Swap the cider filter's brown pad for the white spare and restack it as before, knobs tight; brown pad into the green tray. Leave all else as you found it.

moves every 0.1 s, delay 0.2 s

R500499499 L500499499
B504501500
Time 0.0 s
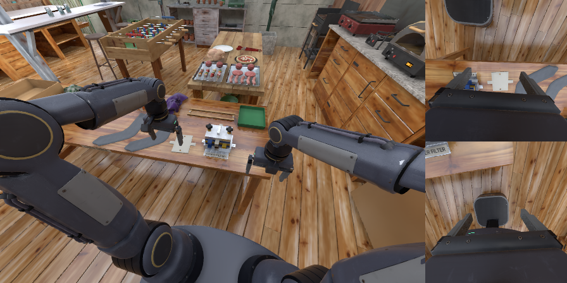C549 R546627320500600500597500475110e576535255 L452618355500600500403500525110e431536283

R500500499 B513505500
B526511500
B537516500
B547519500
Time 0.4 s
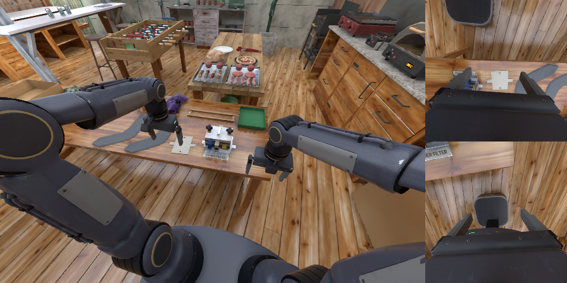C549 R546626320500600500597500475110e576535257 L452618355500600500403500525110e430536284

B553521500
B557523500
B555523500
B552521500
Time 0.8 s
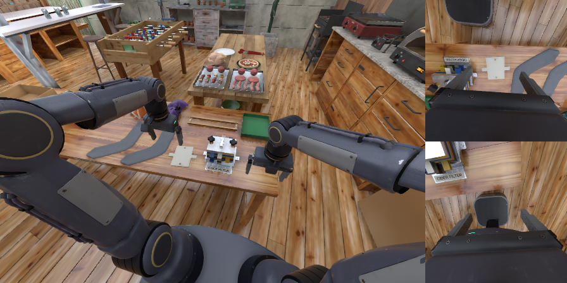C549 R546627320500600500597500475110e576535255 L452618355500600500403500525110e431536283

B545518500
B537515500
B525510500
B513505501
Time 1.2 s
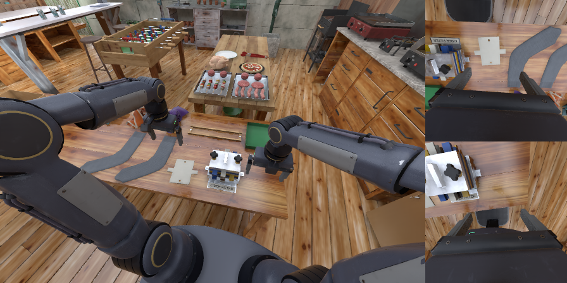C549 R546627319500600500597500475110e576535254 L452618354500600500403500525110e431536282

hold
hold
hold
hold
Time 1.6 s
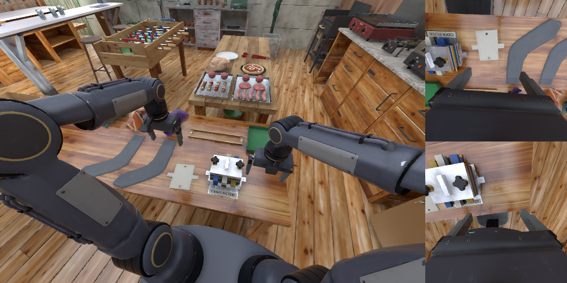C549 R546626320500600500597500475110e576535255 L452618354500600500403500525110e431536283

hold
hold
hold
R497500503500511500494 L503501498500511500494
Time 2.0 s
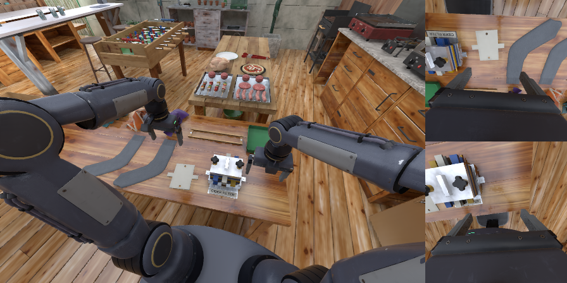C549 R546627320500600500597500475110e576535255 L452618355500600500403500525110e431536283

R494500508500524500485 L506504497500524500485
R491501511500534500500 L508506497500534500500
R490501512501539500477 L509507496500539500476
R489501514501541500500 L510508496500541500500
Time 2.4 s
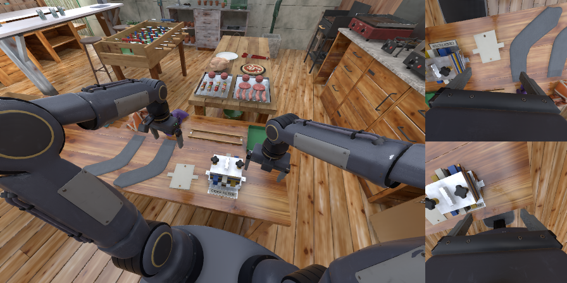C549 R544627323500600499584500446095e574535259 L454620354500600500416500554109e431536284

R489501514500543500490 L510507496501542500482
R489501514500544500500 L510507496500543500500
R489501513500543500491 L510507496500543500491
R489501513501542500500 L510508496500542500500
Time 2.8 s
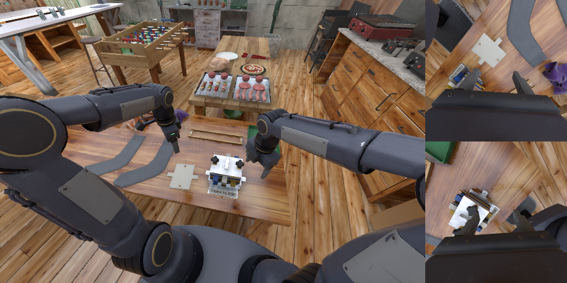C549 R539628330500600500535500406076e568536265 L459623353500600500464500593077e431537285

R489501514501542500491 L510507496500542500491
R489500514500542500500 L510507496500542500500
R489501514500543500492 L511507496500542499491
R490502513501541500500 L510507496500541499500
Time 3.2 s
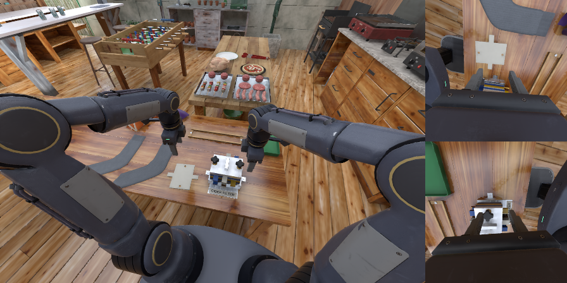C549 R534628336500600499472500404058e560536270 L463627352500600500527500596059e431537287

R491505512501538500495 L510507496500541500496
R493511509500531500500 L508505496501533500500
R494517507500524500500 L506504497500524500500
R496524503501514500500 L503501498500513500500
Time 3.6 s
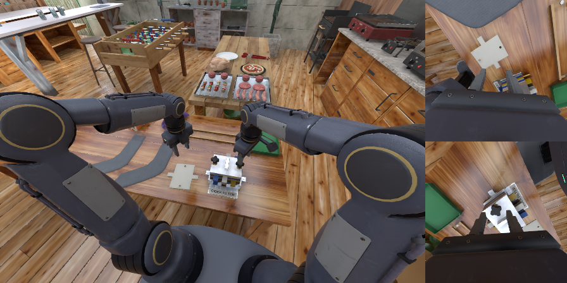C549 R530631342500600499425500433045e552538275 L467630350500600500575500566046e431538289

R499527501 L501500499
R501523499500500500500
R501517498500499500460
R500510498500500500460
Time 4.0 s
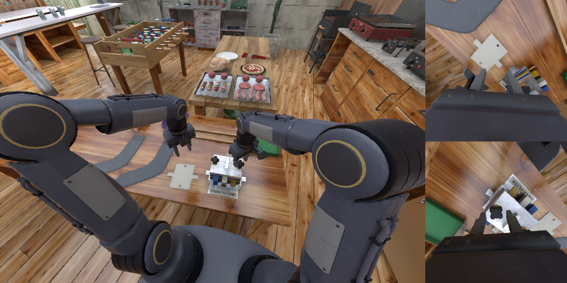C549 R529642343500600500418500443045e548541280 L468631350500600500583500556046e431538290

R500503499500500500460
hold
hold
R501499499500500500469
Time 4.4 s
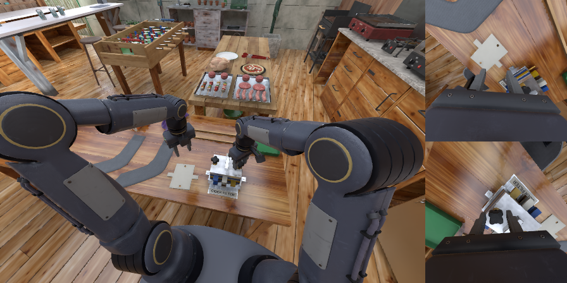C549 R529645343501600499418500443031e548542281 L467631350500600500582500557046e431538289

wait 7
L501498498
hold
L501499498
hold
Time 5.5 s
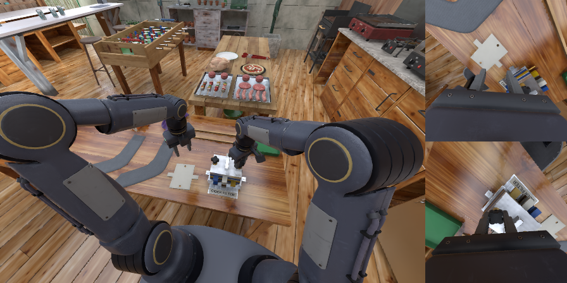C549 R529645343500600499418500443029e548542281 L468631350500600500582500557046e431538289

hold
R501499499500475500500
R501499499500450500500
R501499499500442500500
R501499499500442501500
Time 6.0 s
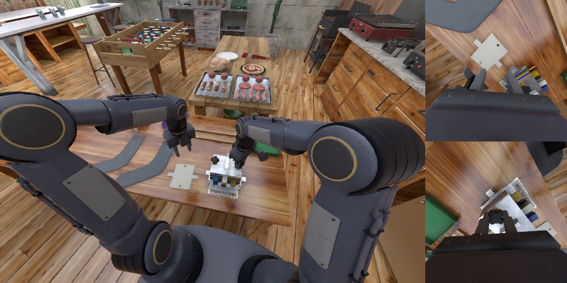C549 R529644343501600500444500417029e551542282 L468631350500600500582500557046e431538289

R501499499500440501500
R501499499500441500500
R501499499500440500500
R501499499499441500500
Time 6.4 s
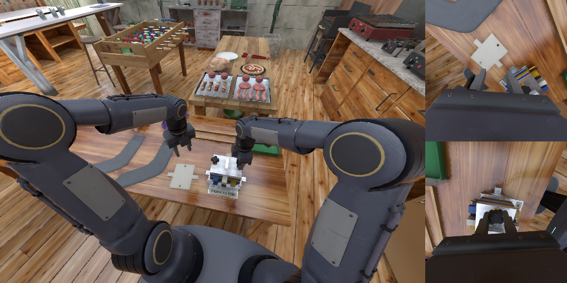C549 R529644343501600500528500404029e559543284 L468631350500600500582500557046e431538289

R500500499499442500500
R500500499500442500500
R500500499500441500500
R500500499499440500500
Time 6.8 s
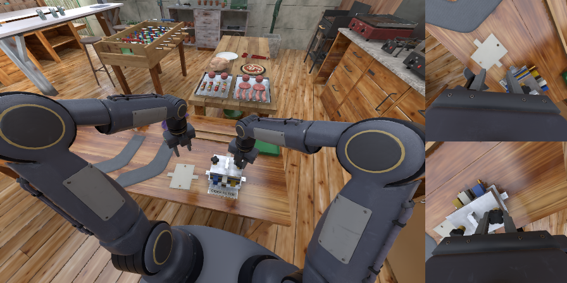C549 R529644343500600501592500461029e565545286 L468631350500600500582500557046e431538289

R500500499499441500500
R500500499500441500500
R500500499500440500500e517511508
R500500499500440500500
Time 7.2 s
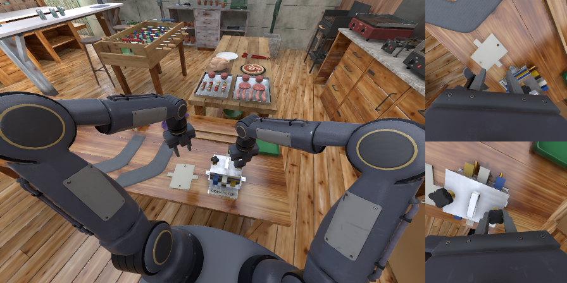C549 R529644343500600500588500547029e572548288 L468631350500600500582500557046e431538289

R499500499500441500500
R499500499500441500500
R499500499500441500500
R499500498500440500500
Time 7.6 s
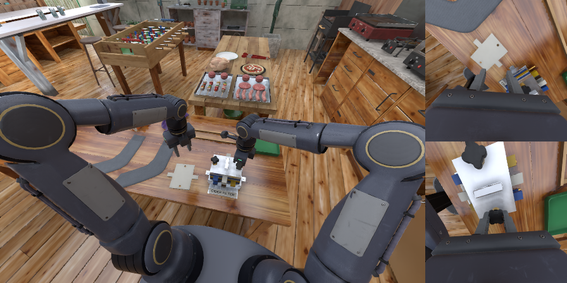C549 R529644343500600500518500598029e578553291 L468631350500600500582500557046e431538289

R499500498500441500500
R499500498500440500500e513515509
R499500498500442500500
R499500498500442500500
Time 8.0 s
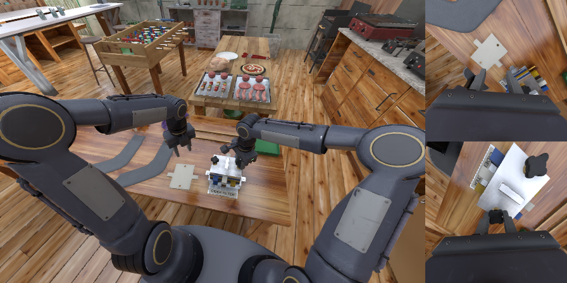C549 R529644343500600500434500575029e584558294 L468631350500600500582500557046e431538289

R499500498500442500500
R499500498500440500500
R499500498500441500500e510517508
R500500498500446500516
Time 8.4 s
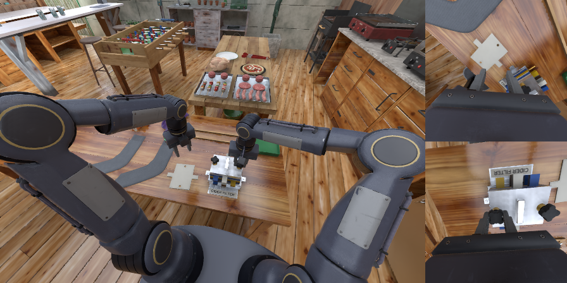C549 R529644343500600500400500496029e589564297 L468631350500600500582500557046e431538289

R500500498500465500500
R500500498500487500500
hold
R500499499500504500500
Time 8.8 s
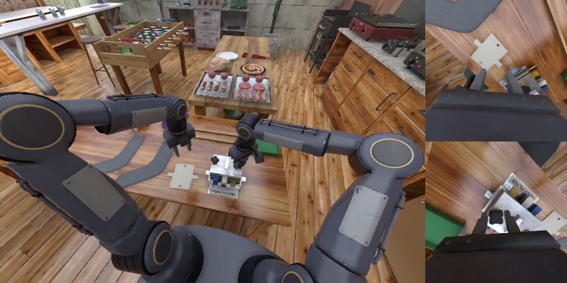C549 R529644342500600500415500447045e591568299 L468630350500600500582500557046e431538289

R500499499500525500500
R500499499500547500500
R500499499500558500500e492488495
R500499499500558500500
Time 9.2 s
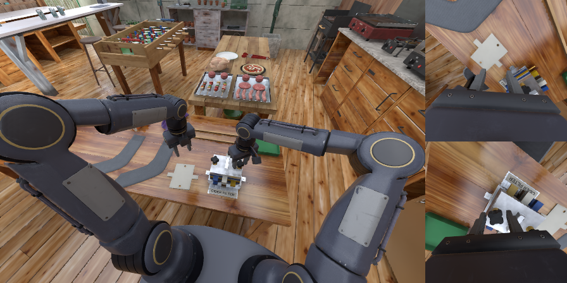C549 R529644342500600499402500481045e589565297 L468630350500600500582500557046e431538289

R500499499500559500500
R500499499500558499500
R500499499500559499500
R500499499501559500500
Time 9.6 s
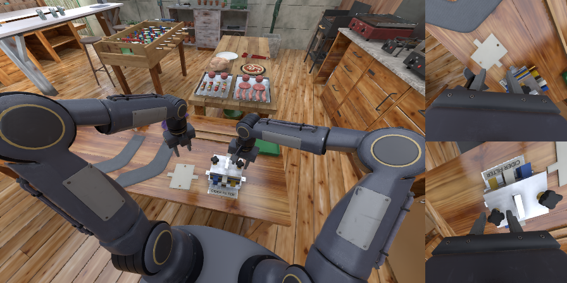C549 R529644342500600499423500564045e585559295 L468631350500600500582500557046e431538289

R501500499501560500500e490490494
R501500499500559500500
R500499499500558500500
R500498499500559500500
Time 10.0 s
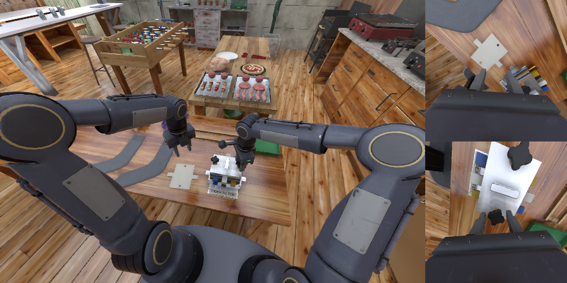C549 R529644343500600500501500600045e580554292 L468630350500600500582500557046e431538289

R500499499500559500500
R500500499500558500500
R500499499500558500500
R501499498500558500500
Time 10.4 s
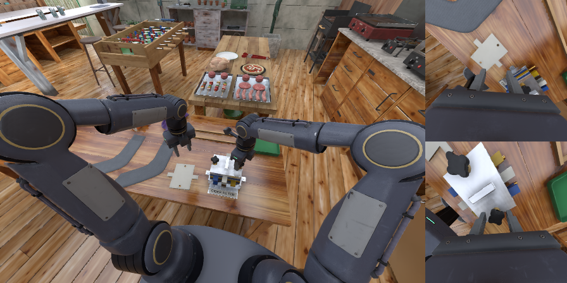C549 R529644343500600500579500562045e573549289 L468630350500600500582500557046e431538289

R500499499501560500500
R500499499500559500500e488494496
R500499499500559500500
R501500499500558500500
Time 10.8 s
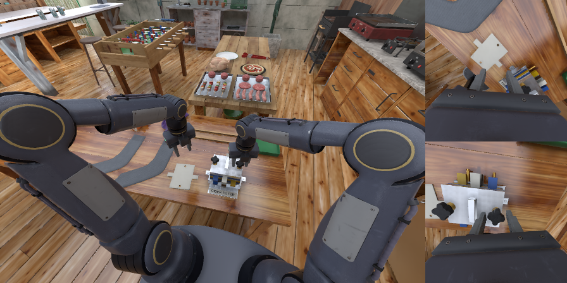C549 R529644343500600500598500478045e567546286 L468630350500600500582500557046e431538289

R500499499500558500500
R500499499500558500500
R500499499501558500500
R501499499501559500500
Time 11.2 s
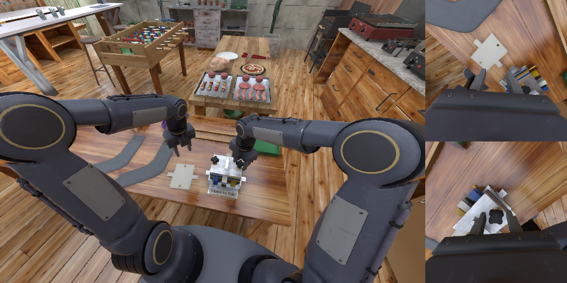C549 R529644343500600500545500411045e560544284 L468631350500600500582500557046e431538289

R501499498500559500500
R501500499500560500500
R500500499500560500500e484498497
R500499499500555500460
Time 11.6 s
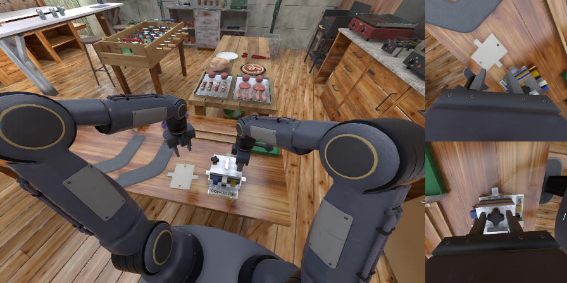C549 R529644343500600500458500409045e552542281 L468631350500600500582500557046e431538289

R501499499500537500460
R500499499501516500460
R500500499500506499460e493500498
hold
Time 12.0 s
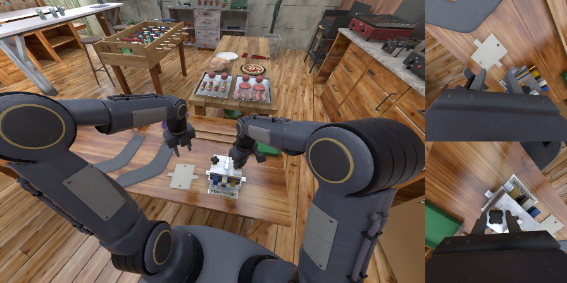C549 R529644343500600500416500446031e547541280 L468631350500600500582500557046e431538289

hold
R500500498500499500500
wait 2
R500500498500476500500
R500500498500453500500
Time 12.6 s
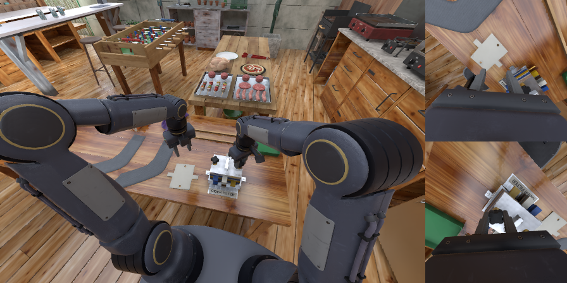C549 R529644343500600500415500447030e546541280 L468631350500600500582500557046e431538289

R500500498500445500500
R500500498500444500500
R500500499500443500500
R500500499500443500500
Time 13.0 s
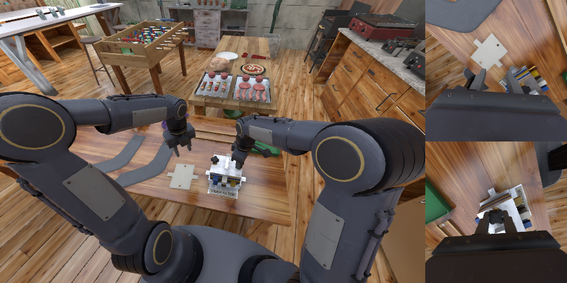C549 R529644343500600500465500406030e553542282 L468631350500600500582500557046e431538289

R500500499500444500500
R500500499500444500500
R500500499500444500500
R500500499500443500500
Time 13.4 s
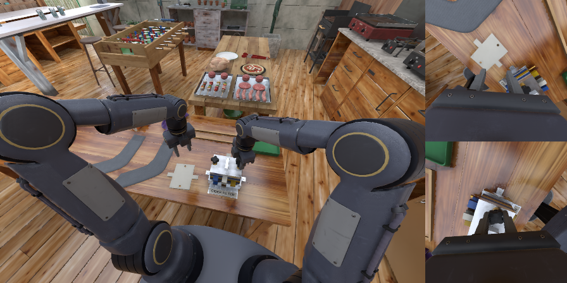C549 R529644343500600500547500412030e560543284 L468631350500600500582500557046e431538289

R500500499500444500500
R500500499500444500500
R500500499500444500500
R500500499500445500500e517509508
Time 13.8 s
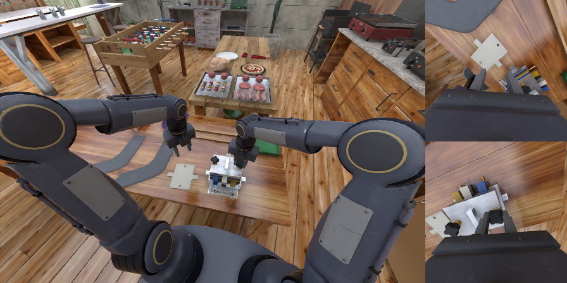C549 R529644343500600500598500478030e567546286 L468631350500600500582500557046e431538289

R500500498500445500500
R500500498500444500500
R500500498500443500500
R500500498500444500500
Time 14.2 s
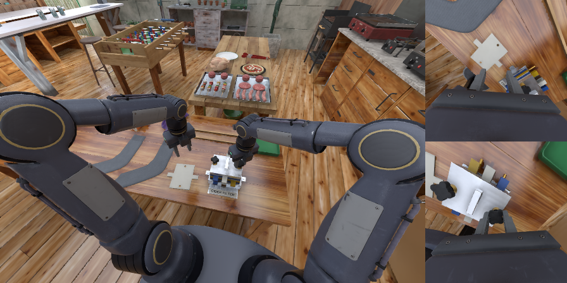C549 R529644343500600500582500558030e573549288 L468631350500600500582500557046e431538289

R500500498500444500500
R500500498500444500500
R500500498500444500500
R500500498500445500500e513514509
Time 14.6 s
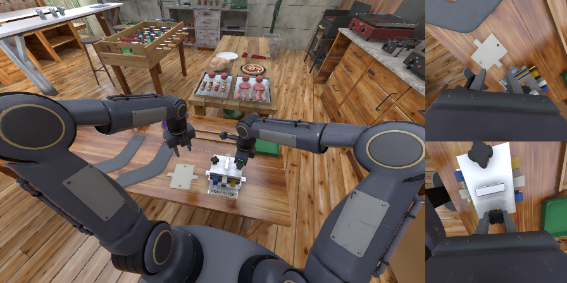C549 R529644343499600500510500599030e579553291 L468631350500600500582500557046e431538289

R500500498500444499500
R500500498500443500500
R500500498500443500500
R500500498500448500516
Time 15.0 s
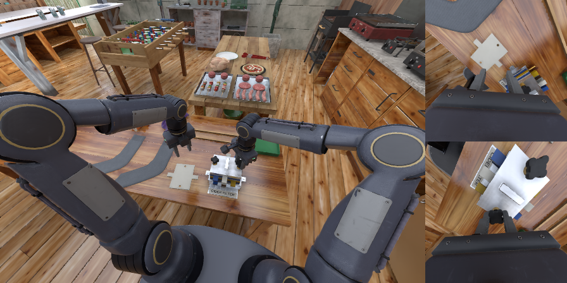C549 R529644342500600500433500574030e584558294 L468631350500600500582500557046e431538289

R500500498500467500500
R500500498500488500500
hold
hold
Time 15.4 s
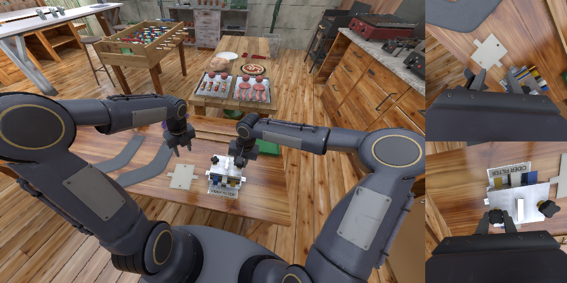C549 R529644343500600500403500522029e587561295 L468631350500600500582500557046e431538289

hold
R500499500500504500500
R500499500500524500500
R500499499500545500500
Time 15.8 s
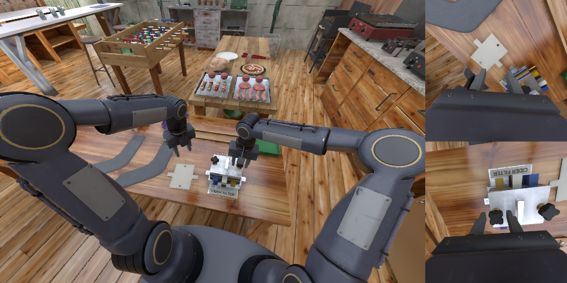C549 R529644342500600500403500523046e587561295 L468631350500600500582500557046e431538289

R500499498500553500500e491491495
R500499499500555500500
R500500499500557500500
R500499499500557500500
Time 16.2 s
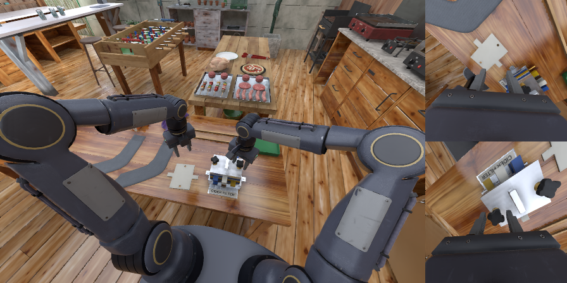C549 R529644342500600500436500577046e583557293 L468630350500600500582500557046e431538289

R501499499500556500500
R500499499500556500500
R500499499500556500500
R500500499500555500500
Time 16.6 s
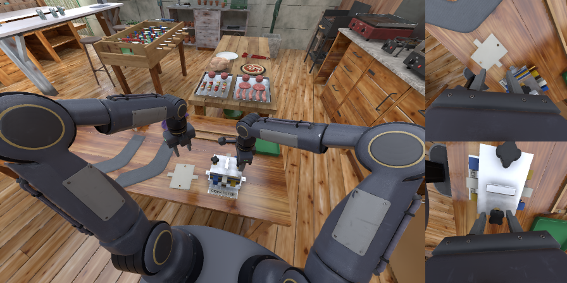C549 R529644343499600500517500599046e577552290 L468630350500600500582500557046e431538289

R501500499500556499500e489493497
R501499499500555500500
R500499499500555500500
R500499499500555500500
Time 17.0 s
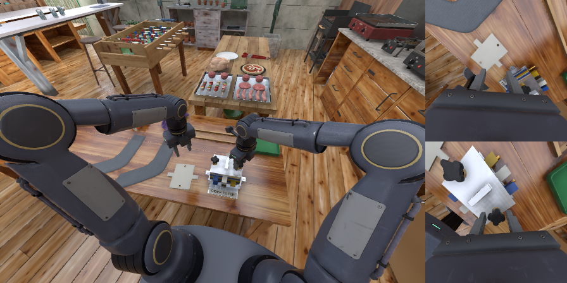C549 R529644342500600500585500553046e572548288 L468631350500600500582500557046e431538289

R500499499500555500500
R500499499500556500500
R500499499501557500500
R501499499501555500500
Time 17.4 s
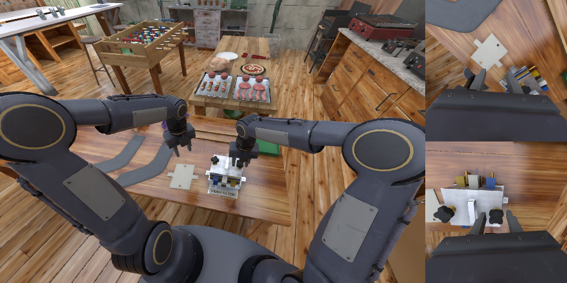C549 R529644342500600500596500472046e565545286 L468631350500600500582500557046e431538289

R501500499500556500500
R500500499500556500500
R500499499500556500500
R501499498500553500460e487498496
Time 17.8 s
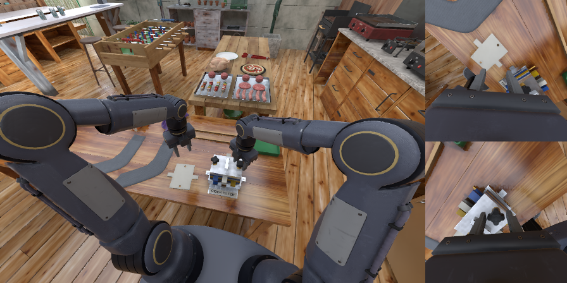C549 R529644343500600500543500410046e558543283 L468631350500600500582500557046e431538289

R501499499500536500460
R500500499500517500460
R500499499501506500500
R501499499500501500460
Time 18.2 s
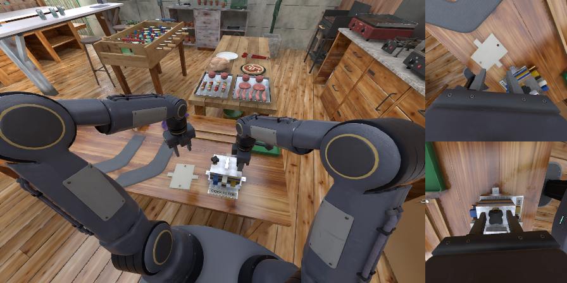C549 R529644343500600500480500402046e554542282 L468630350500600500582500557046e431538289

R501499498500500500500
hold
hold
hold
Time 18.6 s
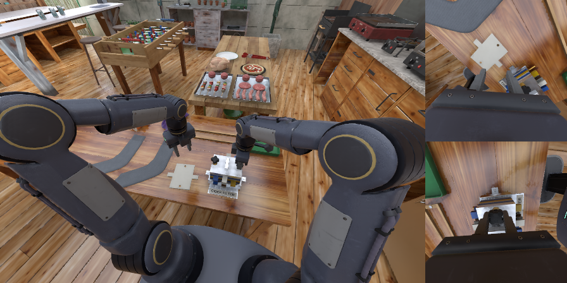C549 R529644343500600500477500403029e553542282 L468630350500600500582500557046e431538289

R501499498500476500500
R501499498500452500500
R501499499500444500500
R501499499500443500500
R500499499500443500500
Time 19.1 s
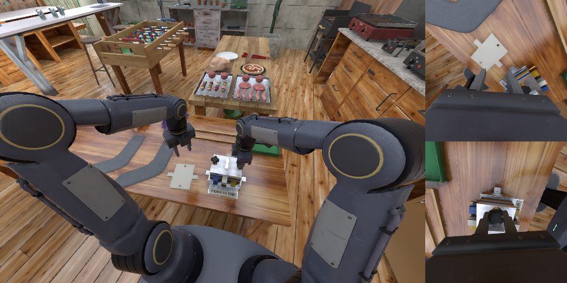C549 R529644343500600500523500403029e558543283 L468630350500600500582500557046e431538289

R500499499500443500500
R500499499500444500500
R500499499500443500500
R500499499500442500500e518508508
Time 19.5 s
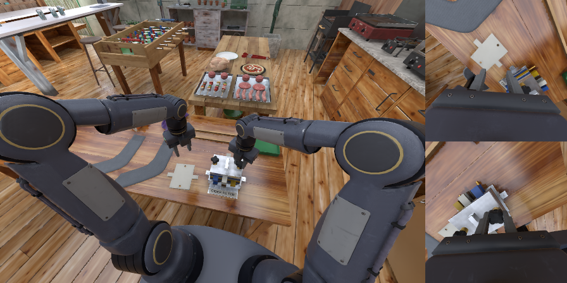C549 R529644343500600500588500453029e565545285 L468630350500600500582500557046e431538289

R500499499500443500500
R500499499500443500500
R500499499500444500500
R500499499500443500500
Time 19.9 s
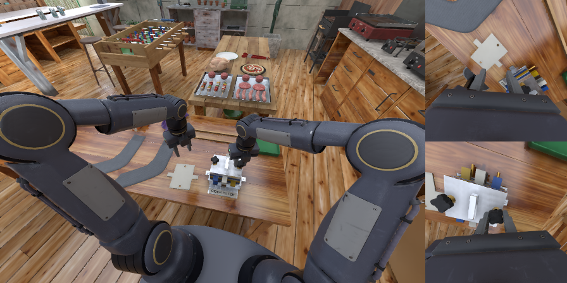C549 R529644343500600500593500536029e572548288 L468631350500600500582500557046e431538289

R499499499500443500500
R499499499500443500500
R499499499500444500500
R499499499500443500500
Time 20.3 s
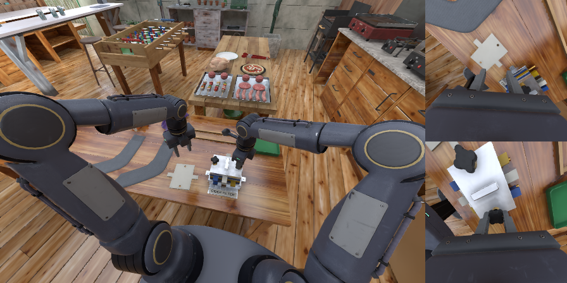C549 R529644343500600500533500594029e577552290 L468631350500600500582500557046e431538289

R499499498500443500500e514514508
R499499498500444500500
R499499498500443500500
R499499498500443500500
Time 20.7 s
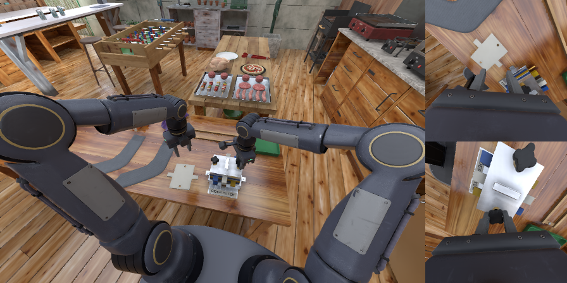C549 R529644343500600500451500587029e583557293 L468631350500600500582500557046e431538289

R499499498500447500516
R499499498500466500500
R499499498500488500500
hold
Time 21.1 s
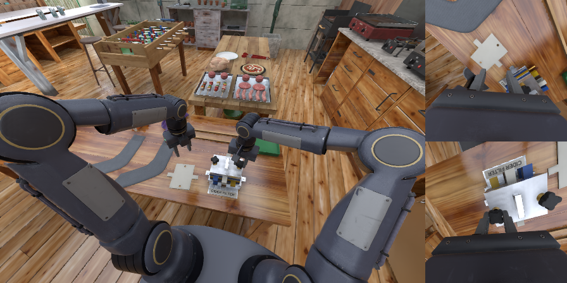C549 R529643343500600500404500527029e587561295 L468631350500600500582500557046e431538289

hold
R501500499
R501500499500504500500
R500500499500524500500
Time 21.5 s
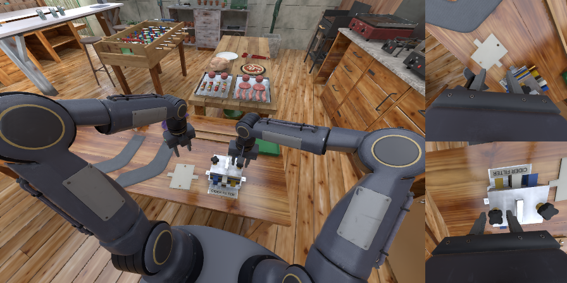C549 R529643342500600500402500522045e587561296 L468631350500600500582500557046e431538289

R500499499500545500500
R500499499500554500500e491490495
R500499499500556500500
R500500499500555500500
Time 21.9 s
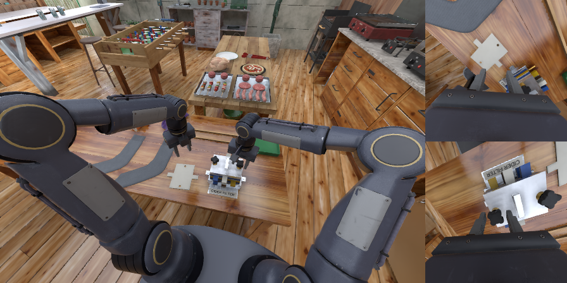C549 R529643342500600500422500563045e584558294 L468631350500600500582500557046e431538289

R500499499500556500500
R501499499500556500500
R500499499500556500500
R500499499500556500500
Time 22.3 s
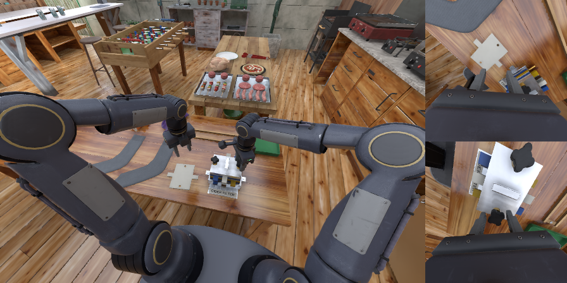C549 R529643343499600500495500600045e579553291 L468631350500600500582500557046e431538289

R500499499500556500500e489493496
R501500499500557499500
R501500499500556499500
R500499499500556500500
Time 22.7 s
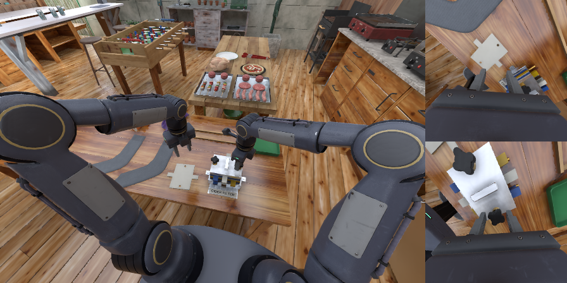C549 R529644343500600500571500570045e573549289 L468631350500600500582500557046e431538289

R500499499501556500500
R501499499501556500500
R501499499500556500500
R500499499500556500500
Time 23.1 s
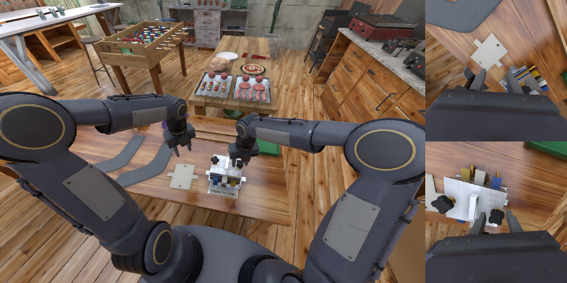C549 R529644343500600500600500493045e566546286 L468631350500600500582500557046e431538289

R500499499500556500500
R500499499500555500500e488496496
R501499499501555500500
R501500499501556500500
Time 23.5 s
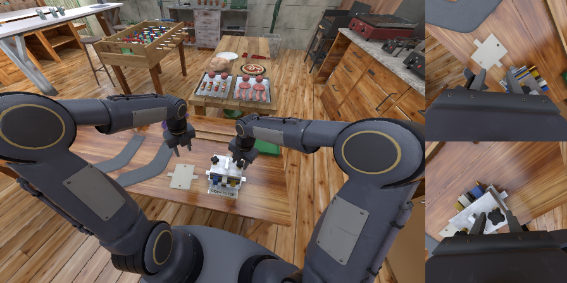C549 R529643343500600500561500421045e560543284 L468631350500600500582500557046e431538289

R500500498500551500460
R500499499500536500460
R500499499500518500460
hold
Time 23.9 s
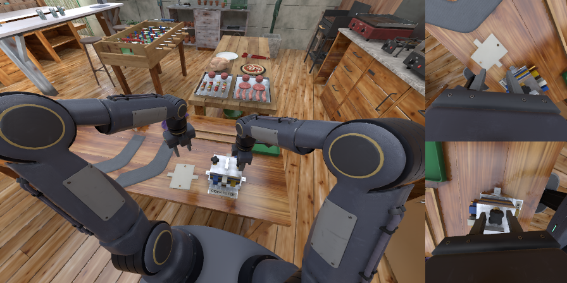C549 R529644343500600500487500401045e554542282 L468631350500600500582500557046e431538289

R501500499500501500460
hold
hold
hold
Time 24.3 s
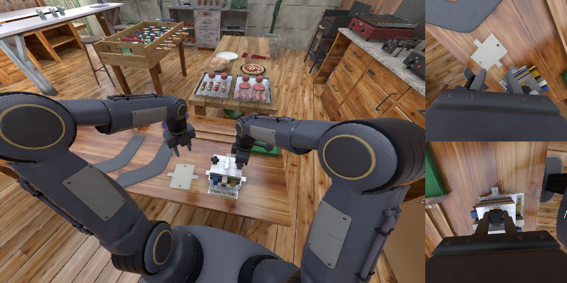C549 R529643343500600500478500403029e553542282 L468631350500600500582500557046e431538289

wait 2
R501500498500476500500
R501500498500452500500
R501500499500443500500
R501500499500444500500
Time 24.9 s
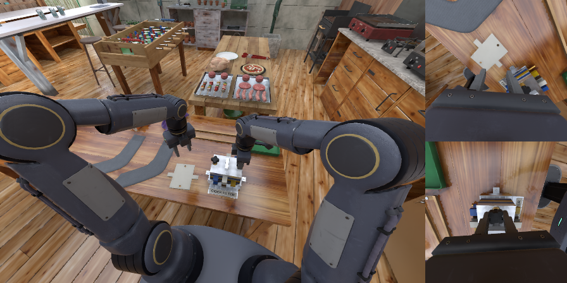C549 R529643343500600500513500401029e556542283 L468631350500600500582500557046e431538289

R501500499500443500500
R501500499500444500500
R500500499500444500500e519507507
R500500499500443500500
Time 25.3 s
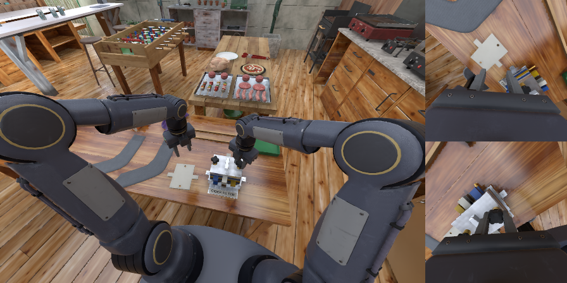C549 R529643343500600500583500444029e563544285 L468631350500600500582500557046e431538289

R500500499500443500500
R500500499500443500500
R500500499500443500500
R499500499500443500500
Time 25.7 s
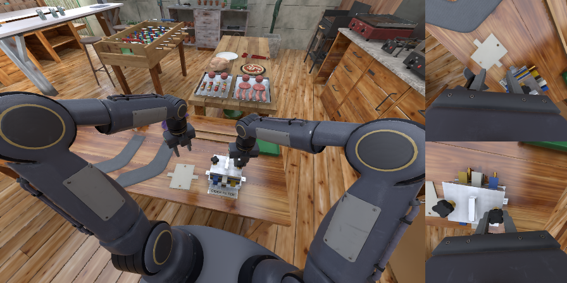C549 R529643342500600500597500526029e570547287 L468631350500600500582500557046e431538289

R499500499500442500500
R499500499500442500500
R499500499500443500500
R499500499500443500500
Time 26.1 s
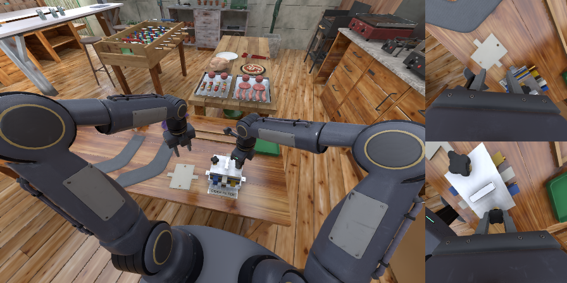C549 R529643343500600500544500590029e576551289 L468631350500600500582500557046e431538289

R499500499500443500500e513514509
R499500499500443500500
R499500498500444500500
R499500498500444500500
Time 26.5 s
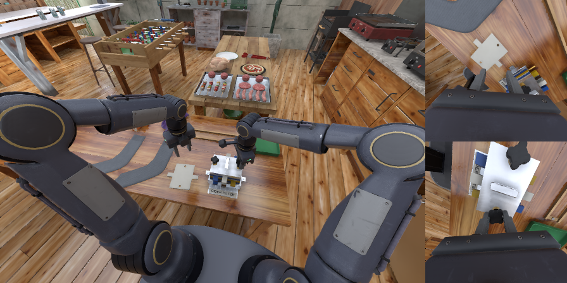C549 R529643343500600500460500592029e582556292 L468630350500600500582500557046e431538289

R499500498500443500500
R499500498500446500516
R499500498500466500500
R499500498500488500500
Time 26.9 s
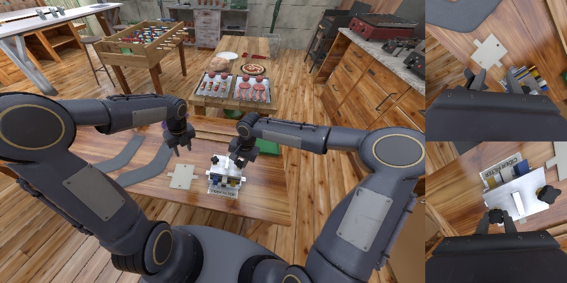C549 R529643343500600500405500532029e586561295 L468630350500600500582500557046e431538289

hold
R500499499500504500500e501502502
R500499499500524500500e497497500
R500499499500545500500
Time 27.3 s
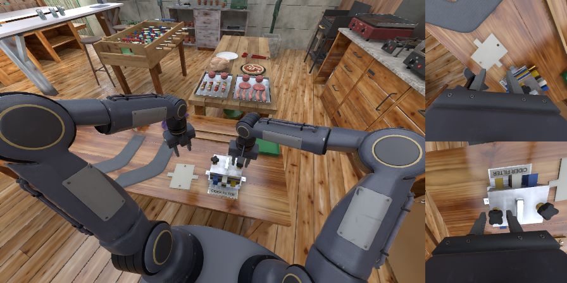C549 R529643343500600500403500524045e587562296 L468631350500600500582500557046e431538289

R500499499500554500500
R501500499500556500500
R501499499500557500500
R500499499500556500500
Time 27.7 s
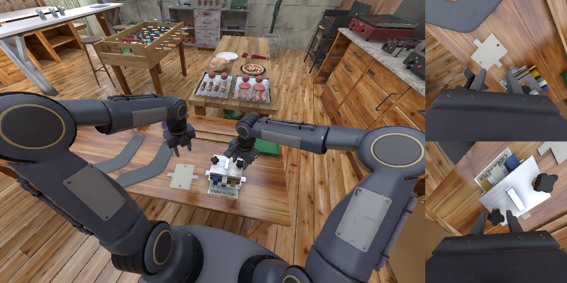C549 R529644343500600500445500583045e583557293 L468631350500600500582500557046e431538289

R500499499500556499500
R500499499500557500500e489492496
R500499499500555500500
R501500499500557500500
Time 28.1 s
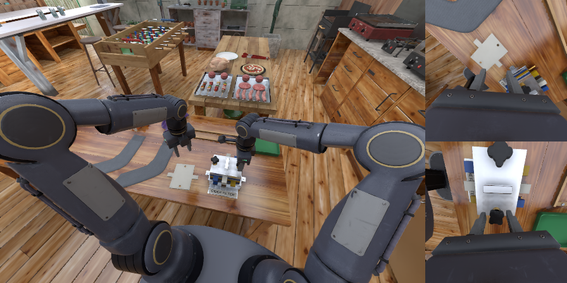C549 R529643343500600500526500597045e578552290 L468631350500600500582500557046e431538289

R500499499500555500500
R500499499500556500500
R500499499500555500500
R500500499500557500500
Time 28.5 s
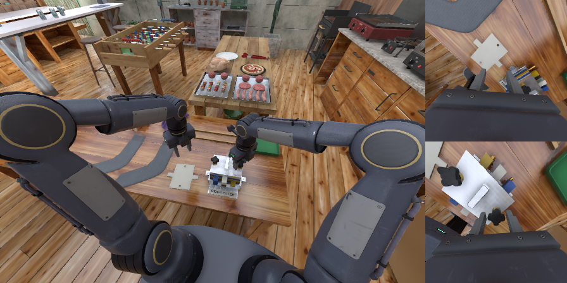C549 R529644343500600500589500545045e572548288 L468631350500600500582500557046e431538289

R501500499500556500500
R501499499500556500500
R500499499501555500500e488496495
R500499499501555499500
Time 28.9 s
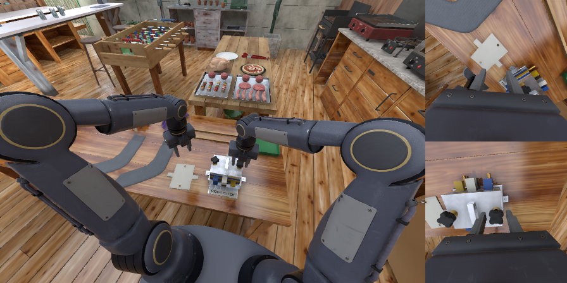C549 R529644343500600500592500461045e565545285 L468631350500600500582500557046e431538289

R501499499500555500500
R500499499500556500500
R500500499500555500500
R500499499500552500460
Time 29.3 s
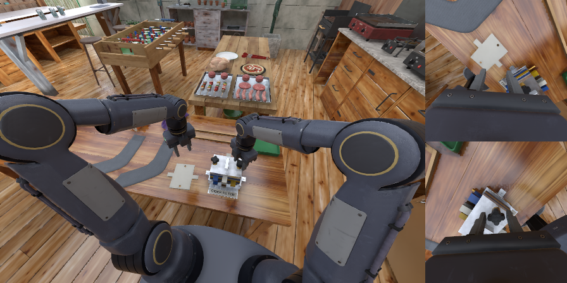C549 R529643343500600500533500405045e558543283 L468630350500600500582500557046e431538289

R501499499500536500460
R501499498501517500460
R501500498501506500500
R500500499500501500460
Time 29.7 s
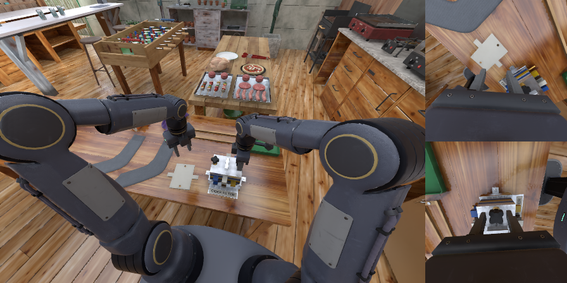C549 R529643343500600500479500402041e554542282 L468631350500600500582500557046e431538289

hold
hold
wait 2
R500500499500477500500
R500500499500454500500
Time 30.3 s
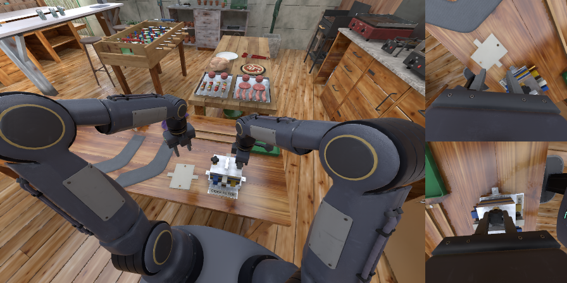C549 R529643343500600500478500403029e553542282 L468631350500600500582500557046e431538289

R500500499499444500500
R500500499499445500500
R500500499500445500500
R500500499500445500500e518507507
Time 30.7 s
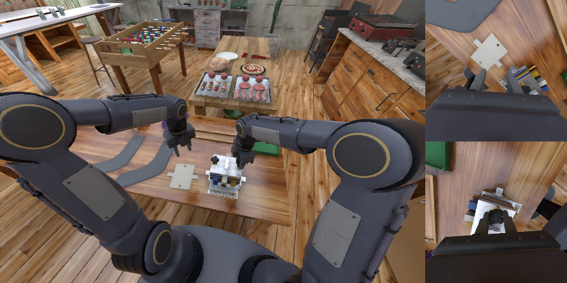C549 R529643343500600501541500409029e560543283 L468630350500600500582500557046e431538289

R500500499499445500500
R500500499500444500500
R500500499500444499500
R500500499500446499500
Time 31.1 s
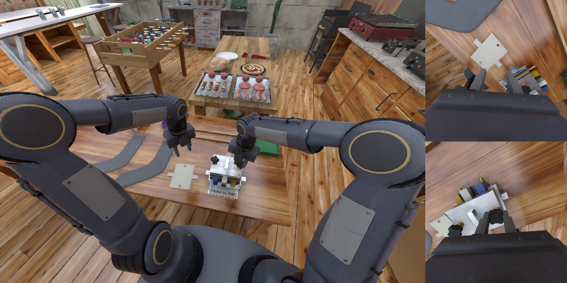C549 R529643343500600500595501469029e567546286 L468630350500600500582500557046e431538289

R500500499500444500500
R500500499500445500500
R500500499500445499500
R499500499500445500500
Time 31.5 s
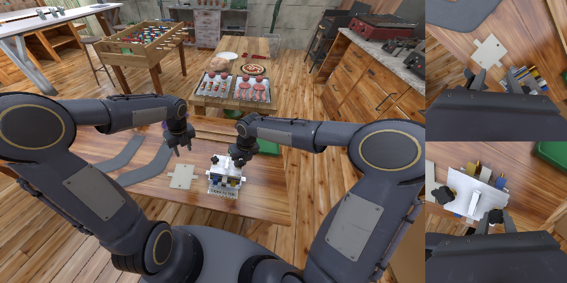C549 R529643343499600500587500550029e573549288 L468630350500600500582500557046e431538289

R499499499500445500500e515511508
R499498499500445500500
R499498499500444500500
R499497499500444500500
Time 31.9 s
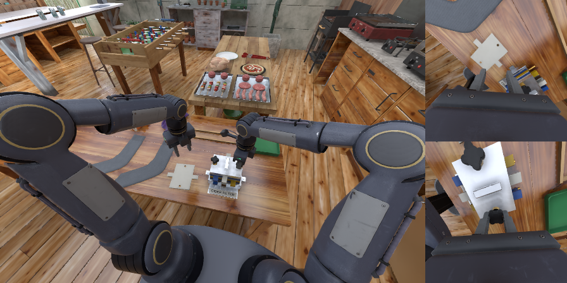C549 R529643343500600500523500597029e579553291 L468630350500600500582500557046e431538289

R499496499500446500500
R499495499500446500500
R499495499500444500500
R499494498500449500500
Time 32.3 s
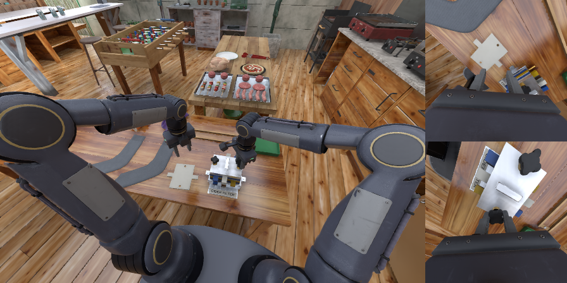C549 R529643342500600500443500582029e583557293 L468631350500600500582500557046e431538289

R500498498500469500500e508509504
R500499499500488501500
hold
hold
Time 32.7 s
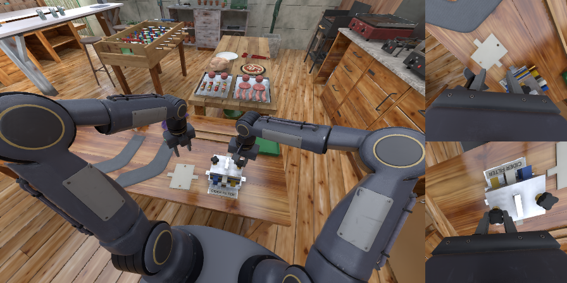C549 R529641343500600500407500536029e587560295 L468631350500600500582500557046e431538289

hold
hold
R500500498
hold
R500499498
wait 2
R500487498500494500507
R501475498500489500500 L503499499
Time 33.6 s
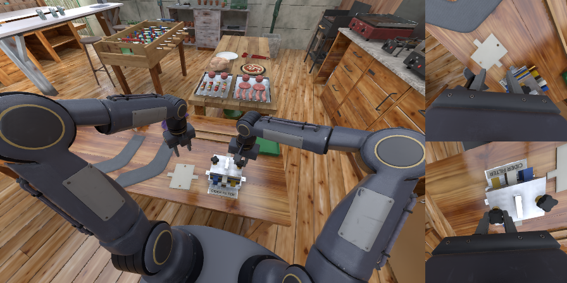C549 R529641342500600500406500535029e587560294 L468630350500600500582500557046e431538289

R506474503500496500500 L514498498
R513480509500507500500 L528498497
R521488514500521500500 L541497497
R526496517500533500500 L549497496
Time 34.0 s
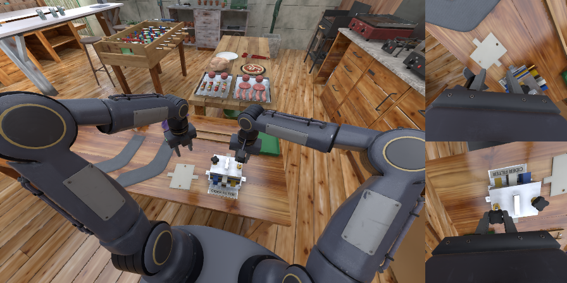C549 R531633344500600500404500530030e588558292 L472630350500600500582500557046e433538292

R530499520500540500500 L552497496
R530499521500541500500 L549499496
R530499520500541499500 L536508497
R530500520500542499500 L524517498
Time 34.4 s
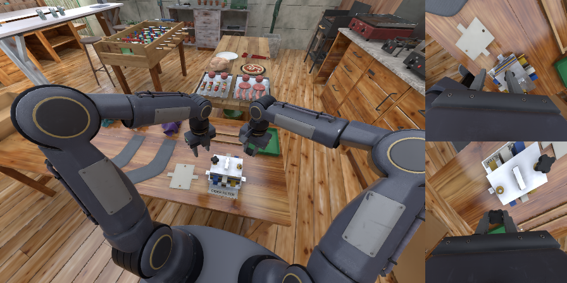C549 R542631352499600499431500572030e588557290 L493629348500600500582500557046e441540301

R530500521501542499500e501505505 L511524498
R529500520501541500500 L503527499
R527502519500542500500 L500524499
R524506517500541500500 L499517499500500500460
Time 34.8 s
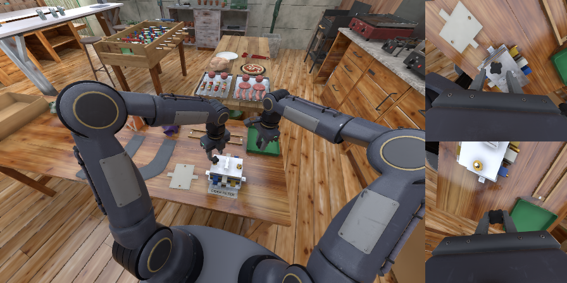C549 R555631361500600500487500599030e588559292 L502638348500600500582500557046e446543307

R520513514501541499500 L499509499500500500460
R516521510501542499500 L499503499500500500460
R509531505500542500500
R503539502500541500500 L500499499501500499466
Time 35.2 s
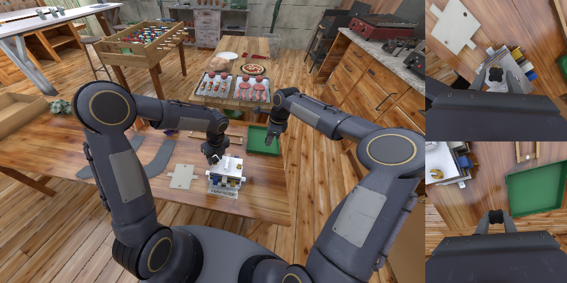C549 R565636368500600500548500588030e587561295 L501644348500600499582501557042e447544310

R501544500501542500500
R499544499501541500500
R500543498500540500500e496515514
R500541499500538500500
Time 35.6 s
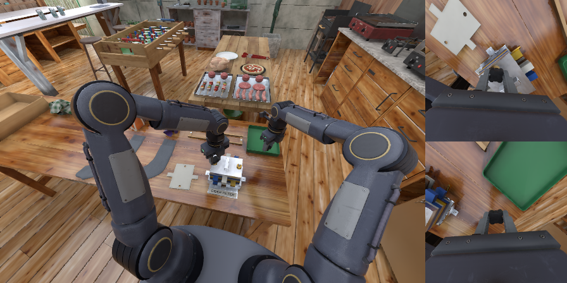C549 R567653370500600500591500543030e584565300 L501644348500600500582500557030e447544309

R500533499501529500500
R499522499501518500500
R500514498500509500500
R500511499500503500521
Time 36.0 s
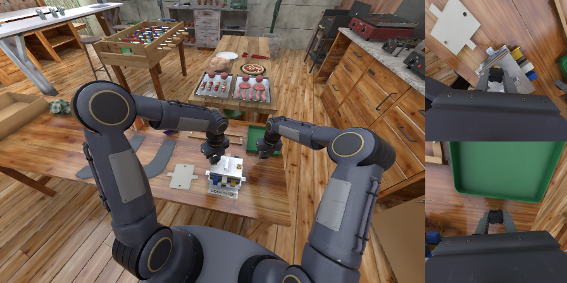C549 R567670369500600500600500495030e582570304 L501644348500600500582500557030e447544309

R500506499
L500499500500500500500
R500500499
hold
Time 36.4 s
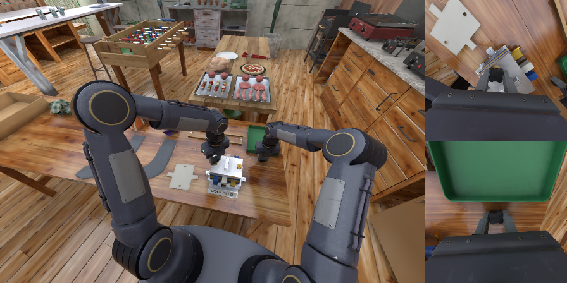C549 R567674369500600500599500490034e582572305 L501644348500600500582500557030e447544309

hold
hold
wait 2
R500487499 L500499500500475500500
R500472499500500500497 L500499500500451500500
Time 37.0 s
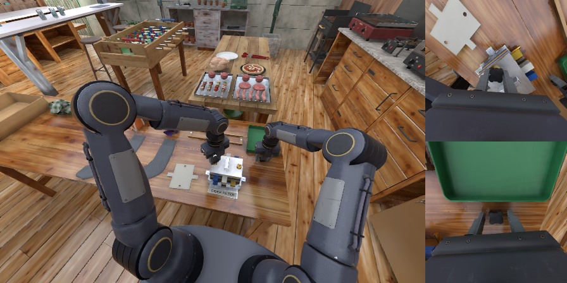C549 R567674370500600500599500490051e582572306 L501644348500600500582500557030e447544310

R500459500 L500499499500441500500
R500454500500501500500 L500499499500440500500
R499450499500502500500 L500499499500440500500
R499451497500502500500 L500499499500442500500
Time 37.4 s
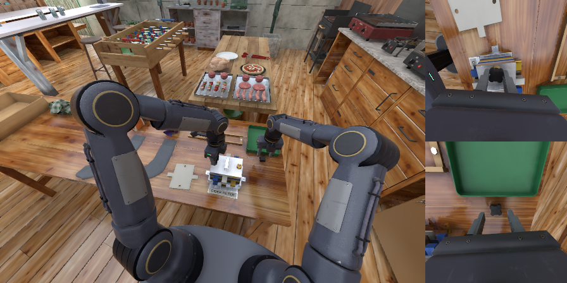C549 R567658370500600501599500489051e582564301 L501644348500600500516500599030e451542306

R499452492500502500496 L500499499500443500500
R498455484499503500493 L500499499500442500500
R495463471 L500499499500441500500
R494476461500502500500e507476467 L500499499500442500500
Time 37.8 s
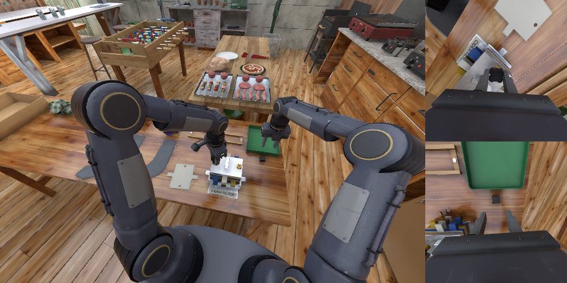C549 R566637366500600500599500486041e581555292 L501644348500600500434500575030e455540303

R493487455500502500500 L500499499500442500500
R493495452500502500497 L500499498500442500500
R492498451500502500500 L500499498500442500500
R493499454499502500500 L501499498500442500500
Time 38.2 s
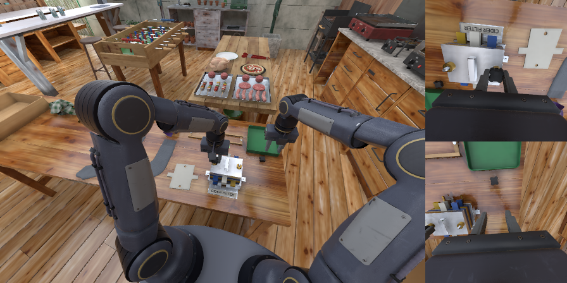C549 R563631348500600501598500483038e583545276 L501644348500600500400500496030e461538300

R494499462 L501499498500441500500
R496500474500501501500 L501499498500442500500
R498500486 L501499499500443500500
L501499499500442500500
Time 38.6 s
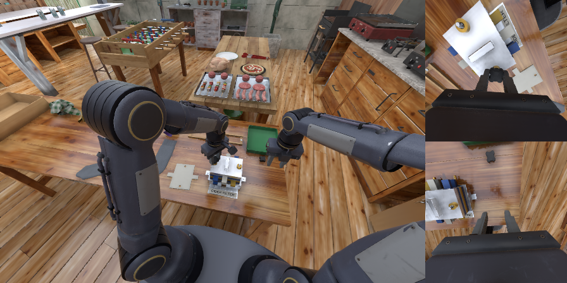C549 R561631332500600501598500481038e583540263 L501644348500600500439500421030e467537296

R500499499 L501499499500442500500
L501499499500441500500
L501499499500441500500
L501499499500446500516
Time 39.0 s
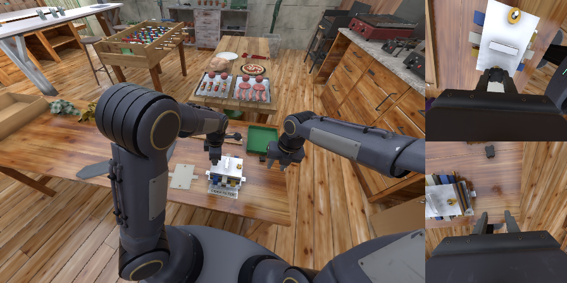C549 R561631331500600501598500480038e583539263 L501644348500600500523500403030e475537292

L501499499500467500500
L501499499500489500500
hold
L500500499500500500500
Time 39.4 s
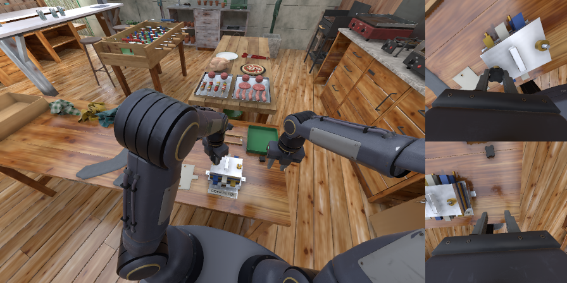C549 R561631331500600500598500480038e583539263 L502644348500600500568500427041e480538289

hold
L499499499500504500500
L499499499500525500500
L499500500500547500500
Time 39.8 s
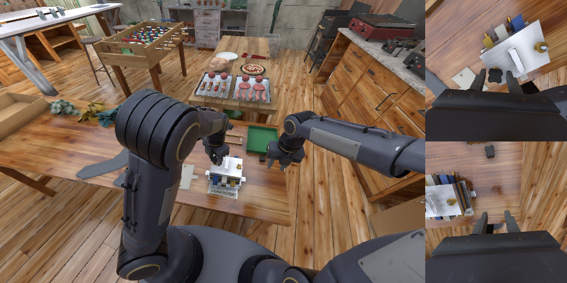C549 R561631331500600500598501480038e583539263 L502644348500600500566500425046e480538290

L499500500500557500500
L499499499500559500500
L499499499500558500500
L499499499500558500500
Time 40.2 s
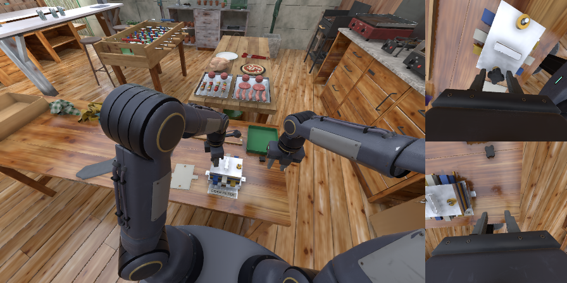C549 R561631331500600501598501480038e583539263 L501644348499600500494500400046e472537294

L500499499500558500500
L500499499499559500500
L499500499499558500500
L499500499500559500500
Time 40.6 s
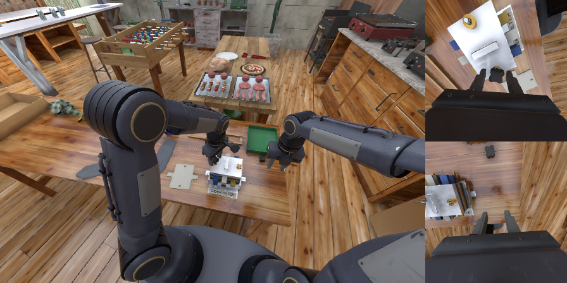C549 R561631331500600501598501480038e583539263 L502644348499600500419500441046e465538298

L500499499500559499500
L500499499500559500500
L500500499500558500500
L500500499500558500500
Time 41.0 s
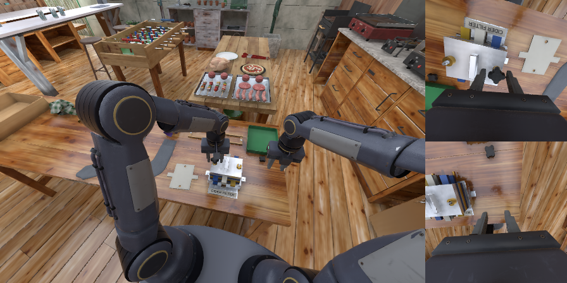C549 R561631331500600501598500480038e583539263 L502644348500600500404500527046e459539302

L499499499500558500500
L499499499500558500500
L500499499500559500500
L500500499500559500500
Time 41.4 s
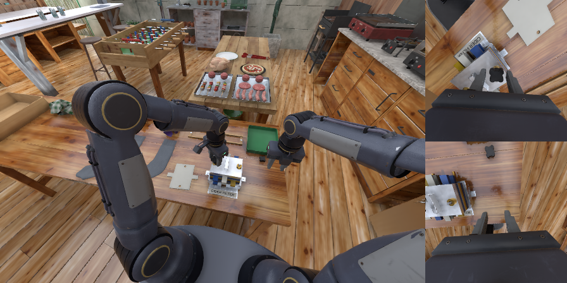C549 R561631331500600501598500480038e583539263 L501644348500600500459500591046e453541305

L500500499500558500500
L499499499500559500500
L499499499500559500500
L500500499500558500500
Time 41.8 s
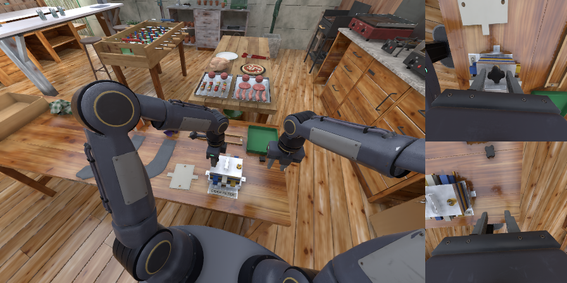C549 R561631331500600500598500480038e583539263 L501644348500600500547500589046e449543308

L500500499500559500500
L500499500500558500500
L500499499500559500500
L500500499500558499500
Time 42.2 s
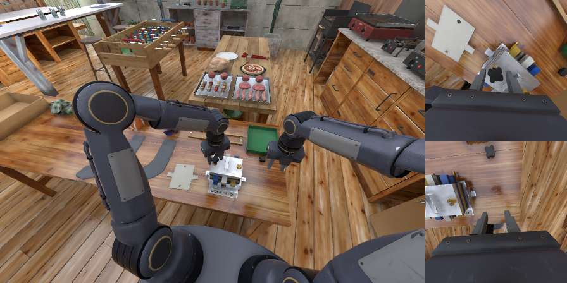C549 R561631331500600501598500480038e583539263 L502644348500600500598500520046e444546312

L499500499500558499500
L499499499500555500460
L500499499500537500460
L500499499500518500460
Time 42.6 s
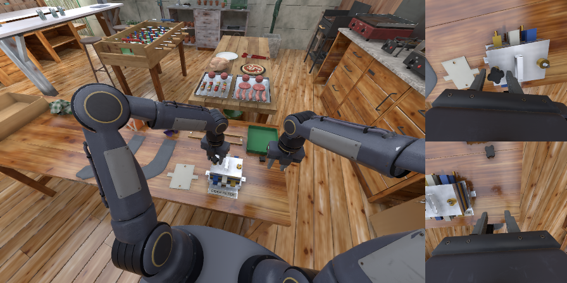C549 R561631331500600501598500480038e583539263 L501644348500600500579500439046e440549315

L500500499500506500460
hold
hold
hold
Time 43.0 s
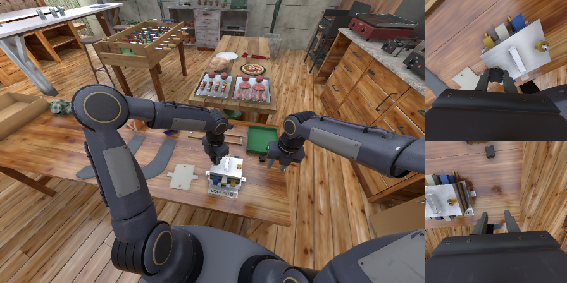C549 R561631331500600500598500480038e583539263 L501644348500600500568500426030e439550316

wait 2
L500500499500475500500
L500500499500450500500
L500500499500441500500
L501500498500441500500
L501500498500440500500
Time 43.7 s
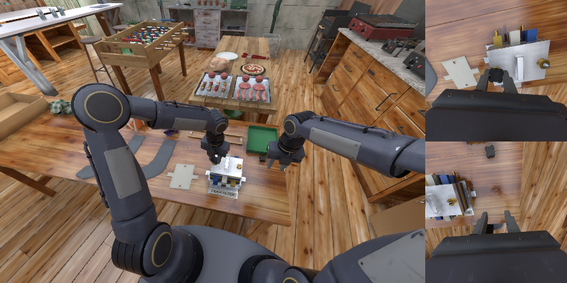C549 R561631331500600500598500480038e583539263 L501644348500600500597500476030e442548314

L501500498500441500500
L501499498500441500500
L501499498500440500500
L501500498500441500500
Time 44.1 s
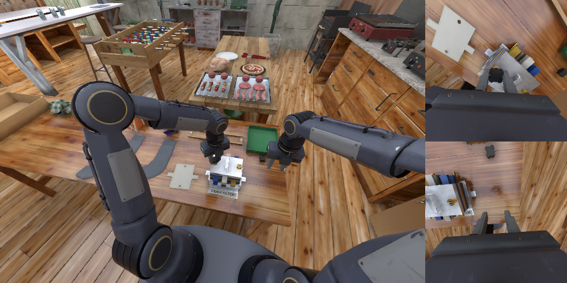C549 R561631331500600500598500480038e584539263 L501644348500600500579500562030e446544310

L501500498500441500500
L501500499500440500500
L501500499500440500500
L501500499500441500500
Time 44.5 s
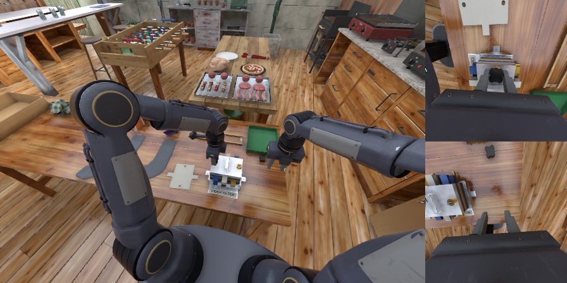C549 R561631331500600500598500480038e584539263 L501644348500600500500500600030e451542307

L501500499500442500500
L501500499500441500500
L501500499500440500500
L501500499500441500500
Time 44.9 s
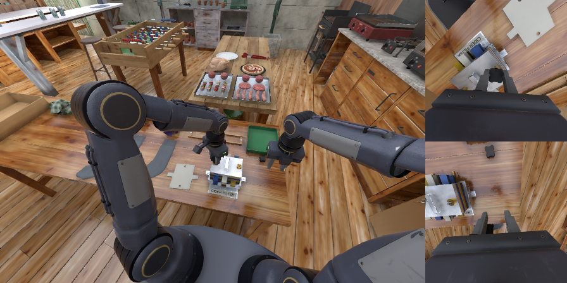C549 R561631331500600500598500480038e584539263 L501644348500600500422500563030e456540303

L501500499500441500500e517497491
L501500499500440500500
L501500499500440500500
L501500499500440500500
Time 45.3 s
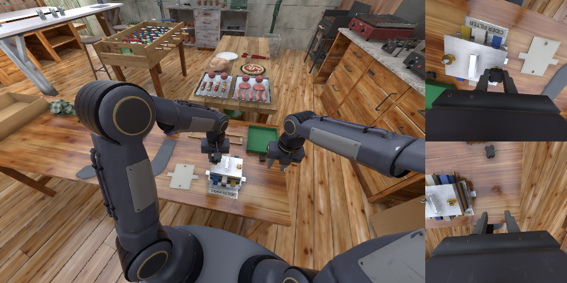C549 R561631331500600500598500480038e583539263 L501644348500600500402500480030e462538299

L501500499500441500500
L500500499500440500500
L500500499500440500500
L500500499500440500500
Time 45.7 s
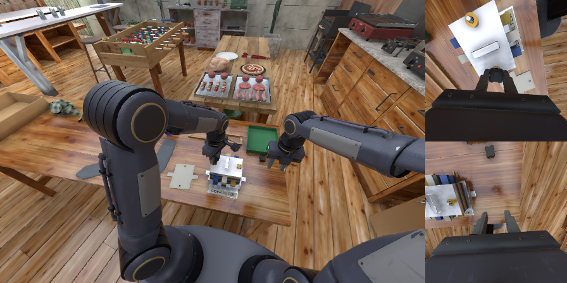C549 R561630331500600500598500480038e583539263 L501644348500600500455500411030e468537295

L500500499500442500500
L500500499500441500500
L500500499500445500516
L500500499500465500500
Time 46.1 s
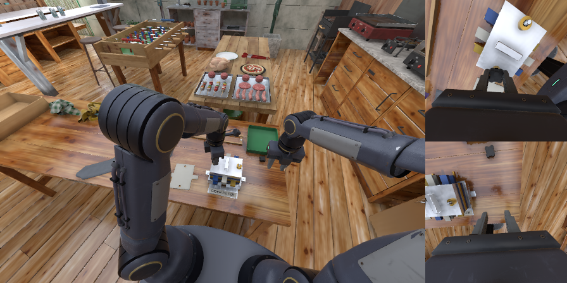C549 R561630331500600500598500480038e583539263 L501644348500600500542500409030e477537291

L500500499500487500500
hold
hold
hold
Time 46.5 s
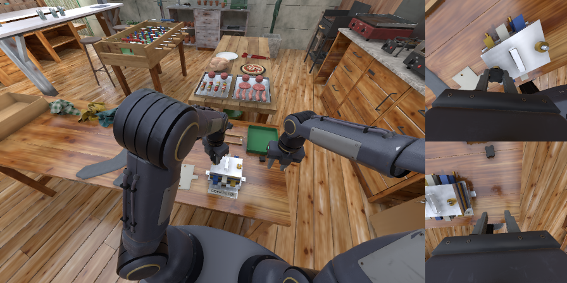C549 R561630331500600500598500480038e583539263 L501644348500600500569500427030e480538289

hold
hold
hold
L499499499
L499499499500504500500
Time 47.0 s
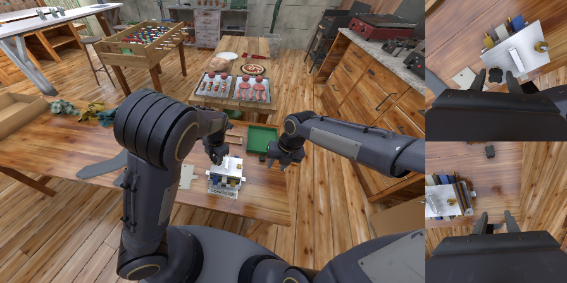C549 R561631331500600500598500480038e583539263 L502644348500600500568500427046e480538289

L500499499500525500500
L500499499500547500500
L499499499500556500500
L499500499500559500500
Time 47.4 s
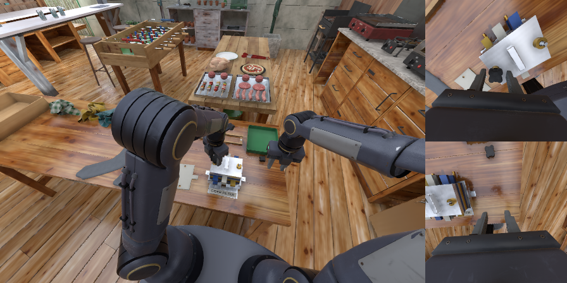C549 R561630331500600501598501480038e583539263 L502644348500600500547500412046e476537291

L499500499500558500500
L500499499500558499500
L500499499500558500500
L499499499500559500500
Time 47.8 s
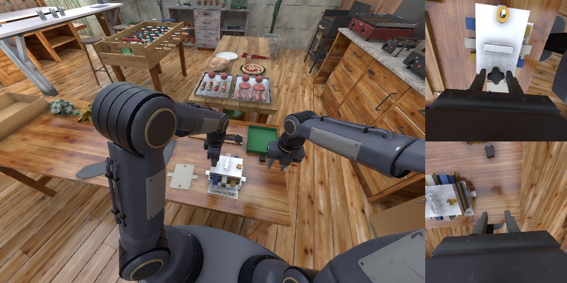C549 R561630331500600501598501480038e583539263 L501644348499600500462500408046e468537296

L499500499500558500500
L499500499500558500500
L500499499500558500500
L500499499500558500500
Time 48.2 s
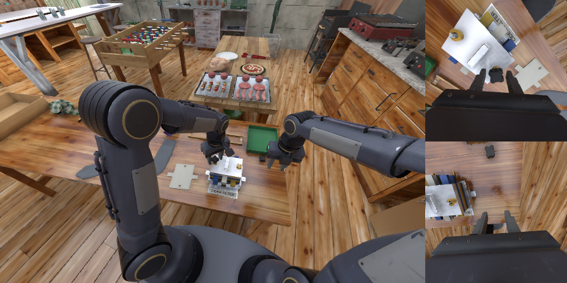C549 R561630331500600501598501480038e583539263 L501644348500600501404500472046e461538299

L500500500500558500500
L499500499500559500500
L499499499500558500500
L500499499500559500500
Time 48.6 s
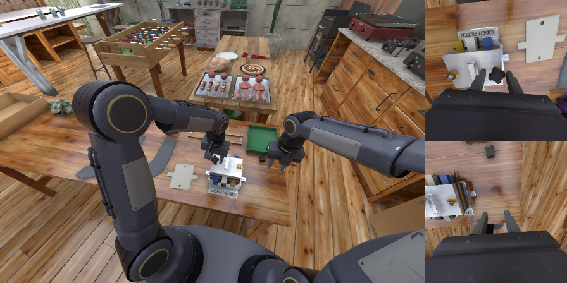C549 R561630331500600501598500480038e583539263 L502644348500600500417500556046e456540303

L500499499500558500500
L500500499500560500500
L499500499500560500500
L500499499500559500500
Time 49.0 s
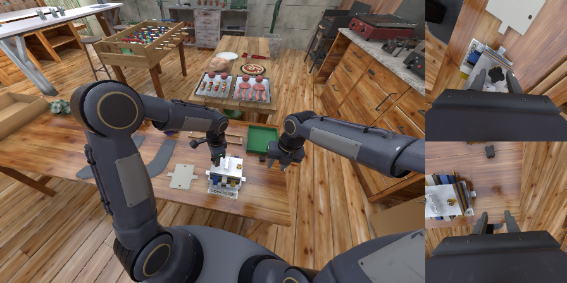C549 R561630331500600501598500480038e583539263 L502644348500600500491500600046e451542306

L500499499500558500500
L500500499500558500500
L499500500500559500500
L499499500500560500500
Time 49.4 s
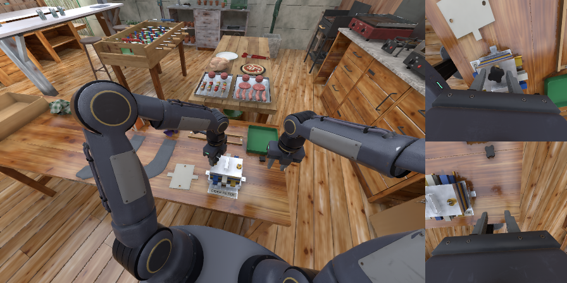C549 R561630331500600501598500480038e583539263 L502644348500600500572500570046e447544310

L500499499500559499500
L500500499500560499500
L499500499500558500500
L500499499500555500460
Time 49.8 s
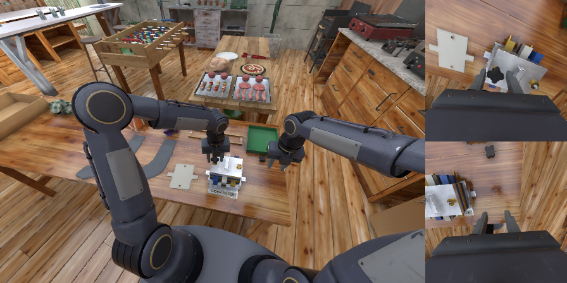C549 R561630331500600501598500480038e583539263 L502644348500600499599500487046e442547313

L500499499500537500460
L500499499500517500460
L500500499501506500500
L500500499501502499469
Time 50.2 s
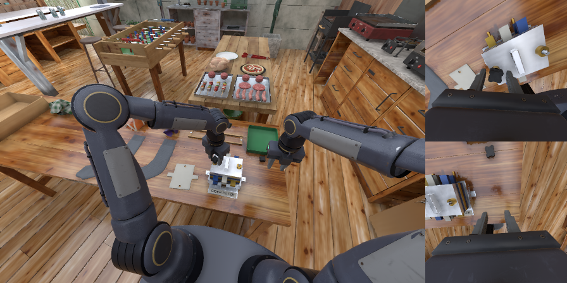C549 R561630331500600500598500480038e583539262 L501644348500600499570500429039e440550316

hold
L501500499500500500500
hold
hold
L501500499500476500500
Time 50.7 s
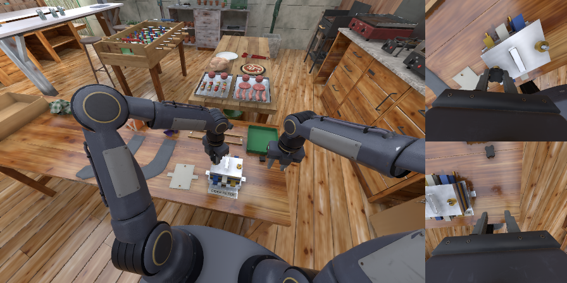C549 R561630331500600500598500480038e584539263 L502644348500600500568500427030e440550316

L501500499500453500500
L501500499500444500500
L501500498500444500500
L501500498500444500500
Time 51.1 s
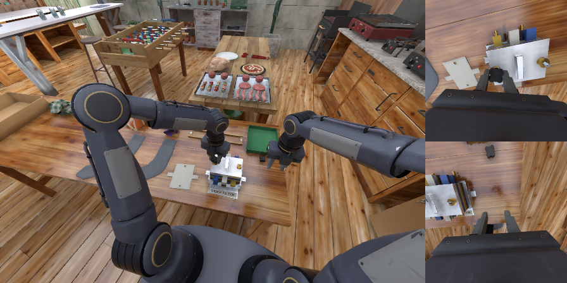C549 R561631331500600500598500480038e584539263 L501644348500600500596500473030e442548314

L501500498500443500500
L501500498500442500500
L501500499500443500500
L501500499500443500500
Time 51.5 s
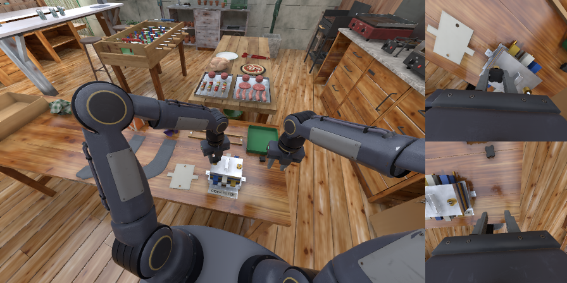C549 R561631331500600500598500480038e584539263 L501644348500600500584500554030e446544310

L501500499500442500500
L501500499500443500500
L501500499500443500500
L501500499500443500500
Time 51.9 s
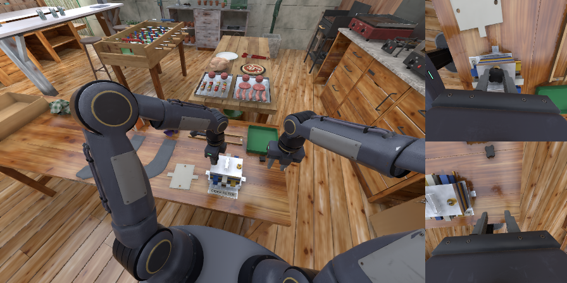C549 R561630331500600500598500480038e584539263 L501644348500600500516500599030e450542307

L501500499500443500500
L501500499500442500500
L501500499500442500500
L501500499500444500500
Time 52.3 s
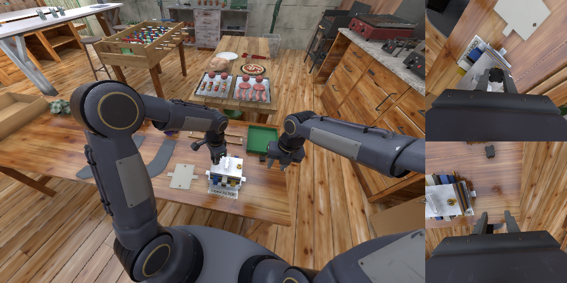C549 R561630331500600500598500480038e584539263 L501643348500600500436500577030e454540304

L501500499500443500500
L501500499500443500500
L501500499500442500500
L501500499500443500500
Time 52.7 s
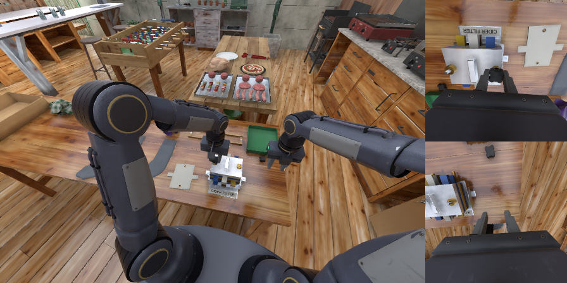C549 R561630331500600500598500480038e584539263 L501643348500600500400500503030e459538301

L501500499500444500500
L501500499500444500500
L501500499500443500500e520499491
L500500499500443500500
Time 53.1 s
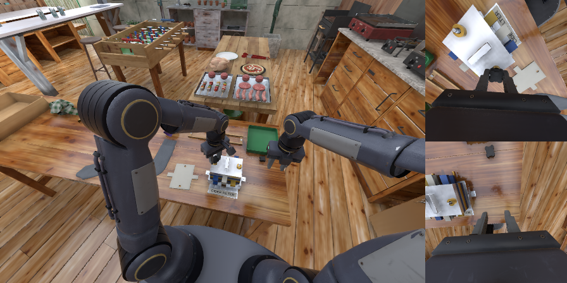C549 R561630331500600500598500480038e583539263 L501643348500600500431500428030e465537297

L500500499500447500516
L500500499500467500500
L500500499500487500500
hold
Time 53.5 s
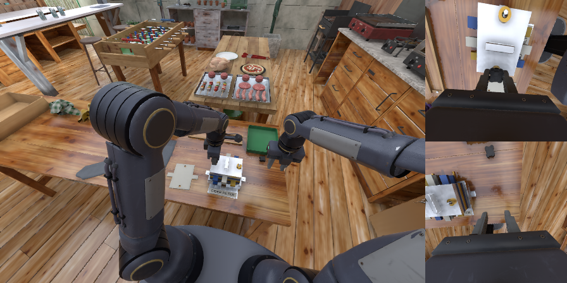C549 R561630331500600500598500480038e583539263 L501643348500600500494500400030e471537293

hold
L500499499
L500499499500504500500
L499499499500524500500
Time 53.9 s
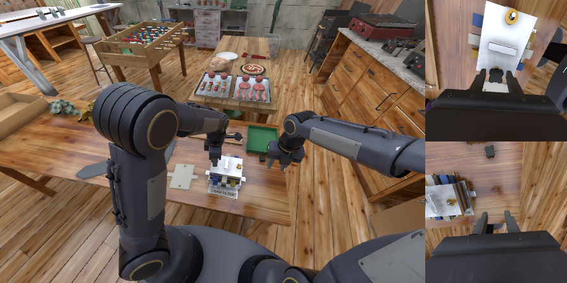C549 R561630331500600500598500480038e583539263 L502643348500600500496500400046e472537293

L499499499500545500500
L499500499500554500500
L499500500500555500500
L499499500500556500500
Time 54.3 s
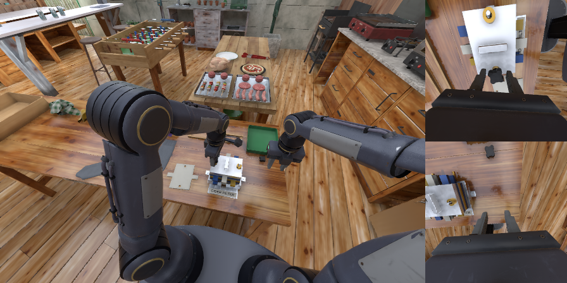C549 R561630331500600501598501480038e583539263 L502643348499600500444500417046e467537296

L500499499500556500500
L500499499499556500500
L500500499499555500500
L499500499500555500500
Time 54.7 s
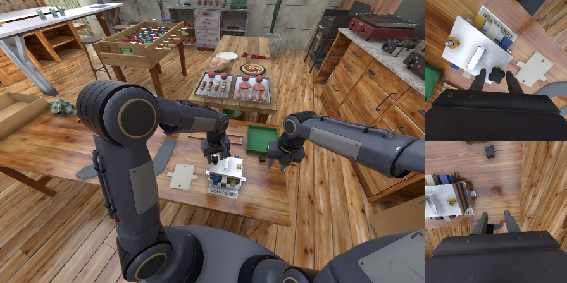C549 R561630331500600501598501480038e583539263 L502643348500600500401500487046e461538300

L499499499500557500500
L500499499500555500500
L500499499500556500500
L500500499500556500500
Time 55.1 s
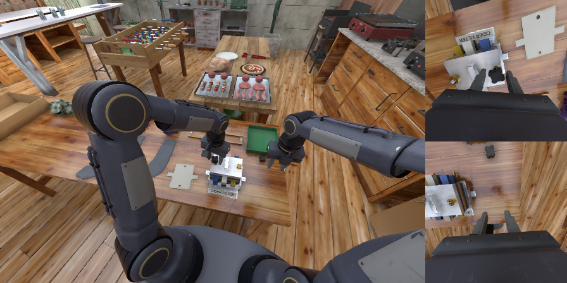C549 R561630331500600501598500480038e583539263 L502643348500600500425500566046e456540303

L499500499500557500500
L499500499500555500500
L500499499500554500500
L500499499500556500500
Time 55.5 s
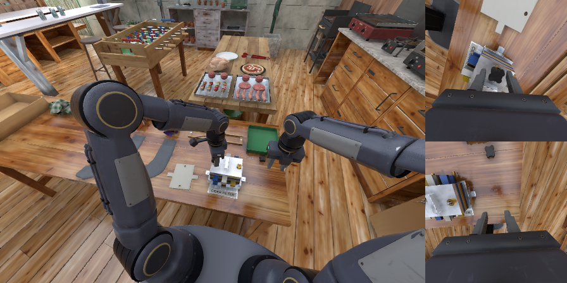C549 R561630331500600501598500480038e583539263 L501643348500600500499500600046e451542306

L500499499500556500500
L500500499500555500500
L500500499500555500500
L499499499500557500500
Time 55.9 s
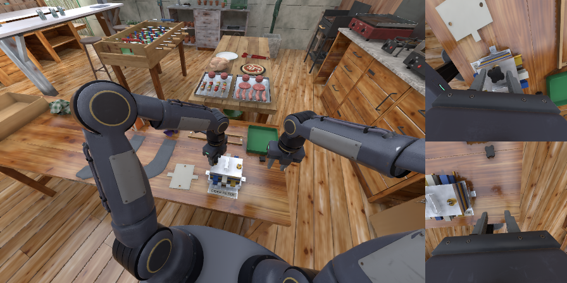C549 R561630331500600501598500480038e583539263 L502643348500600500574500567046e447544309

L499499499500553500460
L500500499500535500460
L500500499500517500460
L500499499500506500500
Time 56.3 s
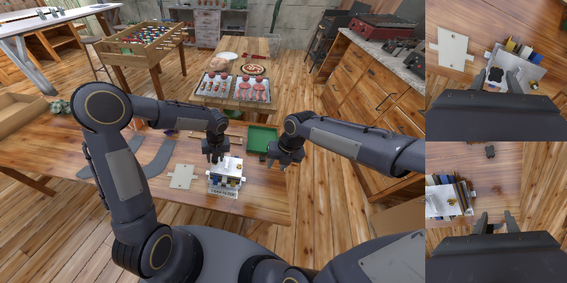C549 R561630331500600500598500480038e583539262 L502643348500600500600500502046e443546312

L500499499500501500462
L501499499500500499500
hold
hold
hold
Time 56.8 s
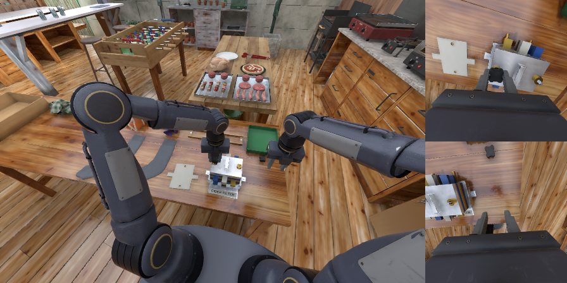C549 R561630331500600500598500480038e583539263 L501643348500600500600500496030e443546312

L501499499500476499500
L501499499500452499500
L501499499500443499500
L501499499500444500500
L501499499500443500500
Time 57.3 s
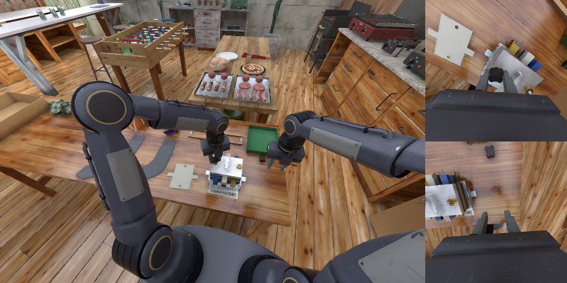C549 R561630331500600500598500480038e583539263 L501643348500600500587500550030e446545310

L501499499501442500500
L500499499501443500500
L500499499500443500500
L500499499500443500500
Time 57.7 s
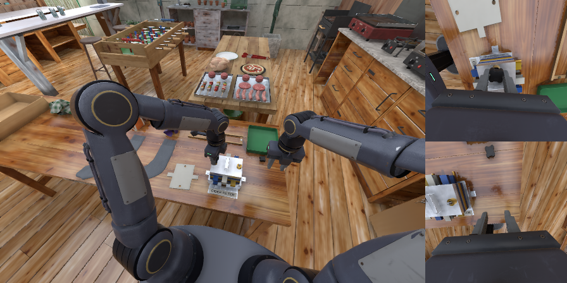C549 R561630331500600500598500480038e583539262 L502643348500600500519500598030e450542307

L500499499501442500500
L500499499501443500500
L500499499500443500500
L500499499500444500500
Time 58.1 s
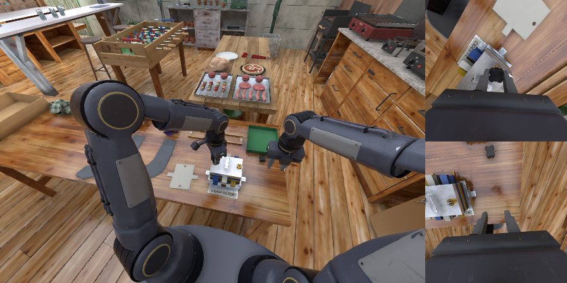C549 R561630331500600500598500480038e583539262 L501643348500600500438500578030e454540304

L500499498500444501500
L500499498500444501500
L501499498500444501500
L501499498500443500500
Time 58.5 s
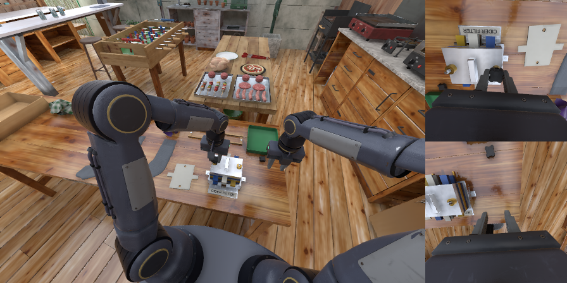C549 R561630331500600500598500480038e583539262 L501643348500600500400500505030e459539301

L501499498500443500500
L501499498500444500500
L501499498500443500500
L501499498500442500500e521499490
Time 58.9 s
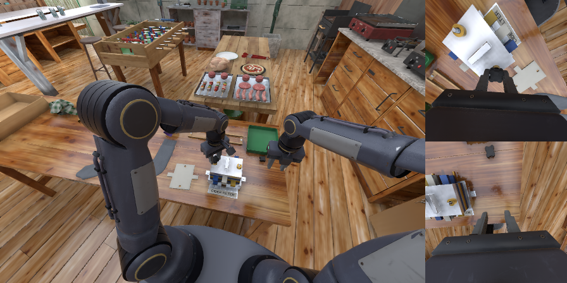C549 R561630331500600500598500480038e583539262 L501643348500600500430500428030e464537297

L501499498500447500516
L501499499500466500500
hold
hold
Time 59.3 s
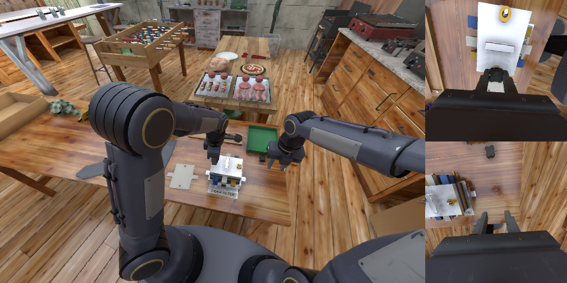C549 R561631331500600500598500480038e583539263 L501643348500600500495500400030e471537293

hold
hold
L499500499500504500500
L499500499500523500500
L499499499500544500500
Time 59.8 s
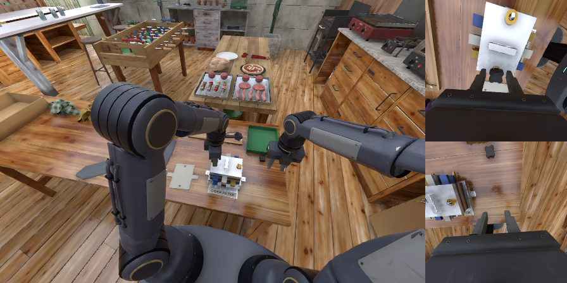C549 R561631331500600500598500480038e583539263 L502643348500600500495500400046e471537294

L500499499500554500500
L500499499500557500500
L499500499500557500500
L499499499500556500500
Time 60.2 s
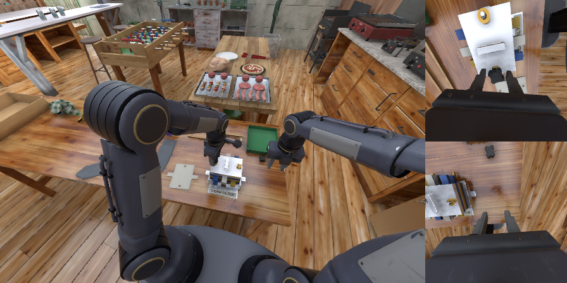C549 R561631331500600501598501480038e583539263 L502643348500600500436500423046e465537297

L500499499500556500500
L500499499500557500500
L499500499500555500500
L499500499500556500500
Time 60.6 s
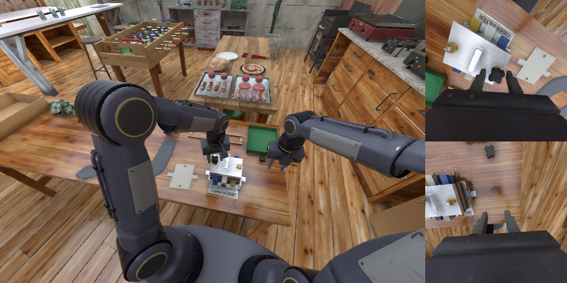C549 R561631331500600501598501480038e583539263 L502643348500600500400500498046e459538300

L500499499500556500500
L500499500500555500500
L500499500500555500500
L500500499500556500500
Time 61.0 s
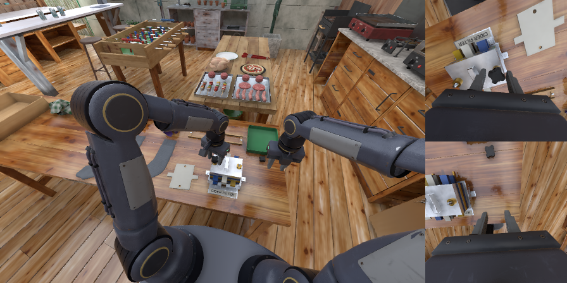C549 R561631331500600501598500480038e583539263 L502643348500600500432500573046e454540304

L499500499500556500500
L499500499500556500500
L500499499500556500500
L500499499500557500500
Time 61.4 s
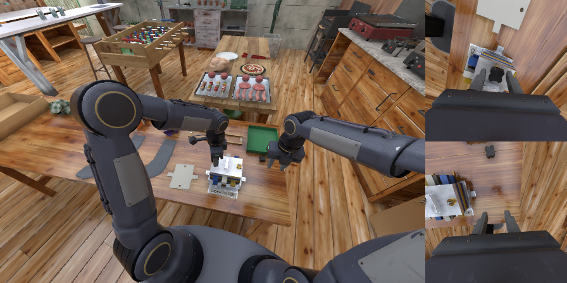C549 R561631331500600501598500480038e583539263 L501643348500600500509500600046e450542307

L500499499500555500500
L500500499500556500500
L500500499500556499500
L499499499500554499460
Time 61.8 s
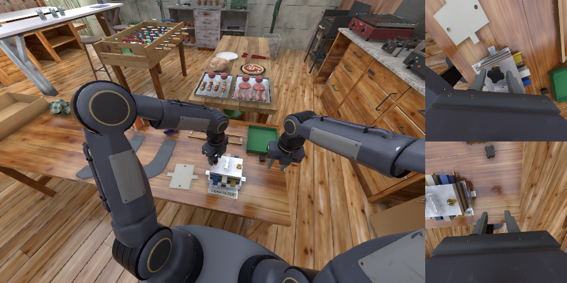C549 R561631331500600501598500480038e583539263 L502643348500600500580500560046e446545310

L499499499501536500460
L500500499500517500460
L500500499500506500462
hold
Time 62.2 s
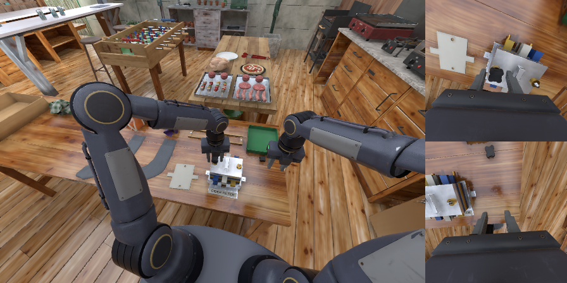C549 R561631331500600500598500480038e583539263 L501643348500600500600500499032e443546312

hold
hold
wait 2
L501499499500475500500
L501499499500451500500
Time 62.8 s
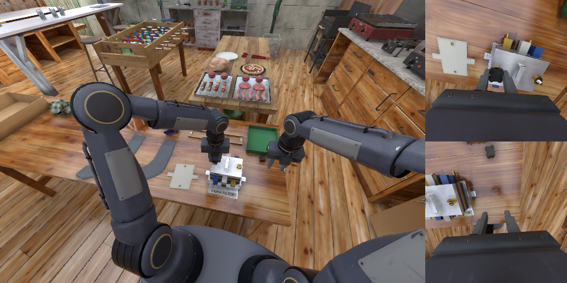C549 R561631331500600500598500480038e583539263 L501643348500600500600500496030e443546312

L501499499500442500500
L501499499500441500500
L501499499500441500500
L501499499500441500500
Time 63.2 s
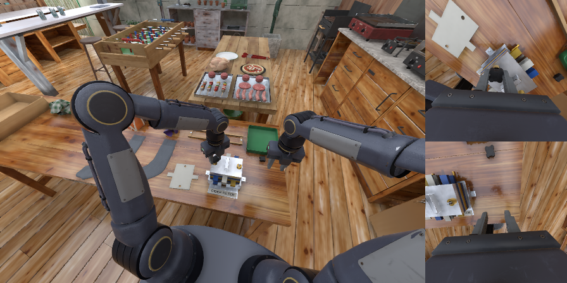C549 R561631331500600500598500480038e583539263 L501643348500600500573500568030e447544309

L500499499500441500500
L500499499500441500500
L500499499500442500500
L500499499500442500500
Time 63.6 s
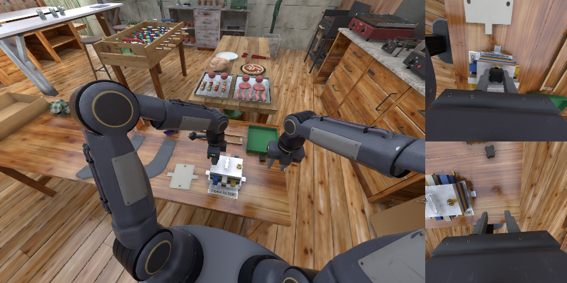C549 R561631331500600500598500480038e583539263 L501643348500600500494500600030e451541306

L500499499500443500500
L500499499500442500500
L500499499500441500500
L501498499500442500500
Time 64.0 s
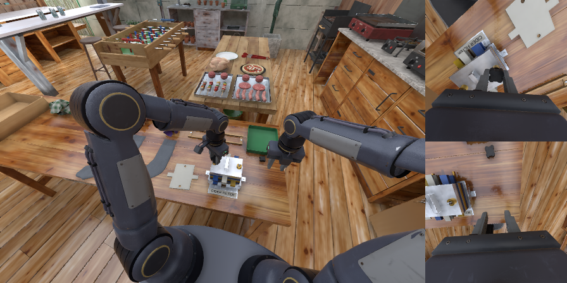C549 R561631331500600500598500480038e583539263 L501643348500600500419500559030e455540303

L501497498500442500500
L501496498500442500500
L501496498500442500500
L501495498500441500500
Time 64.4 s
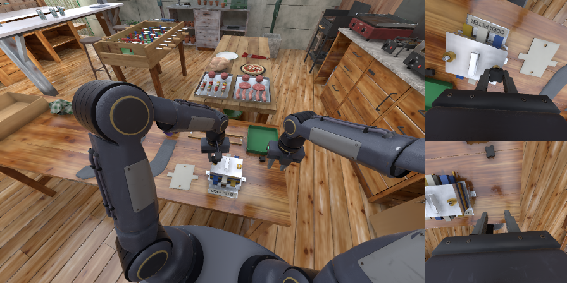C549 R561631331500600500598500480038e583539262 L501643348500600500403500476030e460538299

L501494498500441500500
L501493498500447500500
L500496499500467500500
hold
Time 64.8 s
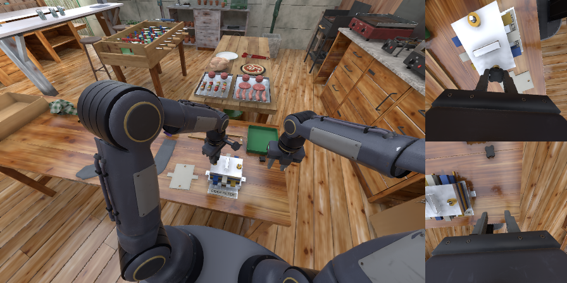C549 R561630331500600501598500480038e583539262 L501642348500600500454500411030e466537295

hold
hold
R495490501 L500487499500493500507
R489482503 L500476500500487500500
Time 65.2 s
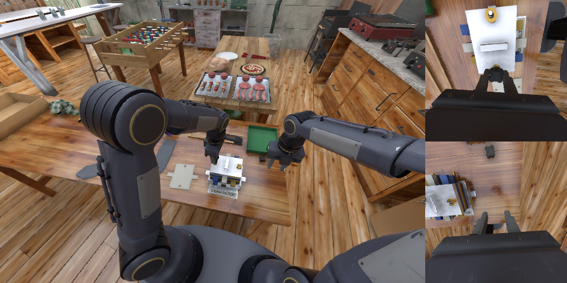C549 R561631331500600500598500480038e583539263 L501641348499600500464500407030e467537295

R476484507 L494474507500490499500
R463492513 L487480516
R455498517 L479489528500506500500
R454500517 L474496537500515501500
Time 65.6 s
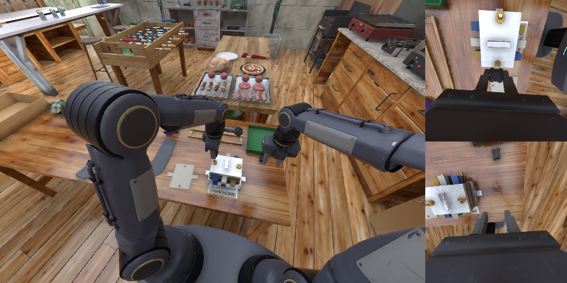C549 R551625335500600501598500480038e580539267 L499632352500600500476500403030e463535293

R455500515 L470499542500519500500
R461502513500500500500 L470500542500519500500
R473507509 L470500542500519500500
R486512504 L471500542501519500500
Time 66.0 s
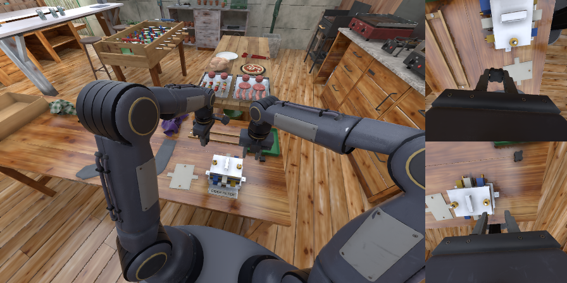C549 R532625341500600500598500480038e572542278 L487631369500600499453500412030e462540303

R495508501 L471499542501519500500
L470499543501520500500
L471499542500520500500
L471501541500520500500
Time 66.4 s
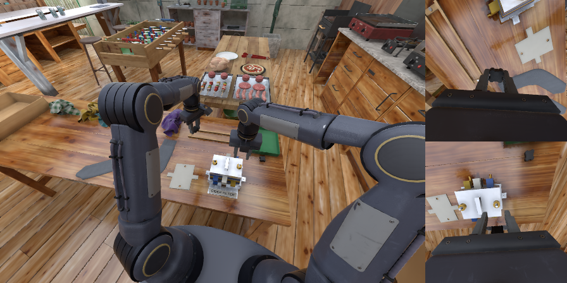C549 R528629343500600500598500480038e570544281 L474631388500600500430500429030e459547315

L474511537501522500500
L479522530501525500500
L488535517501527500500
L495545506501527500500
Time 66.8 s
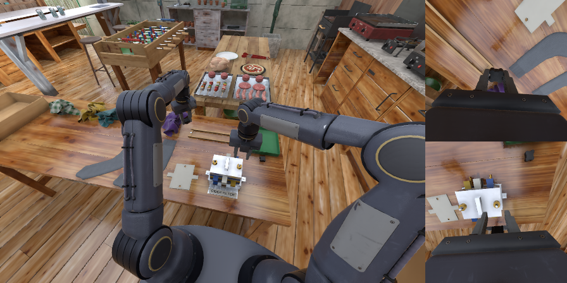C549 R529629343500600500598500480038e570543281 L463636404500600499410500457030e455560328

L499549501501527501500
L501548499501526501500
L501540498500521500500
L501527498500514499500
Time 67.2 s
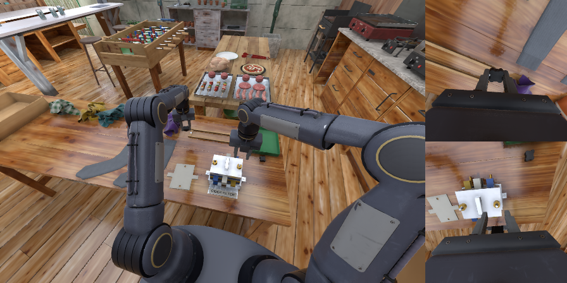C549 R529629342500600500598500480038e570543281 L461657406499600500400499496030e453568334

L500513499500508500500
hold
L501499499
hold
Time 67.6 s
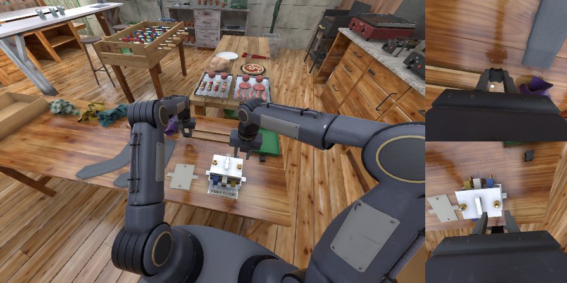C549 R529629342500600500598500480038e570543281 L461665406500600500401500510030e453571336

R501502499 L500500499
R501515499 L500507499
R501529499 L500514499
R501536499 L500516499
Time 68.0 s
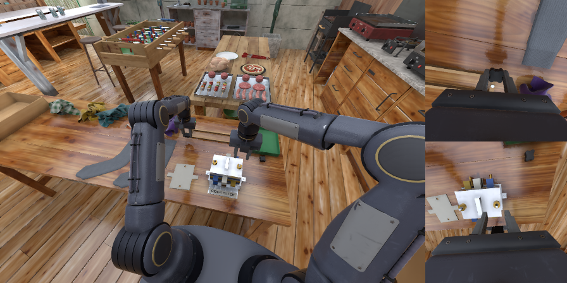C549 R529631343500600500598500480038e570544282 L461666406500600500401500510030e453572337

R501534498 L500513499
R501525498e501509512 L500510499
R500515499500500500481 L500507499501500500522
R500508499 L500503499
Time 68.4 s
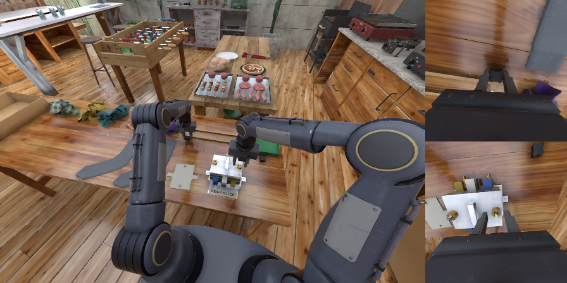C549 R529645342500600500598500480038e569547287 L461673406500600500400500510030e453575338

L500501499
R501500499
hold
hold
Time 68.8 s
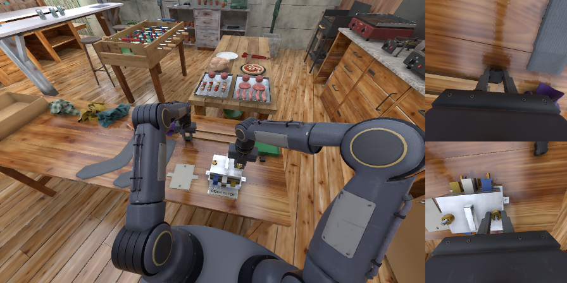C549 R529648342500600500598500480022e569548289 L461674407500600500400500510030e453575339

hold
hold
hold
hold
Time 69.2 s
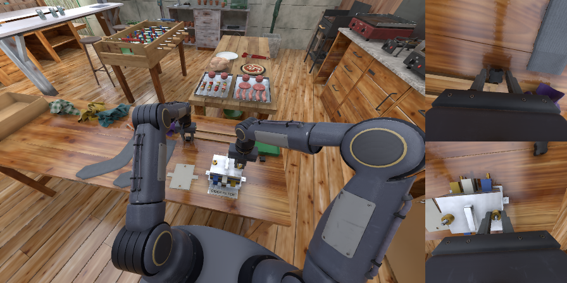C549 R529648342500600500598500480021e569548289 L461674406500600500400500510052e453576339

R500490499 L501484498
R500480499 L500467499
R500474499501500500500 L500453499
R501474500 L500447499500501500496
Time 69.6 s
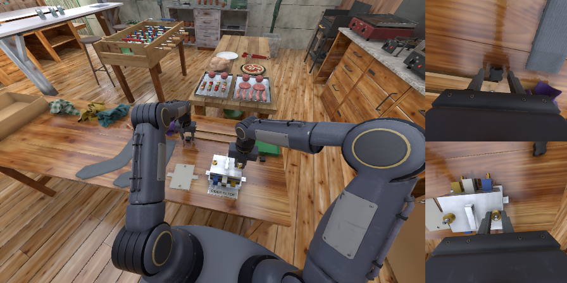C549 R529644342500600500598500480021e570547287 L461667406500600500401500510052e453572337

R503474503 L501446498500502500500
R507476507 L502446497499502500494
R516482519 L507447490
R524491530 L514453480500502500500
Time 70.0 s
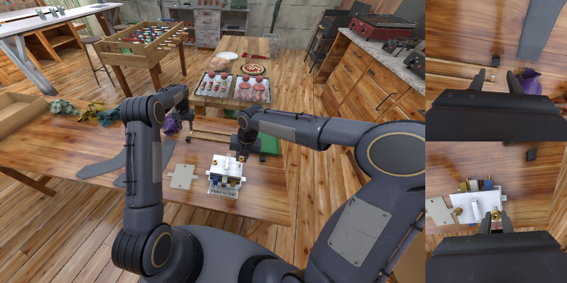C549 R530633344500600500598500480021e571545283 L461644406500600500401500512046e452563331

R529499536 L521468469
R531503538 L527480460500502500496
R530511537 L530490455
R527522534 L531496453500501500500
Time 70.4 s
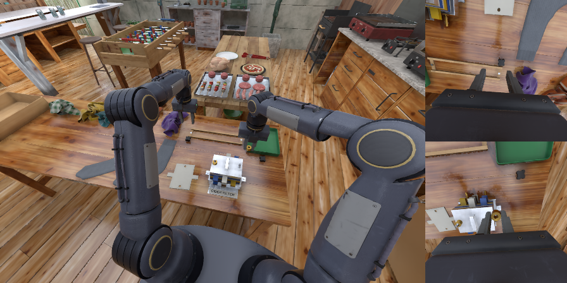C549 R542631359500600500598500480021e572551290 L470630394500600501401500515042e453551319

R519535524 L531499454499501500500
R511544513 L530499455499502500497
R505548505e505521517 L530499454
R501548500 L531499453500502500500
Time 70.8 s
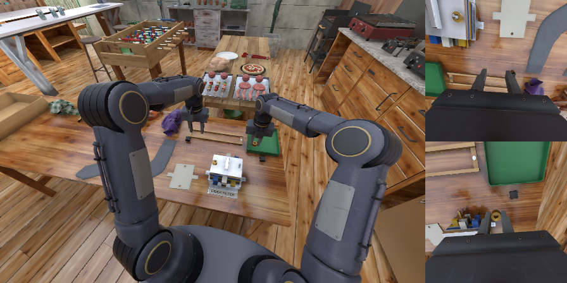C549 R550645371500600500598500480021e573560300 L483629374500600500401500517039e453542307

R499538499 L531499454
R500527499 L529500456
R500513499 L524500465500501500500
R500504498 L518499474500501500497
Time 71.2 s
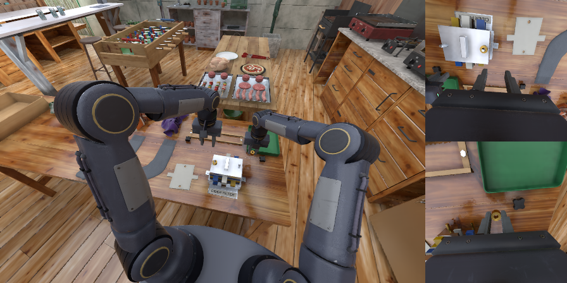C549 R551663371500600500598500480021e574568306 L496629355500600501402499518039e453537298

L508499486
hold
hold
hold
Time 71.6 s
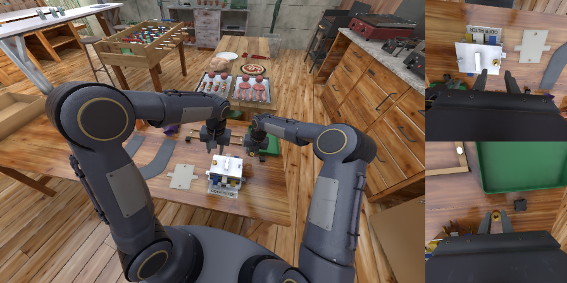C549 R551664371500600500598500480021e574568306 L501629348499600501402499519036e453536295

hold
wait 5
R500508500 L500515499
R500517500 L500530499
R500519499 L500536500
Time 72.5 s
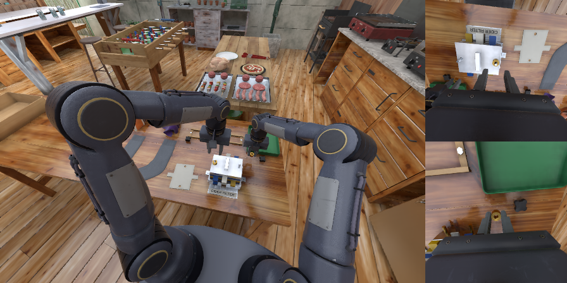C549 R551664371500600500598500480021e574569307 L501629348500600501402500519036e454537296

R500515499 L500533500
R500511499 L499524499
R499509499500500500515 L499516499500500499483
R500504499 L500507499
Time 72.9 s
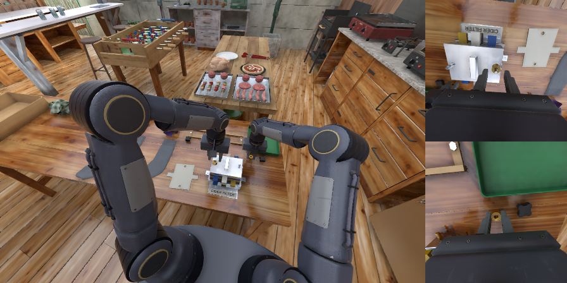C549 R551672371500600500598500480021e574572309 L501644348499600500402499519036e459539302

R500501499 L500502499
hold
hold
hold
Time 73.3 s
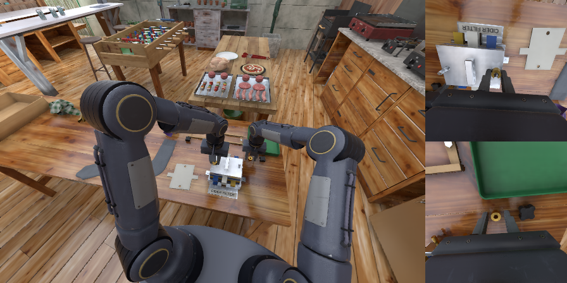C549 R551674371500600500598500480036e574573309 L501648348500600500402500519022e459540303

hold
R500489499 L500489499
R500477499 L500479499
R499468499 L500474498
R499466499 L499475499
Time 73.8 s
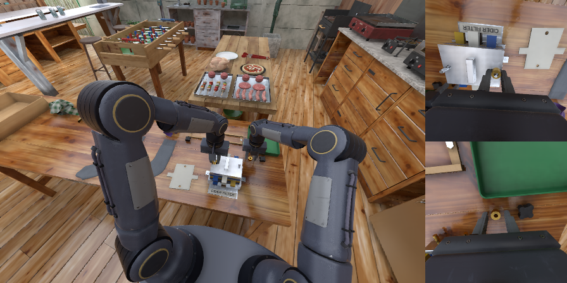C549 R551669371500600500598500480036e574570308 L501643348500600500402500519022e457539301

R500463500 L499474506
R500461500 L499475513
R500460499 L497484528
R498460498 L495493541
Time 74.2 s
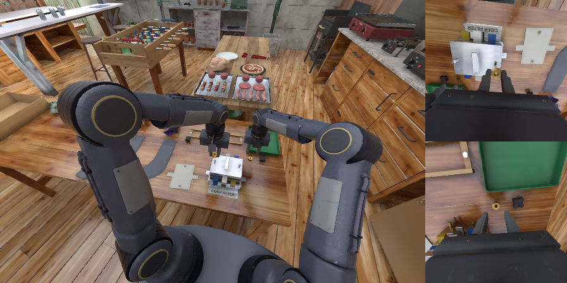C549 R551654371500600500598500480036e574564303 L501632351500600500402500519022e455537298

R492458494e499487488 L494498549
R484456488 L494500551
R474464479 L494500552
R464478473 L494501551
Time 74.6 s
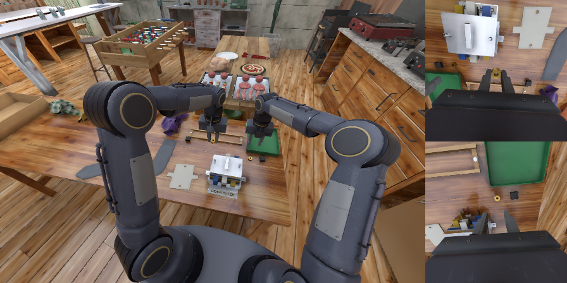C549 R547635369500600500598500480036e573557297 L498630372500600500402500519022e459544309

R458489469 L494509551
R458497469 L494518545
R458499469 L496532534
R460499470 L498543522
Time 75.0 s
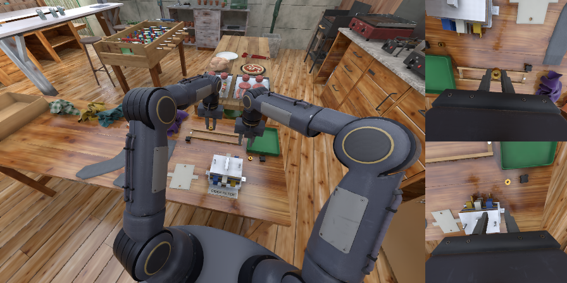C549 R530629356500600500598500480036e567549290 L496635394500600499402500519022e465556324

R468499475 L500549510
R476500481 L500550502
R487500490 L500541498
R496499496 L500529498
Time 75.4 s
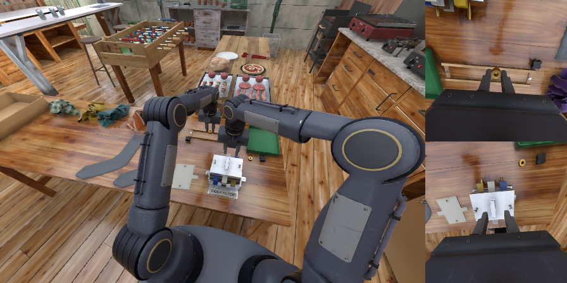C549 R516629346500600500598500480036e562546287 L495655400500600500402500519022e468567333

L501515499
hold
hold
hold
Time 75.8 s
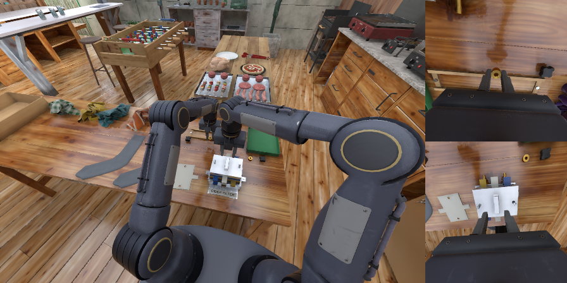C549 R515629345500600500598500480036e562546287 L495664400500600500402500519022e468570334

hold
R501515499 L500508498
R501530499 L500517498
R501536500 L500519499
R500533499e500511514 L500514500
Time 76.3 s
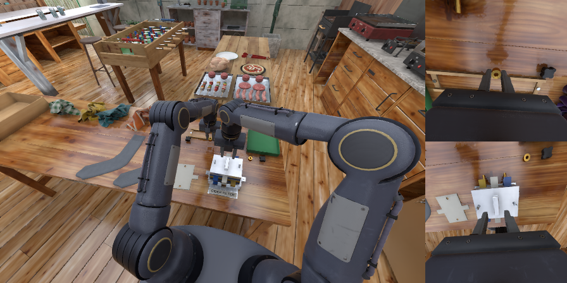C549 R515636345500600500598500480036e561547289 L495667400500600500402500519022e469572336

R500525498 L500511499
R500516499501500500464 L501508499500500500515
R501507499 L500504498
R500502499 L500501498
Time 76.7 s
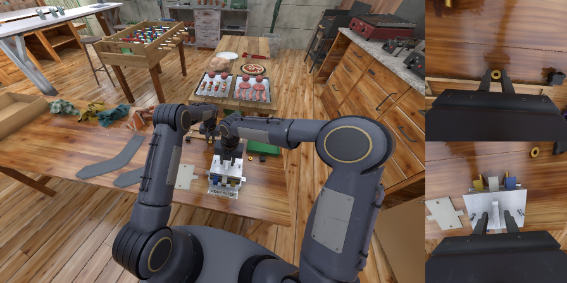C549 R515647345500600500598500480036e561551294 L495673400500600500402500519022e469574337

hold
hold
hold
hold
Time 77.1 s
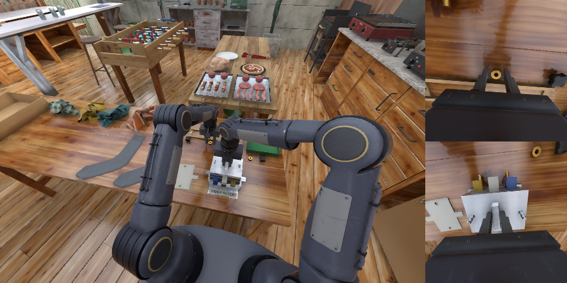C549 R515648345500600501598500480016e561551294 L495674400500600500402500519037e469575337

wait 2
R500490499 L500485499
R500480499 L500470499
R500473499 L501455499
R500471499 L501449498
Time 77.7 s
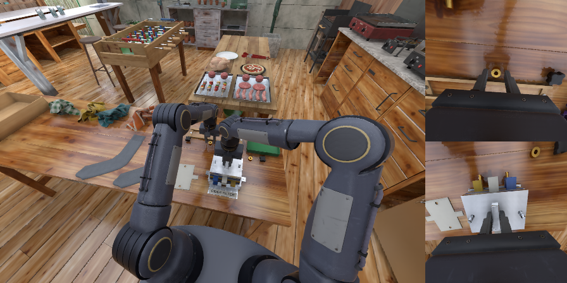C549 R515644345500600500598500480016e561550292 L495667399500600500402500519037e469571335

R500471499 L501447497
R501473498 L502449492500500500497
R507475493 L504454480
R514477486 L507462467
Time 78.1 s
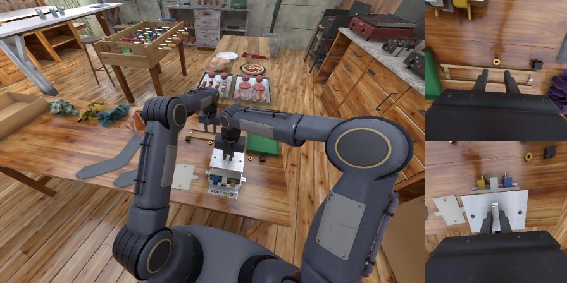C549 R515633345500600500598500480016e562547288 L496646398500600500402500519037e467562329

R525485476 L510476457
R533493468 L511489451
R537498465 L512496448
R538498464 L512498447
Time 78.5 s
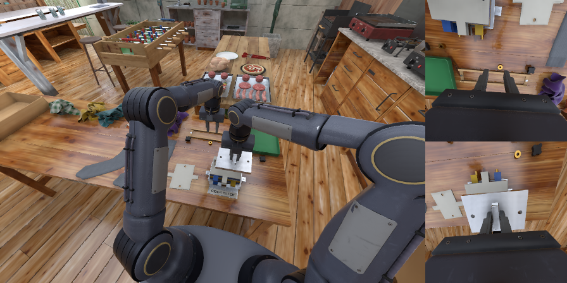C549 R525627336500600501598500480016e570541277 L500635381500600500402500519034e464549316

R537499464499500500500 L511499448
R536501464 L511500448
R534510466 L511500448
R530520471 L511499449
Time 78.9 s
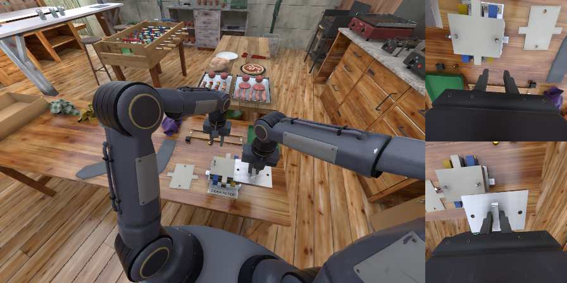C549 R542628321500600500598500480016e579537259 L505634359500600500402500519034e460540304

R522533478 L512499448
R513542487 L511499451
R505547494 L508499460
R501546498 L506500471
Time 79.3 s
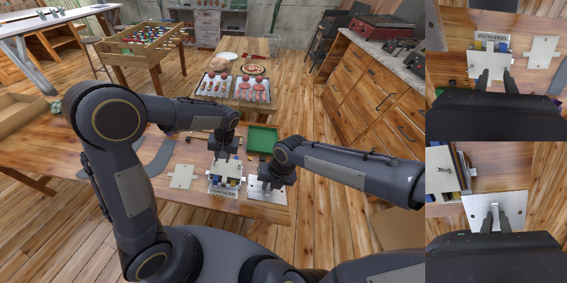C549 R551642312500600500598500480016e581537256 L510634337500600501402500519034e457536294

R499536499 L503500485
R499524499
R499511499
hold
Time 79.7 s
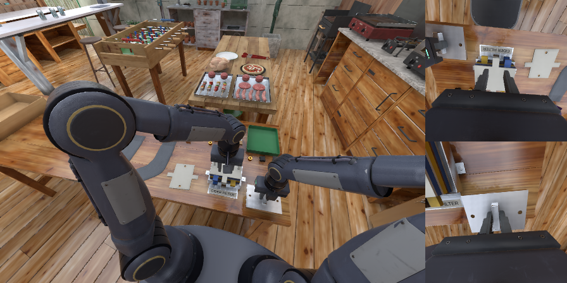C549 R552660311500600500598500480016e580541270 L512634329500600500402500519034e456535291

hold
hold
hold
R499498500
hold
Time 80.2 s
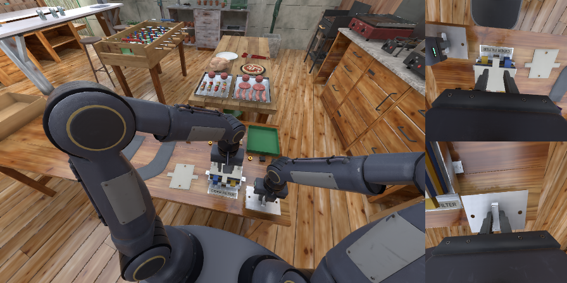C549 R552660311500600500598500480016e580541270 L512634329500600500402500519034e456535291

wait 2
R500507499 L500514499
R500516499e501508517 L500530499
R499517500e500509518 L499537499
R499513500 L499533499
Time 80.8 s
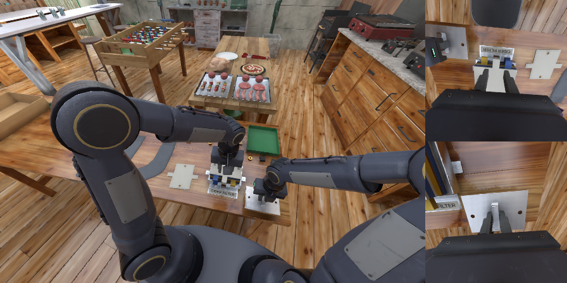C549 R552664311500600500598500480016e580543274 L512641329500600500402500519034e460536294

R499510499 L499525499
R500509498500500500521 L499516499500500500467
R499505499 L500508499
hold
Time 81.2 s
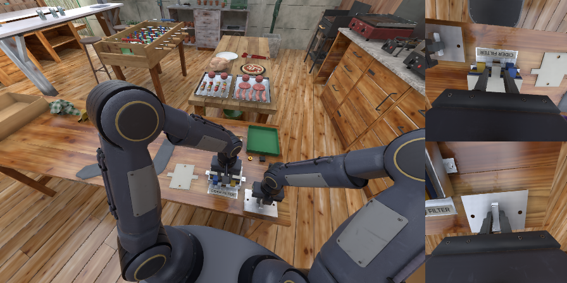C549 R552670311500600500598500480016e579545280 L512652329500600500402500519034e465538299

R500500499
hold
hold
hold
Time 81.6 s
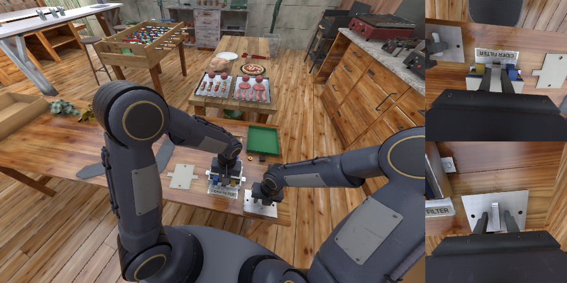C549 R552671311500600500598500480037e579545280 L512653329500600500402500519021e466538299

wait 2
R500492499 L499490499
R500485499 L499480499
R499483499 L499475499
R499482500 L500475499
R499479500 L500475499
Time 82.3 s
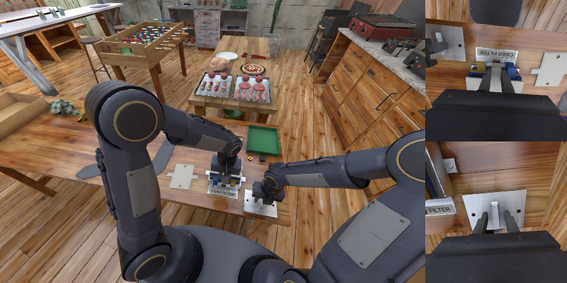C549 R552667311500600500598500480037e580543276 L512648329500600500402500519021e462537296

R499476499 L499475500
R500473499 L495474504
R499471500 L489476509
R492465502 L478485518
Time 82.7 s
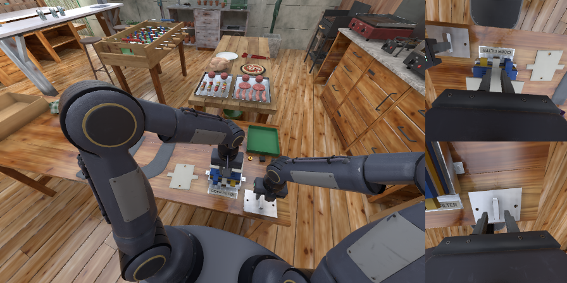C549 R552657311500600500598500480037e581540267 L511637330500600500402500519021e457535292

R484459506 L468494527
R472464511 L462498533
R461475515 L461499534
R455488518 L461500534
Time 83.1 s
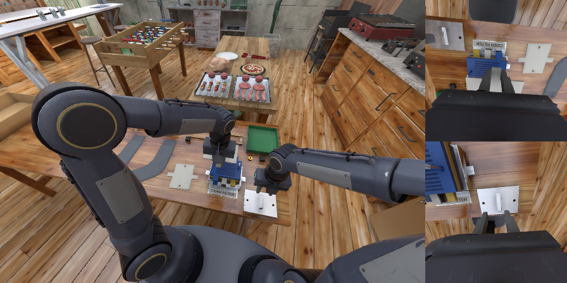C549 R547641314500600500598500480037e580537260 L501631339500600499402500519021e450535292

R451495519 L460500534
R450499519 L460500534
R451500519501500500497 L461502533
R452500519 L463510532
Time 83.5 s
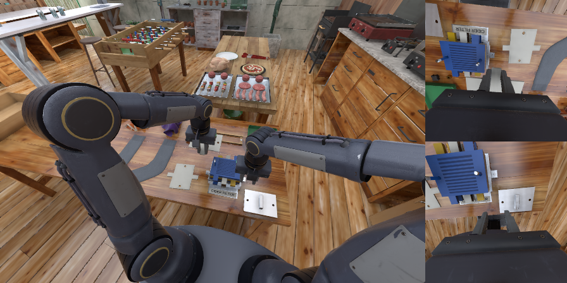C549 R527637321500600500598500480037e571539273 L484631354500600499402500519021e447537296

R456500517 L468520528e504509520
R464500514 L477533520
R474499509 L487543512
R487499504 L494548504
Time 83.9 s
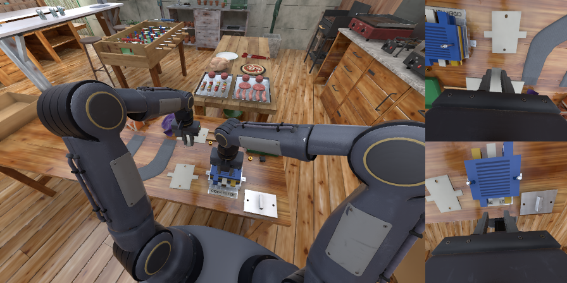C549 R507637329501600500598499481034e559544284 L469638368500600499402500519021e448541305

L498548500
R501499499 L501538499
R501499499 L501528499
L501513498
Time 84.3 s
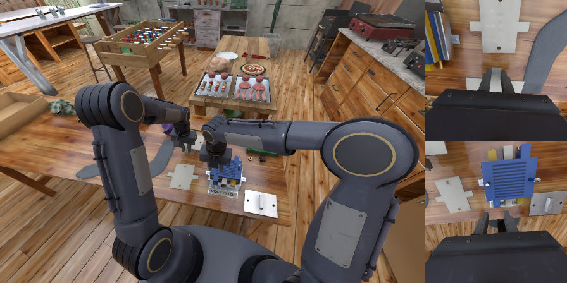C549 R502637331500600500598500480034e556544286 L466659370500600499402500519021e451548315

hold
hold
hold
hold
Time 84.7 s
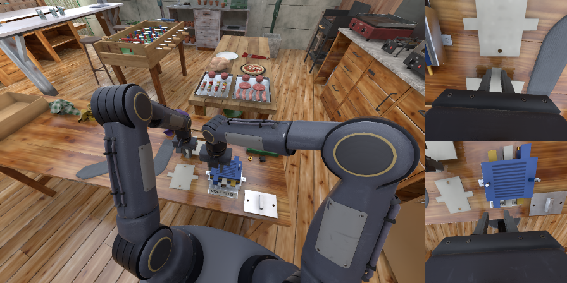C549 R502637332500600500598500480034e556544286 L466664370500600500402500519021e451549317

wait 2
R501500498
L501499500
R501499499
L501499499
hold
R501508499 L500504498
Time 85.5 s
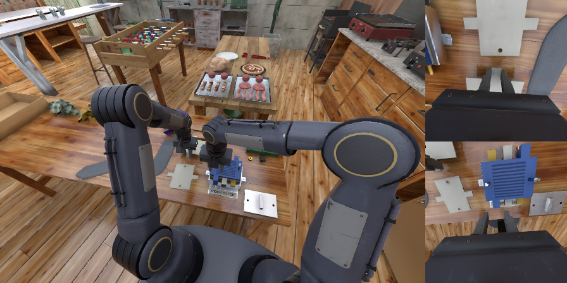C549 R502637331500600500598500480034e556544286 L466664370500600500402500519021e451549317

R501522499e499508512 L500512499
R501533499 L500518499
R501534500 L501516499
R501530499 L501513498
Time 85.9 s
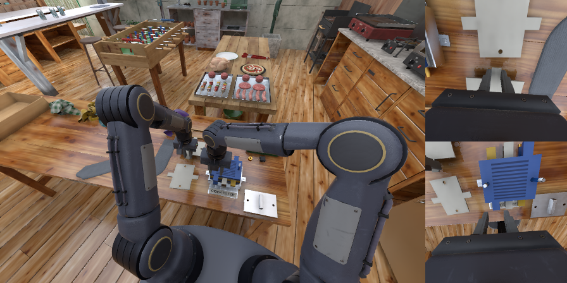C549 R502645332500600500598500480034e556547289 L466669370500600500402500519021e452552320

R501519499 L500509499501501500500
R501511499500500500466 L500507499501501500511
R500505499
L500500499
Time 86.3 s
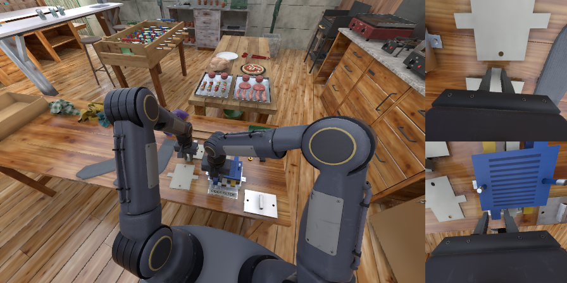C549 R503655332500600500598500480034e553550293 L466674370500600500402500520021e453554323

hold
hold
hold
L501499499
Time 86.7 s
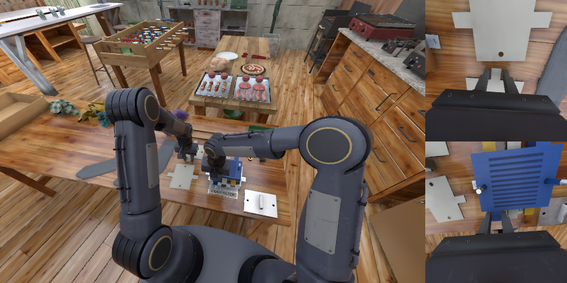C549 R502655332500600500598500480021e553550294 L466674370500600500402500520032e453554323

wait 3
R501489499 L500492499
R501480499 L500485499
R500475499 L501482499
R500475498 L501482499
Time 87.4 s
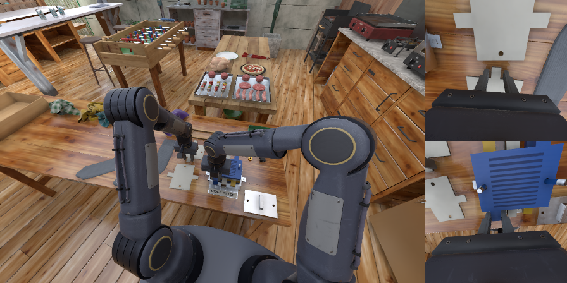C549 R503651332500600500598500480021e554549292 L466671370500600500402500520032e453552321

R501474499 L500478499
R501474499 L500474499
R501474499 L500472499
R503474499 L501471499
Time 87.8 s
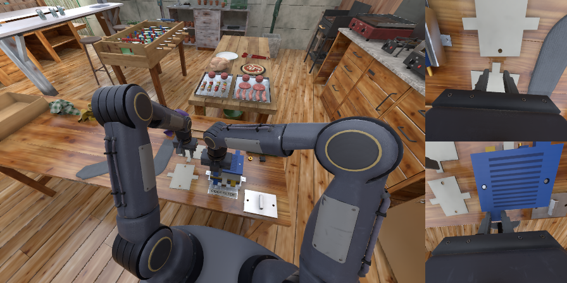C549 R503641331500600500598500480021e556546287 L466662370500600500402500520032e451548316

R514477499 L504462496
R526483498 L509454492
R539491496 L519458483
R549496496 L529467474
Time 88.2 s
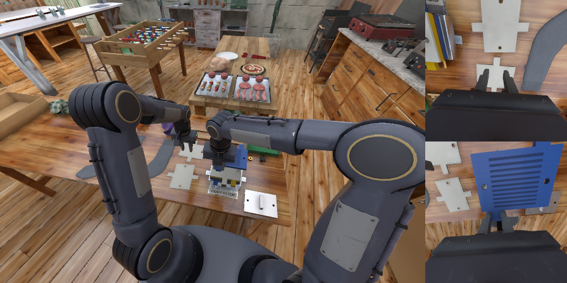C549 R508631331500600500598500481021e561542282 L468646368500600501402500520032e449542307

R553499496 L536482467
R552500496 L538492465
R551500496 L540497464
R551502496 L541499463
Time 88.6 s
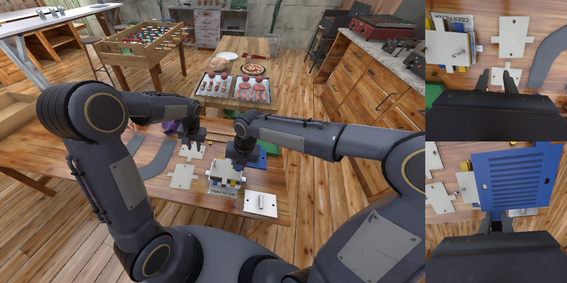C549 R530631330500600500598500481021e573540273 L482637356500600501402500520032e449537297

R548511496 L540500463
R543521496e517504495 L539500464
R532534497 L539500464
R518543498 L535500467
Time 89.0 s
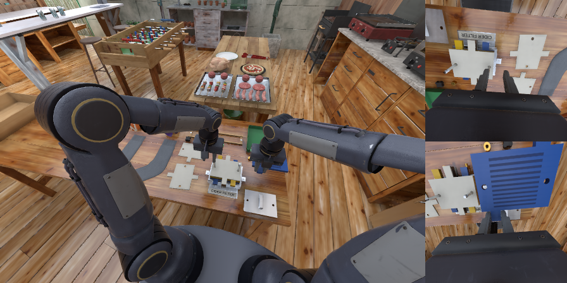C549 R551636329500600500598500480021e581540267 L500637340500600501402500520032e454535293

R508548499 L526502475
R501546499 L515505485
R499537499 L507504493
R499527499 L502501497
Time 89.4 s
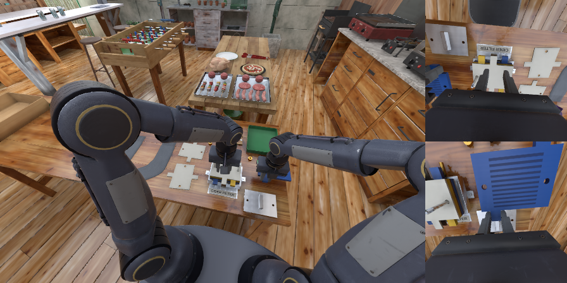C549 R556656329500600500598500480021e582545277 L511638330500600501402499520032e459535292

R499513499
hold
hold
hold
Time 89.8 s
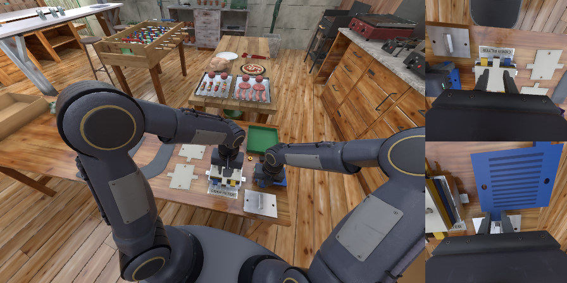C549 R556664328500600500598500480021e582548282 L512639329500600500402500520032e459535292

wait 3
R499499500 L499500500
hold
hold
L499499499
hold
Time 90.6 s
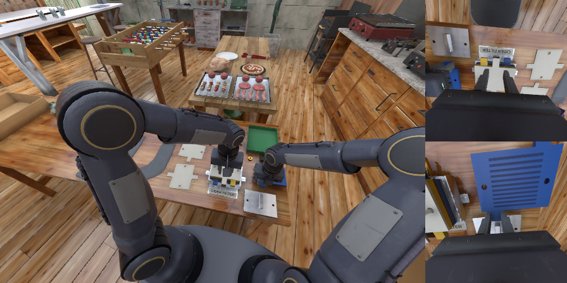C549 R555664329500600500598500480021e582548282 L512639329500600500402500520032e459535292

R500504499 L499507499
R500512499 L500522499
R500517500 L500533499
R500517499 L500536499
R499513499 L499529499
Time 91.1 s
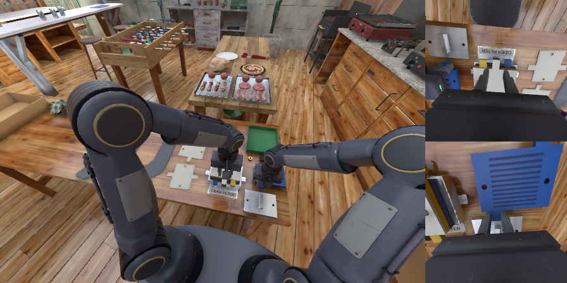C549 R555669329500600500598500480021e581550286 L512647329500600500402500520032e464537296

R499510499 L499520499
R499507499500500500513 L499511499500500500468
R500503499 L500505499
hold
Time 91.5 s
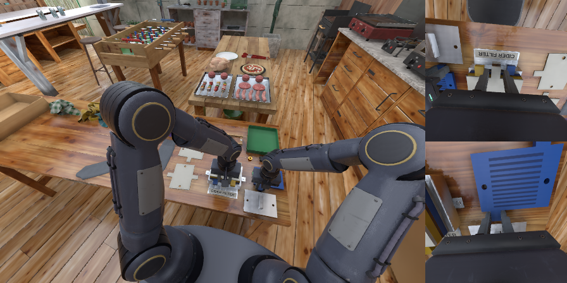C549 R555674329500600500598500480021e580552289 L512657329500600500402500520032e469539300

hold
hold
hold
hold
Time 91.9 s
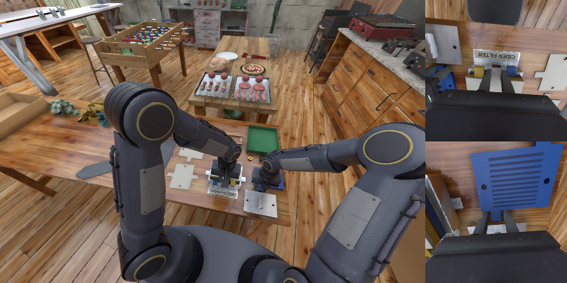C549 R555674329500600500598500480034e580552289 L512658329500600500402500520021e470539300

hold
R499493499 L499489499
R499486499 L499479499
R499483499 L499475499
R500483499 L500476499
R500480500 L500475499
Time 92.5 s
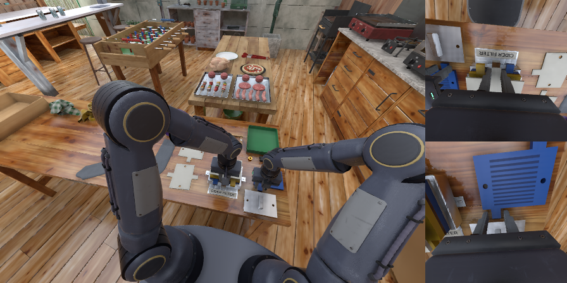C549 R555669329500600500598500480034e581550286 L512651329500600500402500520021e465537297

R500476500 L500475499
R500474499 L500475500
R499472499 L498475501
R495463500 L493476506
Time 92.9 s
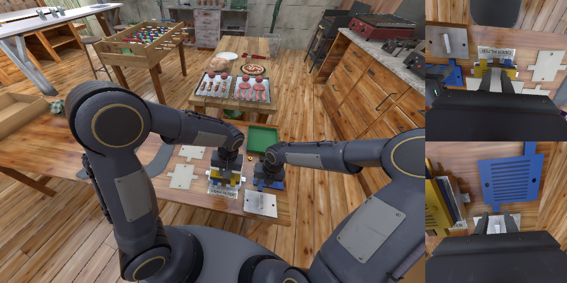C549 R555659329500600500598500480034e582546279 L512640329500600500402500520021e460535293

R489456499 L486480514
R477458498 L475487525
R465468498 L467495533
R455481499 L464500537
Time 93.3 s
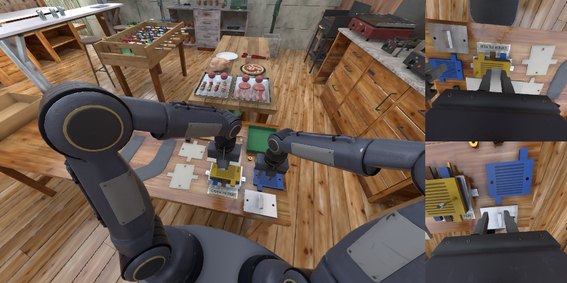C549 R550642329500600500598500480034e580541270 L506631336500600500402500520021e454535291

R451492499e484502515 L464500537
R452498498 L464500537
R458501497 L466501536
R471507498 L467508535
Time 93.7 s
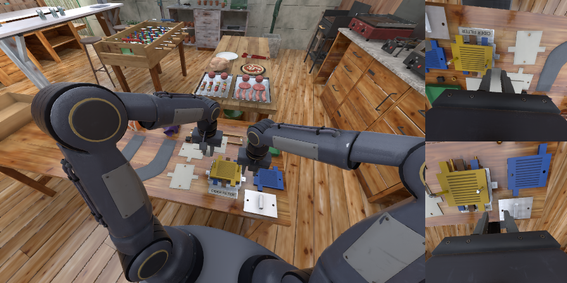C549 R530637328500600500598500480034e573541275 L490631352500600500402500520021e450536295

R485512499 L469518532
R494508499 L477531524
L485542516
L493548507
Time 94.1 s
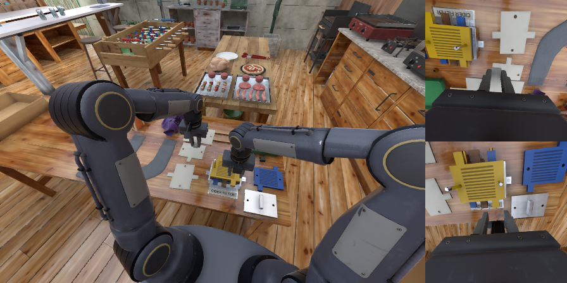C549 R522641328500600500598500480034e568542279 L477639366500600500402500520021e451541304

L498548501
R501500499 L500538498
L500527498
L500514499
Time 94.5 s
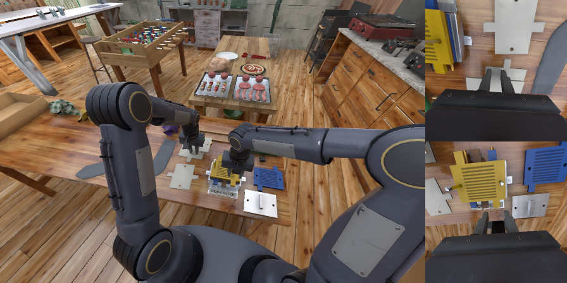C549 R522641328500600500598500480034e568542279 L475659368500600500402500520021e454547315

hold
hold
hold
L501499499
hold
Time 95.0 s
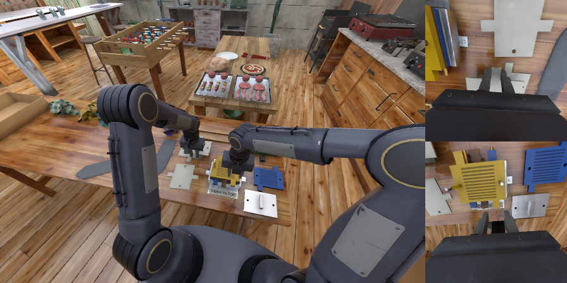C549 R522641328500600500598500480034e568542279 L475663368500600500402500520021e455549317

R501500498 L502499499
hold
hold
hold
R500514500 L500508499
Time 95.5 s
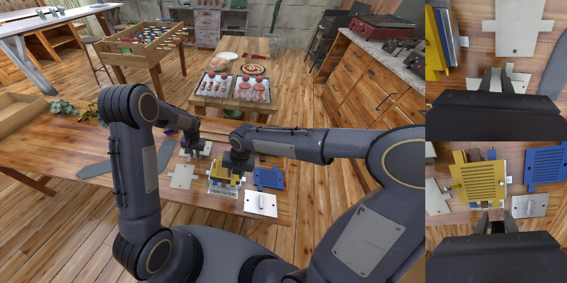C549 R522641327500600500598500480034e569542279 L476663368500600500402500520021e455549317

R500530500 L500517498
R501535500 L500518499
R501532499 L500515499
R500524498 L500512499
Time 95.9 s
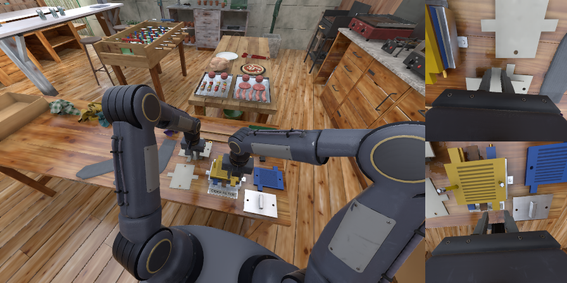C549 R522650328500600500598500480034e566545285 L476668368500600500402500520021e457551320

R499516498501500500466 L500509499500500500511
R500508499 L500504499
L500501499
hold
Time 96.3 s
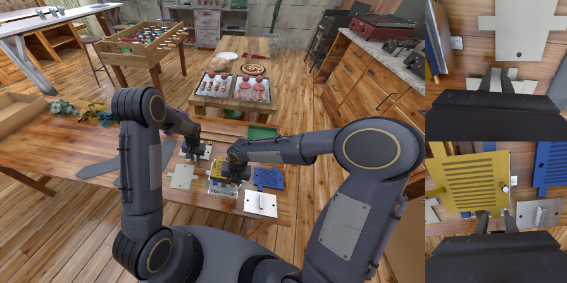C549 R522659327500600500598500480034e564547289 L475673368500600500402500520021e457553322

hold
hold
hold
hold
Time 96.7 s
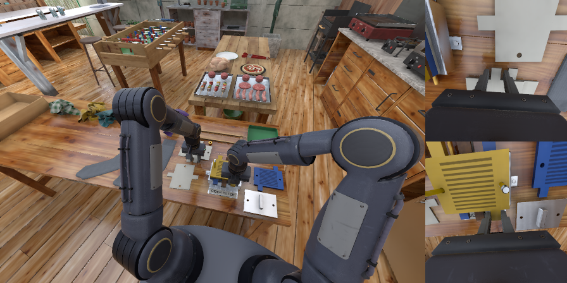C549 R522660328500600500598500480021e564547289 L475673368500600500402500520032e457553322

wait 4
R500489499 L499487499
R500479499 L499476499
R500474499 L500475498500505500500
R501474499 L500482498500511500500
R500474500 L498485498500515500500
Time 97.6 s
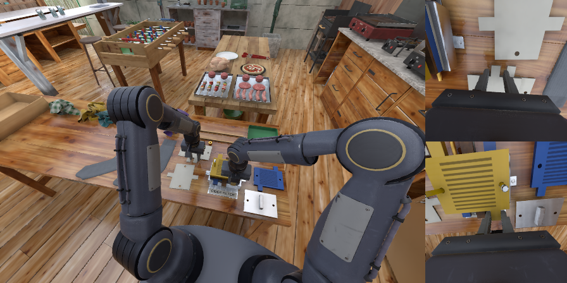C549 R522654327500600500598500480021e566545285 L475667368500600500402500521032e455550318

R500473500 L495484497500518500503
R500474499 L493485494500519500500
R501473499e508496490 L492486493500520500500
R504472499 L491489492500520500500
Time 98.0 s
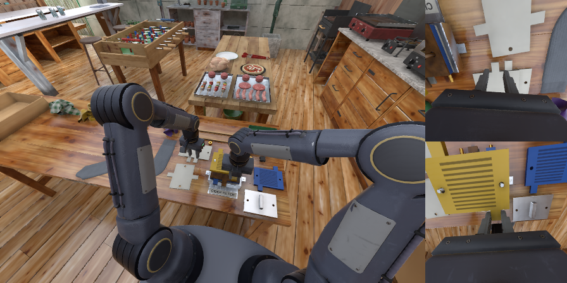C549 R522643328500600500598500480021e568542279 L474660367500600500410500543032e450547314

R511474499 L489492492500519500500
R525482498 L486495490500519500500
R538491496 L485497489500519500500
R549496496 L484498488500519500500
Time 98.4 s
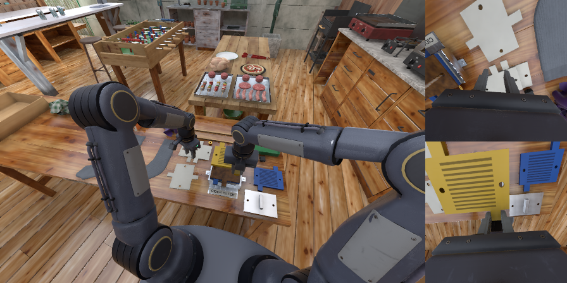C549 R525632328500600500598500481021e573540272 L469656364500600500427500568035e445545310

R553499496 L483498487500518500503
R553500496 L482499487500518500500
R554500495 L481500487500519500500
R552504495 L482499487500519500500
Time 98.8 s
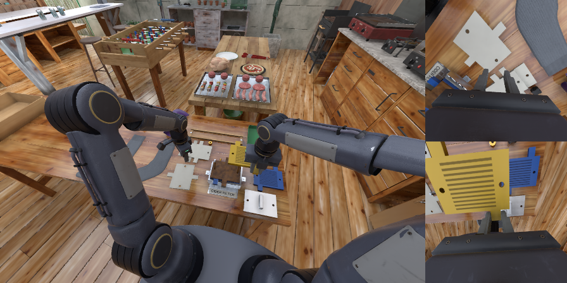C549 R547631326500600500598500480021e581538262 L462656359500600500449500586035e438543306

R549511496 L483499487500519500504
R541525497 L483500487500519500500
R531538497 L482500488500519500500
R516546498 L482499488500518500500
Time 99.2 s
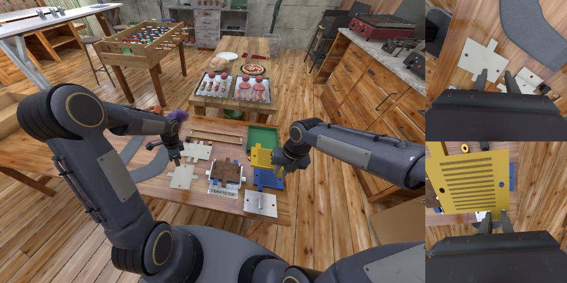C549 R569635325500600500598500480021e586539258 L454656354500600500476500597039e433542301

R505548499 L482499488500518500500
R500539499 L486500489500515500500
R499529499 L490499492500511500500
R500514499 L495499496500506500500
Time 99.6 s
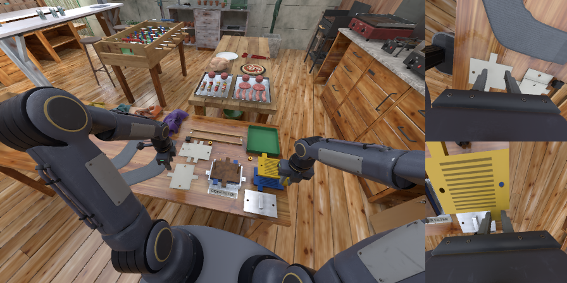C549 R575655324500600500598500480021e588544269 L446656349500600500504500600039e429541296

hold
hold
L500499499
hold
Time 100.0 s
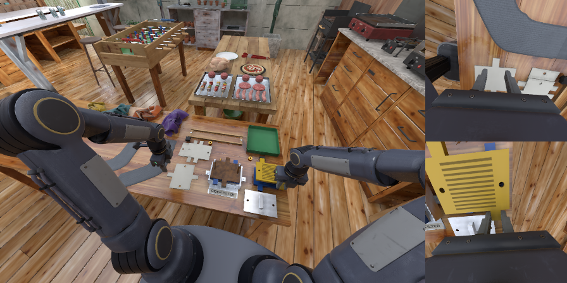C549 R575661324500600500598500480021e589545272 L444656347500600500512500599039e429541295

hold
R500508499
R500517499
R500518499
R500514500
R499511499
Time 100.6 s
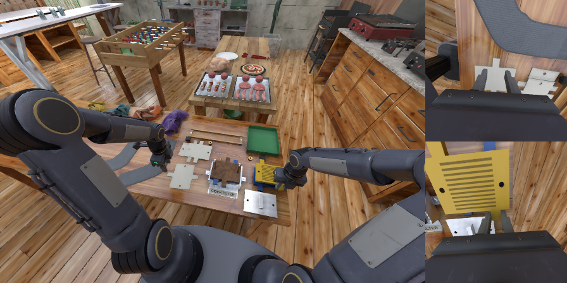C549 R575665324500600500598500480021e589548276 L444656347500600500511500599039e429541295

R500509499500500500513
R500505499
R500501500
R500500499
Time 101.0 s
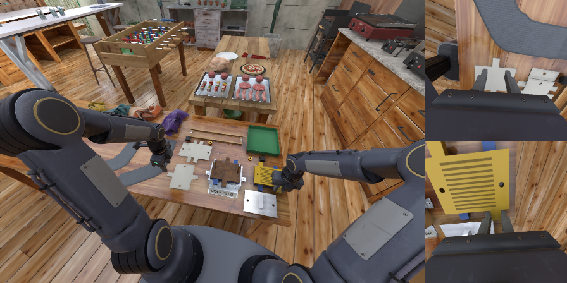C549 R575670324500600500598500480021e589549279 L444656347500600500511500599039e429541295

hold
hold
hold
hold
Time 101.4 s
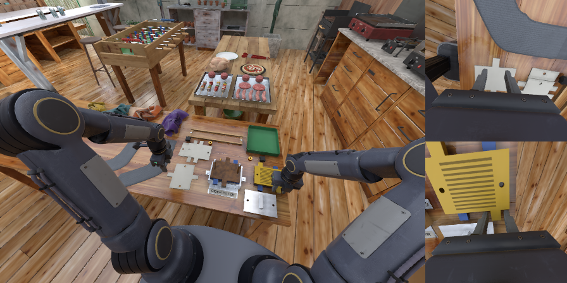C549 R575671324500600500598500480034e589550279 L444656347500600500511500599039e429541295

R500485499 L500515498
R500469499501500500500 L500530498
R499457500502500500500 L500536498500501500500
R498451500502500500500 L501533498
R491450501503500499500 L500524499
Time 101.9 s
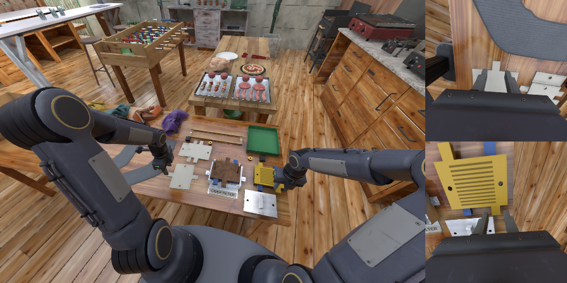C549 R575659324500600501598500480034e588544270 L444666347500600499512500599039e429545303

R481452501504500499500 L500515499501500500461
R467465501503500500500 L500507499
R456478503503500500500
R449489504503500499500 L500500500
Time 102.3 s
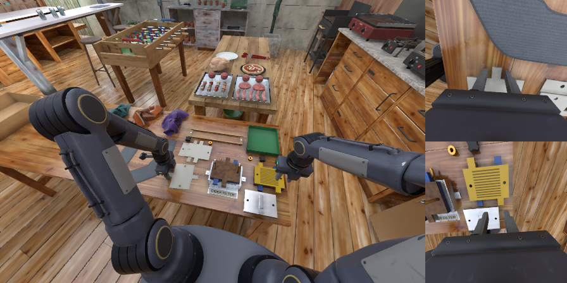C549 R567640325501600507598500480034e584538258 L445674347501600500512500599039e430548309

R447496503503500499500e489501516
R446500503503500500500
R447500503503500500500
R447499503503500500500
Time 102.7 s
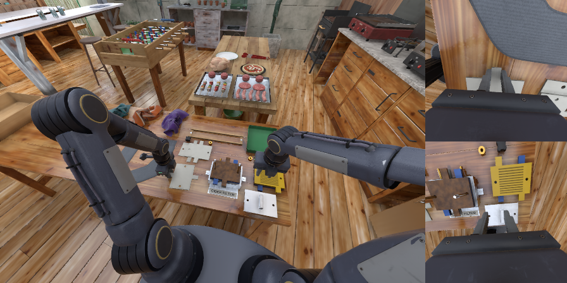C549 R544637327502599511598500480034e579538264 L445674347500600500512500599021e430548309

R448501503503500500500
R451508502504500500500
R457516502504500500500
R469530502503500500500
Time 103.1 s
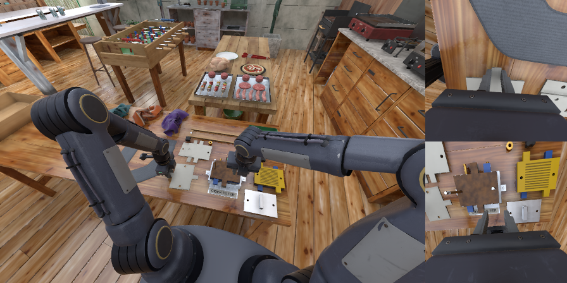C549 R522638329503599516598500480034e568539274 L445674347500600500512500599021e430548309

R483540501503500500500
R494539500
R499531499
R501523499
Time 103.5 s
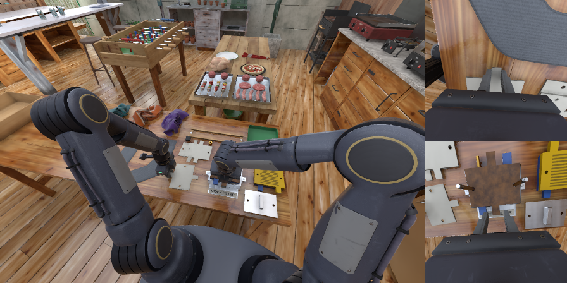C549 R512654329504598519598500480034e556543284 L445674347501600500512500599021e430548309

R501514498501500500466
R501507498
hold
hold
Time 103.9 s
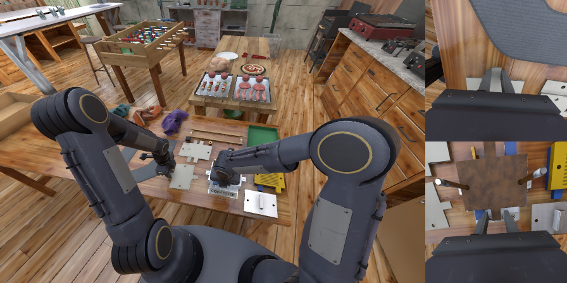C549 R512661329504598520598500480034e552545287 L445674347501600500512500599021e430548309

R501499500
hold
hold
hold
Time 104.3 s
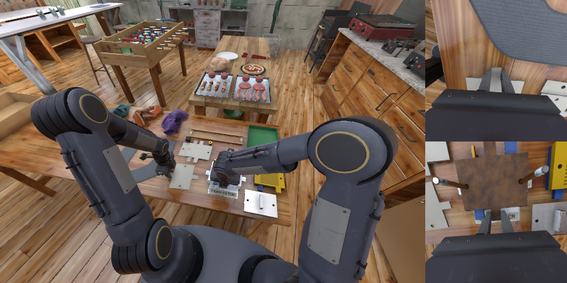C549 R512661329504598520598500480021e553545287 L445674347501600500512500599021e430548309

hold
R501489499 L500484499
R501479499 L500469499
R501475499 L501462498500499500500
R500475499 L501462499500496500500
R500474499e513494490 L501461500500491500500
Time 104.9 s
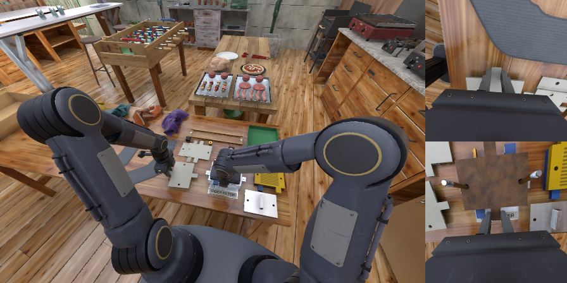C549 R512656329504598520598500480021e556543284 L444666347500600500512500599021e429543301

R501475499 L502461499499485500500
R501475499 L504460498499482500500
R500475499 L507463497500481500500
R501473500 L513468495500481500500
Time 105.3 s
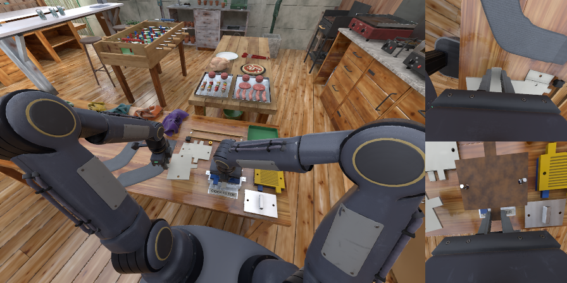C549 R512645329504598520598500480021e560541279 L445649347500600500495500600021e429538288

R503473502 L519474494500481500500
R512478510 L525481493500481500500
R521484519 L531486491500481500500
R530492528 L536493489500481500500
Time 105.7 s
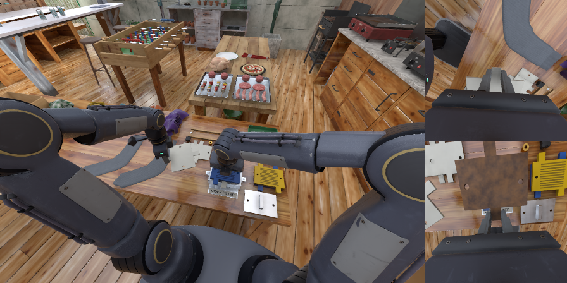C549 R513634331504598520598500480021e564539275 L451636345500600500467500594021e430536282

R536498533 L540497488500481500500
R537500535 L542499488500481500500
R538499536 L543499488500481500500
R537499536 L542499488500481499500
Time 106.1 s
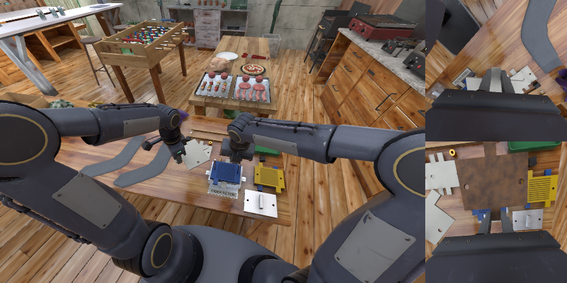C549 R527631344504598519598500480021e570541278 L467634341500600500441499581021e432536283

R538500536 L543499487500481499500
R538499536 L544499487500480499500
R538499536 L543499488500481500500
R537499535 L542500488500481500500
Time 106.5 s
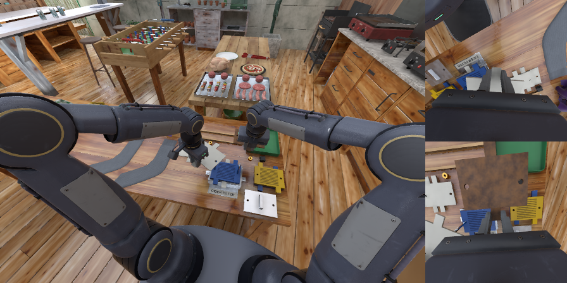C549 R543631360504598519598500480021e574546284 L486634336500600500421500561021e438536289

R537500535 L541500488500481499500
R536505534e510524523 L537501488500482499500
R534513533e510527525 L532503490500483499500
R528526527 L521510494500487500500
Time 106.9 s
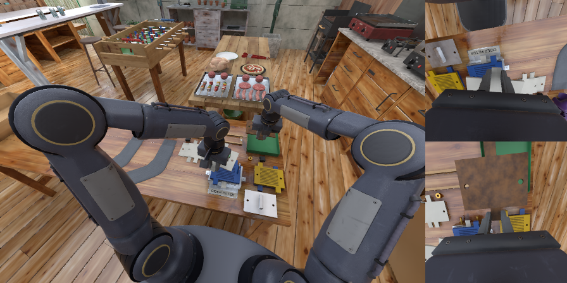C549 R559631376504598519598500480021e578555293 L504634331500600500407500536021e448537295

R519537519 L508514497500492500500
R510546510 L501510498
R503547503
R500540500500499500500
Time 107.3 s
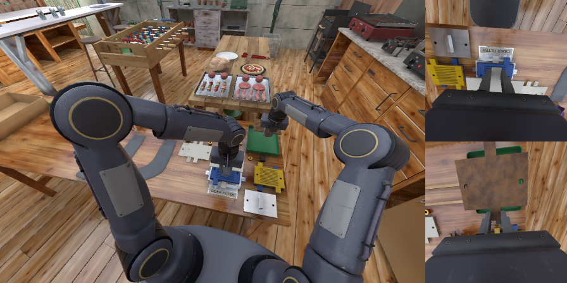C549 R570645387504598519598500480021e581566302 L512638329499600500402499520021e453537298

R499527499500499500500
R499514498
hold
hold
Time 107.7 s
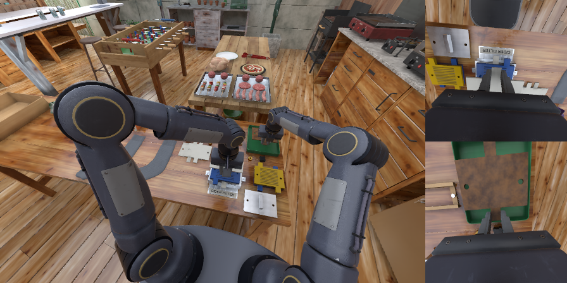C549 R570661387504598519598500481021e581571305 L512638329500600500402500520021e453537298

hold
R500499500
hold
R501505499 L500502499
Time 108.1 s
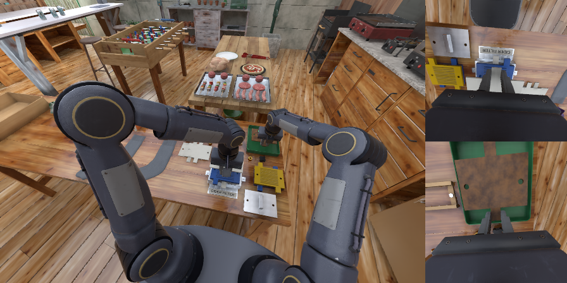C549 R570661387504598519598500481021e581571305 L512638329500600500402500520021e453537298

R503514498 L500505500
R504521498 L500508500
R502520499 L500509500
R500516499 L499510499504500501500
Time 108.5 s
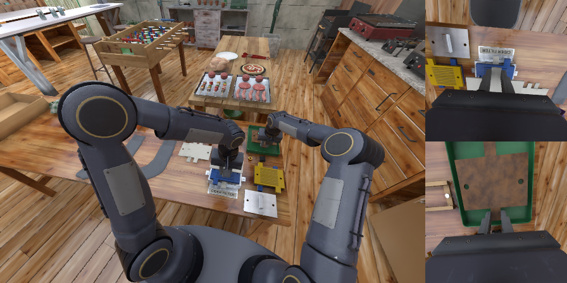C549 R572666387504598519598500481021e582573307 L512641329500600500402500520021e454538299

R499512499 L499513498510500503500
R500508499501501500512 L500513498511500503500
L500511499506500502500
R500500499500500500500 L499510499499500499500
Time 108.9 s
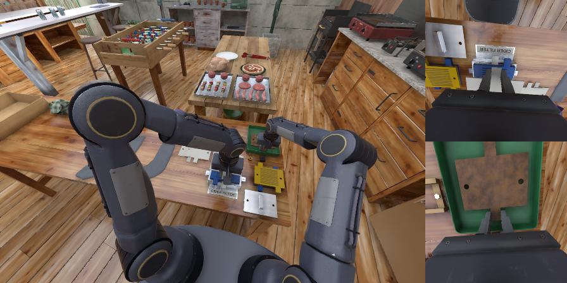C549 R572672387504598520598500480021e582576308 L512646329496599511402494520021e459537298

L500510499493500496500
L500511500491500496500
L499514500493500498500
L499517499496500500500
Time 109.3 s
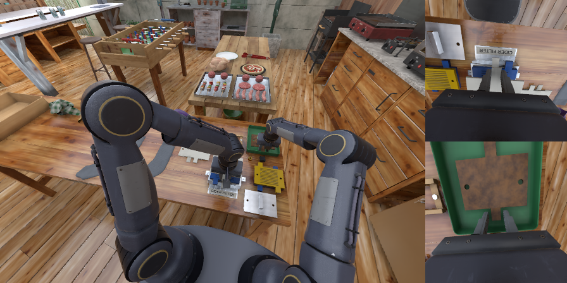C549 R572673387504598520598500480033e582576308 L512651329500600504402499520021e459540303

L500521498
L500519499
L499514499
L499508499500500500510
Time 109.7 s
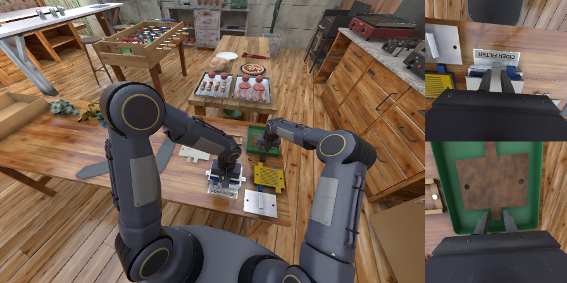C549 R572673387504598520598500480033e582576308 L512659329500600500402500520021e463543308

L500503499
L500501500
hold
hold
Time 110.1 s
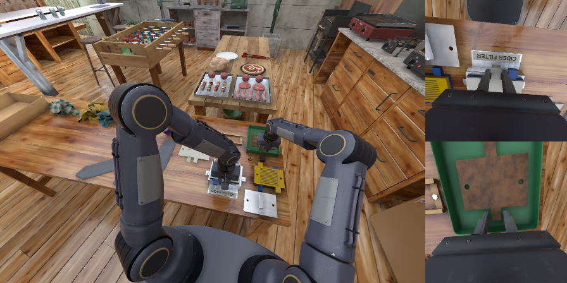C549 R572673387504598520598500480033e582576308 L512662329500600500402500520031e465544309

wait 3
R499487499 L500485499
R499472498 L499469499
R499460493498500500500 L496458502
R500458485496500501500e505481485 L491454508
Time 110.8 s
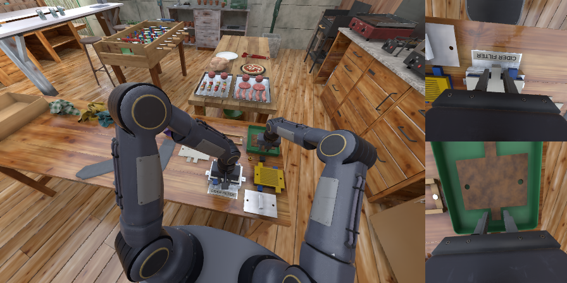C549 R572669387504598520598500480033e581573306 L512658329500600500402500520031e461541306

R501465472495500501500e509477479 L482459519
R503478460495500501500e510475474 L473471527
R502488453496500501500e510475471 L467483534
R502496450496500501500e510477471 L465494536
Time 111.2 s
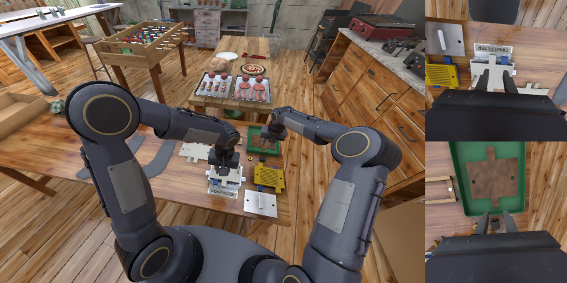C549 R572654378503599514598500480033e585562297 L506640335500600500402500520031e450538299

R503499448496500501500e509479471 L463498538
R502500448496500501500e507481471 L464500538
R502500447496500501500e506483470 L464505537
R503499448496500501500e505484470 L465512536
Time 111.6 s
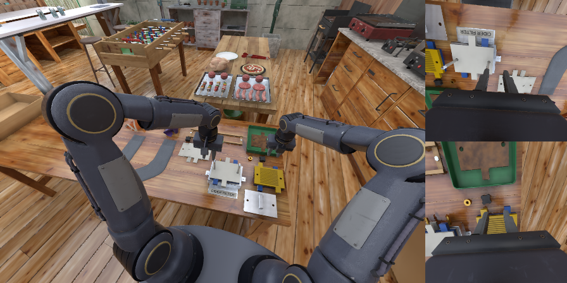C549 R573652357501600509598500480033e588552284 L491637351500600500402500520031e444540302

R502499450496500501500e504486471 L472524528
R502500450496500500500 L479535522
R502500460496500500500 L489534511
R502500471 L495527504
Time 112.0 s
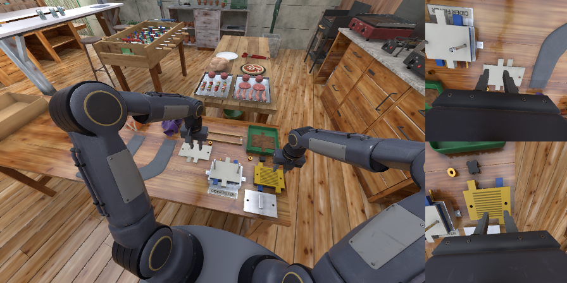C549 R574652334500600504598500480033e590545270 L477645366500600499402500520031e443545310

R501500484498500501500 L499515500
R500499495
hold
hold
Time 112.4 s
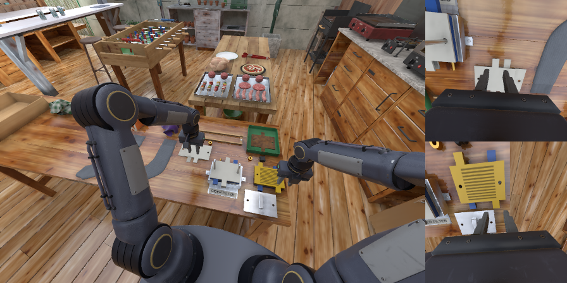C549 R575652324500600500598500480033e590543265 L475655368500600500402500520031e444548314

hold
hold
R500515499
R500530499
R500536500
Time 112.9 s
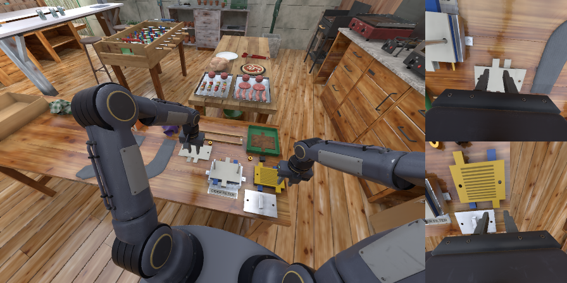C549 R575652325500600500598500480033e590544267 L475654368500600500402500520031e444548314

R500534499
R499525499
R499516499501500500467
R500507499
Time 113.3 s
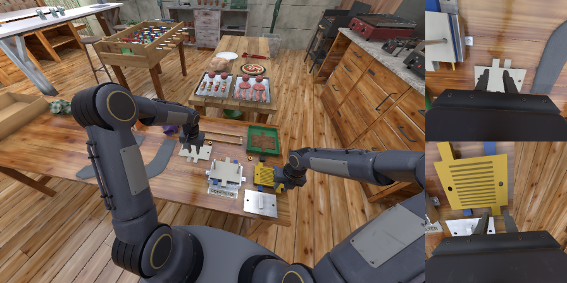C549 R575667324500600500598500480033e592550277 L475654368500600500402500520031e444548314

R500502499
hold
hold
hold
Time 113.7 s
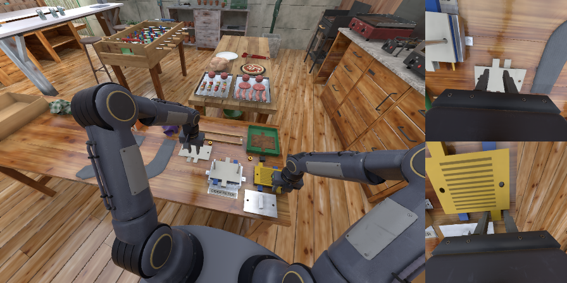C549 R575671324500600500598501480029e592550278 L475654368500600500402500520031e444548314

hold
hold
R500485499
R500470499
R500458500
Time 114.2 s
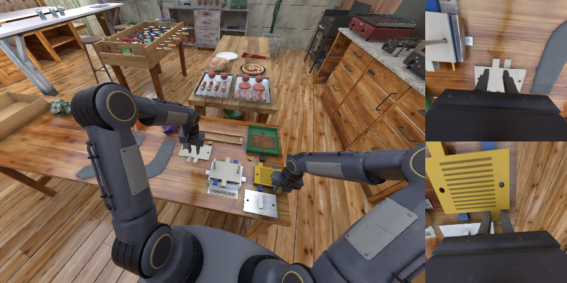C549 R575670324500600500598500480021e591549277 L475654368500600500402500520031e444548314

R499451500500500500500
R496448500
R491449500
R479456501
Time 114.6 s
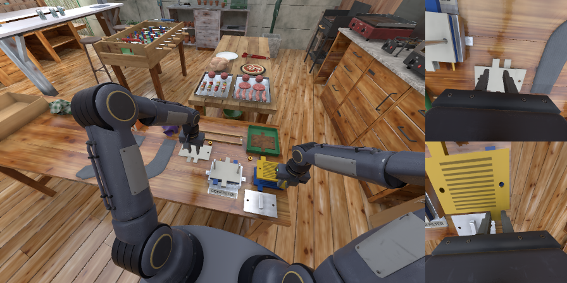C549 R575651324500600500598500480021e589542264 L475654368500600500402500520031e444548314

R466466501
R455478502
R451491502
R448497502
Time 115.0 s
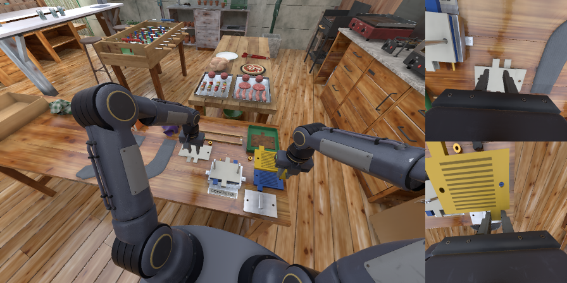C549 R564634325500600500598500480021e585539259 L475654368500600500402500520031e444548314

R448499502e489503523
R448499502
R451500503
R455501502
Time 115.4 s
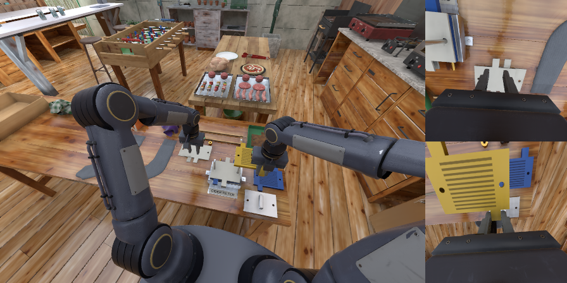C549 R541633326500600500598500480021e579540269 L475655368500600500402500520031e444548314

R462503501
R477509500
R490514500
R497510499
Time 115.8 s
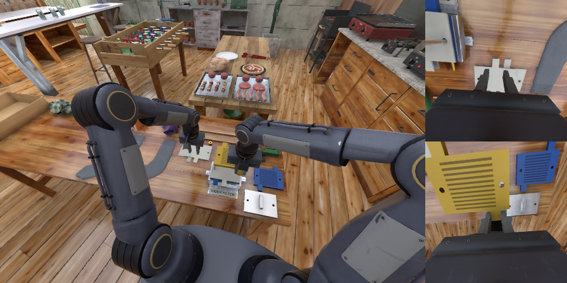C549 R523634327500600500598500480021e572542277 L475655368500600500402500520031e445548314

R500502499
hold
hold
R500503500
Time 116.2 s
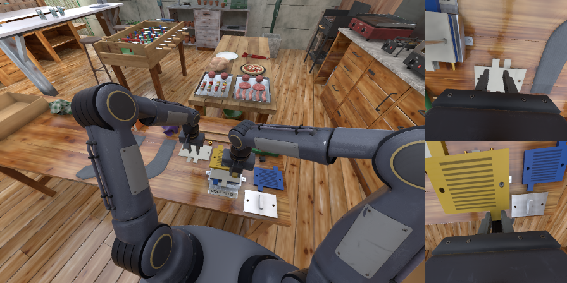C549 R522638327500600500598500480021e571542279 L475655368500600500402500520031e444548314

R501506500
R501507500
R501508499501500500500
R500510498504500501500
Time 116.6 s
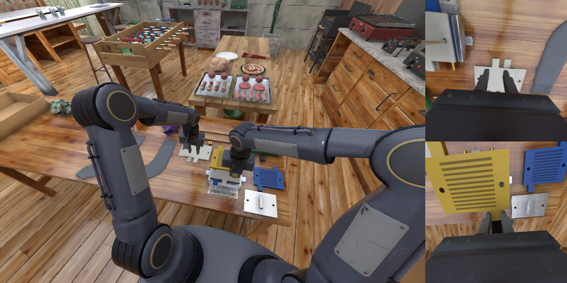C549 R522640328500600500598500480021e571543280 L475655368500600500402500520031e444548314

R500511497505500503500
R500510498504500502500
R501508498
R500505498
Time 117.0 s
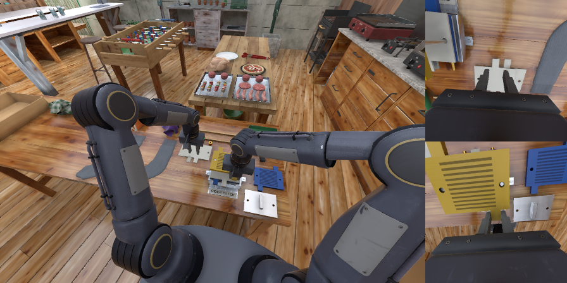C549 R522645327498600505598503480021e571543280 L475655368500600500402500520031e444548314

hold
hold
hold
R500508499497500499500 L500514499
R500518500495500498500 L500530499
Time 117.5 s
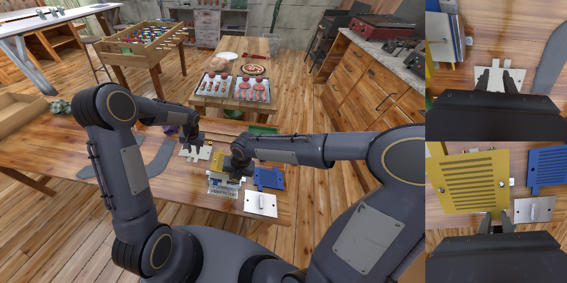C549 R522647327498600506598503480021e570543280 L475655368500600500402500520031e444548314

R500524500496500499500 L500537500
R500524500 L500532500
R500519499 L501524498
R500512499500500499513 L501515498500501500469
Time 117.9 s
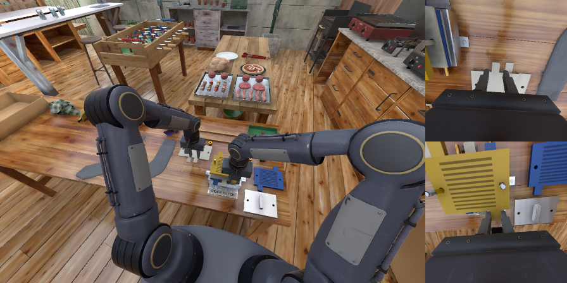C549 R522655328500600500598500480021e568547288 L475667368500600500402500520031e447553321

R500505499 L500507499
R500502499 L500502499501500500500
L500500499
hold
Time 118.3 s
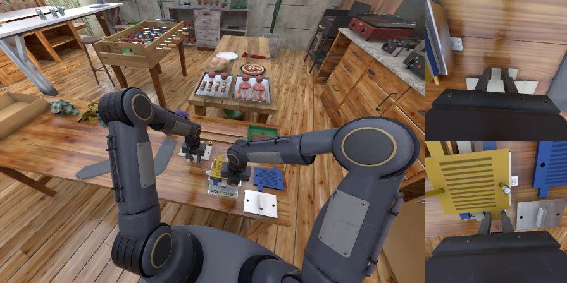C549 R522660328500600500598500480032e566549290 L475673368500600500402500521022e448555324

hold
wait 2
R501484499 L500485500
R502468499e512491484 L500469500
R508458498 L501457498
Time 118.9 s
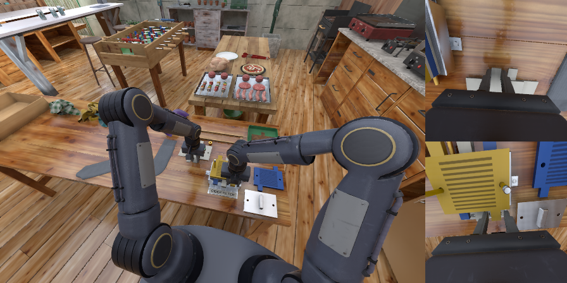C549 R522659327500600500598500480034e567548288 L475673368500600500402500520021e448554322

R517455499 L501449498
R531463500 L502446497
R544478500 L505449494
R551494500 L514455486
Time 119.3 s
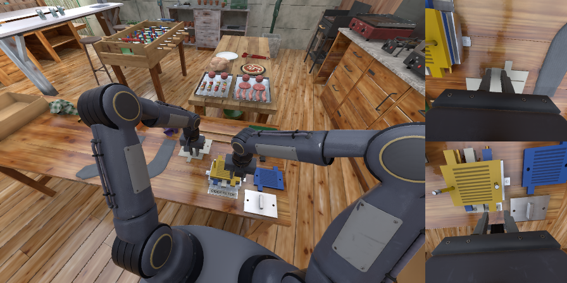C549 R527641328500600500598500480034e575542277 L475653368500600501402500520021e444546312

R552507500500500500500 L522462476
R544524500 L529476467
R534535500 L534488463
R518535500 L535496462
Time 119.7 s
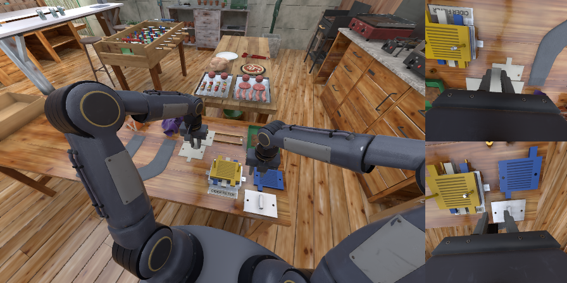C549 R548641329500600500598500480034e583542271 L482635360500600501402499520021e443540301

R507529499 L535499460
R501515499 L535500460
L535500461499499499500
L531501465
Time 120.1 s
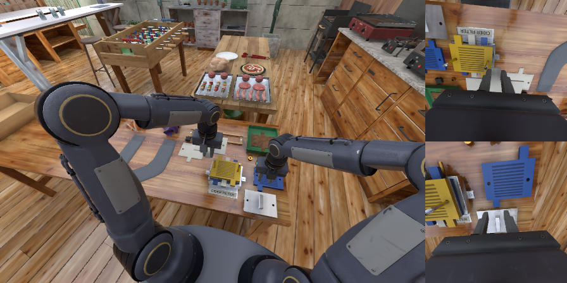C549 R555655328500600500598500480034e584545276 L498633343499600501402499520021e447537297

L526503471
L516510481
L507514491
L502510497
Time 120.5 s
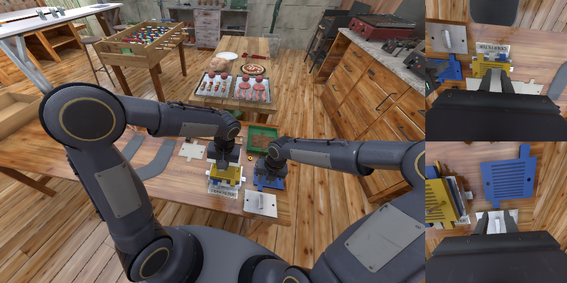C549 R555655329500600500598500480034e584545276 L510635330500600500402500519021e452537297

L500503499
hold
hold
R500515499 L500503500
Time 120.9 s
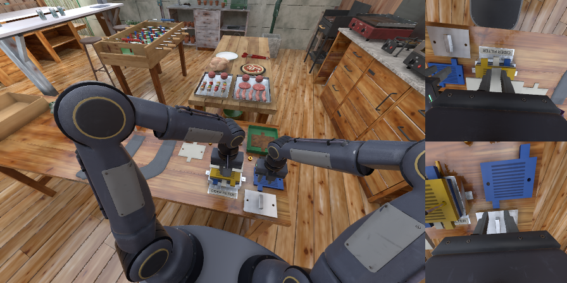C549 R555655329500600500598500480034e584545276 L512638329500600500402500519021e453537298

R500530499 L500507500501501500500
R500535499 L500508501
R499533498e500516523 L500509500501500500500
R499524498 L499512498507500502500
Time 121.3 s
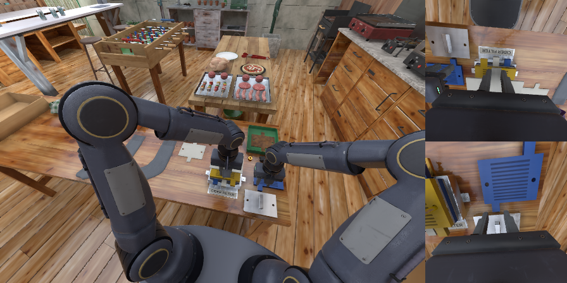C549 R555666328500600500598500480034e583549283 L512641329500600500402500520021e455538299

R500516499500500500466 L499514498512500504500
R500507499 L500512498509500503500
L500510499
R499500500 L500510500496500497500
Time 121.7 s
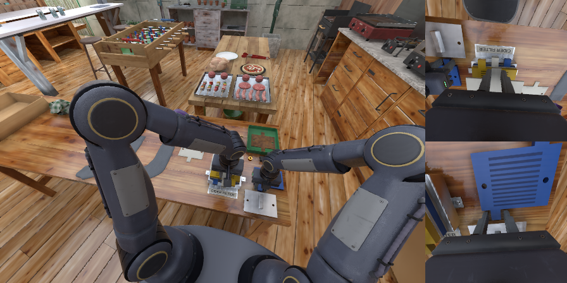C549 R555673328500600500598500480034e583553289 L512647329496599512402494520021e459537298

L499511500491500495500
L499514500491500497500
L500516499494500499500
L500515499
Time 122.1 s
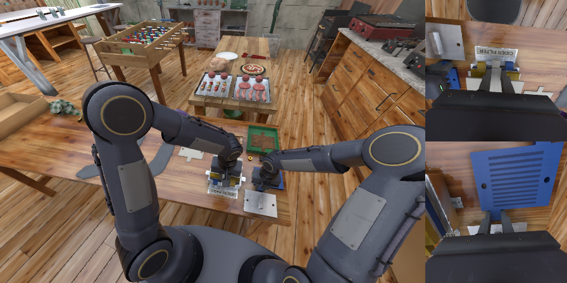C549 R555674328500600500598500480021e583553289 L512652329500600503402500520021e460540303

L500511499500500500511
L499506499
L499502499
hold
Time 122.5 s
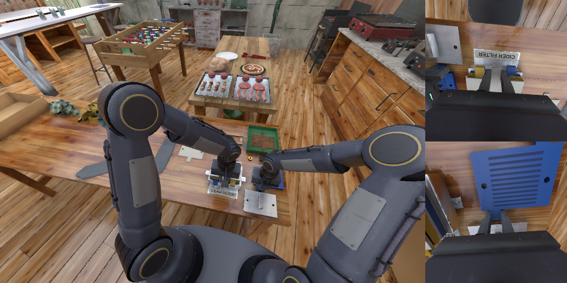C549 R555674328500600500598500480021e583553289 L512657329500600500402500520021e462542307

hold
hold
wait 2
R500485499 L500486499
R500469499 L499472500
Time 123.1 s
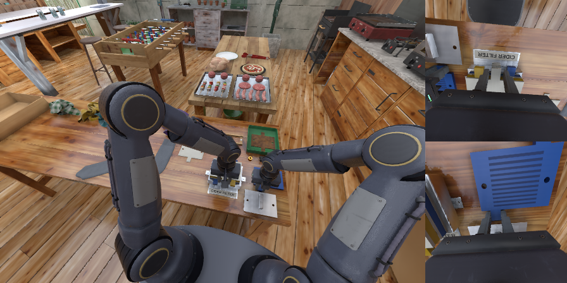C549 R555674328500600500598500480021e583553289 L512657329500600500402500520032e462542307

R499456499 L495462503
R499448499 L489459509
R497447500 L479468517
R494447501 L470479526
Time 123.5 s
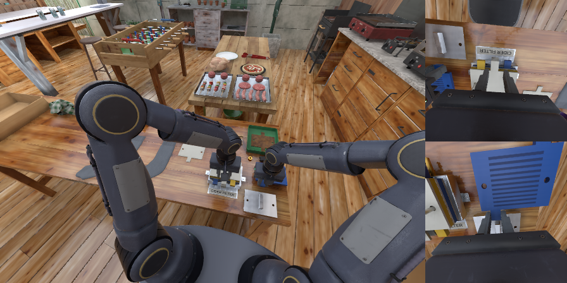C549 R555656328500600500598500480021e584546277 L509643331500600501402500520032e454538300

R482454501 L465490530
R470460501 L463496533
R458474502 L462500533
R451488503 L462500532
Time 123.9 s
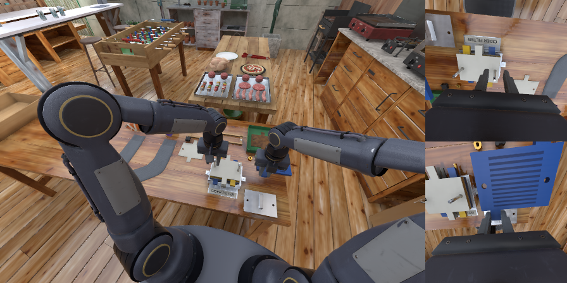C549 R548636329500600500598500480021e582541268 L495637344500600500402500520032e445538298

R446495503 L461500533
R447498502e479505524 L463501532
R447500502 L464507531
R448500503 L467515530
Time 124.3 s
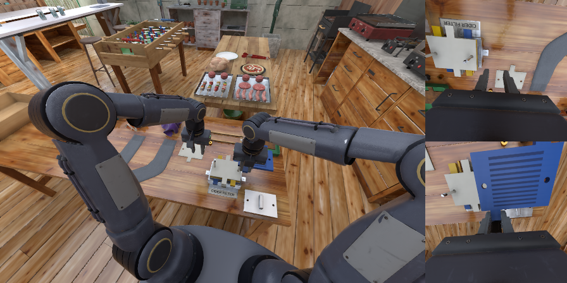C549 R526633330500600500598500480021e573542277 L479637359500600500402500520032e441540301

R452501502 L473528524
R460503501 L482536515
R476509501 L491533507
R490514500 L497524502
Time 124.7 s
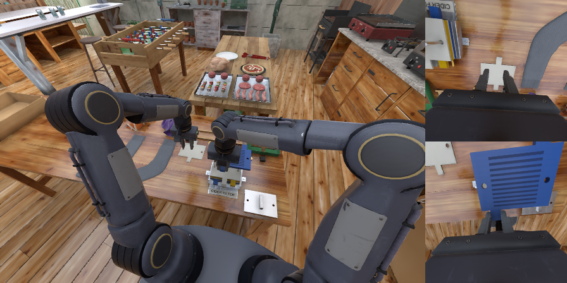C549 R505634331500600499598500480021e561545286 L467649369500600500402500520032e441545310

R498510499 L501513499
hold
hold
R501499499501500500500
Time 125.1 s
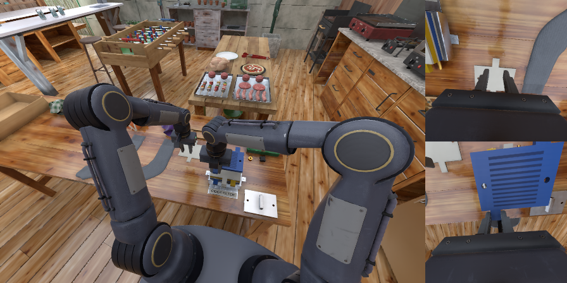C549 R502638331500600500598500480021e558546288 L466656370500600500402500520032e441548313

hold
hold
R501502499
R501505499
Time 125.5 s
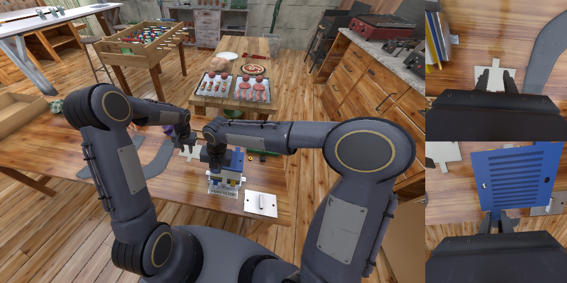C549 R502638331500600500598500480021e558546288 L466656370500600500402500520032e441548313

R501507499
R501508498501500499500
R500510498503500497500
R499511498504500496500
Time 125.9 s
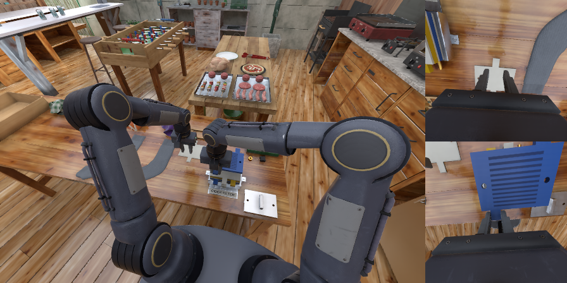C549 R502641331500600500598500480021e558547289 L466656370500600500402500520032e441548313

R500510498503500497500
R500509498
R500505498
hold
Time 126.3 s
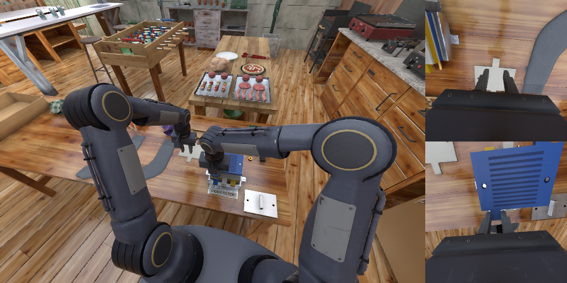C549 R502646331505600505598496480021e554547290 L466656370500600500402500520032e441548313

hold
hold
R500506499498500503500 L500515499
R501513500496500505500 L500530499
R501516500 L500536500
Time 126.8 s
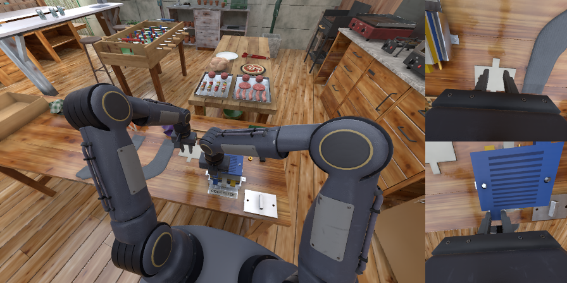C549 R502647331504600504598497480021e555548291 L466656370500600501402500520032e442549315

R501514500499500501500 L500533500
R500511498 L500524498e501514515
R501508499500500500513 L501514498500500500468
R501504499 L501507499
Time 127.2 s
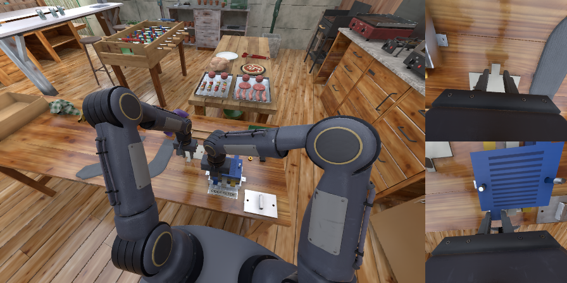C549 R502654331500600500598500480021e555551294 L466671370500600500402500520032e443555322

hold
hold
hold
hold
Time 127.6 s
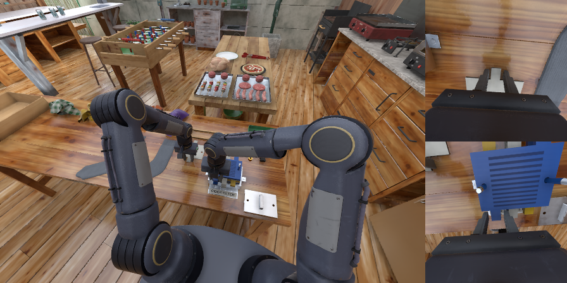C549 R502655331500600500598500480034e555551295 L466674370500600500402500520022e443556324

hold
hold
R500486499e506498497 L500485499
R501472498 L500470499
R507463496 L501457498
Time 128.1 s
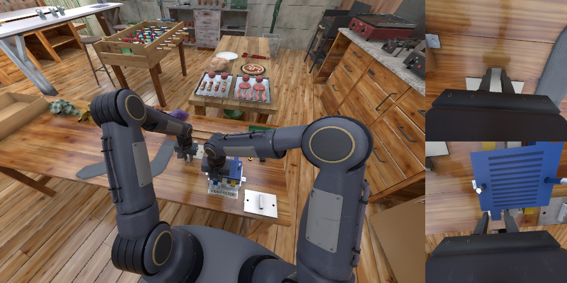C549 R502653331500600500598500480034e556551294 L466672370500600500402500520021e443555322

R515462493 L501451499
R528471488 L502447499
R539485483 L504449496
R546494480 L511453489
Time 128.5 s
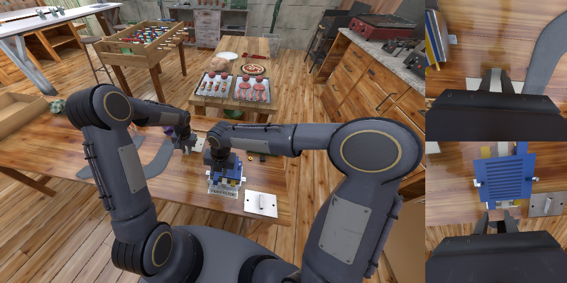C549 R509639329500600500598500480034e563544285 L466652370500600500402500520021e441547312

R546498480 L520460481
R548499480 L529471473
R548500479 L535484468
R547502479 L538494466
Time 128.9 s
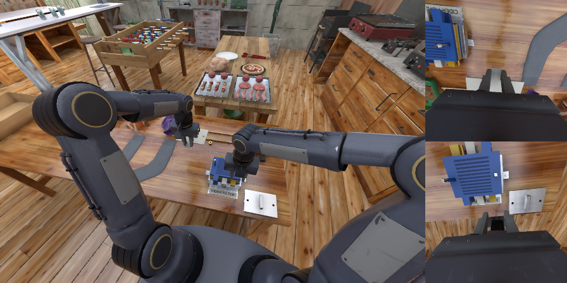C549 R529637321500600500598500480034e575540271 L474635363500600500402500520021e440541301

R545507481500500500503 L539498465
R537518484 L538499465
R529528487 L539500464
R515528493 L538500465
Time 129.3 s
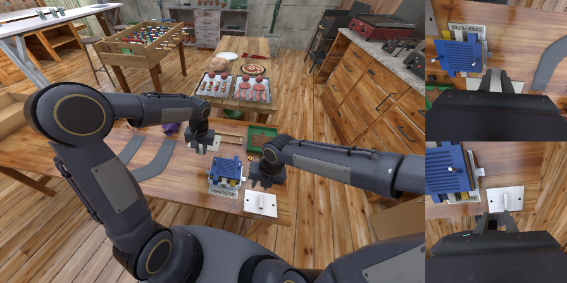C549 R548641313499600500598501480034e582538259 L491633348500600500402500520021e443538297

R506524497 L537500465
R501514498 L533501469
L528503473
L518509483
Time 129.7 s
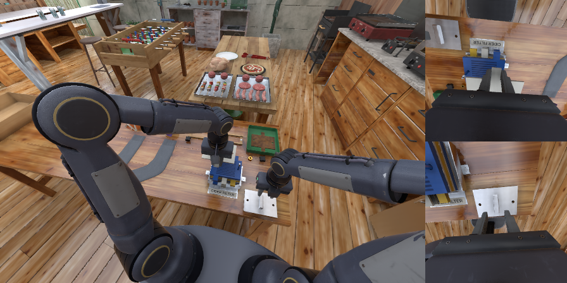C549 R552652311499600500598501480037e583539263 L506634334500600500402500520021e449537296

L508514493
R500499500 L502510498
hold
L499500499
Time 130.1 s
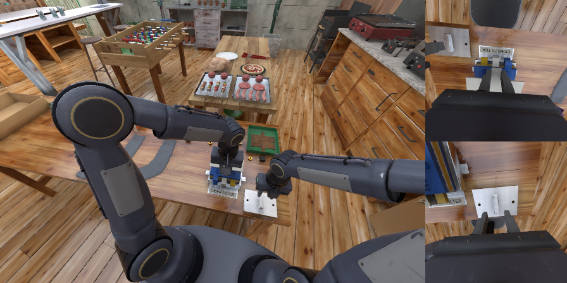C549 R552652311500600500598500480037e583539263 L512638329500600500402500520021e453537298

hold
R499502499
R499515500e503506515 L499503500
R500529500 L500506500500499500500
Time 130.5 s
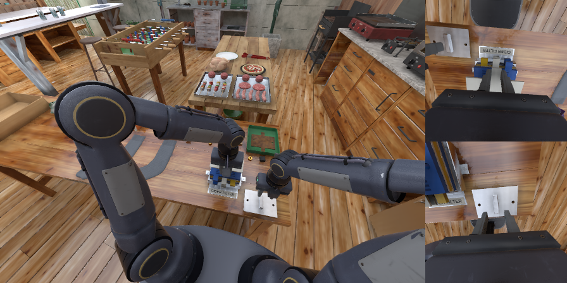C549 R552652311500600500598500480037e583539263 L512639329500600500402500520021e453537299

R500534500 L500508500
R499533499 L500509499502500501500
R499525498 L499512498507500503500
R500515498500500500463 L499513498512500504500
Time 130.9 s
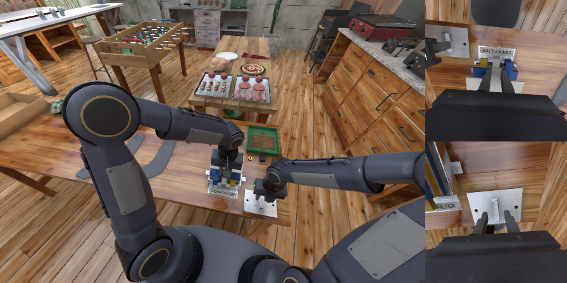C549 R552666311500600500598500480037e583545276 L512642329499600501402499519021e455538300

R500506499 L500512498509500502500
R500502500 L500510499
L499509500496500497500
L499508500492500495500
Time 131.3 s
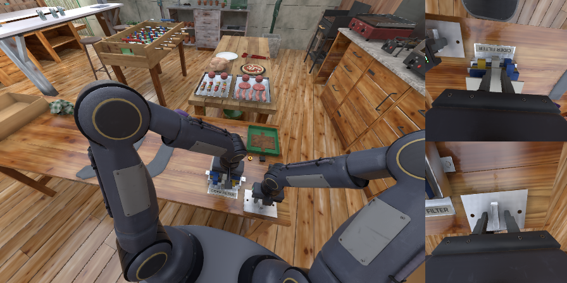C549 R552670311500600500598500480037e582546280 L512648329496599512402494519021e460538299

L500507500492500496500
L500505499494500499500
L500506498496500501500
L500506499499500501511
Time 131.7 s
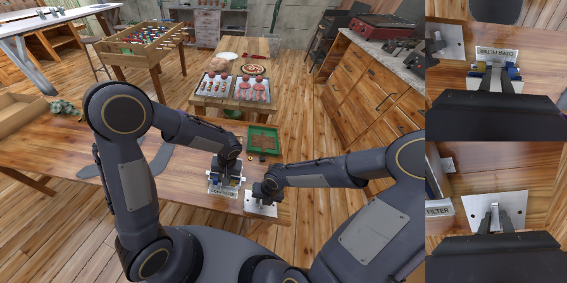C549 R552670311500600500598500480016e582546280 L512651329500600501402500519021e459540304

L499504500500500500500
L499502499
hold
hold
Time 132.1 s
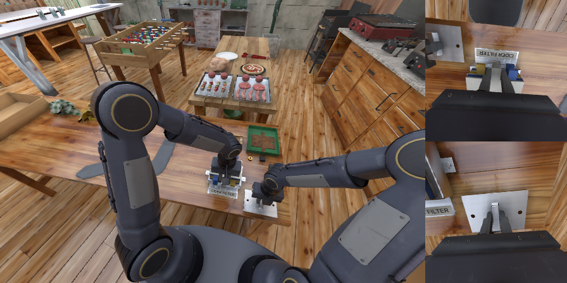C549 R552670311500600500598500480016e582546280 L512653329500600500402500519021e460541305

hold
hold
hold
hold
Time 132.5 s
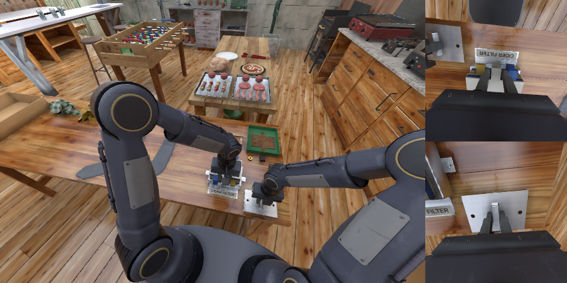C549 R552670311500600500598500480016e582546280 L512653329500600500402500519032e460541305

R499486499 L500484500
R499471499 L499469501
R500456499 L497462508
R500448500 L495466520
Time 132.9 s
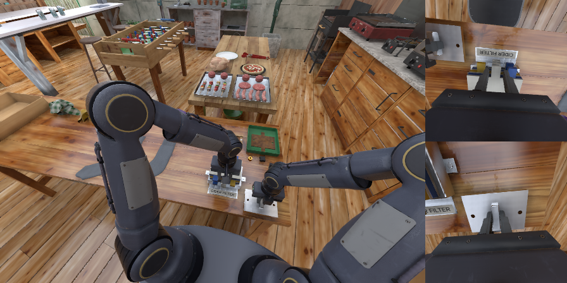C549 R552665311500600500598500480016e583544274 L512647329500600500402500519032e457539302

R499445501 L492479535
R496447503 L489492547500501500503
R488453510 L487498552
R480458518 L487499554
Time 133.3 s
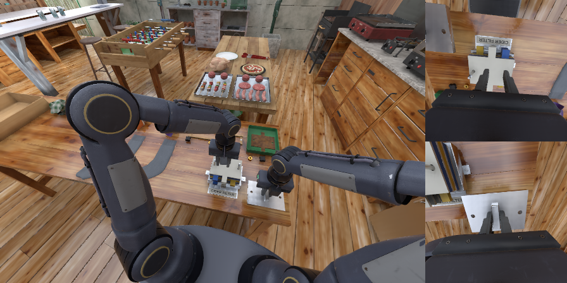C549 R551642312499600500598500480016e583538257 L508637344500600500402500519032e453540304

R471471526 L487500553e502516526
R465483532 L487500553
R462493535 L487500553
R461497535 L487501553
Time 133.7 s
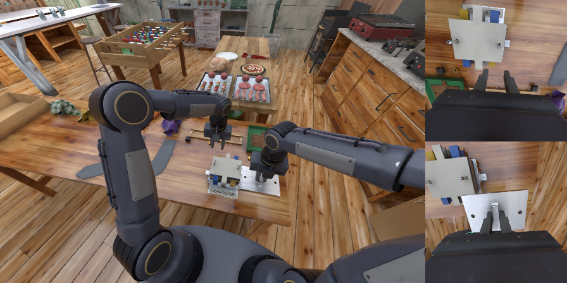C549 R540630322500600500598500480016e580538264 L503637368500600499402500520035e455547314

R462498534501500500500 L487504551
R463498533e479516539 L488509548
R466500530 L490523542
R473503524 L493535531
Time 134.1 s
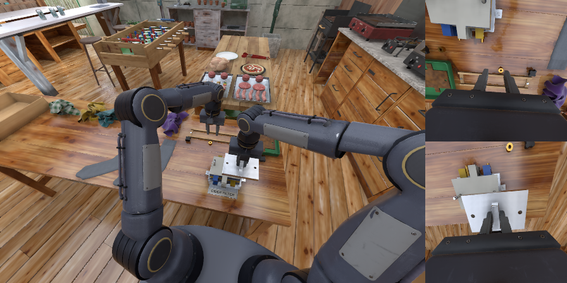C549 R523629338500600500598500480016e571544282 L497639391500600499402500520035e458558327

R483508515 L496536518
R493512506 L499528506
R499508500 L501514500
L501504498
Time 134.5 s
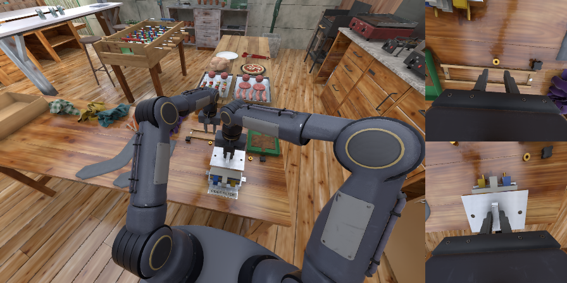C549 R515634345500600500598500480016e565549290 L495654399500600500402500520035e461568334

hold
hold
R501501500
R501505500 L500499499
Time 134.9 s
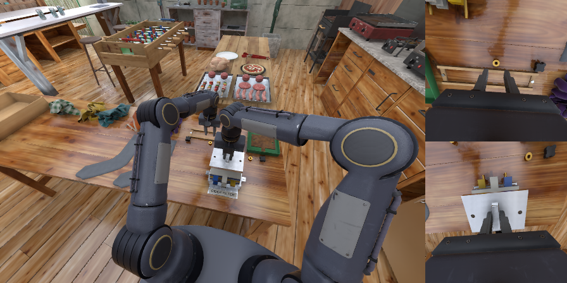C549 R515634345500600500598500480016e565549290 L495655400500600500402500520035e461568334

R501507499
R500507499
R501506498503500501500
R501506496505500502500
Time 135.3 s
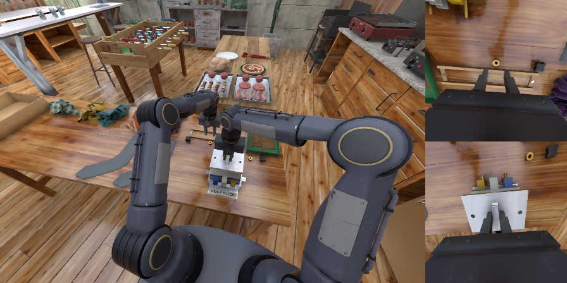C549 R515638345500600500598500480016e565550292 L495655400500600500402500520035e461568334

R501506496504500502500
R500506498
R500503498
R500500498
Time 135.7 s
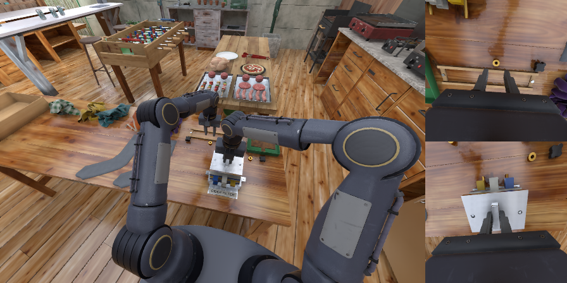C549 R515642345497600506598504480016e566549290 L495655400500600500402500520035e460568334

hold
hold
R500504499497500499500 L500514499
R500511500495500497500 L500529498
R500513501496500498500 L499537499
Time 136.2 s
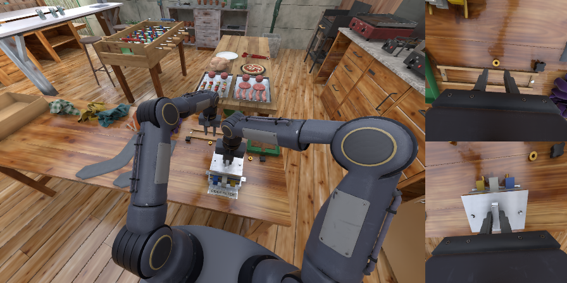C549 R515642345498600505598503480016e565550292 L495655400500600500402500520035e461569335

R500509500499500500521 L500533499
R500504499500500500500 L500525498
R500501499 L500514498500500500484
L500507499
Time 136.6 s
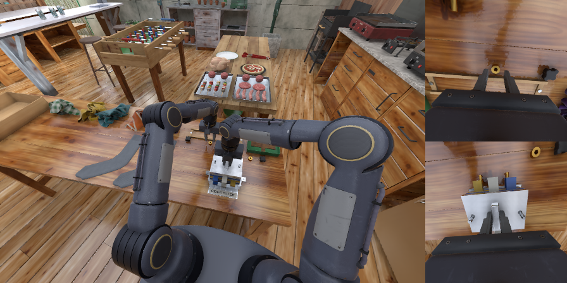C549 R515648345500600500598500480016e563552295 L495670399500600500402500520035e462575338

L500502500
hold
hold
hold
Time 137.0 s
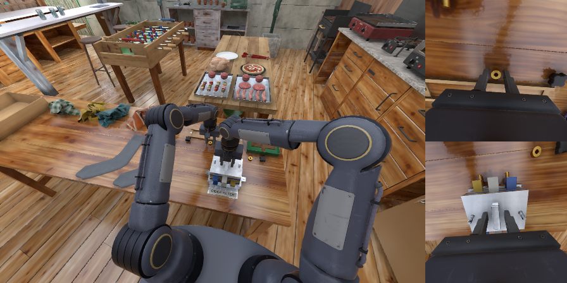C549 R515648345500600500598500480037e563553295 L495673400500600500402500520022e462577339

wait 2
R500485499 L501485498
R502472500 L501469498
R508470504 L501456499501500500500
R516477510 L500450499
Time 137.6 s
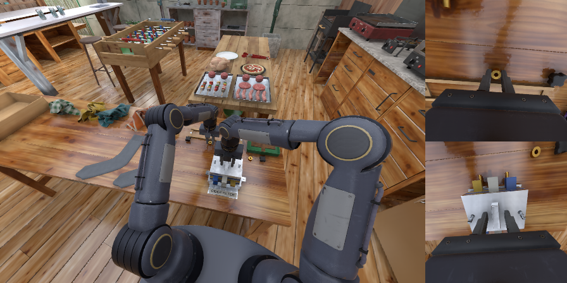C549 R515644345500600500598500480037e564551293 L495669399500600500402500520022e462573337

R528487519 L500446498
R538496525 L501448494
R543499529 L503453483e493478484
R543500530 L504459471
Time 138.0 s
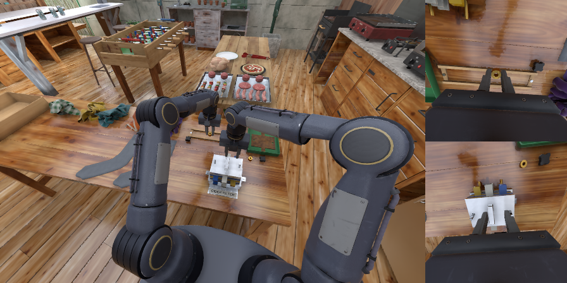C549 R524636352500600500598500480037e569551293 L495648399500600501402500520022e460564331

R541506528e516518514 L504473460
R539515527 L505486452
R531528521 L506495449
R521537514 L506498447
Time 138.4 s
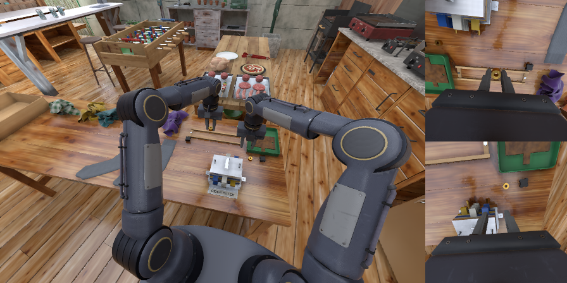C549 R543638365500600500598500480037e575559298 L497633385500600501402500520022e455551320

R511535507 L506499447
R504527502 L506499448
R500514499 L505500454
L504503461
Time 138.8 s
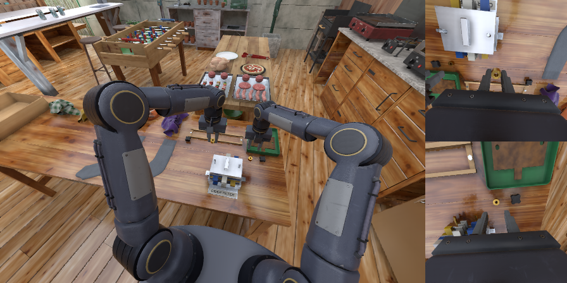C549 R551653371500600500598500480037e577566303 L500633362500600501402500520022e450542307

L503510474
L501515488
L500511496
hold
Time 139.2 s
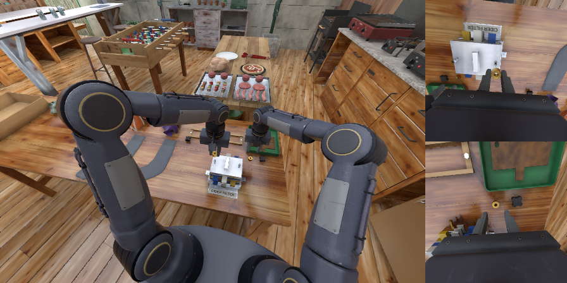C549 R551655371500600500598500480037e577566304 L501636349500600501402500520022e450540303

hold
hold
L500502499
L500506499
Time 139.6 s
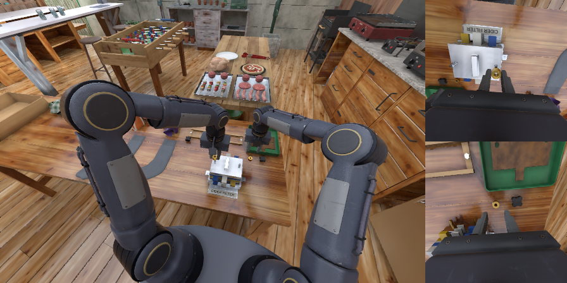C549 R551655371500600500598500480037e577566304 L501638348500600500402500520022e450540303

L500508499
L500508499
L500508499
L500508499
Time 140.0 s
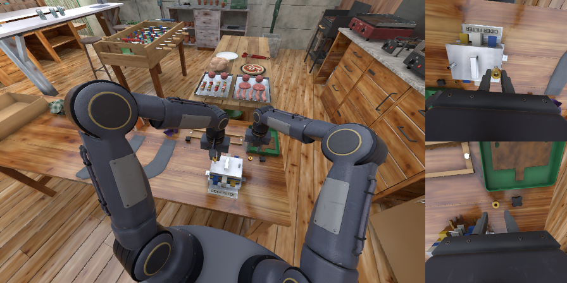C549 R551655371500600500598500480037e577566304 L501641348500600500402500520022e451541305

L500508499
L500508499
hold
hold
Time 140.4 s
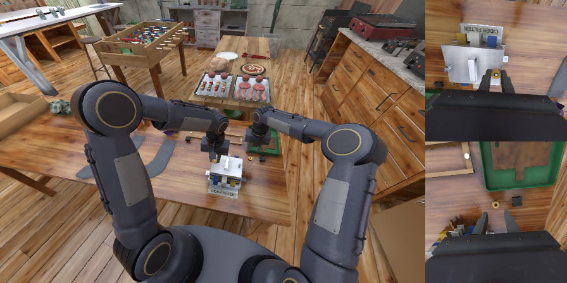C549 R551655371500600500598500480037e577566304 L501645348500600500402500520022e452542306

hold
R500514500 L500502499
R500530500 L500504500
R500536499 L500504500
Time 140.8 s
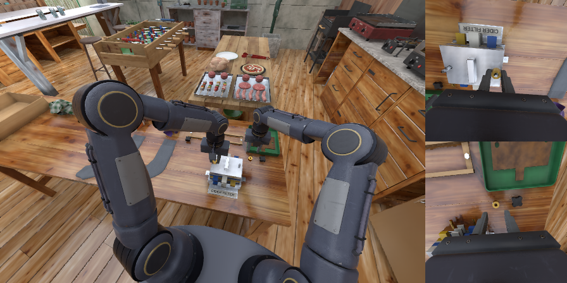C549 R551657371500600500598500480037e577567304 L501646348500600500402500520022e452542307

R500533499 L500503499500500500515
R500524499
R500516499500500500482 L499501499
R500507499
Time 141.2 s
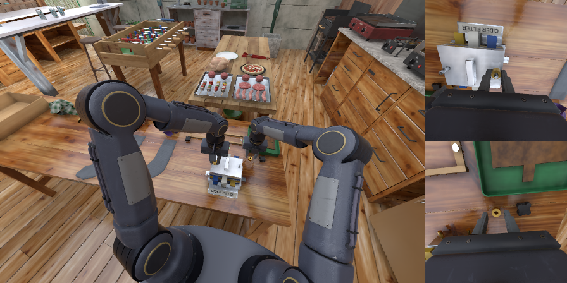C549 R551671371500600500598500480037e576573309 L501647348500600500402500520022e452542307

R500502500
hold
R500499499
hold
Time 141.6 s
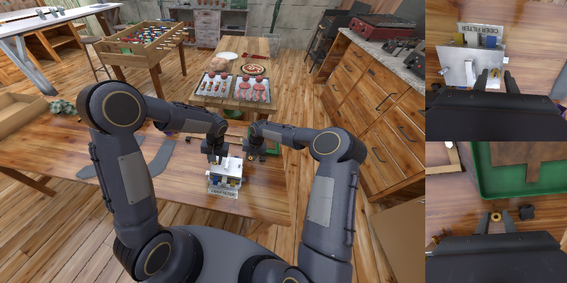C549 R551674372500600500598500480022e576574309 L501647348500600500402500520037e452542307

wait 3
R500486499 L500485499
R500471499 L499471500
R500459499 L494470507
R500453499e503483487 L488478517500499500504
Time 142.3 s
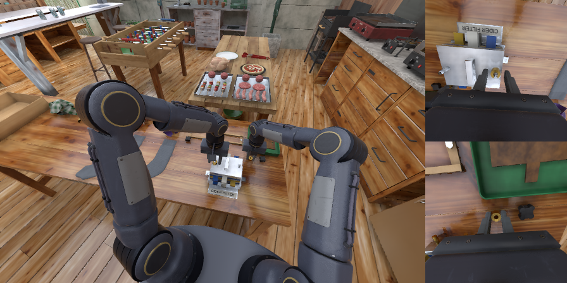C549 R551670371500600500598500480021e576571307 L501643348500600500402500520037e450541304

R499450499 L479488530500498500500
R498449497 L472496540500498500506
R491452489 L468500544500498500500
R485459480 L469500544
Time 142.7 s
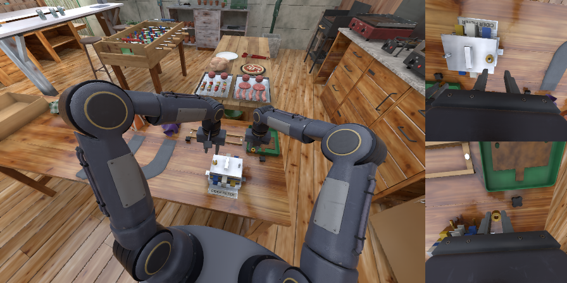C549 R551649371500600500598500480021e577563301 L494635358500600500402500518043e447542306

R479471471 L469499544500499500500
R474482464 L469500545500498500503
R471492461 L469500544501498500500
R471497461 L469501543501498501503
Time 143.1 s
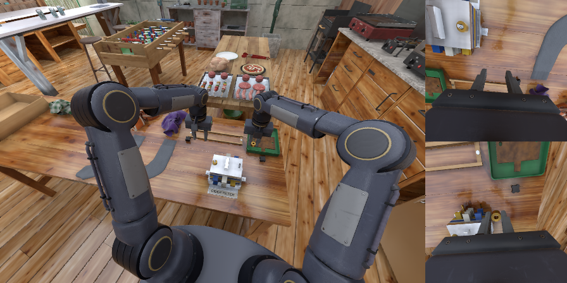C549 R543634362500600500598500480021e575552292 L480635378500600499401500516046e446548315

R473501464e498490487 L470505543501498501500
R478504470 L472513541501498500500
R487510482 L478527533501498500500
R494514491 L484539523500498500503
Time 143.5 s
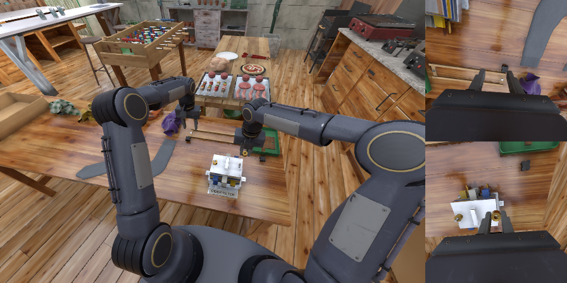C549 R531633346500600500598500480021e574547285 L467637398500600500401500513049e446559327

R499510496 L492537512
L497529504501499500500
L500514499
hold
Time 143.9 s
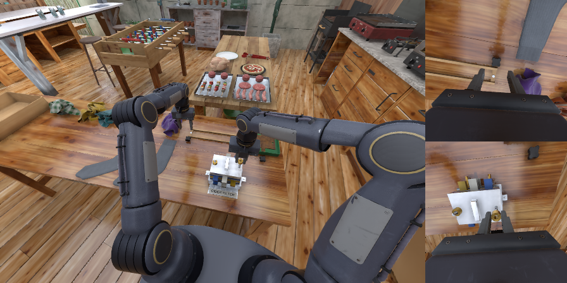C549 R529638342500600500598500480021e573547285 L461652406500600499401500511052e446569334

hold
hold
hold
hold
R501503500
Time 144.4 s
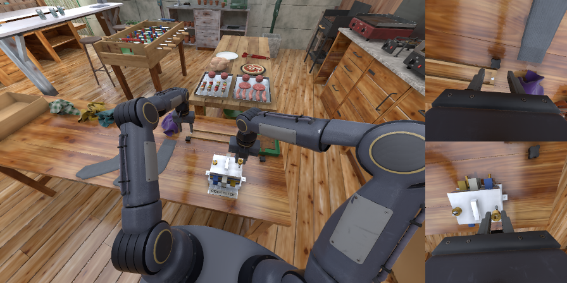C549 R529638342500600500598500480021e573547286 L461655406500600500401500510052e446569334

R501507501
R501508501
R501508500
R501508499
R500508499
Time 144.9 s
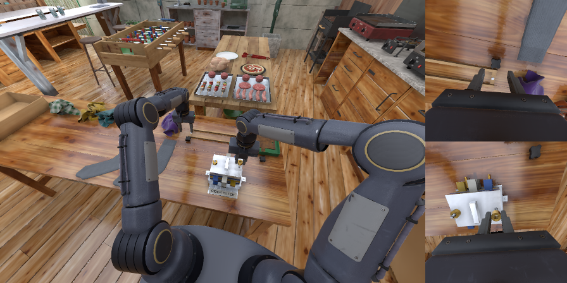C549 R529641343500600500598500480021e573548287 L461655406500600500401500510052e446569334

R500508499
R500508499
hold
hold
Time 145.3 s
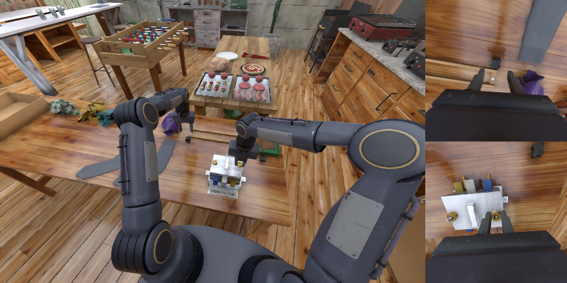C549 R529644343500600500598500480021e572549289 L461655406500600500401500510052e446569334

R500499499
hold
L500502499
R500501499 L501514499e498509506
R500504499 L501528499
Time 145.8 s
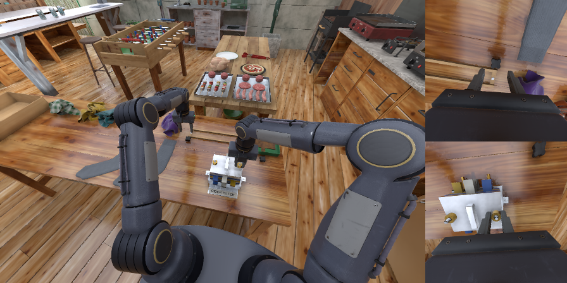C549 R529645343500600500598500480021e572549289 L461655406500600500401500510052e446569334

R500505499 L500535499
R500503499500500500515 L500534499
R500502499 L500524499500501500500
L500515499500501500476
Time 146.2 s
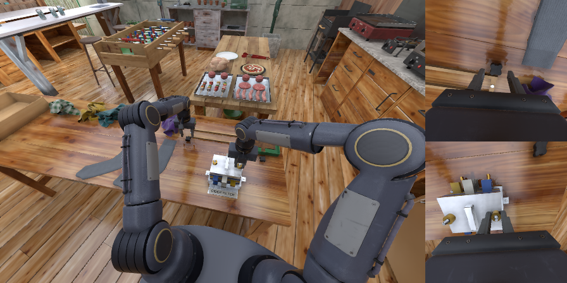C549 R529647343500600500598500480021e572550290 L461669406500600500400500510052e445575338

L500507499
hold
L501499499
hold
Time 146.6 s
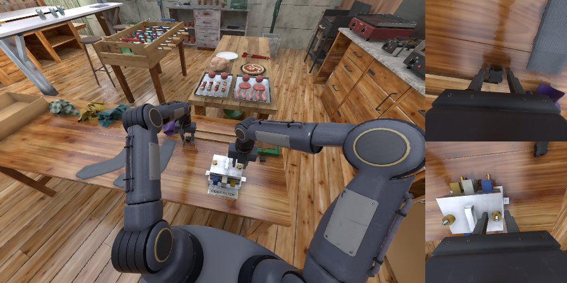C549 R529648343500600500598500480036e572550290 L461674406500600500401500511036e445578339

hold
L500499499
L500499499500500500497
L500499499500500500497
L500499499501500500497
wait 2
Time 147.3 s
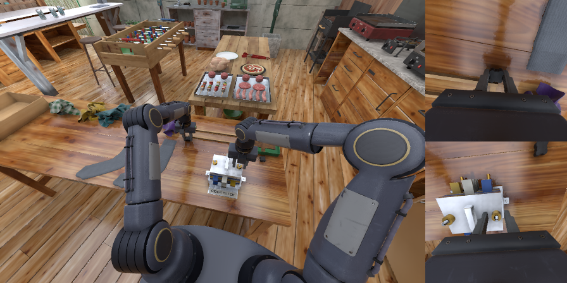C549 R529648343500600500598500480036e572550290 L461674407500600500401500511030e445577339

R501485499 L500484499500498501500
R502471500500500500503 L500467499500494501500
R509469505501499500500 L501452499500483500500
R519478512500498500505 L501447498500472500500
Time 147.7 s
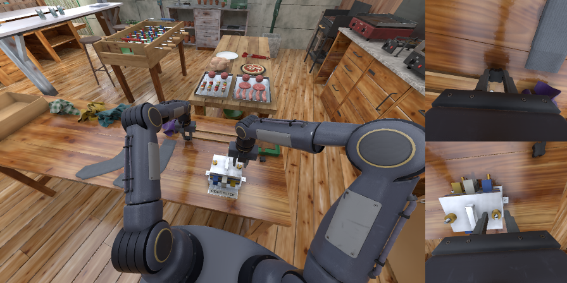C549 R529642343500600500598500480036e573548287 L461667406500600500400500507030e446574337

R531488521500498500500 L503444497500465500500
R540496528500498500500 L505445493500462500500
R545500530500498500500 L512454483500460500500
R545501530500498500506 L519463472500458500500
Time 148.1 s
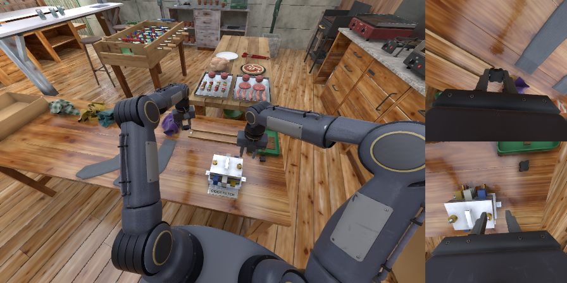C549 R541635352500600500599500483041e577550287 L462644405500600500409500459030e449563331

R545506530501498500500 L525476462500458500500
R542513528501497500503e514522517 L529489456500460500500
R533527522500497500500e513525519 L531496454499463500500
R523538515500498500500e509525519 L531498453499465500500
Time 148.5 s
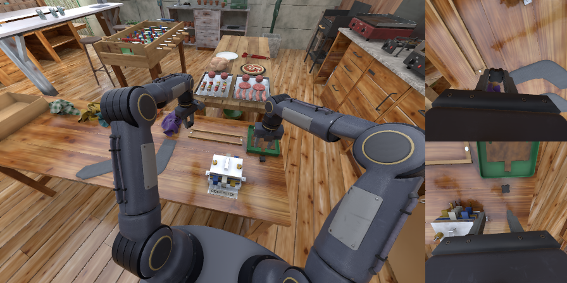C549 R560638365500600500599500487050e583557293 L472633391500600501450500414030e453550318

R512537508501498500500e505519514 L530499453500466500500
R504530502e503514510 L531499452500465500500
R500515499 L531499453500465499500e506486476
R499504499 L530500455500465499500e506489478
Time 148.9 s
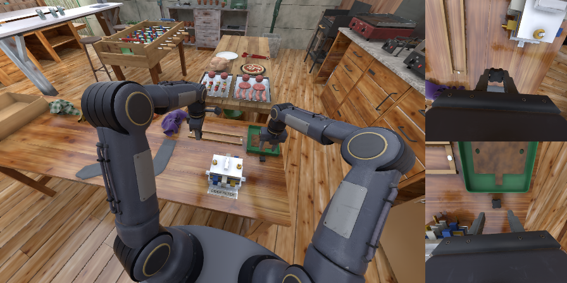C549 R567654370499600500599501490050e586566299 L486633370499600500500500400030e457541305

L529500456500466500500e508490479
L526502461499469500500
L519511471499473500500
L510519484500478500500
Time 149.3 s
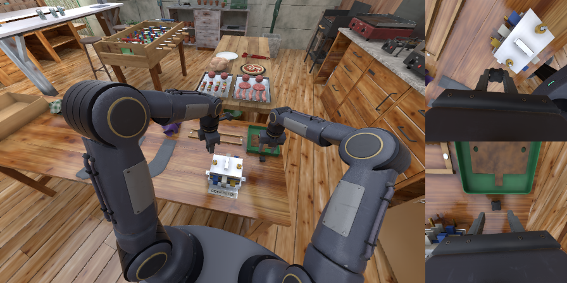C549 R567655370499600500599501490050e586566300 L498634352500600500548500412030e459536296

L503518494500488500500
L501513498e510503503
L500510499e510502502
L500508499500500500500e509502502
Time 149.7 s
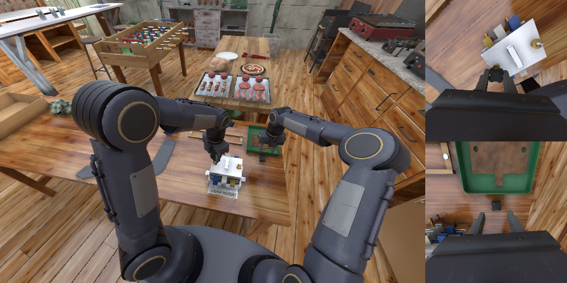C549 R567655370500600500599501490050e586566300 L501641348500600500565500424030e464537295

L499505499
hold
L500501499
hold
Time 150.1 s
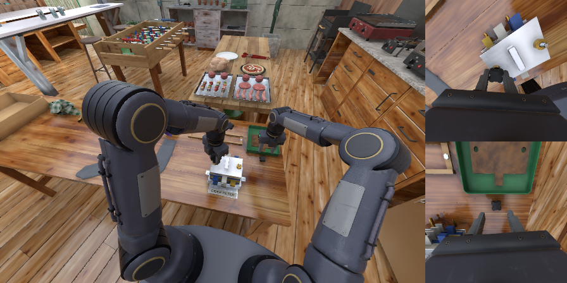C549 R567655370499600500599501490050e586566300 L501643348500600500565500424030e467537296

R500502499 L500501499500504500490
R500514499500499500500 L500501499500525500490
R500528498500498499500 L500501499500547500490
R500535498 L500501499500558500500
R500533498 L500501499500560499500
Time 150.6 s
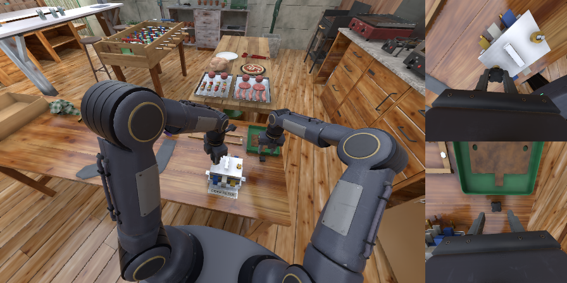C549 R567662370500600500600500491050e586568302 L501643348499600500534500406030e464537297

R500525498 L500501499500559500500
R500516499500500500477 L500501499500560500500
R500507500 L500501499500561500500
L500501499500560500500
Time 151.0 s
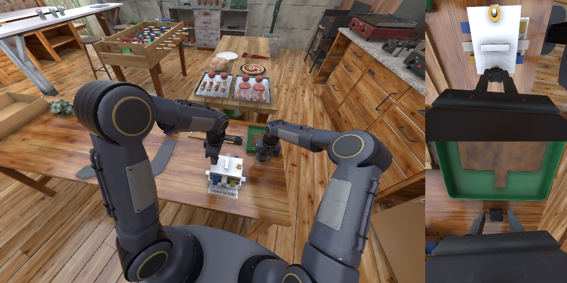C549 R567673370500600500600500491050e586573305 L501643348500600500449500414030e459539301

R500499499 L500501499499560500500
L500501499500561500500
L500501499500560500500
L500501499500561500500
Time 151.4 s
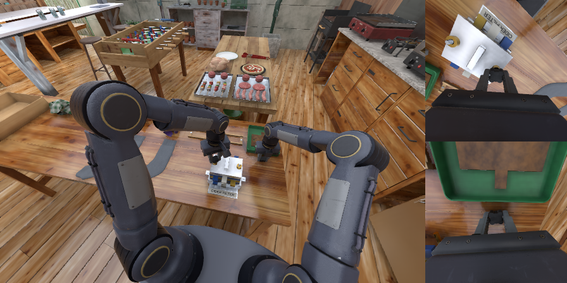C549 R567674370500600500600500491030e586574305 L501643348500600501401500486030e454540304

R500499499500500500497 L500501499500560500500
R500499499500500500497 L500501499500560500500
R500499499500500500497 L500501499500559500500
L500501499500561500500
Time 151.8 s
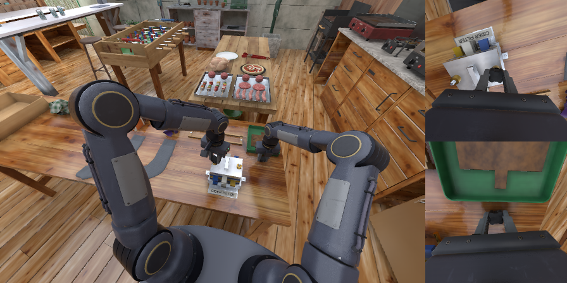C549 R567674369500600500600500491030e586574305 L501643348500600500427500568030e449542307

L500501499500560500500
L500501499500559500500
L500501499500560500500e488510512
L500501499500561500500
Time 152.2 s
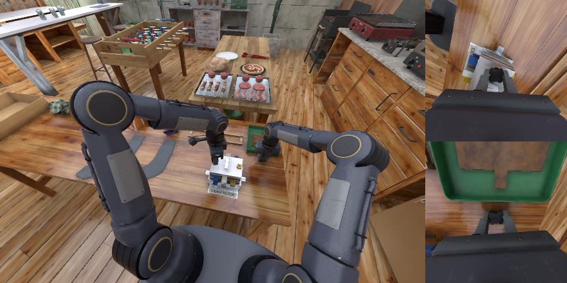C549 R567674369500600500600500491030e586574305 L501643348500600500507500600030e445545310

L500501499500561500500
L500501499500559500500
L500501499500560500500
L500501499500560500500
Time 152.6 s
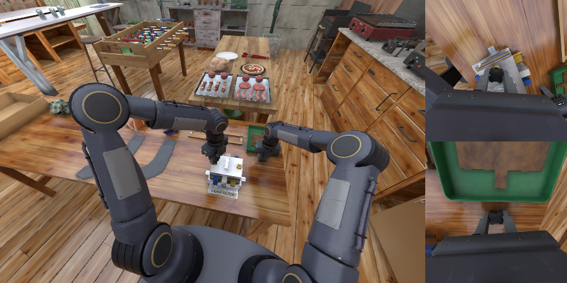C549 R567674369500600500600500491030e586574305 L501643348500600500582500557030e440548314

L500501499500560500500
L500501499500559500500
L500501499500561500500
L500501499500555500516
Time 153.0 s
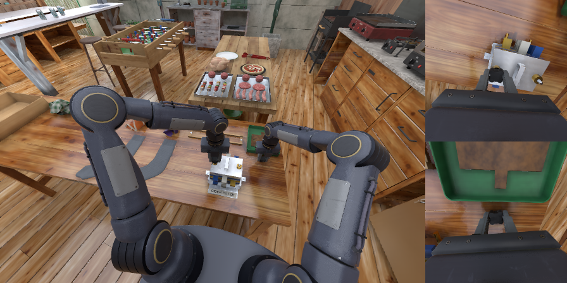C549 R567674369500600500600500491030e586574305 L501643348500600500596500472030e436553318

L500501499500534500500
L500501499500514500500
hold
L500499499500496500500
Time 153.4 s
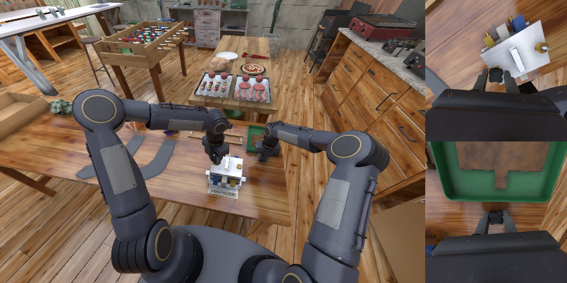C549 R567674369500600500600500491030e586574305 L501644348500600499568500427046e434556320

L500499499500475500500
L500499500501454500500e505493495
L500499500501444500500
L499499499500442500500
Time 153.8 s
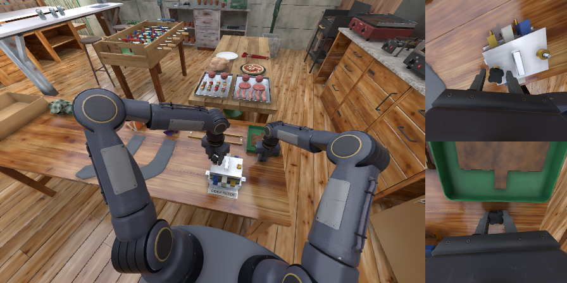C549 R567674369500600500600500491030e586574305 L501644348500600500590500456046e435554319

L500499499500441500500
L500499499500441500500
L500499499500441500500
L500499499500441500500
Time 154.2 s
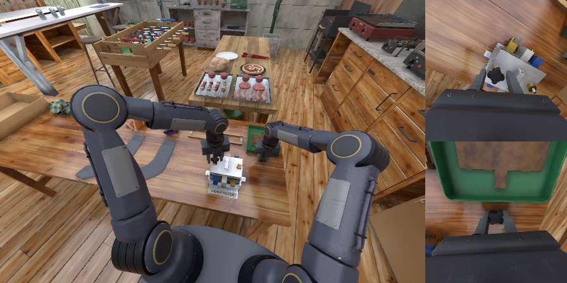C549 R567674369500600500600500491030e586574305 L501644348500600500591500541046e440549315

L500499499500440500500
L500499499500440500500
L500499499500441500500
L500499499500442500500
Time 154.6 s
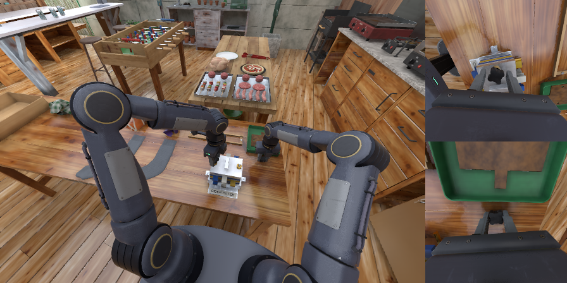C549 R567674369500600500600500491030e586574305 L501644348500600500524500597046e444546311

L499499499500441501500
L499499499500441500500
L500499499500441500500
L500499499500442500500
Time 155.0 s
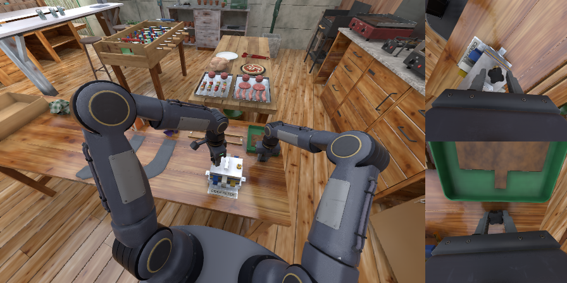C549 R567674369500600500600500491030e586574305 L501643348500600500440500580046e448543308

L500499499500443500500
L500499499500441500500
L500499499500441500500e509497496
L500500499500440500500
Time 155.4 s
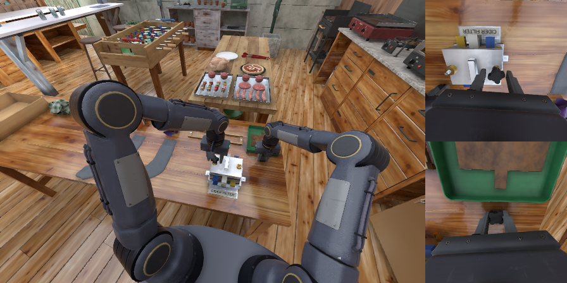C549 R567674369500600500600500491030e586574305 L501643348500600500400500506046e453540304

L499500499500441500500
L500499499500442500500
L500499499500442500500
L500499499500440500500
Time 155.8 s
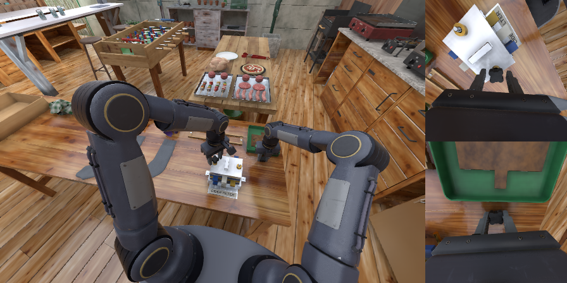C549 R567674369500600500600500491030e586574305 L501643348500600500433500426046e457539302

L499499499500442500500
L499499499500442500500
L500500499500442500500
L500499499500446501460
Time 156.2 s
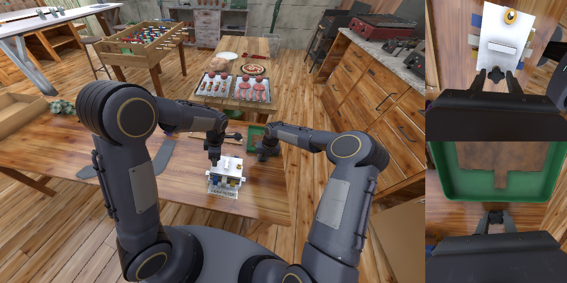C549 R567674369500600500600500491030e586574305 L501643348500600499517499401046e463538298

L500499499500463501460
L500499499501483500460
L499500499501493500500
L500499499500498500469
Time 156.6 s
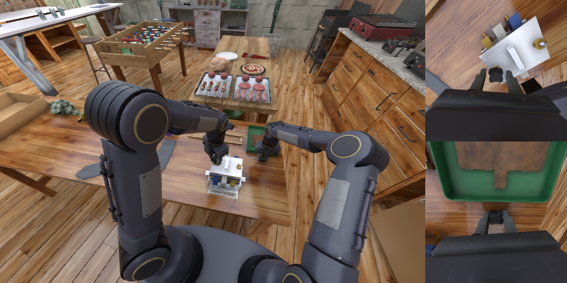C549 R567674369500600500600500491030e586574305 L501643348500600500567500426032e468537295

hold
hold
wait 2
R500487500 L500500499500524500500
R500475500500498500500 L500500499500548500500
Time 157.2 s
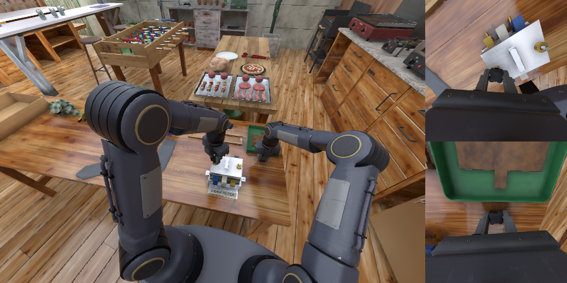C549 R567674369500600500600500491030e586574305 L501643348500600500568500427030e468537295

R499472499500487500500 L499500499500556500500
R499475499500475501500 L499500499500557500500
R500474499500465500500e510498492 L499500499500556500500
R500470499500458500500 L499500499500557500500
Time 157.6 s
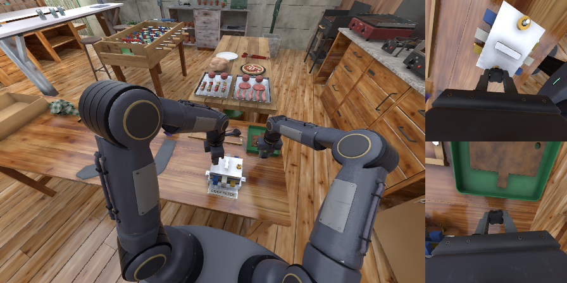C549 R567663370500600500599500511030e587570302 L501643348500600500499500400030e462538298

R500469499500456500500 L500500499500556500500
R500468499500456500500 L500500500500556500500
R499470498500457500500 L500500500500555500500
R499471497500455500500 L500500500500556500500
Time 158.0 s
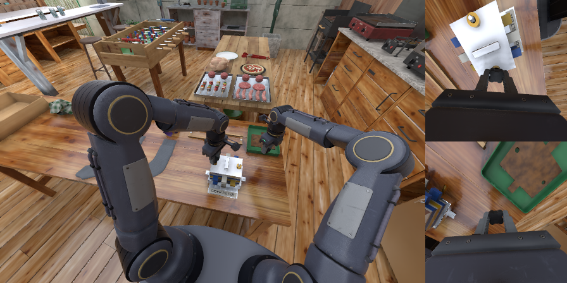C549 R567650370500600500573500568030e590567298 L501643348500600500424500435030e457539302

R499474495500456500500 L500500500500555500500
R499476492500456500500 L500500500500556500500
R498479489500456500500e509497492 L500500500500556500500
R498482486500456500500e510498491 L500500500500556500500
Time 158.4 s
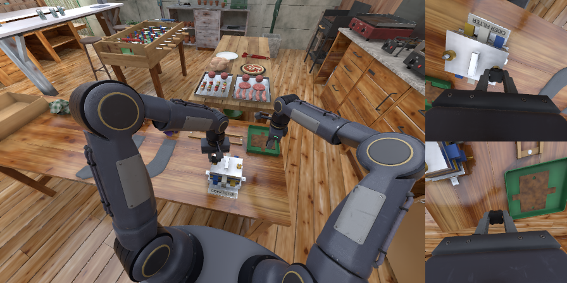C549 R567638368499600500514500599030e593565295 L501643348500600500401500514030e453541305

R497486483500456500500e510496489 L500500500500555500500
R496488480500456500500e510495487 L500500500500556500500
R496491476500457500500e511495486 L501500500500556500500
R496494474500457500500e512496484 L501500500500555500500
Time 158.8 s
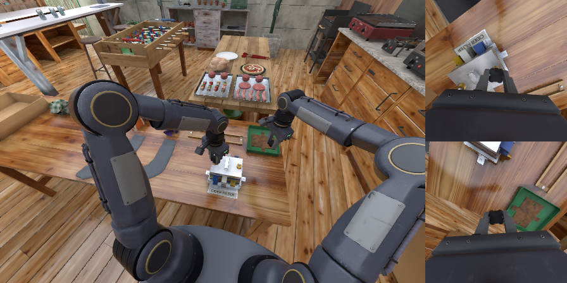C549 R565632361499600500449500586030e597563290 L501643348500600500445500584030e448543308

R496497471500455500500e512496483 L501500499500556500500
R495499469500455500500e512496482 L501500499500556500500
R495499469500457500500e512497483 L501500499500555500500
R495499469500457500500e512499483 L501500499500556500500
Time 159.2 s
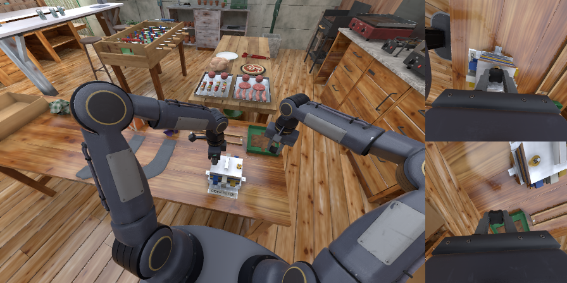C549 R564630348500600500407500536030e603561281 L501643348500600500526500597030e444545311

R495499469499456500500 L501500499500556500500
R495499470499458500500 L501500499500555500500
R496499475500465500500 L501500499500557499500
R497500482500475500500 L500500499500553499516
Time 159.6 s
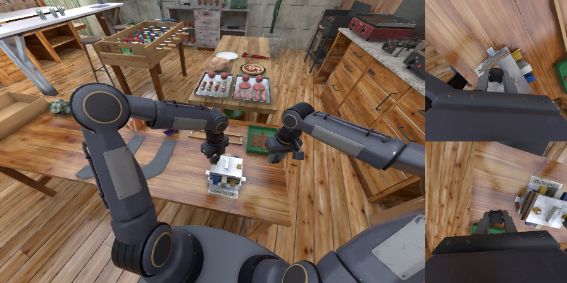C549 R562630335500600500404500472030e608560273 L501643348500600500589500546030e440548314

R498500490499487500500 L500500499500532500500
L500500499500512500500
hold
R500499499
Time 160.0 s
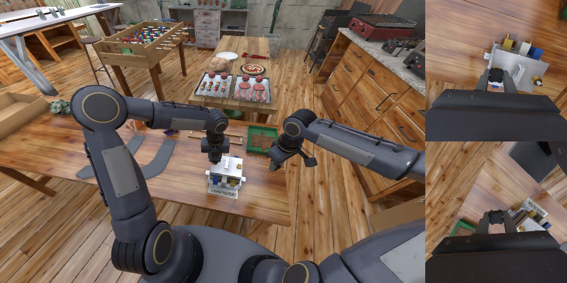C549 R561630331501600500413500450030e609560271 L501643348500600500600500496039e438551316

R500499499
L500499499500496500500
L500499499500476500500
L500499499500455500500
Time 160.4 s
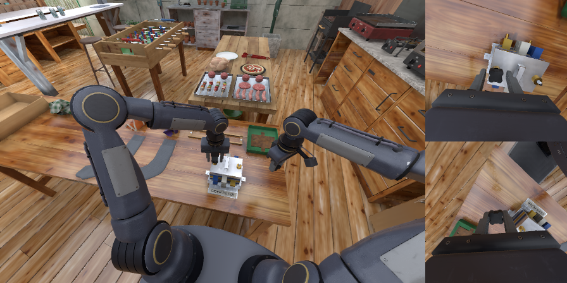C549 R561630331500600499413500450030e609560271 L501643348500600500600500498046e438551316

L500499499500446500500
L499499499500444500500
L499499499501445500500
L500499499501444500500
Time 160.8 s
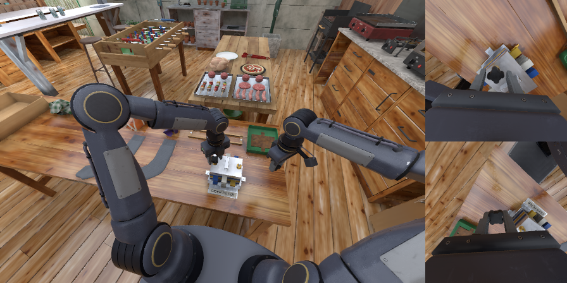C549 R561630331500600499413500450030e609560271 L501643348500600500575500567046e442547313

L500499499500443500500
L499500499500443500500e507496496
L499500499500444500500
L499499499500444500500
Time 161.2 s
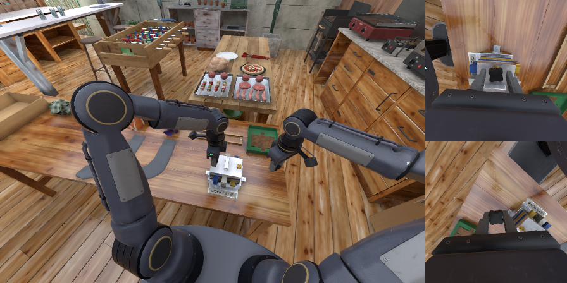C549 R561630331500600499413500450030e609560271 L501643348500600500499500600046e446544310

L500499499500443500500
L500499499500445500500
L500499499500445500500
L499499499500444500500
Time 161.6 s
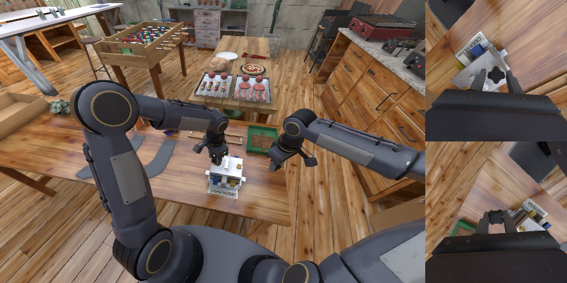C549 R561630331500600499413500450030e609560271 L501643348500600500425500566046e450542307

L499500499500444500500
L500500499501444500500
L500499499500445500500
L499499499500444500500
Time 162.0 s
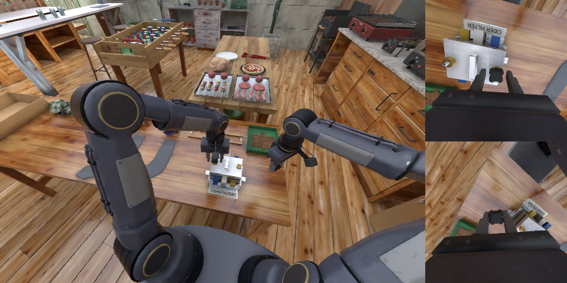C549 R561630331500600499413500450030e609560271 L501643348500600500401500487046e454540304

L499500500500444500500
L500500499500444500500
L500499499500444500500
L499499499501447500460
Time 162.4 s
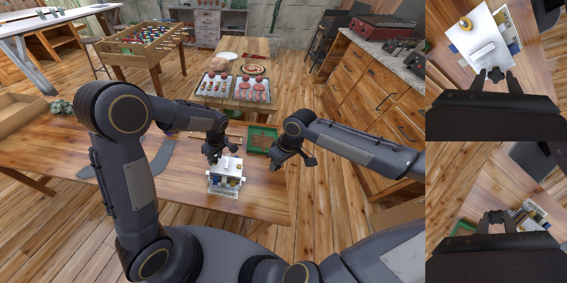C549 R561630331500600499413500450030e609560271 L501643348500600500443500418046e459539301

L499499499501464500460
L500500499500483500460
hold
L499499499500499500467
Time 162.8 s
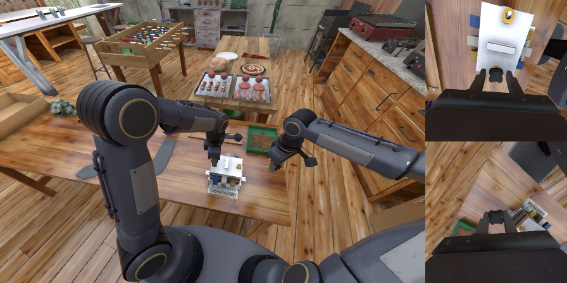C549 R561630331500600499413500450030e609560271 L501643348500600500496500400033e463538298

hold
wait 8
R498499499
hold
hold
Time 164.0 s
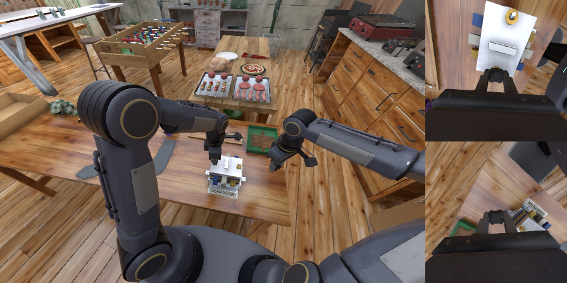C549 R561630331500600499413500450030e609560271 L501643348500600500497500400030e463538298

hold
L499499499500524500500
L499499499500548500500
L499499499500557500500
L499499500500557500500
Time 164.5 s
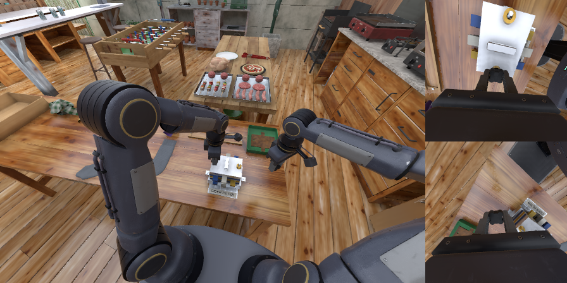C549 R560630331500600499413500450030e609560271 L501643348500600500472500404030e460538300

L499499500500556500500
L500499500500556500500
L500499500500556500500
L500499500500557500500
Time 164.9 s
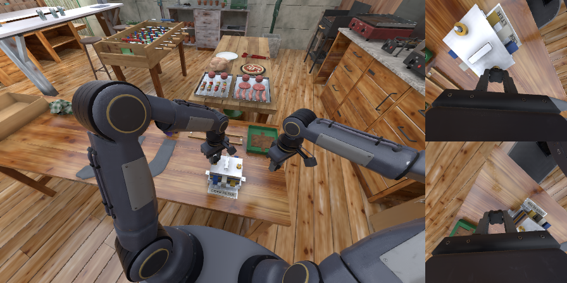C549 R560630331500600499413500450030e609560271 L501644348500600500409500457030e455540303

L500499500500558500500e488506511
L500499500500557500500
L500499500500556500500
L500499500500558500500
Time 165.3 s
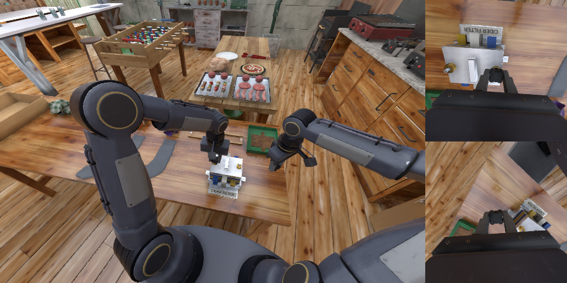C549 R561630331500600499413500450030e609560271 L501644348500600500409500541030e450542307

L501499500500557500500
L501499500500557500500
L501499500500558500500
L501499499500556500500
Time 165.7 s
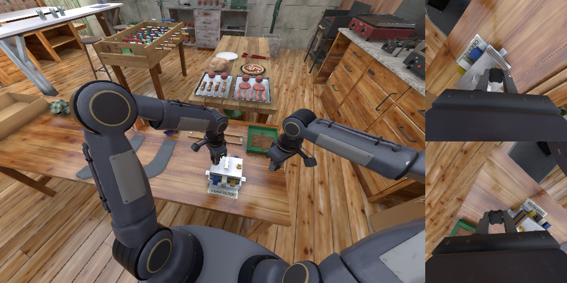C549 R561630331500600499413500450030e609560271 L501644348500600500471500596030e446544310

L501499499500557500500
L501499499500556500500
L501499499500556500500
L501499499500557500500
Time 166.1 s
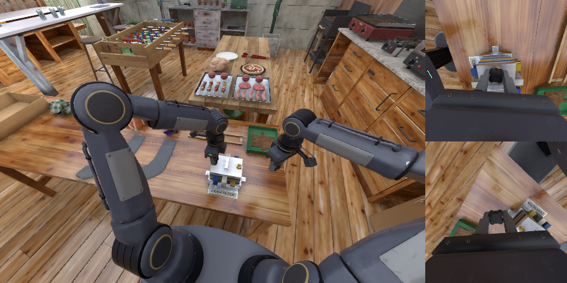C549 R561630331500600499413500450030e609560271 L501644348500600500553500585030e442547313

L501499499500558500500
L500499499500553500516
L500499499500532500500
L500499499500511500500
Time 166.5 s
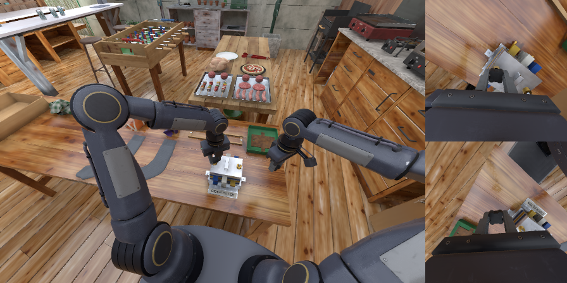C549 R561630331500600499413500450030e609560271 L501644348500600500599500515030e439550316

hold
hold
hold
L500500499500496500500
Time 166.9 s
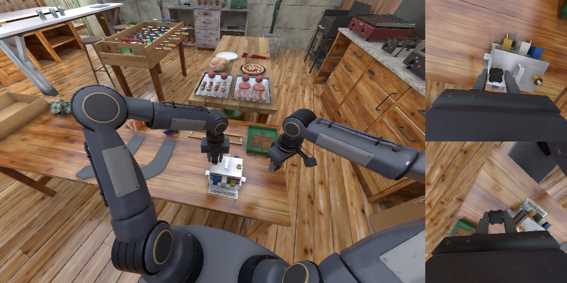C549 R561630331500600499413500450030e609560271 L501644348500600500600500496046e438551317

L500500499500477500500e502499499
L500499499500456500500
L499499499500446500500
L499499499500444500500
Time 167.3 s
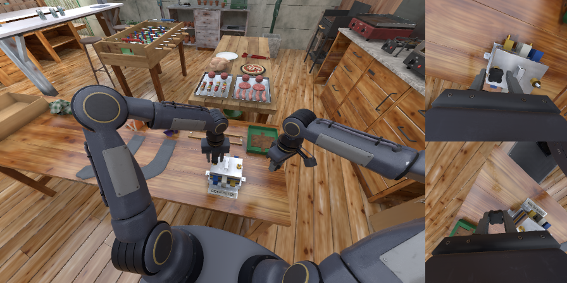C549 R561630331500600499413500450030e609560271 L501644348500600500598500520046e440550316

L500499499500444500500
L500499499500444500500
L499499499500443500500
L499500499500444500500
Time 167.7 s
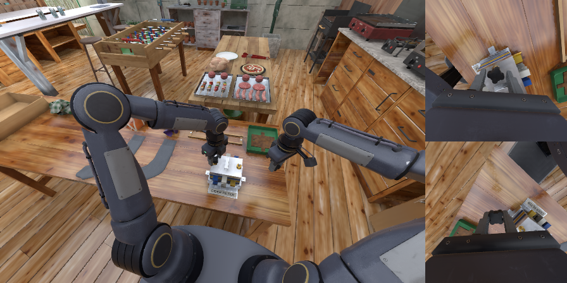C549 R561630331500600499413500450030e609560271 L501644348500600500550500587046e444546312

L500500499500445500500
L500499499500444500500
L499499499500444500500
L499499499500444500500
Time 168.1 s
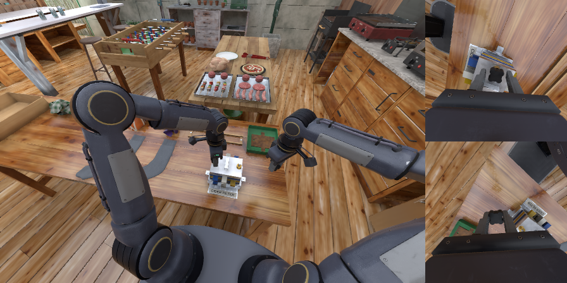C549 R561630331500600499413500450030e609560271 L501644348500600500468500595046e448543308

L500499499500444500500
L500499499500443500500
L499500499500444500500
L499500499500445500500
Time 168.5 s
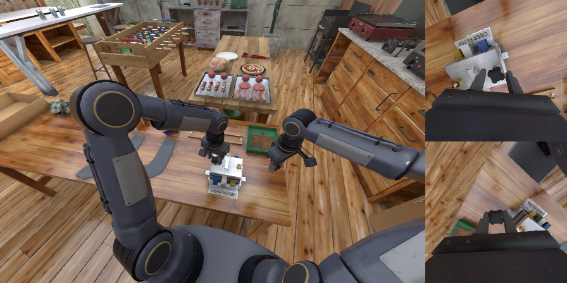C549 R560630331500600499413500450030e609560271 L501644348500600500408500539046e452541305

L500499499500444500500e509498496
L500499499500445500500
L499499499500443500500
L499500499500444500500
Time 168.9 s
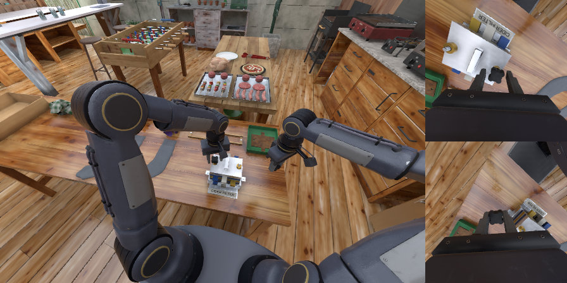C549 R560630331500600499413500450030e609560271 L501644348500600500410500457046e456539303

L500500499500445500500
L500499499500448500460
L500499499500464500460
L499499500500483500460
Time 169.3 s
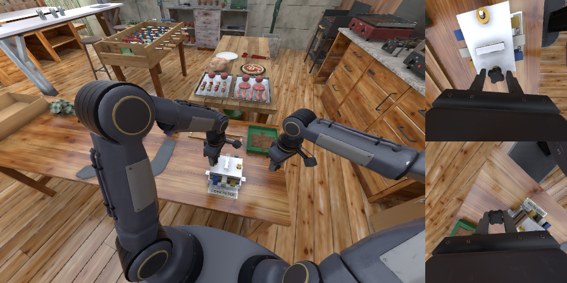C549 R560630331500600499413500450030e609560271 L501644348500600500472500404046e461538299

L499500500500494500500
L499500499500499500467
hold
hold
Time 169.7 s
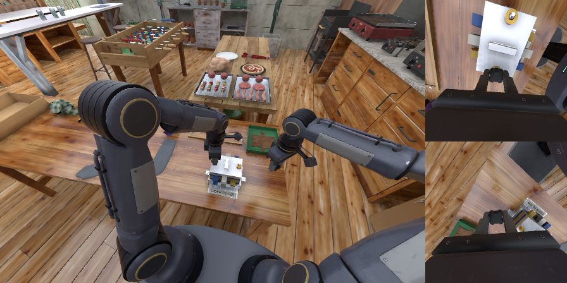C549 R560630331500600499413500450030e609560271 L501644348500600499497499400030e463538299

hold
hold
L499500499500523500500
L499500499500547500500
L499500499500556500500
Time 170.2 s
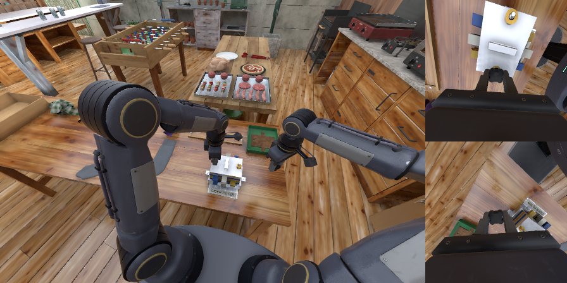C549 R560630331500600499413500450030e609560271 L501644348500600500482499402030e461538299

L499500500500556500500
L499500500500556500500
L500500500500557500500
L500500500500558500500
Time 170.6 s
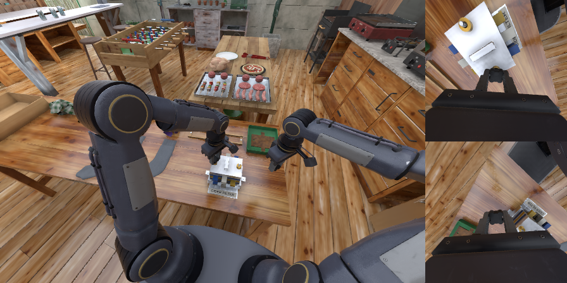C549 R560630331500600499413500450030e609560271 L501644348499600500415499448030e457539303

L500500500500557499500
L500500500500556499500
L500500500500557500500
L500500500500556500500
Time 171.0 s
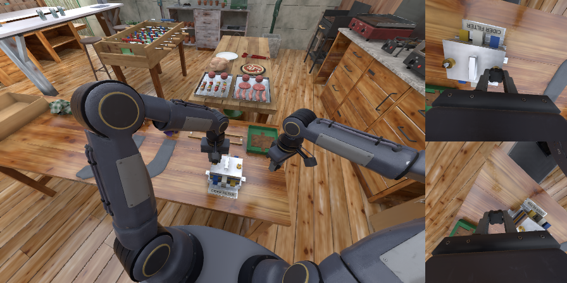C549 R561630331500600499413500450030e609560271 L501644348500600500405499531030e452541306

L501500500500556500500
L501500500500557500500
L501500500500558500500
L501500500499557500500e488509511
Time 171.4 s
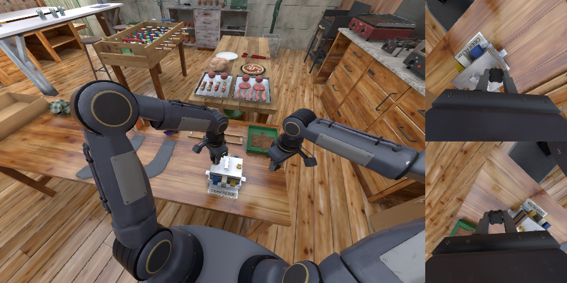C549 R561630331500600499413500450030e609560271 L501644348500600501461499592030e448543309

L501500499499557500500
L501500499500556500500
L501500499500556500500
L501500499499556500500
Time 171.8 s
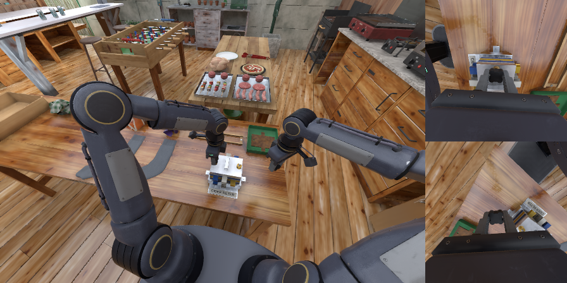C549 R561630331500600499413500450030e609560271 L501644348500600501544499590030e443546312

L501500499500558500500
L501500499500558500500
L501500499500553500516
L500500498500532500500
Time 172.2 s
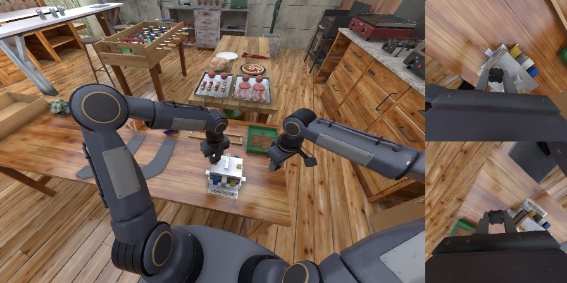C549 R561630331500600499413500450030e609560271 L501644348500600500597499525030e439550315

hold
L500500498500502500500
hold
hold
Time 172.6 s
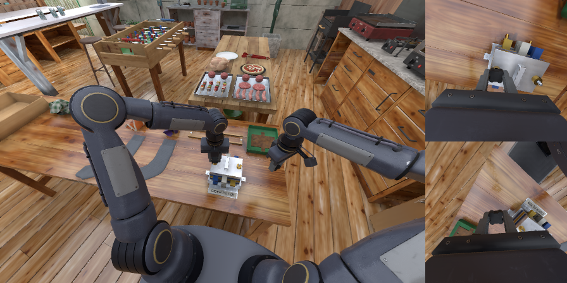C549 R561630331500600499413500450030e609560271 L501644348501600500600499496044e438551317

L500499500500496501500
L500499500500476500500
L500499499500455500500
L500499499500447500500
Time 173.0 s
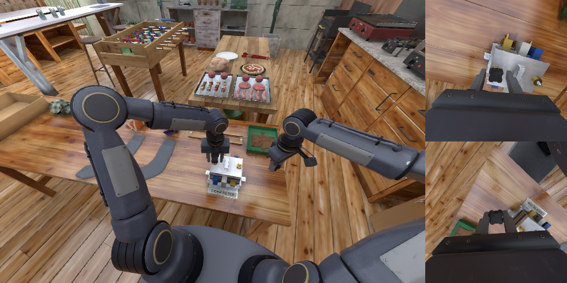C549 R561630331500600499413500450030e609560271 L501644348500600500599500512046e439550316

L499499499500444500500
L499499499500444500500
L500500499500444500500
L500500499500445500500
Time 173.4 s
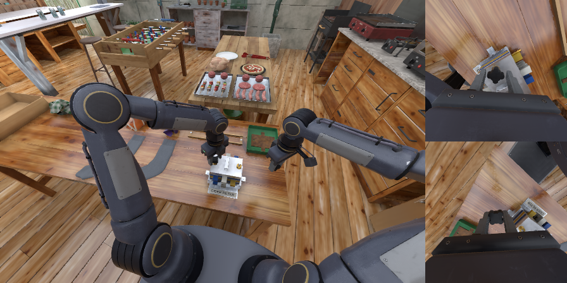C549 R561630331500600499413500450030e609560271 L501644348500600500558500581046e443547312

L499499499500444500500
L499499499500444500500
L500499499500444500500
L500499499500443500500e508496496
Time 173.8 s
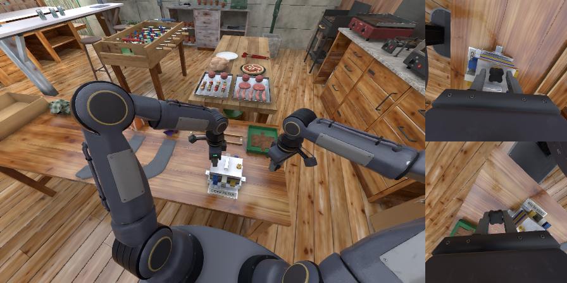C549 R561630331500600499413500450030e609560271 L501644348500600500479500598046e447544309

L499499499500443500500
L499500499500444500500
L500500499500445500500
L500499499500445500500
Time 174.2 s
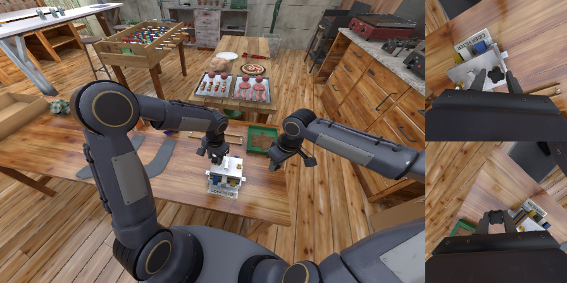C549 R561630331500600499413500450030e609560271 L501644348500600500412500548046e451542306

L499499499500444500500
L499499500500445500500
L500499500500443500500
L500500499500443500500
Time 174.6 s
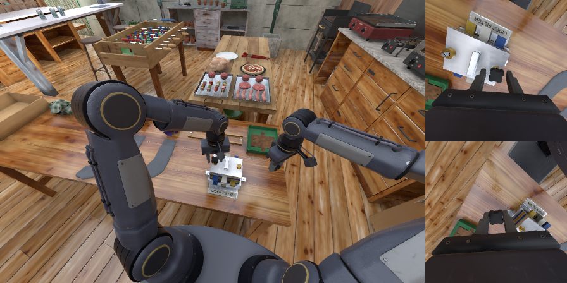C549 R561630331500600499413500450030e609560271 L501644348500600500405500468046e455540303

L500500499500444500500
L499499499500445500500
L499499499500448500460
L500500499500464500460
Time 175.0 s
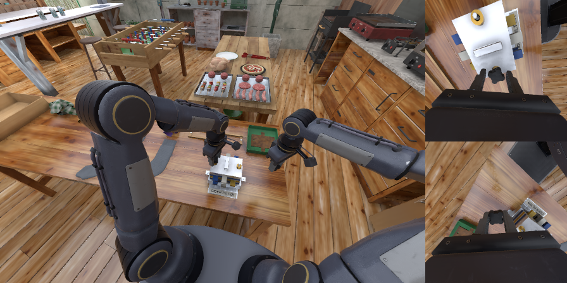C549 R560630331500600499413500450030e609560271 L501644348500600500462500408046e460538300

L500500499500483500460
L499499499501494500500
L499499499501498500467
L499499499500500500500
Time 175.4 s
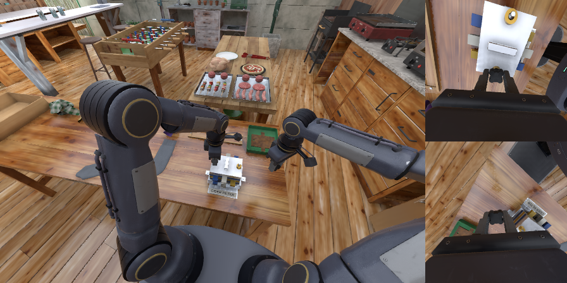C549 R560630331500600499413500450030e609560271 L501644348500600500496500400030e463538299

hold
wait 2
L499499499500522500500
L499499499500544500500
L499499499500553500500
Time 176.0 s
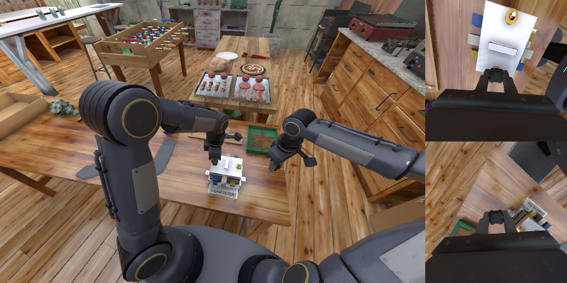C549 R560630331500600499413500450030e609560271 L501644348500600500493500400030e462538299

L499499500500552500500
L499499500500552500500
L499499500500553500500
L500499500500553500500
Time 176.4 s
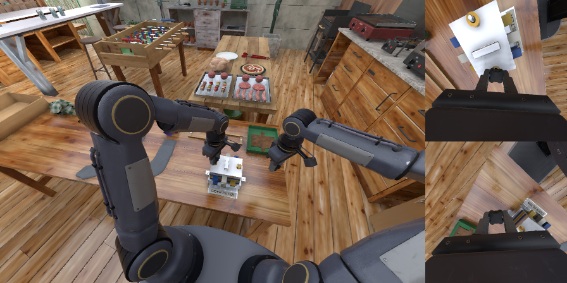C549 R560630331500600499413500450030e609560271 L501644348500600500425500434030e457539302

L500499500500553500500
L500499500500552500500e488506510
L500499500500553500500
L500499500500553500500
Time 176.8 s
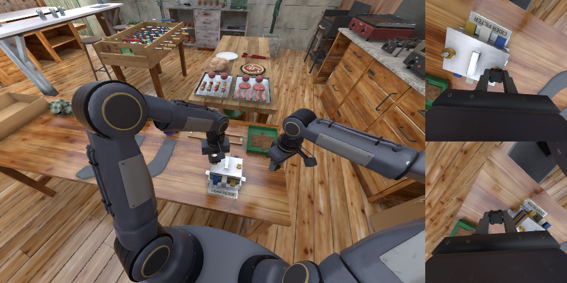C549 R561630331500600499413500450030e609560271 L501644348500600500400500507030e453541305

L500499500500553500500
L501499500500553500500
L501499500500553500500
L501499500500553500500
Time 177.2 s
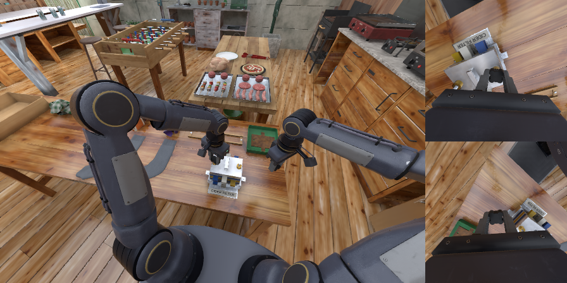C549 R561630331500600499413500450030e609560271 L501644348500600500435500576030e448543308

L501499500500552500500
L501499499500552500500
L501499499500552500500
L501499499500554500500
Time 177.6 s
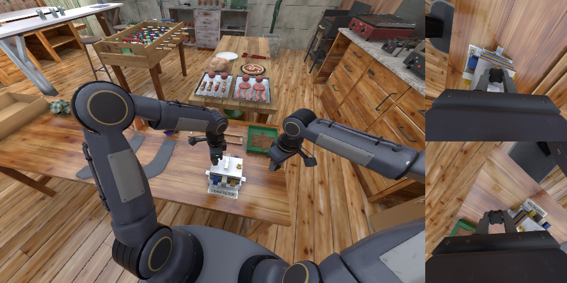C549 R561630331500600499413500450030e609560271 L501644348500600501508499600030e444545311

L501499499500552500500
L501499499500553500500
L501499499500552500500
L501499498500552500500
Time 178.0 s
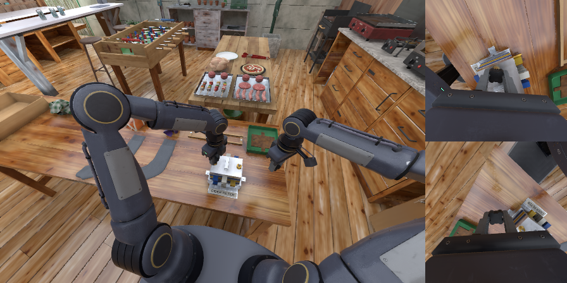C549 R561630331500600499413500450030e609560271 L501644348500600500577499564030e441548314

L501499498500553500500
L500499498500554501500
L500499498500554501500e491513512
L500499498500554501500
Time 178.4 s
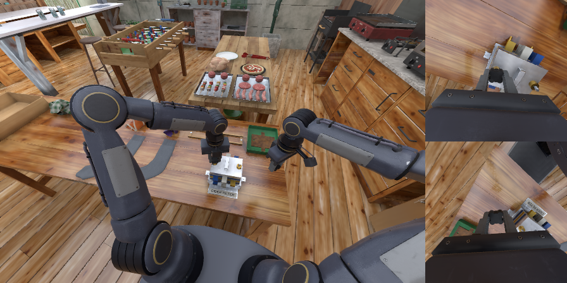C549 R561630331500600499413500450030e609560271 L501644348501600500600499491030e437552317

L500499498500550501500
L500499499500531500500
L500499499500513500500
hold
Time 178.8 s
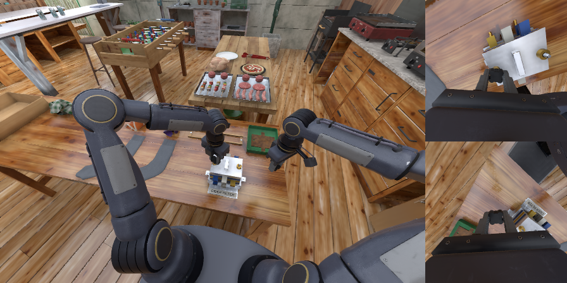C549 R561630331500600499413500450030e609560271 L501644348500600500569500428030e434556321

hold
L500499499500502500521
hold
hold
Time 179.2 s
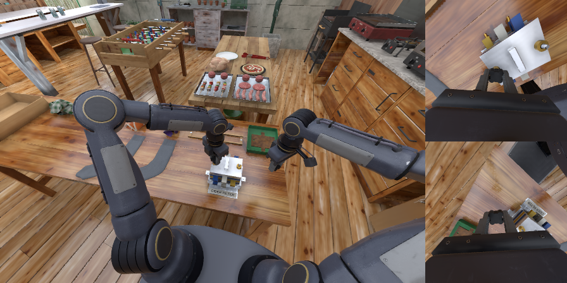C549 R561630331500600499413500450030e609560271 L501644348500600500566500425030e434556321

hold
L499500499
hold
R499498499 L499497499
R495490501 L499486499
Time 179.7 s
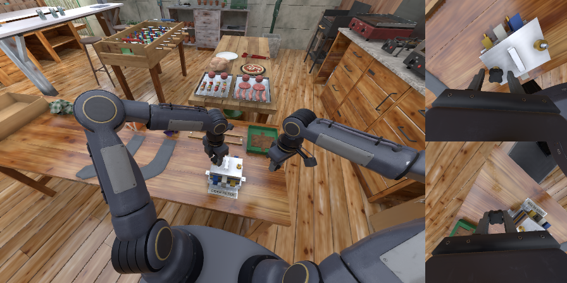C549 R561630331500600499413500450030e609560271 L501644348500600500565500424051e434556321

R488482503 L497474499500499500508
R474484509 L489470498500496500500
R460493514 L478475497500493500523
R452499517 L463482496500489500500
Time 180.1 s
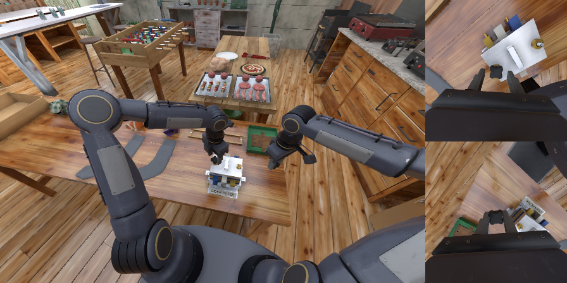C549 R557626332500600500413500451030e606559275 L500637348500600500566500424051e431553316

R452503517e475511540 L454487495500485500524
R455513515e476515538 L449488494500483501500
R464524512 L449489494500483501515
R478530507 L449489494500484500500
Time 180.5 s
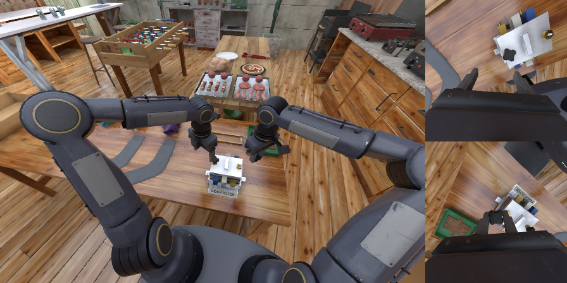C549 R537626339501600499413500450030e595563292 L484629346501600500578500438089e424545299

R491529503 L453490495500485500508
R498523500 L462491495500487501500
R500515499 L473494496500491501500e498497483
R501510499 L486497498500496500500e494501495
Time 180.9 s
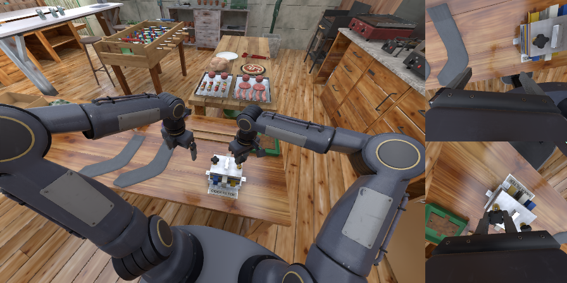C549 R529639343501600499413500451030e591568299 L463625344500600500591500459110e424538281

R501509499 L494499499
R501510499
R500508499500499501500
hold
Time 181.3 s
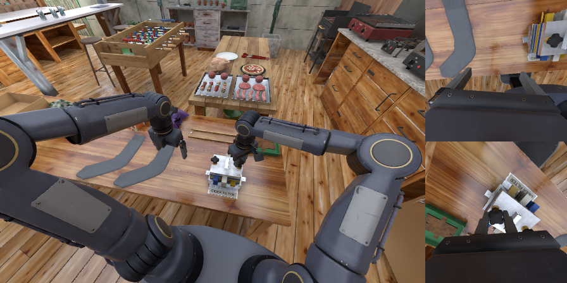C549 R529643343501600500413501451030e592570300 L457624344500600500593500464110e422539279

hold
hold
hold
R499500499500525500490
R499500499501549500490
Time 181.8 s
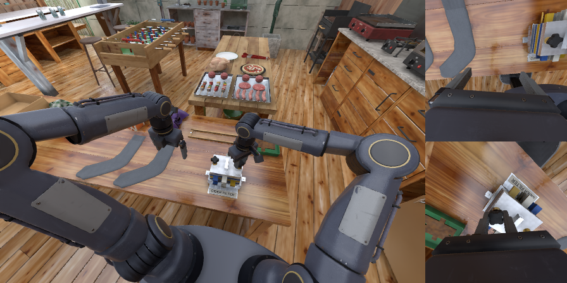C549 R529644343501600499413500450030e592570300 L457624344500600500593500464110e422539279

R498500499501558500490e493487494
R498500499500559500500
R498500499501560500500
R498500499501560500500
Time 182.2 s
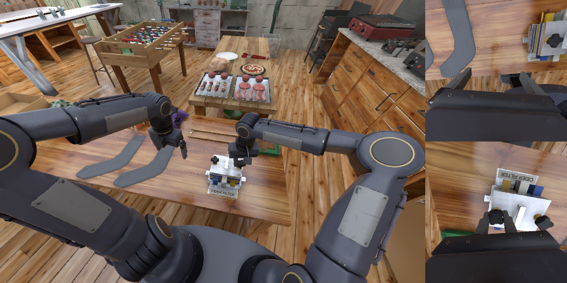C549 R529644343500600499401501516029e588564297 L457624344500600500593500464110e422539279

R498500499501561500500
R498500499501560500500e489488494
R498500499501560500500
R498500499501559500500
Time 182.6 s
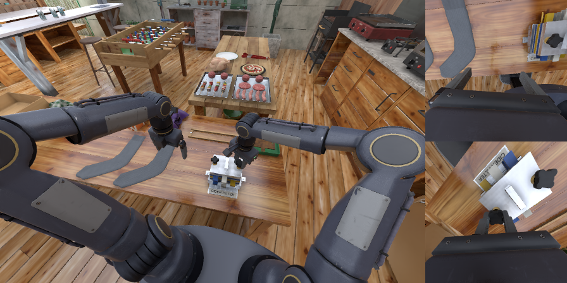C549 R529644343500600499451501587029e584558294 L457624344500600500593500464110e422539279

R498500499501559500500
R498500499500560500500
R498500499500559500500
R498500499501560499500e486491495
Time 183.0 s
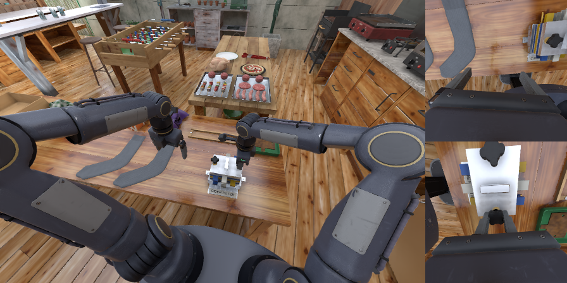C549 R529644343499600500537501593029e578553291 L457624344500600500593500464110e422539279

R498500499500561499500
R499500500500559500500
R499500500500559500500
R499500500500559499500
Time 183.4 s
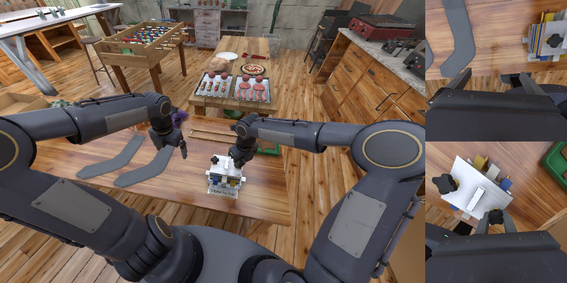C549 R529644343500600500596500529029e572549289 L457624344500600500593500464110e422539279

R499500500500559499500
R499500500500560500500
R499500499500560500500
R499500499500560499500e484495496
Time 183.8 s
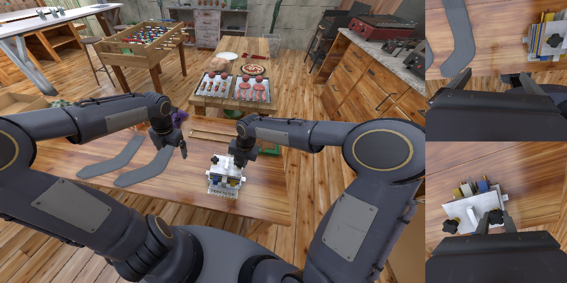C549 R529644343500600500583500445029e565545286 L457624344500600500593500464110e422539279

R499500499500559499500
R499500499500561500500
R499499499500559500500
R499499499500559500500
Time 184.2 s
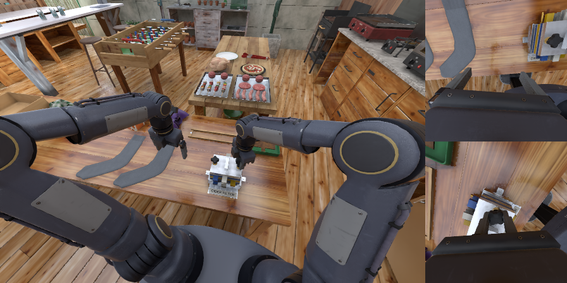C549 R529644343500600500508500400029e558543284 L457624344500600500593500464110e422539279

R499499499500560500500
R499500499500557500516e475498495
R499499499500535500500
R499499499500512500500
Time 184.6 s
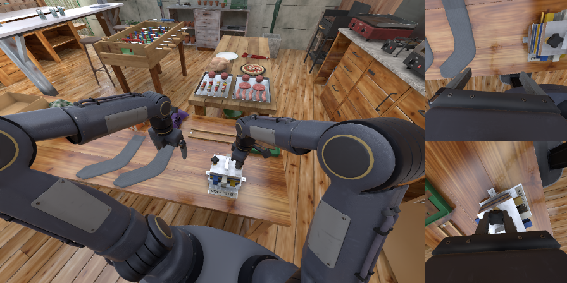C549 R529644343500600500428500431029e549541281 L457624344500600500593500464110e422539279

hold
hold
hold
R501499499500496500500
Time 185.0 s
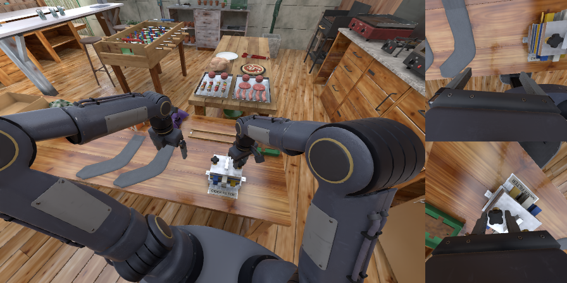C549 R529644343500600500415500447045e548541281 L457624344500600500593500464110e423539279

R501499499500475500500
R501499499500453500500
R501499499500443500500
R500500499500441500500
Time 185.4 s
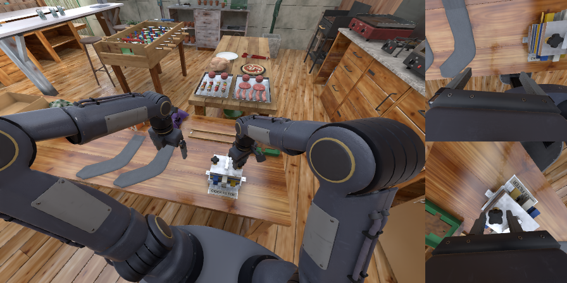C549 R529644343500600500431500427045e551542281 L457624344500600500593500464110e423539279

R500500499500441500500
R501499499500442500500
R501499498500441500500
R500499498499441500500
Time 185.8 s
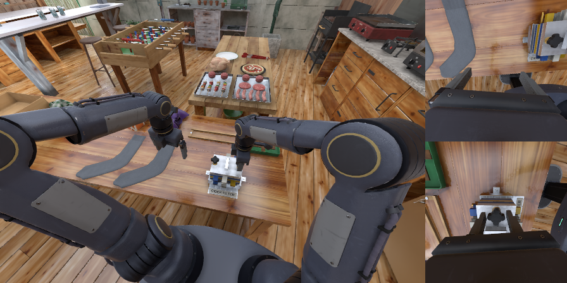C549 R529644343501600500513500401045e558543284 L457624344500600500593500464110e423539279

R500499499499440500500
R501499500500441501500
R501500499500441501500
R500500499500441500500
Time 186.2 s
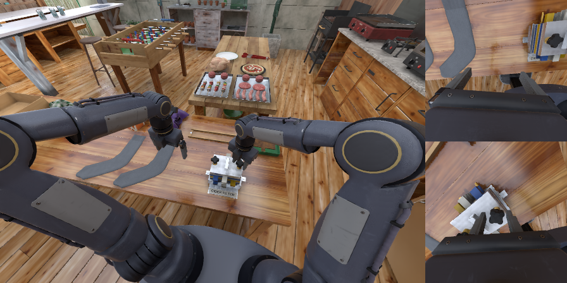C549 R529644343500600500585500447045e565545286 L457624344500600500593500464110e423539279

R500499499500441500500
R500499499500441500500e517510507
R501500499500442500500
R500500499500442500500
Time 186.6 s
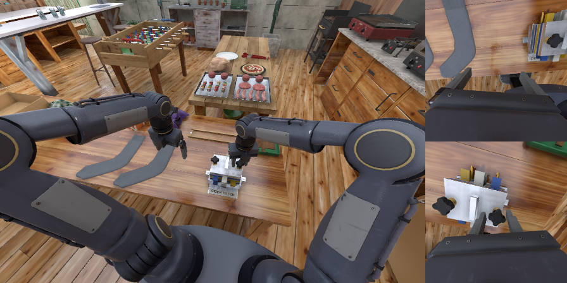C549 R529644343500600500594500534045e572549288 L457624344500600500593500464110e423539279

R500499498500441500500
R500499498500442500500
R500499499500442500500
R500499499500442500500
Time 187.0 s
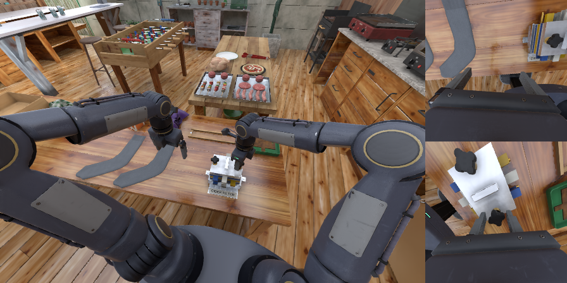C549 R529643343500600500533500594045e578553291 L457624344500600500593500464110e423538279

R501500499500442500500e515514508
R501500499500440500500
R501499499500442500500
R500499499500441500500
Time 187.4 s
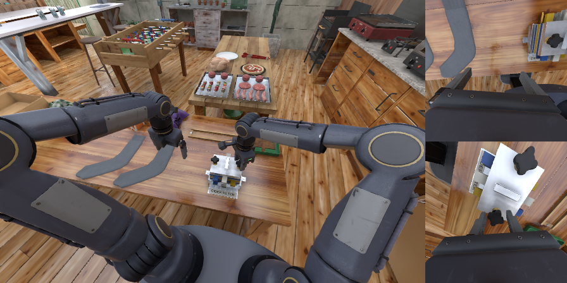C549 R529644343500600500448500586045e584558294 L457624344500600500593500464110e423538279

R500499499500441500500
R500500499500441501500
R500499499500441501500e512517508
R500500499500444500460
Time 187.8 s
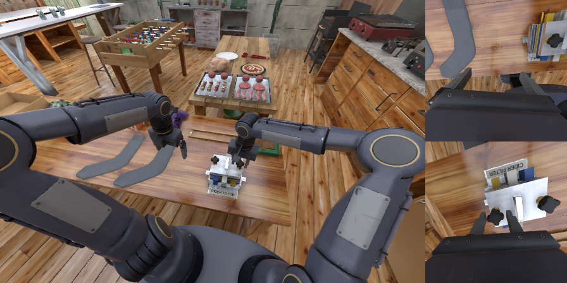C549 R529643343500600500401500514045e588564297 L457624344500600500593500464110e423538279

R500500499500463500460
R500499498500482500460
hold
R500499499500499500468
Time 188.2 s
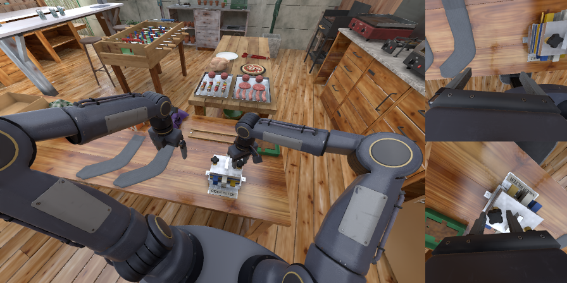C549 R529644343500600499414500449039e591568299 L457624344500600500593500464110e423539279

hold
hold
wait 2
R499499498500524500500
R499499498500547500500
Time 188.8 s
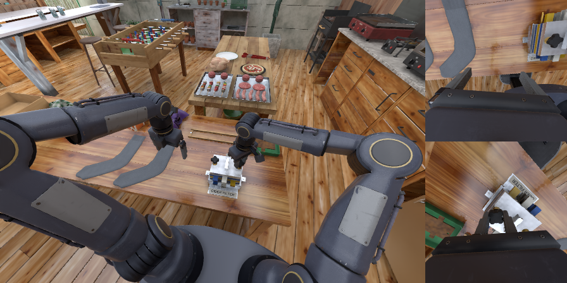C549 R529643343501600500415500447029e591568299 L457624344500600500593500464110e422539279

R499500498500556500500
R499500498500557500500e492489495
R499500498500557500500
R498500498500557500500
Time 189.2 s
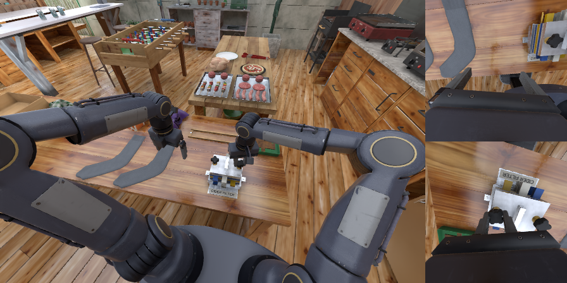C549 R529644343500600499400500509029e588563296 L457624344500600500593500464110e422539279

R498499498500557500500
R498499498500557500500
R498499498500558500500
R498499499500558500500e488490495
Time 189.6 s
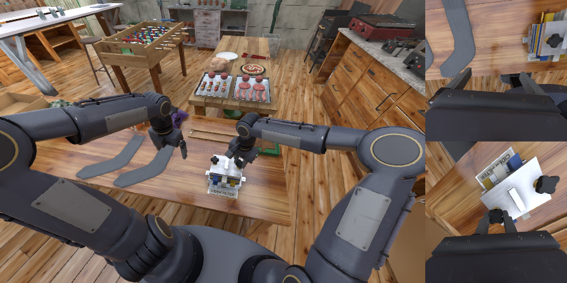C549 R529643343500600499440500580029e583557293 L457624344500600500593500464110e422539279

R498499499500556500500
R498499499500557500500
R498499499500556500500
R498499499500557500500
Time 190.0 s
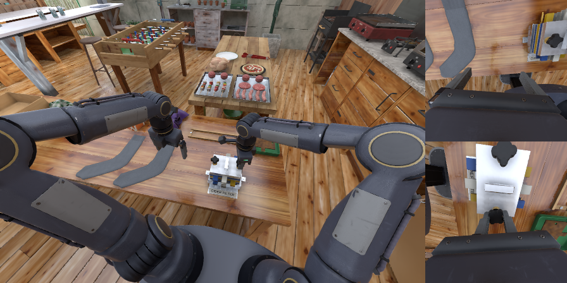C549 R529643343499600500521500598029e578552291 L457624344500600500593500464110e422539279

R498499500500558500500
R498499500500556500500
R498499500500556500500e487494497
R498499500500558500500
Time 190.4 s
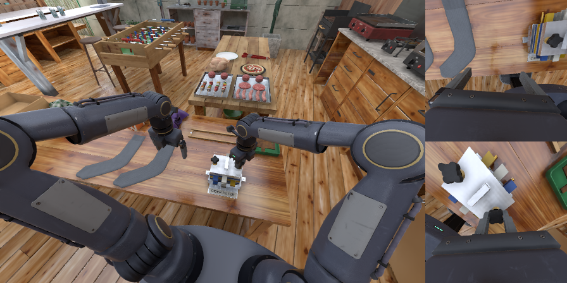C549 R529644343499600500587500550029e572548288 L457624344500600500593500464110e422539279

R499499500500557500500
R499499500500557500500
R499499500500557500500
R499499500500558500500
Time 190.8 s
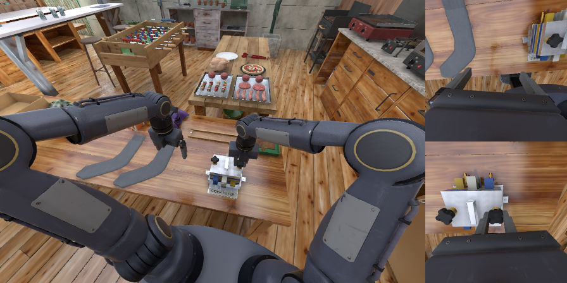C549 R529644343500600500595500468029e566545286 L457624344500600500593500464110e422539279

R499499500500558500500
R500499500500558500500
R500499500500557500500e485497497
R500499499500553500516
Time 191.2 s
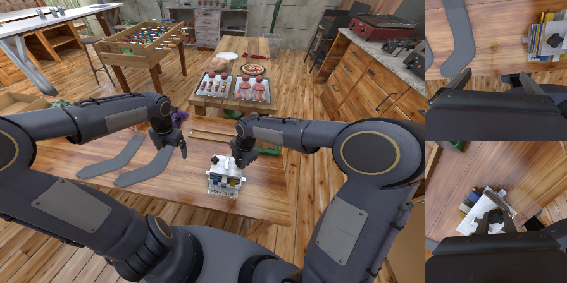C549 R529644343500600500538500407029e558543283 L457624344500600500593500464110e422539279

R500499499500533500500
R500499499500511500500
hold
hold
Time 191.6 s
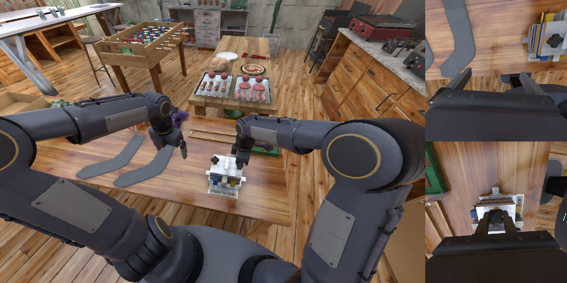C549 R529644343500600500478500402029e555542282 L457624344500600500593500464110e423539279

hold
R501500499500496500500
R501500499500477500500
R500499499500456500500
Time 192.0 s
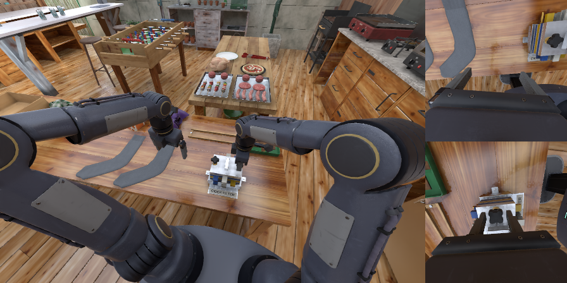C549 R529644343500600500478500402045e555542282 L457624344500600500593500464110e423539279

R501499499500446500500
R501499499500444500500
R501500499500443500500
R500500499500444500500
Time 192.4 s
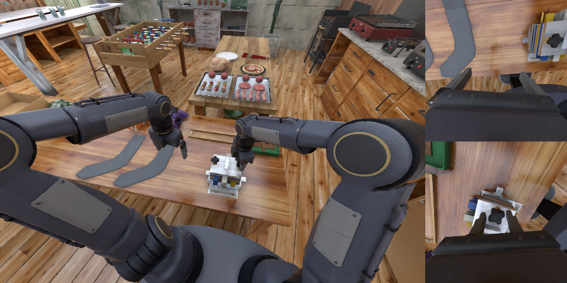C549 R529644343500600500542500409045e561544284 L457624344500600500593500464110e423539279

R500499499500444500500
R500499499500444500500e518508507
R501500499500444500500
R501500499500444500500
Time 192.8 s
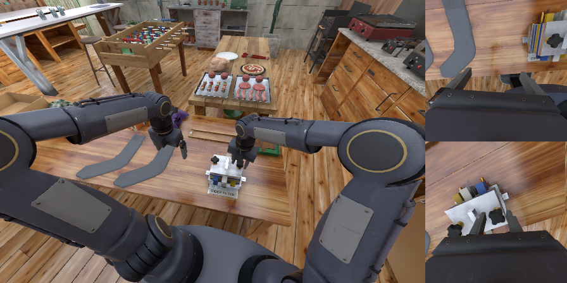C549 R529644343500600500596500471045e568546287 L457624344500600500593500464110e423539279

R500499498500444500500
R500499498500444500500
R500500499500445500500
R500500499500445500500
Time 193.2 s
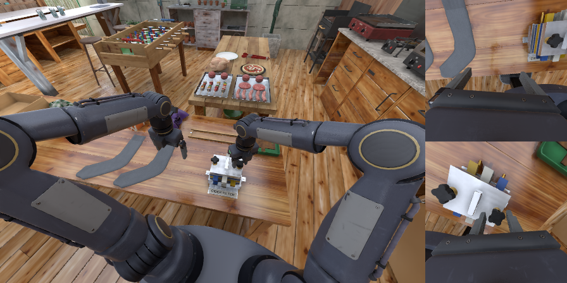C549 R529644343499600500584500554045e574550289 L457624344500600500593500464110e423539279

R500499499500444500500
R501499499500444500500
R501500499500444500500e514513508
R500500499500445500500
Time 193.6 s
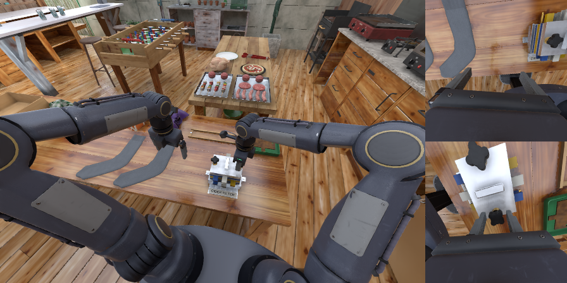C549 R529644343500600500516500599045e579554292 L457624344500600500593500464110e423539279

R500500499500444500500
R500499499501444500500
R500499499500443500500
R501499499500447500460
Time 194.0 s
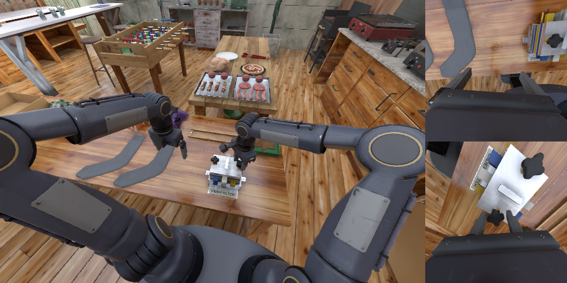C549 R529644343500600500437500578045e584559294 L457624344500600500593500464110e423539279

R500500499500464500460e508511505
R500500499500482500460
hold
R500499499500499500466
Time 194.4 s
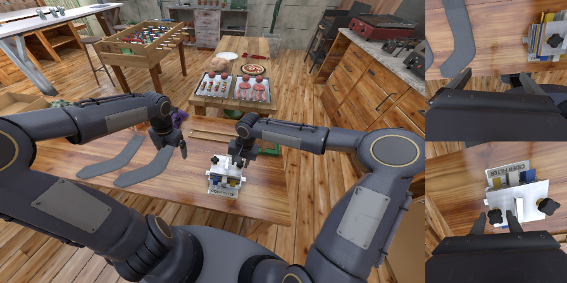C549 R528644343500600500403500525041e587563297 L457624344500600500593500464110e423538279

hold
hold
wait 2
R499499499501524501500
R499499499501548501500
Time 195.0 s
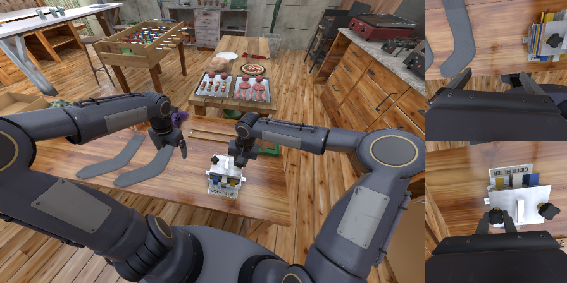C549 R529644343501600499402501522029e587563297 L457624344500600500593500464110e422538279

R499499499501557500500
R498499499501557500500
R498499499501557500500
R499499499501556500500e490490495
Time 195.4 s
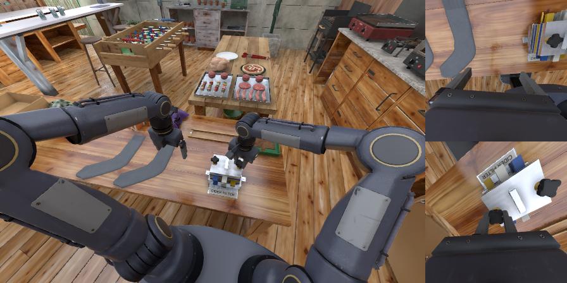C549 R529644343500600499437501578029e583557294 L457624344500600500593500464110e422538279

R499499499501557500500
R499499499501558500500
R499499499501556499500
R499499499501556499500
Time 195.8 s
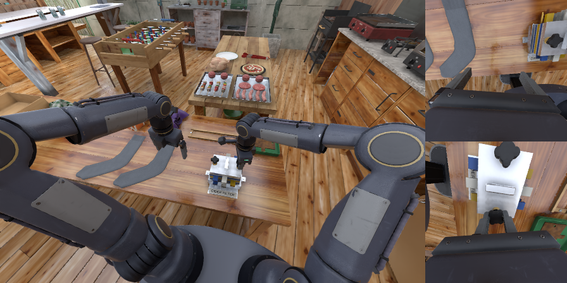C549 R529644343499600499518501598029e578553291 L457624344500600500593500464110e422539279

R499499499501558499500
R499499499500557499500
R499499499500556499500
R499499499500556499500e486494496
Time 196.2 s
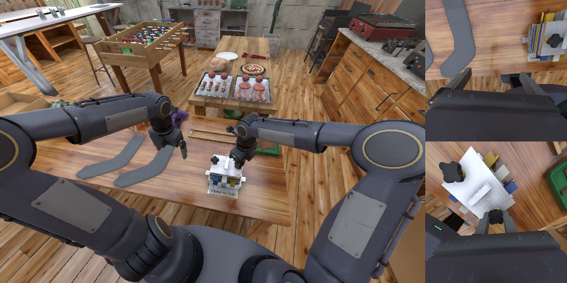C549 R529644343499600500586501550029e572549288 L457624344500600500593500464110e422539279

R499499499500558499500
R499499499500556499500
R499499499500556499500
R499499499499557499500
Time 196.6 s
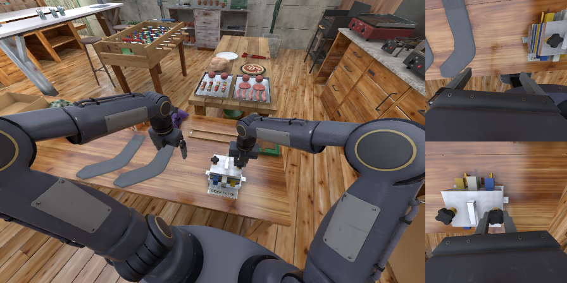C549 R529644343499600501595501469029e566545286 L457624344500600500593500464110e422539279

R499499499499556499500
R499499499499557500500
R499499499499557500500
R499499499499553500516
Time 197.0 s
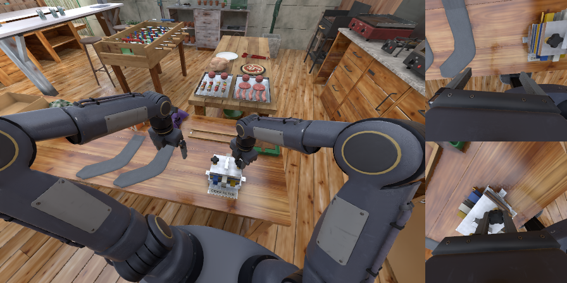C549 R529644343500600501539501408029e559543283 L457624344500600500593500464110e422539279

R499499499499533500500
Re499501502
hold
hold
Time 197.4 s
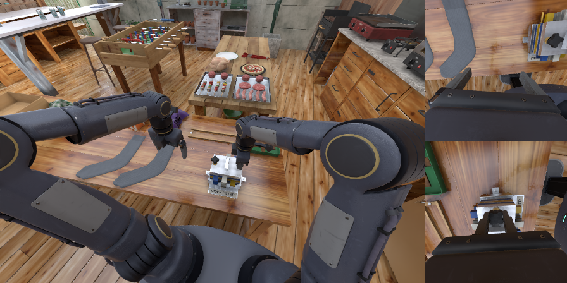C549 R529644343500600501478501402033e554542282 L457624344500600500593500464110e423539279

R501500499500500500500
R501500499500496500500
R500499498500476500500
R500499499500456500500
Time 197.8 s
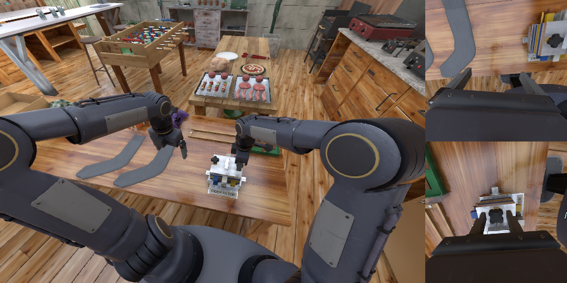C549 R529644343500600500478500402045e555542283 L457624344500600500593500464110e423539279

R501499499500446500500
R501499499500444500500
R501500499500445500500
R500500499500443500500
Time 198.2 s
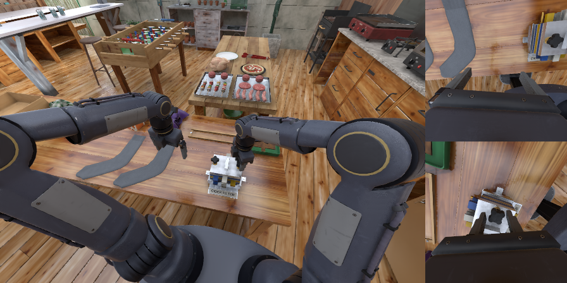C549 R529644343500600500542500409045e561544284 L457624344500600500593500464110e423539279

R500499499500444500500
R500499498500444500500
R500500498500445500500
R500500499500444500500e517510508
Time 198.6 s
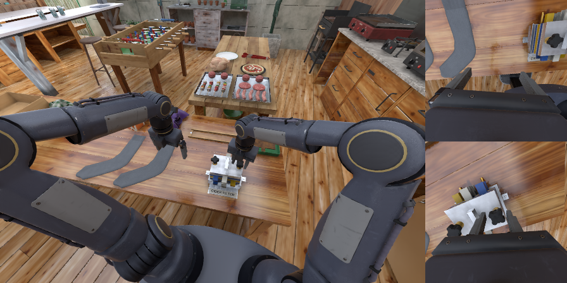C549 R529644343500600501596500472045e567546286 L457624344500600500593500464110e423539279

R500499499499443500500
R501499499499443500500
R501500499500444500500
R500500499500444500500
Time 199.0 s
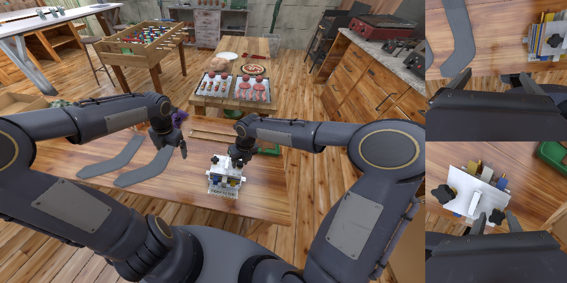C549 R529644343500600500585500553045e574550289 L457624344500600500593500464110e423538279

R500500499500444500500
R500499499500444500500
R500499499500443500500
R500499499500443500500e515513507
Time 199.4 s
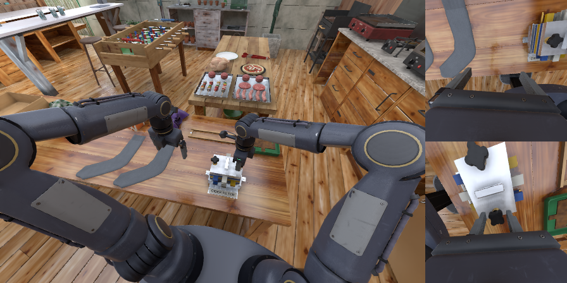C549 R529644343500600500517500598045e579554292 L457624344500600500593500464110e423539279

R501500499500443501500
R501500499500445500500
R500500498500445500500
R500499499500447500460
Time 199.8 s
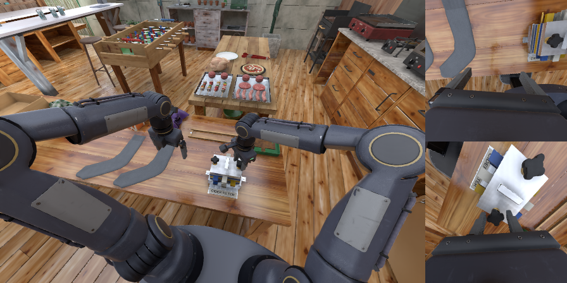C549 R529644343500600500437500578045e585559295 L457624344500600500593500464110e423539279

R501500499500465500460
R500499499500483500460
R500499499500493500500
R500500499500498500464
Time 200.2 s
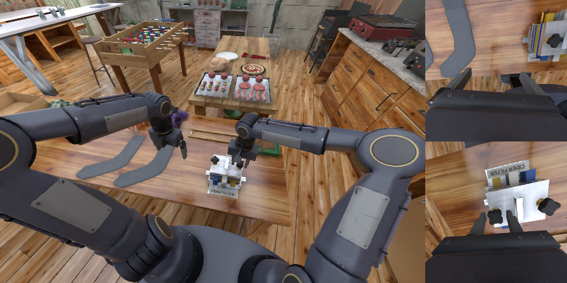C549 R529644343500600499403500525043e587563296 L457624344500600500593500464110e423539279

hold
hold
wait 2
R499500500501525501500
R499500500501549501500e493491496
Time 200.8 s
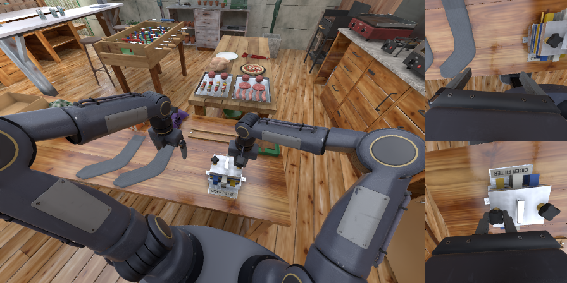C549 R529644343501600499402501521029e587563297 L457624344500600500593500464110e422539279

R499500500501557500500
R499500500501556500500
R499500499501557500500
R499500499501557500500
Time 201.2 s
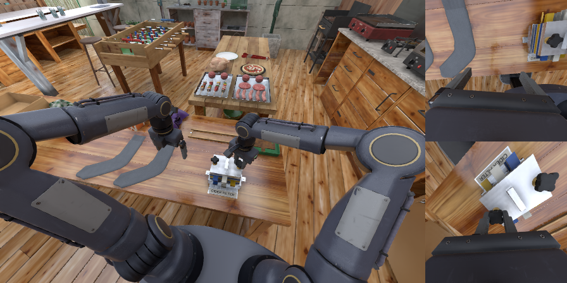C549 R529644343500600499446501584029e583558294 L457624344500600500593500464110e422539279

R499500499501557500500
R499500499501557499500
R499500499501556499500e488492495
R499500499501556499500
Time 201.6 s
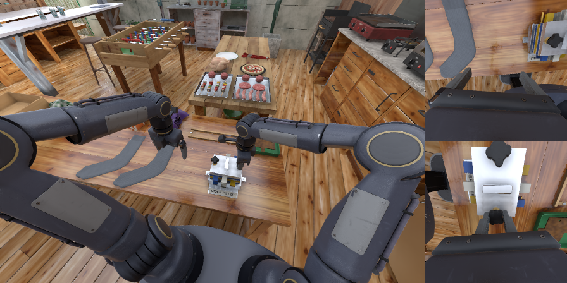C549 R529644343499600499529501596029e578553291 L457624344500600500593500464110e422539279

R499500499500558499500
R499500499500556499500
R499500499500556499500
R499500499500556499500
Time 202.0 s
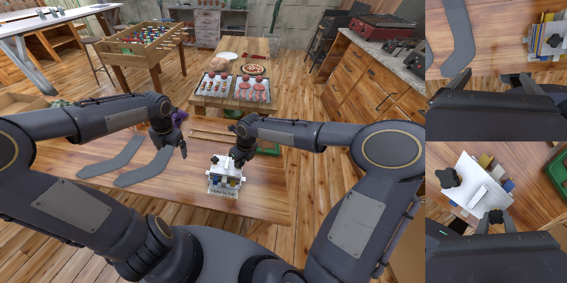C549 R529644343499600500591501541029e573549289 L457624344500600500593500464110e422539279

R499500499500556499500
R499500499500557499500
R499500499500557499500
R499500499500557499500
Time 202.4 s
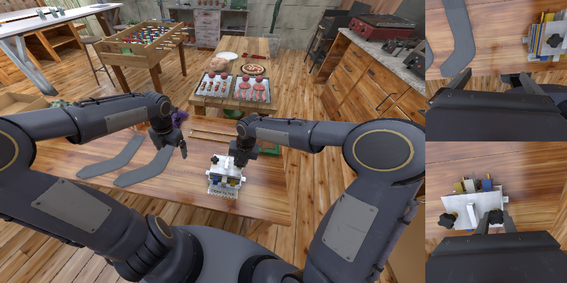C549 R529644343499600501591501459029e566545286 L457624344500600500593500464110e422539279

R499500499499557500500e485496497
R499500499499557500500
R499500499499556500500
R499500499500553500516
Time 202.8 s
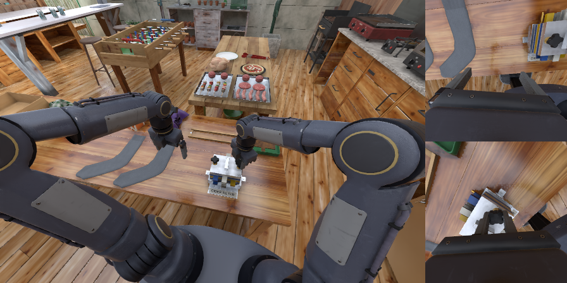C549 R529644343500600501529501404029e559543284 L457624344500600500593500464110e422539279

R498499499500532500500
R498499499499512500500
hold
hold
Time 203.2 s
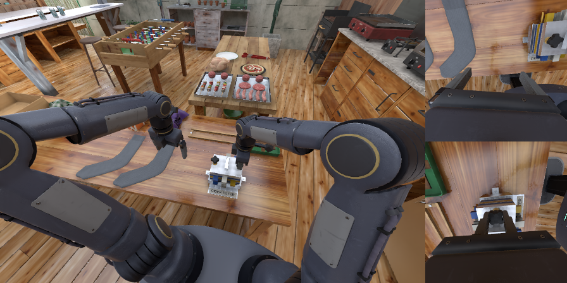C549 R529644343500600500478500403032e554542282 L457624344500600500593500464110e422539279

R501500499
R501500499500496500500
R501500499500477500500
R500499499500456500500
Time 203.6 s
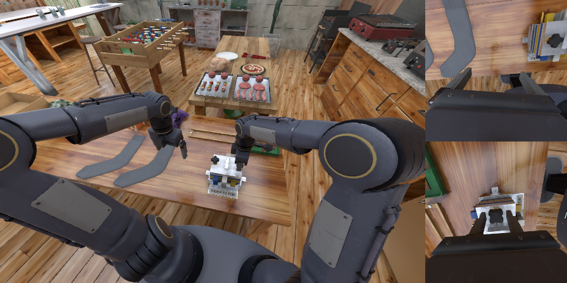C549 R529644343500600500480500402045e554542283 L457624344500600500593500464110e423539279

R501499499500446500500e520504506
R501499499500444500500
R501500499500444501500
R500500499500444500500
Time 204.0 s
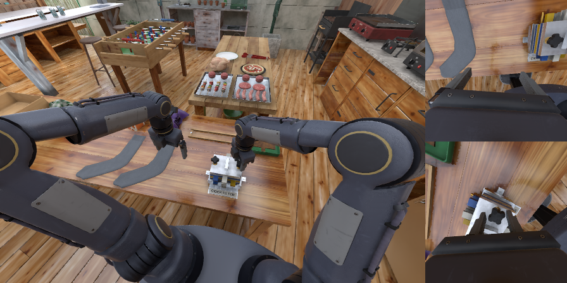C549 R529644343501600500552500414045e561544285 L457624344500600500593500464110e423539279

R500499499500445500500
R500499498500445500500
R501500499500444500500
R501500499500445500500
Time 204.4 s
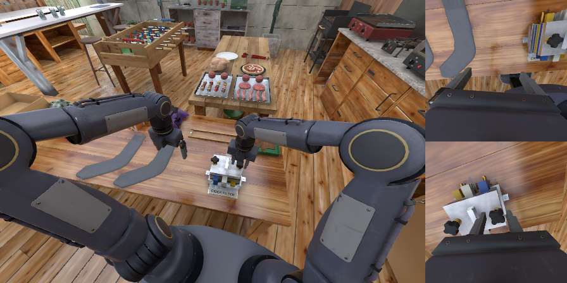C549 R529644343500600500598500482045e568546287 L457624344500600500593500464110e423539279

R500499499500444500500
R500499498500443500500
R500500499500444500500e516512508
R501500499500444500500
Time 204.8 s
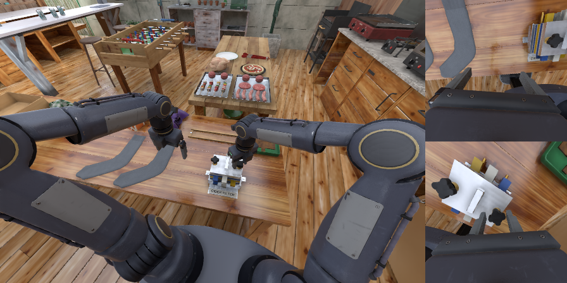C549 R529644343500600500579500562045e574550289 L457624344500600500593500464110e423539279

R501500499500444500500
R500499499500444500500
R500499499500444500500
R500500499500444500500
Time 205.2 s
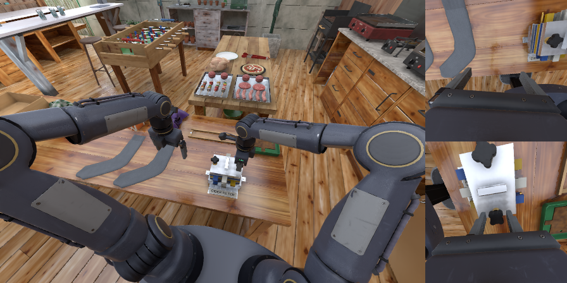C549 R529644343500600500506500600045e580554292 L457624344500600500593500464110e423539279

R500500499500444500500
R500499499500445500500
R500499499500444500500e513515508
R501499499500447500460
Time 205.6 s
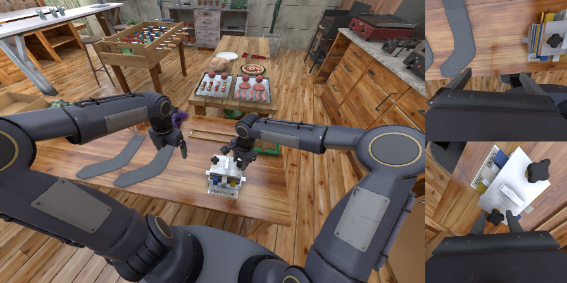C549 R529644343500600499430500571045e584559295 L457624344500600500593500464110e423538279

R501500499500463500460
R500500499500482500460
hold
hold
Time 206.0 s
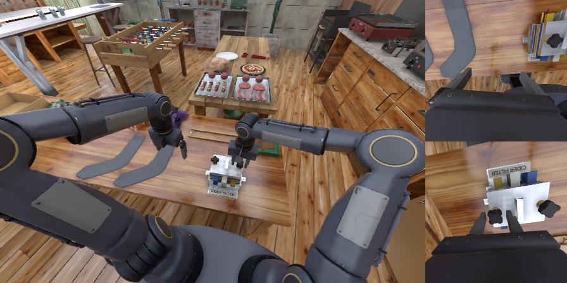C549 R529644343500600499403500523045e588564297 L457624344500600500593500464110e422539279

hold
R500499499501500500460
R498499499501499501470
hold
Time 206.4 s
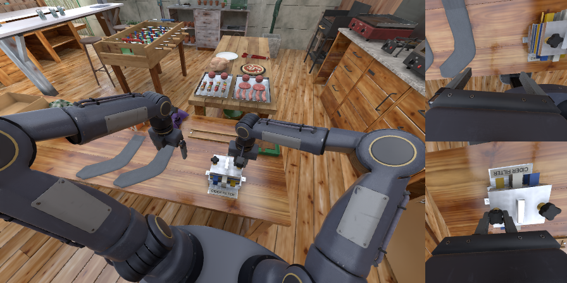C549 R529644343501600499403501523030e588563297 L457624344500600500593500464110e422539279

hold
R499499499501522501500
R499499499501544501500
R499499499501552501500
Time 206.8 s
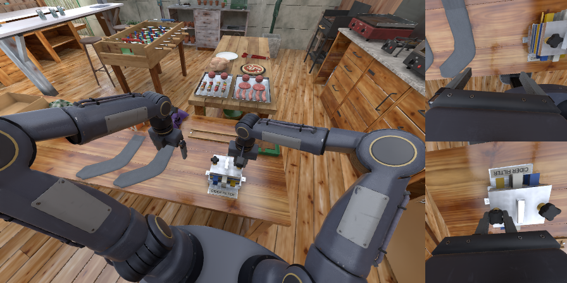C549 R529644343501600499406501534029e587562296 L457624344500600500593500464110e422539279

R499499499501553500500
R499499499501553500500
R499499499501552500500e491491495
R499499499501552500500
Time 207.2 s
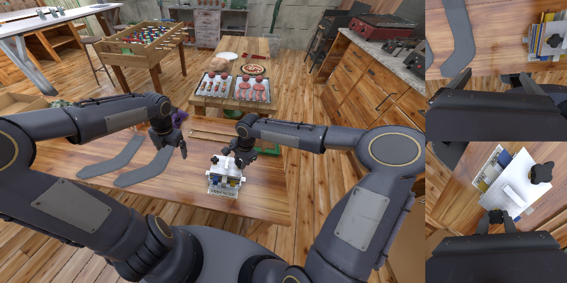C549 R529644343500600499459501591029e582557294 L457624344500600500593500464110e422539279

R499499499501552500500
R499499499501553499500
R499499499501552499500
R499499499501553499500
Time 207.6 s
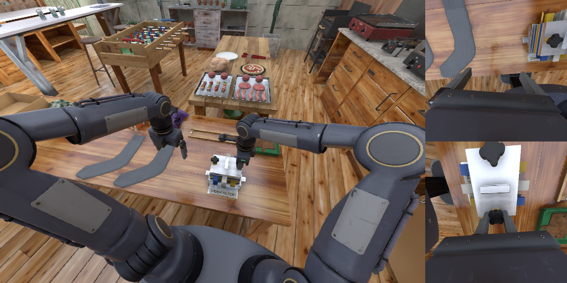C549 R529644343499600499535501594029e578553291 L457624344500600500593500464110e422539279

R499499499501552499500
R499499499500552499500
R499499499500553499500
R499499499500554499500e487494496
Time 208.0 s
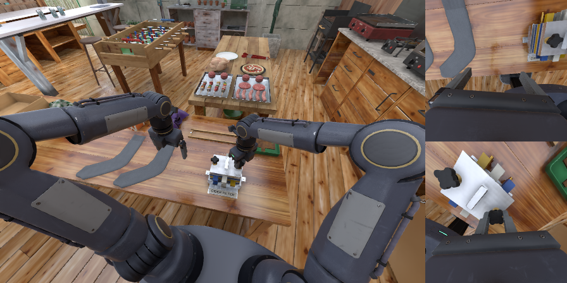C549 R529644343499600500591501542029e572549289 L457624344500600500593500464110e422539279

R499499499500552499500
R499499499500552499500
R499499499500553499500
R499499499499552499500
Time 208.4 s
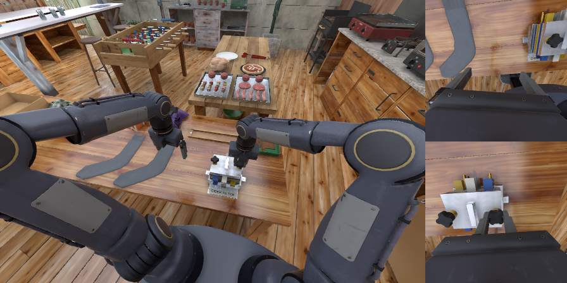C549 R529644343499600501593501464029e567546286 L457624344500600500593500464110e422539279

R499499499499552499500
R499499499499553499500
R499499499499552500500
R499499499499553500500
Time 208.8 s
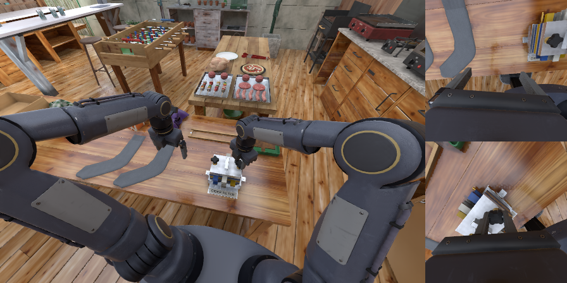C549 R529644343500600501540501408029e560543284 L457624344500600500593500464110e422539279

R499499499499553500500e486498498
R499499499499553500500
R499499499500552500500
R499499499500554500500
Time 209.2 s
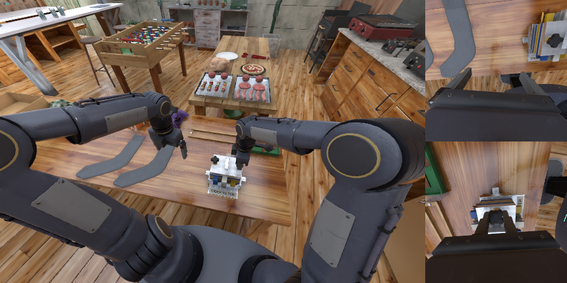C549 R529644343500600500464500407029e554542282 L457624344500600500593500464110e422539279

R499499499500550500500e477499495
R499499499500532500500
hold
hold
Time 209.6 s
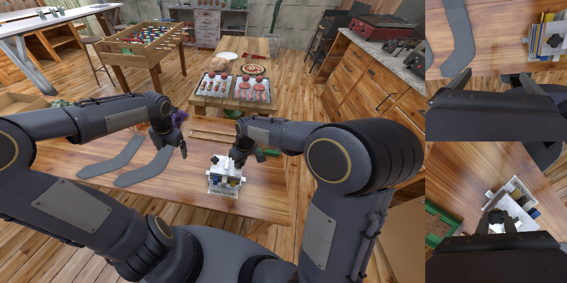C549 R529644343501600500415500448029e546541280 L457624344500600500593500464110e423539279

hold
R499499499500502500521
hold
hold
hold
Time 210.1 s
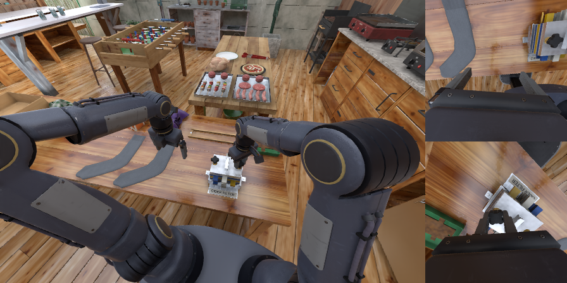C549 R529644343500600500414500449036e546541280 L457624344500600500593500464110e423539279

hold
hold
R501492499e495498495
R501479499e492494488
R505471496500498500508e501491484
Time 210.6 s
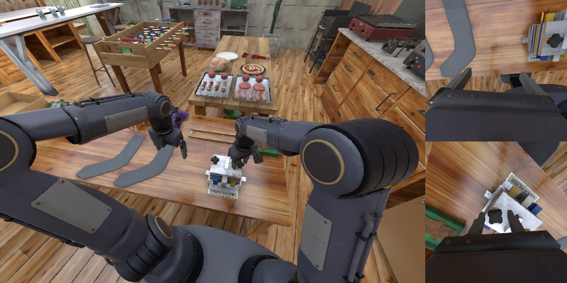C549 R529644343501600499413500450050e545541279 L457624344500600500593500464110e423539279

R515472491500494500500e513490482
R527478485500490501523
R538484479500487500500
R544488475500485500524
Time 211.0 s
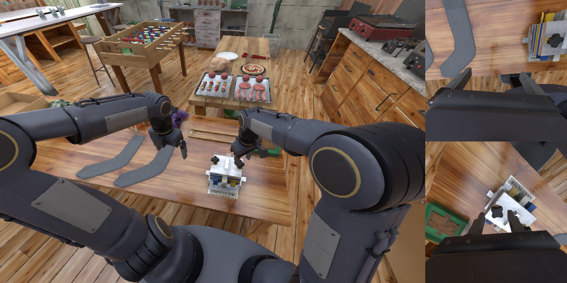C549 R533633340500600500416500445057e549537271 L457624344500600500593500464110e423539279

R545490475500484500500
R545490475500483500515
R544490475500484500500
R539491477499486499508
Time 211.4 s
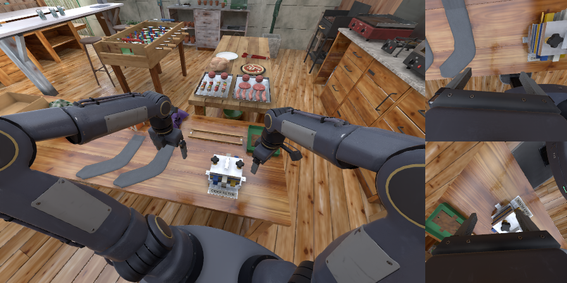C549 R552628331500600500431500427095e563533259 L457624344500600500593500464110e423539279

R530493482499489499500
R519495489500493500500
R508497495500497500500
hold
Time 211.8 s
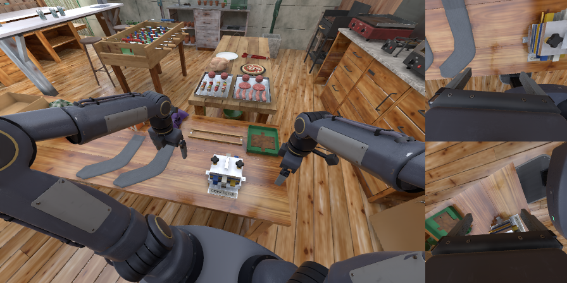C549 R567624322500600500447500415110e571533251 L457624344500600500593500464110e422539279

hold
hold
R500500499
hold
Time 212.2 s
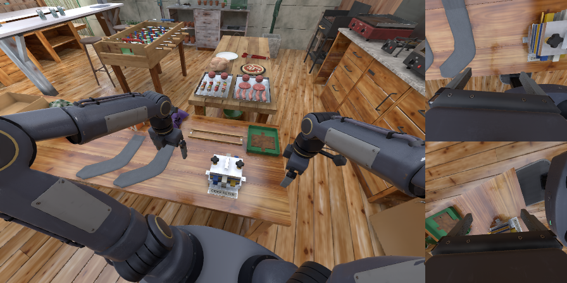C549 R568624322500600500448500415110e572533250 L457624344500600500593500464110e422539279

hold
hold
hold
hold
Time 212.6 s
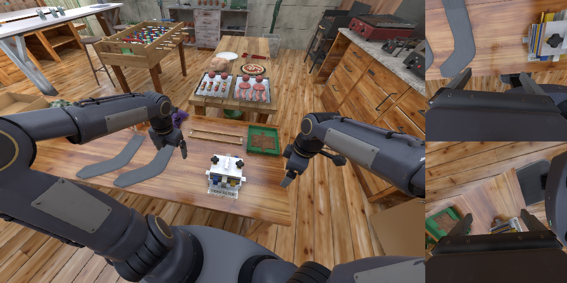C549 R568624322500600500448500415110e571533251 L457624344500600500593500464110e422539279

hold
hold
hold
hold
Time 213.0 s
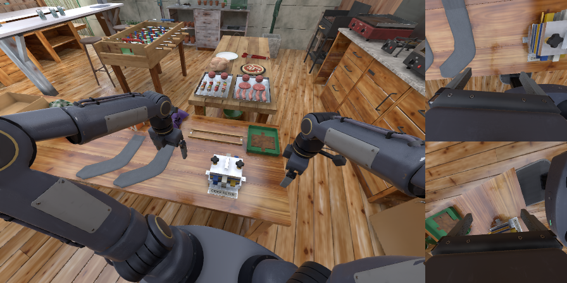C549 R568624322500600500448500415110e571533251 L457624344500600500593500464110e422539279

done
